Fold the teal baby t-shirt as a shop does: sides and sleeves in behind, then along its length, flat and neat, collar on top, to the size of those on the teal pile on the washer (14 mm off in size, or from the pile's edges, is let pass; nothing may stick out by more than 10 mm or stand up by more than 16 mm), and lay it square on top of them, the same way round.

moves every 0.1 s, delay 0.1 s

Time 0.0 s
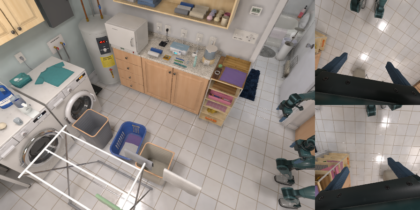C552 R753802457499600499480499402110e823764476 L743801371501600500480500402110e780759308

hold
R500498500 L500498500
R500492500e500492500 L500493500e500492500
R500485500e500484500 L500485500e500484500
R500478500e500479500 L500478500e500479500
R500474500e499478499 L500474500e501478501
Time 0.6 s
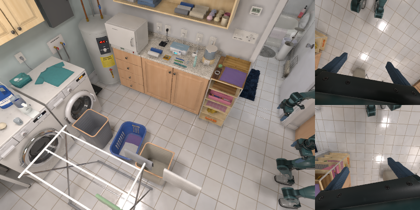C552 R753797457499600499480499402110e823760476 L743796371501600500480500402110e780755308

R500474500e499477499 L500474500e501478501
R500478500e500478499 L500477500e500479500
R500481500e500479500 L500480500e500480500
R500479500e500479500 L500479500e500479500
R500479500e500479500 L500480500e500479500
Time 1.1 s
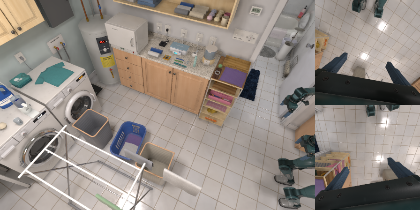C552 R753786457499600499480499402110e823749475 L743785371501600500480500402110e780744308

R500480500e500480500 L500480500e500479500
R500480500e500480500 L500480500e500480500
R500480500e500480500 L500479500e500479500
R500483500e500481501 L500483500e499481499
R500490500e500485502 L500490500e499484498
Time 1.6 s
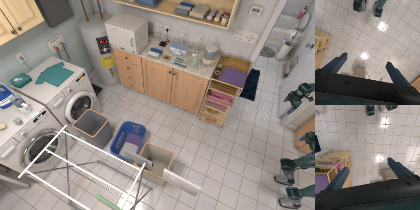C552 R753773457499600499480499402110e823738475 L743773371500600500480500402110e780733308

R500496500
R500500500
hold
hold
hold
hold
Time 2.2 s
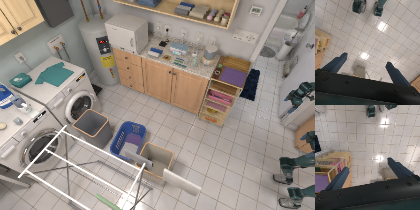C552 R753772457499600499480499402110e823734476 L743771371501600500480500402110e780729308

L498500500500500501500
L496501500500500502500
L492502500500500504500
L488503501500499506500
L484503501500499508500
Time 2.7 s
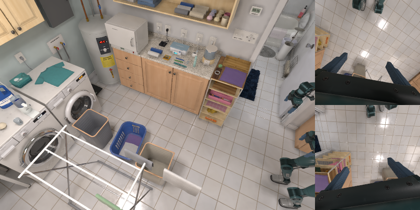C552 R753772457499600499480499402110e823734476 L741772371496600500480499402110e780729308

L482503501500500509500e496504498
L478503501501500511500e495505497
L474503501501500514500e497504497
L472501502501500515500e498504499
L469499504501501517500e497505499
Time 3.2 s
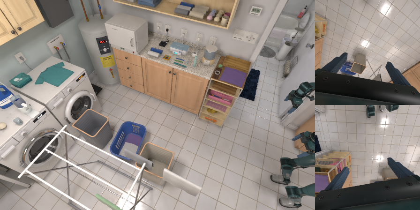C552 R753772457499600500480499402110e823734476 L730773371479598500482496402110e778730307

L467497504501502518500e496505499
L465495505501503520500e496505498
L464492506501504522500e496505498
L465488508501505523500e496506498
L466485511501507523500e495507498
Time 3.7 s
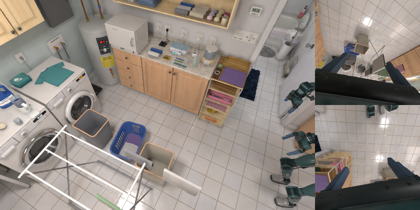C552 R753772457499600500480499402110e823734476 L712771374447585503480491402110e776733307

L468481513501509524500e495507497
L471478515501510525500e495507497
L475475518500512526500e495508497
L480473522500514527500e495509497
L486472525499515527500e495509497
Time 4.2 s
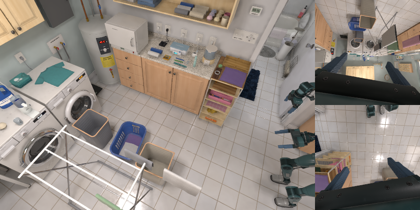C552 R753772457499600500480499402110e823734476 L696761381417553515470480407110e774737306

L493472528498517527500e495509497
L500473530497518526500e495509497
L507475532495520526500
L515478534494521526500
L522483534493521524500
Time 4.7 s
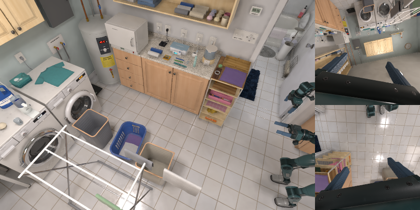C552 R753772457499600499480499402110e823734476 L694745398411508545456454423110e771742304

L528488534491522524500e496510497
L532495532489522524500e496509497
L537502531488522523500e496510496
L539508528487522522500e495511497
L537511524483521524500e495512497
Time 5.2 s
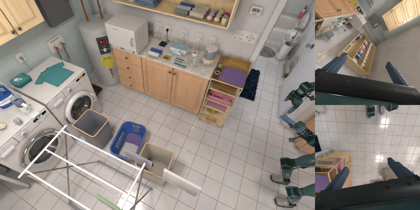C552 R753772457499600499480499402110e823734476 L710742416438487577457423453110e769747303

L531515519479520528500e495513498
L524520513476519531500
L516529506474516530500
L510534500473514529500e497510498
L504539494473512527500e496511499
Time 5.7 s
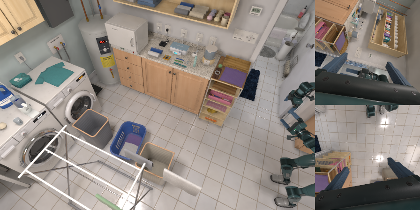C552 R753772457499600499480499402110e823734476 L724753423472503596497400502110e767753301

L497543489472509525500e497511497
L490544484472507524500e497510498
L485542479473506522500e497510499
L481541475473505520500e498509498
L478538472473503518500e498508500
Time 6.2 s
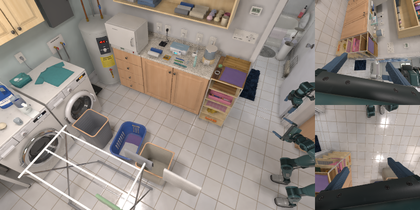C552 R753772457499600499480499402110e823734476 L720775415476541588542422547110e765758300

L477533469474501515500e499507498
L476530467476500514500e498508499
L476525467478499512500e499507498
L477521467479498510500e499504500
L479518468481498509500e499505499
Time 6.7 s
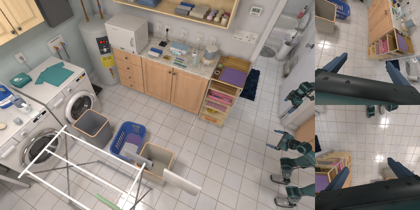C552 R753772457499600499480499402110e823734476 L707792399463568564558463573110e764763299

L481514471483498508500e499504500
L483511473485498506500e499503501
L487508477487498505500e499503501
L490507481490498504500e499503500
L492504486493498503500e500502499
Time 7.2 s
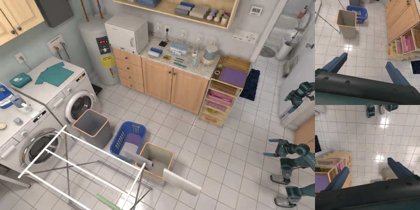C552 R753772457499600499480499402110e823734476 L698798384452577541558493581110e764765299

L494503489494499502500e500501500
L497502494
hold
L500500500500499500500
hold
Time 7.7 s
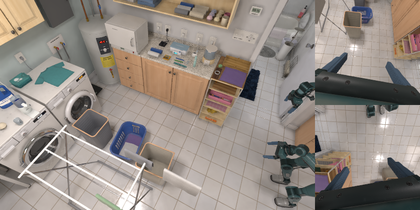C552 R753772457499600499480499402110e823734476 L696800380450579535557500582110e764766299

hold
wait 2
R500501499500501500500
R500501498501503500500
R500502497501505500500
R500503495501507500500
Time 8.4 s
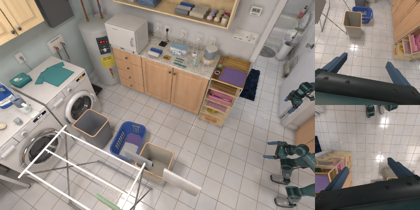C552 R753772457499600500478500402110e823734476 L696799380449579535556500583110e764765299

R500504495502508500500e497502500
R500504494502509500500e497503500
R501505493502511500500e497502500
R501505491502513500500e497501499
R501505490503514501500e496501499
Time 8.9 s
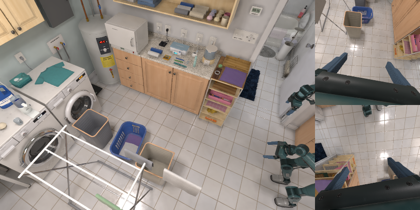C552 R753774454500600503465502406110e822734475 L696800380449579535556500583110e764765299

R501506490503515501500e496502498
R501507489503517501500e496502498
R501508488503518502500e495502498
R501508487504519503500e496502499
R502508487504520503500e495503498
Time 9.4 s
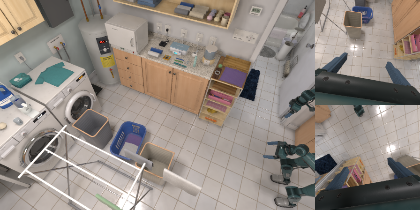C552 R753777448500600509437507423110e820735474 L696799380449579535556500583110e764765299

R502508486503521504500e495503498
R503509485503522505500e495503498
R503508485503523505500e495502498
R504508485503524506500e494503498
R504509484503524507500e494503498
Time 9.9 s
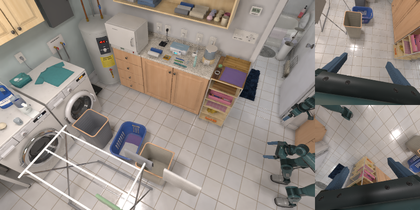C552 R755782441497599516412505453110e818737473 L696799380449579535556500583110e764765299

R504509484502524508500e495503498
R504508484502525509500e495503497
R505508483501525510500e494504497
R505508483500525510500e494504498
R505508483499525511500e494504498
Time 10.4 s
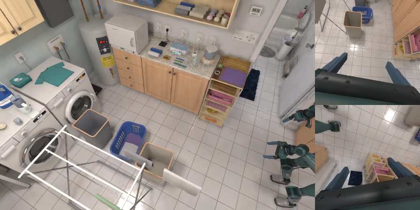C552 R757786433492597522401493493110e815738472 L696800380449579535556500583110e764765299

R506508483499525511500e494504497
R506508483498525511500e494504497
R506507483497524512500e495504498
R507506483496524512500e495504498
R507506484495524512500e495505498
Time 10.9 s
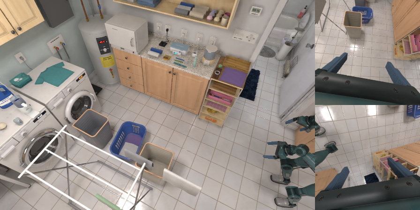C552 R760790423482595526413472541110e812740471 L696800380449579535556500583110e764765299

R507506484494523512500e495505498
R507505484493523513500e495504498
R508505484493522512500e495504498
R508505485492521511500e495504498 L500500500
R507505486491520511500e495505498
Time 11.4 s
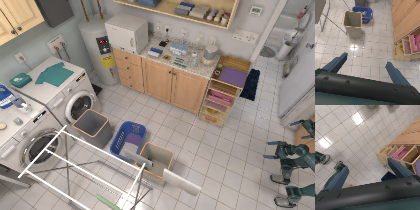C552 R764793414471592525446463576110e809742469 L696799380449579535556500583110e764765299

R507504486491519511500e496503498
R508503487491518510500e496504498
R508502488490517509500e496505498
R507503489490516508500e497504499
R507503489491515507500e496503498
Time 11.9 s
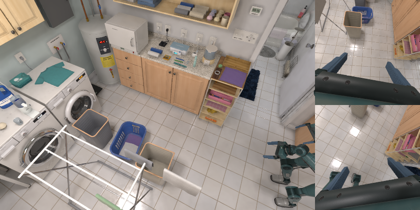C552 R768795407462590521482471594110e807745468 L696799380449579535556500583110e764765299

R506502490491514507500e497503498
R506502491491513506500e498502500
R506502492492511506500e498502499
R505501493493510505500e497502499
R505501493493508504500e498503499
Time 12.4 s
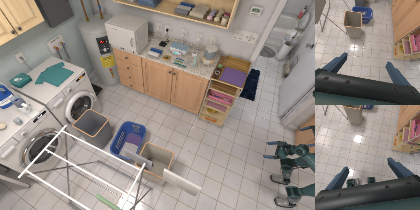C552 R771796402455588516509486599110e805746467 L696799380449579535556500583110e764765299

R504501494494507503500e498502500
R504501495495506503500
R503500497496505502500
R502500498497504501500
R501500499498503501500
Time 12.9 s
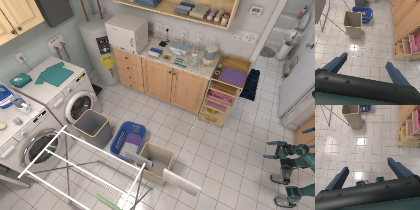C552 R774797399452587513522498597110e804747467 L696799380449579535556500583110e764765299

R501501499
hold
R500500500
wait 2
B501500500
B505498499
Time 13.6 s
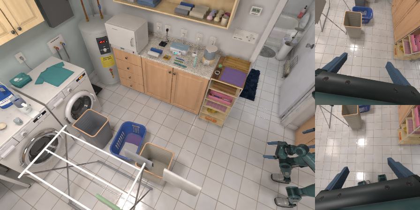C552 R774797399452587513525500597110e804747466 L696799380449579535556500583110e764765299

B511495498
B517492497
B523489496
B528487494
B534484493
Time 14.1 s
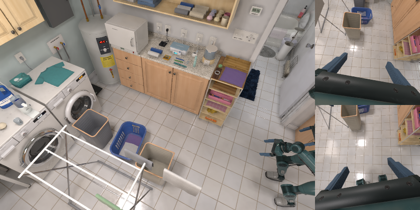C552 R768797404452586513526500597110e799747471 L691799386450579535557500582110e757765304

B539482493
B544480492
B548478491
B552476490
B556474489
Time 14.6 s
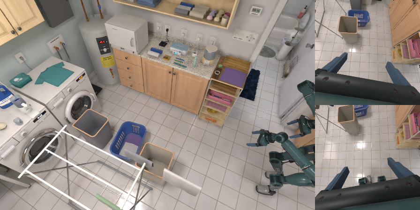C552 R753797419452587515528500596110e783747487 L674799403450579536559500581110e737765321

B560472488
B561471488
B564470488
B565469488
B567469488
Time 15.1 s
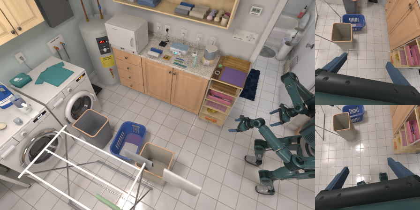C552 R725797447453587517533500595110e760747512 L646799434452579539563500578110e707765348

B567469487
B566469487
B566468487
B566469488
B564470488
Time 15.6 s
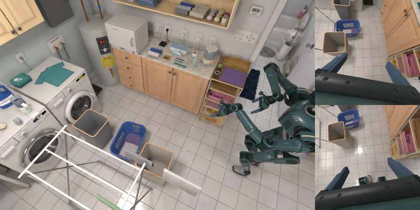C552 R697797477454587519537500593110e736747540 L618799469454579541566500575110e674765379

B562471488
B560472488
B557474489
B553475490
B550477491
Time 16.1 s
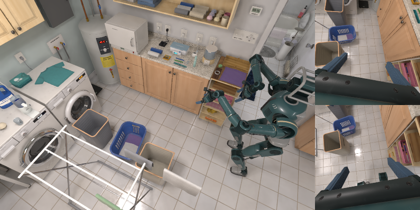C552 R673797506455587521541500591110e715747567 L593800501456579543570500572110e646765409

B545479492
B540481492
B535484493
B530486494
B524489496
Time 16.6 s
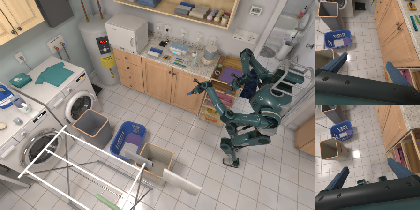C552 R657797527455587522544500590110e700747587 L577799525457579544572500570110e627765431

B518492497
B512495497
B506497498
hold
B501500500
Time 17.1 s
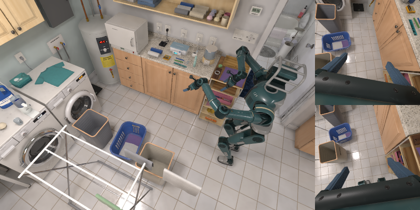C552 R651797535456587523545500589110e695747595 L571800534458579545573500569110e620765440

B502499500
B503499500
B503498500
B504498499
B505497499
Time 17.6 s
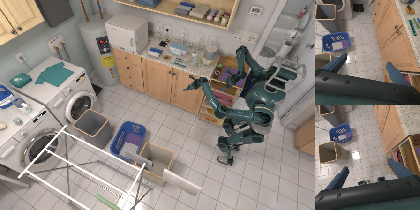C552 R650797536455587523545500589110e694747596 L571799535458579545573500569110e619765440

B506497499
B507497499
B508497498
B508497498
B508496498
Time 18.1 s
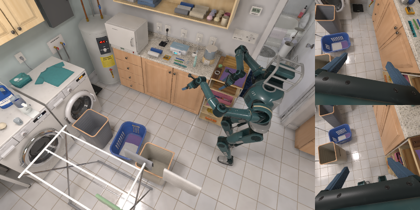C552 R648797539456587523545500589110e693747599 L569799538458579545573500568110e617765444

B508496499
B509496499
B510496498
B510495498
B510495498
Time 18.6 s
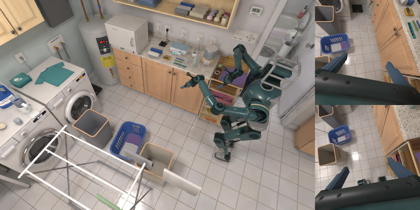C552 R646797543456587523546500589110e690747603 L566799542458579545573500568110e613765448

B510496498
B510496498
B510495498
B510495498
B510496498
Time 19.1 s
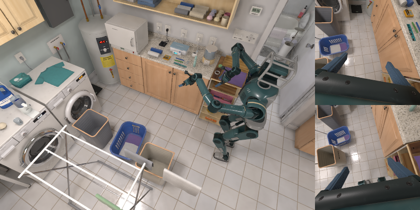C552 R642797548456587524547500588110e687747607 L562799548459579545574500568110e609765453

B509496498
B508496499
B508496499
R500500500 B508496498
B508496498
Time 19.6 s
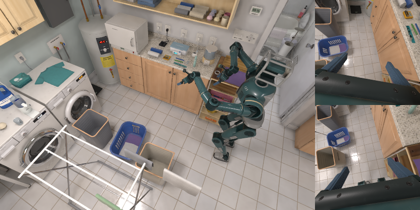C552 R639797553456587524547500588110e684747612 L559799553459579546574500567110e605765458

B507497499
B506498499
B506498499
B505498499
B504498499
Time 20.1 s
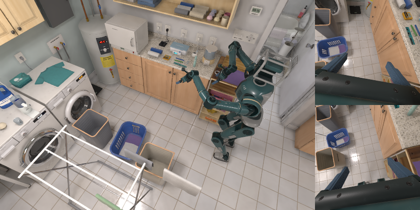C552 R636797556456587524548500588110e682747615 L557799557459579546575500567110e602765462

B503498499
hold
B501499500
hold
hold
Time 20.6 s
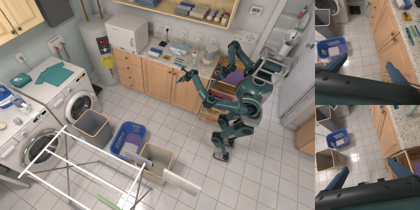C552 R635797558456587524548500588110e681747616 L556799559459579546575500566110e601765463

hold
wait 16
B502500500
B505500500
B507500500
B509500500
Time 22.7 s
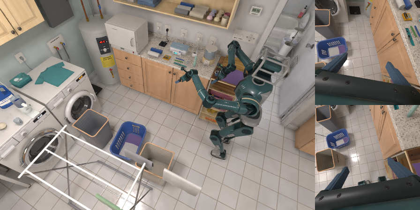C552 R635797558456586524548500588110e680747616 L555799559459579546575500566110e600765464

B509500500
B510501499
B509501499
B508500500
B506500500
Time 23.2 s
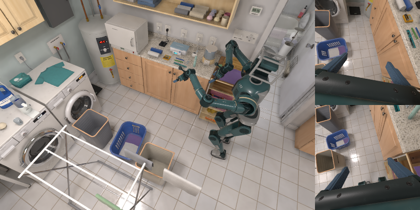C552 R630797561456587524548500588110e676747618 L550799562459579546575500566110e596765466

B504500500
hold
hold
hold
hold
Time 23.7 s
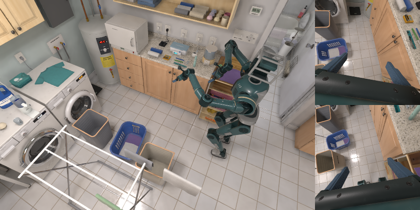C552 R629797561456587524548500588110e674747619 L549799562459579546575500566110e594765466

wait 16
B501501500
B509506499
B521514497
B532521495
B538524494
B534522495
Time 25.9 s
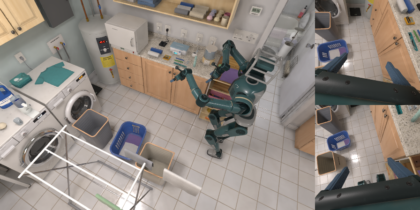C552 R620797560456586525549500587110e666747618 L540799562459579546575500566110e585765466

B524516497
B510507499
B506500500
B511498499
B522498499
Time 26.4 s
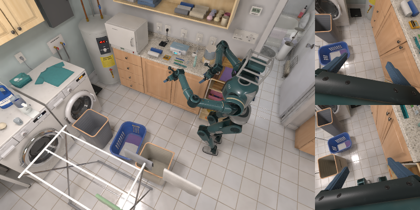C552 R607797560457587525550499587110e654747617 L528799562460579547576500565110e571765466

B533499499
B542499499
B550499499
B555499499
B560499499
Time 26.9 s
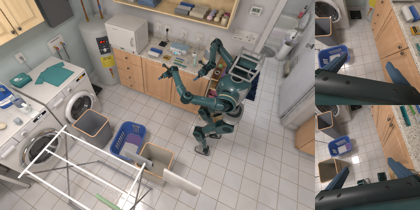C552 R592797569457586525550500587110e639747626 L512799572460579547576500565110e555765475

B565498498
B568498498
B570498498
B571498499
B571498499
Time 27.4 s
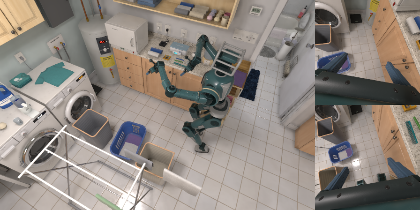C552 R562797586457587526550500586110e609747643 L482799589461579547577500564110e525765492

B568498499
B565499498
B561499498
B554499499
B548498499
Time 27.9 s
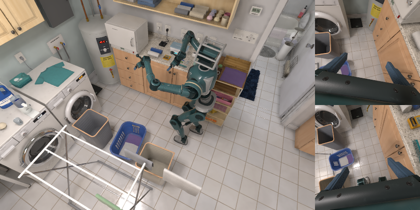C552 R530797604457587526551500586110e578747660 L450800607461579547577500564110e493765510

B540498499
B533499499
B524500499
B515500500
B507499500
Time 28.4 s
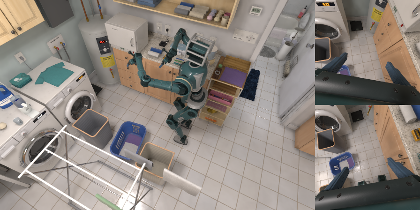C552 R512797614457587526551500586110e561747670 L433800618461579547577500564110e475765521

B511498500
B525495500
B539493500
B545492500
B541493500
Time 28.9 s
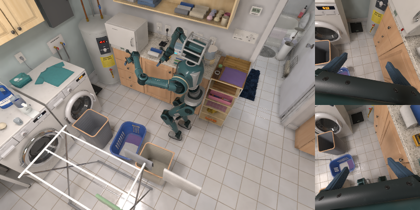C552 R504797620457586526551500586110e552747677 L425799624461579548577500564110e466765527

B526495500
B510498500
hold
B499500500
B501500500
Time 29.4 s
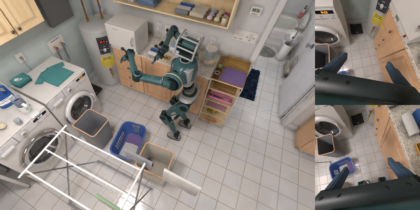C552 R494797628457587526551500586110e542747684 L414800632461579547577500564110e457765535

B504500500
B506499500
B507499500
B507499500
B507499500
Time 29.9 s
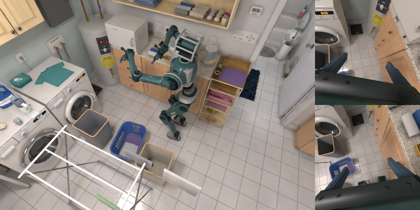C552 R493797629457587526551500586110e541747685 L414799633461579548577500564110e455765536

B508498500
B509498500
B510498500
B510498500
B510498500
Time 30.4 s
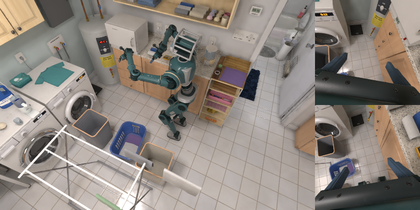C552 R490797632457587526551500586110e537747688 L410799635461579548577500564110e452765538

B510498500
B510498500
B511498500
B511498500
B511498500
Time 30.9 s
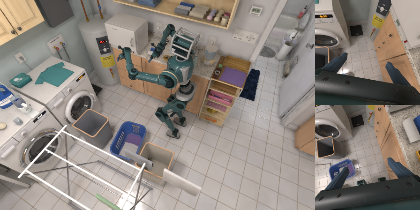C552 R485797635457587526551500586110e533747692 L406799639461579548577500564110e447765542

B510498500
B510499500
B509499500
B509498500
B508498500
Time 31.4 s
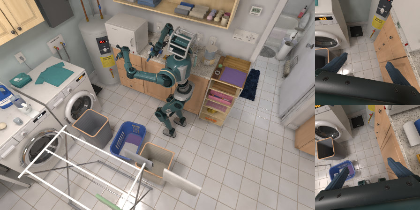C552 R480797639457587526551500586110e528747695 L401799643461579548577500564110e443765545

B508499500
B507499500
B506499500
B505499500
B504499500
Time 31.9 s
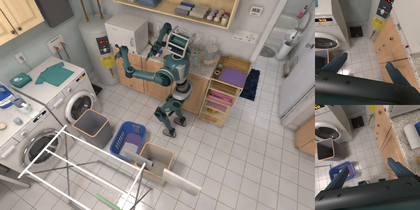C552 R477797641457587526551500586110e525747697 L397800645461579548577500564110e440765548

B503499500
B502500500
hold
B501500500
hold
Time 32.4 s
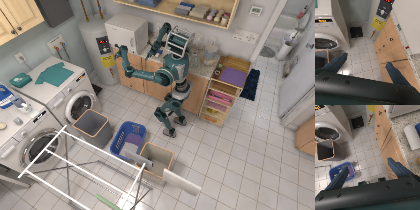C552 R476797642457587526551500586110e524747698 L396799646461579548577500564110e438765549

hold
B501500500
B502500500
hold
B502499500
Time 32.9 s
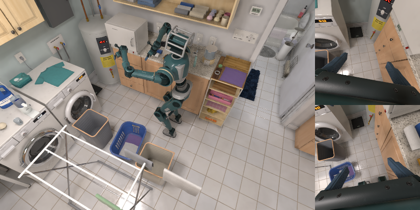C552 R476797642457587526551500586110e524747699 L396799646461579548577500564110e438765549

B503499500
B503499500
B503500500
B503500500
B504499500
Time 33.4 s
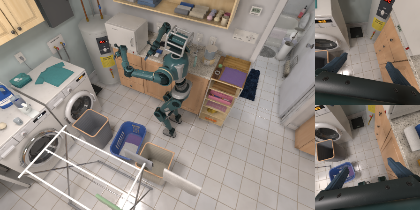C552 R474797643457587526551500586110e523747700 L395799647461579548577500564110e437765550

B504499500
B504499500
B504499500
B505499500
B505499500
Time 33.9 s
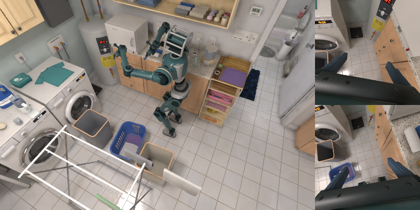C552 R473797645457587526551500586110e521747701 L393799649461579548577500564110e435765551

B505499500
B505499500
B506499501
B493501500
B485502500
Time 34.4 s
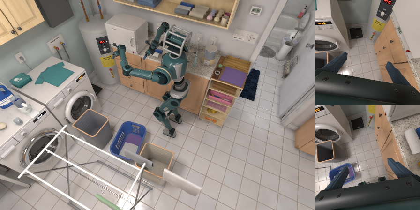C552 R471797646457587526551500586110e519747702 L391799650461579548577500563110e433765553

hold
hold
hold
hold
hold
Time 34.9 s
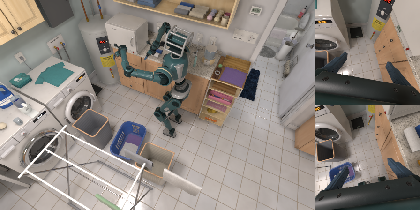C552 R473797644457587526551500586110e522747700 L394800648461579547577500564110e436765551

hold
hold
hold
hold
hold
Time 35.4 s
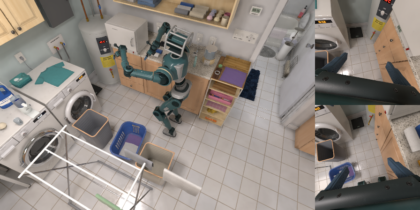C552 R474797644457587526551500586110e522747700 L394800648461579548577500563110e436765551

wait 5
B504500500
B515500500
B530501501
B544502501
B551502501
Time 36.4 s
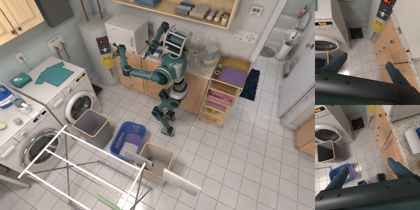C552 R469797646457586526551500586110e516747703 L389799650461579548577500564110e431765553

B548501501
B538501501
B523501501
hold
hold
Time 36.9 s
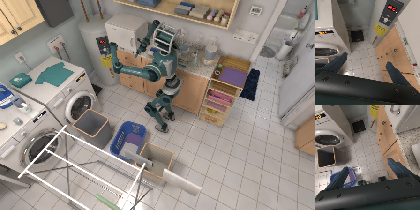C552 R448797656457587526551500586110e496747712 L368800660461579547577500564110e411765562

B499499500
hold
B503500500
B504501500
B505501500
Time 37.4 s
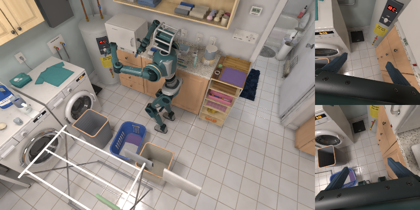C552 R448797656457587526551500586110e496747712 L368800660461579547577500564110e411765562

B505500500
B505500500
B505500500
B506500500
B507500500
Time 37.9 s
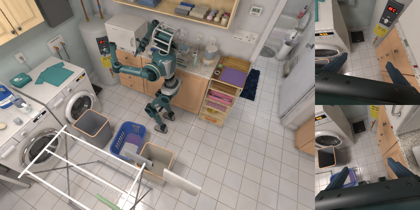C552 R446797657457587526551500586110e494747713 L366799660461579547577500564110e408765563

B507500500
B507500500
B508500500
B509500500
B509501500
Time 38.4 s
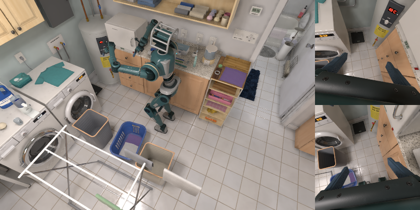C552 R442797659457587526551500586110e490747715 L363799662461579547577500564110e405765565

B509501500
B510500500
B510500501
B510500501
B511500500
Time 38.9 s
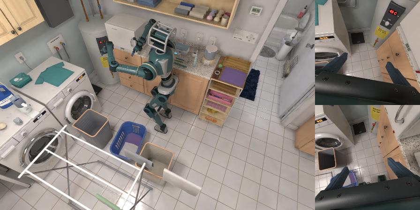C552 R438797661457587526551500586110e485747717 L358799664461579547577500564110e400765567

B511500500
B511501500
B511501500
B511500500
B511500501
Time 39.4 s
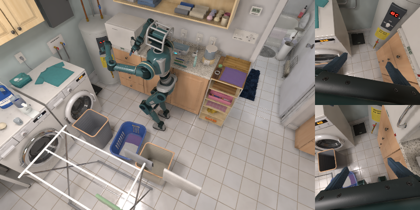C552 R432797663457587526551500586110e480747720 L353799667461579547577500564110e395765570

B511500501
B511501500
B511500500
B511500500
B511500500
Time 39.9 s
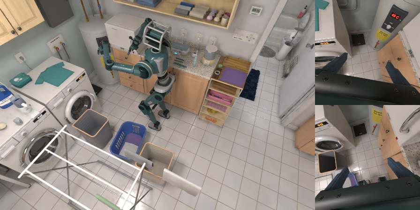C552 R427797666457587526551500586110e475747722 L347799669461579547577500564110e390765572

B511501500
B510501500
B510500500
B510500500
B510500501
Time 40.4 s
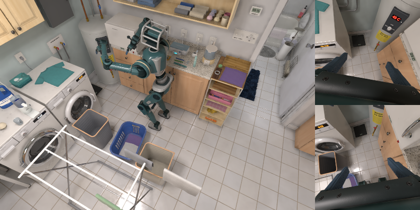C552 R422797668457587526551500586110e469747725 L342799671461579547577500564110e385765575

B510500501
B499500500
hold
hold
hold
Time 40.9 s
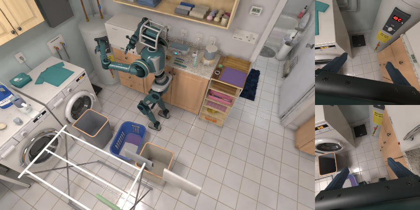C552 R420797669457587526551500586110e468747726 L340800672461579547577500564110e383765575

hold
hold
hold
hold
hold
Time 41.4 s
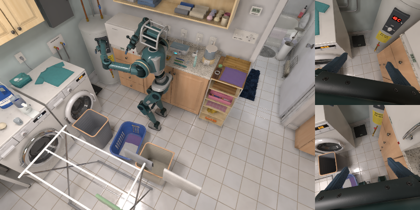C552 R420797669457587526550500586110e468747726 L341799672461579547577500564110e383765575

hold
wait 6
B499500500
B496500500
B494500500
B495500500
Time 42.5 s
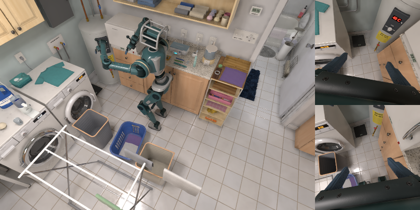C552 R420797669457587526550500586110e468747725 L341800672461579547577500564110e384765575

B501500500
hold
B500501500
B497501500
B495502500
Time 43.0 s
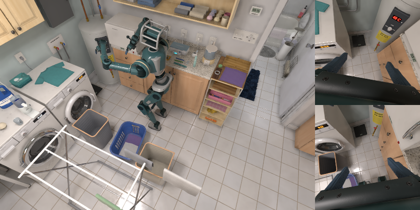C552 R421797669457587525550500586110e469747725 L341800672461579547577500564110e384765575

B495502500
B494503500
B493503500
B491504501
B491504501
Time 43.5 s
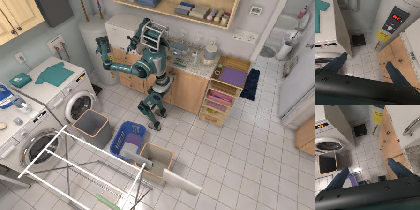C552 R423797666457587526550500586110e471747722 L344799669461579547577500564110e386765572

B491504500
B491504500
B490504500
B490504501
B490504501
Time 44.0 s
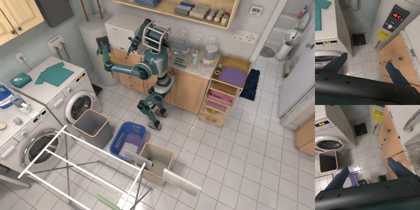C552 R427797661457587526550500586110e474747718 L347799665461579547577500564110e390765568

B491504500
B491504500
B492503500
B493503500
B494503500
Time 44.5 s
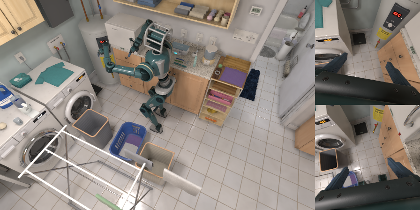C552 R430797658457587525550500586110e477747714 L350799661461579547576500564110e393765563

B495502500
B496502500
B497501500
hold
B499500500
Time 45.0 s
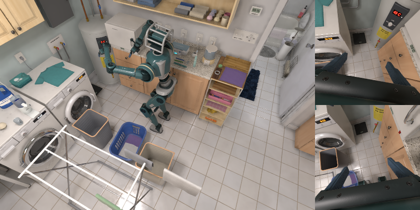C552 R432797655457587526550500586110e479747712 L352799658461579547576500564110e395765561

B499501500
B498501500
B497501501
B495502501
B494503500
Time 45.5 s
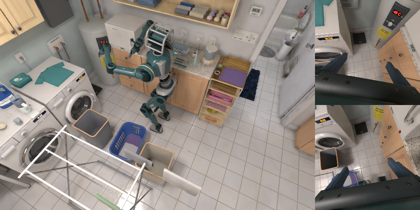C552 R432797654457587525550500587110e480747711 L353799657461579547576500564110e396765561

B494503500
B493503500
B492503500
B491504500
B491504501
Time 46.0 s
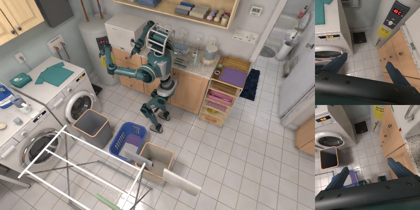C552 R435797651457587525550500587110e482747708 L355800654461579547576500565110e398765558

B490504501
B490504500
B490504500
B491504500
B491504500
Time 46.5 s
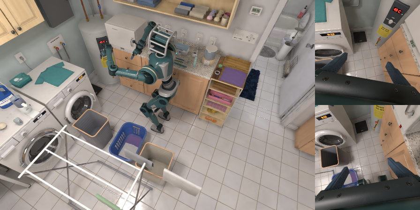C552 R438797647457587525550500587110e486747704 L359799650460579547576500565110e402765553

B491504500
B491504501
B492504501
B492503500
B493503500
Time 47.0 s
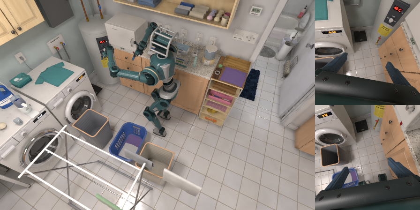C552 R441797643457587525550500587110e489747700 L362799646460579547576500565110e405765549

B494502500
B496502500
B497501500
B498501500
hold
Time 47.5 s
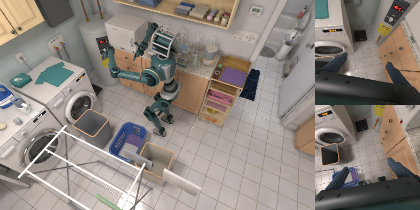C552 R444797640457587525550500587110e491747697 L364799643460579547576500565110e407765547

B497501500
B494503500
B492504501
hold
hold
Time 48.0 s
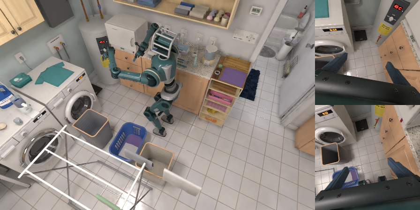C552 R445797638457587525550500587110e492747695 L365799641460579547576500565110e409765544

hold
hold
R500502499 L500502499
R500507500e500507500 L500507499e500507500
R500513500e500514500 L500513500e500514500
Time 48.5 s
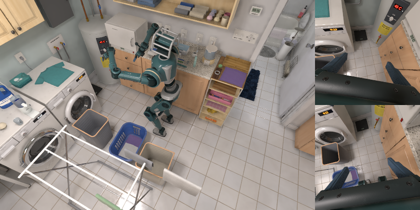C552 R445797638457587525550500587110e492747695 L366800641460579547576500565110e409765544

R500517500e501518500 L500518500e500518500
R500520500e500520500 L500520500e500520500
R500525500e499523500 L500525500e500523500
R500528500e499524500 L500527500e500524500
R500526500e499524500 L500527500e500524500
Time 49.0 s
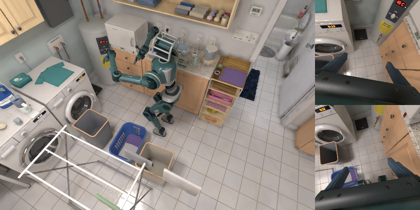C552 R445806638457587525550500587110e492756695 L366808641460579547576500565110e409775544

R500522500e500523500 L500522500e500523500
R500521500e500522500 L500520500e500522500
R500521500e500522500 L500521500e500522500
R500522500e500522500 L500523500e500522500
R500522500e500522500 L500523500e500522500
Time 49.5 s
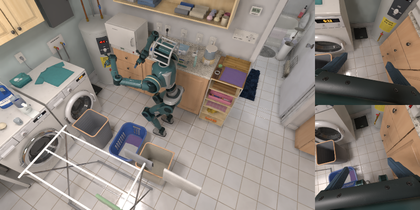C552 R445820638457587525550500587110e492769695 L365823641460579547576500565110e409788544

R500523500e500522500 L500522500e500522500
R500521500e500522500 L500521500e500522500
R500521500e500521500 L500521500e500521500
R500520500e500521500 L500520500e500520500
R500521500e500521500 L500521500e500521500
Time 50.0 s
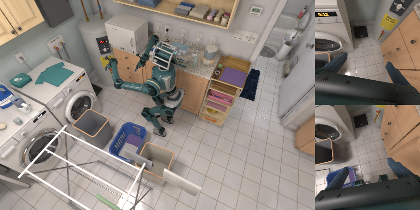C552 R445832638457587525550500587110e492781695 L365834641460579547576500565110e409799544

R500521500e500521500 L500520500e500521500
R500521500e500521500 L500521500e500521500
R500520500e501520500 L500520500e500520500
R500521500e500521500 L500521500e500521500
R500521500e500522500 L500522500e500522500
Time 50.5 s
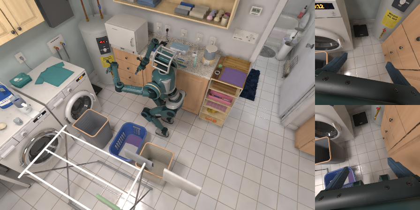C552 R445843638457587525550500587110e492792695 L365845641460579547576500565110e409810544

R500521500e500521500 L500521500e500522500
R500522500e500522500 L501522500e500522500
R500519500e501520500 L500519500e500520500
R500515500e502518500 L500515500e501518501
R500510500e502513500 L500510500e500513501
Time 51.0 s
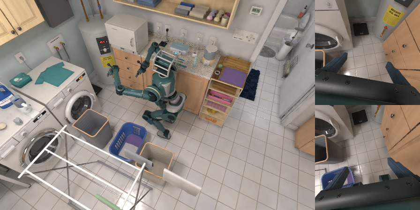C552 R445853638457587525550500587110e492803695 L366856641460579547576500565110e409822544

hold
R500501500
hold
hold
hold
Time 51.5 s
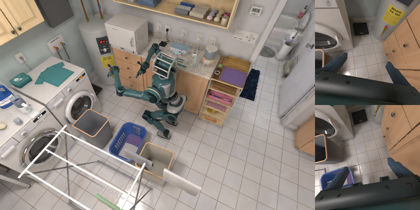C552 R445857638457586525550500587110e492806695 L366859641460579547576500565110e409825544

L503508494500499499495
L507516488499498499493
L509522483498497498500
L510525481497497497500
L511530478497496496500
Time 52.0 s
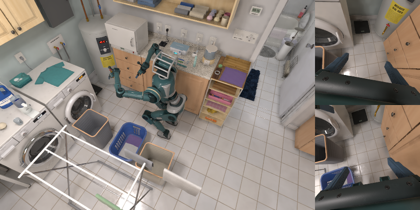C552 R445857638457587525550500587110e492806695 L368865636460580545574499567103e409827540

L513532476497495495496
L514533474496494495500
L514534473496495495500
L515536472496495496500
L515536472496495495496
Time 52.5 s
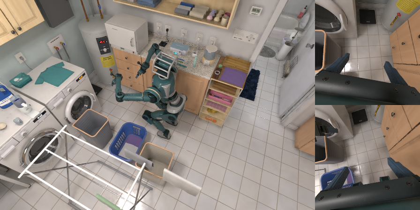C552 R445857638457587525550500587110e492806695 L374880625463585537569498573099e408832530

L515536472497495495500
L515536471497495495500e503510482
L516536472496494495500
L515535473496494496496
L516536472496495496500
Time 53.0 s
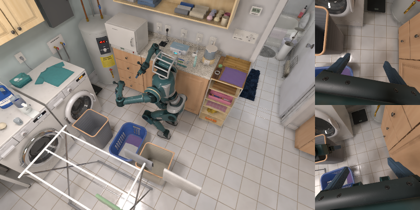C552 R445857638457587525550500587110e492806695 L383901609468591528560497580095e410839520

L515536472496495495500
L515535472497495495500
L516536472497495495496
L516536472496495496500e505510487
L515535473496495496500e505510489
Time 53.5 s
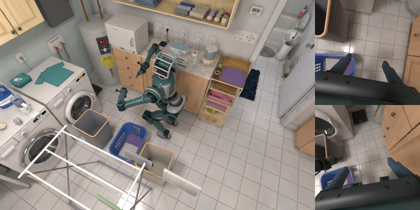C552 R445857638457587525550500587110e492806695 L392920594474595519552497585087e413846512

L516535471496495495500e506511488
R500500500 L516536472497495495495e506512490
L516536474497495495500
L516537475496495496500
L517537478496496496500
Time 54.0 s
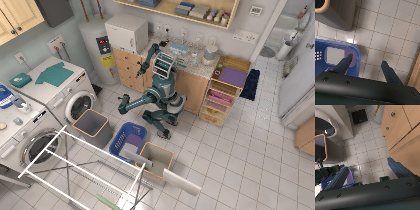C552 R445857638457587525550500587110e492807695 L400939579481598511544499590082e415852507

L517538481497497496496
L517540483498499496500
L518540484499500496500e504516503
L519541486499500496500e503516506
L518540488498500496496
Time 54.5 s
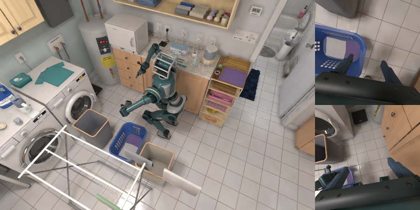C552 R445857638457587525550500587110e492806695 L408958570487599505540500592078e418861506

L519541488498500496500
L518540488498500496500
L518541488498500496500
L517542489499500496496
L515542491499500497500e508523515
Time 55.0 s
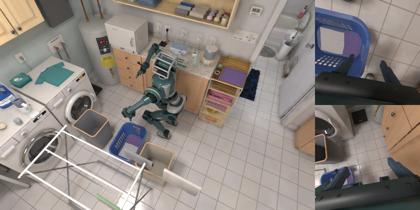C552 R445857638457587525550500587110e492807695 L419982563496600501539500592074e421873511

L512541493499500497500e508523519
L509541495e510524519
L506540496500500499496
L503536498500500500500
L502532499
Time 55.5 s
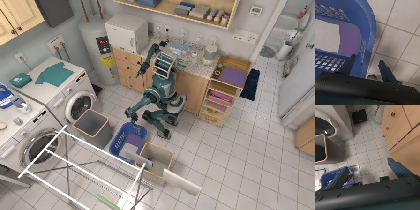C552 R445857638457587525550500587110e492807695 L425999559500600500540500592067e426886520

L501527500
L500524501
L499513501
L500505500500500501497
L499500500500500501497
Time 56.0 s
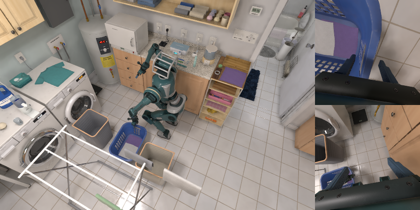C552 R445857638457587525550500587110e492807695 L426999559500600500540500592066e433895529

hold
hold
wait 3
L501501499
hold
hold
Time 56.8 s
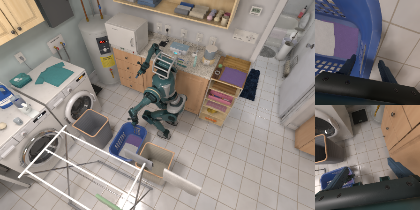C552 R445857638457587525550500587110e492807695 L426999559499600500540500592063e433895528

L500500500
hold
L500500500500500499493
hold
L500500500500500500493
hold
L500500500500500500493
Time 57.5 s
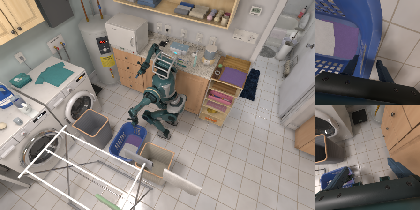C552 R445857638457587525550500587110e492807695 L425999559500600500540500592050e433895528

hold
L500500500500500500493
hold
L500500500500500500493
hold
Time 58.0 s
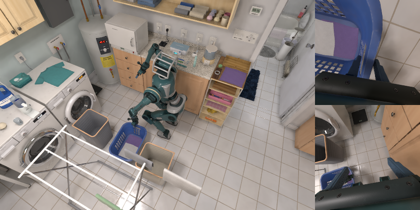C552 R445857638457587525550500587110e492807695 L426999559500600500540500592036e433895528

L500500500500500500493
hold
L500500499500500500493
hold
L500500499500500500493
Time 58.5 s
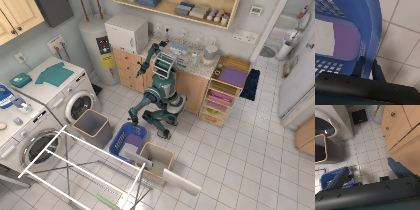C552 R445857638457587525550500587110e492807695 L426999559500600500539500592024e433895529

hold
hold
L499500498
L499500497
L498499495
L497499494
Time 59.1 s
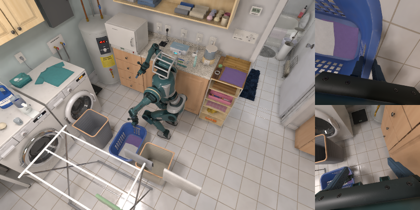C552 R445857638457587525550500587110e492807695 L426999559500600500539500592024e433895528

L497499493
L497499492
L497499493
L497499494
L498499496
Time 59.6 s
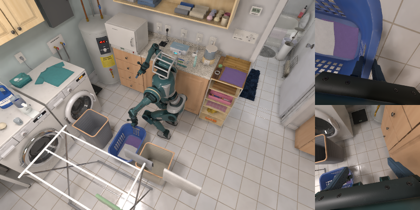C552 R445857638457587525550500587110e492807695 L424999555500600500539500592024e433895526

L499499497
L500499499
hold
hold
L499499499500501500539
hold
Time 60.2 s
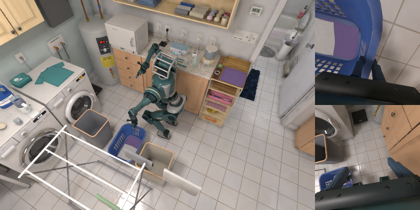C552 R445857638457587525550500587110e492807695 L423999554500600500539500592024e433894525

hold
L501500501
hold
hold
hold
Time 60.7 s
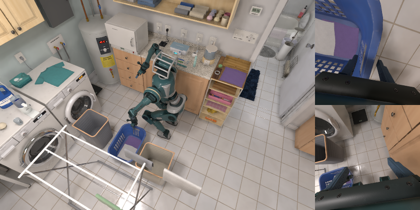C552 R445857638457587525550500587110e492807695 L423999553500600500540500592059e433894525

hold
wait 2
L500490500
L500479500e487483488
L498471500e484478484
L499468500e485477482
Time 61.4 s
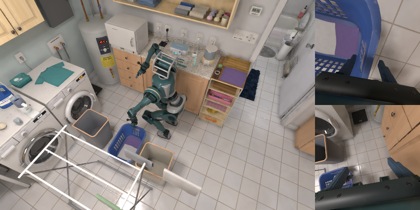C552 R445857638457587525550500587110e492806695 L423999554500600500540500592063e430891523

L498464501
L496461504
L493459507500500501500
L490458510501500503500
L487457513502501504500
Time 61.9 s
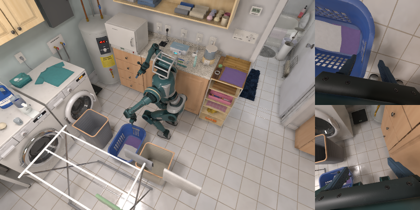C552 R445857638457587525550500587110e492806695 L422996555499600500540500592063e423878512

L485458514502502504500e492476489
L483458516502501505500e492476492
L483459517502501505500
L483459517503501504500
L483459517503502504500
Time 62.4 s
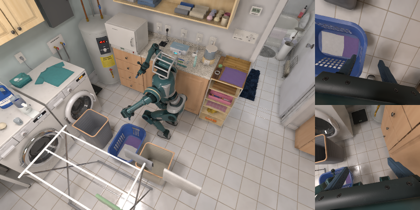C552 R445857638457587525550500587110e492806695 L414971563490599504542500591063e420865506

L483459517502502505500
L484459518502501505500e495482499
L485459519502502504500e494481501
L485459519503503504500e496483500
L486459520503503504500e496483500
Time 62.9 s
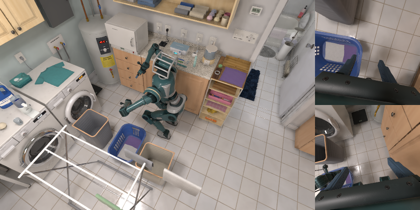C552 R445857638457587525550500587110e492807695 L405948572482598509545500589063e418856504

L487459521503504505500
L487459523503504505500
L488459523504504504500
L487459523504504504500
L488459523503505505500
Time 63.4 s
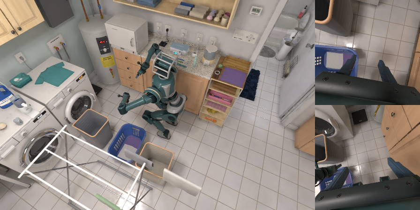C552 R445857638457587525550500587110e492807695 L398926584474595517551498586063e416848505

L488459522503505505500e495483509
L488460522503504504500
L487459523504504504500
L488459523504504504500
L488459523503504505500
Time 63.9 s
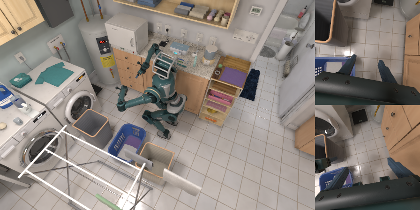C552 R445857638457587525550500587110e492807695 L391904596468592525558498581063e413839509

L488459523503504505500
L488458523504505505500e497483512
L488458522504504505500e498481511
L488458523504504505500
L488460523503504504500
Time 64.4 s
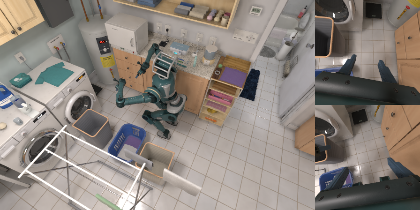C552 R445857638457587525550500587110e492807695 L385884606463587533564498577063e412831515

L489460522503505504500
L490462521504505505500
L490466519504504504500
L491469517503503504500
L493474514502502503500
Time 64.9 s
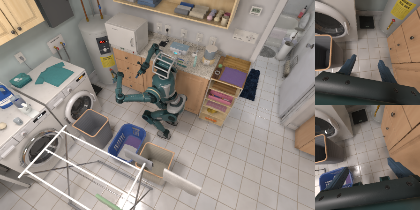C552 R445857638457587525550500587110e492807695 L380863618459582541570499571063e411825522

L494478511502502502500
L496488507
hold
hold
hold
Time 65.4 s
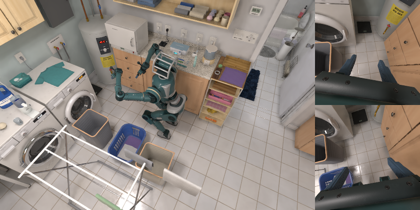C552 R445857638457587525550500587110e492807695 L376852624458579545572500569063e410822526

R500499500e499498500 L500498500e500495500
R500494500e499494500 L500494500e500491500
R500488500e500488500 L500488500e500486500
R500482500e500482500 L500483500e500482500
R500477500e501477500 L500476500e500478500
R500473500e501476500 L501472500e500476501
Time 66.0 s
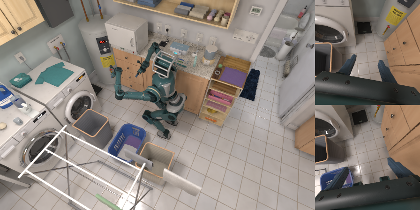C552 R445852638457587525550500587110e492802695 L376847624458579545572500569063e411816526

R500474500e501477500 L500474500e500476501
R500476500e500477500 L500477500e500477501
R500479500e500478500 L500480500e500479500
R500479500e500478500 L500479500e500478500
R500479500e500479500 L500479500e500478500
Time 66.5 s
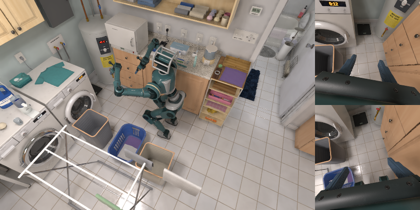C552 R445839638457587525550500587110e493789695 L376834624458579545572500569063e411804526

R500478500e500479500 L500478500e500478500
R500479500e500479500 L500479500e500479500
R500479500e500479500 L500479500e500479500
R500480500e500479500 L500480500e500480500
R500481500e500480500 L500481500e500481500
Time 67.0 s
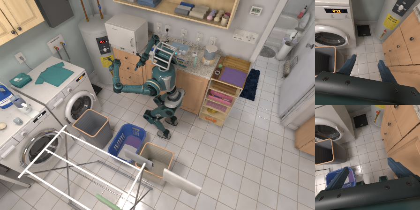C552 R445827638457587525550500587110e493778695 L376822624458579545572500569063e411792526

R500481500e500480500 L500481500e500481500
R500480500e500480500 L500480500e500480500
R500483500e499481500 L500483500e500481500
R500488500e498485500 L500488500e500484499
R500495500
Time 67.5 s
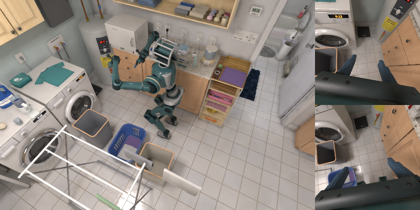C552 R445818638457587525550500587110e493767695 L376813624458579545572500569063e411782526

hold
hold
L500498500
hold
B499500501
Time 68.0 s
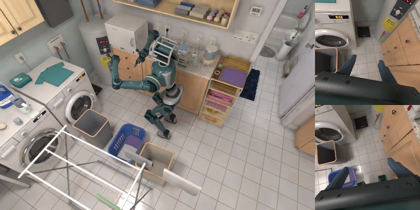C552 R445816638457587525550500587110e492766695 L376811624458579545572500569063e411780526

B501498510
B505494526
B509491542
B511489549
B509491543
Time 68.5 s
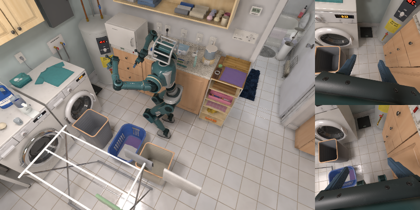C552 R442816636455586523545500589110e484765696 L374811618455579543569500573063e414780521

B506494528
hold
B500500501
B500500501
B501499504
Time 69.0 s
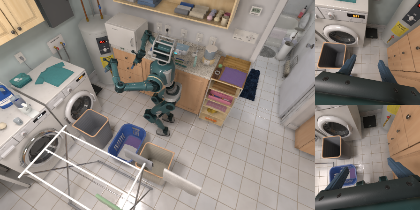C552 R435816632453587518536500593110e473765695 L370811607451579538561500579063e419780516

B501498507
B501498509
B502498510
B503498511
B503497512
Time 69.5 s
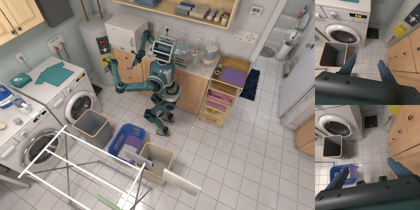C552 R434816631453587517533500594110e470765695 L369811604450579537559500581063e420780514

B503496514
B503496515
B503497516
B503497516
B503496517
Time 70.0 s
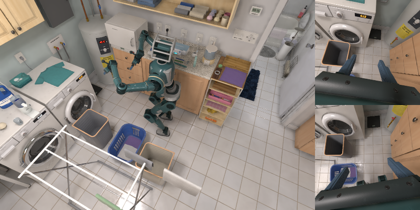C552 R431816628452587515529500596110e464765695 L368811599449579534555500584063e423780511

L500500500 B503496517
B504496518
B504496518
B504496518
B503496517
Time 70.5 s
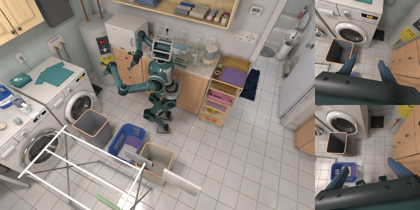C552 R428816625451587512522500597110e456765693 L366811591446579531549500587063e427780507

B503496517
B503496517
B504497516
B503497515
B503497514
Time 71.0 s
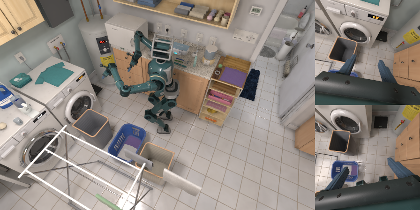C552 R425816622451587508516500599110e448765691 L365811584445579527544500590063e432780504

B503497513
B502497511
B502498510
B502498508
B501498507
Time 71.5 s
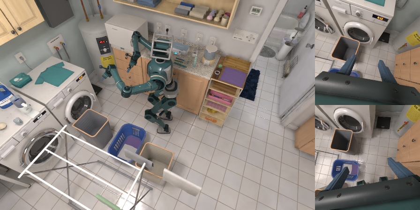C552 R422816619450587506511500599110e443765690 L365811578443579524539500592063e435780502

B501499505
B501499504
hold
hold
B500500501
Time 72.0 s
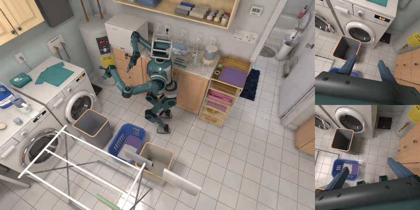C552 R421816618450587505509500600110e440765689 L365811576443579523537500593063e436780501

B500500502
B501500503
B501499504
B501498506
B501498507
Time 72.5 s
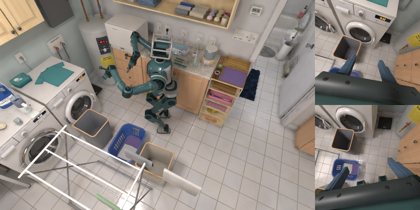C552 R421816617450587505509500600110e440765689 L365811575443579523537500593063e437780501

B501499507
B502499507
B502498508
B502498508
B501498509
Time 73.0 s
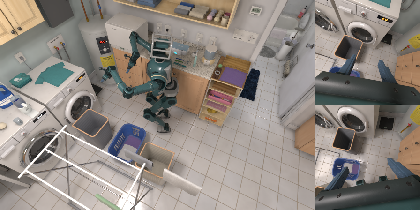C552 R420816615450587503506500600110e436765688 L365811572442579521534500594063e439780500

B501498509
B502498509
B502498508
B502498508
B501498508
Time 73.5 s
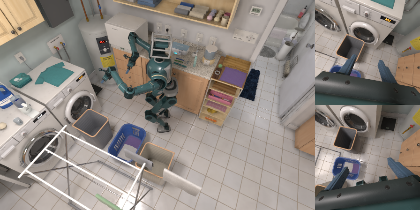C552 R418816613450587502503500600110e433765686 L365811568441579519531500595063e441780498

B501499507
B501499506
B501499505
B501499505
B501499504
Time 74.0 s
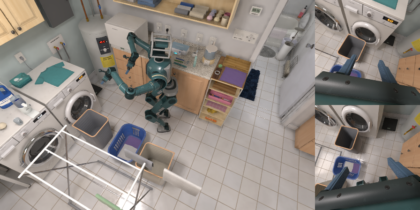C552 R417816612450587500500500600110e430765685 L365811565441579518529500596063e443780497

hold
B500499501
hold
hold
hold
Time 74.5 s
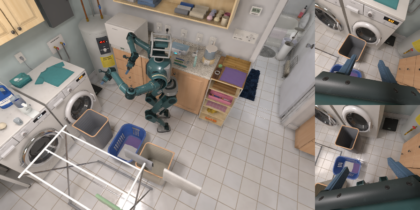C552 R417816611450587500499500600110e429765685 L365811564441579517528500596063e444780497

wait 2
B502499500
B503498500
B505497500
B506497500
B507496500
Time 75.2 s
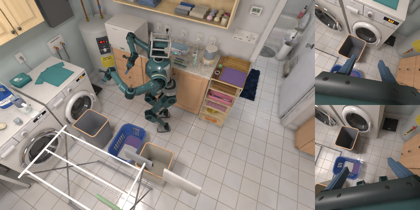C552 R416816612450587500499500600110e428765685 L364811565441579517528500596063e442780498

B507495500
B508495500
B509495500
B509495500
B509495500
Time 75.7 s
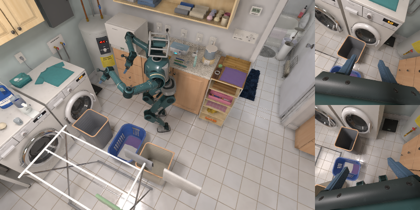C552 R412816614450587500499500600110e424765687 L360811567441579517528500596063e438780500

B509495500
B509495500
B508496500
B507496500
B506496500
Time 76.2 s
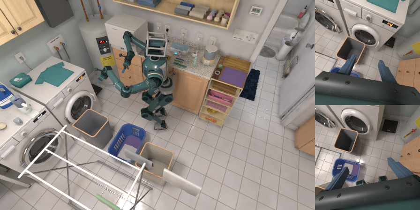C552 R407816617450587500499500600110e419765690 L355811569441579517528500596063e433780502

B505497500
B503498500
B502499500
B502499500
B507496500
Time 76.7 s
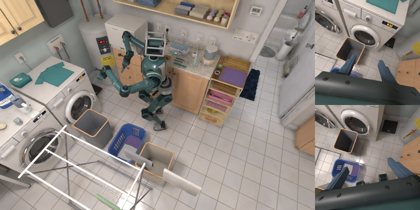C552 R404816618450587500499500600110e416765691 L352811571441579517528500596063e431780504

B519489501
B533481501
B542476500
B544475500
B540477500
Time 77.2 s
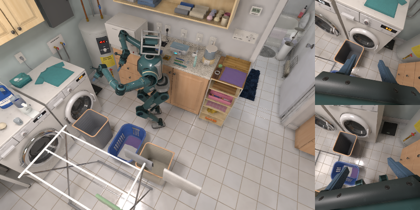C552 R392816624450587500499500600110e404765697 L340811577441579517528500596063e418780510

B530482500
B515491500
hold
B499501500
B500500500
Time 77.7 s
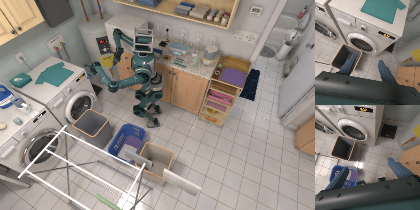C552 R378816631450587500499500600110e390766704 L326811584441579517528500596063e405780517

B502499500
B504498500
B505497500
B506497500
B506497500
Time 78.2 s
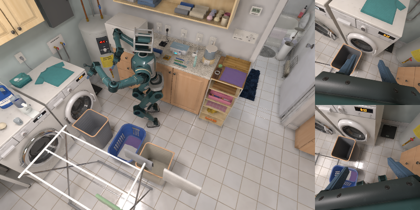C552 R377816631450587500499500600110e389765704 L325811584441579517528500596063e404780517

B506496500
B507496500
B507496500
B508495500
B508495500
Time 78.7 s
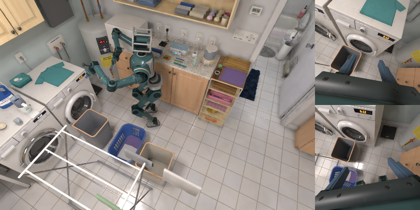C552 R373816633450587500499500600110e385765706 L321811586441579517528500596063e400780519

B509495500
B509495500
B509495501
B509495500
B510494500
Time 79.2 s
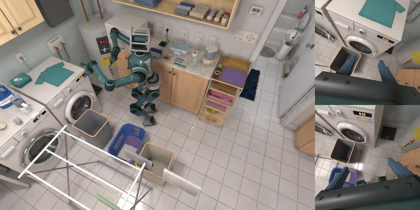C552 R369816635450587500499500600110e380765708 L317811588441579517528500596063e395780521

B510494500
B510494500
B509495500
B509495500
B509495500
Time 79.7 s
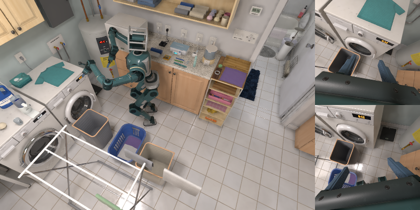C552 R363816638450587500499500600110e375765711 L311811591441579517528500596063e390780524

B508495500
B508495500
B508496500
B507496500
B506496500
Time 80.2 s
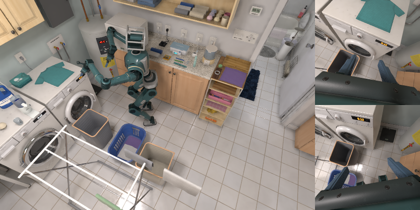C552 R359816640450587500499500600110e370765713 L307811593441579517528500596063e385780526

B506497500
B505497500
B505497500
B504498500
B503499500
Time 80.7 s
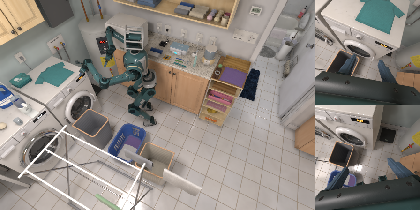C552 R355816642450587500499500600110e367765715 L303811594441579517528500596063e382780528

B502499500
hold
hold
hold
hold
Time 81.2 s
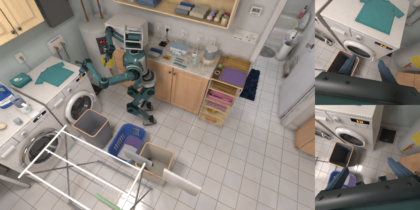C552 R354816642450587500499500600110e366765715 L302811595441579517528500596063e381780528

hold
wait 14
B500500504
B502499516
B503497532
B505496547
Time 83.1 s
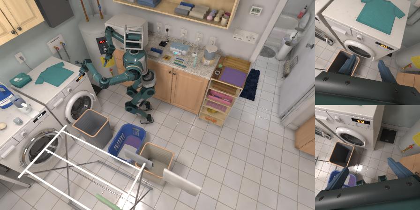C552 R354816641450587499497500600110e365765714 L303811592440579516526500597063e383780527

B506496559
B507495566
B507495571
B507495572
B506495569
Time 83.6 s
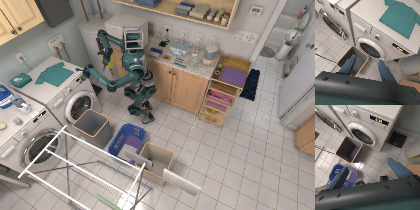C552 R351816622451587488476500597110e346765696 L312811564438579503504500600063e404780517

B506495560
B505496549
B504497537
B502499521
B501499507
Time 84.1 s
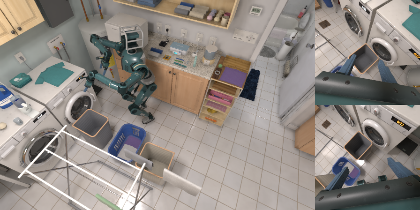C552 R353816605455587479457499590110e332765675 L325811540439579491485500599063e426780512

B504494499
B509487498
B515479500
B520473501
B523469500
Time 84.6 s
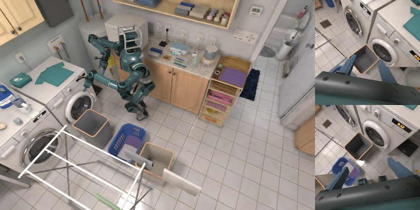C552 R348816605455586478455499589110e326765676 L322811540439579490483500598063e422780515

B524467499
B524466500
B523468500
B520471500
B517476500
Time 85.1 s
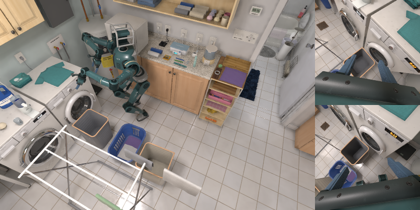C552 R328816614455587478455500589110e307765685 L302811549439579489483500598063e402780524

B513482500
B508490500
B505496500
B512497500
B526495500
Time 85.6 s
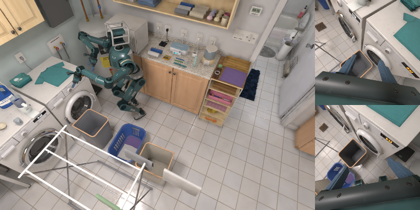C552 R318816619455587478455500589110e297766689 L292811553439579489483500598063e393780528

B538492500
B538492500
B527494500
hold
B501499500
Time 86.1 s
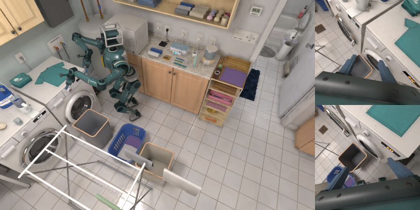C552 R303816613455587478455500589110e282766684 L277811548439579490483500598063e377780523

B499500500
B502499500
B504499499
B505499500
B506499500
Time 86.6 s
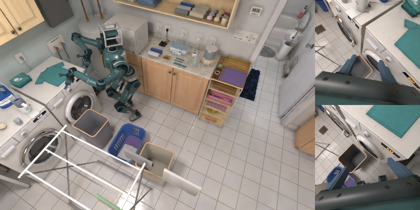C552 R302816613455587478455500589110e280765684 L276811548439579490483500598063e376780522

B507498500
B508498500
B508498500
B508498500
B509498500
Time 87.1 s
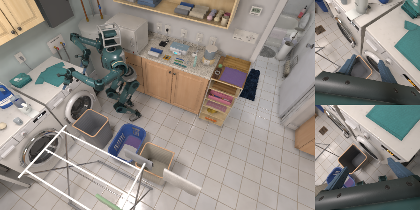C552 R299816612455587478455500589110e277765683 L273811547439579489483500598063e372780521

B510498500
B510498500
B511498500
B511498500
B510498500
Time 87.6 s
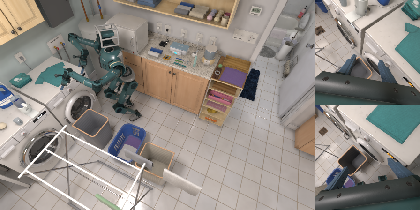C552 R293816611455587478455500589110e272765681 L267811545439579490483500598063e367780520

B510498500
B510498500
B511497500
B510497500
B509498500
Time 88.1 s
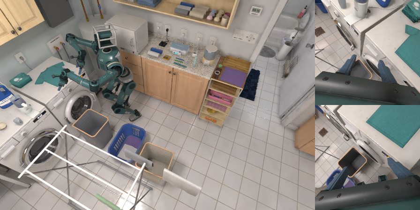C552 R288816609455587478455500589110e266765680 L262811543439579490483500598063e362780518

B509498500
B509498500
B508498500
B507499500
B506499500
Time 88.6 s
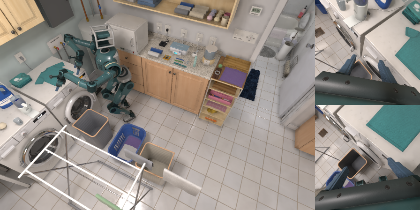C552 R283816607455587478455500589110e262765678 L257811542439579490483500598063e357780517

B505499500
B504499500
B503499500
B502499500
B502500500
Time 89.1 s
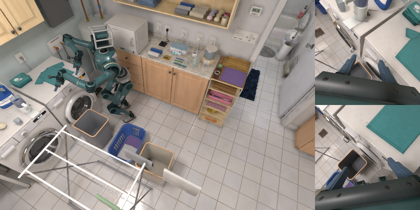C552 R280816607455587478455500589110e259765678 L254811541439579490483500598063e355780516

hold
hold
B501499500
B503499499
B504499499
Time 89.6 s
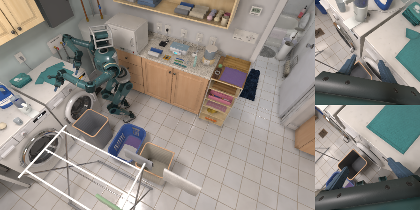C552 R280816606455587478455500589110e258765677 L254811541439579490483500598063e354780516

B504499500
B505499501
B505499500
B505499500
B504499500
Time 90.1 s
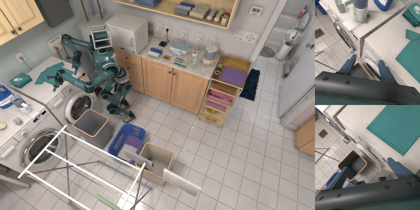C552 R277816606455587478455500589110e256765677 L251811540439579490483500599063e352780515

B504499500
B504499500
hold
B502500500
B498501500
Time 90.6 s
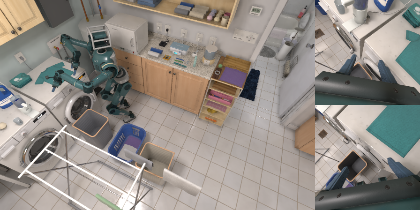C552 R275816605455587478455500589110e254765676 L249811540439579490483500599063e350780514

B492502500
B489502500
hold
hold
hold
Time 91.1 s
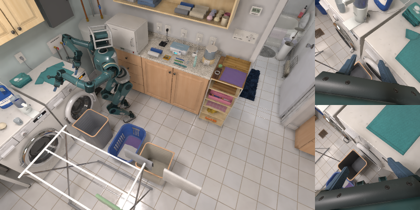C552 R279815606455586478455500589110e257765677 L253811541439579490483500599063e353780515

hold
hold
hold
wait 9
B499500500
B496501500
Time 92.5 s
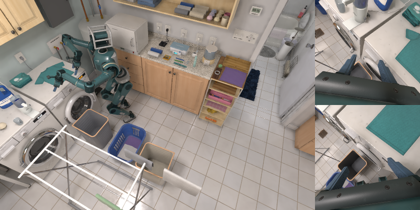C552 R278816606455587478455500589110e257765677 L252811541439579490483500599063e352780515

B495501500
B495501500
R499500500500500500495 L500500501500500500496 B501500500
R492499502500500501500 L499501504500501500500
R483498504499501502493 L497502508500502499496
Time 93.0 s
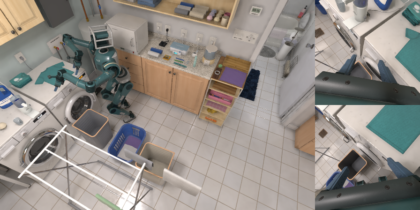C552 R280815607455586478455500589105e259766678 L254811542439579490483500599059e354780516

R475497507499502503500 L497503514500503499500
R470495508498502504492 L497502518500503499500
R463495509498502505500 L496504521500504498500
R460494510498502506493 L495504523500505498494
R457493512498503507500 L496504525500506498500
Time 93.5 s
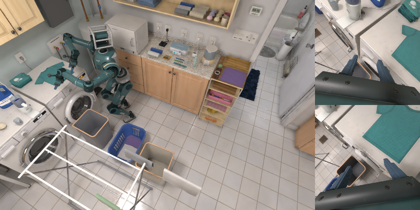C552 R266814610449583477458499591090e257768687 L252812549440580493488500599055e349780518

R455493512497503507492 L496504526500506498500
R454494512497502507500 L495504526500505498500
R455494512497502507493e503507524 L495504525500505498494
R454493512497503507500 L495505526500505498500
R455492511498503507492 L495504526500505498500
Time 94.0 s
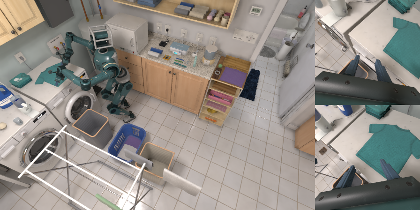C552 R242810616439575476462499593068e257773702 L249814562443582499498501600043e342779522

R455493512498503506500 L495504526500506498500
R454493512497503506493 L495504525500506498494
R455493512497503507500 L495504525500505498500
R455493512497502507492 L496504526500505498500
R457493511497502507500e502505508 L496504525500506498500
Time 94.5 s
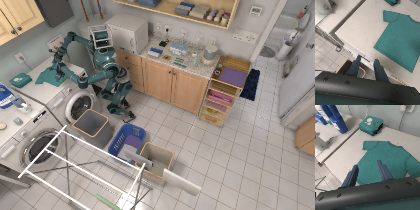C552 R217806622429566477468499595053e258778710 L246817576446584504508501600037e334779528

R458493511498503507493e502502506 L496504524500506498494
R462493510498503506500 L496504522500505498500e489498513
R466494509498502505493 L496503519500504499500
R473495507498501504500 L497502516500503499500
R479496506498501503500 L498502512500502499500
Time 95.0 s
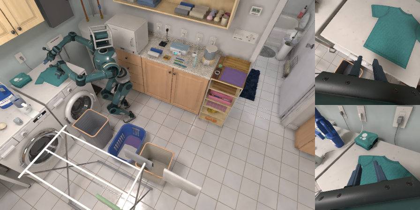C552 R196803628421557477472499596030e259780712 L244819588450586509518500598031e328779535

R487497503499501502500 L499501507
R495499501 L500501503500501500497
L500500500
hold
hold
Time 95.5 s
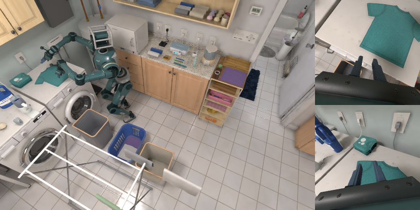C552 R190802630419555477473500596030e258781712 L244819592451587510520500598028e326779537

hold
hold
hold
L499500500
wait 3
R501503505500501498500 L501502505
R502507511500503496500 L501504510500501500500
R503511516499506494500 L501506515500502500500
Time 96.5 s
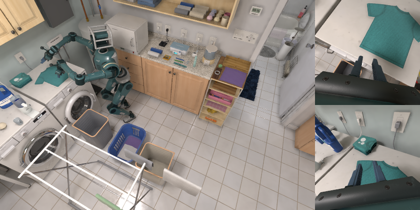C552 R190802630419555477473500596030e258781712 L243819592451587510520500598028e326779538

R504514518499507492500 L502508518500503500500
R505516522499509489500 L503509522500504500500
R505517525499510488500 L503510524500504500500
R505518527499511487500 L503511526500504500500
R506519527499511487500 L502511525500504500500
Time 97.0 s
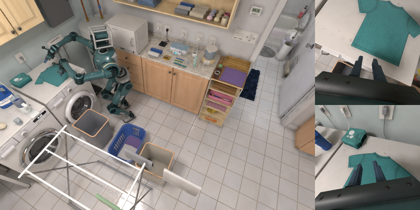C552 R192810641427568487488505599030e260783716 L244824603452587513526500597028e322781542

R507519526499511487500 L503511526500504500500
R507519527499510488500 L503511526500504500500
R507519527499510488500 L503511526500504500500
R507519527499511487500 L503511526501504500500
R507519526499511487500 L503510526501504500500
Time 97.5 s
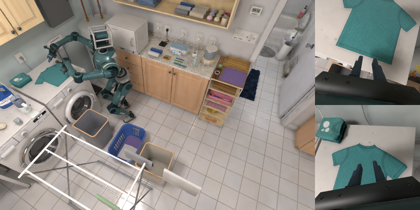C552 R195820655444583498509508599030e262785721 L246830617453587516533500595028e317783549

R507518526499510487500 L503510526500504500500
R507518527499510487500 L503511527500504500500
R507518526499510488500e505501508 L503512526500505500500
R508519526499511488500 L502512525500505500500
R508518525499511488500 L502512524500504501500
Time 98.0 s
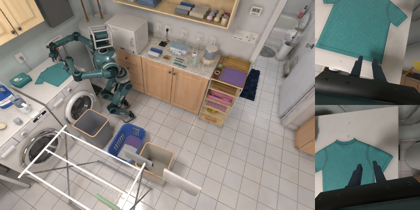C552 R199830669465594505529506596030e264787725 L247836631454587520540500592028e313786557

R507521523499510488500 L501514521500503501500
R507523521499508489500 L500516518500502500500
R506524517500505494500 L499517514
R505524513 L498517510
R503523509500500500500 L498515507
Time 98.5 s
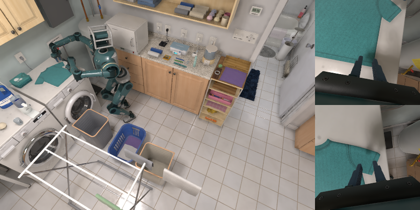C552 R203841681484598508544500590030e266791728 L247844641455587522544500590028e310791565

R502519506 L498511505
R502511504 L499507502
R501503501
hold
L500499500
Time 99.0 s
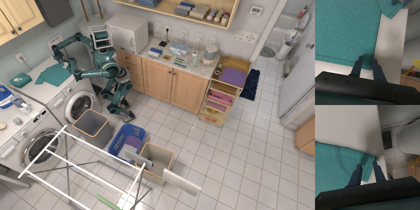C552 R204849684484598508544500590030e267793731 L246849644455587522544500590028e309793568

hold
R500500500
R498502500 L500502500
R496505501501500501500 L500505500
R495507502501500502500 L500508500
R498507501502500504500 L500508500
R500506500502500504500 L500506500
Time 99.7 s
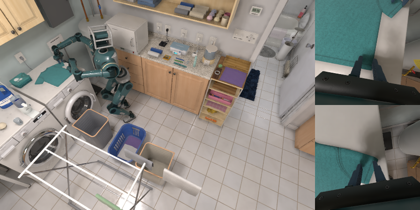C552 R203851684483598509544500590030e267793730 L246850643455587522544500590028e309794568

R500505499501500503500 L500505500
R500504500501500502500 L500504500
R500504501
L500504500
hold
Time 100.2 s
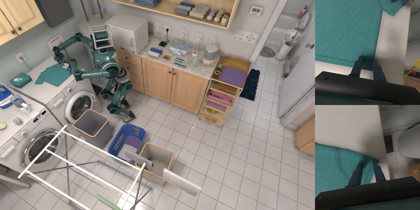C552 R203853684478597511544500590030e267794731 L246852643455586522544500590028e309795568

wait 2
R499504500500500499495 L500503499500500499496
R499503499500500499490 L499503499500500499491
R499503498 L499503498
R499503498500500500496 L499503498500500500497
R499503497 L498503497
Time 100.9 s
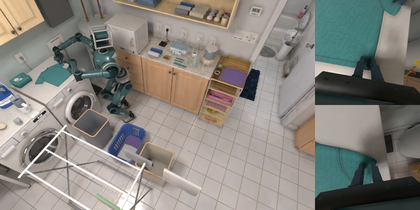C552 R202853684478597511544500590020e267794730 L246852643455586522544500590019e309795568

R499503497500500500495 L498503497500500499496
R498503498 L498503497
R498503498500500499497 L499503497500500499497
R499503498 L498503497
R499503498500500500497 L498503497500500500497
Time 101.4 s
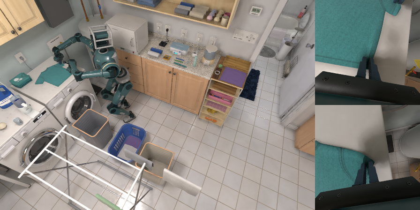C552 R202853683478597511544500590008e266794729 L246852642455586523544500590008e310795567

R499503498
R499503498500500499503 L499503498
L499503498499500499503
hold
hold
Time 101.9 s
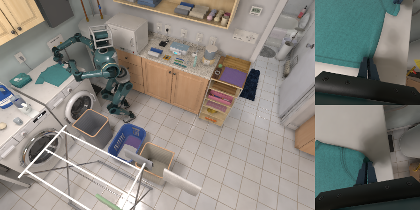C552 R201853682478597511544500590004e265794728 L245852641455586523545500589005e310796566

R500503500500500500495 L500503499500500500495
hold
hold
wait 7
R500499500 L500500499500499499500
R499494500 L500498499501499498500
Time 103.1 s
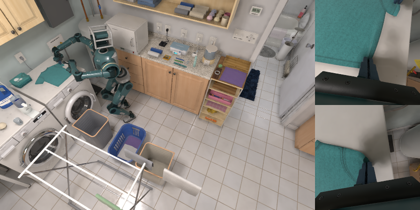C552 R201853682478597511544500590003e265794729 L245852641454586523545500589003e310796566

R499489499501500500500 L499496499502500498500
R499485498502500500500 L499496499503500498500
R498483495503500501500 L499495499505500498500
R497481494503500501500 L499494498506500497500
R495480491503500500500 L499494497506500497500
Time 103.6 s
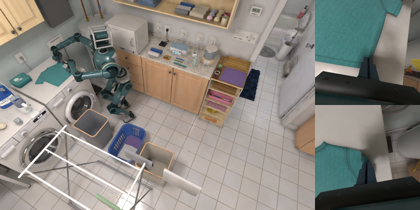C552 R201847681478597513544498590003e265792727 L245850641457586527544494590003e310796565

R494479488503500500500e491488484 L498494496506500497500
R493481485504500501500 L498495496507500497500
R492482483504500501500 L498495495507500496500
R490485481504500501500 L497495494507500496500
R489487480503500501500 L496496493506500497500
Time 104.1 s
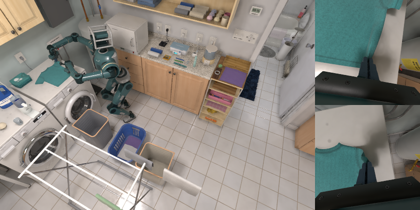C552 R198836674477595519544493589003e260787719 L244847639462585537543481588003e311798560

R489489478503500501500 L496497493507500497500
R489491477503499501500 L497498494507500497500
R489494478503499501500 L497498494506500497500
R490497481503500500500 L498499494505500497500
R493499486502500500500 L498499496504500498500
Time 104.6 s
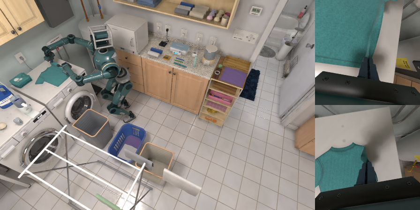C552 R192831664475594524544489589003e255784705 L242845635466582546542469585003e313802556

R496500491 L498499497
R497500495 L499500499501500499500
hold
hold
R501500500501500500500
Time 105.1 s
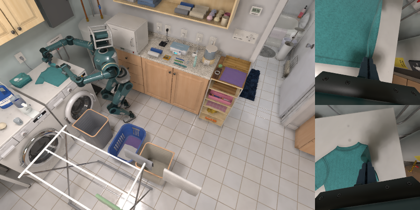C552 R189830658475593526544487589003e254784698 L241845634469581550541464584003e313804556

hold
R500500500
hold
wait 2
R498501496 L500500499501500500500
R496501492501500500500 L499500497502500499500
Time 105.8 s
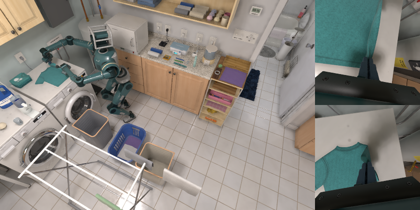C552 R190830658475593527544486589003e254784698 L242845634469581550541464584003e313804556

R494502488502500500500 L498500496504500498500
R492503485502500501500 L497500495505500498500
R490506481503499501500 L497501494505500497500
R490509479503499501500 L497502493506500497500
R490512479504500501500 L497502494507500497500
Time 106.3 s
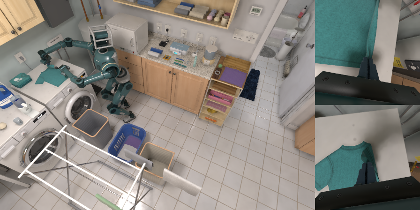C552 R186832651475592530544483588003e252784688 L241845632471578555540457581003e314806554

R490513481504500501500 L497502494507500497500
R491516483503499501500 L498503495507500496500
R493517485503499501500 L497503495506500496500
R494518488503499501500 L498504497506500497500
R495517490503499501500 L499503498506500497500
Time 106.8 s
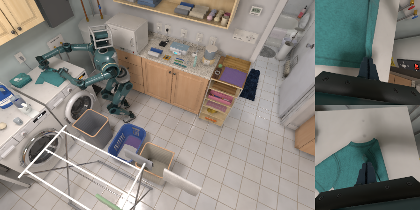C552 R181839641474590535543478587003e252789671 L239847628476573564537445575003e315812553

R497516494503500501500 L499503498505500497500
R498515496 L500503499505500498500
R499513498502500500500 L500503500504500498500
R499510499 L500502500503500498500
R500505499
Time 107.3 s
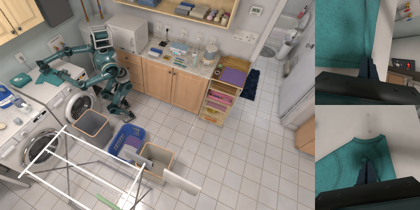C552 R180848638473588539543475587003e254795662 L239848627479567571534437570003e316816554

R500502500 L500500500
hold
hold
R500501500500500500510 L500499501500500500510
R500500500500500500512 L501498502500500500512
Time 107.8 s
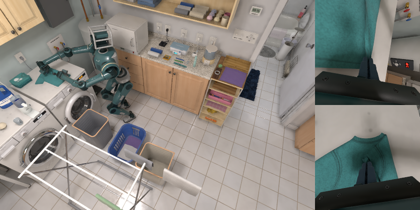C552 R180849638473588540543474586003e254796661 L239848627480567572534436569003e316816554

L502498502
R500500500500500500509 L501498502500500500507
L501498502
R500500500500500500503 L501498503500500500503
L501499502
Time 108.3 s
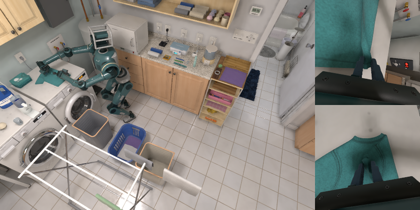C552 R180849638473588540543474586024e254796661 L239847629480567572534436569024e316815554

L500499501
R500497500 L499498498
R500494500500500500504 L498496495500500500504
R500489499 L496493492
R500485498 L495490490
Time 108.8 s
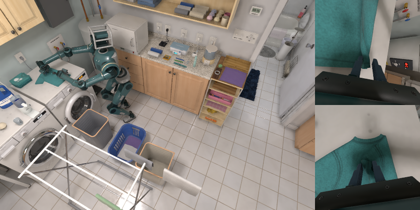C552 R180848638473588540543474586028e254795661 L239846628480567572534436569028e316815554

R500479497 L494485487
R501476497500499501500 L494482485
R503479495499497503500 L493484486495500503500
R504483495497495505500 L492488487490500505500
R505485494496494505500 L492490488488500506500
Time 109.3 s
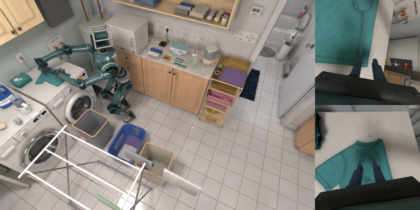C552 R180837636469587538541476588028e254790663 L235838621478569569536440572028e315810553

R505485494496494505500 L492490488488500506500
R506486493496494506500 L492490488488500506500
R506485493495494506500 L491490487487500506500
R505485493495493506500 L491490487487500506500
R505485493496493505500 L491489487488500507500
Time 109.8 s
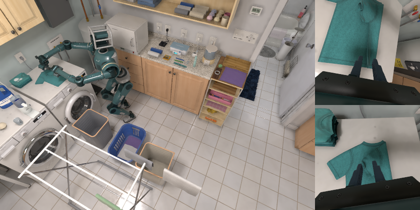C552 R183829632456586526533488594028e253784677 L231833614470580551541462583028e314800553

R505485493496494505500 L491489487488500507500
R505484493496494506500 L491488487488500506500
R505485493496494506500e503490515 L492489487488500506500
R505486493496494505500 L492490488488500506500
R503491496497496503500 L495493493
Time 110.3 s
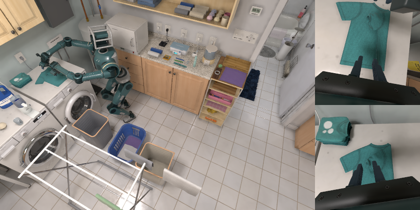C552 R186821629444582514522498598028e253779685 L227827607460586533544487589028e314791554

L498498498498500501500
R500500500500500500500
R500500499
R500501499
R496504496500499501500 L499503498499500500500
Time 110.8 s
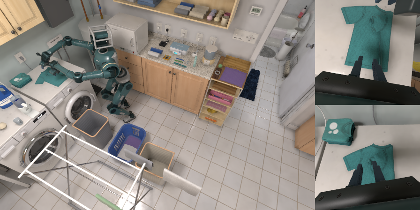C552 R187819628442581512520500598028e254778687 L226826606458586529544491589028e314789555

R492508492500497501500 L498506495
R489512487500496501500 L498510493499500501500
R487514484500494502500 L497512491499500501500
R485516481500493503500 L496514489498500501500
R482518480500492503500 L496515488498500501500
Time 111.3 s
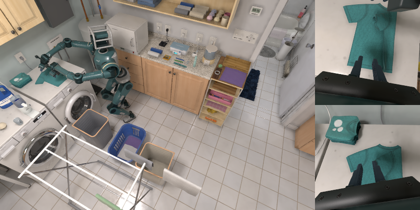C552 R182824622440579507513500599028e253781683 L224830603457586527544493589028e314791554

R481519478500492503500 L496516488498500501500
R481520477500492504500 L496516487498500501500
R481520476500492504500 L496516487498500501500
R481519477500492504500 L496517488498500501500
R482520478500491504500 L496517490498500501500
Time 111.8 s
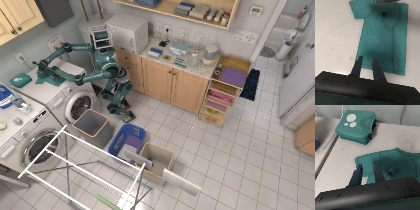C552 R171835610435576499498500600028e252788671 L222839596456587524544498590028e315795552

R484520481500492503500 L497516491498500501500
R487520485500495502500 L498516494
R490519489 L499514496
R492518493500499501500 L499512499
R495515496 L500510500
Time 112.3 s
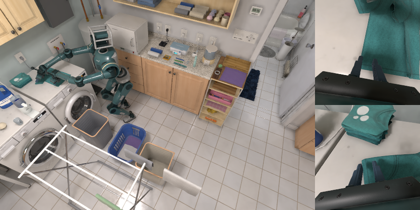C552 R164846602432573493489500599028e255798658 L221847592455587522544500590028e315799551

R498508498 L500506500
hold
hold
hold
R499503501 L500502500
R499506502 L500505500
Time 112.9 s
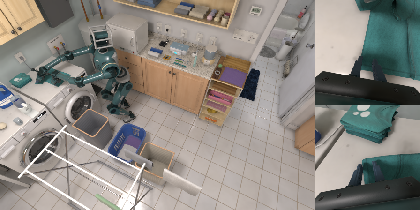C552 R163849601432573493489500599028e257801654 L221849592455587522544500590028e315801552

R500508501 L500507500
R500507501 L500507500
R500505500 L500506501
R500504500 L500504501
L500503500
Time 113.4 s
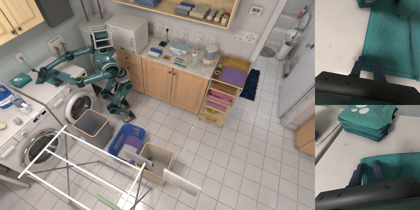C552 R163851601432573492489500599028e257802654 L221852592455587522544500590028e315802552

hold
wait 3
R500504501500500499495 L500503501500500500496
R500504502500500499490 L501503502500500500490
R500504503 L501503502500500499496
R500504503501500499497 L501503501499500499497
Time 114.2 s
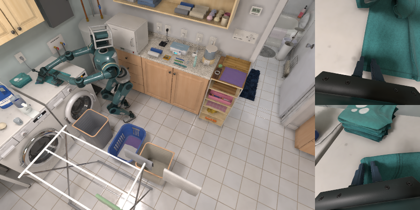C552 R163851602432573492489500599018e257802654 L221852593454586523544500590018e315802551

R500504504 L501503502
R500504504500500499496 L501503501500500500497
R499504504 L501503502
R499504504501500500497 L501503502500500499497
L501503503
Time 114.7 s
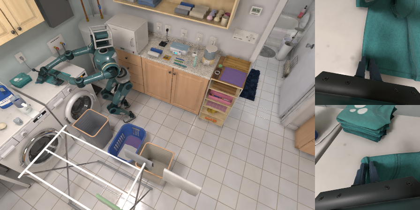C552 R163851603432573492488500599012e256802656 L222852594454586522544500590012e315802551

R500504504500500499497 L501503502500500500497
L501503502
R499504504501500499503 L500503501499500499504
hold
L500503501500500499495
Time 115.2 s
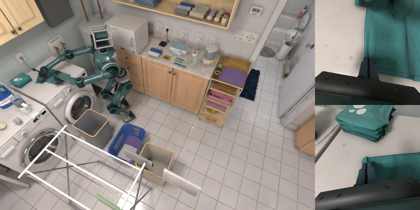C552 R163851604432573492488500599005e255802658 L222852595455586522544500590004e315802552

R500504501
hold
hold
hold
hold
L500503500
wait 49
R500499501500502499500 L500501500499500500500
R500494502499504499500 L500498500498500501500
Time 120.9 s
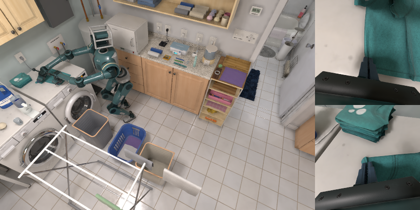C552 R163851604432573492488500599005e255802658 L222852595455586522544500590003e315802552

R500489502499505500500 L500497500497500501500
R501486503499506500500 L501495501497500502500
R502484504499508500500 L501495502496500502500
R502481506498510500500 L500494501495500503500
R504479509498511499500 L501494503494500503500
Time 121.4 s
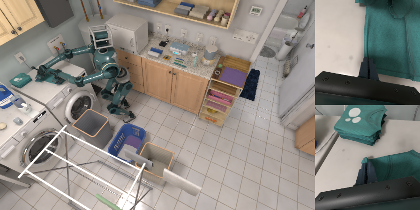C552 R163845606432573498500502600005e256798657 L223850595452586517544507589003e315800551

R505480512497512499500 L502494503493500503500
R506481514497512499500 L502494504493500503500
R507483516497512499500 L503495505493500504500
R508485518497512499500 L503495506493500504500
R509487519497512499500 L503495506494500503500
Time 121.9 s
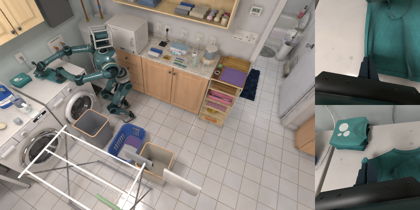C552 R167834613434574509522508597004e254792662 L224847598447584506544521588003e315795552

R510489521497512499500 L503496507494500503500
R511491522497512499495 L503497507493500503500e499489506
R511495522497512498500 L504498507493500503500
R511497522496512498500 L504498507493500504500
R511500522496512498500 L504499507494500504500
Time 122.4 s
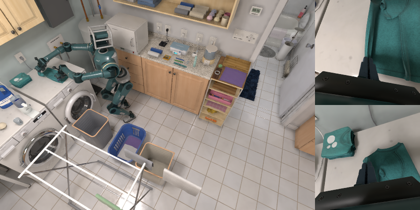C552 R172830624438577518543513589003e253787671 L226845601442582496542534584003e314791555

R511502523496512498500 L503499507494500503500
R511505522496512498500 L503500507493500503500
R510508521496512498500 L503501507493500503500
R509511519496511498500e500499514 L503502506494500503500
R509513518496511498500e500500513 L503502506494500503500
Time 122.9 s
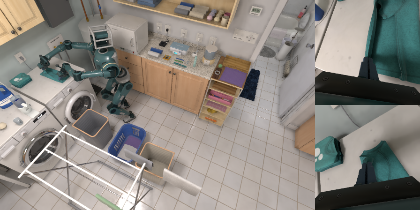C552 R178832636446580525562518577003e252786681 L227845605437577487540546580003e312788559

R509514516496512498500 L503502505493500504500
R508516514496512497500 L503503505493500504500
R506517511496511497500 L502503504494500503500
R505518510495511498500 L501503503494500503500
R503518507496510498500 L501503502494500503500
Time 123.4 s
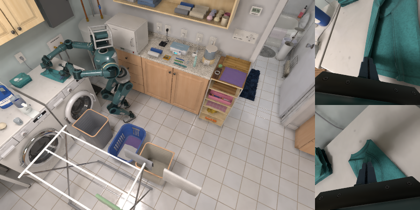C552 R182840643455584529577520561003e252788686 L229847608433571478536557573002e311787564

R502516505496509498500 L501504502495500503500
R502513502497507499500 L500503501496499502500
R501510501498505500500 L500503500497500501500
R500505500499503500500 L500501500498500501500
R500502500
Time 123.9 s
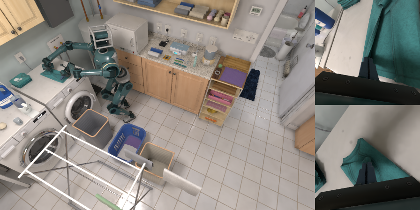C552 R183847645460587530585522549003e251792687 L229848608430566473534564569002e310788567

hold
L500500500
hold
L501500501
L501500502
R500501501 L502500503
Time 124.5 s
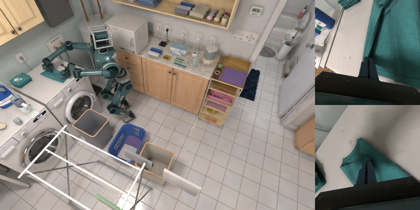C552 R183848645461587530585522548003e251792686 L229848609430566472534564569002e310788567

R500502501 L502501504
R501502501 L502501505
R501502500 L502501505
L502500504
R500501500
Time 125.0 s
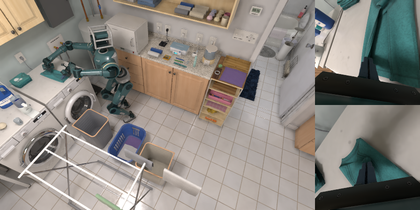C552 R183848645460587530585522548003e251793687 L230849611430566472534564569002e310788569

L501500501
hold
hold
hold
R500500500499500500510 L499499499500500500510
R500500500499500500512 L499498498500500500513
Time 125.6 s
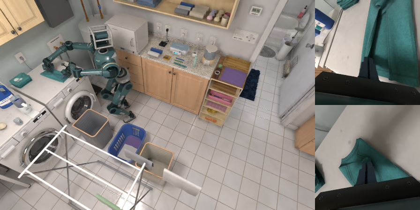C552 R183848645461587530585522548003e251793687 L231849611430566472534564569002e310788569

L499498497
R500499500500500500506 L499498497500500500507
L499498498
R500499500500500500503 L499498498500500500503
R500499500 L499498498
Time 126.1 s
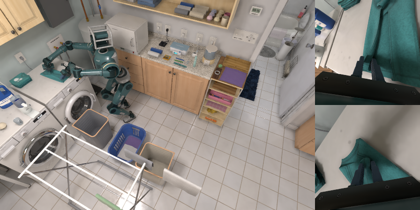C552 R183848645461587529585522548021e251793687 L230848610430566472534564569021e310788568

R500498500
R500496500 L501499503
R501494501500500500504 L503498506500500500504
R501490501 L504495509
R502486501 L505491510
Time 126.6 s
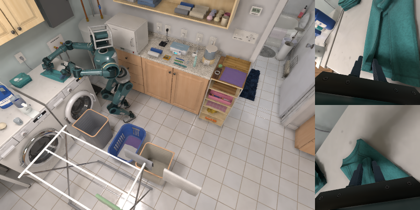C552 R183847646461587529585522548028e251792688 L230847611430566472534564569028e310787568

R503480501 L507484509
R503477501501499500500 L508479506500500499500
R505481500502494500500 L506483500503501498500
R506489499502488500500 L503491494506502498500
R506493499503485500500 L501495491507502497500
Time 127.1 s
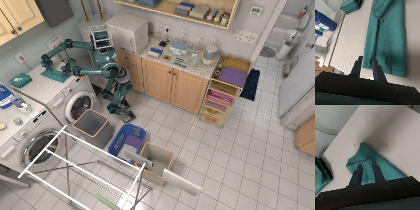C552 R185837646459587529583522552028e252788690 L234839614431567474535563569028e311782568

R506493499503485500500 L501495491508502497500
R507492499503485500500 L502495491508502497500
R507492500503485500500 L502495491508503497500
R507492500503485500500 L501495491507503497500
R507493499503485500500 L501495491507502497500
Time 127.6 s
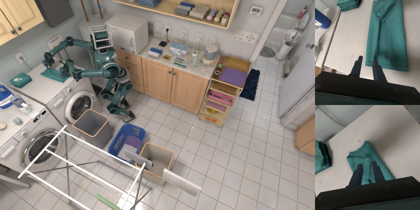C552 R188833646452585521565519574028e253786698 L235836610433573487541551576028e314782557

R507493499503485500500 L502495491507502497500
R507493499503485500500 L502495491507502497500
R507492499503485500500 L502495491508503497500
R507493499503485500500 L502495491508503497500
R507493499503485500500 L502495491507502497500
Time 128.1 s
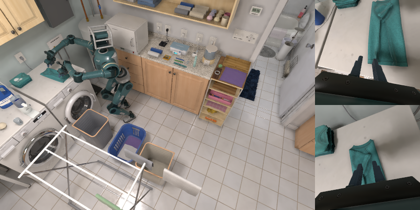C552 R192829645447584512542514590028e255784705 L235833605437578500547538580028e318783548

R507493499502485500500e505495512 L502495491507502497500
R507492499502485500500 L501494491508503497500
R508493499503485500500 L502494491508503497500
R508493499503485500500 L502494491507502497500
R507493499503485500500 L502495492507502497500
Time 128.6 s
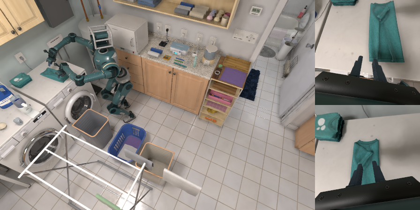C552 R196825645445583501518510598028e258783712 L236830600441580513552525582028e322785540

R507492499503485500500 L502494492508502497500
R508492499503485500500 L502494491508502497500e507503490
R508493499503485500500 L502494491507503497500e507502491
R508493499503485500500 L502494491507503497500
R508493499503485500500 L502494491508502497500
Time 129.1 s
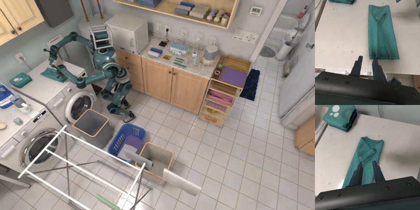C552 R200821644446583490487503599028e260783717 L238826595447580527557510582028e326787535

R508493499502486500500 L501494492507502497500
R505496499501491500500 L501496495504502498500
hold
R500500500
hold
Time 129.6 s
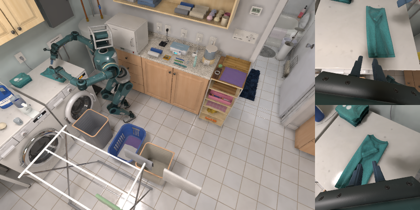C552 R203818644448584482468500595028e262783721 L238824592451579537560500580028e328790532

R501500500 L500500500
R503502497501498499500 L500499496
R507505494502496498500 L500498491501500501500
R511507491503493496500 L500498486
R513509490504490495500 L500498483501501501500
R515510488505488494500 L500496481501502501500
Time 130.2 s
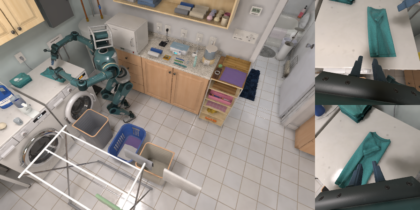C552 R206820641452586482462499593028e261783720 L238824588450578537560500580028e330790530

R518512487505487493500 L500496479501502502500
R519512486505486492500e496495490 L500496476502501502500
R520512485506486492500e495496488 L500496476502501501500
R520512485506486493500 L500496476501501501500
R520513486506486493500 L500496476501502502500
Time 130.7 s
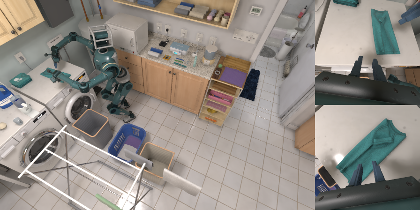C552 R215826634468593481441496581028e259782715 L239821577449576540562500579028e334793526

R519512486505486493500 L500496476501502502500
R519513485505486493500 L500496476501501501500
R519514486506487493500 L500496476502501501500
R520514486506486492500 L500496476502502501500
R518516486506487493500 L500497476501502502500
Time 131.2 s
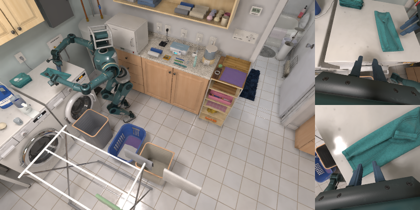C552 R225832627483597484423497564028e256783707 L239819565448574543563500577028e338794522

R517518487507487493500 L499496478501501502500
R515519488508489494500 L500497480501501501500
R513519489508491496500 L500497482501501501500
R510517491506493497500 L500498486501501501500
R507513493504495498500 L500498489
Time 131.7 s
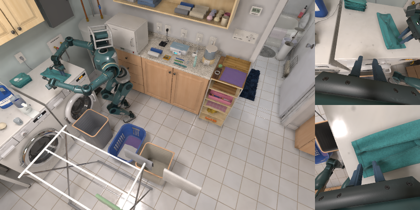C552 R234841620497600495411500545028e253785695 L239817553447571546566500576028e340796521

R503507496 L500498494
L500499498
R500500500
hold
R500501501
R502506502
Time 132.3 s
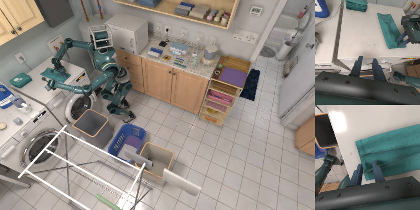C552 R236846618500600500408500540028e252787691 L239817549447571547566500575028e341796521

R503511503
R502513503e500502502
R501513502
R500511500
R500509500
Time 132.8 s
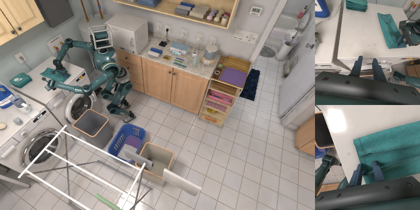C552 R237851619500600500408500540028e252788692 L239817549447571547566500575028e341796521

R500507500
R500505500
hold
R500505500
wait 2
R499505500500500500496
R498504501500500500490
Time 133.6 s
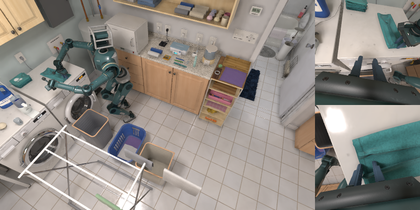C552 R237853619500600500408500540028e252789692 L239817550447571547566500575028e340796521

hold
R497505502501500500497
R497505502
R497504502501500500496
R497504502
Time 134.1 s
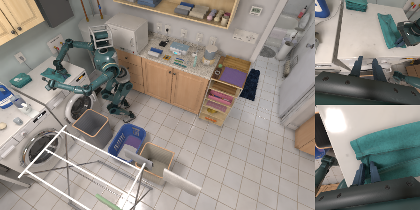C552 R237853619500600500408500540015e252789692 L239817549447571547566500575028e341796521

R497505502500500500497
R497505502
R497504503501500500497
R497504503
R497505502
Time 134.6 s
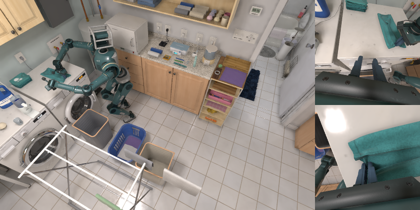C552 R235853620500600500408500540005e252789692 L239817549447571547566500575028e341796521

hold
hold
R499504501500500500490
hold
hold
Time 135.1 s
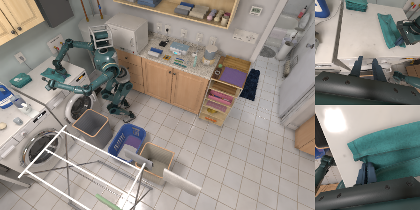C552 R235853620500600500408500540004e252789692 L239817549447571547566500575028e341796521

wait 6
R501501500
R504497499
R507493497501500501500
R510490496501500502500
R513489494502500504500
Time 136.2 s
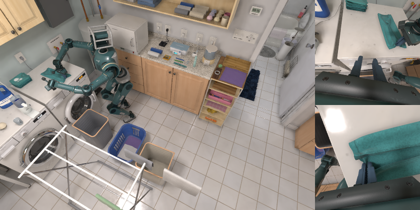C552 R237851619499600500408499540004e252788692 L239817549447571547566500575028e340796521

R515490493503500506500
R517490492503500507500
R519491492503500506500
R519492492503500506500
R519492491503500506500
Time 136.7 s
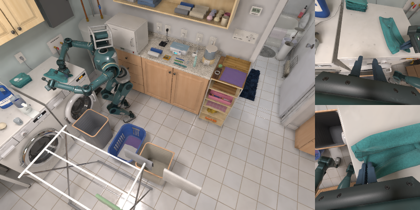C552 R245846616489599504409488540004e252784687 L239817549447571547566500575028e340796521

R519492491503500506500
R520493491503500505500
R520494491502500505500
R520494491502500505500
R521494491502500505500e505488480
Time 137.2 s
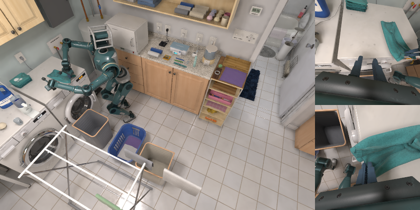C552 R255843611479597509411477539004e253779679 L239817549447571547566500575028e341796521

R521494491502500505500
R520493491502500505500
R520494491502500505500
R520494491503500505500
R520493490502500504500
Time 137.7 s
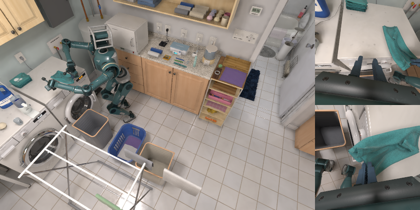C552 R267839606469594513414466538004e256774668 L239817549447571547566500575028e340796521

R520493490502500503500
R521494491501500502500
R521494491501500502500
R521494491501500502500
R521494491501500502500
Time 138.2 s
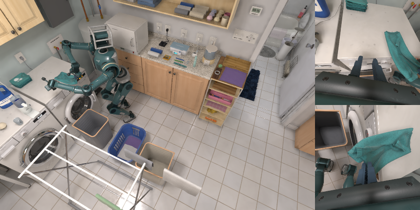C552 R278835601464592516416461537004e261771657 L239817549447571547566500575028e340796521

R519494491
R518495492500500501500
R515496493500500501500
R513496494501500501500
R510497496501500501500
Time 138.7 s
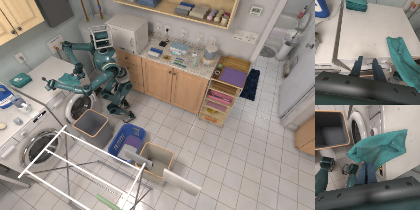C552 R288833596462591516417458536004e266768648 L239817549447571547566500575028e341796521

R505498498
hold
R500500500
hold
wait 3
R497496501499500499500
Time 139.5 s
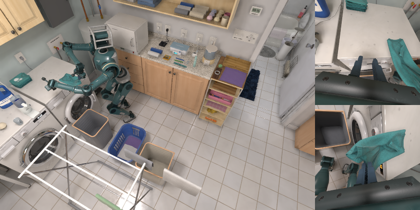C552 R290832596461591517417458536004e268768645 L239817549447571547566500575028e340796521

R494493503499500498500
R491490504498501496500
R490488505498501494500
R487487506497501493500
R485487507496501493500
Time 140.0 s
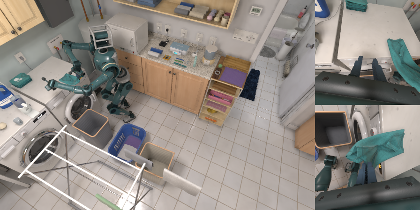C552 R286827598468594514414465538004e265767652 L239817549447571547566500575028e341796521

R483488507496501492500
R482489508496500491500
R480491509496500490500
R480492509496500490500
R480495509496500490500
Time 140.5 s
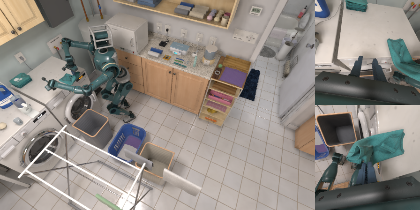C552 R277822601482598508411481540004e258770666 L239817549447571547566500575028e341796521

R480496509495500490500
R478498510495500489500
R478500510495500488500
R479502509494500488500
R480504509494501488500
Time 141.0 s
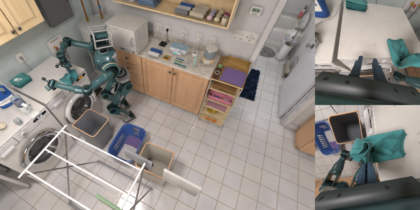C552 R265820607505600498409505541004e254776680 L239817549447571547566500575028e341796521

R480505509495501489500
R480506509495500489500
R481508509495500489500
R481509509495501489500
R481509508494501488500
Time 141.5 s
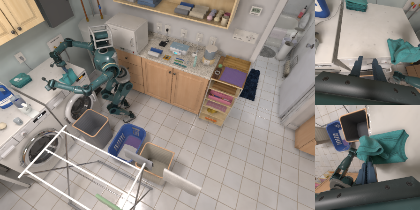C552 R254823612525596488413528540003e252785690 L239817549447571547566500575028e341796521

R481510508494501488500
R483512508495501489500
R485513507495501490500
R486512506496500491500
R488511506496500492500
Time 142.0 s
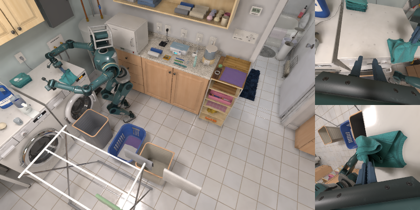C552 R246829616543588479420547538003e252793694 L239817549447571547566500575028e341796521

R490510504497500493500
R492508504498500495500
R496504502
hold
hold
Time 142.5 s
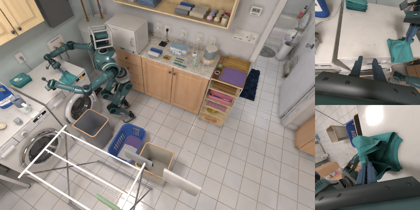C552 R241833618552582475426557535003e252797694 L239817549447571547566500575028e341796521

hold
hold
hold
hold
hold
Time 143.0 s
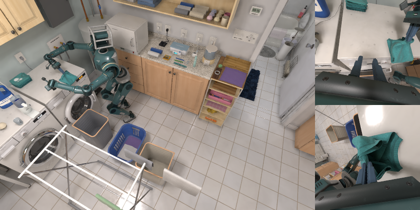C552 R241833618552582476426557535003e252797694 L239817549447571547566500575028e340796521

hold
hold
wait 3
R503498498500500501500
R506495497501500503500e500490500
R509491496503500506500e500489500
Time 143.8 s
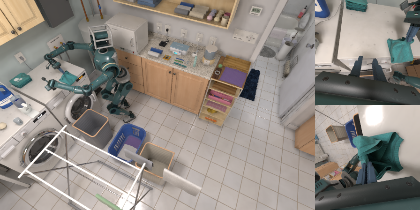C552 R242833617551583476425556535003e252797694 L239817549447571547566500575028e340796521

R510490495504500508500e501489501
R512489494504500510500
R514489494505500511500
R516488493506500511500
R517489492506500511500
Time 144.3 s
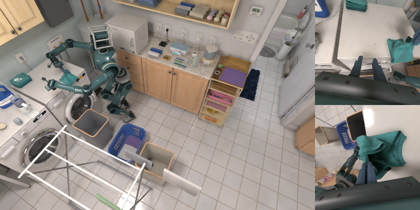C552 R248827615536592483417539539003e252790694 L239817549447571547566500575028e340796521

R517489492506499512500
R518490492506499513500
R518491492506499513500
R518492492505499512500
R519493492505499512500
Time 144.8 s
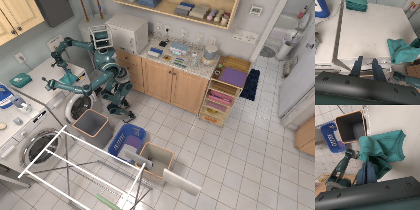C552 R258822610514599494410515541003e253782688 L239817549447571547566500575028e340796521

R519495492506500512500
R519497491506500511500
R519498491506500511500
R520500491506500512500
R520501491505500512500
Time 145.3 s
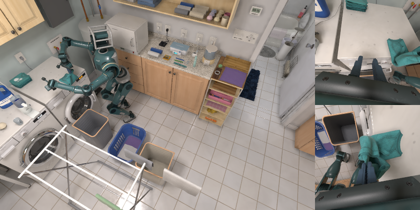C552 R268820606492600504409491541003e255774677 L239817549447571547566500575028e340796521

R519503491505499511500
R518504492504500510500
R516505493504500509500
R514505493503500507500
R512505494503500505500
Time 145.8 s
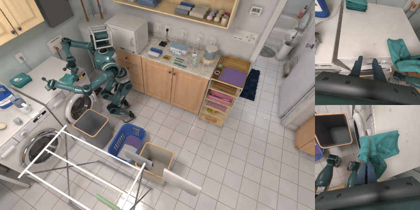C552 R278822601473596512413471540003e260768663 L239817549447571547566500575028e340796521

R509504496502500504500
hold
hold
R500500500
hold
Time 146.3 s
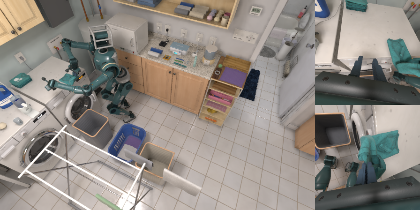C552 R281823600469594514414466539003e262766658 L239817549447571547566500575028e340796521

hold
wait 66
R500501500499500501500 L499501506500500500497
R500501500498499501500 L497502513500501500500
R500500500497499501500 L495503519
R501500500495498501500 L495504522499502500500
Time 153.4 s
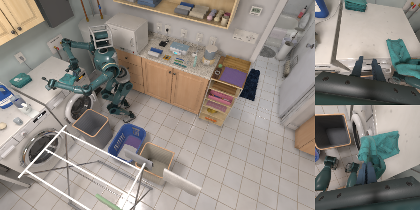C552 R281823600468594513415466539003e262767658 L238817552447571547566500575025e340796521

R501501499494498501500 L494504526499503500500
R501501499493498501500 L493505529
R500501500493498501500 L493506532500502499497
R500501500492498502500 L493506533500503499500
R501501500492498502500 L492504533500503500500
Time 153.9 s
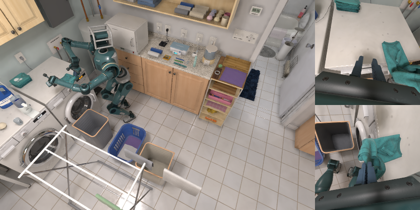C552 R281824599466594501414469540003e261767662 L235820566449572548569500572025e334797526

R501501500493498501500 L492505532499502500500
R501501499493498501500 L493505532499502500500
R501501500493498501500 L493505533499503499500
R501501500493498502500 L493505533
R500501500493498502500 L493505533500502500497
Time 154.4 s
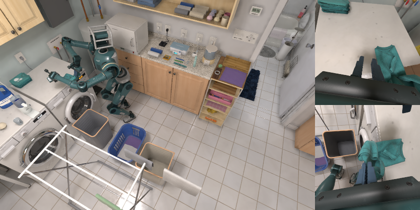C552 R282824599464592487413472541003e259768668 L231822584453573550573500568022e326796534

R500501499492498502500 L493507532500503500500
R500501499492498501500e498500511 L494509530
R501501500493498501500 L496512530499502500500
R501500500493498502500 L498514528499502500500
R501500500493498502500 L500518527
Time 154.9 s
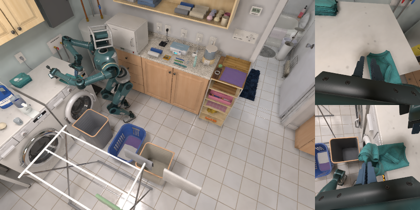C552 R282825599462588473412475541003e257768673 L227827601455573551576500565019e319797543

R501500500493498501500 L501520525500501500497
R501500499493497501500 L502522525
R501501499493498501500 L502521523500501500496
R501501500493498502500 L503519522500501499500
R502502500494498501500 L502517519499501499500
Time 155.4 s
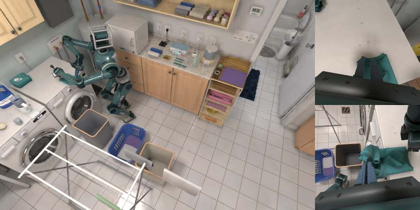C552 R282825599461583460411478541003e256771678 L227837615457574552577500564015e316802549

R502503500 L501513515499501500500
R502504499 L501510511
R501503499 L501506507
hold
R500500500
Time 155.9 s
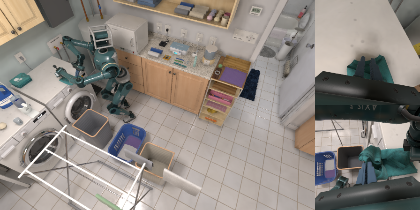C552 R283826599461580455411479540003e255772679 L228844622458574552578500563015e314805554

hold
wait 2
L500500499
R500500499 L500500498 B500500499
R501500498 L500500497 B500500497
R501500497500499501500 L500500496500499500500 B500500496
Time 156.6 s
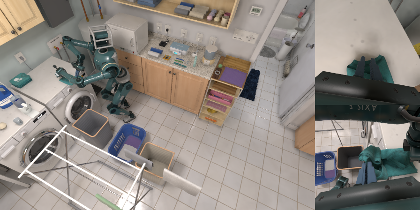C552 R283826598461580455411479540003e255772679 L228844622458574552578500562015e314805553

R502500497 L501500495 B500500495
R502500496500499500500 L501500493500499500500 B499500494
R502500495500498500500 L501500492500498500500e503496493 B499500492
R503500495500498500500 L501500491500498500500 B500500490
R503500494500498500500 L501500490500498500500 B500500489
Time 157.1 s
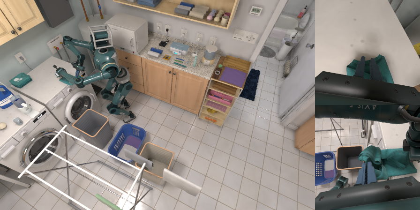C552 R283826598461580455411479540003e256772679 L228844622458574552578500563015e314804552

R503500493500497500500 L501501488500498500500 B500500488
R504500492499497500500 L501500487500497500500 B500500487
R504500492499497500500 L502499486500497500500 B500500486
R504500491500497500500 L502500485500497500500 B500500485
R505500490500497500500 L502500484500497500500 B500500484
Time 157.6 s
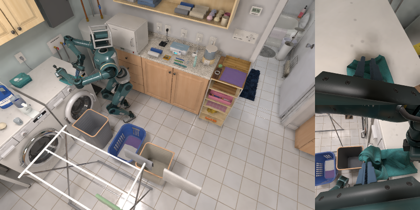C552 R283827599461580455411479540003e258773681 L228844622458574552578500563015e312803550

R505500489500497500500 L502500483500496500500 B500500483
R505500489500496500500 L502500483500496500500 B500500482
R506500489500496500500 L502500481500496500500 B500500481
R506500488500496500500 L502500480500496500500 B499500480
R506500488500496500500e502497491 L502500480500496499500 B499500479
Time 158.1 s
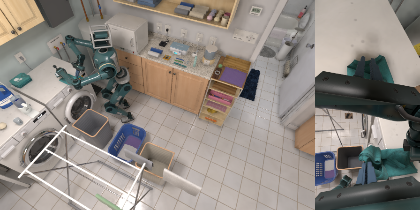C552 R283827598461580455411479540003e261773683 L228844622458574552578500563015e309803546

R507499487500495500500 L503500479500496500500 B500500478
R506499487499495500500 L503500479500496500500 B500500478
R506500487500495500500 L502500477500496500500 B500500478
R507500486500496500500 L503500477500495500500 B500500477
R507500486500496500500 L503500476500495500500 B500500476
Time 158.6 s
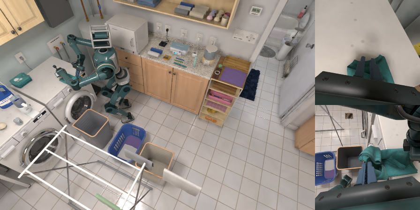C552 R283826598461580455411479540003e266773686 L228844622458574552578500563015e306802543

R507500485499495500500 L503500476500495500500 B500500475
R507500485499495500500 L503500476500495500500 B499500475
R508500485500495500500 L503500476500495500500e511495483 B499500475
R508500485500495500500 L503500475500495500500 B500500475
R508500485500494500500 L503500475500495499500 B500500475
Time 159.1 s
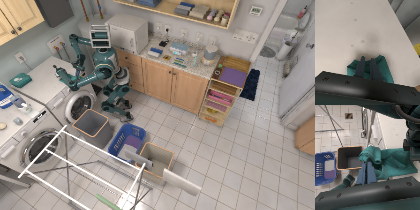C552 R283826598460580455411479541003e270773689 L228844622458574552578500563015e303801539

R507500485500494500500 L503502475500495499500 B500500474
R507499486500495500500 L504500476499495500500 B500500475
R507500486500495500500 L504500476499495500500 B500500475
R507500486500495500500 L503500476500495500500 B499500475
R508500485500495500500 L503500476500495500500 B499500475
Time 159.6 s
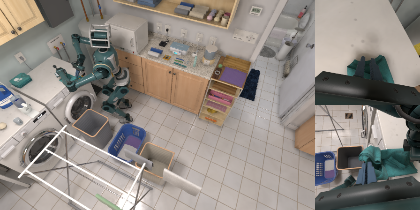C552 R283826598461580455411479540003e275774692 L228844622458574552578500563015e300800537

R507500486499496500500 L503500476500495500500 B500500476
R507500486499495500500 L502500477500496500500 B500500476
R506500486500495500500 L502501477500496500500 B500500477
R507500486500496500500 L503500478500495500500 B500500477
R507500487500496500500e502498489 L503500478500495500500 B500500477
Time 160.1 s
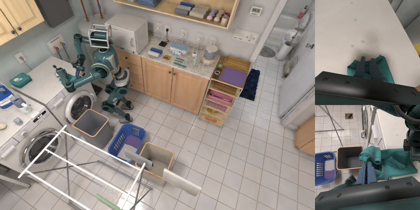C552 R283826598461580455411479540003e280775694 L228844622458574552578500562015e297800535

R506500487500495500500 L503500479500496500500e512496485 B500500478
R506499488500495500500 L503500479500496500500 B500500479
R506499488500496500500 L502499480500496500500 B500500480
R505500489500497500500 L502500481500496500500 B499500480
R505501489500497500500 L502500482500496500500 B499500482
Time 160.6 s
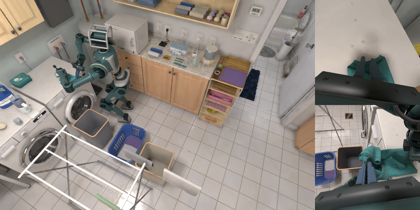C552 R283826599461580455411479540003e285775695 L228844622458574552578500562015e295799533

R505500490500496500500 L502500483500497500500 B500500483
R505500490500496500500 L502500484500497499500 B500500483
R504500491499497500500 L502501486500497499500 B500500484
R505500491499497500500 L502500486500497500500 B500500485
R504499492500497500500 L501500486500497500500 B500500487
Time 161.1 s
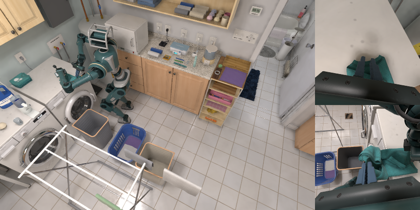C552 R283826599461580455411479541003e289776696 L228844622458574553578500562015e293799532

R503500493 L501500489500498500500 B500500488
R503500494500498500500 L501500490500498500500 B500500489
R503500494 L501500491500498500500 B500500490
R502500495500498500500 L501500492 B500499492
R502500496 L501500493500499500500 B500499493
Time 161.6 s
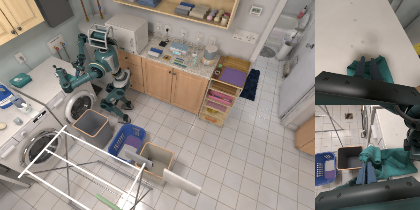C552 R283827599461580455411479541003e291776697 L228844623458574553578500562015e292799531

R501500497500499500500 L501500495499499500500 B500500494
R501500497 L500500495 B500501496
R501500498500499500500 L500500496500499500500 B500500497
hold
hold
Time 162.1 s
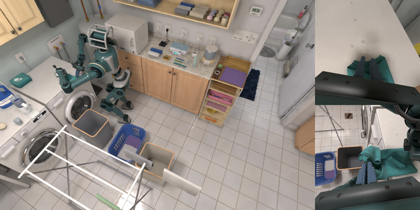C552 R283827599461580455411479541003e292776697 L228844622458574552578500562015e291799531

R500500500
hold
hold
L500500500
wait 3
L505507501
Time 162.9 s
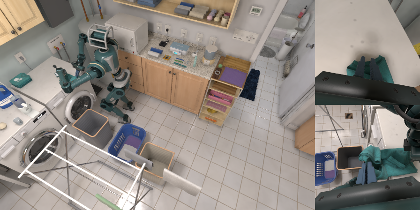C552 R283827599461580455411479541003e293776697 L228844623458574552578500562015e291799531

L510515503
L509517503
L505514501
L502512500
L501509500
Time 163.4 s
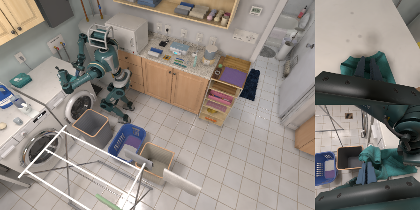C552 R283826599461580455411479541003e293776697 L231851624458574552578500562015e292802531

L500505500500499500497
L500506500500499500496
L500506500
L501506500499500499500
L501506500499500499503
hold
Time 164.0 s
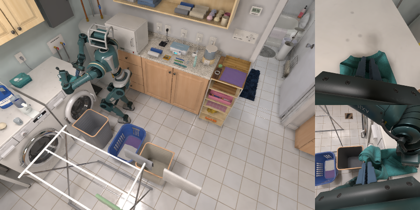C552 R283826599461580455411479541003e293776697 L231851624457573553578500563012e292802531

hold
hold
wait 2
R501502499502500501500 L499506500
R502504497504500502500 L496506501
R503508497506501503500 L493506503
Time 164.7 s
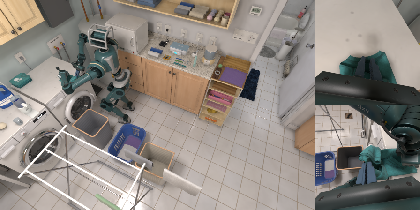C552 R283827599461580455411479541003e293776697 L231851624457573553578501563014e292802531

R503512498506501503500 L490506505
R500515499505501503500 L487506505
R498516501505501502500 L485506506499500499500
R496517502505501502500 L484506507
R494517503506501503500 L483506508
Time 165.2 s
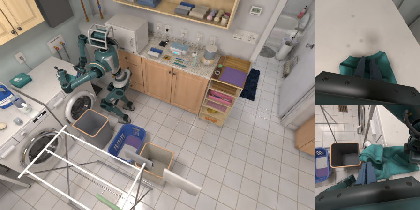C552 R284833598456582465413470539003e293775690 L226851626457573553578500563015e289803535

R491516504506502503500 L483506508499500499500
R490515505505502503500 L482506508
R488515506505501503500 L482506507e489499515
R487515507505501503500 L482506507
R486514507505502503500 L482506508
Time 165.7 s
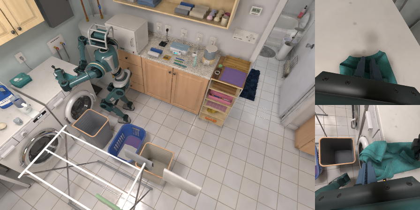C552 R280841600450583474416461538003e294777686 L217851630458574553578500562015e283803541

R486514507505502503500 L483506508
R486513506505501503500 L484506507
R487511506505501503500 L484506507
R490508505506502503500 L487506506
R492505504505502502500 L490506504
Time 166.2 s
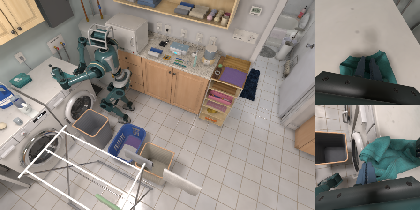C552 R273848603446582482419454537003e294779683 L209851634458574553578500562015e279804549

R496503502503501501500
R498501501 L498506500
L499506500
hold
hold
hold
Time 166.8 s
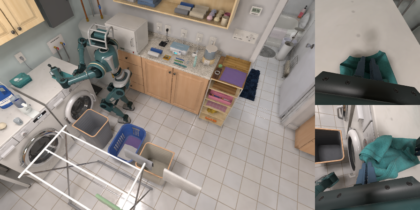C552 R271850605443582488421450535003e294779681 L205851636458574553578500563015e277804551

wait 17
R499501500500500500510 L500505500
R499501500500500500517 L500504500
R500500500
R501499499500500500511
R502497499
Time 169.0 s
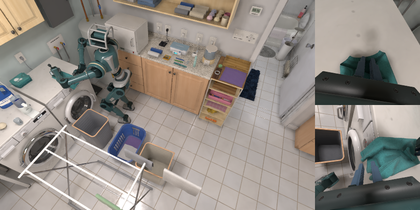C552 R270850605443581488421450536020e294779681 L205851636458574553578500563015e277804551

R503495499
R505489500 L499504500
R506485502 L498504500
R504486507497502498500 L496504502
R502489513495504496500 L494504503
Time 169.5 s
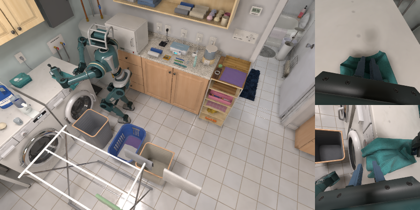C552 R273845605443581488421450536028e295776681 L205851636458574553578500563015e277804551

R501490516493505496500 L491504504
R501491516493504496500 L490504504
R501492515494504495500 L489504505
R501492515494504495500 L487504506
R501491515493504495500 L486504507
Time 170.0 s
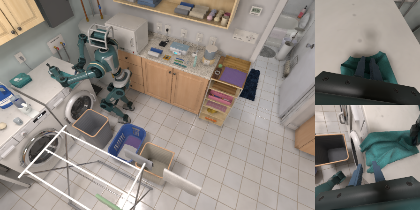C552 R274839613449584482421462547028e293775694 L200851638458574553578500563015e275805555

R500491515493504496500 L485504507
R499491516494505496500 L485504507
R497491516494504496500 L485504507
R493492516493503497500 L485504507
R489492516492502498500e504503529 L485504507
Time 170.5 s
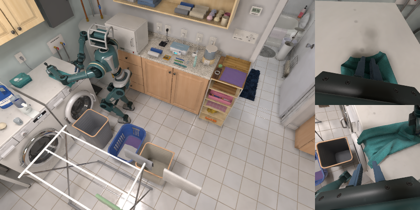C552 R274835621453585476422473557028e293775707 L193851641458574553578500563015e272806564

R486492516492501498500e506501529 L485504507501500500500
R484492516493501499500e506505528 L485504507502500501500
R484492516493501499500e506508528 L484504507502500502500
R484492516492501499500 L485504507502500502500
R483492517492501499500 L485504507502500502500
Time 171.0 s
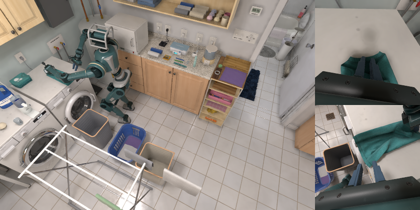C552 R267830629455582465423483562028e296778723 L185851645457572554578500563015e270808573

R484492516492501499500 L487504507502500501500
R484491516492502499500 L489504506502500501500
R484491516492502499500 L491504504501500501500
R484492517492501498500 L493504503
R484492516493501499500 L495504502500500500500
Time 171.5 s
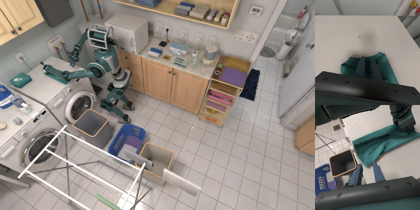C552 R259825638455577455424494565028e300783736 L179851648454568557578500563015e269809581

R490495510496501499500 L497504501500500500500
hold
hold
R499500500
L500503500
L501498499
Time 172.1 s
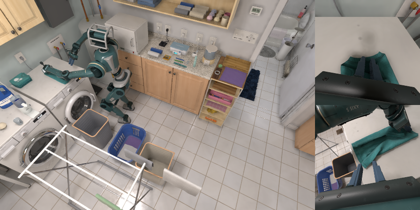C552 R255823642456575450425500566028e303785740 L177851648454568557578500563015e269810584

L503492497
L506485494
L509482490499499499500
L513482485498498499500
L516481482498497498504
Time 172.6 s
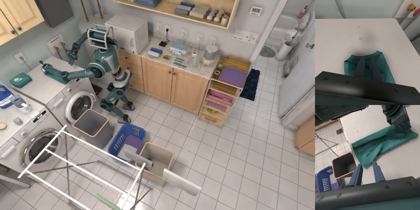C552 R254823642456575450425500566028e303785740 L180845645454569556577500563015e270807577

L519482479498496498500
L520482478497496497500
L521483477497497497500
L522483477497497498500
L523486477498498498500e512486471
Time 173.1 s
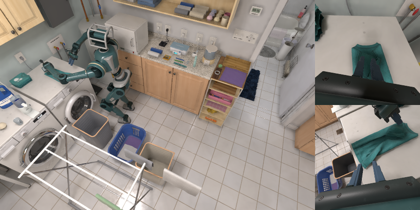C552 R254823642456575450425500566028e303785740 L191836634453573550573500568019e273799560

L523488477498498498503
L524489476498498497500
R500501500 L524491477498498497500
L524491477498498498500
L525491476498498498503
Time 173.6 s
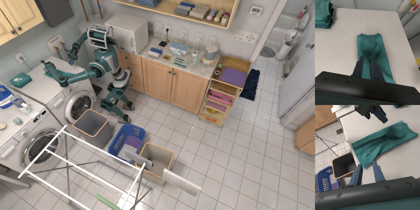C552 R254823642456575450425500566028e303785740 L203830623454576546570500571022e281793545

L525491476
L524491476499499498500
L524491476498498498500
L523491478498498498500
L521493480498498498500
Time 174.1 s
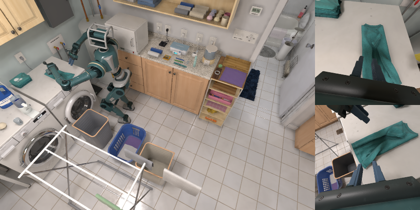C552 R254823642456575450425500566028e303785740 L218825609454579541568500574025e291792532

L519494482499499498504
L515495486499499498500
L512496489
L507498494
hold
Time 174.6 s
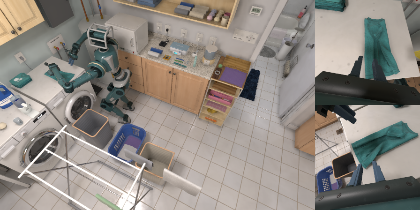C552 R254823642456575450425500566028e303785740 L226822601456581539566500575029e299791525

hold
hold
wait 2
R500501499500502500500 L500501500500502500500
R499503498500504499503 L501503500500505500500
R498504497500506498500 L502504500500508500500
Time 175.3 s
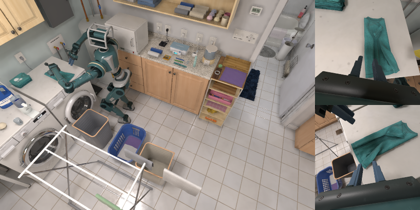C552 R254823642455575451426500568028e302784740 L226822601457581540568500574029e299791525

R498505497501508498500 L503505500500511500500
R498506497501511497500 L504506501500514500500
R497506496501512496500 L505507501500515500500
R497507496502512496500 L505507500500516500500
R498507495502512497500 L505507500500516500500
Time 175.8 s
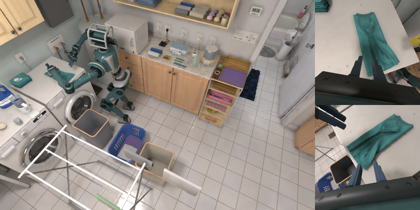C552 R253826640452578460439503580031e300783735 L228825601467581548583500556029e300793524

R498507495501512497500 L505507500500516499500
R497507496501513496503e494495482 L505507501500516499500
R497507496502513496500e495494482 L505508500500516500500e496500502
R498506495502512496500e495495483 L505508500500516500500
R499507495501512496500 L504506500500516500500
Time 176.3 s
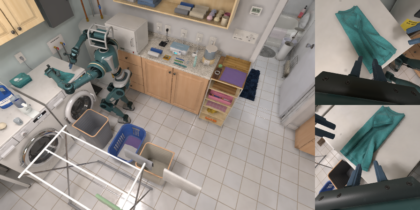C552 R252830638450582474460504591034e296781726 L231829601483581556596500530029e299795525

R498507496501512497500 L505508500500516500500
R498507496502512497500 L505507499500516500500
R498506496502512496503 L505507499500516500500
R498507495501513496500 L505507499500516500500
R498507495501512496503 L505508499500516499500
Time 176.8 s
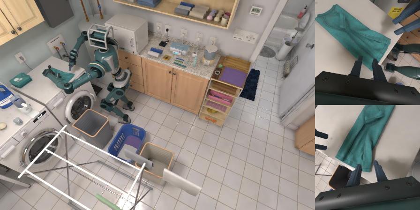C552 R251833636451586486479504598035e293780716 L233833601498581558600501503029e296796527

R499507495501512497500 L505508499500516499500
R499507496502512497500 L505507499500516500500
R499507496502512496500 L505507499499516500500
R499507495501512496500 L505508498499515500500
R499509496501513497503 L505510499500515500500
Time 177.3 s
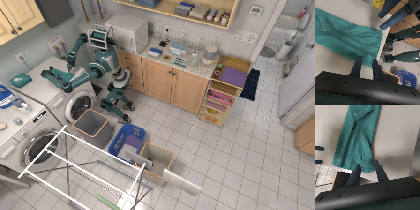C552 R250837633456590500504502600038e292781706 L236837600517582555596500471029e291798532

R499511496501512497500 L506512500500514500500
R499512496501507498500 L506514502500509500500
R499513497 L505516503
R499514497500500500500 L504517504
R499513498 L503515504
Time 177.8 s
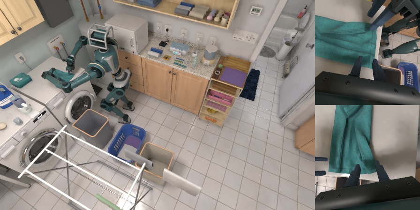C552 R249843631460591508518500598041e291784699 L239843601525582552590500456029e289801534

R499507499 L502509503
R500502499 L501503501
hold
R500500500
R499500500500500500494
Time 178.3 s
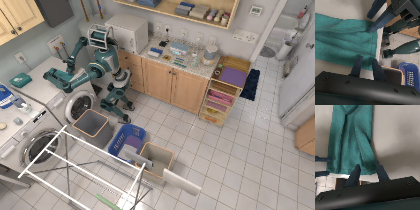C552 R249847631460591507518500598041e290786698 L240848602525582552590500456029e289802534

R496504499500498500500 L499502500
R493509497500496500500 L498505500
R494510498 L499507501
R498508499 L500507501
R500506500 L500506500
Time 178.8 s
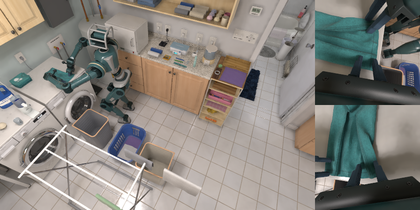C552 R247850630460591506514500599035e290788697 L239850602525582552590500456029e289803534

R500505500 L500505500
R500504500 L500504500
L500503500e500497500
R500501500
hold
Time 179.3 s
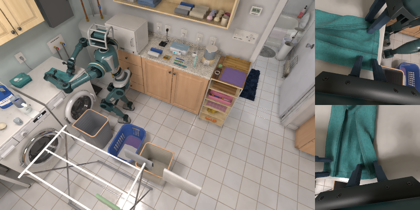C552 R247851630460591506515500599035e290789697 L239851602525582552590501456029e289803534

hold
hold
R500501501500500500495
R500501501500500500490 L500503500
R500501502
R500501502500500500497
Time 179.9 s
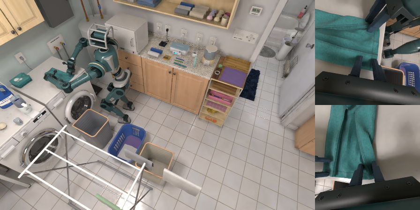C552 R247852630459591506514500599026e290789697 L239851602525582552590501456029e289803535

R500501502
R500501502500500499495
hold
R499501502500500500496
hold
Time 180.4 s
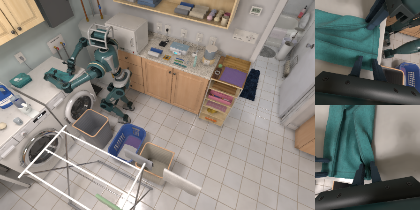C552 R247852631460591506514500599017e290789698 L239851602525582552590501456029e289803535

R500501502500500500496
R500501502
R500501502500500500497
R500501502
R500501502
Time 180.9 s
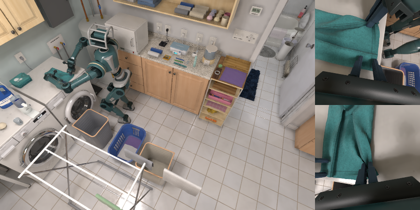C552 R247852632460591506514500599006e290789699 L239851602525582552590501456029e289803535

hold
hold
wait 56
R499499500
R499497499
R499496497
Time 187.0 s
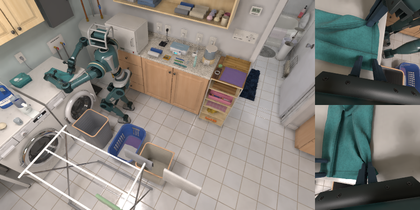C552 R248852632459591506514500599005e290789700 L239851602525582552590501456029e289803535

R499495496
R499494495500502500500
R499494494500504500500
R499495492500504500500
R498496491500505500500
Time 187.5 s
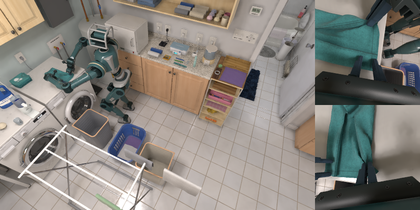C552 R247849630460591507517500598004e290788697 L239851602525582552590501456029e289803535

R498497491500505500500
R498497491500504501500
R498498492500504501500
R497499493500504501500
R498500494
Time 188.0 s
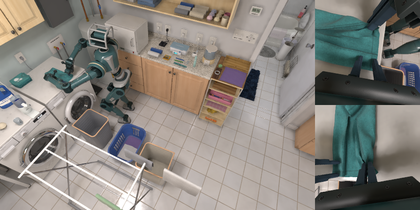C552 R246847626460591510525500597004e291787691 L239851602525582552590501456029e289803535

R498500496500501501500
R499500497
hold
hold
hold
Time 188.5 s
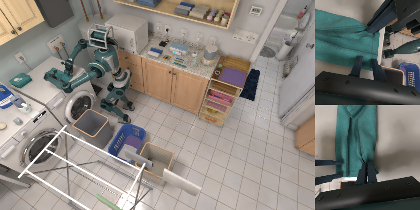C552 R246847624459591511527500596004e291788688 L239851602525582552590501456029e289803535

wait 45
R499502499501501501500
R499503497
R498505496500500501500
R498506496
R498506496
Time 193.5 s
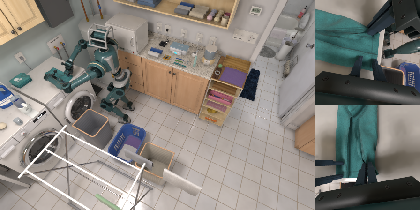C552 R245848623458590512528500596004e291788687 L239851602525582552590501456029e289803535

R498505496500500500506
R498503497
R498502497500500500512
R498501497
R498501497500500500506
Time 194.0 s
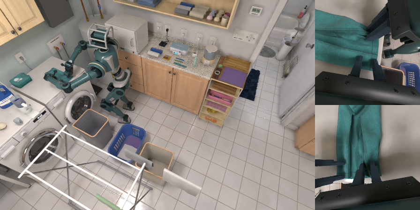C552 R244850621458590512528500596016e291790684 L239851602525582552590501456029e289803535

R498500496
R498500496500499500500
R498500495501496502500
R496500493501493504496
R496499491501490504500
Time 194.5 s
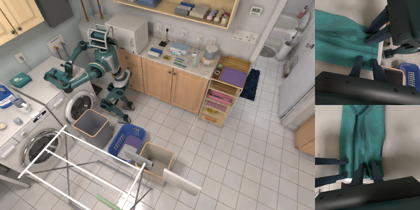C552 R243850619457589512526500597022e292790682 L239851602525582552590501456029e289803535

R496499491501489504493
R496499491501488505500
R496499492500488505500
R497496494500489504500
R498493497500490502504
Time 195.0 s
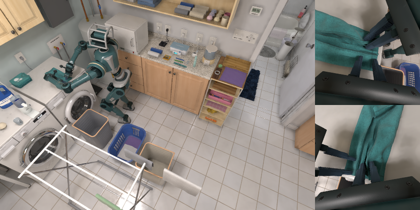C552 R241849614447585502504500600014e292789683 L239851602525582552590501456029e289803535

R500486500500488502500
R502482504499487502506
R503484508499487502500
R504488511500487501500
R505490511500487500500
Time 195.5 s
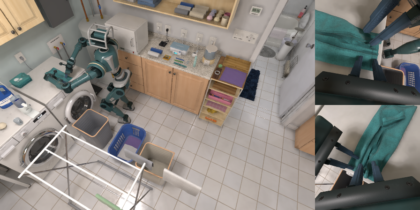C552 R242842616444583489481500598024e291785692 L239851602525582552590501456029e289803535

R505490511500487500500
R505490512500487500500
R505490512500487500500
R505490512500487500500
R505490512500487500500
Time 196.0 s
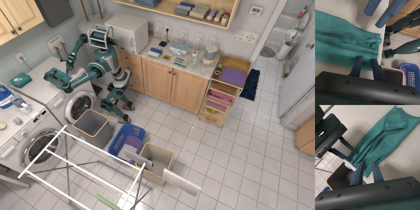C552 R245836622448582476458500591024e291782706 L239851602525582552590501456029e289803535

R504490511499487500500
R504491511499488500500
R503494507500492500500
hold
hold
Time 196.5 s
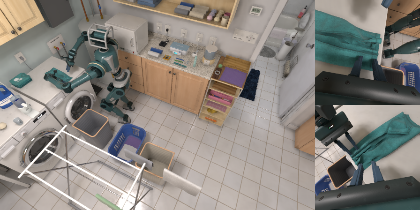C552 R247832627453582467442500581024e293782717 L239851602525582552590501456029e289803535

hold
hold
hold
R499501500
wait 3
R499504498500498500512
R498507496500495500500
R497510494500492500500
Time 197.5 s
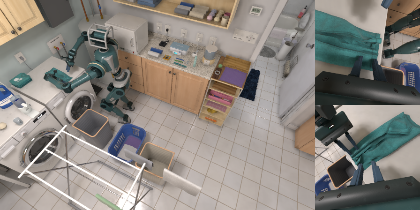C552 R247832627454582466441500581026e293782717 L239851602525582552590501456029e289803535

R496511494500490500500
R496513493500488500500
R495514492500486500500
R496516491500485500500
R496516491499486500500
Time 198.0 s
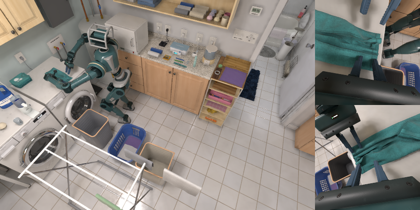C552 R245838623461582458426499567036e292788716 L239851602525582552590501456029e289803535

R496516492499488500500
R496516493500491500500
R497515494500495500500
R498514496
R499512499
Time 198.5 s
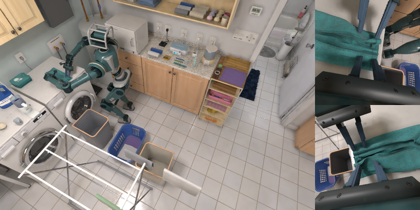C552 R243847619470582451415500552036e291796714 L239851602525582552590501456029e289803535

R499509500
R499507500
R500506499
hold
R500502500
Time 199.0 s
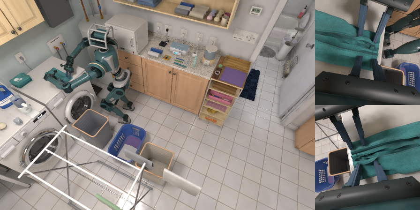C552 R243851619470582451415500552036e291799713 L239851602525582552590501456029e289803535

R501502502e500497502
R502502504
R503502505
R503502507
R503502508
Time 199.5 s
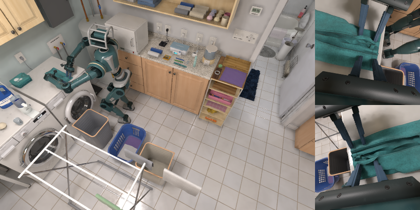C552 R244851620470581451415500552036e291798714 L239851602525582552590501456029e289803535

R503502508
R503502507
R503502507
R502502506
R502502504
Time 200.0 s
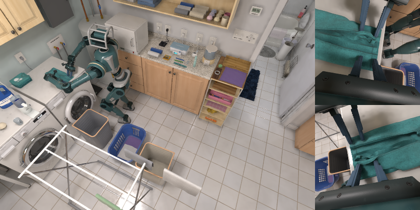C552 R245851623470581450415500552036e292797718 L239851602525582552590501456029e289803535

hold
hold
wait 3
R499499501
R499496501
R499493501
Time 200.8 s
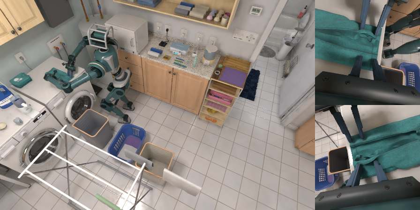C552 R246851624470581450414500552036e292797719 L239851602525582552590501456029e289803535

R500492500500500500493
R499493497
R498495494500500499489
R496498491
R496499489500500500500
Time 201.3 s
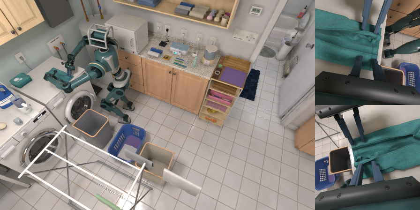C552 R246848624470582451415500552025e292796718 L239851602525582552590501456029e289803535

R496501488
R495502488
R495503490
R497504492
R498506496
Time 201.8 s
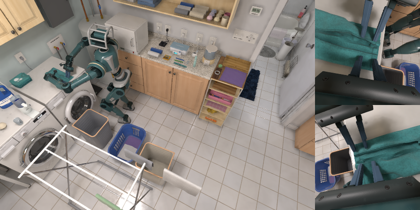C552 R243848617470582451415500552024e290796712 L239851602525582552590501456029e289803535

R498507498
R499506499
R500505500
R500504500
hold
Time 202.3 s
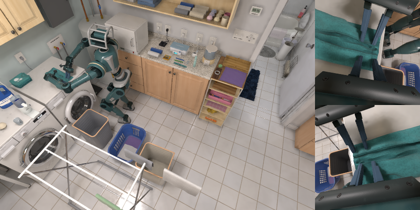C552 R243851616470582451415500552024e290798711 L239851602525582552590501456029e289803535

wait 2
R501503502
R502503505
R503503506
R502502506
R501502504
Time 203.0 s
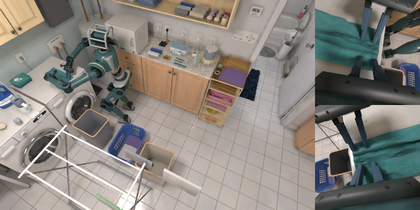C552 R243851617470581450414500552024e291798712 L239851602525582552590501456029e289803535

L500502500
R500498501 L500499500
R500493501501500500504 L500495500499500500504
R500489500 L500491500
R501487500500500500514 L500489500500500500509
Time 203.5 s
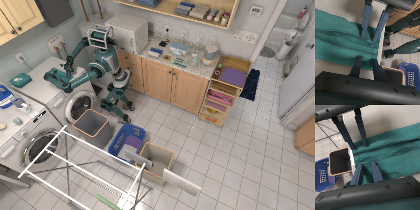C552 R244850618470582451415500552024e291797713 L239851602525582551590500456033e289802535

R504491500501499500500 L502492499500500501500
R507496500503499501512 L505496498499500503509
R511499500505498502500 L507498497499500506500
R513499500507497502511 L508498496498500507508
R515499500508496503500 L509498495498500509500
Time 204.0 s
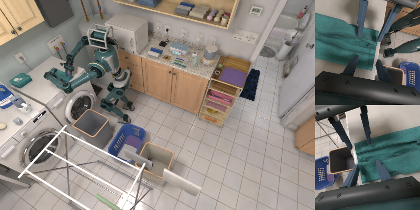C552 R246846618470583453414497551048e291793713 L241847602522583550590503456050e291801532

R516499500509496503500 L509499496498499510500
R514501501509497505500 L508500497499499511500
R510503501509499507500e501485491 L506502498501500511500
R507506501508500508500e501485489 L504505499503500511500
R505507500508500508500e500490487 L502506499503499510500
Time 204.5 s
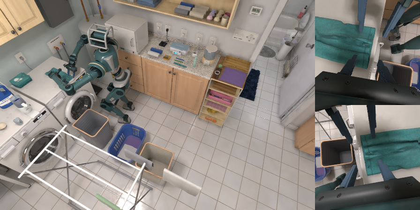C552 R253846619466587464412484544058e291787709 L245847600506587548588518456058e299800525

R504507500507500508500e500493488 L501505499503499509500
R502506501506501507500 L501505500502500508500
R501505501505501506500 L501504500502500506500
R501503501503500504500 L501503500501500505500
R501503500
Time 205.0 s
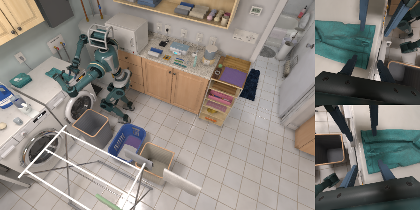C552 R255849619452585476416465542058e291783703 L246849600490585552584535458058e306801520

R500501500500500501500
hold
hold
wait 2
R500504500 L500504499
R500509500 L500509499
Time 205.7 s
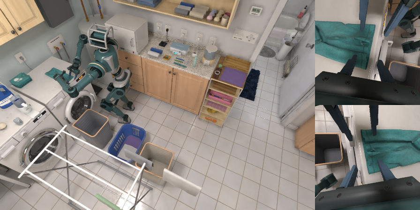C552 R256850619451584477417462541058e291782703 L246850600488584553583537459058e307801520

R500511499 L500511499
R500510500 L500509500
R500508500 L500507500
R501506500 L500506500
R502503499 L501504499
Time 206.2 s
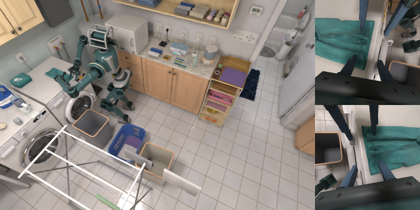C552 R256855619451584477417462541058e291785702 L246854599488584553583537459058e307802520

R503502499 L503503498
R505502498501500500500 L506503497501500500500
R508502496502500501493 L509503496501500501493
R509502495503500504500 L509503495502500503500
R509502496503500507486 L508503496503500506488
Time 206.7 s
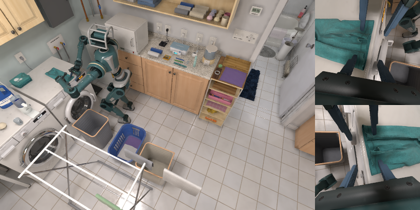C552 R258855618449583478418461541058e291785700 L248855598486583554582540459056e310802518

R507503497504500509500 L508504496505500509500
R507503497506500511492 L507505496505500511492
R505502497507500512500 L505504497506500511500
R504503498507500511494 L504504498506500511494
R501502499506500511500 L503503499505500510500
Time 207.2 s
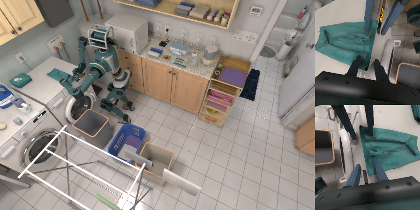C552 R261855616434574485427442537037e291783692 L251855597472574561573558464038e321801513

R501502500505499510500 L502503499504500509500
L501503499503500505500
R500501500501500501500
hold
hold
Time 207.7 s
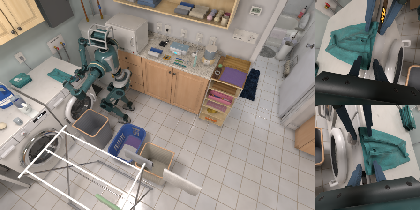C552 R261855616425565490436431532032e292783686 L252855597462565566564570468033e326800512

R500500500500500500500
hold
R500500500500500500491 L500502500500500500490
R499499500501500502500 L499501500500500501500
R499499501502500503487 L499499500501500502482
R498498501502500503500 L498497501502500503500
R497496501502500504493 L498496501502500504468
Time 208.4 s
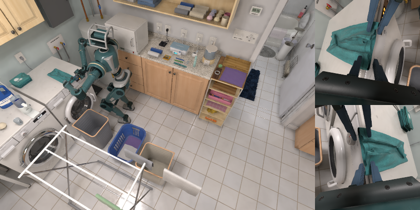C552 R261854616423563490437429531019e292782685 L252854597461564566563571469032e326800511

R497495501502500504493e500501499 L498495501502500504500
R499495500 L499496500
R500497500500500501495 L500498500
R500498500 L500499500500500500500
hold
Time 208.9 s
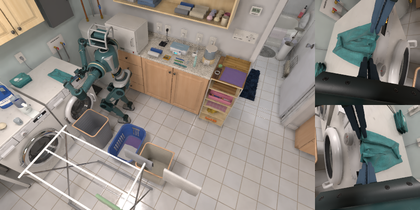C552 R260852617420559492441425529002e293782684 L251852597457559568559575471004e328800511

hold
L500501500
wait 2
R501497499500500499500 L501498500499500499500
R502493499499500498500 L502494499499500498500
R504489498498500496500 L504490498498500496500
R506487498498500494500 L506487497497500494500
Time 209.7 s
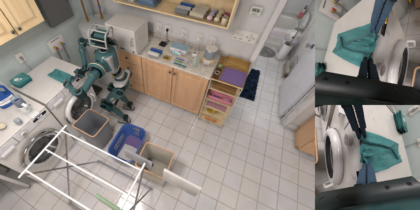C552 R261851616421560492440425530002e293781685 L251851597458560568560575471004e328799511

R509485497497500493500 L508484496496500493500
R510484496496500492500 L510483496496500493500
R510486496496500492500 L510485497496500493500
R509488496497500493500 L508488497497500493500
R504493498 L505494498
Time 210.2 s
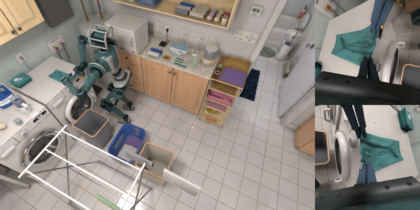C552 R266843615429569488431436534002e293778690 L256843595466569563568565466004e330798511

R501497499
L500500500
hold
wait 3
R503498499499500499500 L503497499499500499500
R506495497498500498500 L506494497499500498500
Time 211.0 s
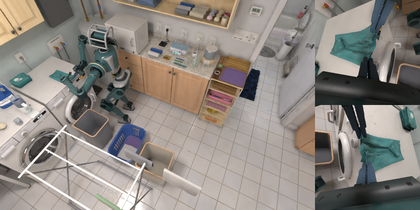C552 R267841614431571487429438534002e293777691 L257841594468571563571562465004e330798510

R510491495498500497500 L510491495498500497500
R513488493498500496500 L513488493498500496500
R517486491498500494500 L516486491497500494500
R519485490497500492500 L519484490496500492500
R521483489496500491500 L521483489496500491500
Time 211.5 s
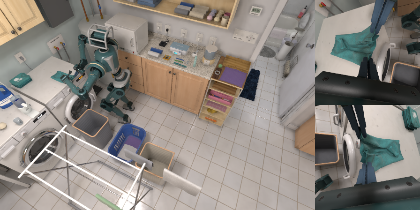C552 R272836611436575484426444537002e293775690 L263836592473575560574556463004e334797510

R521482489495500491500 L521482489496501491500
R521483489496500492500 L521483489496501492500
R519485490497500494500 L519484491496500493500
R517487491497500495500 L517487492497500494500
R513489493498500495500 L514489493498500495500e503503498
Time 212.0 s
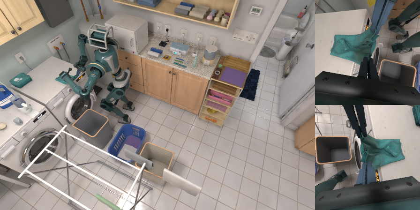C552 R284827606448582479418458540002e294774689 L274827586485583554582542460004e339796509

R510492495498500496500 L510492495499500496500
R506496497 L506496497499500498500
R503499499499500499500 L503499498
L501499499499500499500
R500500500
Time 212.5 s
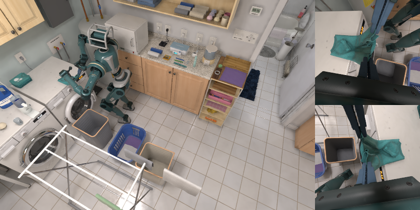C552 R288823603452584476416464541002e294773688 L279823584489584552584536459004e341797509

hold
hold
hold
R497497501500500499500 L497498502500500499500
R494494502499500498500 L494494503499500498500
R491491504499500497500 L491491505498500497500
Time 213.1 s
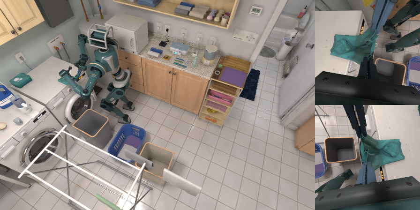C552 R288823603453585476416465541002e294773688 L279823584490585552584535459004e339797509

R488489506498500496500 L488489506498500496500
R483486508497500495500 L483487508498500495500
R477485510497500494500 L477485510497500494500
R471485513496500493500 L472485513496500493500
R468486515496500492500 L468486516496500493500
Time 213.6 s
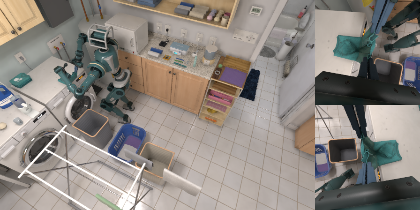C552 R282817606458587473414472542002e293774696 L272817587496587549586528458004e322796513

R465489517496500491500 L465490518495500492500
R463494517496500491500 L463494518495500492500
R461500518495501492500 L461500519495500492500e457493533
R462506518496501492500 L462506518496500492500e462493534
R463511517496500492500 L464511517496500492500
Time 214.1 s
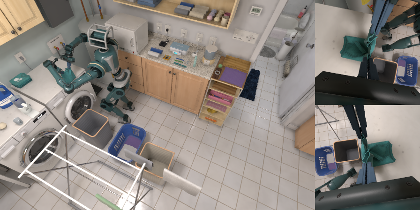C552 R263812615472590467411489544002e292780705 L254812595510590543589511456004e296793528

R465516516496500492500 L465517517496500492500
R468521515496500492500 L468522515495499493500
R470524514495500492500 L471525514495499492500
R475527511495500492500 L475528511495500492500
R480527509496500492500 L480528509496500493500
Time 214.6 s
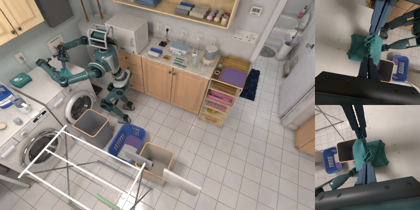C552 R243821624488590459410508544002e290790707 L234821605525590535589492456004e280793547

R485527507497500493500 L485528507496500493500
R490526505497501494500 L489526505497500494500
R493523503497501495500 L493524503497500495500
R495519502498500496500 L496520502498500496500
R498515501499500497500 L498516501498500497500
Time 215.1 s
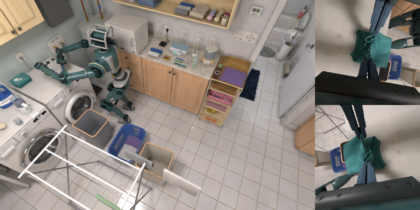C552 R235835628499588453413522543002e290800704 L226835608537588529587478457004e273797561

R499512501499500498500 L499512501499500498500
R500507500 L499506500
R500502500 L500502500
hold
hold
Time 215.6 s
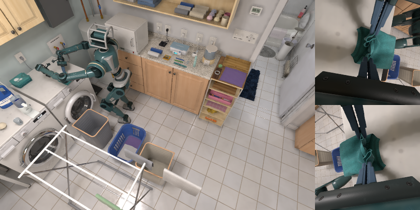C552 R235841628502588452413526543002e290803703 L225841608539588528587475457004e272799564

R500500500500500499500
hold
R499502500500500499500 L499502500499500498500
R498505501499500498500 L497505501498500497500
R497509502498500496500 L496509503498500496500
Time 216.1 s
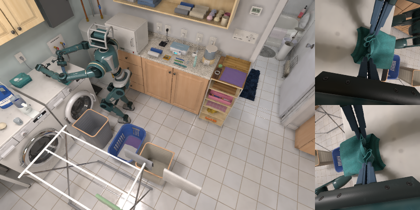C552 R235841628503588452413526543002e290803703 L225841608539588528587474457004e272799564

R496511503498500497500 L497510502498500497500
R496509501499500498500 L497509501
R498505500 L498506501
R498502501501500501515 L497503502501500501513
R495502503502500504500 L496501503502500503500
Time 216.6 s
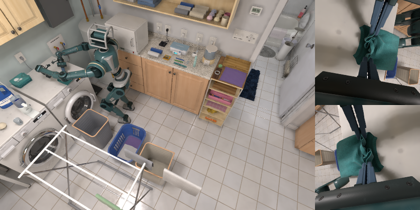C552 R233845629507586450415531542002e290805700 L223845609544586525585469458004e270801571

R493500504503500507521 L494500503503500506523
R492499504504500509500 L492500503504500509500
R491499504505500510516 L491500504505500510518
R491500505505500510500 L491500505506500510500
R491499505505500510508 L491499505505500510508
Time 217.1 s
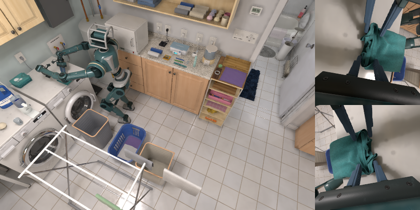C552 R229845631496589455412517543038e290803702 L220845611533589531588482456039e271801567

R492499504504500508500 L492499504504500508500
R493498503503500506500 L493499504504500506500
R495499503502500505500 L495499502503500505500
R498500501502500504500 L497499501502500504500
R499500500
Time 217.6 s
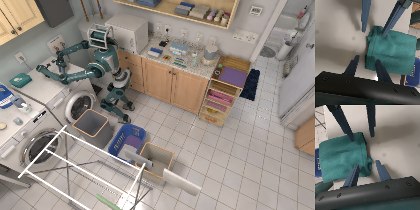C552 R225845633483591461410502544046e290801704 L216845613520591537590498455047e273802562

hold
R500500500
hold
R502497499 L500497498
R504493498 L501492495
R506490496500502500490 L502487492501500500510
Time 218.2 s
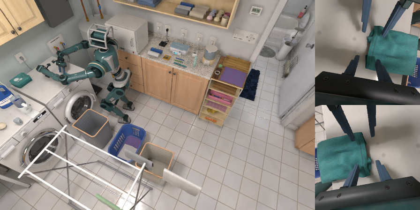C552 R225844632481591462410500544046e290801705 L216844613519591538590500455047e273802561

R507491495501505499500 L504486489502500499500
R509494493502508498484 L506487487505500497516
R510496491503512497500 L508487486509500495500
R511498491503514496494 L510489485512500494505
R511499490503514496500 L511490484512500493500
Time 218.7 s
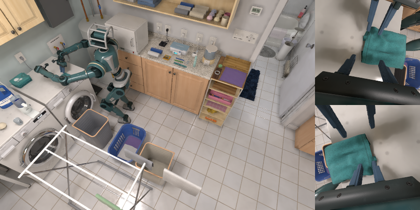C552 R230840629479592467416501554026e290797704 L218837607522587545590500456066e275800556

R511500490504513497500 L511490484512500493500
R511499490504514497500 L511490484512500494500
R512499490503514497500 L511489483512500494500
R512500490503514496500 L511489483512500494500
R511500490503514496500 L511490484512500494500
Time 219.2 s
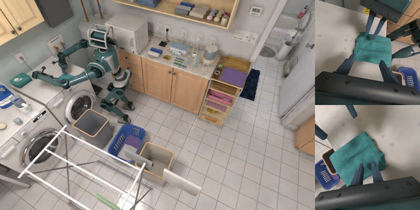C552 R236840624478595478433502574022e290794698 L224832598531572563590500456070e279804547

R511499490503514497500 L511490484512500493500
R511499492503513497500 L510490485512500494500
R509500492503511497500 L508491487510500495500
R507500493503509497500 L507493488508500495500
R507500494502507498500 L506494491506500496500
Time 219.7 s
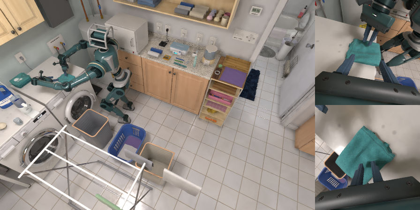C552 R241840619480597488453501588022e290791690 L230826590537553576590500456070e283807542

R506504497501504499500 L504496493504500498500
R504511500
R503517501
R501519500
R500518500
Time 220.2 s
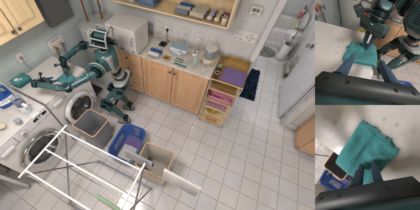C552 R244844618481598492460500591022e290793688 L231825587539547579590500456070e284807540

R500516500
R500513500
R500510500
R500508500
hold
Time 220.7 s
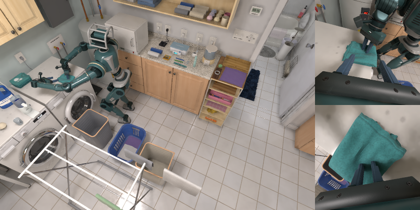C552 R244851618481598492459500591022e290796688 L232824587539547579590500456070e284807541

hold
hold
R500504500
R500499500
R500491500
R500482500
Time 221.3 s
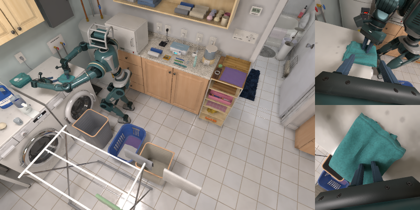C552 R244850618481598492459500591022e290796688 L231825587539547579590500456070e284807541

R499476500
R499474500
R500477500
R500482500
R500490500
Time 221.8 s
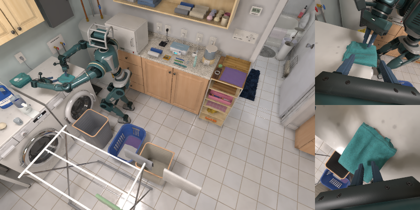C552 R244838618481598491459500591022e291790688 L231825587539547579590500456070e284807541

hold
R500499500
hold
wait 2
R498501502499498501494 L499502503498500501488
R497502504498495502500 L498505506496500502476
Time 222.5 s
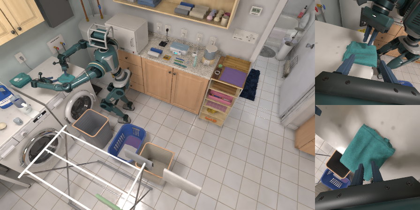C552 R244836618481598491459500591021e291789688 L231825587539547579590500456070e284807541

R495503506497491503500 L497508511494500503500
R494503508497488503500 L495511513492500504475
R492504510496485504500 L494512516490500505500e496494504
R491504511495483505500 L493514518489500506481
R491505512495482505500 L492515519488500506500
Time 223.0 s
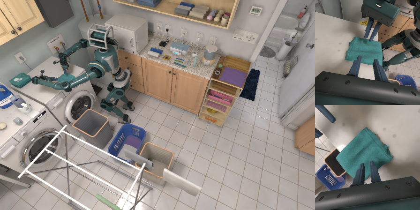C552 R241837621478596483444502583016e290791696 L229829593536559573590500456034e283806542

R492504512495482505500 L492514518488500506491
R492505512494482505500 L492514518489500506500
R492504511494482505500 L493514518489500506500
R493504510495484505500 L493513516489500506500
R493503509496487505500 L494511514491500505500
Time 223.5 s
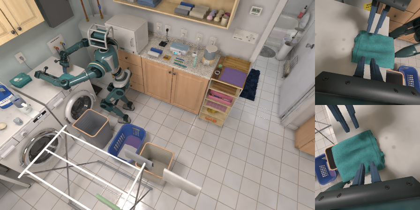C552 R236840628478591464417502556016e290797708 L225838604528578556590500456016e280804547

R495502507497490503500 L496508510493500503500
R497504504498493502500 L497508507495500502500
R499512502499496501500 L498514504
R500521501 L500522501
R500525500 L501525499
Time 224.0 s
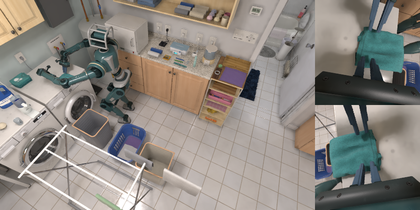C552 R234844631479588458410500544016e291802713 L223844608525584549590500456016e277804551

R500523500 L500522500
R500514500 L500514500
R500507500 L500507500
hold
R500502500 L500503500
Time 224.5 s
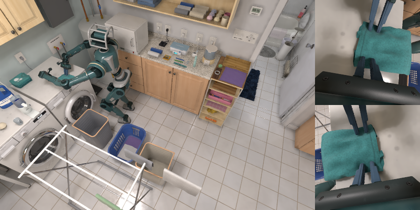C552 R234851631479588457410500544016e291806713 L223851608524584549590500456016e278808551

R500492500 L500493500
R501481499 L501483499
R509474495 L509475495
R519477491 L519477491500500501500
R522493489 L523492488
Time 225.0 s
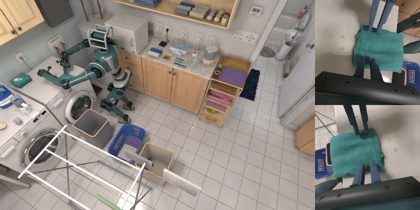C552 R236845630479588458410500544016e291803714 L225845607525584549590499456016e279806549

R521510490 L521508489
R513522493 L513522493
R505525497 L505526497
R501520500 L500520500
R500510500 L499510500
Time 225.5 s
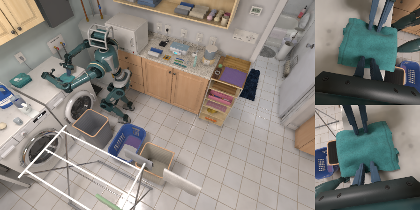C552 R244850626479588458410500544016e291805715 L233850603524584549590500456016e285808540

R500505501 L500506500
R499503501 L500503500
R500492500 L500493500
R501480500 L501481499
R509474495 L509474495e505486491
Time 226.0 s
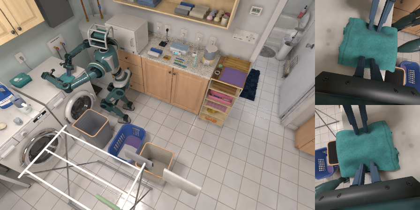C552 R244850626479588458410500544016e291805715 L233850603524584549590500456016e285808540

R518477491 L518476491
R523492488 L522492488
R521508489 L520509489
R513523494 L513523493
R505528498 L505528498
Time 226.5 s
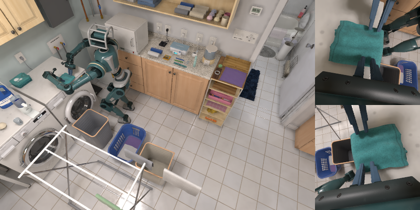C552 R254844621479588458410500544016e291801714 L242844598524584549590500456016e291805532

R500521500 L500521500
R499510500 L500510500
R499506501 L500506500
R499503501 L500504500
R499493500 L500494500
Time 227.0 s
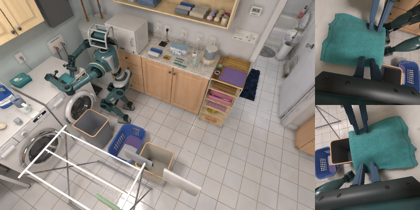C552 R254851621479588457410500544016e291805715 L243851598523584549590501456016e292807531

R499482500 L500482500
R499474500 L500474500
R500473500 L500472500
R500483500 L500483500
R500494500
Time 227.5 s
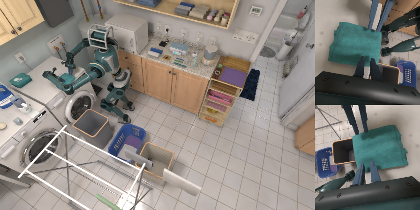C552 R254840621479588458410500544016e291800714 L243840598524584549590500456016e292805531

L500499500
hold
R500500500500500500513 L499499500500500500512
R501500497500500502500 L498497498
R503499494501500504522 L497493496500500500524
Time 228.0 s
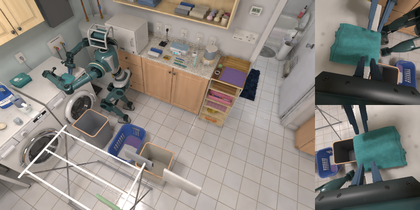C552 R254840621479588458410500544024e291799714 L242840598524584549590500456020e292804532

R504498491502499507500 L495490495
R505498490502499510518 L495489494500500500518
R506498488502499513500 L495490494502500499500
R507497486503499514517 L494490494504500498515
R507497485503499514500 L494492495506500497500
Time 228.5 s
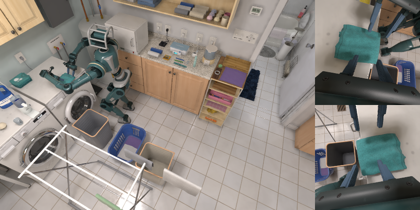C552 R256839616464585460411483543059e290797712 L240834595525583550590500456056e291803532

R506498486503500514514 L494493495507500496510
R504501488503499514500 L495494495508500496500
R503502488503498515500 L495494496508500496500
R502505489502498514500 L495495496508500496500
R500508490502498514500 L495495496508500496500
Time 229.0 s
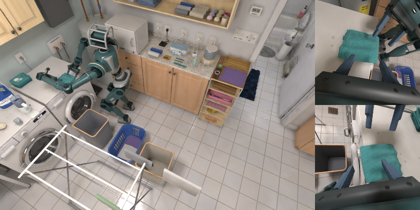C552 R259839609444574464419457539078e290793704 L237831593530573561590500456071e290804533

R499510491503497514500 L495495496508500496500
R498510492503497514500 L495495496508500496500
R498510493503498514500 L495495496508500496500
R497511494502498514500 L495495495508500496500
R494511496502497514500e500503492 L495494495508500496500
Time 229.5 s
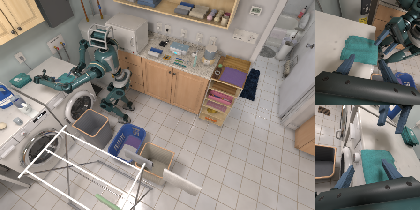C552 R258844604428559464431436534078e289795697 L234828590535561571590500456071e288805536

R492511499503496514500 L495494496507500496500
R489511502503497513500 L496495496506500496500
R488511504503498511500 L496496496506500497500
R489510505502498508500e500497498 L497497497505500498500
R490508505501498505500e501485494 L498498498503500498500
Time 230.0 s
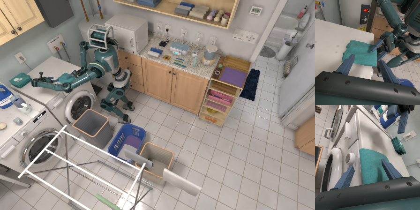C552 R253850605418543463446420527078e290798694 L232825588538549578590500456071e285806539

R494504504501499503500 L499498499e498498502
hold
hold
hold
hold
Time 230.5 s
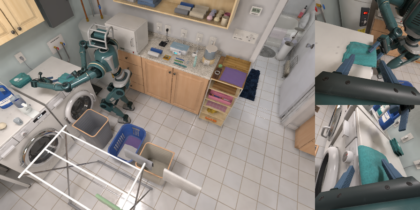C552 R251851606417540462449418525078e290794692 L232824587539547579590500456071e284806540

hold
R500499500
hold
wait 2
R503499499500500500494
R505499497500500500484
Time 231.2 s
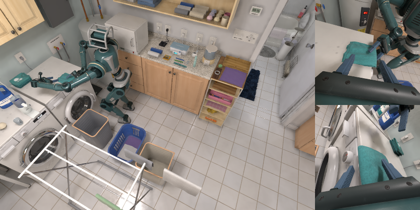C552 R251851606417540462449418525078e290794692 L232825587539547579590500456071e284806540

R506501497
R505503498500500500483
R503506499e500501496
R501508499500500500488e501497492
R500508500e501496493 L500501500
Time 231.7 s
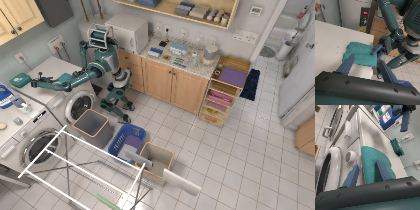C552 R253852605417540462449418525049e290794691 L232824587539547579590500456071e284805540

R501508500500500500494e501497494
R502504499e501497494
R505503497500500499491e501499494
R505501497
R506501498500499498488
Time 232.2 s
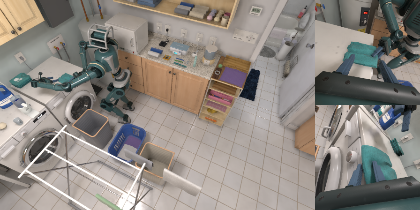C552 R254854604416539462450417526029e291792687 L232825587539547579590500456071e284806540

R504499499
R502499499501500498490
R500498500501500498491
R500498500500500498494
R501498500500500499494
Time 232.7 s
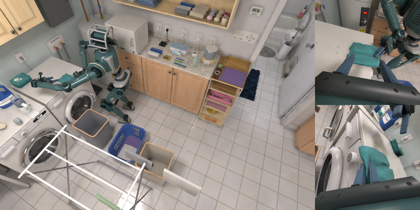C552 R255851604416540462449418525009e291791687 L232825587539547579590500456071e284806540

R501500500
hold
hold
R501501500500500499500
hold
hold
R500501500
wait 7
R500498500500500498500 L500500500501500500500
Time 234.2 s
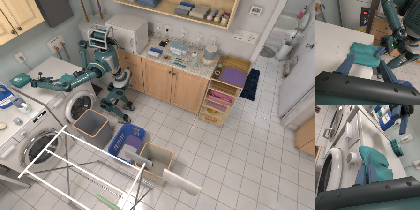C552 R255851604417540462449418525007e291790688 L232825587539547579590500456071e284806540

R500493500499500497500 L501501501502500499500
R499487501497500495500 L502502501504500498500
R498481502496500493500 L502502501505500498500
R498475503495500490500 L502502501505500498500
R497472504494500488500e503479520 L503502501505500497500
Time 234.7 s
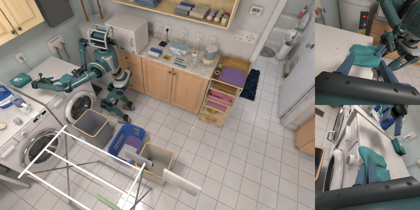C552 R255844604421546460442424529007e291787692 L232825588540542582590500456071e285807540

R495471505494500487500 L503502502506500497500
R495470506493500486500 L503503502506500497500
R494470507492500485500 L503503502506500497500
R493470507492500483500 L503502502506500497500
R494472507492500483500 L503503501506500497500
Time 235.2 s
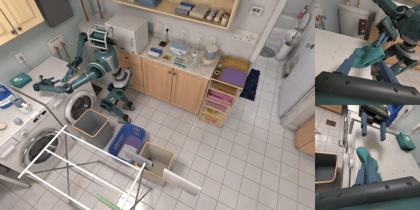C552 R252828608435560453424446537007e293777704 L234827589542530585590500456071e285811540

R495473507492500483500 L503503501506500497500
R495474507492500484500 L503503501506500496500
R496475507492500485500 L502502501506500497500
R497477506493500486500 L502502501506500497500
R498479505494500487500 L503502502506500497500
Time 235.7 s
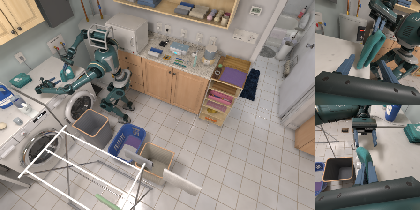C552 R250814611454569444413476543007e295774713 L235828589544518588590500456071e286815540

R498481504494500488500 L503503501506500497500
R498482504494500489500 L503503501505500497500
R499485504496500492500e501499503 L502502501505500497500
R499488503498500495500 L502502501505500498500
R500491501498500497500 L502502501503500498500
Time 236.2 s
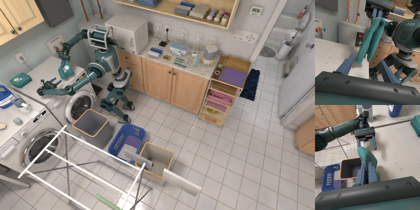C552 R249805614467571438410497544007e295775717 L237829590544507589590500456071e287818541

R500494500499501498500 L501501501502500498500
R500497500
R500498499500500499500
hold
hold
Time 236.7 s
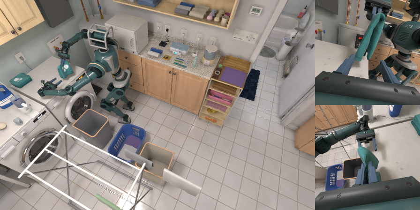C552 R249802614469571437410500544007e295774716 L237829590544504590590500456071e287820541

hold
hold
hold
hold
hold
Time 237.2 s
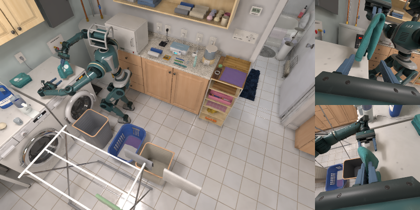C552 R249802614469571437410500544007e295775716 L237830590544504590590500456071e287820541

hold
hold
hold
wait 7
L500502503501500500513
L500503506501500500526
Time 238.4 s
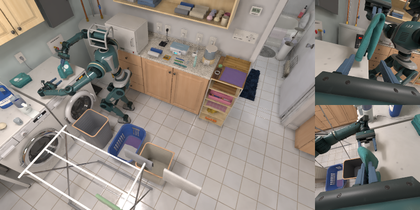C552 R249802614469571437410500544007e295774716 L237830590544504590590500456071e287820541

R500500500500500501500 L501504511501500499500
R500500500501500502500 L503505514502500499500
R501500500502500504500 L506505519
R502501499503500506500 L508503522
R502501499504500509500 L512502525501500500500
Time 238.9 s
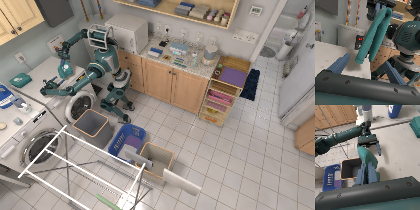C552 R249802614467571438410497544007e296774716 L238832597545501590590500455097e288822541

R502501499505500511500 L514501528e507502493
R503502499506500513500 L514501528
R503502499507500514500 L513500526500499500496
R503502499507500513500 L512500523
R503501499506500511500 L510500518500500500490
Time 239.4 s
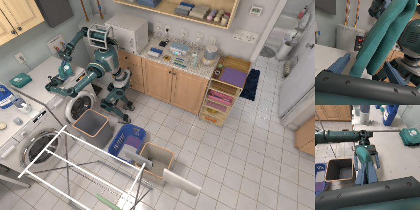C552 R250803613450567446414471542007e298767715 L245832612544500590590500456093e291824538

R502500499504500508500 L506500512
R501500499503500505500 L504500508
L502500504
hold
hold
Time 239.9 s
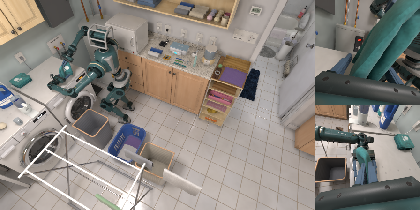C552 R251803612443565449418460540007e299763713 L248832617544500590590500456086e292825538

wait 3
R500500500500500501500
R500500500499500499500 L500500500500500500490
R499499501497500495500 L500501500
R497499502495500491500 L500501500500500500485
R496499502494500488500 L499501501
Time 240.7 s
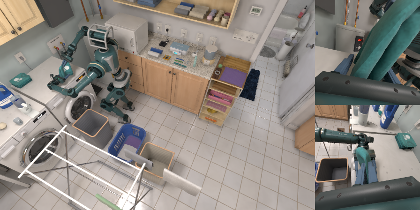C552 R251803613445566448417463541007e299764714 L248832617544500590590500456076e292825538

R495498502493500486500 L499500501500500500489
R494498503493500485500 L500501500
R494499503493500486500 L500501500500500500490
R495500502494500488500 L499501500
R496500502495500490500 L498500499500500500490
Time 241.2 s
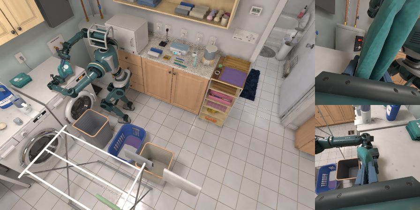C552 R248802614462570440411490544007e296772716 L248833617544500590590500456048e292825538

R497499501496500493500
R498500501497500495500 L500500499500500500493
R498500501498500496500 L500500499
hold
hold
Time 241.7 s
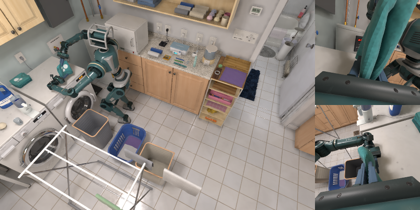C552 R246802615472571435410505544007e295777717 L247833617544500590590500456032e291825539

hold
hold
hold
hold
hold
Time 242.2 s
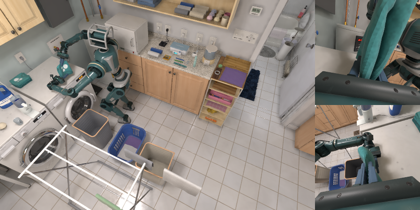C552 R246803615472571435410505544007e294777717 L247833617544500590590500456032e291825539

hold
hold
hold
hold
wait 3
L499500499500500500493
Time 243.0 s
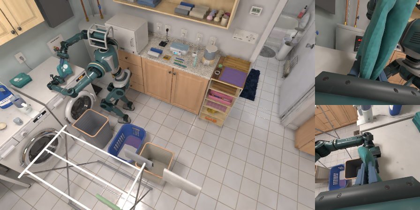C552 R246802615472571435410505544007e295777717 L247833617544500590590500456032e291825539

L499500498500500500490
L499500498500500500490
L499500497500500500490
L498500497
L498500498500500500495
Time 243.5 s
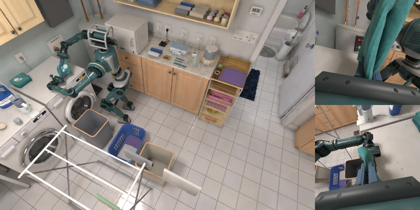C552 R246803615472571435410505544007e295777717 L247833616544500590590500456012e291825539

L499500499
L500500499
hold
L500500499
hold
hold
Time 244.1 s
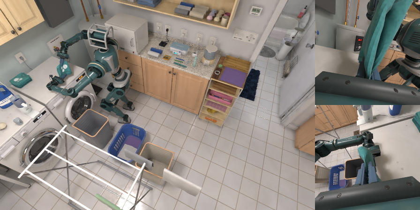C552 R246803615472571435410505544007e294777717 L246833615544500590590500456008e291825539

hold
hold
hold
R499499501499500497500 L502499499499500498500
R498498501497500495500 L504498498498500495500
R497498501496500492500 L507497497496500492500
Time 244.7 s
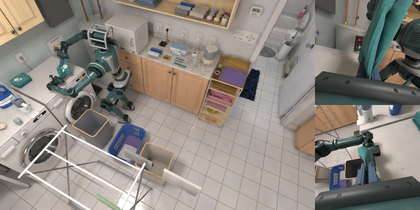C552 R246802615473571435410506544007e294777716 L247833615544500590590499456008e291825538

R496497502495500489500 L508496497495500490500
R495498502493500487500 L510495496494500488500
R495498502492500486500 L511494495493500487500
R495499503493500485500 L512493495493500486500
R496498502493500485500 L511492495493500486500
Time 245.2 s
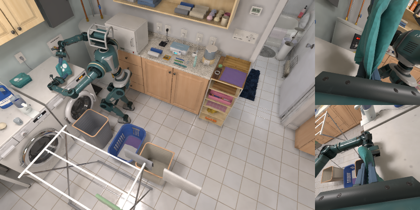C552 R244802616485568428413526543007e293783715 L251831613544500590588481457008e295823533

R496499502492500485500 L511492495493500486500
R495500502492500484500 L511490495492500485500
R496501502493500485500 L511490496492500486500
R497502501493500485500 L510490496493501486500e507488491
R497502502492501485500 L510489496493500486500
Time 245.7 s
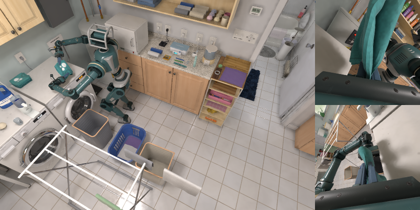C552 R242801617505558419426557536007e291790711 L257826611544501590578450462008e300818528

R497502501492501485500 L509489496493500486500
R497502501492500485500 L509488496493500486500
R497503501493500485500 L509488496493501485500
R499504501493500485500 L508488496493500486500
R500504500492500485500 L507487496493500486500
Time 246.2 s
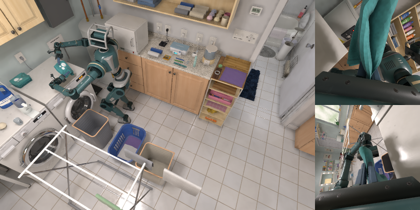C552 R240802618519543412446580527006e290797707 L263820609544500590561427470008e303813524

R499504500492500485500 L506487496492500486500
R500504500493500485500 L506487497492500486500
R501505500493500485500 L506487497493500486500
R501504499492500485500 L505487497493500486500
R501504498492500485500 L504486497493500486500
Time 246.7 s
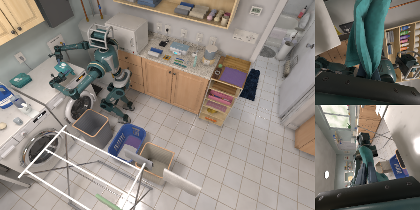C552 R240805618529524407470594515006e290804704 L266813607544500590539410481008e307809521

R503505498493500485500 L504486498493500486500
R503505499493500485500 L504486499493501485500
R503505499492500485500 L503486499493501486500
R503504498493500486500 L502488499493500488500
R504503498494500488500 L501490499494500489500
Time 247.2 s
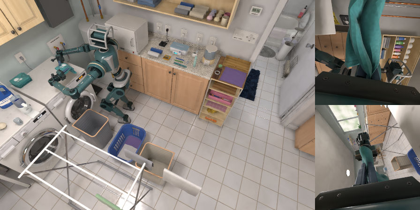C552 R241807617532502405498600501006e291813702 L268806606545500590514401493008e308806519

R504502499495500491500 L501492499496500491500
R502502500497500494500 L500494500497500494500
hold
R500500499500500499500 L500499500
hold
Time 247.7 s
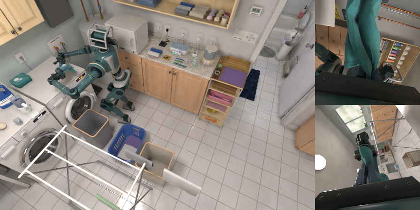C552 R243808617532490406512599494006e292818702 L269802606544500590500400500008e309805519

hold
hold
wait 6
R501502500499500499500
R502505500499500498512
R502509499498500497500
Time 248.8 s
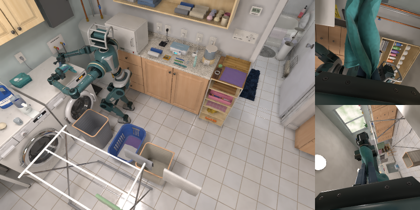C552 R243809617532490406513599494006e292819702 L269802606544500590500400500008e309805519

R503512499498500496520
R503515498498500496500
R503516499499500497515
R501516501
R497515504500500500509
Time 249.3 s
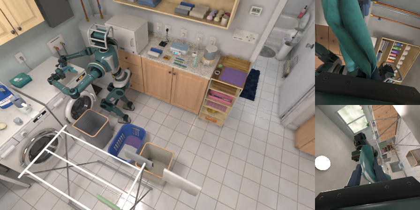C552 R244815616531485406519598491039e294824702 L269802606544500590500400500008e309805519

R492513509501500502500
R489510514502500504500
R490505521503500507500
R492502528505500510500
R497497534506500512500
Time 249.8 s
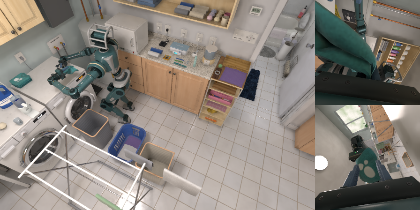C552 R241821621531488406515599492048e293822700 L269802606544500590500400500008e309805519

R503494535507500513500
R507493534507500514500
R508493529507500513500
R507494522506500511500
R506495515504499508500
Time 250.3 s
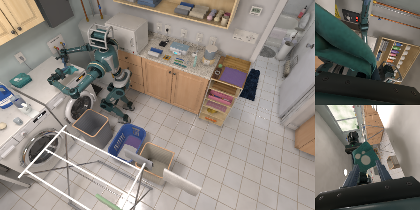C552 R242819640531508405490599505048e295819718 L269802606544500590500400500008e309805519

R503497508502499505500
hold
hold
hold
hold
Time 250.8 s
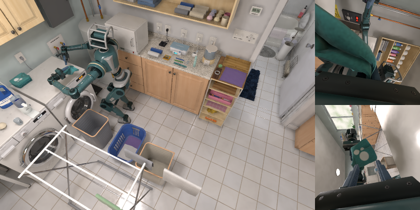C552 R243817644531515406481598509048e296817723 L269802606544500590500400500008e309805519

hold
hold
hold
hold
hold
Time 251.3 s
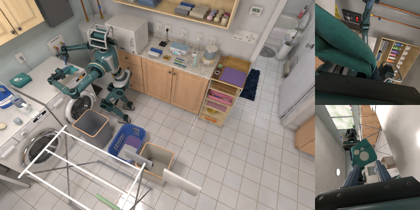C552 R243817644531515406481598509048e296817723 L269802606544500590500400500008e309805519

hold
hold
hold
hold
hold
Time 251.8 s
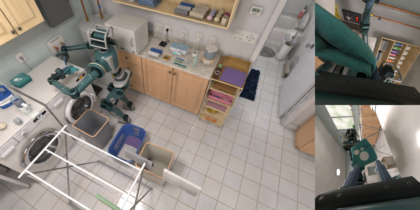C552 R243817644531515406481598509048e296817723 L269802606544500590500400500008e309805519

hold
hold
hold
hold
hold
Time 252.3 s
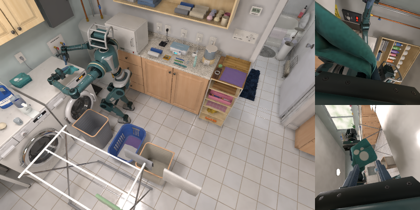C552 R243817644531515406481598509048e296817723 L269802606544500590500400500008e309805519

R500499500
R500494500500501500500
R500487499500502500500e500493506
R499481498499503500500e500491507
R498477497499503499500
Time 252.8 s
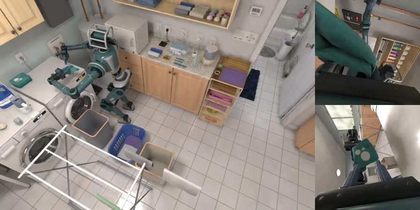C552 R243815643530515406482598509048e296816724 L269802606544500590500400500008e309805519

R497472497499504499500
R496469496499505500500
R496466496499506500500
R497466497499505500500
R497465497499505499500
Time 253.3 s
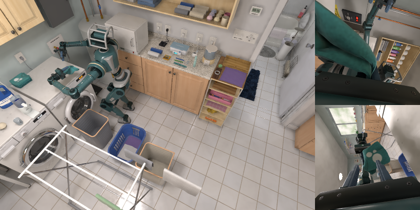C552 R242800641522513403483598509048e295810726 L269802606544500590500400500008e309805519

R496466497499505499500
R497467496499505500500 L496500503500498499500
R497468494499506500500 L491499507500496499500
R496471490499506500500 L486499511500493500500
R495476486500506500500 L481499513500491501500
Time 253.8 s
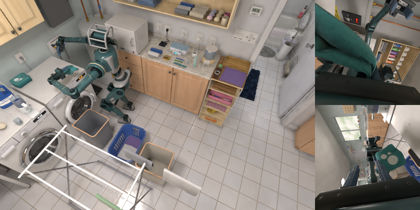C552 R240783640514511402484598509048e295801727 L267802607543500590500400500008e308805519

R494481479500507500500 L476499515501489500500
R494485475500507500500 L473499516501487500500
R494489472500507500500 L472499516500487500500e493497504
R494490471501508501500 L471498516500486500500e493496504
R494490471501508501500 L471498514500486500500e494500504
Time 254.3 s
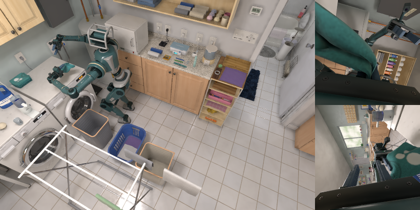C552 R237771628501511401486598511048e293795722 L254801615523499597500400499008e304806521

R494490470500507500500 L471499513500486500500
R494490470500507500500 L470499511500487500500
R494490471501508501500 L470498511501487500500
R494489473501508501500 L471498509501486501500
R494490473501508500500 L471499508500486500500
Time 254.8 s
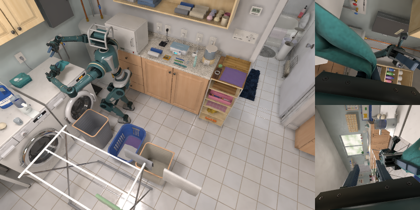C552 R234766612487512402487598514048e292788714 L238800621499499600501400499008e300806524

R494490473500508500500 L471498507500487500500
R494490473500507501500 L471498506500487500500
R494490473500507501500 L471498505500486500500
R494490474501508501500 L471499503500486500500
R495490475501508500500 L472498502500487501500
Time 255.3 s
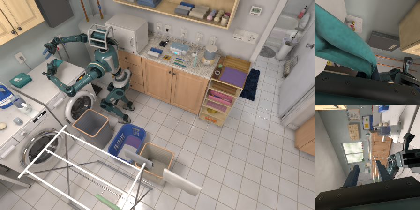C552 R231761597474513404488598516048e292779703 L222799625474498597501400498008e296807527

R495490477501507500500 L473498501501487500500
R494491479500507501500 L472499499501486500500
R495493482500506501500 L472499498500486500500
R497494485500505500500 L474498497500487500500
R499495488 L474498497500487500500
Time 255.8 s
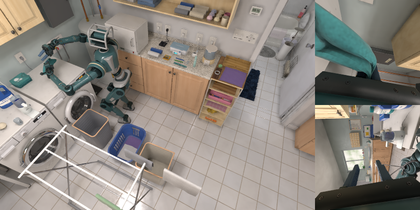C552 R228756586463514408489598519048e295771690 L209798625454497589502400498008e293806531

R500497493500502500500 L475498496500487501500
L475498495500486501500
L477499494500487500500
L477498493501487500500
L477498491501486500500
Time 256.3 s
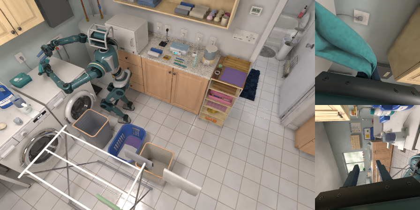C552 R228754582459514410490598519048e296769687 L195797622434496575504400498008e289803534

L479499491500486500500
L480498490500487500500
L480498489500487500500
L482499488500487500500
L484498488500487500500
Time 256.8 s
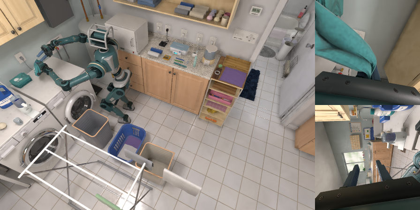C552 R228754582459514410490598519048e296769687 L183796617416495555504400498008e285798538

L485498489500488500500
L487499490500489500500
L491499492501492500500e496503505
L494499495501495500500e498503503
L497500497500497500500
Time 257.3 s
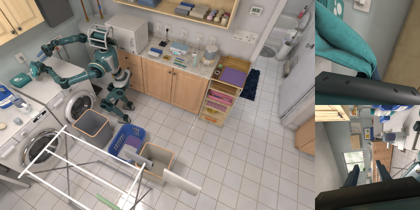C552 R228754582459514410490598519048e296769687 L176795611407495537504400498008e283796542

hold
hold
hold
hold
hold
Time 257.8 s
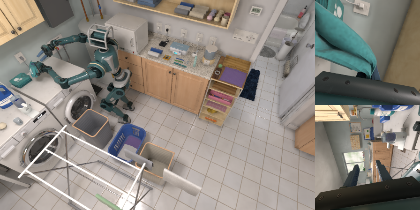C552 R228754582459514410490598519048e296769687 L175796610406495534504400498008e283796542

hold
hold
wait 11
L500500499
L500500497 B500500498
L501500495 B500500497
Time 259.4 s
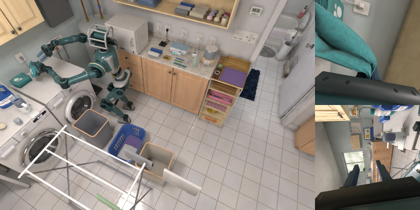C552 R228754582459514410490598519048e296769687 L175796610406495535504400498008e283796542

L501500494500499500500 B500500496
L501500493 B500500495
L501500491500498500500 B500500493
L502500490 B500500492
L502500489500498500500 B500500491
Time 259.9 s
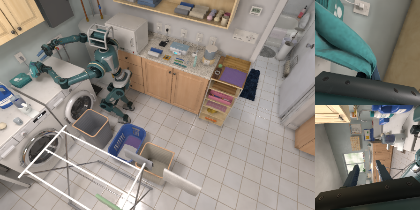C552 R227754585457514411491598519048e297769688 L175796610406495534504400498008e282796542

L502500486500498500500 B500500490
L502500485500498500500 B500500489
L502499484500498501500 B500500488
L503499482500497500500 B500500487
L503500480500497500500 B500500486
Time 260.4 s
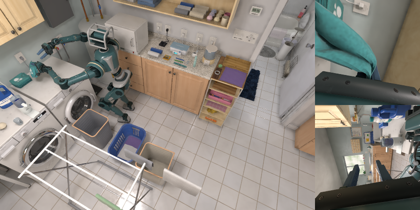C552 R225754591454514412491598520048e299769691 L175795610406495535505400498008e282796541

L503500479500497500500 B500500484
L503500478500497500500 B500500483
L503500477500496500500 B500500483
L504500475500496500500 B500500482
L504500475500496500500 B500500481
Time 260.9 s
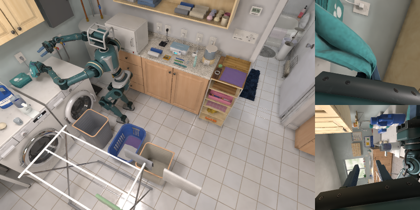C552 R222754600449514415493598520048e302769695 L175796610406495534505400498008e281797540

L504500474500496500500 B500500481
L504500473500496500500 B500500480
L504500471500496500500 B500500479
L505500471500496500500 B500500478
L505500470500495500500e515497486 B500500478
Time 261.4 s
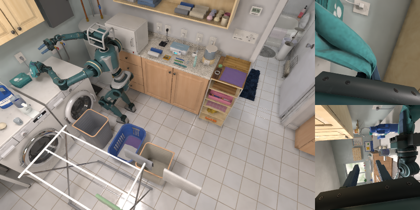C552 R219754611442514419494598521048e306769700 L175795610406495535505400498008e280797539

L505500469500495500500 B500500477
L505499468500495500500 B500500476
L505500468500496500500 B500500476
L505499468500496500500 B500500476
L505500467500495500500 B500500475
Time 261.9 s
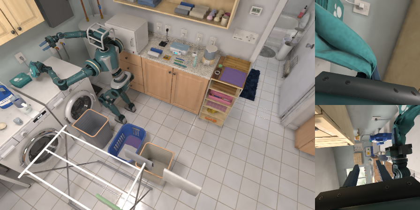C552 R217754624436514425496598521048e311769705 L175796610406495535505400498008e279797538

L505500467500495500500 B500500475
L505500467500495500500 B500500475
L505500466500495500500 B500500475
L505500466500495500500 B500500475
L506500466500495500500 B500500475
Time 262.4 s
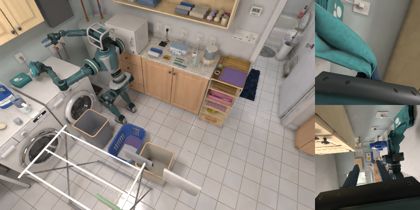C552 R216754638429514431498598521048e318769710 L175796610406495535505400498008e279798538

L506499466500495500500 B500500475
L505500466500495500500 B500500475
L505500466500494500500 B500500474
L505500466500495500500 B500500474
L505500467500495500500 B500500475
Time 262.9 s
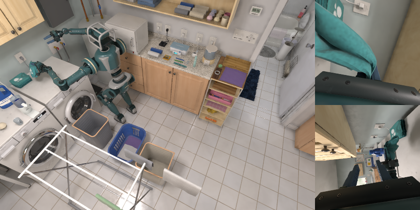C552 R217754653423514438500598522048e324769714 L175796611406495535505400498008e280799539

L505500466500495500500 B500500475
L505499468500495501500 B500500476
L505499468500495501500e520505489 B500500476
L505500469500495500500e518504489 B500500477
L505500469500495500500e519502489 B500500477
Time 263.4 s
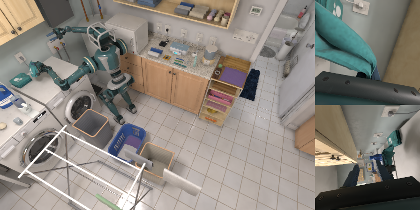C552 R218754665418514445502598521048e331769718 L175795611406494535505400498008e281800540

L505501470500496500500e518501490 B500500477
L505500471500496500500e519503490 B500500478
L504500471500496500500 B500500479
L504499472500496500500 B500500480
L504500473500496500500 B500500480
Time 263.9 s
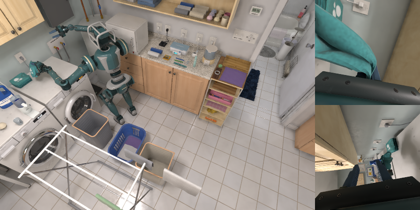C552 R221754678413514452504598521048e338769721 L175795611406494535505400498008e282801542

L504500475500496500500 B500500481
L503500476500496500500 B500500482
L503500477500496500500 B500500482
L503500479500497500500 B500500484
L503500480500497500500 B500500485
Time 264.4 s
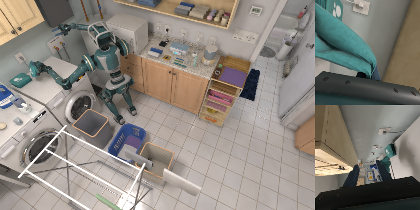C552 R224754689410514459505598521048e344769723 L175796611406494535505400498008e283801544

L503500480500497500500 B500500486
L503500482500497500500 B500500486
L502500484 B500500488
L502499485500498500500 B500500489
L502499486500498500500 B500500490
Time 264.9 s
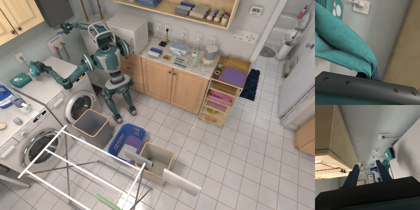C552 R227754696408514463506598521048e348769724 L175796611407495535505400498008e285801546

L502500487500498500500 B500500490
L501500490500498500500 B500500492
L501500491 B500500493
L501500493500499500500 B500500495
L501500494 B500500496
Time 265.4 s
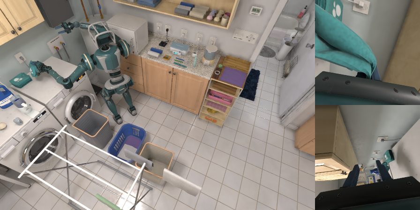C552 R229754700407514466507598520048e351769725 L175795611407495535505400498008e286801547

L501500496 B500500497
L500500497
hold
hold
hold
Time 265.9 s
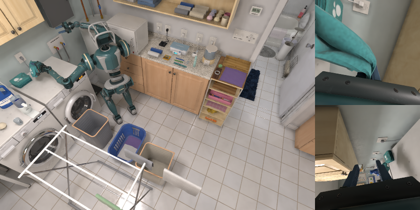C552 R229754701407514467507598520048e352769725 L175795611407495535505400498008e286801547

hold
hold
hold
hold
hold
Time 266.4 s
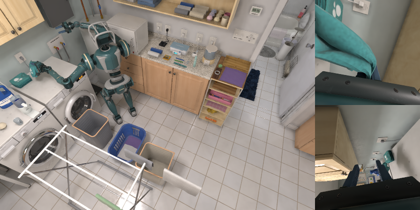C552 R229754701407514467507598520048e352769725 L175795611407495535505400498008e286801547

hold
hold
hold
hold
hold
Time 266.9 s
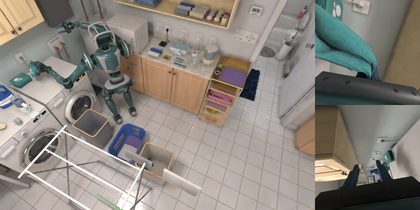C552 R229754701407514467507598520048e352769725 L175795611407495535505400498008e286801547

R500501500
R500503500e500503500 L500499500e500500500
R500507500e500508500 Le500500500
R500511500e500512500 Le500500500
R500514500e500514500 Le500501500
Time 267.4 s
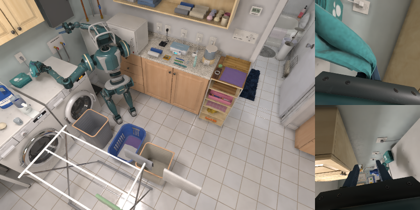C552 R229757701407514467507598520048e352770725 L175795611407495535505400498008e286801547

R500516500e500516500 Le500502500
R500518500e500518500 Le500502501
R500520500e500520500 Le501502501
R500520500e500520500 Le501502501
R500520500e500520500 Le501502502
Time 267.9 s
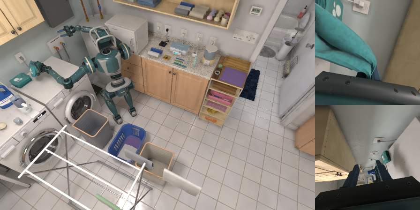C552 R229766701407514467507598520048e352779725 L175795611407495535505400498008e286802547

R500519500e500519500 L500500500e501503502
R500517500e500518499 Le502503502
R500515500e500516499 Le502502502
R500512500e500513500 L500500500e501502502
R500508500e500508500 Le501502501
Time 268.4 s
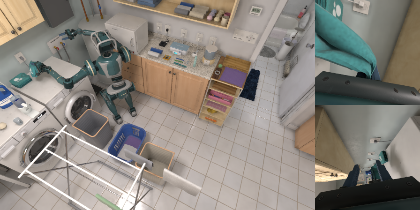C552 R229775701407514467507598520048e352790725 L175795611407495536505400498008e287803548

R500506500e500505500 L500501499
hold
R500500500
hold
hold
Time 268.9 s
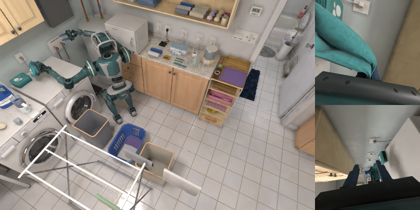C552 R229777701407514467507598520048e352792725 L175795611407495536505400498008e287804549

hold
R501500500500500500460 L495500499500499500500
R501500500500500500460 L490500498499498501500
R500500500500500500463 L485501497498498502500
L482501497497497503500
L478501496496496503500
L476501495496495503500
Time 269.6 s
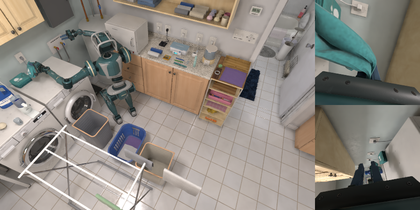C552 R229777701407514467507598520021e352792725 L170796610406493533507400500008e282806550

L475501494496495504500
L474502494496495504500
L473501495496495504500
L473501495496494504500
L474501494496494504500
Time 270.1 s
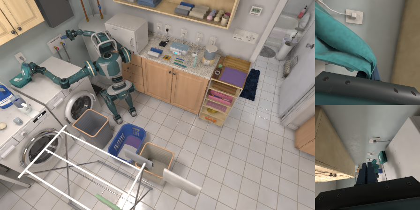C552 R229777701407514467507598520003e352792725 L155796607404489525514401509008e272810555

L474501494496495504500
L475501495496495503500
L475501495495495503500
L474502495495495504500
L474503495495495504500
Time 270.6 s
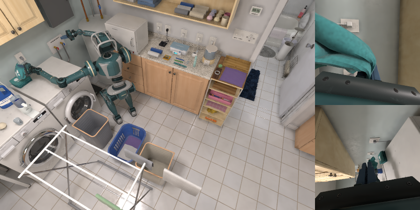C552 R229777701407514467507598520003e352792725 L141797604403485517519404519008e262814563

L474504496495494503500
L475505495495494503500
L475506495495495503500
L475506495494495503500
L475505496494494503500
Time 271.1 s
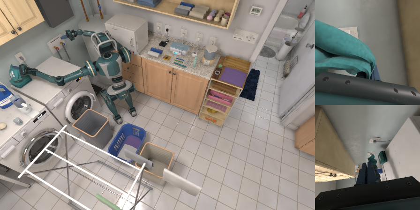C552 R229777701407514467507598520003e352792725 L127799601402480509522407530008e252818573

L477506496494494503500
L479505496495495503500
L481505496495495503500
L484504497496496502500
L488504498
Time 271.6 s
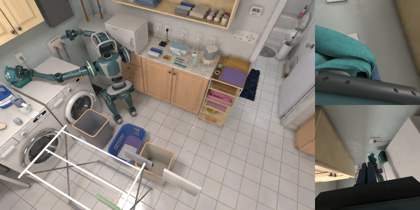C552 R229777701407514467507598520003e352792725 L115801598403475502524412541008e243821589

L494502498499499500500
R500500500 L498501499
hold
hold
hold
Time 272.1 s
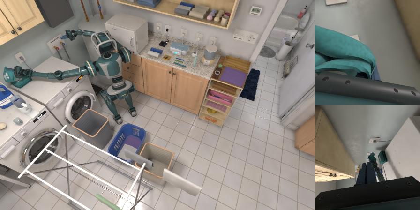C552 R229777701407514467507598520003e352792725 L112803598403474501523413543008e240822597

hold
hold
hold
hold
L500500501
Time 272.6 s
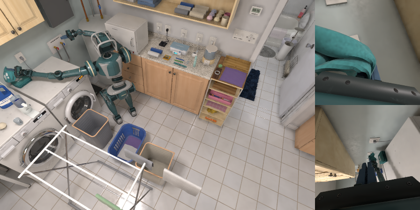C552 R229777701407514467507598520003e352792725 L112803598403474501523413543008e240822597

L499500503
L499500506500501500500
L499500510500503500500
L498501512500504500500
L497502513500504500500
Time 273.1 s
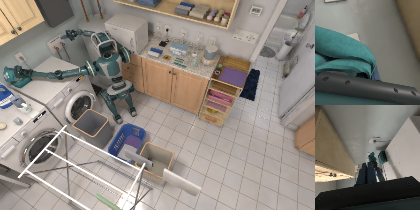C552 R229777701407514467507598520003e352792725 L112803600403474503524413543008e240821598

L497502513500504500500
L498503509
L499505506500502501500
L499507502
L500507501
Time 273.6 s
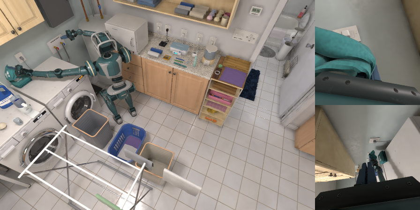C552 R229777701407514467507598520003e352792725 L110804606404474509527413541008e238821603

L500507501500500498500
L500507502502500497500
L501507505504502496500
L502508507505503495500
L504508508506503494500
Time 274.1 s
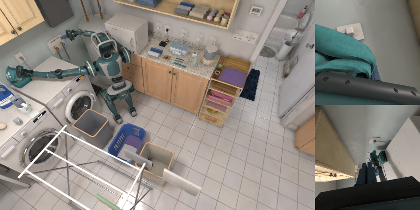C552 R229777701407514467507598520003e352792725 L110808608403477510525411538008e239822602

L505508510506504493500
L505506509505504493500
Re500501501 L505504509505504493500e504494487
L506504508505504493500
L505505507504504493500
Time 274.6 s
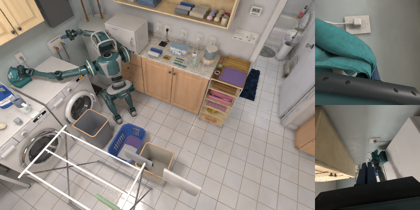C552 R229777701407513467507598521003e352791726 L112812612402487514516405527008e241821595

L504502505504503494500
L503502502
L501502501501500498500
hold
hold
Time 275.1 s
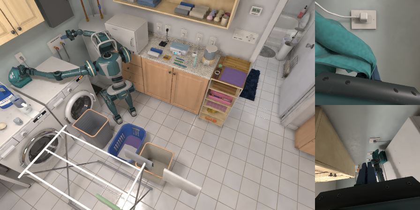C552 R229777701407514467507598520003e352792725 L114814614402495517509403521008e242818591

hold
hold
hold
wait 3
L500500499499502499500
L500500498498504498500
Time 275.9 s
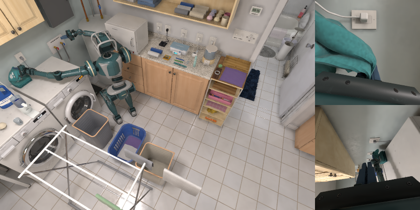C552 R229777701407514467507598520003e352792725 L114814614402495518509403521008e242818591

L501501497496506498500
L502501497495508497500
L502502496494509497500
L503501497495510497500
L503502499496509496500
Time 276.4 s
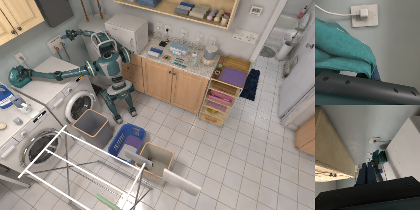C552 R229777701407514467507598520003e352792725 L115815612405502530507404528008e242818591

L503502500498508496500
L502505501499505494500
L502508503501502492500
L502509505503500490500
L502511505504499488500
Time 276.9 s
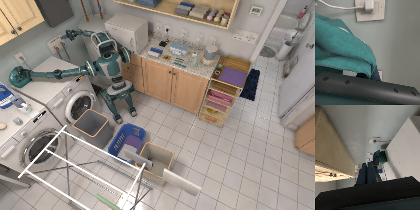C552 R229777701407514467507598520003e352792725 L116817613409511540501405530008e241817595

L503512506504499488500
L504511505504499490500
L504510503504499491500
L503508503503498493500
L501504502501499496500
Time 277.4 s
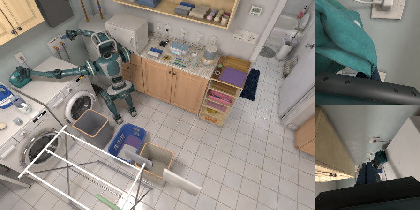C552 R229777701407514467507598520003e352792725 L118823616412526540481404521008e241815595

hold
hold
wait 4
L500499501
hold
hold
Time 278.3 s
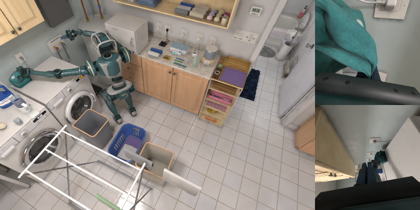C552 R229777701407514467507598520003e352792725 L118824616412528540479404521008e241815596

hold
L500498500500500502500
L500495499500500505500
L500491497499501507500
L499489495498501508500
L498487495496500510500
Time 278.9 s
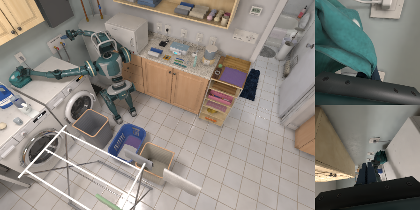C552 R229777701407514467507598520003e352792725 L118821616411523540485403521008e241816593

L498487494495500512500
L498487492495500512500
L498488491495500511500
L498489490496500510500
L498491490496499510500
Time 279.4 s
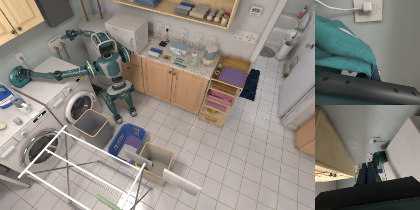C552 R229777701407514467507598520003e352792725 L117815612408510539502404529008e242817591

L498494490496499508500
L499497491497498505500
L500499494497499503500
L500499496
L500500498499500501500
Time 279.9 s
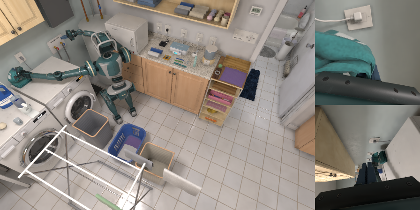C552 R229777701407514467507598520003e352792725 L116812607407500536514408536008e242818591

hold
L500500500499500500500
hold
hold
hold
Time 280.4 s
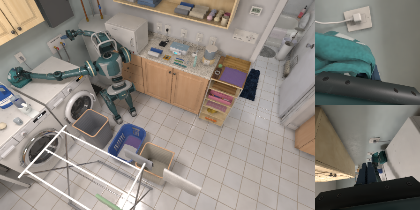C552 R229777701407514467507598520003e352792725 L116812606407500536515409538008e242818591

hold
hold
L500501500
hold
hold
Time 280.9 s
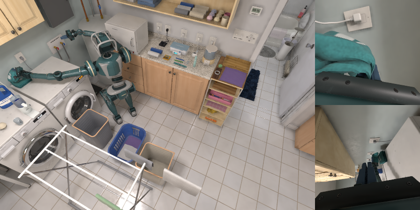C552 R229777701407514467507598520003e352792725 L116812606407500536515409538008e242818591

hold
hold
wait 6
L499500498
L499501496
L499502496501500500500
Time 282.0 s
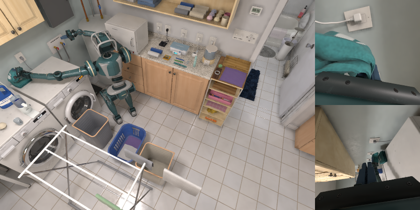C552 R229777701407514467507598520003e352792725 L116812606407500536515409538008e242818592

L499503496502500499500
L499505496504500498500
L500507497505500497500
L500509498506500495500
L500509500507500494500
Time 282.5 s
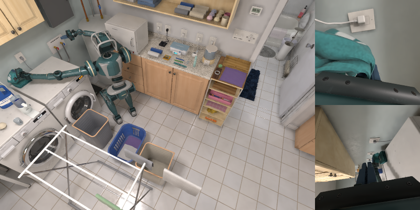C552 R229777701407514467507598520003e352792725 L116814604407500536512406533008e241819593

L500509501508500494500
L500508501508499495500
L501507501506499496500
L501506503504500496500
L502504505503500497500
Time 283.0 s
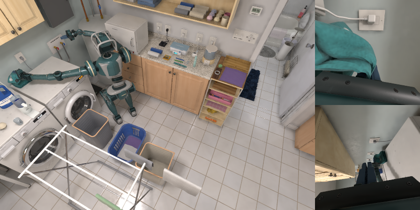C552 R229777701407514467507598520003e352792725 L116818604407504536504402521008e241820592

L502503507502501497500
L503502507501501497500
L502502507501501497500
L502501504
hold
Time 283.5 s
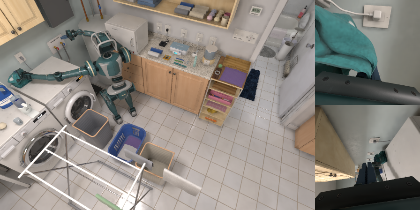C552 R229777701407514467507598520003e352792725 L117820608408508538498401516008e242819590

L500500500
hold
hold
hold
L500498501501500501500
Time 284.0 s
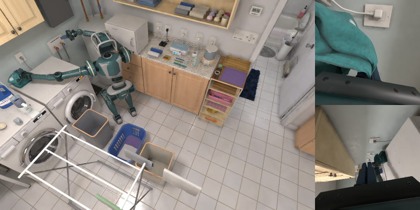C552 R229777701407514467507598520003e352792725 L117820608408508538498401516008e242819590

L499497503502499503500
L498495505502498506500
L497494507503497507500
L497493508504497507500
L497494509504496506500
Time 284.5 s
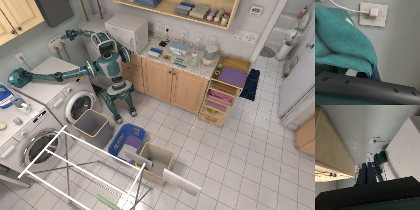C552 R229777701407514467507598520003e352792725 L116818610406499535505401512008e242821590

L497495509504496505500
L497497508504497504500
L498499506504498503500
L499501505503498502500
L499500503
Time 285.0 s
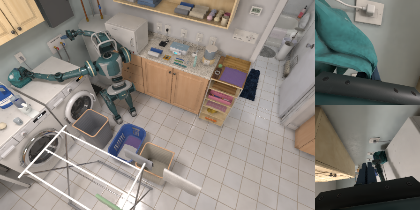C552 R229777701407514467507598520003e352792725 L115817615405490530512401506008e242824592

hold
hold
hold
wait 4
L501499501498501498500
L502499500495501496500
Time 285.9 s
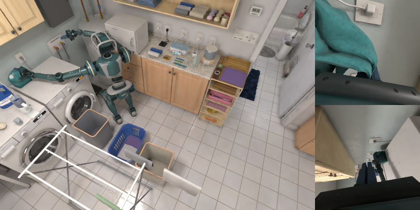C552 R229777701407514467507598520003e352792725 L114816615405489529513401506008e241825593

L502500496492501494500
L502501494491502494500
L502502493490502493500
L502504491487503492500
L502504489485504491500
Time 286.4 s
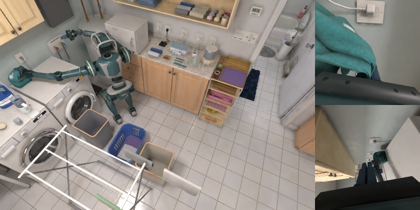C552 R229777701407514467507598520003e352792725 L115817614405503532503402519008e242818590

L503505488486504492500
L503504489488504494500
L502505489490504496500
L501504492492504498500
L501504494494503500500
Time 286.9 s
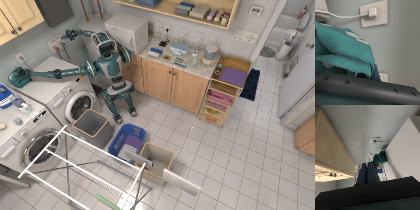C552 R229777701407514467507598520003e352792725 L117819608409522536494409541008e241814594

L501504496
L501506497501500499500
L501507499504499498500
L501507502506499498500
L501506503506498498500
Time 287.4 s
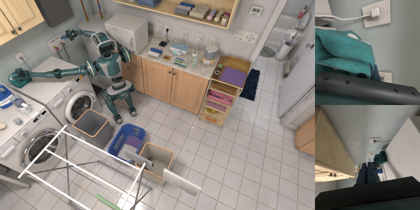C552 R229777701407514467507598520003e352792725 L117822606411524538493410543008e241814595

L501505504506498497500
L501503504505499497500
L501502503
L500501501501500500500
L500500500
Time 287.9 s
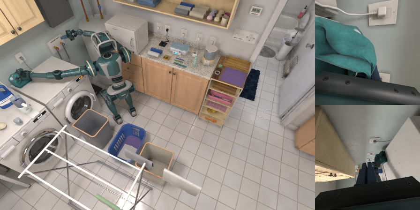C552 R229777701407514467507598520003e352792725 L118825608411524538489407534008e242816592

hold
hold
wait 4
L499497499500499501500
L498493498501498502500
L497489498501497504500
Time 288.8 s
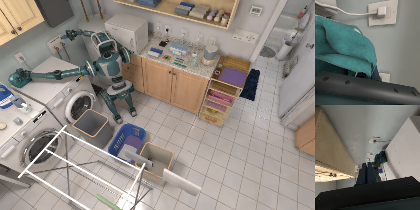C552 R229777701407514467507598520003e352792725 L118824608410523537490407534008e242816592

L496487498501496506500
L496485498502495508500
L496484497502494508500
L495485496501493508500
L495485496501493508500
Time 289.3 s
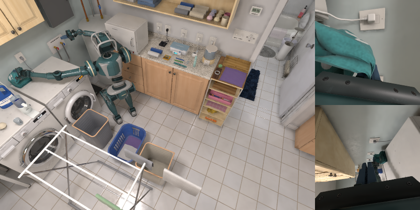C552 R229777701407514467507598520003e352792725 L116817606406512531498405531008e243816590

L495487496500493508500
L495487495500493508500
L494487495500493508500
L494488496501493508500
L495491497500493507500
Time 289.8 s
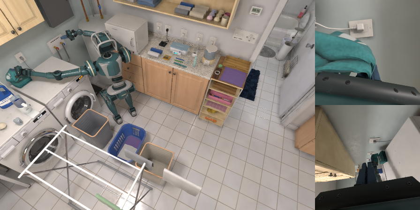C552 R229777701407514467507598520003e352792725 L114810604402500519507405531008e242816591

L496494497500494506500
L497494497500495506500
L497494499500496506500e496512511
Re500501500 L497497497499495505500e496515513
L497499496500496504500
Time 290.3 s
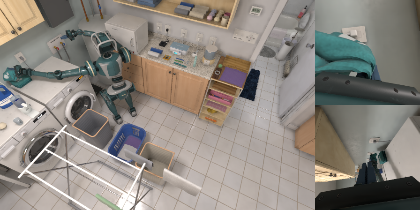C552 R229777701407514467507598520003e352792725 L111806602401488508514406532008e240820596

L498500494500496503500
L499502496
hold
hold
hold
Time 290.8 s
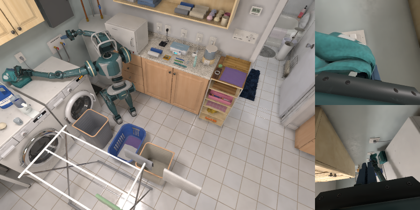C552 R229777701407514467507598520003e352792725 L110806600401483502517407534008e239825601

hold
hold
L500499500
L500498500
hold
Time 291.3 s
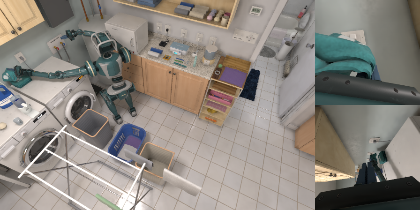C552 R229777701407514467507598520003e352792725 L110805600401483502517407534008e239825601

hold
L500500500
hold
hold
hold
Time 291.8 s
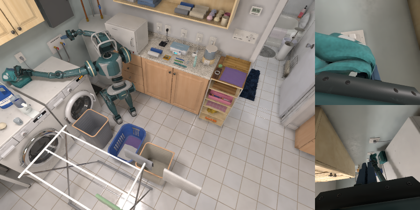C552 R229777701407514467507598520003e352792725 L110805600402483502517407534008e239824601

hold
hold
hold
hold
hold
hold
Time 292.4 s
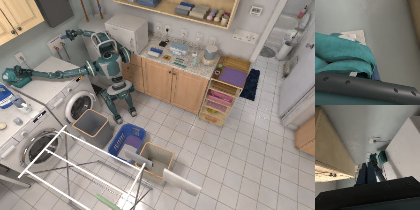C552 R229777701407514467507598520003e352792725 L110805600402483502517407534008e239824601

hold
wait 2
L500499500
hold
L500499500500500501500
hold
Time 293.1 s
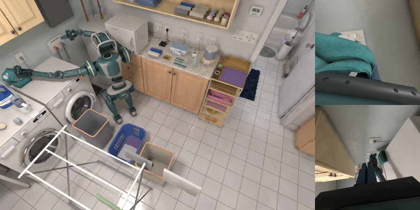C552 R229777701407514467507598520003e352792725 L110805600402483502517407534008e239824602

hold
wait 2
L500500502500500500500
L499502505500500499500
L498506508502501497500
L498510508504501495500
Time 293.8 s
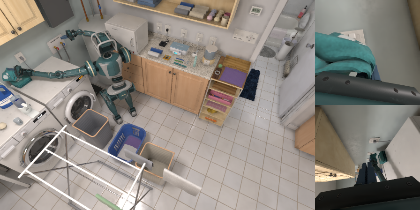C552 R229777701407514467507598520003e352792725 L110805601402483502517407534008e239825602

Re500499500 L499514507505501495500e501497497
L500515505506502495500e500499495
L499516504507502493500e500495496
L500511502507502493500e501491495
L502512501507502493500e500493494
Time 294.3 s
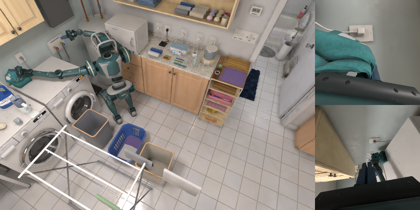C552 R229777701407514467507598520003e352792726 L109813605400492504509403524008e239822601

L502511501507502492500
L505506503506503493500
L510506503505504494500
L513508505504507494500
L515509506504508494500
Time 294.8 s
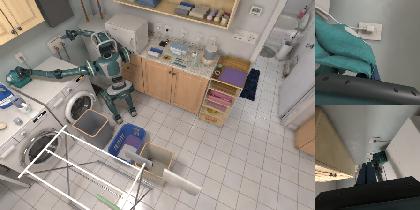C552 R229777701407514467507598520003e352792725 L111818606400504509497401513008e241817595

L516509507504510495500
L516510508504510496500
L514509508503510499500
L512508508503509501500
Re500500500 L509507506503506501500e505505490
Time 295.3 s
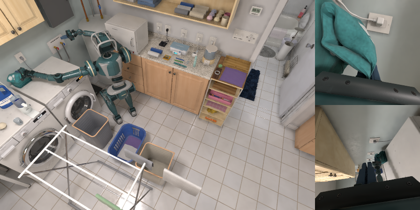C552 R229777701407514467507598520003e352792725 L119823610404510526492401507008e246819583

L507506504503504501500
L505501502502502501500
hold
hold
hold
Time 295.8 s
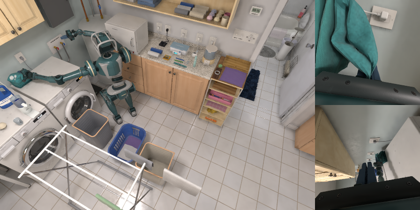C552 R229777701407514467507598520003e352792726 L122825612406507533494400504008e248821580

hold
hold
hold
L500502500500502499500
L501505501499504497500
L503506502499506496500
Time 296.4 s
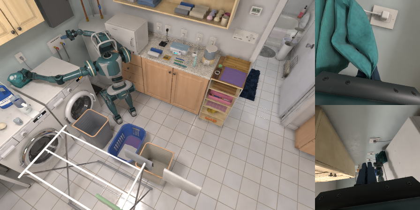C552 R229777701407514467507598520003e352792725 L122826612406508534493400504008e247821580

L505507503499507494500
L505508504499508494500
L505509505498509494500
L505509505498508496500
L504508505499507498500
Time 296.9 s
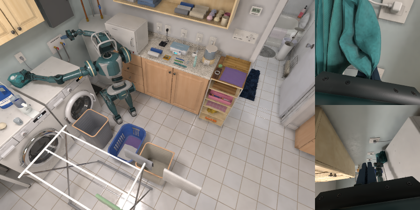C552 R229777701407514467507598520003e352792725 L125830614414518547484402508008e247820580

L503508504500506499500
L501507503500505500500
L501506501500504500500
L501505501
L500503500
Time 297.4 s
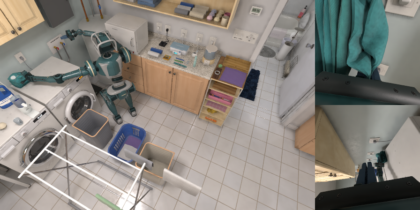C552 R229777701407514467507598520003e352792725 L126833616418519554484402510008e246820583

L500502500
hold
hold
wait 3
L500500501
L501500503500499500500
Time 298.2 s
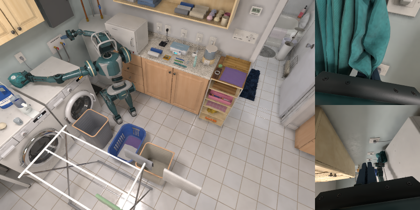C552 R229777701407514467507598520003e352792725 L126834616418519555484402510008e246820583

L501500505
L502500506500498500500
L502501506500497500500
L502501507501497501500
L502500506501497501500
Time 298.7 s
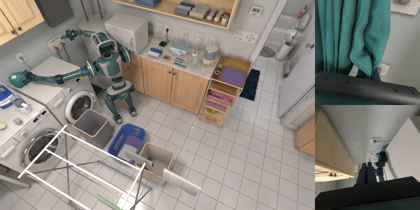C552 R229777701407514467507598520003e352792725 L127834619416519551484402510008e247821581

L502501505501497501500
L501501503
L501502503500499500500
hold
hold
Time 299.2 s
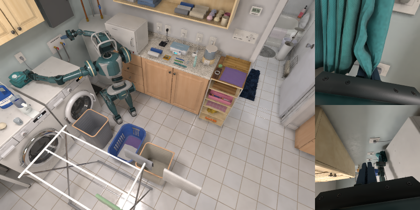C552 R229777701407514467507598520003e352792725 L128834621414517548485401508008e248821579

hold
hold
L500498500502499499500
L499495499504498498500
L498492498507497497500
L497488497510495497500
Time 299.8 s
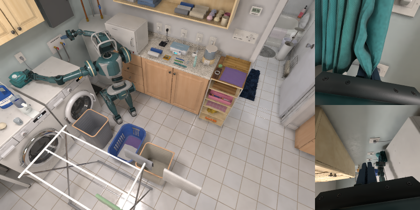C552 R229777701407514467507598520003e352792725 L127833621414517547483402504008e248821579

L496486496513493496500
L495484495515492496500
L493483495517492497500
L490482495517493498500
L487484495517494498500
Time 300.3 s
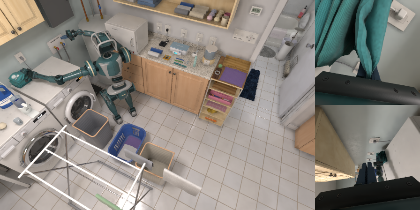C552 R229777701407514467507598520003e352792725 L125825618409511539478405476008e248821579

L485486496517494497500
L484490497515495497500
L485493498512496498500
L487497499509497498500
L491499500506499498500
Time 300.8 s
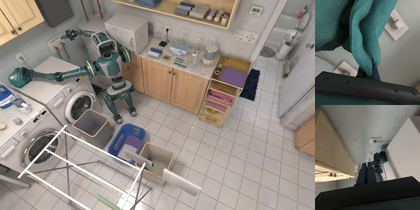C552 R229777701407514467507598520003e352792725 L117819617406505534477416450008e243819588

hold
L499500499
hold
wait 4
L500501500
hold
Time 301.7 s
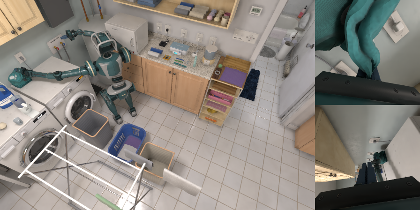C552 R229777701407514467507598520003e352792725 L115819616406506533476418447008e241819592

hold
hold
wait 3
L498497503498500502500
L497494505495500504500
L496493507493500505500
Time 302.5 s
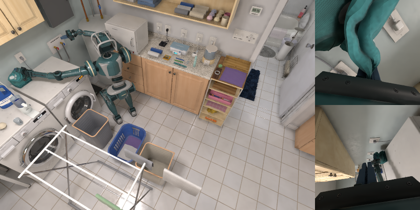C552 R229777701407514467507598520003e352792725 L115819617406505533477418448008e241819593

L496493507493499505500
L497494507493499505500
L497495505494499505500
L498497502
hold
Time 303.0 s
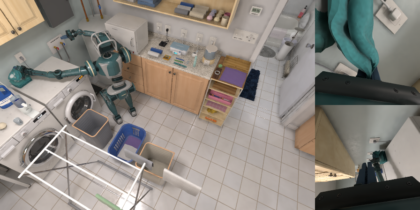C552 R229777701407514467507598520003e352792725 L113815620405500532486410459008e240820598

hold
hold
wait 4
L500500497498499500500
L500501494495499500500
L501501491494499500500
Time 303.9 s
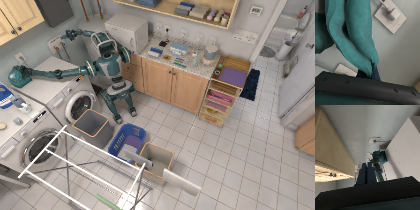C552 R229777701407514467507598520003e352792725 L113815619405501531487409461008e240819598

L501502490493499500500
L501504491493499499500
L502506492494500498500
L502507493494500497500
L502508494494500497500
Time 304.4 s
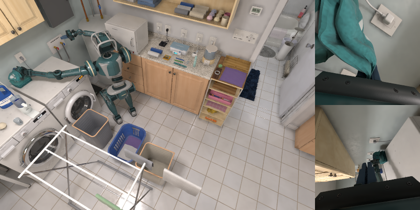C552 R229777701407514467507598520003e352792725 L113818615405506530485405472008e241818595

L501505497496501498500
hold
L500500500500500499500
hold
hold
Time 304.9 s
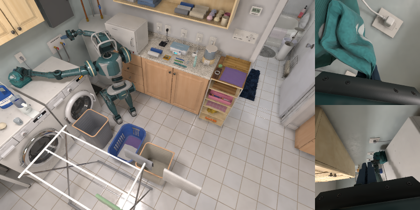C552 R229777701407514467507598520003e352792725 L114819613405511530482405476008e241818594

hold
L499497500497500502500
L499494500493500505500
L498491500489499507500
L496490499486498508500
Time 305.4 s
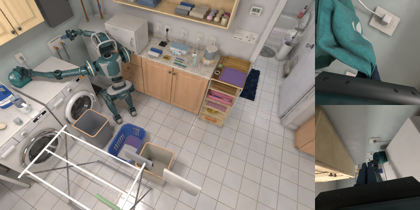C552 R229777701407514467507598520003e352792725 L114818613405509529485403481008e241818595

L496490499486497508500
L496492498485497508500
L497494498485497508500
L498497497485498507500
L499499497485498505500
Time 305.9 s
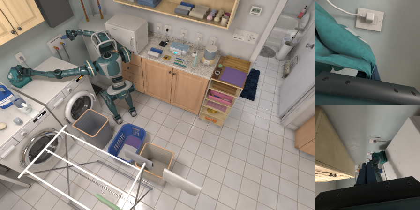C552 R229777701407514467507598520003e352792725 L112813613403502523501400510008e240818597

L499501497487498504500
L500500499492499503500
L500501499
hold
L500500500
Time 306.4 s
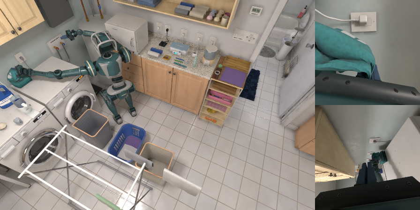C552 R229777701407514467507598520003e352792725 L111813611402500521505403525008e240819597

hold
hold
L500499500
hold
hold
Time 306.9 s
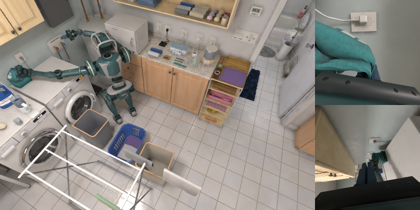C552 R229777701407514467507598520003e352792725 L111813612402500521505403525008e240819597

hold
hold
hold
hold
hold
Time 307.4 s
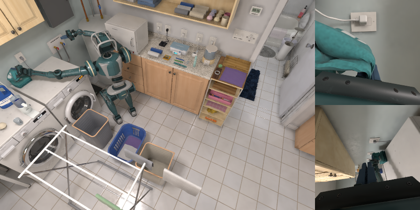C552 R229777701407514467507598520003e352792725 L111813612402500521505403525008e240819597

hold
hold
hold
hold
hold
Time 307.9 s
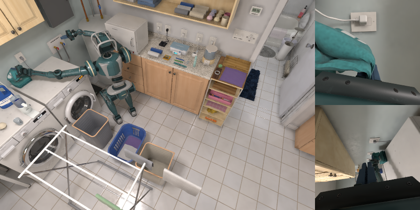C552 R229777701407514467507598520003e352792725 L111813612402500521505403525008e240819597

hold
hold
hold
hold
L500500500504501499500
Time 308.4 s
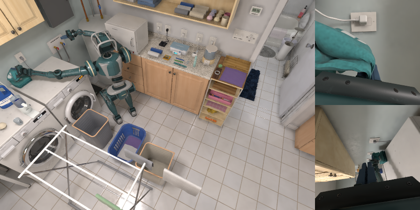C552 R229777701407514467507598520003e352792725 L111813612402500521505403525008e240819597

L500501500510501498500
L500501500514500497500
L500501501517501496500
L500501501518501496500
L500502501518501495500
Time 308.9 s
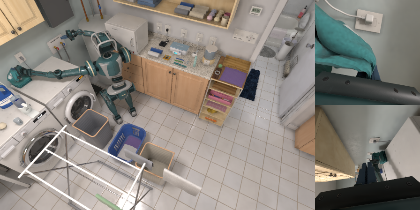C552 R229777701407514467507598520003e352792725 L111814611403500523501400502008e240819598

L500501502518501495500
L500501503518501496500
L500502504518502496500
L500502505518502495500
L500501506517503495500
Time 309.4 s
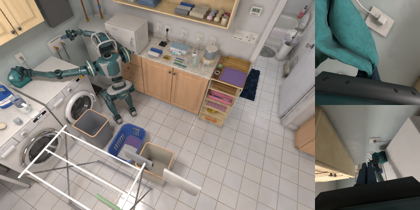C552 R229777701407514467507598520003e352792725 L111814613403500525492405469008e239820599

L499501507516503495500
L499503506514503496500
L500502505512503497500
L500501503
L500500501502500499500
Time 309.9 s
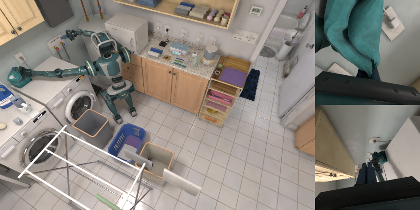C552 R229777701407514467507598520003e352792725 L111815616405500530484417447008e238820603

hold
hold
hold
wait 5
L501499502497501501500
L501498504495501502500
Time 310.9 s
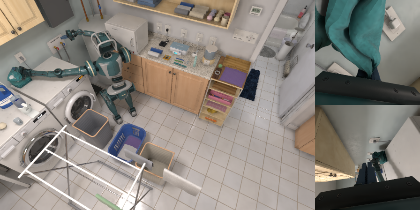C552 R229777701407514467507598520003e352792725 L111815616404500530483417446008e238820603

L501498505494501502500
L501499505494501502500
L501500504493501502500
L501501503494500502500
L501500502496500501500
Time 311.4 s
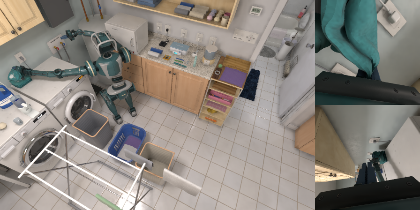C552 R229777701407514467507598520003e352792725 L112815618405500531485412455008e239820602

L501500500
hold
hold
hold
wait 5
L500502501499500499500
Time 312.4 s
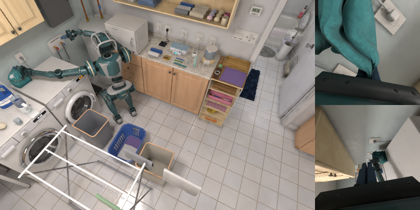C552 R229777701407514467507598520003e352792725 L112815619405500531486410459008e239820601

L500505501497500498500
L502506502495501497500
L504507502493502495500
L507508501491502493500
L510510500488502493500
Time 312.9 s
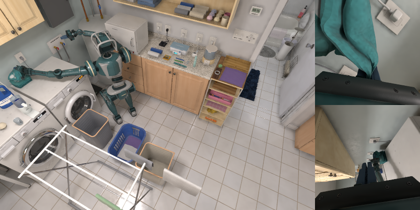C552 R229777701407514467507598520003e352792725 L113817620406507533481408466008e239819599

L513512499486503494500
L514513498485504495500
L514513498485505497500
L513511499486505499500
L511509499487504501500
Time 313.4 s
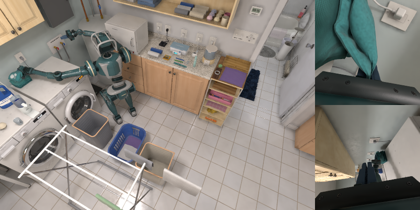C552 R229777701407514467507598520003e352792725 L119824619409525533470405491008e243817589

L508506500490503501500
L504503500495502500500
L501501500498501500500
hold
hold
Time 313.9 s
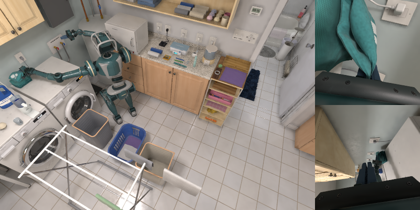C552 R229777701407514467507598520003e352792725 L123827619411529534471405507008e245818585

L498497501504499500500
L496494501509497500500
L493490503512496501500
L490487504514496503500
L488485505516496504500
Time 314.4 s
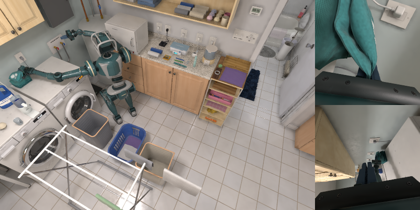C552 R229777701407514467507598520003e352792725 L120824620409524534472404493008e244818586

L487484505516496505500
L488485505515497506500
L488487504513498506500
L490489503510498505500
L492493503507498504500
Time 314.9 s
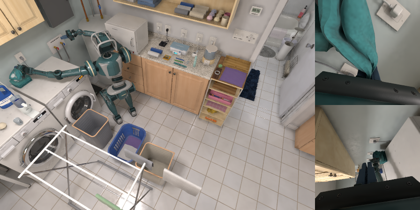C552 R229777701407514467507598520003e352792725 L114816622406507533482407468008e240818595

L494497502505498503500
L496500501503499501500
L498500500502499500500
hold
hold
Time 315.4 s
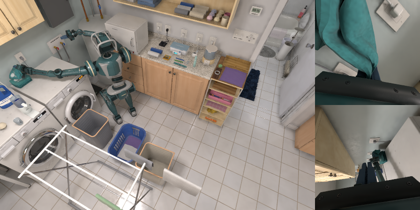C552 R229777701407514467507598520003e352792725 L112814623405500531487410459008e239820602

hold
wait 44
L500502501498500499500
L501505503497500497500
L503507504495501494500
L504509503492501490500
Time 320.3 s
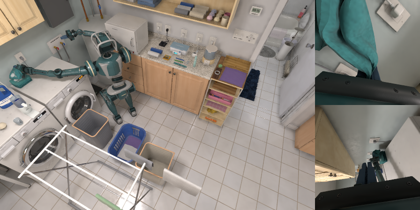C552 R229777701407514467507598520003e352792725 L112815623405502531486409461008e239819602

L506512503490502488500
L508513504489502487500
L509515503488503489500
L511514502488504491500
L513515500488505494500
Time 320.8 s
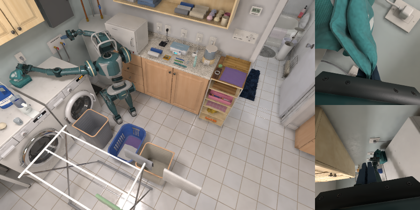C552 R229777701407514467507598520003e352792725 L115822625409528531465409479008e239814600

L514514500488505496500
L514513500489506501500
L513510500492506505500
L511508498495505506500
L509504499497504506500
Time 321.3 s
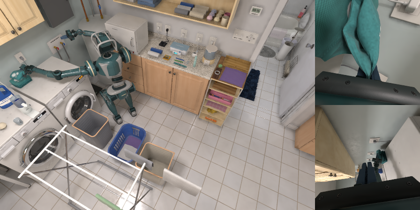C552 R229777701407514467507598520003e352792725 L122830625413536533462408501008e243816590

hold
hold
hold
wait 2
L500501500
hold
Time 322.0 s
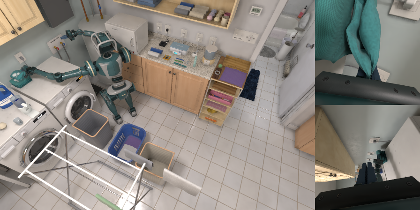C552 R229777701407514467507598520003e352792725 L124831625412533535467406505008e244818585

hold
hold
L502501499500501501500
L504502499501501502500
L506504499503502504500
L507506501504503505500
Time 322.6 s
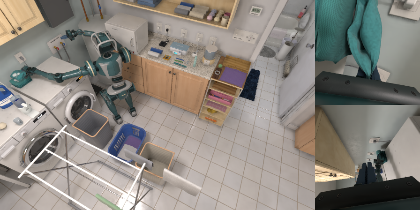C552 R229777701407514467507598520003e352792725 L125831625412531535468405505008e245819584

L508507500504503505500
L508505500504503504500
L506504499503502504500
L504503499502501503500
L503502500
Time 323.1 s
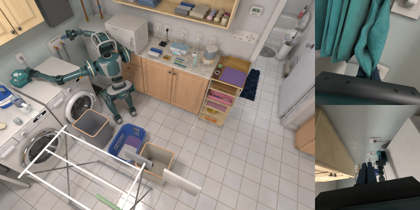C552 R229777701407514467507598520003e352792725 L129834625412522541476403500008e248821578

hold
hold
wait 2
L500499500500500501511
L500498500500500501521
L500497501
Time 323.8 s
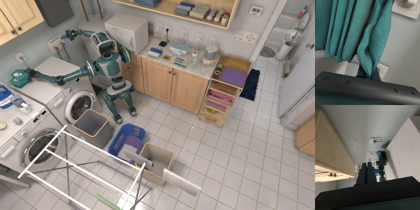C552 R229777701407514467507598520003e352792725 L130834625411520542478403499008e249822577

L500495501500500500515
L501497503
L502499504
L504500506
L506500509501500500504
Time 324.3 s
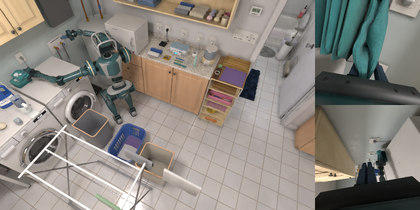C552 R229777701407514467507598520003e352792725 L130833626411519542478402499033e249822577

L507501512
L508502513500501500500
L508502513
L508503513500500499504
L508502513500500499500
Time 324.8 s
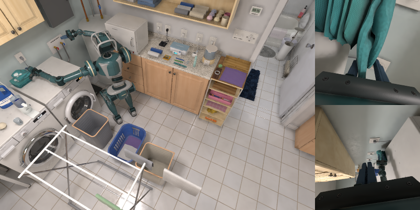C552 R229777701407514467507598520003e352792725 L133833631411519542479402498037e250822576

L509501512499500498500
L509500509498500498500
L508498507498500500500
L505498503
hold
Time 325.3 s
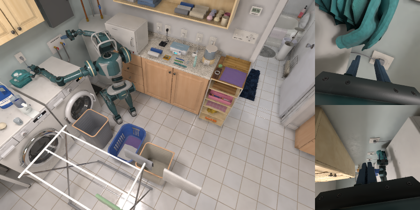C552 R229777701407514467507598520003e352792725 L138833637411521541477403500041e250822575

hold
hold
hold
hold
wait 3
L505496498498500500504
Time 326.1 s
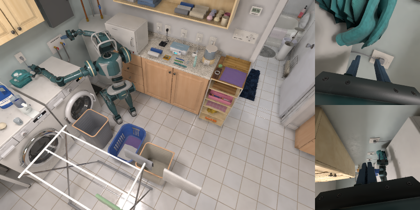C552 R229777701407514467507598520003e352792725 L138833637411521541477403501041e251823575

L509492496496500500500
L510488493494500501500
L510488492492500502500
L510487491490500502500e507508493
L509486489489500502500e505507494
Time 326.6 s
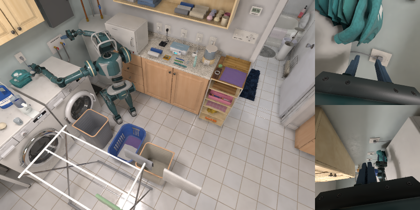C552 R229777701407514467507598520003e352792725 L142829634411524540478403509045e253824572

L507486487488501502500
L506487485488501502500
L504487484488501502500
L502488484488501502500
L499491482488501501500
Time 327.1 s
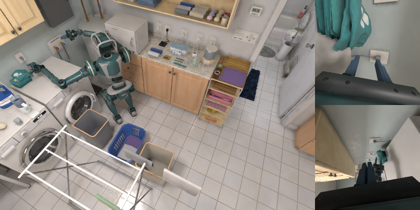C552 R229777701407514467507598520003e352792725 L146822628411528536481406528045e256826569

L497492481488501501500
L495494480488502502500
L494495479488502502500
L492497478488501502500
L492498479488501501500
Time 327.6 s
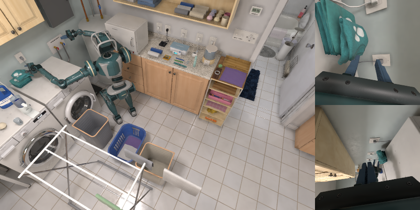C552 R229777701407514467507598520003e352792725 L145818618411533532485414549045e256825568

L490499479488502501500
L489500478488502502500
L487502478488501503500
L486503480489501503500
L484505481488501503500
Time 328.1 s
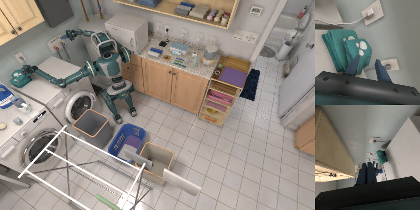C552 R229777701407514467507598520003e352792725 L140817607411538527489427567045e255824570

L484506482488501503500
L486506484490502503500
L487505485491501503500
L488504487493501502500
L490504490495501501500
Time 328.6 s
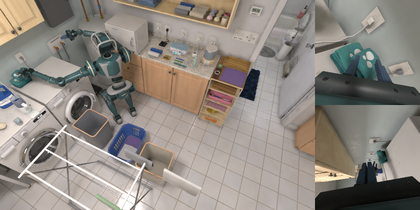C552 R229777701407514467507598520003e352792725 L132820596410538521495443582045e252822573

hold
L498501498
hold
L500500500
hold
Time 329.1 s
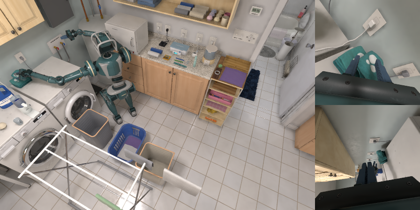C552 R229777701407514467507598520003e352792725 L129821593410538520497447584045e250821575

L498501501499499500500
L495502502
L493502503498500500500
L491503503497500500500
L489504504496499500500
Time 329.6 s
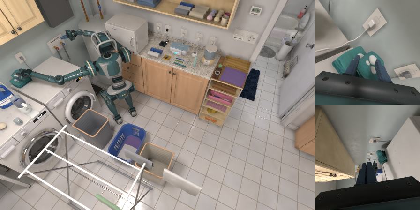C552 R229777701407514467507598520003e352792725 L127822594410538519496448586045e249820577

L488505504495499500500
L488506504495500500500
L489507504495500500500
L490508504495499500500
L491508504495499500500
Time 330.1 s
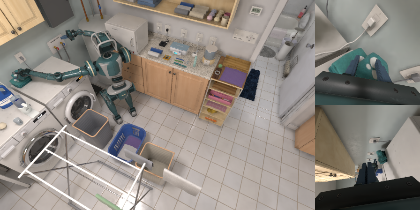C552 R229777701407514467507598520003e352792725 L121825596410540516496455589045e244817586

L492510503495500500500
L493511502495500500500
L495511501
L497509502498500501500
L498508501
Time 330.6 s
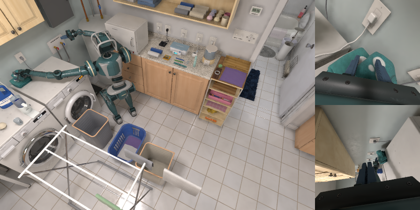C552 R229777701407514467507598520003e352792725 L117831598409541512495463593045e241816593

L499507501499501500500
L500504501
L500502500
hold
hold
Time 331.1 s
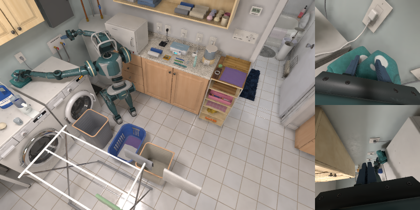C552 R229777701407514467507598520003e352792725 L117833598409541512496464593045e241817594

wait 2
L500501500
L500503499
L500505499499500500500
L500505500
L500504500
L500503500
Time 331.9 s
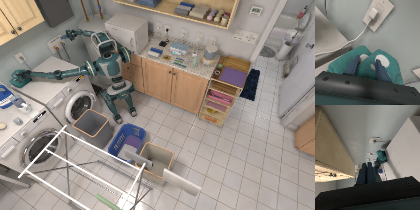C552 R229777701407514467507598520003e352792725 L117835598409541512496465594045e241818593

L500503500
hold
hold
hold
hold
L499501501501500500496
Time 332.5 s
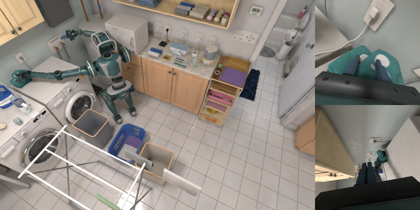C552 R229777701407514467507598520003e352792725 L117835598409541512496465594045e241818593

L499501502
L500501503500500500496
L500502503
L500502503500500499496
L500502503501500499500
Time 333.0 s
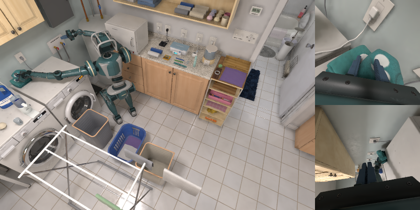C552 R229777701407514467507598520003e352792725 L116836599409540511496465594037e241818593

L500501503502500500496
L500501503503499500500
L500501503504498499495
L500502503505498499500
L500501502506498499496
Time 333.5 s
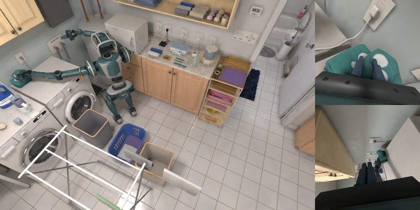C552 R229777701407514467507598520003e352792725 L116836600409541512494460592025e241818593

L500501502506498499500
L500501502505498499495
L500501502504498499500
L500500501503498499500
L500500501502499499500
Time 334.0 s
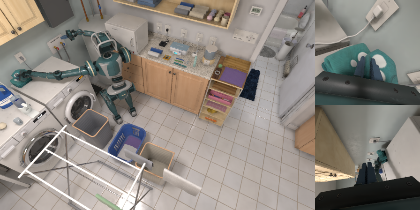C552 R229777701407514467507598520003e352792725 L117836601409541512490453588016e241818593

L500500501501500500500
hold
L500501500500500500494
hold
hold
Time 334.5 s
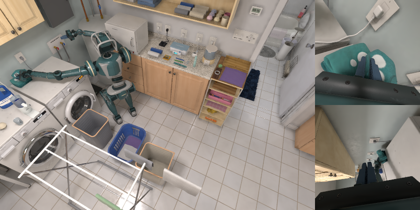C552 R229777701407514467507598520003e352792725 L117836601409541512489451587011e241818593

hold
L500500499500500500496
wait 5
L500501500
L500500500
L500499500
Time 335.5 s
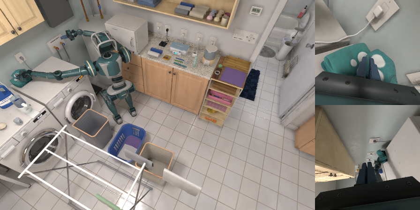C552 R229777701407514467507598520003e352792725 L117836601409540512490451587009e241818593

L499497499
L499497499500500501500
L499497498500499502500
L499498495500498501500
L498498494501497501500
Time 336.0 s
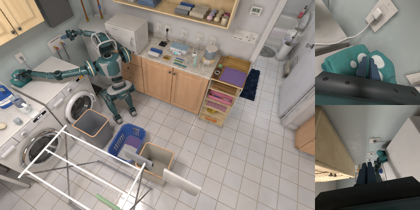C552 R229777701407514467507598520003e352792725 L116834600409539511489451587009e241818593

L498498493501497502500
L498499492500497502500
L498500491500496501500
L498500493500497501500
L498500494500497502500
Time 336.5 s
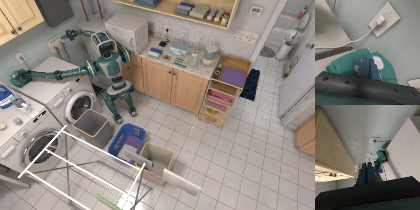C552 R229777701407514467507598520003e352792725 L115834596407537506485450586009e241818593

L498500495
hold
L500500500
hold
hold
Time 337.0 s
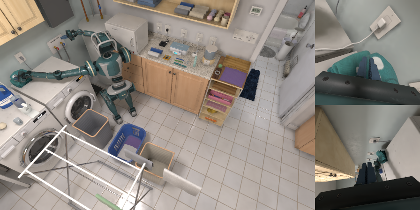C552 R229777701407514467507598520003e352792725 L115834595407536504484450585009e241818594

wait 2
L499500498500499500500
L499500497500498500500
L498500495500498501500
L498500493500497502500
L498500492500496502500
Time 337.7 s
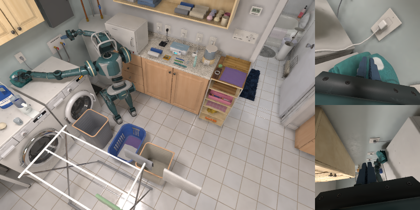C552 R229777701407514467507598520003e352792725 L114834593406535502483450585009e241818594

L498500492500496501500
L497500493500497501500
L497500493500497502500
L498500494500497502500
L499500496
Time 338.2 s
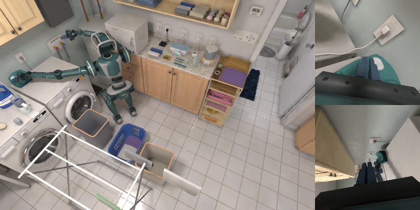C552 R229777701407514467507598520003e352792725 L113834589405532496479449584008e240819597

hold
hold
hold
hold
L500502500500499500504
L500503499500499500514
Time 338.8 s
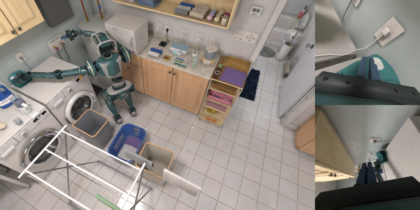C552 R229777701407514467507598520003e352792725 L113834589405532495478449583008e240819597

L500502498500500500500
L500501498500500500514
L501499498
L503497497500500500511
L505494497
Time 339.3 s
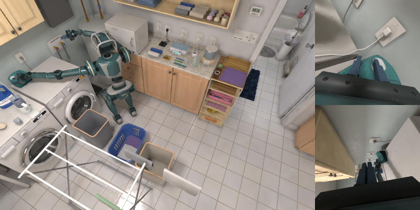C552 R229777701407514467507598520003e352792725 L113834588405531494478449583038e240819596

L507493497500501500506
L511491498
L515489498500500500506
L518488500
L520487501500500500506
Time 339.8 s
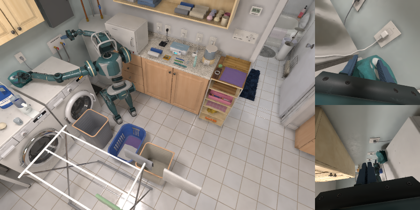C552 R229777701407514467507598520003e352792725 L118830586405531494478450583054e245819585

L521487502
L521488502
L520491503502502497500
L519494503503503494500
L518496504503503493500
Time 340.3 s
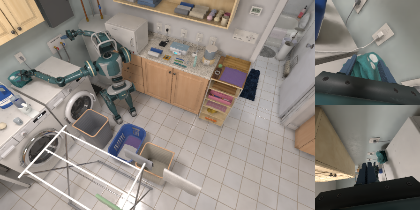C552 R229777701407514467507598520003e352792725 L130824587406534496478449583060e252821573

L518497505504504492500
L517498505504504492500
L517499505504504492500e504504496
L517499505504504492500e503505497
L517498506504504492500
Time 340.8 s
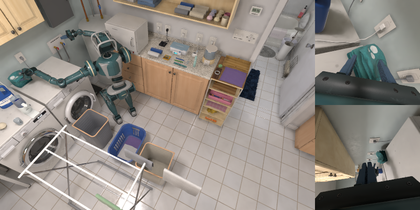C552 R229777701407514467507598520003e352792725 L140822590412547505476446581060e255823569

L517498505504503492500
L517498505504503492500
L510499503
L503500501
hold
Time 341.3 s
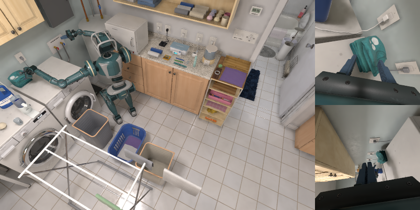C552 R229777701407514467507598520003e352792726 L147821592418556512474444579060e257824567

L500500500
L499500500500500500496
L496500499499500501500
L491501497498500502496
L487502495497499503500
L484503493496499504496
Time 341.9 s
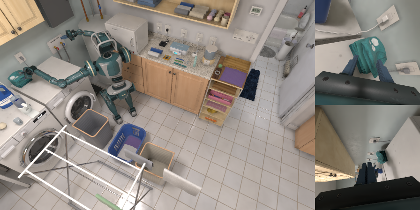C552 R229777701407514467507598520003e352792726 L145821592417555511475445580052e256823568

L481503492495499506500
L479503492494498507496
L477503492494498507500
L476503494494498507500
L477505496494498506500
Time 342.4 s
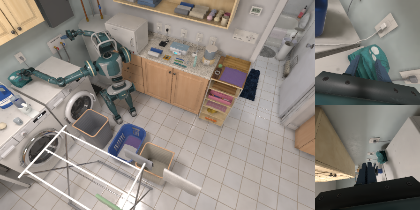C552 R229777701407514467507598520003e352792726 L136823588412548505477450583044e253821572

L476506499494499505500
L477508500495499504500
L479508502495498504497
L483509502495498503497
L486510502497498502500
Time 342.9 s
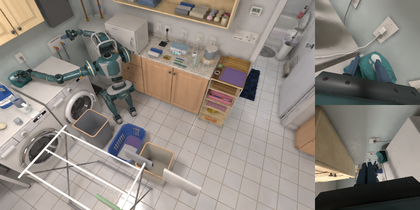C552 R229777701407514467507598520003e352792726 L123827587408539497479457588041e246819582

L489510501498499501500
L492509501
hold
hold
hold
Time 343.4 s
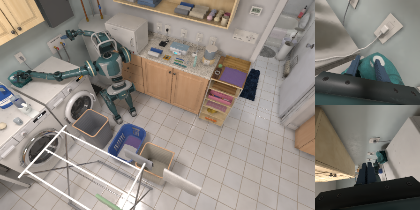C552 R229777701407514467507598520003e352792726 L117831587407538495479460589041e243818589

L500502498500499500504
L500505495
L500506496499500500500
L500506498498501500500
L500505501
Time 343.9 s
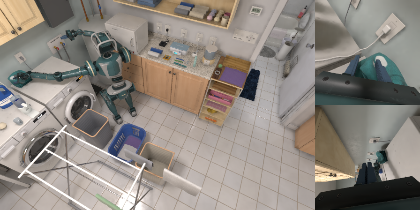C552 R229777701407514467507598520003e352792726 L117833586407537494479461590045e243818589

L500503502500500500497
L500502502500500500500
L500502502500500500496
L500502503
L500501503501500500495
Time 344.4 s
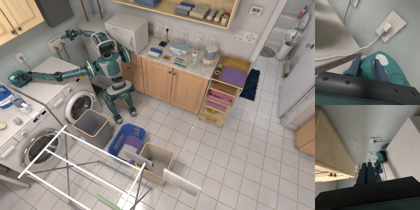C552 R229777701407514467507598520003e352792726 L117835587407537494479462590038e243819589

L500501503502499500500
L499501502503499500494
L499501503504499500500
L500500503505498500495
L500500503505498500500
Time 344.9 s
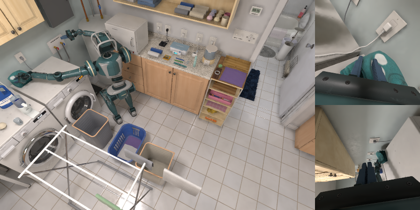C552 R229777701407514467507598520003e352792726 L117835588407537494477457587024e243819589

L500501502505498500494
L499501502505498500500
L499501501505498500493
L500501501
L500500500502499500500
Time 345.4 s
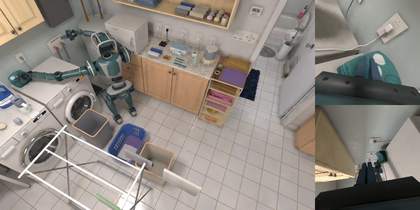C552 R229777701407514467507598520003e352792726 L117835589407538494474449582011e242819590

L500500500
hold
hold
L500500500500500500496
L500500500500500500504
hold
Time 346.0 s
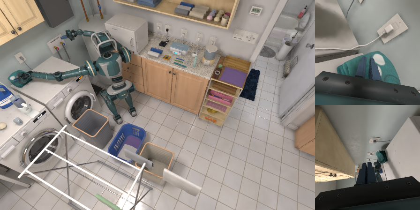C552 R229777701407514467507598520003e352792726 L117835589407538494474448581011e242819590

L500501500
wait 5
L500499500501500500500
L500498499
L500498498502501501500
L500498496503502502500
L501499495504504502500
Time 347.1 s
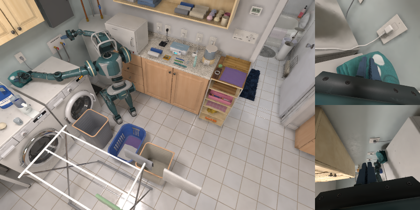C552 R229777701407514467507598520003e352792726 L117835589407537495474447581009e243819589

L501500494504505502500
L501501494504505502500
L501501494505504502500
L501500494505504502500
L501500494504503502500
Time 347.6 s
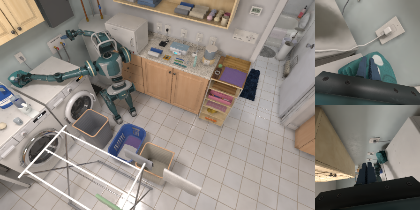C552 R229777701407514467507598520003e352792726 L117834587406533506483440578009e244819586

L501500495502503501500
L501500497501502501500
hold
L500500500
hold
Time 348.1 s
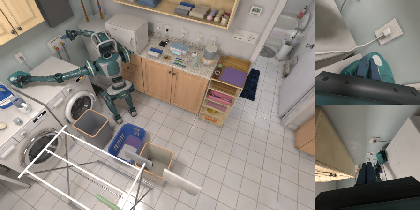C552 R229777701407514467507598520003e352792726 L118834585405531511488436576009e244820585

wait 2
L500500499501500500500
L500500498502500500500
L500501496504500501500
L500501495506499501500
L500501494507499501500
L500501495507499501500
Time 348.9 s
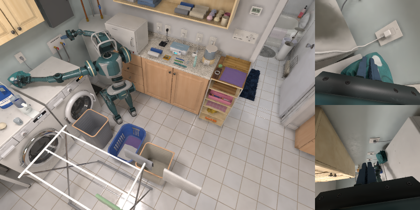C552 R229777701407514467507598520003e352792726 L118834583405529512489432572009e244820585

L500501497505500502500
L500501498503500501500
hold
L500500500501500500500
hold
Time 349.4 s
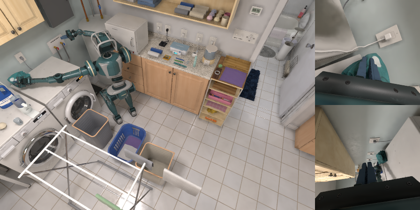C552 R229777701407514467507598520003e352792726 L118835582405526514490426567009e245821585

hold
hold
L500501500500500500510
L500501500501500499517
L500500499501499499500
L500499499501499499519
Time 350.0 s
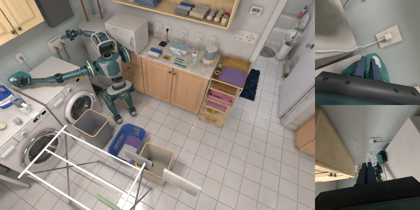C552 R229777701407514467507598520003e352792726 L118835582405526514490426566015e244821585

L501499498501499499500
L502499497501499499510
L505498496501499499500
L508497495501499499504
L513496494501499499500
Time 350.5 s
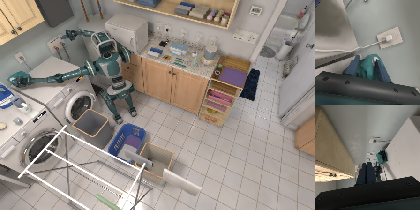C552 R229777701407514467507598520003e352792726 L119834581405528513487425564045e246820583

L517495495500498499500e518500471
L518493498e518500473
L518492501499499499500e516499477
L518492504e516498481
L520492507498499499500
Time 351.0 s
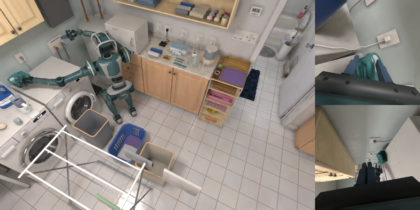C552 R229777701407514466507598520003e352792725 L127831579405530510483425564049e254820570

L522491511497497499500
L523490514497496499500
L522491518497494499500
L521493521496493500500
L521494525496493500500
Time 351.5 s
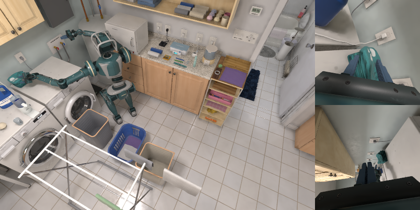C552 R229777701407514467507598520003e352792725 L139826585405532502478429567049e262818562

L519494527496493500500e497503502
L516496528496492500500e492504507
L513498529495492500500
L511500531495492500500
L509502532495492500500
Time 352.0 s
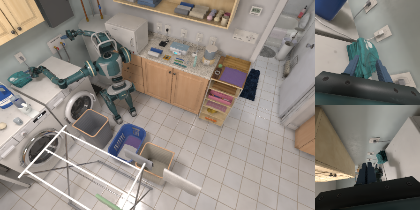C552 R229777701407514467507598520003e352792725 L148824598406531487469434568049e260819564

L507503533495492500500
L505504533495491500500
L502504533495491501500
L500505532495492501500
L497507531494492500500
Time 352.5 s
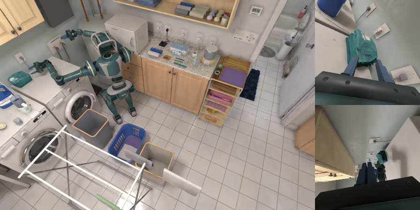C552 R229777701407514467507598520003e352792725 L152825615409528470459440568049e249819577

L494508529494492500500
L491509528494492500500
L489509526495493500500
L488509523495494500500e488502541
L488508519496495500500e493502535
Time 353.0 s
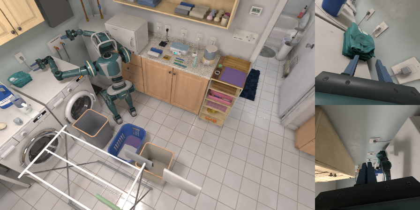C552 R229777701407514467507598520003e352792725 L148829632415524453448447567049e239822598

L490507517497496500500e495501531
L491507515497497500500
L495503509
hold
hold
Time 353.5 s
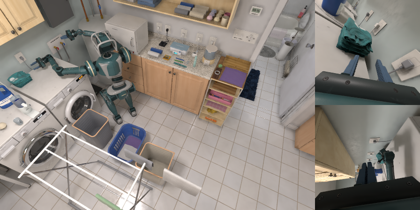C552 R229777701407514467507598520003e352792725 L143832640419521446443451566049e237823614

hold
L497498500499501498500
L494496501498503496500
L492493501496504494500
L490490501495506492500
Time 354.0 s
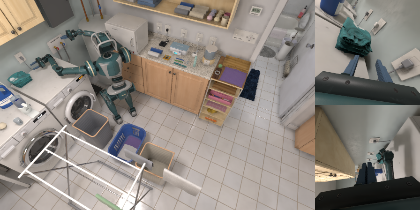C552 R229777701407514467507598520003e352792725 L142832640418523447443454568049e237822614

L487488502494507490500
L486488502493508489500
L487489502493507489500
L489489501494506490500
L492492502496505493500
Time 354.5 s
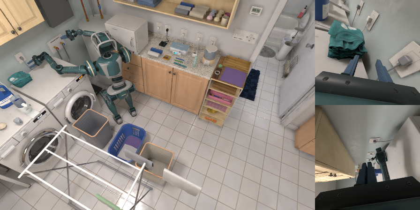C552 R229777701407514467507598520003e352792725 L135826641417533454445472579049e237819618

L494495501497504495500
L497497500
hold
L500500500
hold
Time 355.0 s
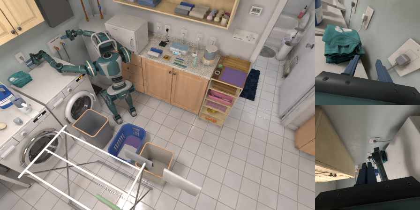C552 R229777701407514467507598520003e352792725 L132824641418537457448480583049e237816621

L500500499500500500497
L501500495500500499500
L501499489500500497494
L502498483500499496500
L502498479500499496496
L503498475500499494500
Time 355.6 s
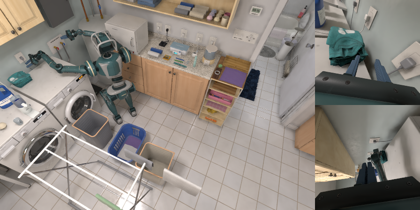C552 R229777701407514467507598520003e352792725 L133823636420541456446483583039e237816618

L503498471500499493500
L504498471500499493500
L503500470499499493500
L502503470499500493500
L501506471500500492497
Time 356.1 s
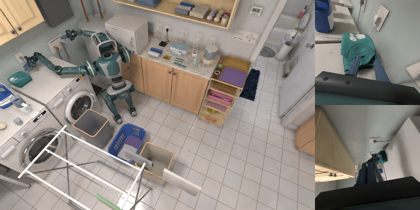C552 R229777701407514467507598520003e352792725 L135823621426550455444490582038e237815609

L500509472500501491497
L499511475499501491497
L499513480499501492500
L499514485500501494500
L498513489
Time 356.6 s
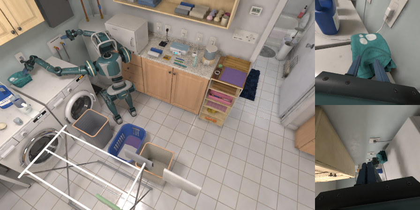C552 R229777701407514467507598520003e352792725 L135828608434561456444499583037e238815605

L498511493
L499507497
hold
L500500500
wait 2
L498502499
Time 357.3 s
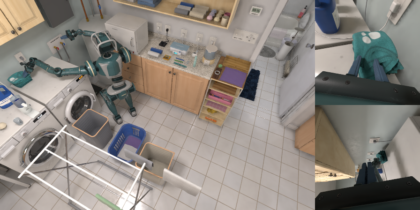C552 R229777701407514467507598520003e352792725 L134832605434562457445500583035e238816603

L497505497
L498506498
L500505499
L500503500
L500502500
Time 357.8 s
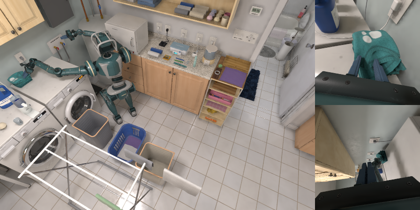C552 R229777701407514467507598520003e352792725 L134834604434562457445500583035e238817603

hold
hold
L500500500500500500496
hold
hold
hold
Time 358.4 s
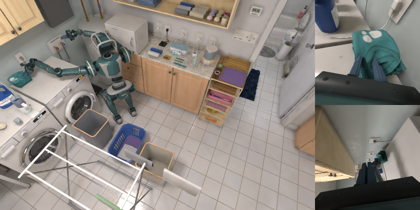C552 R229777701407514467507598520003e352792725 L134835604434562457445500583031e238817603

L500501500500500500494
hold
hold
hold
L500500500500500500495
hold
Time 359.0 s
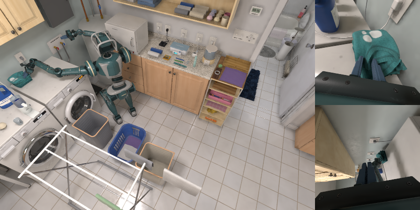C552 R229777701407514467507598520003e352792725 L134835604434562457445500583025e238817603

hold
hold
L499500500500500500495
hold
hold
hold
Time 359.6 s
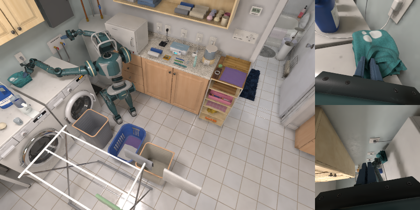C552 R229777701407514467507598520003e352792725 L134835604434562456445500583016e238817603

L500500500500500500495
hold
hold
hold
L500500500500500500497
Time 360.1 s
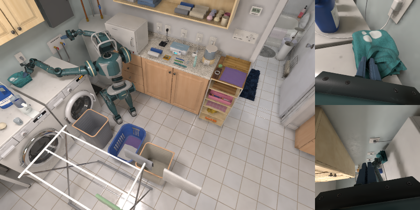C552 R229777701407514467507598520003e352792725 L134835604434561456445500583011e238817603

hold
L500500500500500500495
hold
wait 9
L500499500
L500497500
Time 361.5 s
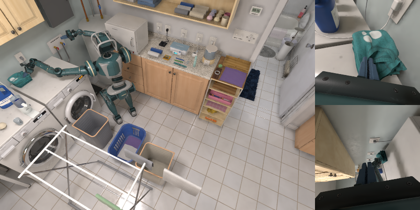C552 R229777701407514467507598520003e352792725 L134835604434561456444500583004e238817603

L501495501
L501494502
L501494502
L501495502
hold
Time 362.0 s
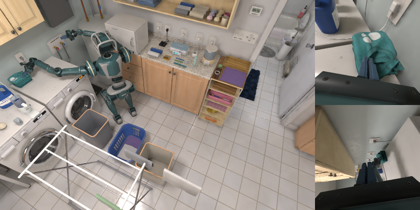C552 R229777701407514467507598520003e352792725 L134832605434562456445500583004e238816604

hold
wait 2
L500500502
L500499503
L501499505
L502499505
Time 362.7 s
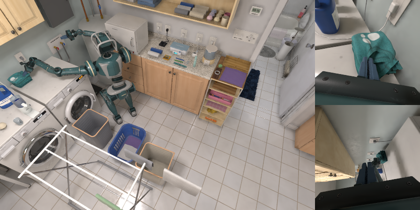C552 R229777701407514467507598520003e352792725 L134832606434561456445500583004e238816604

L502499504
L501500503
hold
hold
hold
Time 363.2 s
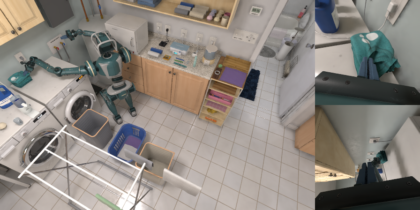C552 R229777701407514467507598520003e352792725 L135831608434561456444500583004e238816605

hold
L500501499
L499503498
L499505496
L499505495
L498504494
L498503493
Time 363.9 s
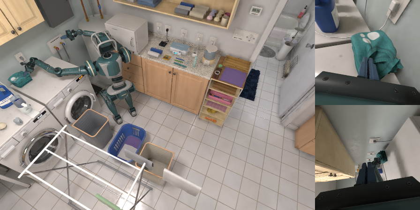C552 R229777701407514467507598520003e352792725 L134833606434561456444500583004e238817604

L498502494
L499501495
L499502498
L500503499500500500510
L500502500500500500505
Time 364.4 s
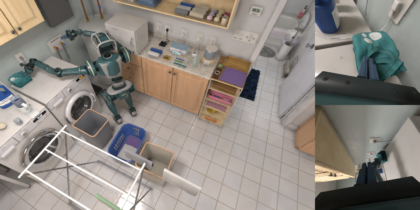C552 R229777701407514467507598520003e352792725 L134834604434562456444500583004e238817603

hold
hold
hold
hold
L500500500500500500506
hold
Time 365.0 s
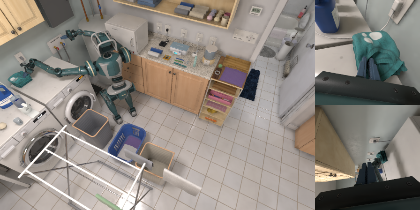C552 R229777701407514467507598520003e352792725 L134835604434561456444500583010e238817603

L500500500500500500506
hold
L500501500500500500507
hold
L500500500500500500507
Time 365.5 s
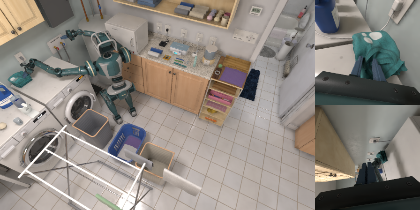C552 R229777701407514467507598520003e352792725 L134835604434561456444500583027e238817603

hold
L500500500500500500506
hold
L500500500
L500497500
L500493500
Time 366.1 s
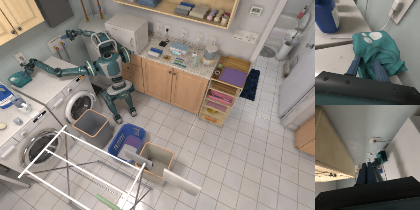C552 R229777701407514467507598520003e352792725 L134835604434561456444500583040e238817603

L500488501
L500484503500500500503
L500480506
L501479508
L500486506
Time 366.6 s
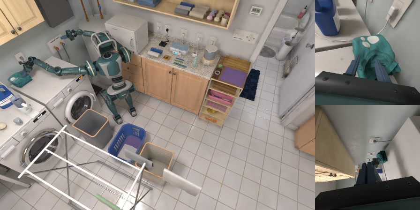C552 R229777701407514467507598520003e352792725 L134828605434562457445499583043e238815606

hold
hold
L500500500
hold
L500500501502499501500
L501501502504497502497
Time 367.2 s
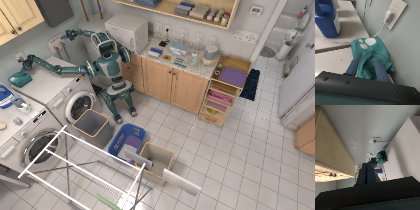C552 R229777701407514467507598520003e352792725 L134824607434562457445500583043e238813608

L501500503506495503500
L501500504507494505500e500499498
L501500505509493506500e501498496
L501500504511492507500
L501500505512491507500
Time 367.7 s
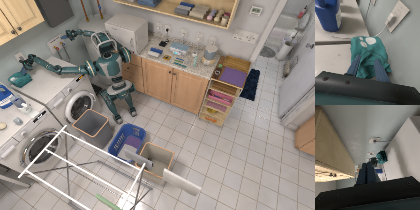C552 R229777701407514467507598520003e352792725 L134824608434562457439488578040e238813607

L501500506512491507497
L501500506512491507500
L501500506512491508497
L501500505511491507500
L501500505511491507500
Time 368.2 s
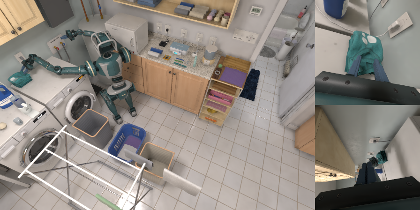C552 R229777701407514467507598520003e352792725 L135824611432561460430461560036e238814606

L501500506512491507500
L501500505512491507497
L501501504511491507500
L500503504512492507500
L499503504512492507500
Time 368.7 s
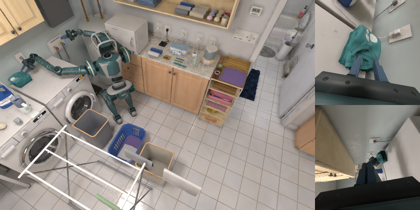C552 R229777701407514467507598520003e352792725 L135824614430560461428441537033e238815606

L499503504512491507497
L499503506512492507500
L499504505512492507500
L499504504513491507500
L499503504512491506497
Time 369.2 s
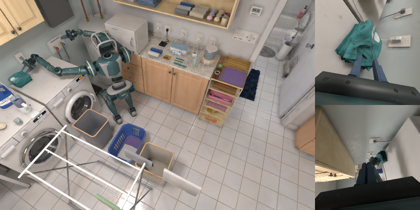C552 R229777701407514467507598520003e352792725 L135826616428559463433427514030e238817605

L499503504512492506500
L500503504512492507500
L500503503511492506500
L499502503509493505500
L499502503507495504500
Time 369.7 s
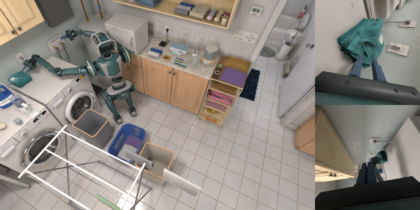C552 R229777701407514467507598520003e352792725 L134828618427558464443419486027e238818605

L499502502505497503497
hold
hold
L500500500500500500500
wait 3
L500501500501499502497
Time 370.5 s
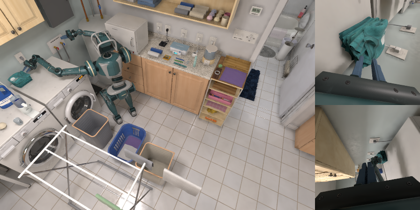C552 R229777701407514467507598520003e352792725 L134828619426557465448418475024e238819605

L498501499502497504500
L497502498503495506500
L497503498504493508500
L496503497505492510500
L495503497506491511500
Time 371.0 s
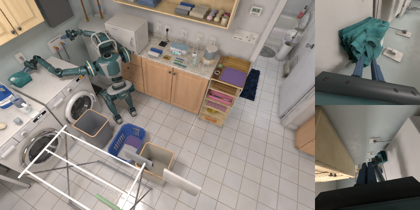C552 R229777701407514467507598520003e352792725 L133829618423551461460415467021e238820605

L495504496506491512500
L495504496506491512500
L495504496506491512500
L496504496505491513500
L496503497504493512500
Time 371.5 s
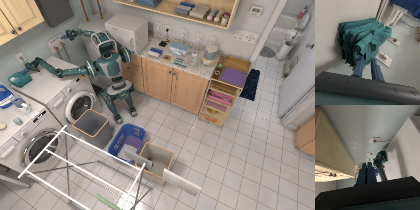C552 R229777701407514467507598520003e352792725 L130831616421538453486413453021e238822606

L495503496503494510500
L496503496503496508500
L497503497502497506500
L496501497
L495500497
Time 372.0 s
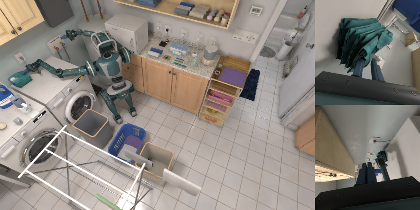C552 R229777701407514467507598520003e352792725 L128832614420528447504414448021e238825608

L494500496
L494500495
L494500496
L495500497
L497500498
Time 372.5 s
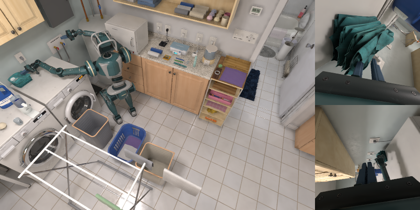C552 R229777701407514467507598520003e352792725 L125833612420528447504415448021e237824611

hold
hold
hold
L500501501500500500494
L500502502
L500503502500500500491
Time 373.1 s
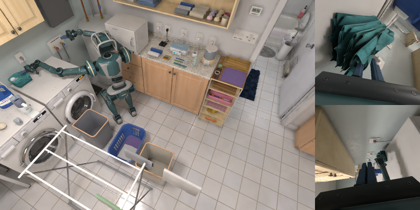C552 R229777701407514467507598520003e352792725 L124833612420528447504415448015e237824612

L500503501
L500502501500500500496
L499502502
hold
L500501501500500501504
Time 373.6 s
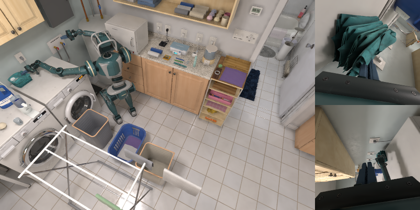C552 R229777701407514467507598520003e352792725 L124834612420528447504415448003e237825613

hold
L500500500500500500495
L500500500
hold
hold
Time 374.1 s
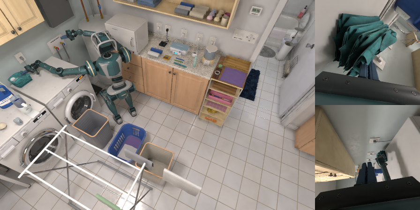C552 R229777701407514467507598520003e352792725 L124834613420528447505415448002e237825613

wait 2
L500498500499500498500
L500496501497501496500
L500495503496502495500
L500495504495502494500
L500496504495502494500
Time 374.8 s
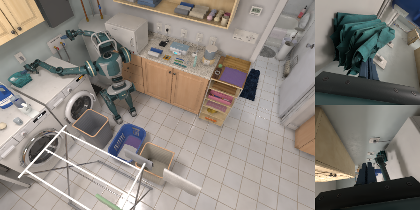C552 R229777701407514467507598520003e352792725 L124833613421530447498412452002e237824614

L500496505495503495500
L500498503497502497500
hold
hold
hold
L500498501498501498500
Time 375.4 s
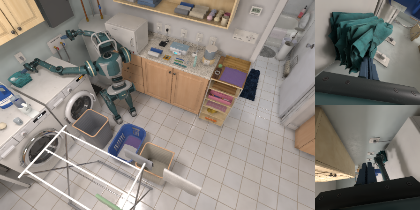C552 R229777701407514467507598520003e352792725 L124832615421533448492410457002e237823616

L500497503496502496500
L500496506494502495500
L500496508493503494500
L501496509493503494500
L502497508493503495500
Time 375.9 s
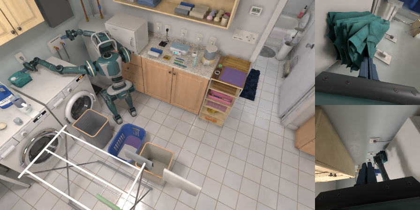C552 R229777701407514467507598520003e352792725 L124830617422534448484408464002e237821619

L502499508494503495500
L501500507496502496500
L501499506498501497500
L500499505498501499500
hold
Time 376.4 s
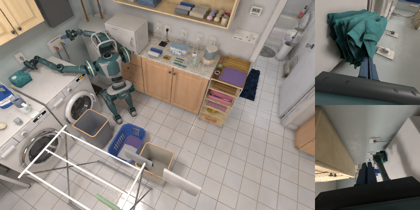C552 R229777701407514467507598520003e352792725 L125829621422536448475407473002e237820622

hold
hold
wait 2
L500502500
L501503501
L501504501
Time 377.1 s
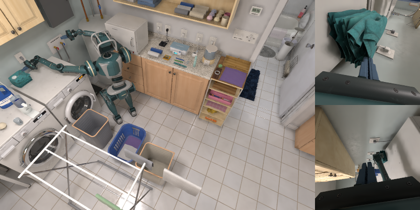C552 R229777701407514467507598520003e352792725 L125829622422536448475407474002e237820623

L500506501e499499498
L500507502
L500506502
L500505502
L500503501
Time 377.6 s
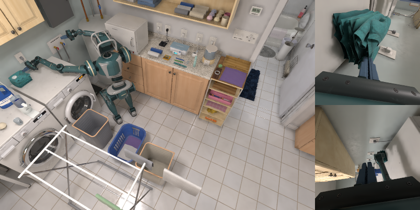C552 R229777701407514467507598520003e352792726 L125832622422535448475407474002e237820622

L501502501
hold
hold
hold
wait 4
L499498499500500500512
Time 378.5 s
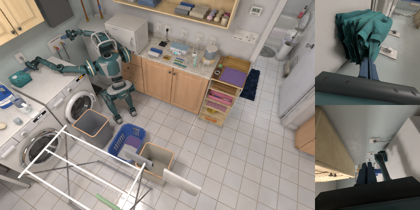C552 R229777701407514467507598520003e352792726 L125833623422536448475407474002e237821622

L498496499
hold
L500499500
hold
hold
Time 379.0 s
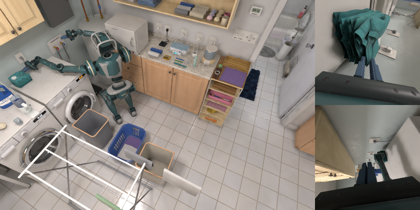C552 R229777701407514467507598520003e352792726 L125832623422536448475407474014e237820623

hold
L504500503500500499500
L507499505500501498500
L509498506499501498500
L509498506
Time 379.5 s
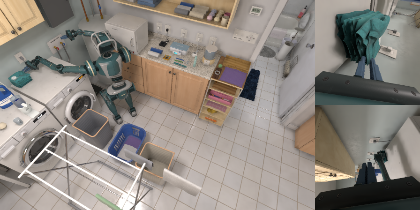C552 R229777701407514467507598520003e352792726 L126832624422537449473407474014e237821621

L509499507499500499500
L509499506499500499500
L506499503
L502500501500501499500
L500500500
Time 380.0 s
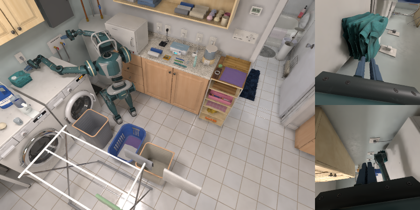C552 R229777701407514467507598520003e352792726 L131831627423537448471407476014e237821617

hold
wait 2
L501499500499501499510
L502497500497502497500
L503496500495504494500
L504495500493505492500
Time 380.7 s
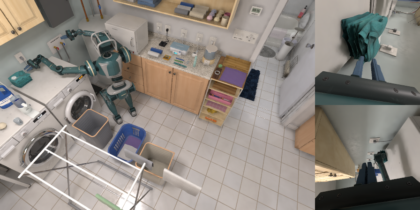C552 R229777701407514467507598520003e352792726 L131831626423538449468408478024e237821616

L505494500492506491500
L505493500491507490500
L505493500490508490500
L506493499490508489500
L506493499490508489500
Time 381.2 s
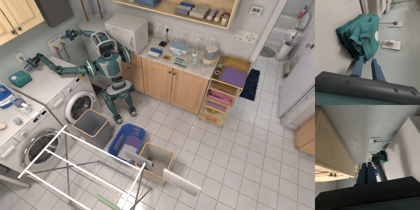C552 R229777701407514467507598520003e352792726 L133828627424544452453412495024e237819613

L505494499490508489500
L504495497490508490500
L504496495490508490500
L503498493490509491500
L502499492490509491500
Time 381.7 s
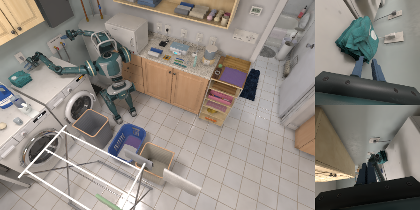C552 R229777701407514467507598520003e352792726 L136825626426550455437424518024e237817611

L501500491489509491500
L502500491489509491500
L502500491490509491500
L501500490490509491500
L501500490490509491500
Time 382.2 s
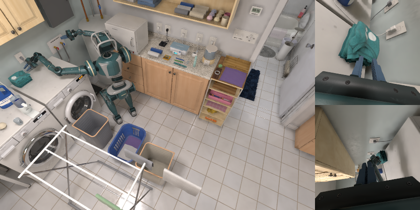C552 R229777701407514467507598520003e352792726 L138824621428555458431444545024e238816606

L502500490490509491500
L502500491490509491500
L502500491490509491500
L501500491490508492500
L501500492492507493500
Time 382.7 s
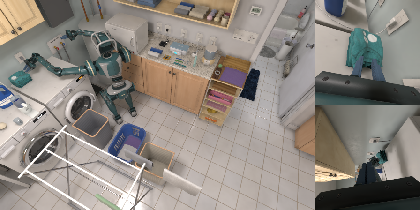C552 R229777701407514467507598520003e352792726 L138824616430559459432464563024e238816603

L501500494494505494500
L501500496496503496500
hold
L500500499499501500500
hold
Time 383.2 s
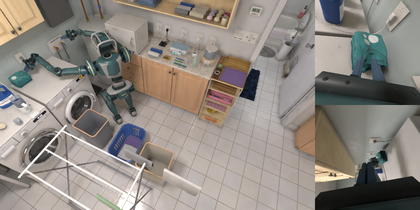C552 R229777701407514467507598520003e352792726 L139824613433562459436479574024e238815603

hold
L500501497497505497500
L500501494495510494500
L500501491494512493500
L500501491493512493500
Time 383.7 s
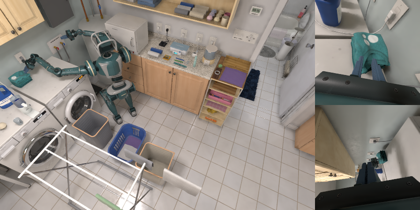C552 R229777701407514467507598520003e352792726 L139825611432563462441485579024e239815601

L499501492493512493500
L499501492494511494500
L500501496497507496500
hold
L500500500
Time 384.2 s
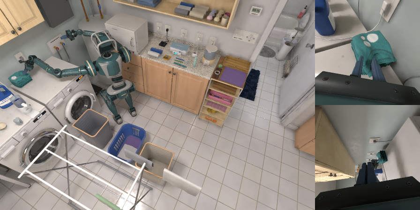C552 R229777701407514467507598520003e352792726 L139825608433567468457499590024e240815597

hold
L500500500500500500496
L500501499500501500500
L499503499500502500500
L498505498500503500500
L498506498500503500500
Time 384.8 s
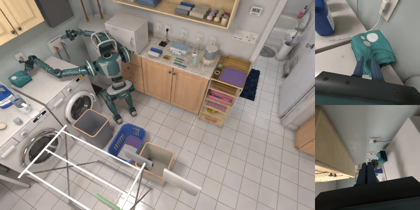C552 R229777701407514467507598520003e352792726 L139826607433567469458500591020e240815597

L498507497500504499500
L498508497500506499500
L498509497500506499500
L498509498501505499500
L498509499501503500500
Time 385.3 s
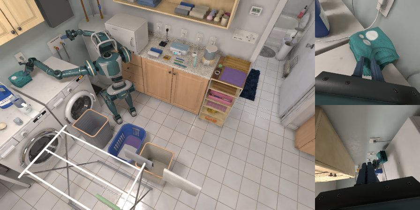C552 R229777701407514467507598520003e352792726 L138829606431568474465500594020e241817593

L499510498500502500500
L500509499
L500507500
L500504501
hold
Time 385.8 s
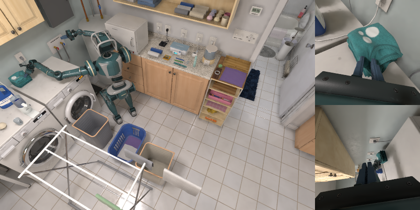C552 R229777701407514467507598520003e352792726 L137834605430568478469500595020e242818591

L500501500
hold
hold
hold
L500500500500500500494
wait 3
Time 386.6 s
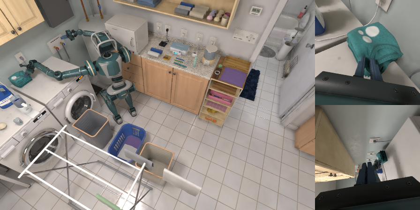C552 R229777701407514467507598520003e352792726 L137835606430568478469500595014e242818591

L500500500500500500496
hold
hold
hold
L500500500500500500497
hold
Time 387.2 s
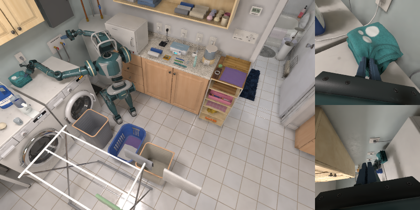C552 R229777701407514467507598520003e352792726 L137835606430568478469500595010e242818591

hold
hold
L500501500500500500495
hold
hold
L500500500
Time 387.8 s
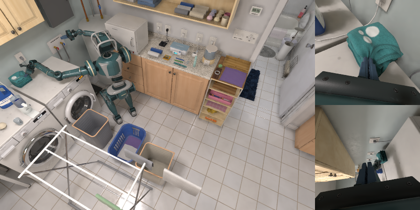C552 R229777701407514467507598520003e352792726 L137835606430568478469500595002e242818591

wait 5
L500499501500499500500
L501497502500497500500
L502496503500496501500
L502495503500496501500
L501496503500496501500
L501496503499496501500
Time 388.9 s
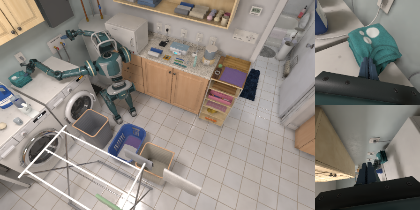C552 R229777701407514467507598520003e352792726 L138833606431568474465499594002e242818592

hold
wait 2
L500500500
hold
L500500501500498500500
L500500502500496500500
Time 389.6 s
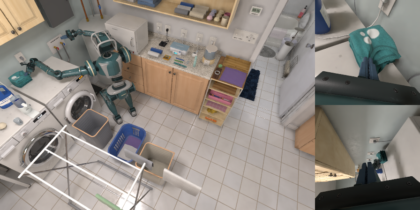C552 R229777701407514467507598520003e352792726 L138832607431567471462500592002e241817593

L500500504500495501500
L501500504500494501500
L501501505499493501500
L501501505499493501500
L501501504499493501500
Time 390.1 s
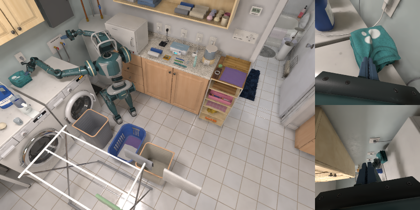C552 R229777701407514467507598520003e352792726 L138832609433566465453500588002e240817598

L500500504500494501500
L500500503500496501500
L500500502500498500500
L501500500500499500500
L500500500
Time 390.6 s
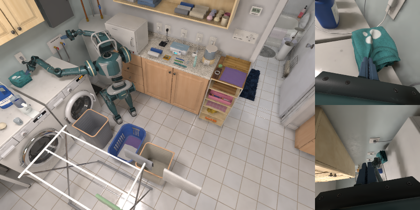C552 R229777701407514467507598520003e352792726 L138832611436564458445500584002e239817602

hold
hold
hold
L500501499500501500500
L500501498500502500500
L500502497500503499500
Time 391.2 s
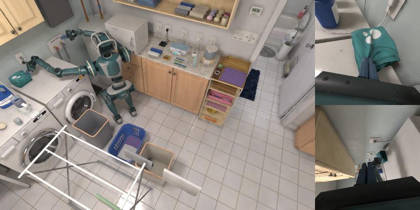C552 R229777701407514467507598520003e352792726 L138833611436564458445499584002e239817602

L499502496500504499500
L499503496500505499500
L499503496501504500500
L499502496501503500500
L499502498500503499500
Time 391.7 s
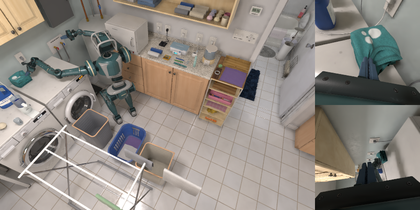C552 R229777701407514467507598520003e352792726 L138834609434565463451500587002e240818598

hold
L500501499
hold
hold
L500500501500499500500
L501500502
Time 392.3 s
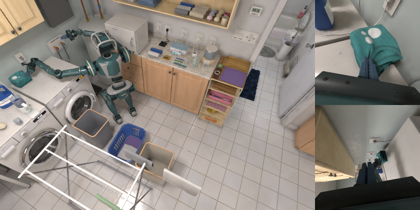C552 R229777701407514467507598520003e352792726 L138834608433566465454500589002e240818597

L501500503500498500500
L501501502
L501501503500499500500
L502500503500499500500
L501501502
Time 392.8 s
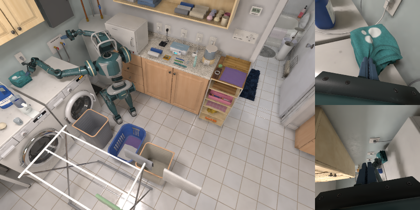C552 R229777701407514467507598520003e352792726 L138834609434566464452500587002e240818598

L500502501500499500500
hold
hold
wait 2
L500500500500500500510
hold
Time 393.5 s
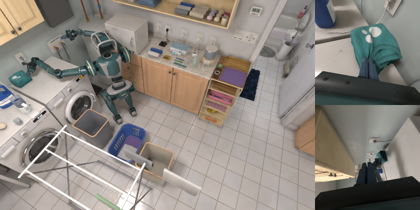C552 R229777701407514467507598520003e352792726 L139835610434566463450500587002e240818598

hold
hold
L500500500500500500506
hold
hold
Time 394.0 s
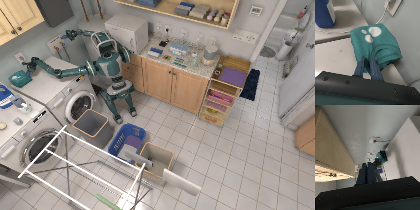C552 R229777701407514467507598520003e352792726 L139835610434566463450500587018e240818598

hold
L500500500500500500505
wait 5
L500496501
L499492501
L498488502500500501500
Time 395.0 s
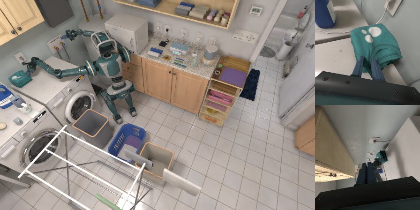C552 R229777701407514467507598520003e352792726 L139835610434566463450500587023e239818598

L497487503499501502500
L496487505499502503500
L494488506499504503500
L495492504499503502500
hold
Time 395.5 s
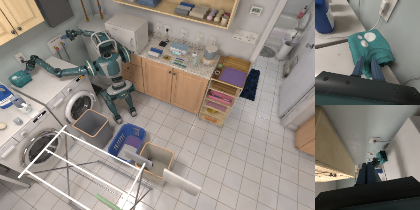C552 R229777701407514467507598520003e352792726 L137828612431563464453499588023e239816601

hold
L500500500
L499499501
L496496503499503502500
L493492506498505504500
L491491506498506504500
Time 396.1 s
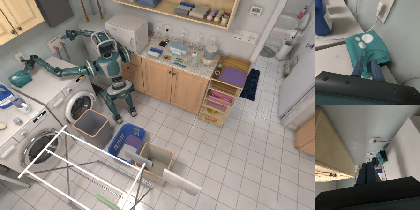C552 R229777701407514467507598520003e352792726 L136827613430562464454499589023e239816602

L491492507498505504500
L493494505499504503500
L495496504
L497497502500502501500
L499499501
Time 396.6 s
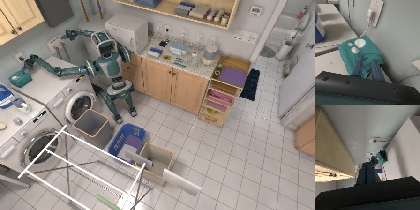C552 R229777701407514467507598520003e352792726 L132823615423556469463500593023e238816603

L500500499500500500500
hold
hold
L498501501500500501484
L495501503499501502500
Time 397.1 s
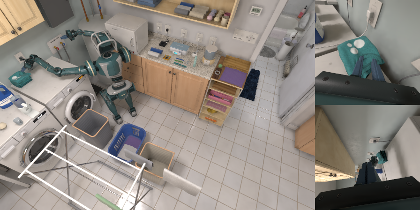C552 R229777701407514467507598520003e352792726 L131822616423556470463500593023e238815603

L493501504499502502500
L491501504499503503500
L489501505499503504500
L488502506498503505500
L488502507498504505500
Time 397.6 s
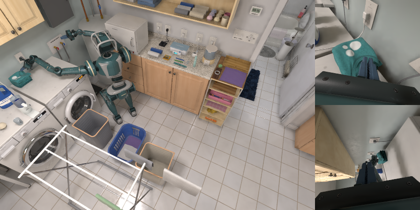C552 R229777701407514467507598520003e352792726 L127823617419552472467499594004e238816606

L488503506499504505500
L488504505499504504500
L489506505499503504500
L490509504499502504500
L491512503499502503500
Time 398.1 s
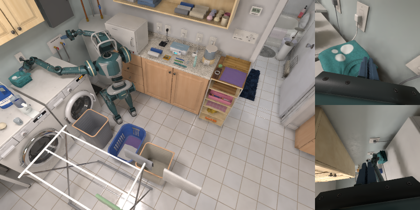C552 R229777701407514467507598520003e352792726 L121825621414544476473499596004e237817610

L492513502499501502500
L492513501
L493512502
L495511502
L496510501
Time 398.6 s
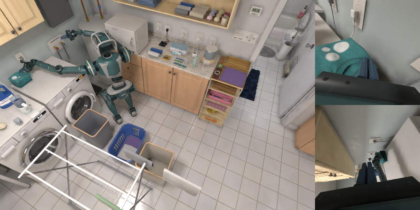C552 R229777701407514467507598520003e352792726 L116831622412541477474500597004e237819616

L497508500
hold
hold
hold
L500499500500501500500
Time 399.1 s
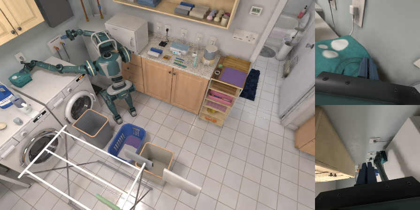C552 R229777701407514467507598520003e352792726 L115834622412541477474500597004e237819619

L500497500
L500494499
L500491499
L501489499500501500500
L501488498
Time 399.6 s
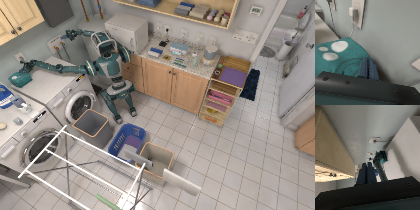C552 R229777701407514467507598520003e352792726 L115832622412541478475500597004e237818619

L500490494500502501500
L499493492500503501500
L498495489500503501500
L498495489500503501500
L498495489500503501500
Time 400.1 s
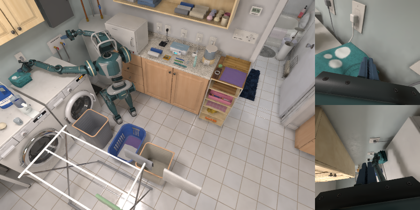C552 R229777701407514467507598520003e352792726 L115828619410540481479500598004e237817614

L498497490500503501500
L497503494500503500500
L497510498500502500500
L497513501
L497513500500501500500
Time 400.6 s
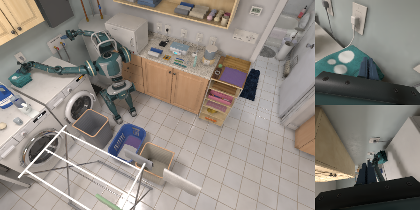C552 R229777701407514467507598520003e352792726 L114828615409539486484499599004e237818611

L497511501
L498510501
L499508501
L500506500
L500503500
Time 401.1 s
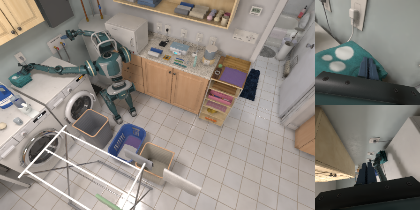C552 R229777701407514467507598520003e352792726 L112834615409539487485499599004e237819614

hold
hold
hold
L501497500
L502492499
L503489498500500499500
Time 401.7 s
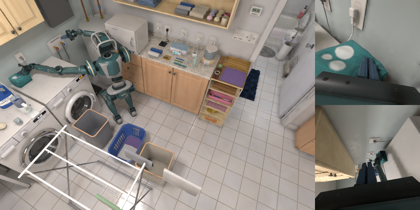C552 R229777701407514467507598520003e352792726 L113834615409539487485499599004e237819613

L505487498500500498500
L508486496500499497500
L510486493500499496500
L512488491501498495500
L514490489501498494500
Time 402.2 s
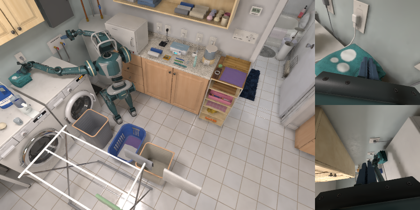C552 R229777701407514467507598520003e352792726 L116827613411543486484500599004e238818607

L515492488501497493500
L515493487502497493500
L514496488502498493500
L513498488501498493500
L511500489501498492500
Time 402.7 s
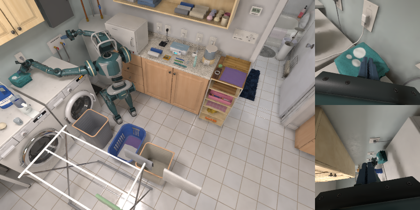C552 R229777701407514467507598520003e352792726 L123823608417552483480499598004e239816600

L509501490502498492500
L508502492502499493500
L507501494501499494500
L506501494501499495500
L505501496
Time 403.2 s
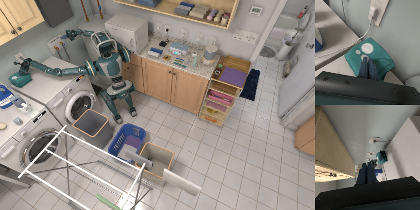C552 R229777701407514467507598520003e352792726 L129823602425564483478499597004e239814600

L503501497500499498500
hold
L499500500500500500500
hold
L500500499
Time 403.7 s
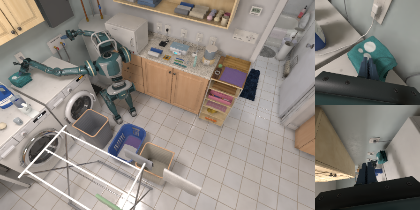C552 R229777701407514467507598520003e352792726 L130824601428567483476500597004e239814600

hold
hold
L500502500
L500505500
L500509500500501500500
L499512500
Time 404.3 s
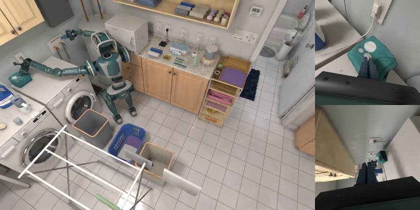C552 R229777701407514467507598520003e352792726 L130824601428567483476500597004e239814599

L499515499500501500500
L500516499500502500500e502503490
L500515499
L500512498
L500510500500501500500
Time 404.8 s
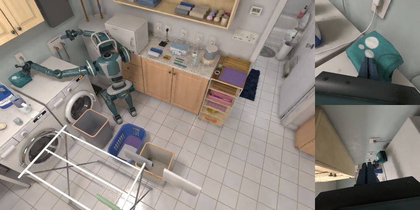C552 R229777701407514467507598520003e352792726 L130832600427567484479500598004e241816595

L500507499
L500504500
hold
hold
hold
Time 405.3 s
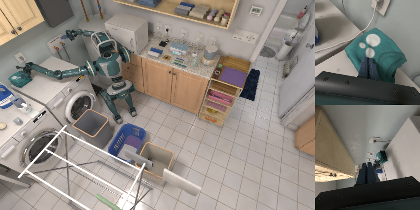C552 R229777701407514467507598520003e352792726 L130835600427566485479500598004e241818593

L499498499
L499496499
L500493500
L500489499500500501500
L499487498
L498487497500501502500
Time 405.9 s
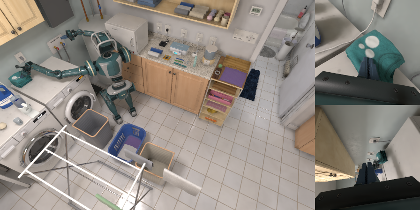C552 R229777701407514467507598520003e352792726 L130832600427566485479500598004e241817594

L496490493499501503500
L495494488499501503500
L494496487499502503500
L493497487499502504500
L494500489
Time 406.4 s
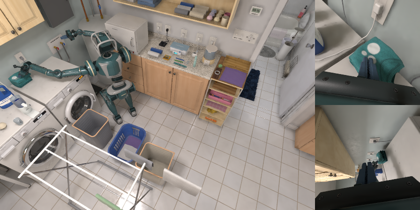C552 R229777701407514467507598520003e352792726 L128828596424563486481500598004e241816595

L496504492500501502500
L498509497
L500513499
L500515500
L500513500
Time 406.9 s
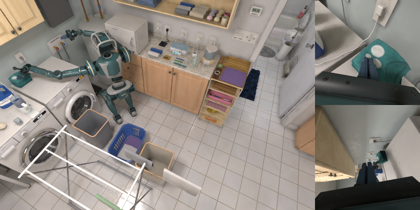C552 R229777701407514467507598520003e352792726 L126831592421560487483500599004e241817592

L500509500
L500506500
L500504500
hold
hold
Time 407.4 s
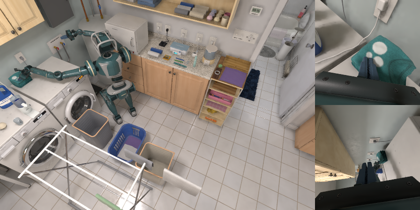C552 R229777701407514467507598520003e352792726 L126834592421560487483500599004e242818591

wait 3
L500502500
hold
L500501500
L500499500
L500497500500500500500
L499494499
L499490498501499501500
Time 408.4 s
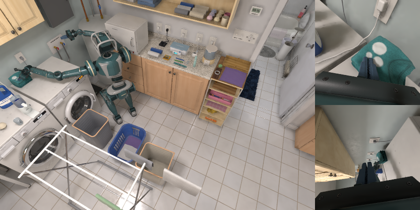C552 R229777701407514467507598520003e352792726 L126834592421560487483500599004e242818591

L499489499
L498491496501500502500
L496494492501500503500
L494497489502500504500
L494499491501501504500
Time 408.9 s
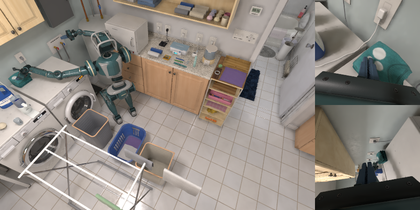C552 R229777701407514467507598520003e352792726 L125829590419558487483497598004e242817592

L496503493501501503500
L498509496
L499512499
L500511501
L500508500
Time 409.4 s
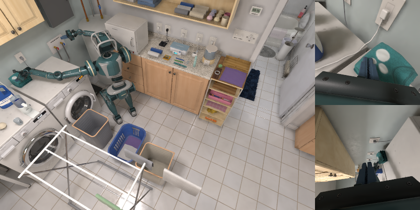C552 R229777701407514467507598520003e352792726 L123833587417554489484495599004e242818591

L500506500
L500504500
hold
L500502500
hold
hold
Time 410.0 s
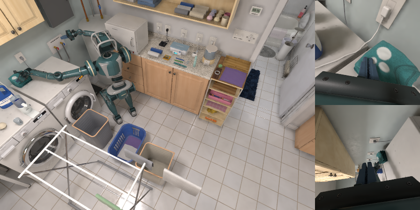C552 R229777701407514467507598520003e352792726 L123834587417554489484495599004e243819589

L500498500
L500494501
L501490502
L501487504500500500506
L502487507499500499500
L502488510499499498515
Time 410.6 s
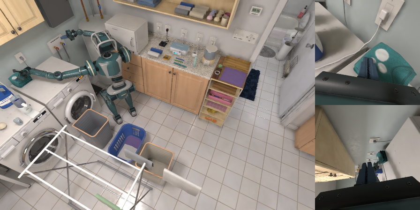C552 R229777701407514467507598520003e352792726 L124831588417554489484495599005e242818590

L503489513499499498500
L504490516499499497512
L505492517499498497500
L505494518499498497512
L504495515499499497500
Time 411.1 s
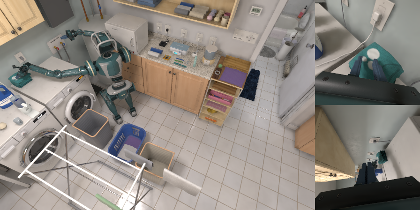C552 R229777701407514467507598520003e352792726 L125825595420558487482497598030e241816595

L503495514499499497500
L503495511
L503497509500499499500
L502499504500500499500
hold
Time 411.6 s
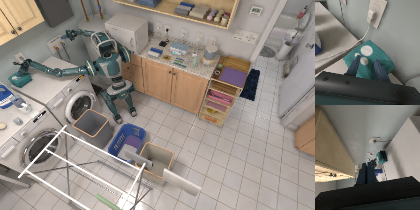C552 R229777701407514467507598520003e352792726 L127823602422561484480500598041e239815599

hold
L499502501500500500484
L498505502500500500471
L497508502
L496510502500501500480
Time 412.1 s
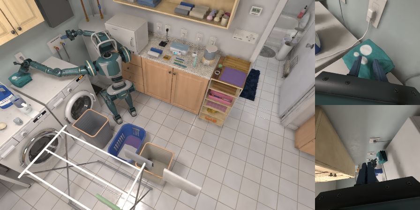C552 R229777701407514467507598520003e352792726 L127823603423561484480500598033e239815600

L496512503
L497513503500501500500
L498513502
L498513501
L499513501
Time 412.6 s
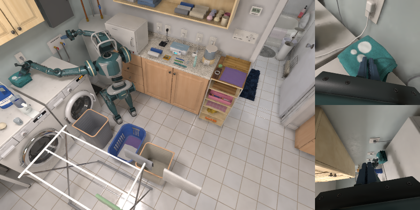C552 R229777701407514467507598520003e352792726 L125830604422561485481500598007e239816600

L499511501
L500509500
L500508500500500500497
hold
hold
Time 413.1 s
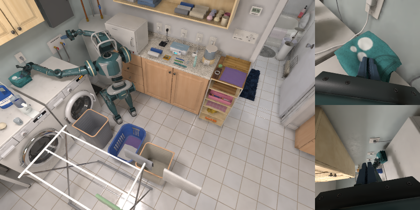C552 R229777701407514467507598520003e352792726 L125835604422561485481500598007e239819599

L500502500500500499508
hold
hold
hold
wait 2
L502502499
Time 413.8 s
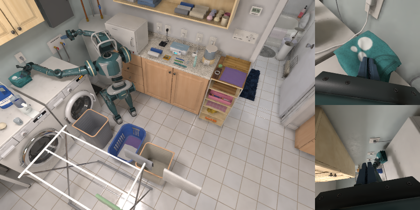C552 R229777701407514467507598520003e352792726 L125835605422561486482500598006e239819599

L505503499
L507503498
L507503499
L506503499
L506503499
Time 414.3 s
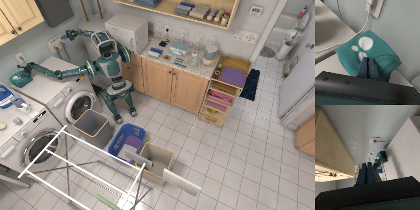C552 R229777701407514467507598520003e352792726 L127835605422561485482500598006e241819595

L505503499
hold
hold
hold
L503503499
L505503500
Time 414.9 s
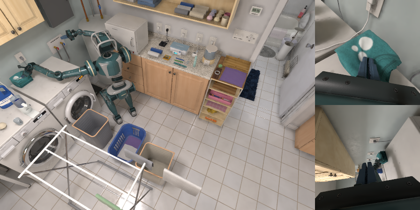C552 R229777701407514467507598520003e352792726 L129835604422561486482500598006e242819592

L506503499
L507503499
L507504499
L506504500
L504504500
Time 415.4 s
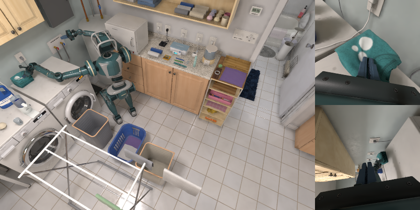C552 R229777701407514467507598520003e352792726 L132835604422560485482500598006e243819588

hold
hold
hold
L503504500
L507504500
L511504499
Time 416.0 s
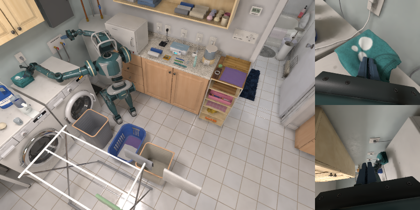C552 R229777701407514467507598520003e352792726 L134835604422560485482500598006e244819586

L514504499
L517504499
L519504499
L519504499
L517504499501500498500
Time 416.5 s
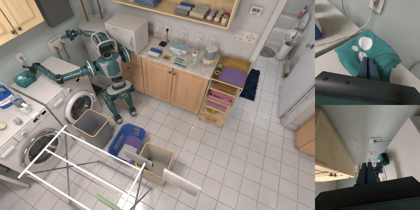C552 R229777701407514467507598520003e352792726 L142835604422560485481500598006e248818578

L513504499
L509504499e504501493
Le500502498
hold
L498504500
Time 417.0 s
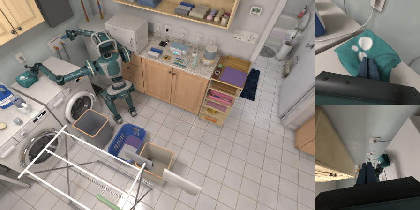C552 R229777701407514467507598520003e352792726 L147835604422561486481499598006e252817574

L496504500
L496504500
hold
hold
hold
L498500500
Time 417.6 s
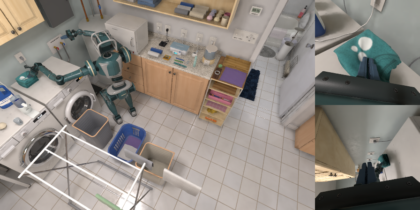C552 R229777701407514467507598520003e352792726 L146835604422561486481499598006e251817574

L498495500
L498490500
L498486500500499500500
L497483501500498500500
L496483503500498499500
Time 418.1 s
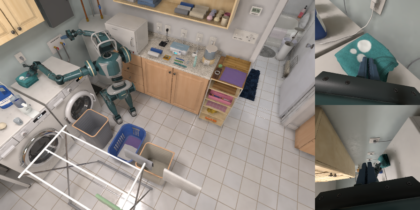C552 R229777701407514467507598520003e352792726 L145830604423562485480499598006e250818576

L495485504500498498500
L495487504500498498500
L494489504500498499500
L495492504500498499500
L497496502
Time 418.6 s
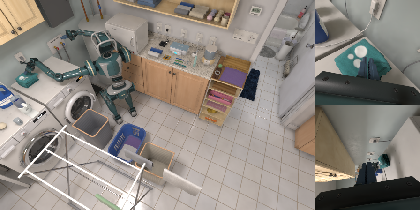C552 R229777701407514467507598520003e352792726 L142823606425564483477500597006e245818584

hold
hold
hold
L496500502500500501500
L491501503500500502500
L486501505500500502500
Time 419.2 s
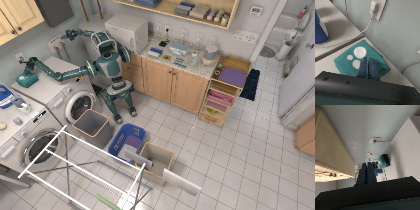C552 R229777701407514467507598520003e352792726 L141823606425564482476500597006e244818587

L482501505499500503500
L480501506499500503500
L481501506499500503500
L485501505499500503500
L489500503
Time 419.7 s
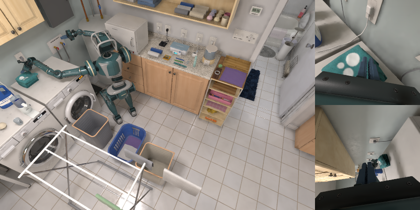C552 R229777701407514467507598520003e352792726 L132823609423561481476500597006e240817596

L494500501
L498500501500500501500
hold
hold
L501502502
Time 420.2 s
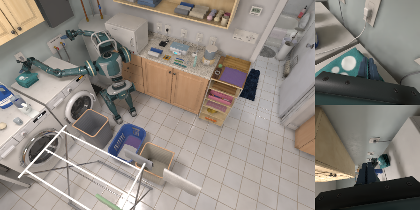C552 R229777701407514467507598520003e352792726 L129824610421559481476500597006e239817599

L501503504500499499500
L501505506
L501507508501499499500
L502509509501498498500
L502510510500498498500
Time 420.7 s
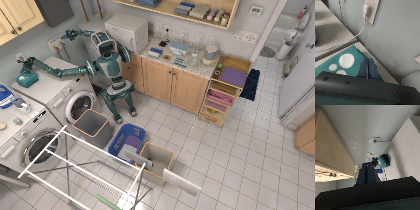C552 R229777701407514467507598520003e352792726 L129826612422560480475499597006e239818600

L500512507500499498500
L499514503
L498514501
L498512501
L499509501
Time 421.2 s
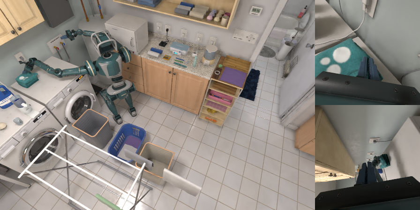C552 R229777701407514467507598520003e352792726 L129831615424562479473500596006e238819602

L500506501
hold
L499502500
hold
hold
hold
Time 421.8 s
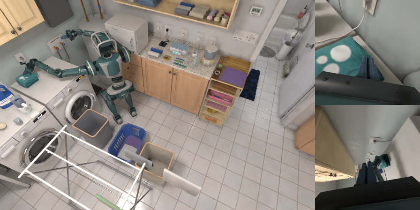C552 R229777701407514467507598520003e352792726 L129835616424562479473500596006e238820602

L500499500
L500496500
L500492500
L500489500
L498489497500500501500
L497490494500501502500
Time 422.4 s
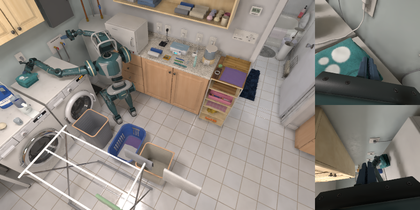C552 R229777701407514467507598520003e352792726 L129832616424562479473500596006e238819603

L495493490499502502500
L493495487499503502500
L492497486500504503500
L493500486500504503500
L495505490
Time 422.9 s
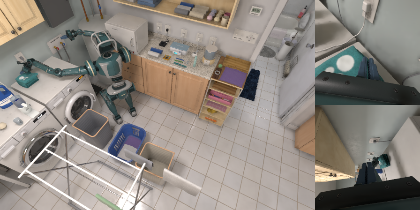C552 R229777701407514467507598520003e352792726 L126828610421559482478499597006e239818602

L496510495
L498513500
L499513501
L499509501e501500497
L499507501
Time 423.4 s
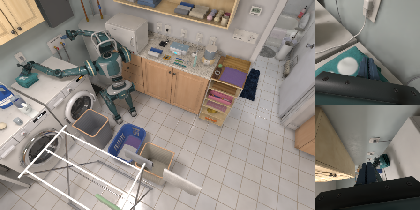C552 R229777701407514467507598520003e352792726 L124833608420557483479499598006e239820600

hold
hold
hold
hold
L499499500
L499496500
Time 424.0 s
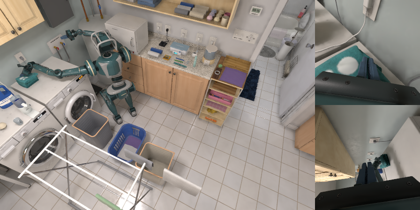C552 R229777701407514467507598520003e352791726 L124834608420557483479499598006e239819600

L500492500
L500489499500501500500
L499489496500501501500
L497491492500501502500
L495494488500501504500
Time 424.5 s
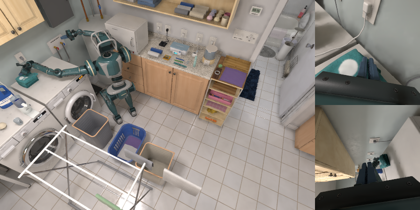C552 R229777701407514467507598520003e352791726 L124830607419557484481499598006e239818601

L495496485501502504500
L495498484501503504500
L494499483501502504500
L495504489500502503500
L496509493500501502500
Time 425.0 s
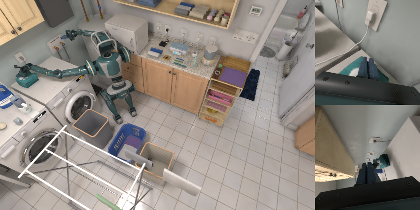C552 R229777701407514467507598520003e352791726 L121828599415551488484497599006e240818597

L498512498
L498513500
L499511501
L499508501
hold
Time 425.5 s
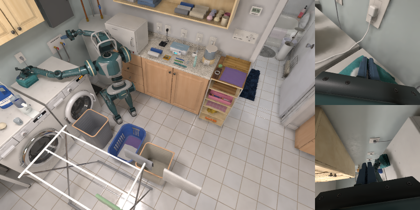C552 R229777701407514467507598520003e352791726 L120834598414550488485497599006e240820596

hold
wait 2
Re499505497 L500497500e499504503
L501492500
L503488502500499499500
L505484502500498499514
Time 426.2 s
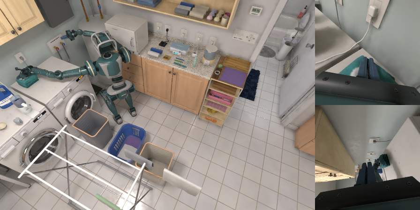C552 R229778701407514467507598520003e352792725 L120833598414550488485497599006e240821597

L508485505500497499500
L511487507500495498528
L514490510500494498500
L517491513500493498531
L518493514500492498500
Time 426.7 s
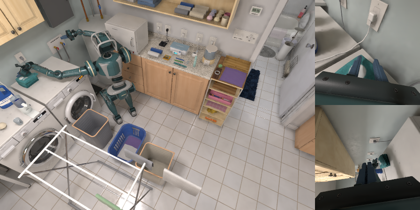C552 R229777701407514467507598520003e352792725 L125826601417552483478497597038e240819595

L519494514501491498523
L519495515501492497500
L519495515500492497500
L518494515500492498500
L518494515500492498500
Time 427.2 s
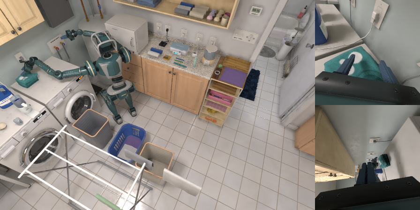C552 R229777701407514467507598520003e352792725 L135822609422556471463498593070e240819595

L517495513500493497500
L515496511500494498500
L511497509500495499500
L509497507500496499500
L505498504
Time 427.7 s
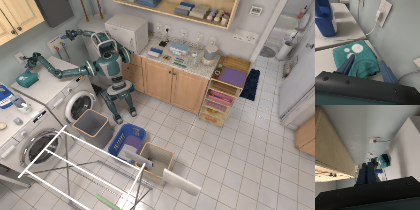C552 R229777701407514467507598520003e352792725 L143820616428558462452499588070e239819599

hold
hold
L504501499501500500500
L508501497502499500500
L513502493503498500500
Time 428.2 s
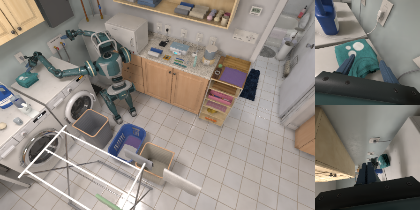C552 R229777701407514467507598520003e352792725 L146819617429559461450498587070e239819599

L517503492505498501500
L520502491505498501500
L519502491505498500500
L515502493504498500500
L510502495504499500500
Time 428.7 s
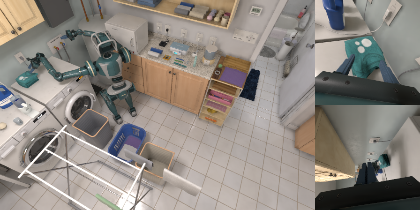C552 R229777701407514467507598520003e352792725 L155820612430561463447491584070e243820589

L505501498
hold
hold
hold
L502502504499499501490
L504504508498499502475
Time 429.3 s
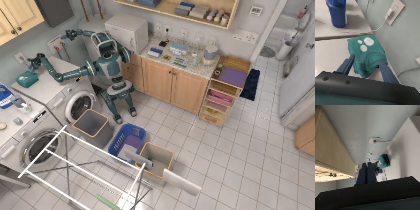C552 R229777701407514467507598520003e352792725 L157821612430562464447489584070e244819585

L506505512497498503500
L507505513496498503472
L508507516495498504500
L509509517494497504475
L509510518494497505500
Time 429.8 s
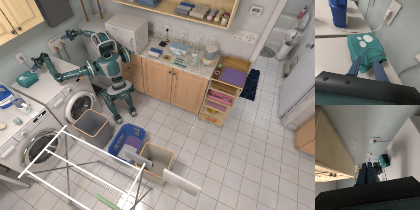C552 R229777701407514467507598520003e352792725 L160823617428557459445490583036e244820587

L508512515494496505486
L506514513494496505500
L504515510493496504500
L502516507493496504500
L501517505493495505500
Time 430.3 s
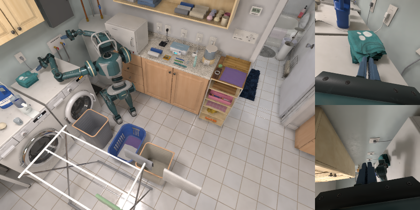C552 R229777701407514467507598520003e352792725 L164829625427545448440495580007e241823592

L501515504494496504500
L502514504495496503500
L501511503496497503500
L501509503497498502500
L500505502
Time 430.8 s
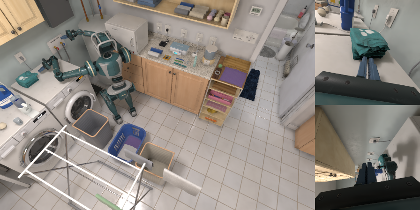C552 R229777701407514467507598520003e352792725 L164837628429532438434499575007e240826597

hold
L500500500
hold
L500500499
L499500496
L498500493
L497500491
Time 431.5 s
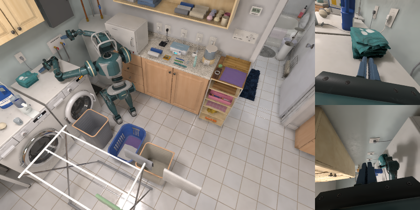C552 R229777701407514467507598520003e352792725 L164839628429531437434500575007e240827597

L497500491
L497500491
L498500492
L498500494
L498500495
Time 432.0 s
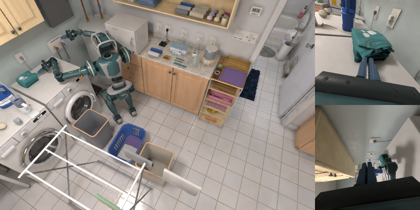C552 R229777701407514467507598520003e352792725 L163839623429531437434500575007e241826594

L498500496
L498500496
L498500497500500500497
L498499496
L498499496
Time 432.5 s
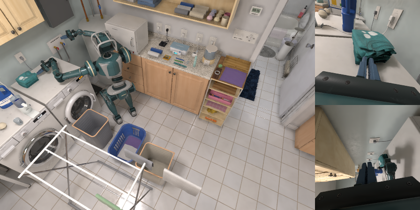C552 R229777701407514467507598520003e352792725 L162839621429531437434500575007e241826593

L498500497500500500508
L499500498
hold
hold
hold
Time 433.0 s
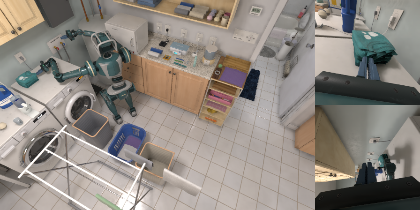C552 R229777701407514467507598520003e352792725 L161838619429531437434500575006e242825592

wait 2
L502499504
L504497507
L505494508500501500500
L504491507501502499500
L502488504502504497500
L500486501504506495500
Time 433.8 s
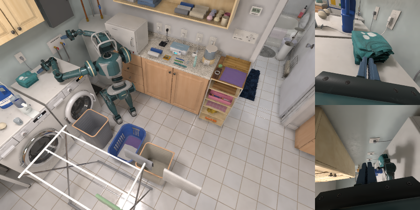C552 R229777701407514467507598520003e352792725 L163836622428532438435500576006e241825593

L499485499504507494500
L499485498504507494500
L499486498504506495500
L499487498503505496500
L499489498502504497500
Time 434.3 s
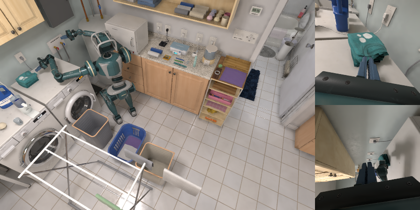C552 R229777701407514467507598520003e352792725 L163828622425543449444500583006e243822589

L499491498502503498500
hold
hold
hold
L498500497500501499514
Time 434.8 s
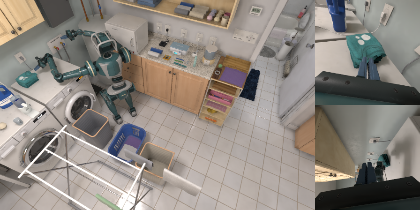C552 R229777701407514467507598520003e352792725 L162825621425547454447499585006e243821587

L495499494500503498534
L493499491501505497500
L492500490501507497540
L491499488501508497535
L490499487502509496500
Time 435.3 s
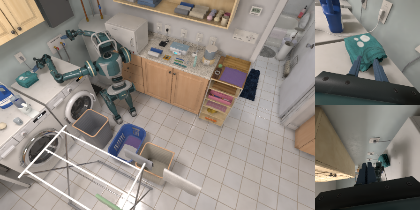C552 R229777701407514467507598520003e352792725 L159825617423550461455501589038e245820584

L489499486502510495500
L489499485502510495500
L489499485501510496500
L489499485501510496500
L489499485502510495500
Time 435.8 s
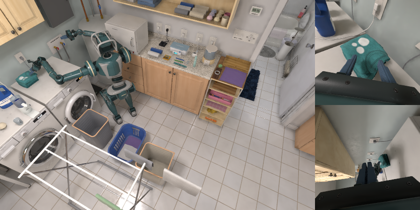C552 R229777701407514467507598520003e352792725 L154824610422558476472501596060e249818577

L490499485502510495500e503501495
L490499485501510496500e502501496
L489500485501510496500e501501498
L489502485501509496500
L490506485500509496500
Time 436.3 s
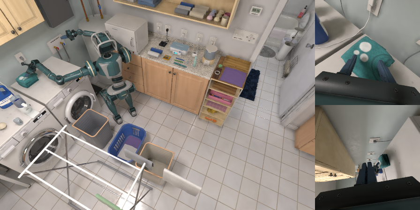C552 R229777701407514467507598520003e351792725 L148824602425565492490500599060e251818575

L490509487500510496500
L492511488499510497500
L494513492499507498500
L496515493
L498516497
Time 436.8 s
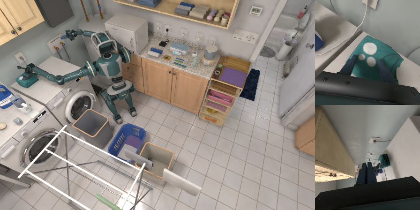C552 R229777701407514467507598520003e351792725 L144830596428569503505501600060e251818575

L500514498
L500508500
hold
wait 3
L500502500
L500502502
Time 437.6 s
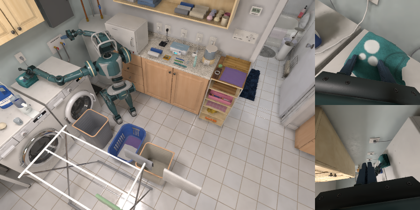C552 R229777701407514467507598520003e351792725 L143834595428569503505501600060e252817573

L500502503
L501501504
L501501505
L501501505
L501501505
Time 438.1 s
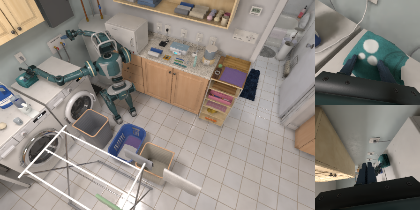C552 R229777701407514467507598520003e351792725 L144835597428569503505501600060e252817573

L500501504500499500500
L500501502
hold
hold
hold
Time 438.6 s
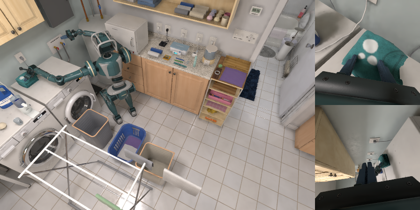C552 R229777701407514467507598520003e351792725 L144835598428569502504501600060e252817573

L500501502
L500502503
L500502504
L501502505
L501502506
L501501506501499500500
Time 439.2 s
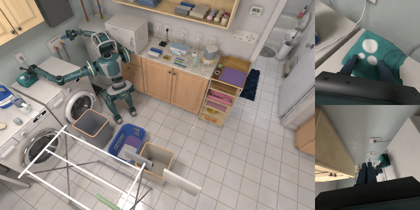C552 R229777701407514467507598520003e351792725 L144835599428569502504502600060e252817573

L501501506
L501502506
L500502504500500499500
hold
hold
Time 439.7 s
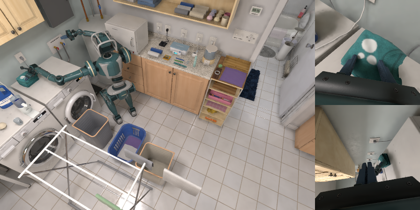C552 R229777701407514467507598520003e351792725 L145835601428569501502501600060e251818574

hold
L500496502501500500510
L501490503
L502486504500498500500
L504485504500496500500
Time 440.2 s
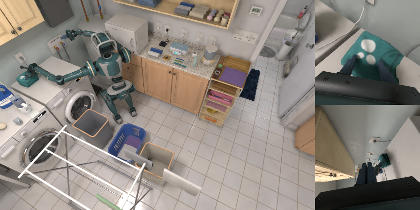C552 R229777701407514467507598520003e352792725 L145832601428569501502501600060e251818574

L506486507501492501500
L507488508502489503500
L509490510502488503500
L510491511502488502500
L510492511502488502500
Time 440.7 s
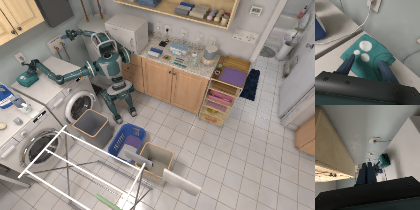C552 R229777701407514467507598520003e351792725 L149826605426567490485498599070e250818577

L510493511501488502500
L510494510501489502500
L508494508501490502500
L506495506501493501500
L505496505501495501500
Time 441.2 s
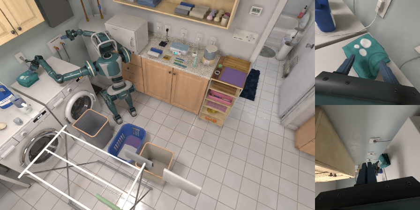C552 R229777701407514467507598520003e351792725 L154822610427564477466495594070e247819581

L503498503
hold
hold
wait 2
L495501499500501500480
L490501497499503500500
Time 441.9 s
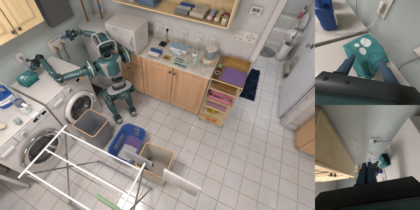C552 R229777701407514467507598520003e351792725 L155821612427564475462494592070e246819582

L485502496499505500500
L482502495499506501500
L478502493498508501500
L476503493498509501500
L474503493498509501500
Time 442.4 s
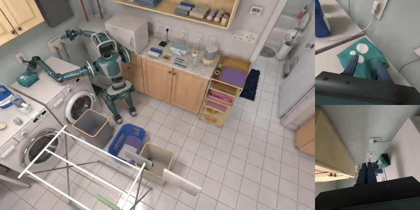C552 R229777701407514467507598520003e352792725 L145822609425563481473496596050e245819584

L474503494498509501500
L474504493498510501500e496498511
L476507493498509502500e496497510
L479510493499508502500e497499509
L482514494499507502500e498502507
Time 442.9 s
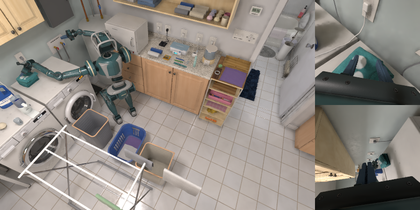C552 R229777701407514467507598520003e352792726 L132825605422561492490499599050e242819590

L487515495499506502500e499503504
L491516496e500503502
L495515498e500503500
L498512500500501500500e501502499
L499507499e501501497
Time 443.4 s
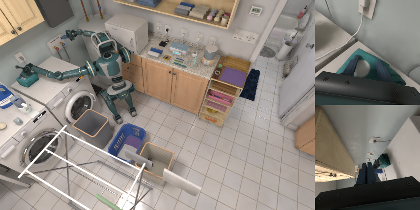C552 R229777701407514467507598520003e352792725 L127833603420560497497500600050e241820592

hold
hold
hold
L500501501
L499500502
L499500503
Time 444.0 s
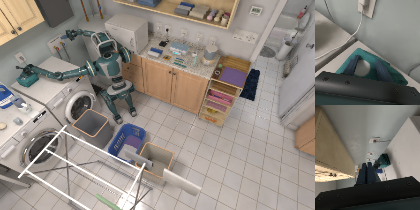C552 R229777701407514467507598520003e352792725 L127834603420560498497500600050e242821592

L499501504
L499501505
L499501505
L500500505
L500500505
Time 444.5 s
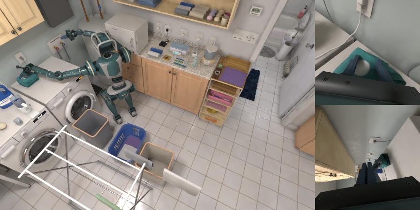C552 R229777701407514467507598520003e352792725 L126834605420560498497500600050e241821593

L499501505
L499501505
hold
hold
hold
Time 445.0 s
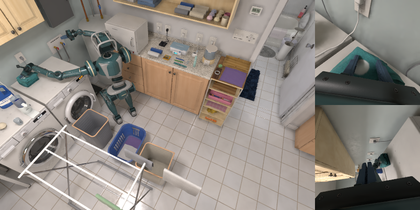C552 R229777701407514467507598520003e352792725 L126834607420560498497500600050e241821594

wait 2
L501494501500499500500
L502489501
L504486503500497500500
L507486504500494500510
L511486508500491500500
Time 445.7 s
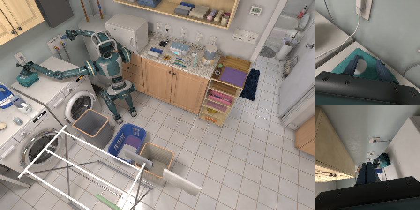C552 R229777701407514467507598520003e352792725 L127830608420560496495500600050e241820595

L514488509500489500530
L517490510500487500500
L519491510500487500522
L519491511500487500500
L518491510500487500500
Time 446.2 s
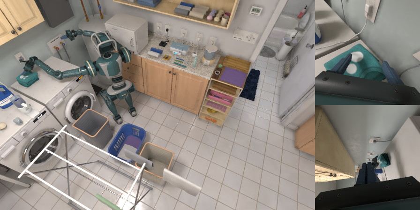C552 R229777701407514467507598520003e352792725 L136823613423560478472500596090e240820595

L516492510500488500500
L514493508500490500500
L512495507500492499500
L509496506500494499500
L505497504
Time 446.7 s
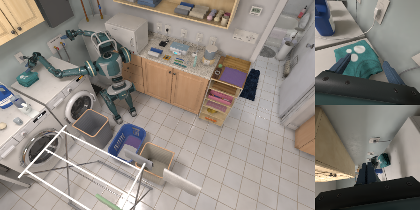C552 R229777701407514467507598520003e352792725 L143820617428560465456500590090e239819600

hold
hold
hold
L504501498501500501500
L508502496502499501500
L513502493504498501500
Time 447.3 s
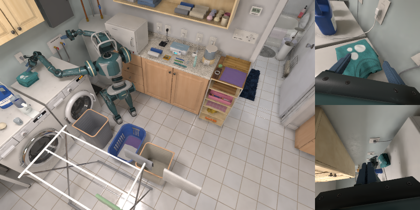C552 R229777701407514467507598520003e352792725 L145819618429560463453499588090e239819600

L517502492505498501500
L519502490505498501500
L519503490505498501500
L515502493504498501500
L510501495503499500500
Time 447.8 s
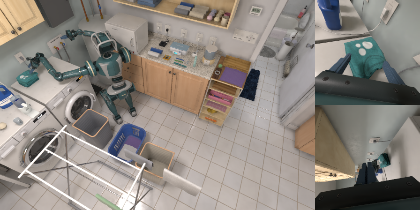C552 R229777701407514467507598520003e352792725 L154820614429561465450491586090e243820588

L505501498
hold
hold
hold
L500500497502499500490
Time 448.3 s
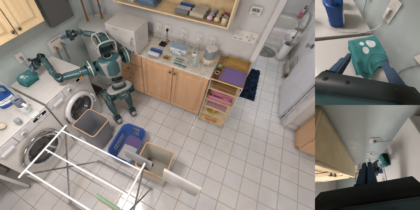C552 R229777701407514467507598520003e352792725 L157821613429562466450489586090e245819585

L500501493505499501475
L500502490508499502500
L501503488511498502471
L501503487514498502500
L501503485515498503479e513498479
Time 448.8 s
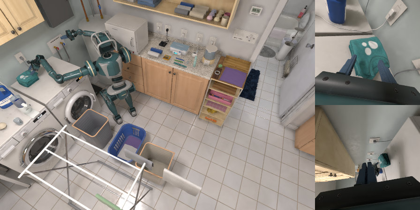C552 R229777701407514467507598520003e352792725 L157821609428563472448478583061e247818580

L500503483516498503500e513500479
L500503483516498503487
L500502484517497503500
L501503484516497502495
L500504484516497502500
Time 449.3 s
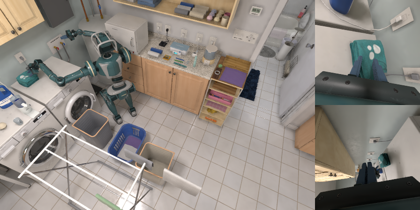C552 R229777701407514467507598520003e351792725 L157823600425565489447450568027e255817569

L499505485516497502500
L498506487516498501500
L497507488516498499500
L497507488516497499500
L497507489516497499500
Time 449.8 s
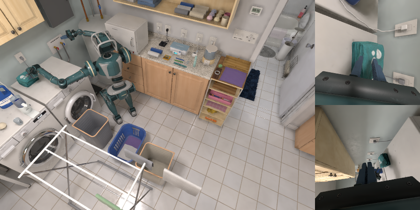C552 R229777701407514467507598520003e351792725 L156826592424565504445432548026e262818562

L497507488516497499500
L497507489515497499500
L497507490514497499500e503507496
L497505492513498499500e503507497
L498505494510499499500e503506499
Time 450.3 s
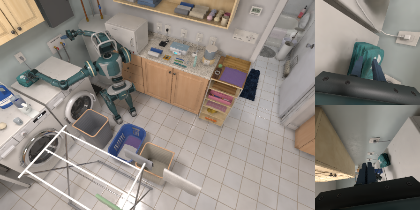C552 R229777701407514467507598520003e351792725 L155830587424563518442422524026e265820560

L499504495506499500500
L499502497503499500500
hold
hold
hold
L498502500
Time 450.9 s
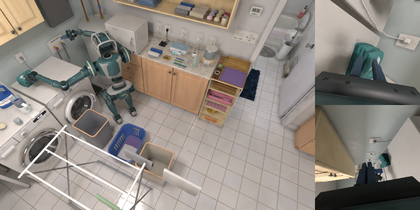C552 R229777701407514467507598520003e352792725 L154832585424561522441421517026e265822559

L496504501
L492506502
L490507503
L488509504
L489509503
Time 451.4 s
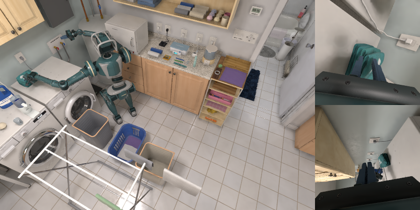C552 R229777701407514467507598520003e351792725 L151834586424561522441421517026e263821561

L491507503
L494504501
L497502501
hold
hold
hold
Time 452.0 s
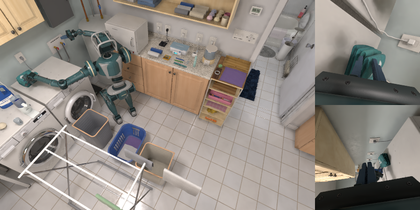C552 R229777701407514467507598520003e351792725 L147837587424561522441421517026e260821563

L499501500500500500492
hold
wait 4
L500500500500500500491
hold
hold
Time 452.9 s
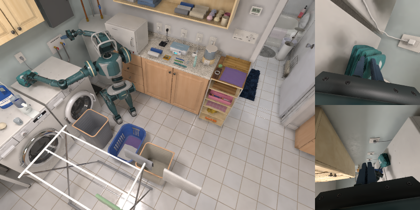C552 R229777701407514467507598520003e351792725 L147837587424561522441421517018e260821564

hold
L500500500500500500495
L500500500500500500495
hold
hold
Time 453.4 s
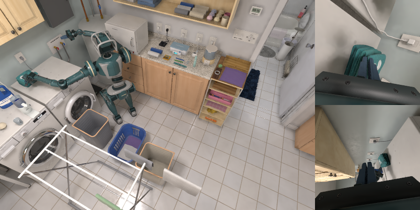C552 R229777701407514467507598520003e351792725 L147837587424561522441421517006e260821564

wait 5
L500499499
L500497498
L498497498500501500500
L497499497500502500500
L497500497500502500500
L497500497500502500500
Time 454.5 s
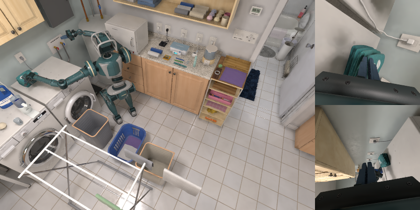C552 R229777701407514467507598520003e351792725 L146836586424561523441421517006e259821564

L497500497500502500500
L497500497499502500500
hold
L499500499500501500500
hold
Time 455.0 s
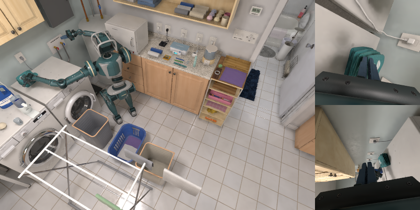C552 R229777701407514467507598520003e351792725 L145836585426562526442421520006e258821566

hold
hold
L500502500
L500503500
hold
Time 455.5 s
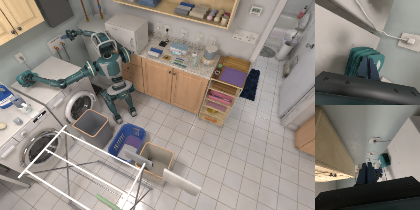C552 R229777701407514467507598520003e351792725 L145836585426561527442421520006e258821566

hold
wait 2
L500501500500500500510
L500501500500500500508
hold
hold
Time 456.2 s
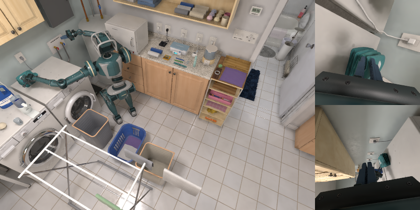C552 R229777701407514467507598520003e351792725 L145837585426561527442421520014e258821565

L500500500500500500506
hold
hold
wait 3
L502498499
L504496498
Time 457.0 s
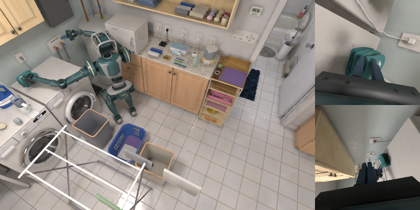C552 R229777701407514467507598520003e351792725 L145837585426561527442421520020e258821566

L507494497
L509493497
L510492497
L509492497
L507493497
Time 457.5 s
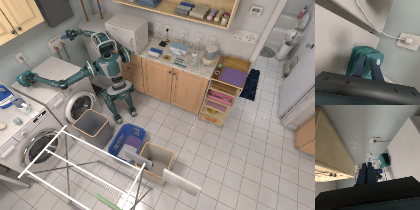C552 R229777701407514467507598520003e351792725 L149833583426561526442421520020e261821563

L505496498
L503498499
hold
hold
hold
L500498503498500500500
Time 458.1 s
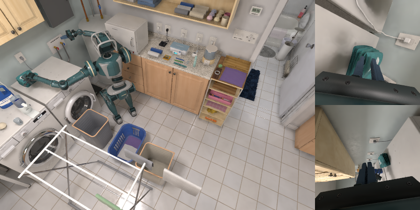C552 R229777701407514467507598520003e351792725 L151831582426561526442421520020e263821561

L500496506495501501508
L501494508492501502500
L501492508489501502512
L501490510486502502500
L500490512485503502507
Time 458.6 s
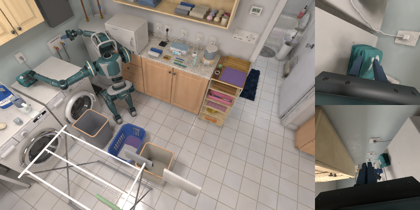C552 R229777701407514467507598520003e351792725 L152829585425562520444423530035e262820562

L500489513484503502500
L500489513485502502507
L500489514485502502500
L499491514484502502507
L498494517484503500500
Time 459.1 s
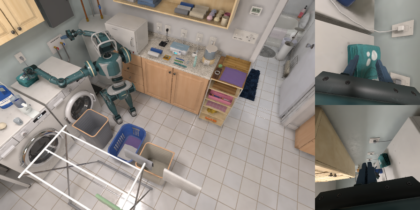C552 R229777701407514467507598520003e351792725 L152824591423564507448431551049e258818565

L496496518484503498507
L495497519484503497500
L495498518484503497507
L495499519485504498500
L494499519485503498508
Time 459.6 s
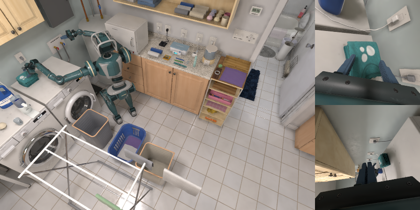C552 R229777701407514467507598520003e352792725 L150821601425566491450454573071e250818576

L494498519484503498500
L494497520484503497507
L495497519484503497500
L495498518485503498507
L495498516486503498500
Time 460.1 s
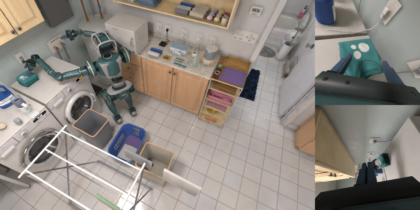C552 R229777701407514467507598520003e352792725 L147820610428565478453477585086e242819590

L496498514488502498507
L496498512490502499500
L497498509493501499500
hold
L500500502
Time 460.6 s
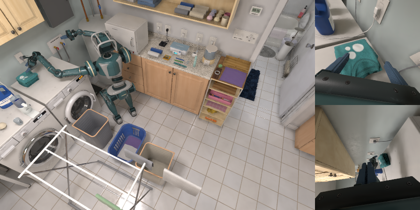C552 R229777701407514467507598520003e352792725 L144819618429562466456499590100e239819600

hold
hold
L504501499
L509502497501500501500
L516503495503499501500
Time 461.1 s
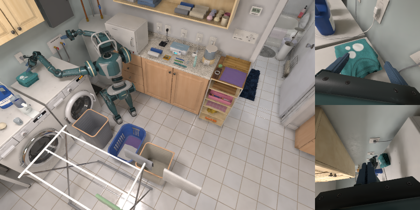C552 R229777701407514467507598520003e351792725 L145819618429562466456499590100e239819600

L521503493504499501500
L523503493504499501500
L523504493503499501500
L519503495503499501500
L513502497
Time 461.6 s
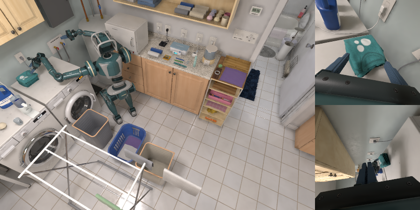C552 R229777701407514467507598520003e351792725 L155820615428561468455493589100e244820587

L507501498501499500500
L502501499
hold
hold
L493500505498501500480
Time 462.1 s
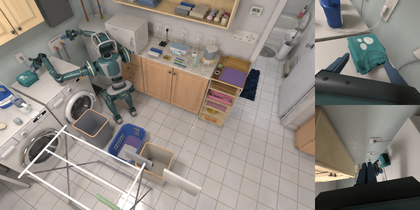C552 R229777701407514467507598520003e351792725 L159821614428561468454491588100e246819583

L485500510496502501460
L479500514493503501500
L476500516490503502460e489501528
Re500498500 L471500520487504503460e489499533
L468500522485505503460
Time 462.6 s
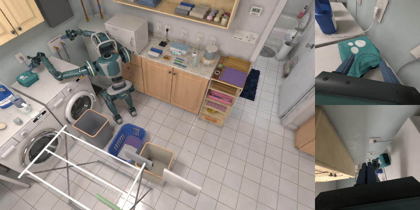C552 R229777701407514467507598520003e352792725 L149821620425556464458502591068e241820592

L468500522485505503460
L469501522485505503460
L472504521485505502463
L477507518485505501500
L482508515485506499500
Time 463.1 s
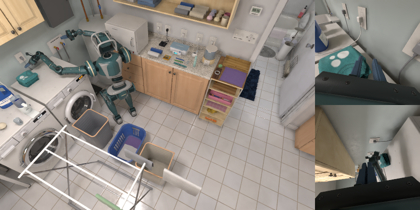C552 R229777701407514467507598520003e352792725 L133822631421543458466525590023e237819613

L485509513485506498500
L488509511487505499500
L490508509489504499500
L491507508492503499500
L493505507494502499500
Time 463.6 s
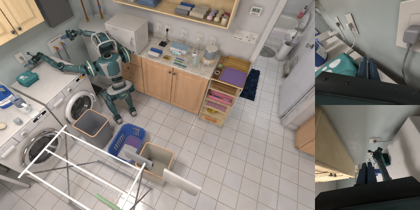C552 R229777701407514467507598520003e352792725 L126827637418536455475547584007e237819627

L496503504497501500500
hold
L500500499
hold
hold
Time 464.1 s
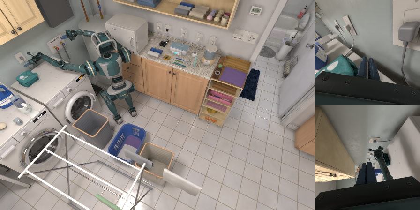C552 R229777701407514467507598520003e352792725 L124828638418534455476551583007e238818634

L499500497501500500503
L499499494503500500503
L498498491506500500500
L498498490509499500500
L497498488510499500500
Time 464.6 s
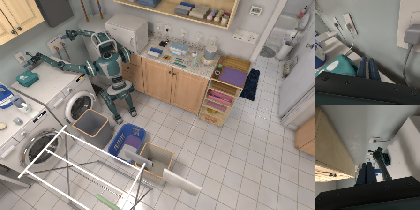C552 R229777701407514467507598520003e352792725 L124828636418536457476547585009e237818631

L497498487511499501500
L497498486512499501503
L497498485512499500503
L497498485512500500496
L497500486512499500500
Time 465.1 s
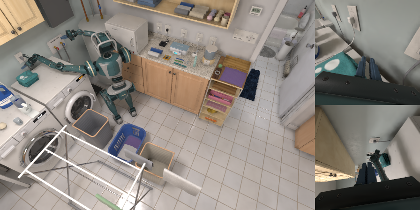C552 R229777701407514467507598520003e352792725 L122827628418544464473526593012e237817625

L497503485512498500500
L498506487512497499500
L499509487511497499500
L499511489511497499500
L500513491508498499500
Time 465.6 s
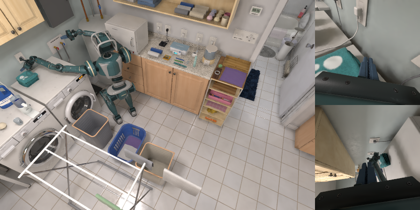C552 R229777701407514467507598520003e352792725 L121829621420552471470506595003e237817620

L501514493505499499500
L501514495
L501512498
L501507499
hold
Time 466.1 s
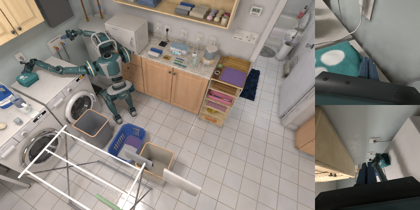C552 R229777701407514467507598520003e352792725 L122836619420554473468500595002e237820615

L500501500
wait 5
L500501500
L501502499
L503502498
L504502498
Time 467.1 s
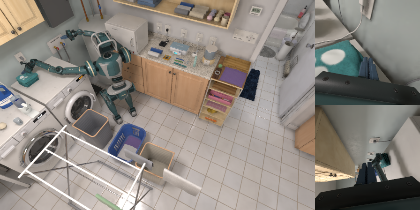C552 R229777701407514467507598520003e352792725 L122836619420554473468500595002e237821614

L505502497
L506502497
L506502497
L505502497
L505502497
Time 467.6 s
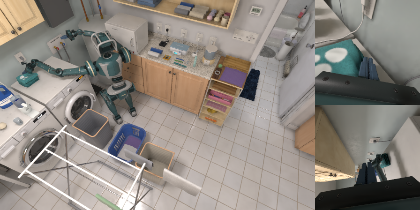C552 R229777701407514467507598520003e352792725 L125836618420554473469500595002e237823608

L505502497
hold
hold
L501502499
hold
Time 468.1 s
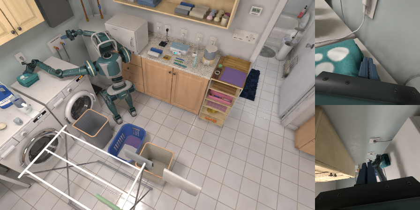C552 R229777701407514467507598520003e352792725 L126836617420554474469500595002e238823605

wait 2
L500500499
L500498499
L499496499
L499495500
L500494501
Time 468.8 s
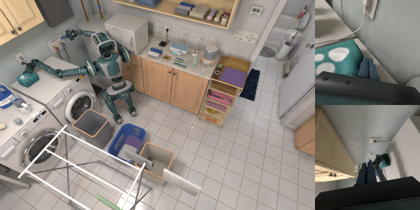C552 R229777701407514467507598520003e352792725 L126835617420554473468500595002e238823605

L500494501
L499495501
L499496501499500500500
L499495502497500500500
L498493503496500501500
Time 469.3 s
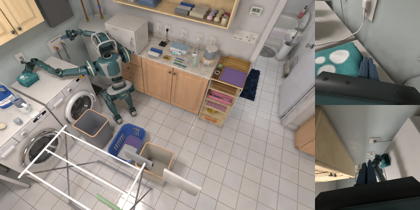C552 R229777701407514467507598520003e352792725 L126833617420554473468500595003e238822607

L497492505495501501500
L497491505495501500500
L498491505495501500500
L498492505495501501500
L498495503
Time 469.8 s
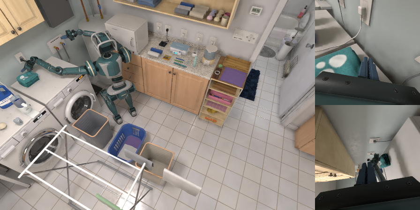C552 R229777701407514467507598520003e352792725 L125828619420552470470508595003e237820612

L499496502498500500500
hold
hold
hold
L500501503498500500500
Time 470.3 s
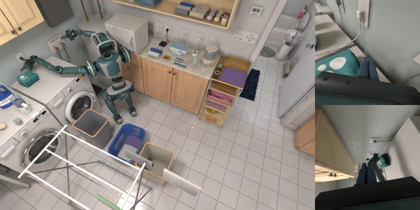C552 R229777701407514467507598520003e352792725 L124827620420550468470512595003e237819614

L500501506496501500500
L500501509494501500500
L500501511493501500500
L500501514491501500500
L500501515489502500500
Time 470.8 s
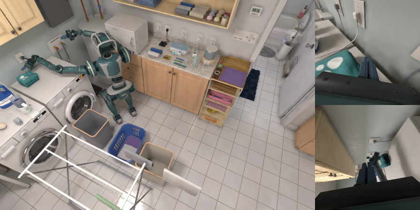C552 R229777701407514467507598520003e352792725 L124827624419547465471521594003e237819617

L501501517489502500500
L501501516489502500500
L500501516489501500500
L500501516489501500500
L501501515490502500500
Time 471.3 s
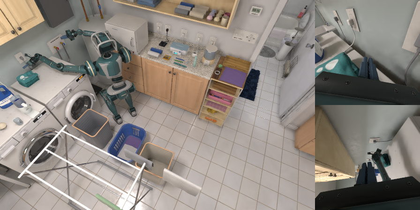C552 R229777701407514467507598520003e352792725 L124828633418540458474540588003e237819625

L500501512491502500500
L500501509493501500500
L500500508496500500500
L500500503498500500500
hold
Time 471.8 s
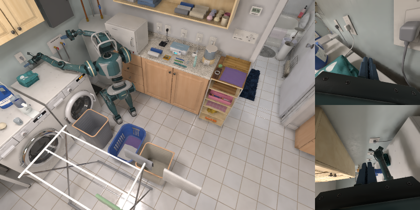C552 R229777701407514467507598520003e352792725 L124828638417534455476551583003e238819633

L500500499
hold
L500500499501500500507
L501500497502500499500
L502499494503501499505
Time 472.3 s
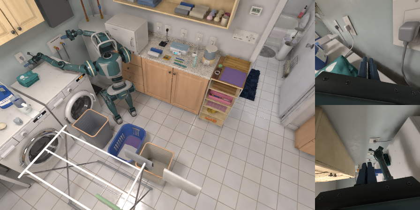C552 R229777701407514467507598520003e352792725 L124828638417534455476550583009e238819633

L503498491505502499500
L503498488508502499503
L504497487510503499500
L504496486511503499503
L504496484511503498500
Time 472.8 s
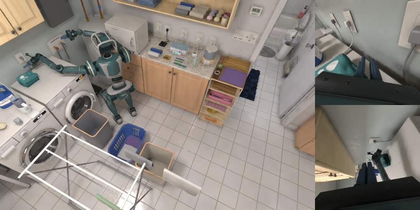C552 R229777701407514467507598520003e352792725 L126827634416540462480541589014e237821620

L504496484511503498500
L505496484511504498500
L505497483511504498505
L505498483511503498500
L504500483510503498503
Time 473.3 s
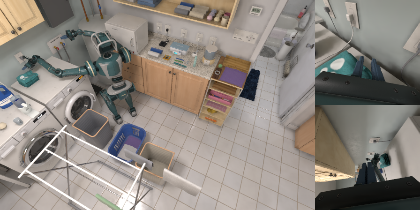C552 R229777701407514467507598520003e352792725 L129824624416549478487520597022e238821605

L504503482510504496500
L504506481509504495503
L504507482508504495500
L503507485507504496500
L502506487506503497500
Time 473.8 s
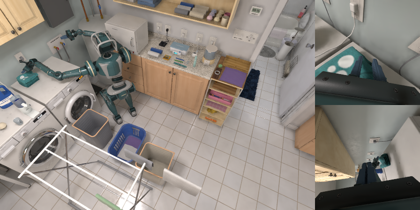C552 R229777701407514467507598520003e352792725 L131827615419558493495505600028e241821593

L502505490504501498500
L501504494502501499500
L500504498500501500503
L499504500500500500500
L499504501
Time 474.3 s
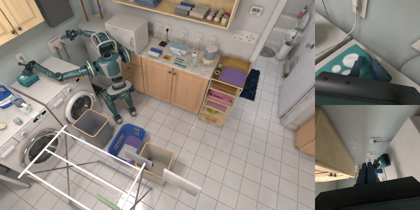C552 R229777701407514467507598520003e352792725 L132829611420560498498500600031e243821589

L499505501
L499506500
L498507501
L498506502
L498505503
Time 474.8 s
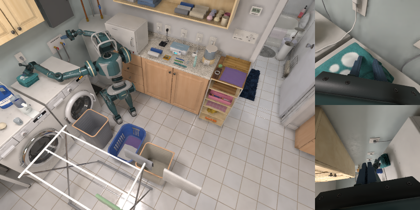C552 R229777701407514467507598520003e352792725 L131832612420560498497500600031e243821589

L498504502
L499504501
L499503500
L499502500500500500497
L499501501500500499490
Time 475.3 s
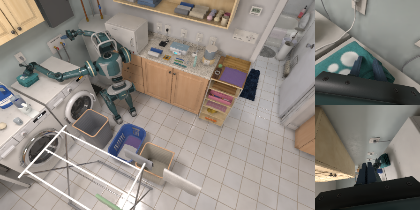C552 R229777701407514467507598520003e352792725 L130834612420560498497500600031e242822590

hold
L500501500500500500509
hold
hold
hold
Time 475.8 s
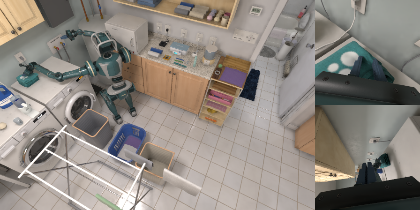C552 R229777701407514467507598520003e352792725 L130834613420560498497500600030e242822590

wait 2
L499500500
hold
L498500501
hold
L498501502
L498501502
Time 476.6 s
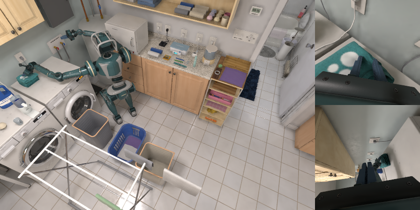C552 R229777701407514467507598520003e352792725 L130834613420560498497500600030e242822591

L497500502
hold
L498501501
hold
hold
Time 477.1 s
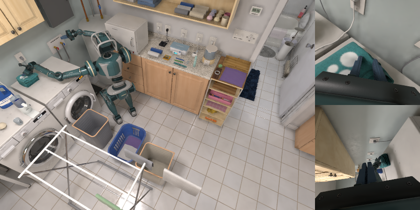C552 R229777701407514467507598520003e352792725 L129834613420560498497500600030e241822593

hold
L499498501
L499496501
L499495501
L499495500
L500495500
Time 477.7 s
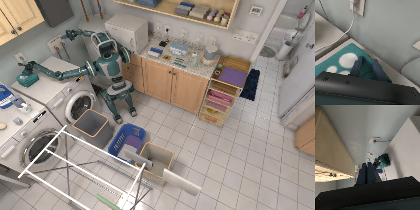C552 R229777701407514467507598520003e352792725 L129832614420560498497500600030e241822594

L500494500500500500510
L501494500500499500500
L503493501500497500516
Re500501500 L506492502500495500500e500495500
L507491503500494499509
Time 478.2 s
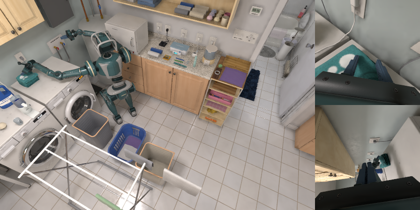C552 R229777701407514467507598520003e352792725 L129829614420560496494500600049e241821595

L508489502500492499500
L509488503500491499508
L510489503500491499500
L511490504500491500509
L512492504500491500500
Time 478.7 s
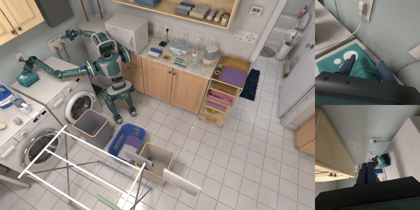C552 R229777701407514467507598520003e352792725 L134823615423561484479499598070e240819597

L512493504500491500509
L512494503500491500500
L512495503500491500509
L511496503500492500500
L510496503500493500509
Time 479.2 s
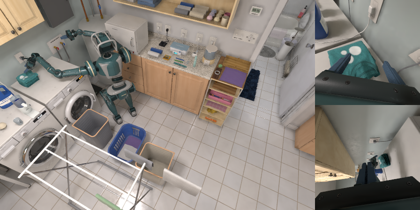C552 R229777701407514467507598520003e352792725 L140820617426561473465499594092e239819599

L508497502500495499500
L506498502500496499500
hold
L501500501
hold
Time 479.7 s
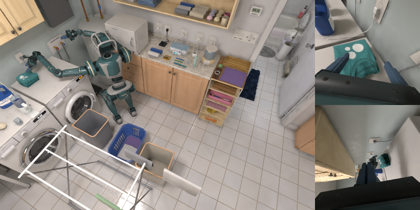C552 R229777701407514467507598520003e352792725 L144819618429562466457499590101e239818600

hold
L503501499
L507501498501500501500
L511501497502499501500
L515502495502499501500
L518503495503499501500
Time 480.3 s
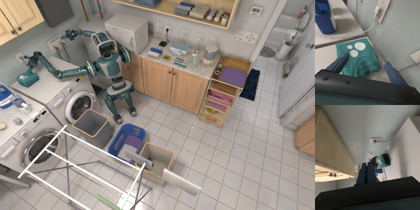C552 R229777701407514467507598520003e352792725 L148819618428561467456497590101e240819597

L520504494503499501500
L519503494503499500500
L517503495503499500500
L512502496
L508502497501499500500
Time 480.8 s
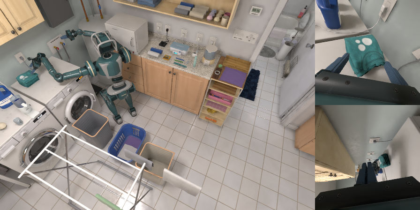C552 R229777701407514467507598520003e352792725 L157820615428561468455492589101e244819586

L504501499
L502500500
hold
hold
L500500498502500501495
L502500496505500502488
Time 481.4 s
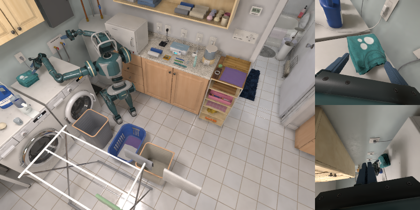C552 R229777701407514467507598520003e352792725 L159821614428562468454492588101e245819583

L503501494507500503500
L504501494509499504494
L504501493511499505500
L505500492513499506493
L505501491513499506500
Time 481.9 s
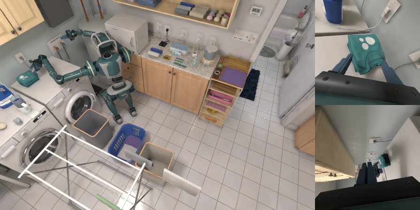C552 R229777701407514467507598520003e352792725 L161821612424560476454477586083e250818576

L506501490513499506494
L506500491513499506500
L506500490513499506493e516502482
L505500490513499506500
L505500491513499505494
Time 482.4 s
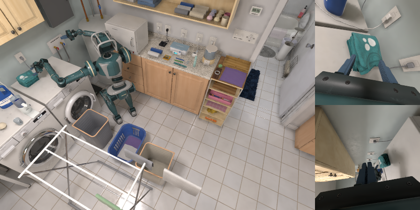C552 R229777701407514467507598520003e352792725 L164821606417555488457452576062e260817564

L505501491513499505500
L503501492513499506500
L501502494514500504500
L500503496514501502500
L498504496514502501500
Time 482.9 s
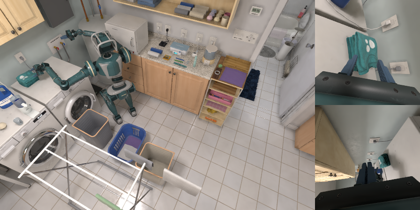C552 R229777701407514467507598520003e352792725 L166822602412548500462431561056e268818557

L497504497514502501500
L497504497515502501500
L497504498514502501500
L497504498514502500500
L497504497514502500500e506511497
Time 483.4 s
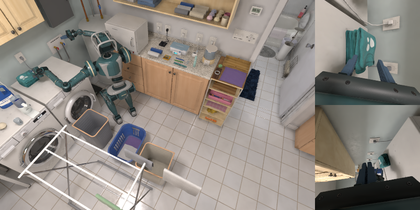C552 R229777701407514467507598520003e352792725 L164824601412544515465416541056e273821554

L498504497514502501500
L498504498514502501500
L498503498513501501500
L498502498511501501500
L498502499508501500500
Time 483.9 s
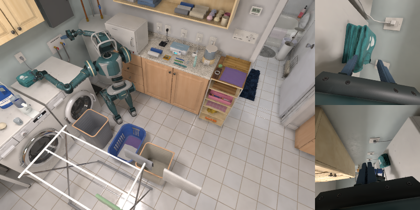C552 R229777701407514467507598520003e352792726 L163826600412537529467407519056e276825552

L498502498505501500500
L499501499503500500500
L500500500501500500500
hold
L500500500
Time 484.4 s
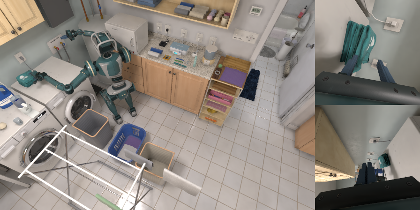C552 R229777701407514467507598520003e352792726 L162827599412534533468406511056e277826552

hold
L498500501
L496500502
L494500503
L492500503
L491499504
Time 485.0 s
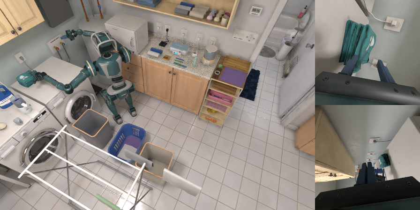C552 R229777701407514467507598520003e352792726 L161827600412534533468406511056e275826552

L491499504
L493499503
L495500502
hold
L499501500
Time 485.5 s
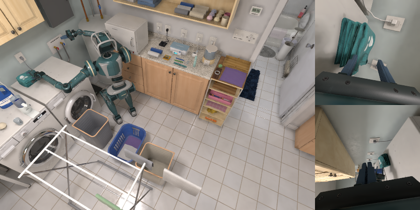C552 R229777701407514467507598520003e352792726 L157827601412534533468406511056e272825555

L499502500
L499503500
L500504501
L500504501
L499504501
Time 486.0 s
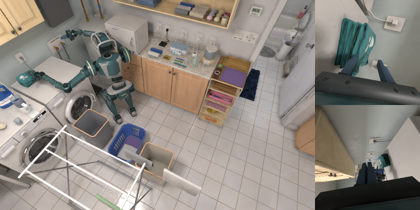C552 R229777701407514467507598520003e352792726 L156828602412534533468406511056e272825555

L498503501
L497502501
L496501502
L496501502
L497501501
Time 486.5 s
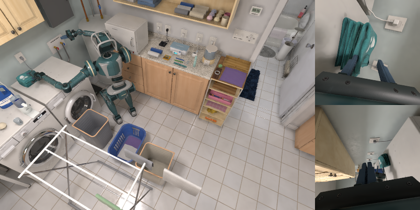C552 R229777701407514467507598520003e352792726 L155829602412534533468406511056e271825555

L498501501
L498501501
hold
hold
hold
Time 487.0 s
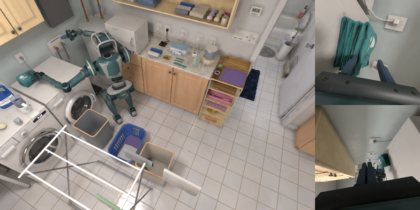C552 R229777701407514467507598520003e352792726 L154829603412534533468406511056e270825556

hold
L499501500
hold
L498501501
L497501502
L496501502
L496501501
L497501501
L497500501
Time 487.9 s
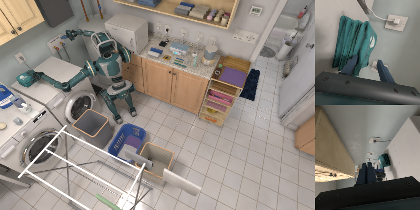C552 R229777701407514467507598520003e352792726 L153829603412534533468406511056e269824557

hold
L498501501
hold
hold
hold
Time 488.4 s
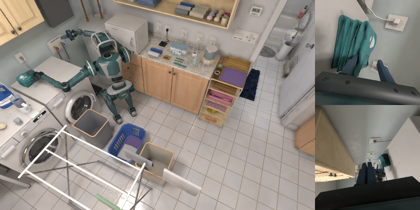C552 R229777701407514467507598520003e352792726 L152829604412534533468406511056e268824557

L501500499
L503500498e503505498
L505500497
L506500496
L508499496
L509499496
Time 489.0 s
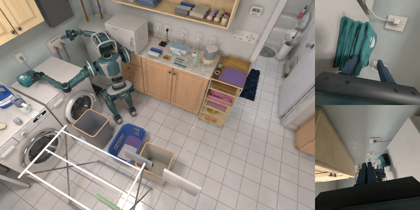C552 R229777701407514467507598520003e352792725 L154829603412534533468406511056e270826556

L509498496
L509498495
L509498496
L508497496
L508497497
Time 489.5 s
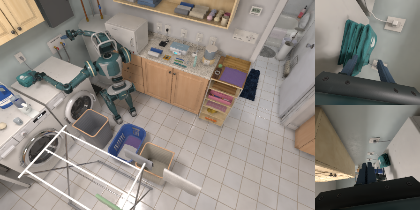C552 R229777701407514467507598520003e352792725 L158829601412534533468406511056e274826553

L507497497
L506498498
L504498499
hold
hold
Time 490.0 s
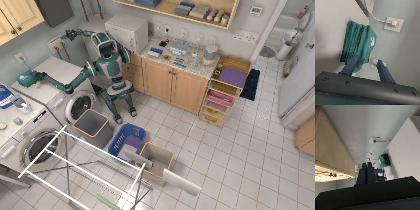C552 R229777701407514467507598520003e352792725 L162827599412534533468406511056e277826552

L500500500
hold
L500499500
L499497500
L498495501500500499500
L497492502
L496490502499500498500
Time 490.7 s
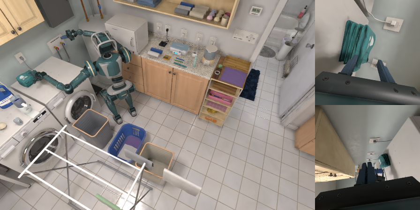C552 R229777701407514467507598520003e352792725 L162825599412535533467406511056e276826552

L494489502499500497500
L493490503499500497500
L491491504499500498500
L490492504499500498500
L489494505499500498500
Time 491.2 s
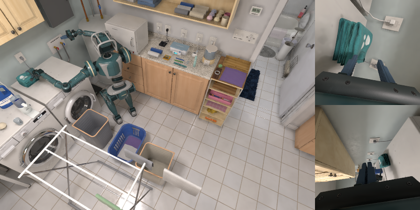C552 R229777701407514467507598520003e352792725 L159821601414539532464408513056e271823555

L488495506499500498500
L488496506499500498500
L489497505499500498500
L491498504
L494498503500499499500
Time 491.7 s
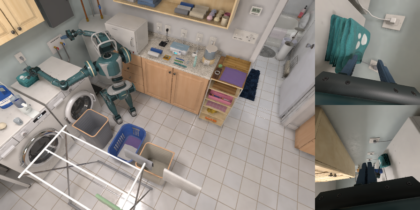C552 R229777701407514467507598520003e352792725 L153818603415543532460410515056e264822560

L497499501
L499500501500500500500
hold
L500500500
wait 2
L499502500
L499504500
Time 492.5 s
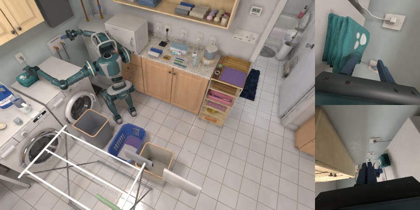C552 R229777701407514467507598520003e352792725 L151818604416543532459410515056e262821562

L499506501
L498506501
L498507501
L498508501
L498508501
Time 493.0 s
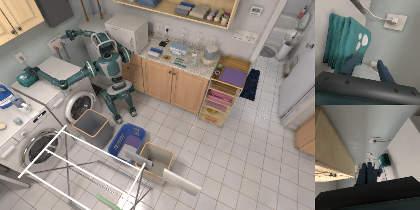C552 R229777701407514467507598520003e352792725 L150820605416543532459410515056e262821562

L498508501
L499508501
L499508501
L499508501
L498507500
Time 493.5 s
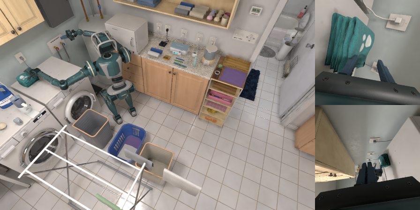C552 R229777701407514467507598520003e352792725 L149825605416543532459410515056e262821562

L499506500
L499505501
hold
L499502500
L500501500
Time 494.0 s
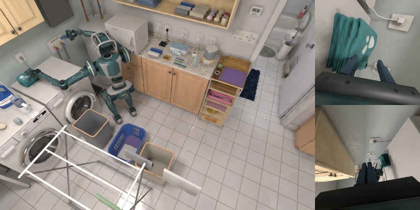C552 R229777701407514467507598520003e352792725 L149828605416543532459410515056e262821561

hold
hold
L500499500
L500497499
L499495499
L499493499
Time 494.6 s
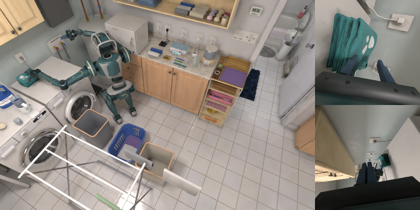C552 R229777701407514467507598520003e352792725 L149827605416544532459410515056e262821561

L499492499
L499491498
L499492497
L498494496
L497497494e498503503
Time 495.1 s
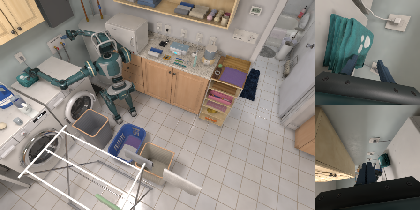C552 R229777701407514467507598520003e352792725 L148823604416543532459410515056e262821562

L496498492
R500500500 L496499491
L496499491
L496499491
L496500492
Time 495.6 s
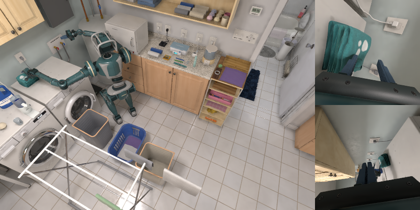C552 R229777701407514467507598520003e351793725 L147822601416544532459410515056e261822563

L497502494
L498505496
L498507497
L498509499
L499509500
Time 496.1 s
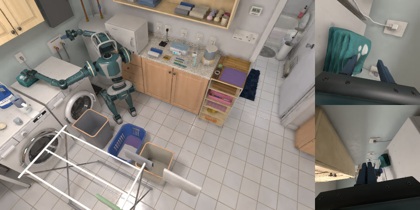C552 R229777701407514467507598520003e352793725 L145823597416543532459410515056e261822563

L500507500
L500505500
L499504500
L499503500
hold
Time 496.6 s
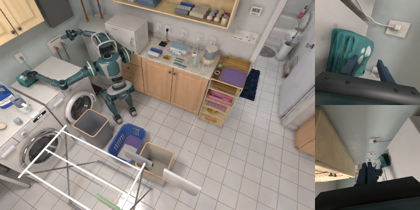C552 R229777701407514467507598520003e352793725 L144827597416543532459410515056e261822563

hold
hold
L500496501
L500491501
L500489501
L500489501
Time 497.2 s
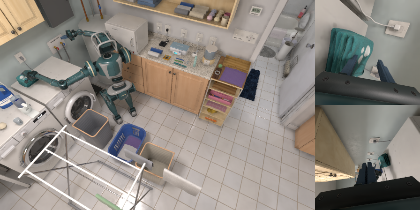C552 R229777701407514467507598520003e352793725 L144826597416543532459410515056e261822563

L501489501
L501490501
L500493502498500500500
L500497503495500500500
L500498504492499500500
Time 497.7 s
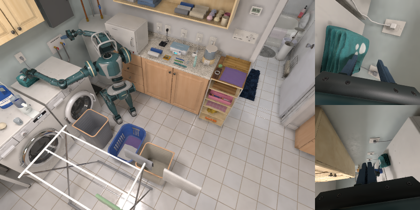C552 R229777701407514467507598520003e352793725 L145821598416544531459410516056e259821564

L501498505490499500500
L501496507488500501500
L501496507486500501500
L501496507485500500500
L501496508485500500500
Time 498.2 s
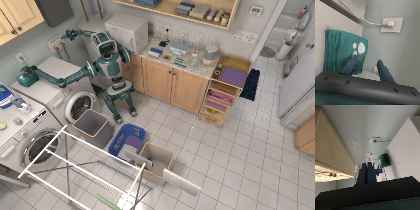C552 R229777701407514467507598520003e352793725 L145819601415549521459415533056e257820567

L500496507485499500500
L500496508485499500505
L501496508486500501500
L501495508486500501507
L501496507485500500500
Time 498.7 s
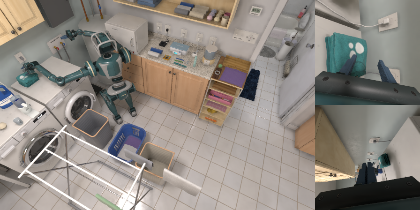C552 R229777701407514467507598520003e352793725 L145817605415552507459427554061e253819572

L500498508485500499505
L499500508486500497500
L499501508487501496505
L499502509487502495500
L499503509486502495505
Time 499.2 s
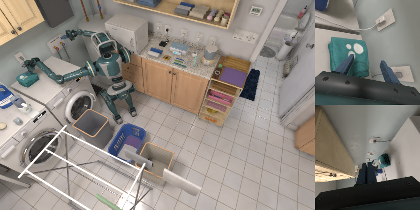C552 R229777701407514467507598520003e352793725 L145816609417555495458443570075e248819579

L499503509486501495500e491497518
L499503508486501495505e493496518
L499502508486501495500e493496518
L499503508486502495505
L499502508487502495500
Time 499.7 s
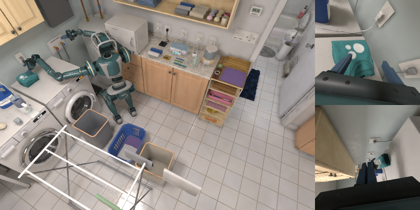C552 R229777701407514467507598520003e352792725 L145817613423560481455470584086e243818588

L499502507487501495505
L500502507488501495500
L500502507489501496505
L499501505492501497500
L499501504494501498500
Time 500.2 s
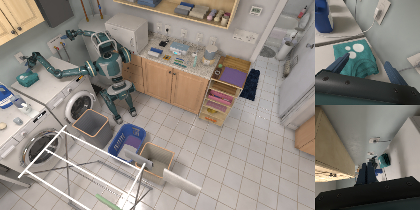C552 R229777701407514467507598520003e352792725 L144818617427562470456492589100e240817597

hold
L500500501
hold
hold
L503501499
L507501498501500500500
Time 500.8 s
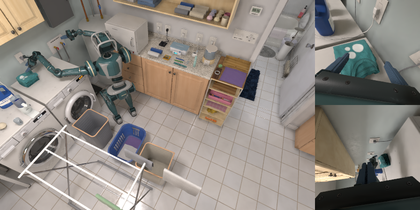C552 R229777701407514467507598520003e352792725 L144818618429561466457499590101e239816599

L511502497502499500500
L515502496503499501500
L518503494503499501500
L520503493503499501500
L519503495503499501500
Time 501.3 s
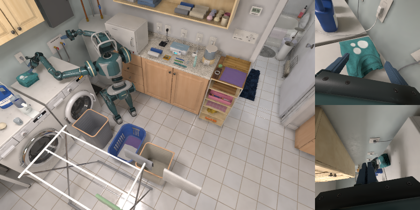C552 R229777701407514467507598520003e352792725 L152820616428562468456495589101e242818591

L517503495502499501500
L512502496502499500500
L508501497
L504501499
hold
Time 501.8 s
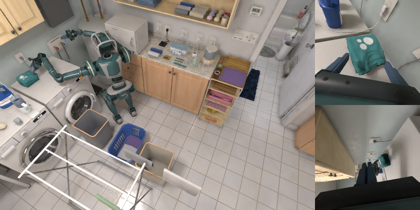C552 R229777701407514467507598520003e352792725 L159820614428562469455491589101e245819583

hold
L500500500
L500500500500500500497
L501502500500500501500
L502504500499501501500
L503505500498503501500
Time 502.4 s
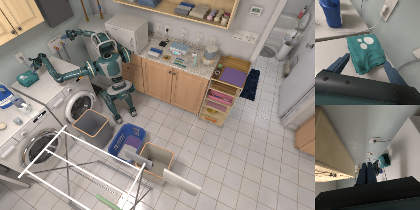C552 R229777701407514467507598520003e352792725 L159821614428561469454491589098e246819583

L503506501498505502495
L504508501498505502500
L504509501498505502497
L505509500497506502500
L505509500497506502497
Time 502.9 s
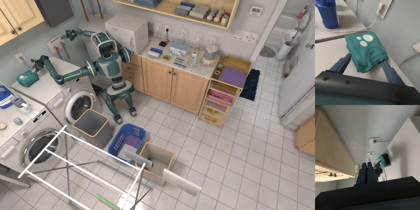C552 R229777701407514467507598520003e352792725 L161825615423558472461494592090e249819577

L505510501497506502500
L505511501497506502500
L505510501497506502500
L504511501497505502500
L503512500498504502500
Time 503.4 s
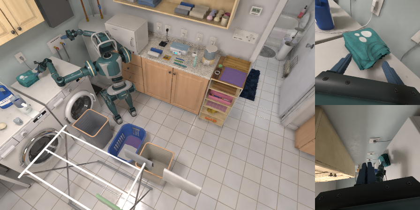C552 R229777701407514467507598520003e352792725 L164830615418553478473498596087e254818571

L502514500499503502497
L501516500499501503500
L500517500499500503500
L499518500499500503500
L499518500499500503500
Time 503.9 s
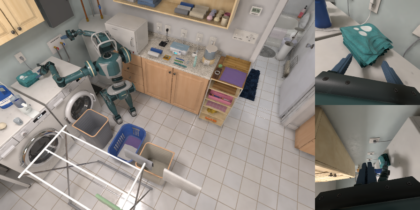C552 R229777701407514467507598520003e352792725 L164838615415548479476500597084e256818568

L498517500500500503500
L497516499500500503500
L495512499499500502500
L493509499499500502500
L492507499
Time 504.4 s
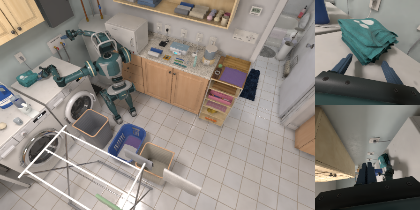C552 R229777701407514467507598520003e352792725 L162846615412543479476500597084e256817568

L493505499
L495502499
hold
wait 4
L499500500
L497500500
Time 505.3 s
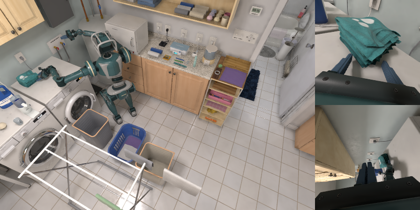C552 R229777701407514467507598520003e352792725 L160848614412542479476500597084e255818569

L496500500
L495500499
L495500499
L495500499
L495500499
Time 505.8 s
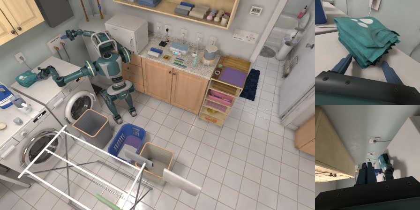C552 R229777701407514467507598520003e352792725 L158848614412542479476499597084e255818570

L495500499
L495500499
L495500499
L495500499
L495500499
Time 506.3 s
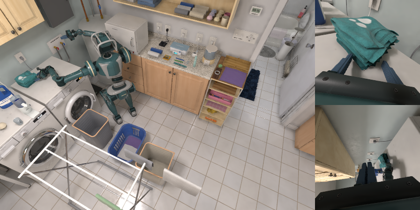C552 R229777701407514467507598520003e352792725 L155848614412542479476500597084e254818571

L495500499
L495500499
L494500499
L494500499
L495500499
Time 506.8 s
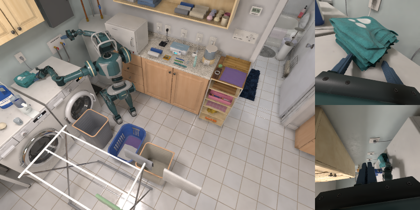C552 R229777701407514467507598520003e352792725 L153848613412542479476499597084e253819572

L495500500
L495500499
L495500499
L496500499
L497501500
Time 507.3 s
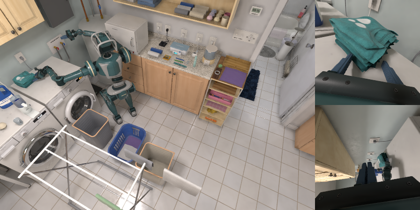C552 R229777701407514467507598520003e352792725 L150848613412542478476499597084e252819573

L498500500
hold
L499500500
hold
hold
L502501500500501500504
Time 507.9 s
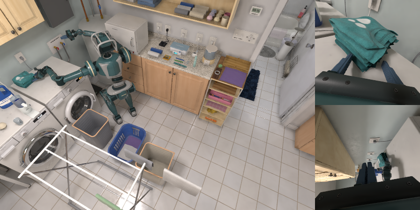C552 R229777701407514467507598520003e352792725 L149848613412542478476500597084e252819574

L505502501500502499500
L507502501500502498500
L506502501501502498504
L504502501501503498500
L501502500500503498500
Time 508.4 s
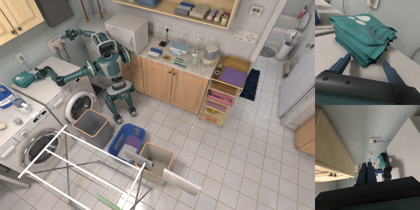C552 R229777701407514467507598520003e352792725 L151849613412545482479499598092e253818572

L500503500500502498500
L499503500501502499500
L499502500
L498501500500501500500
L498501500
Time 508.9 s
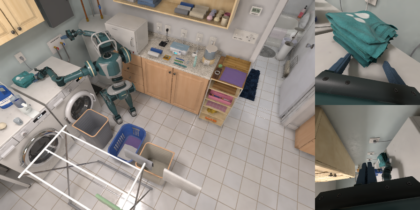C552 R229777701407514467507598520003e352792725 L151850613413546485483499599092e254818571

L497500499500501500500
L496500499
L496500499500501500500
L496500499
L495500498500501500500
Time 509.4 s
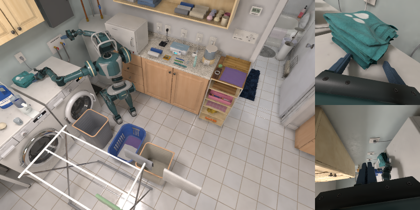C552 R229777701407514467507598520003e352792725 L150850613412546487484499599092e253818571

L495500498
L495500499500502500500
L495501499
L495501498
L495501499500501500500
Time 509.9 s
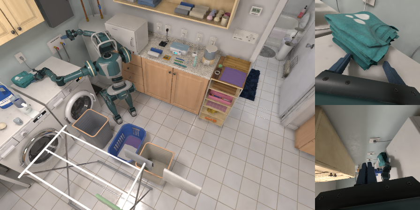C552 R229777701407514467507598520003e352792725 L147850612412546488486500599092e253818571

L494501499
L495501498500501500500
L495501498
L495500498501502499500
L495500499
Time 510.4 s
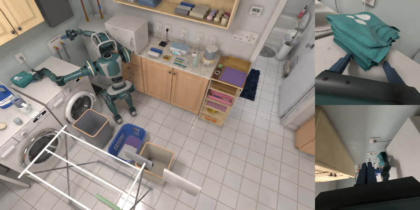C552 R229777701407514467507598520003e352792725 L145850611412546489488500599092e252818572

L496500499500501500500
L496501500
L497501500
L498501499500501500500
hold
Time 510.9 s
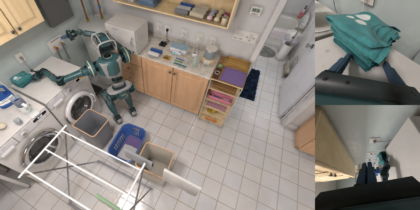C552 R229777701407514467507598520003e352792725 L143850610412547491489500599092e252819573

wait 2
L499500500
L498500500
L497500500
L496500500
L496500499
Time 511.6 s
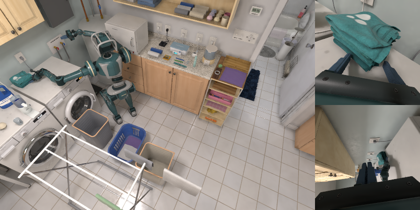C552 R229777701407514467507598520003e352792725 L142850610412547491490500600092e252819573

L496501499501501500500
L495501499
L495501499500501500500
L495501499
L496501499
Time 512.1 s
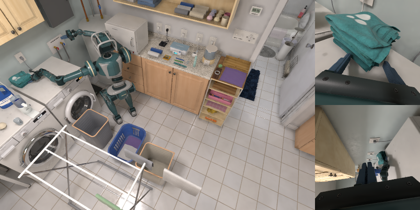C552 R229777701407514467507598520003e352792725 L140850610412547492491499600092e251819574

L497501499
L498501500
hold
L499501500
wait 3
L505500501500500500503
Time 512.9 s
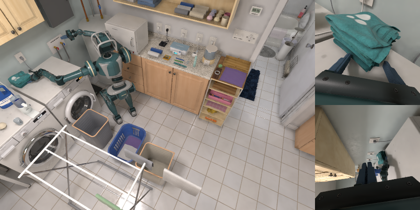C552 R229777701407514467507598520003e352792725 L138850609412547493491500600092e251819575

L510500502500500500504
L513499502
L513498502e505500491
L512498502e506501492
L512498502501500500514e505500493
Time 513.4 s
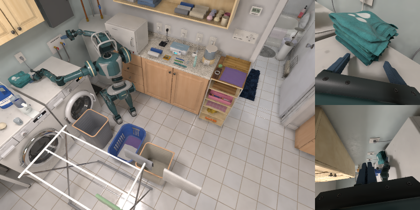C552 R229777701407514467507598520003e352792725 L143850610412547492491500600096e253819572

L510497501
L508493502500499499500
L509489502
L510487502500498499500
L511485501500497498500
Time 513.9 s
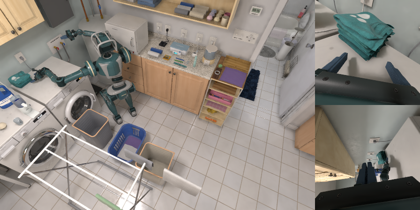C552 R229777701407514467507598520003e352792725 L148847611412547492491500600110e255818569

L511483502500496498500
L510480502501496498500
L507479501502495498500
L503478500502494497500
L500478499502493497500
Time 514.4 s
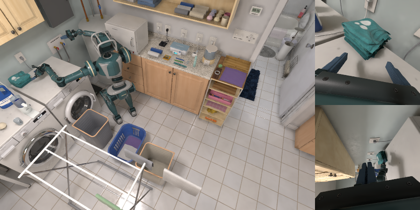C552 R229777701407514467507598520003e352792725 L154837612415550486483498599110e255818569

L499477499502493498500
L498476499502493498500
L497476499502493498500
L497478499502493497500
L498480499502494498500
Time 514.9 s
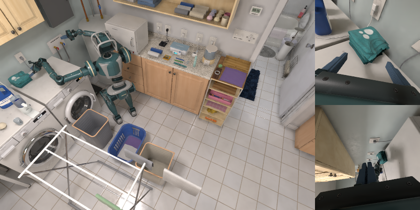C552 R229777701407514467507598520003e352792725 L154825611420555478471495596110e250819576

L499482499502495498500
L499485499501496499500
L499489500501497499500
L499494500
hold
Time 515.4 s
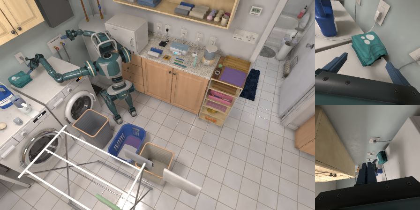C552 R229777701407514467507598520003e352792725 L153817611423559473463494593110e246818583

hold
hold
R500500500500500500540 L504499500
R500500500500500500540 L508497501
R500500500500500500540 L512495501501500501500
R500500500500500500540 L516495502501499501500
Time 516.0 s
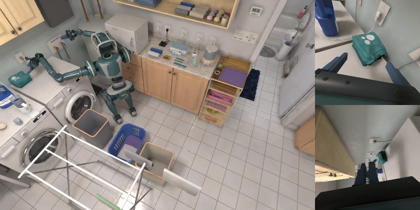C552 R229777701407514467507598520013e352792725 L155815611424559473462494592110e246818583

R500500500500500500540 L520494502501499501500
R500500500500500500540 L522493502501499501500
R500500500500500500540 L524492502501499501500
R500500500500500500540 L524492502501499501500
R500500500500500500540 L524492502501499501500
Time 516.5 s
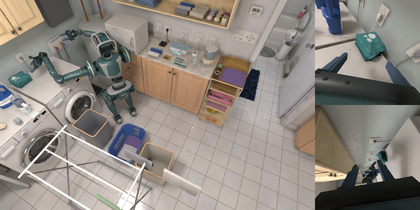C552 R229777701407514467507598520058e352792725 L165811612423557473461491592110e249818578

R500500500500500500540 L523492502501499501500
R500500500500500500534 L521493502501499501500
L518494502501499501500
L514496502
L510497501
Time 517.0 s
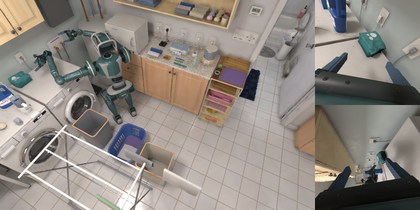C552 R229777701407514466507598520103e352792725 L177807614422556472460488591110e251818575

hold
hold
L500500500
hold
hold
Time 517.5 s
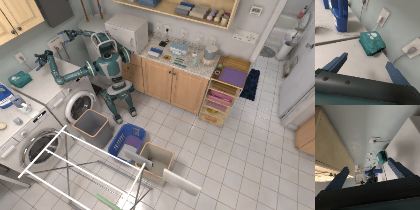C552 R229777701407514466507598520110e352792725 L180807614422556472460488591110e251818574

hold
hold
hold
hold
hold
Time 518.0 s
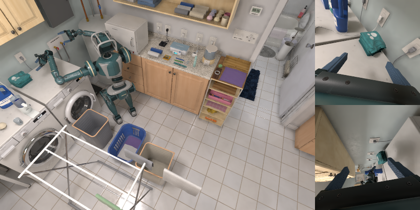C552 R229777701407514467507598520110e352792725 L180807614422556472460488591110e251818574

done
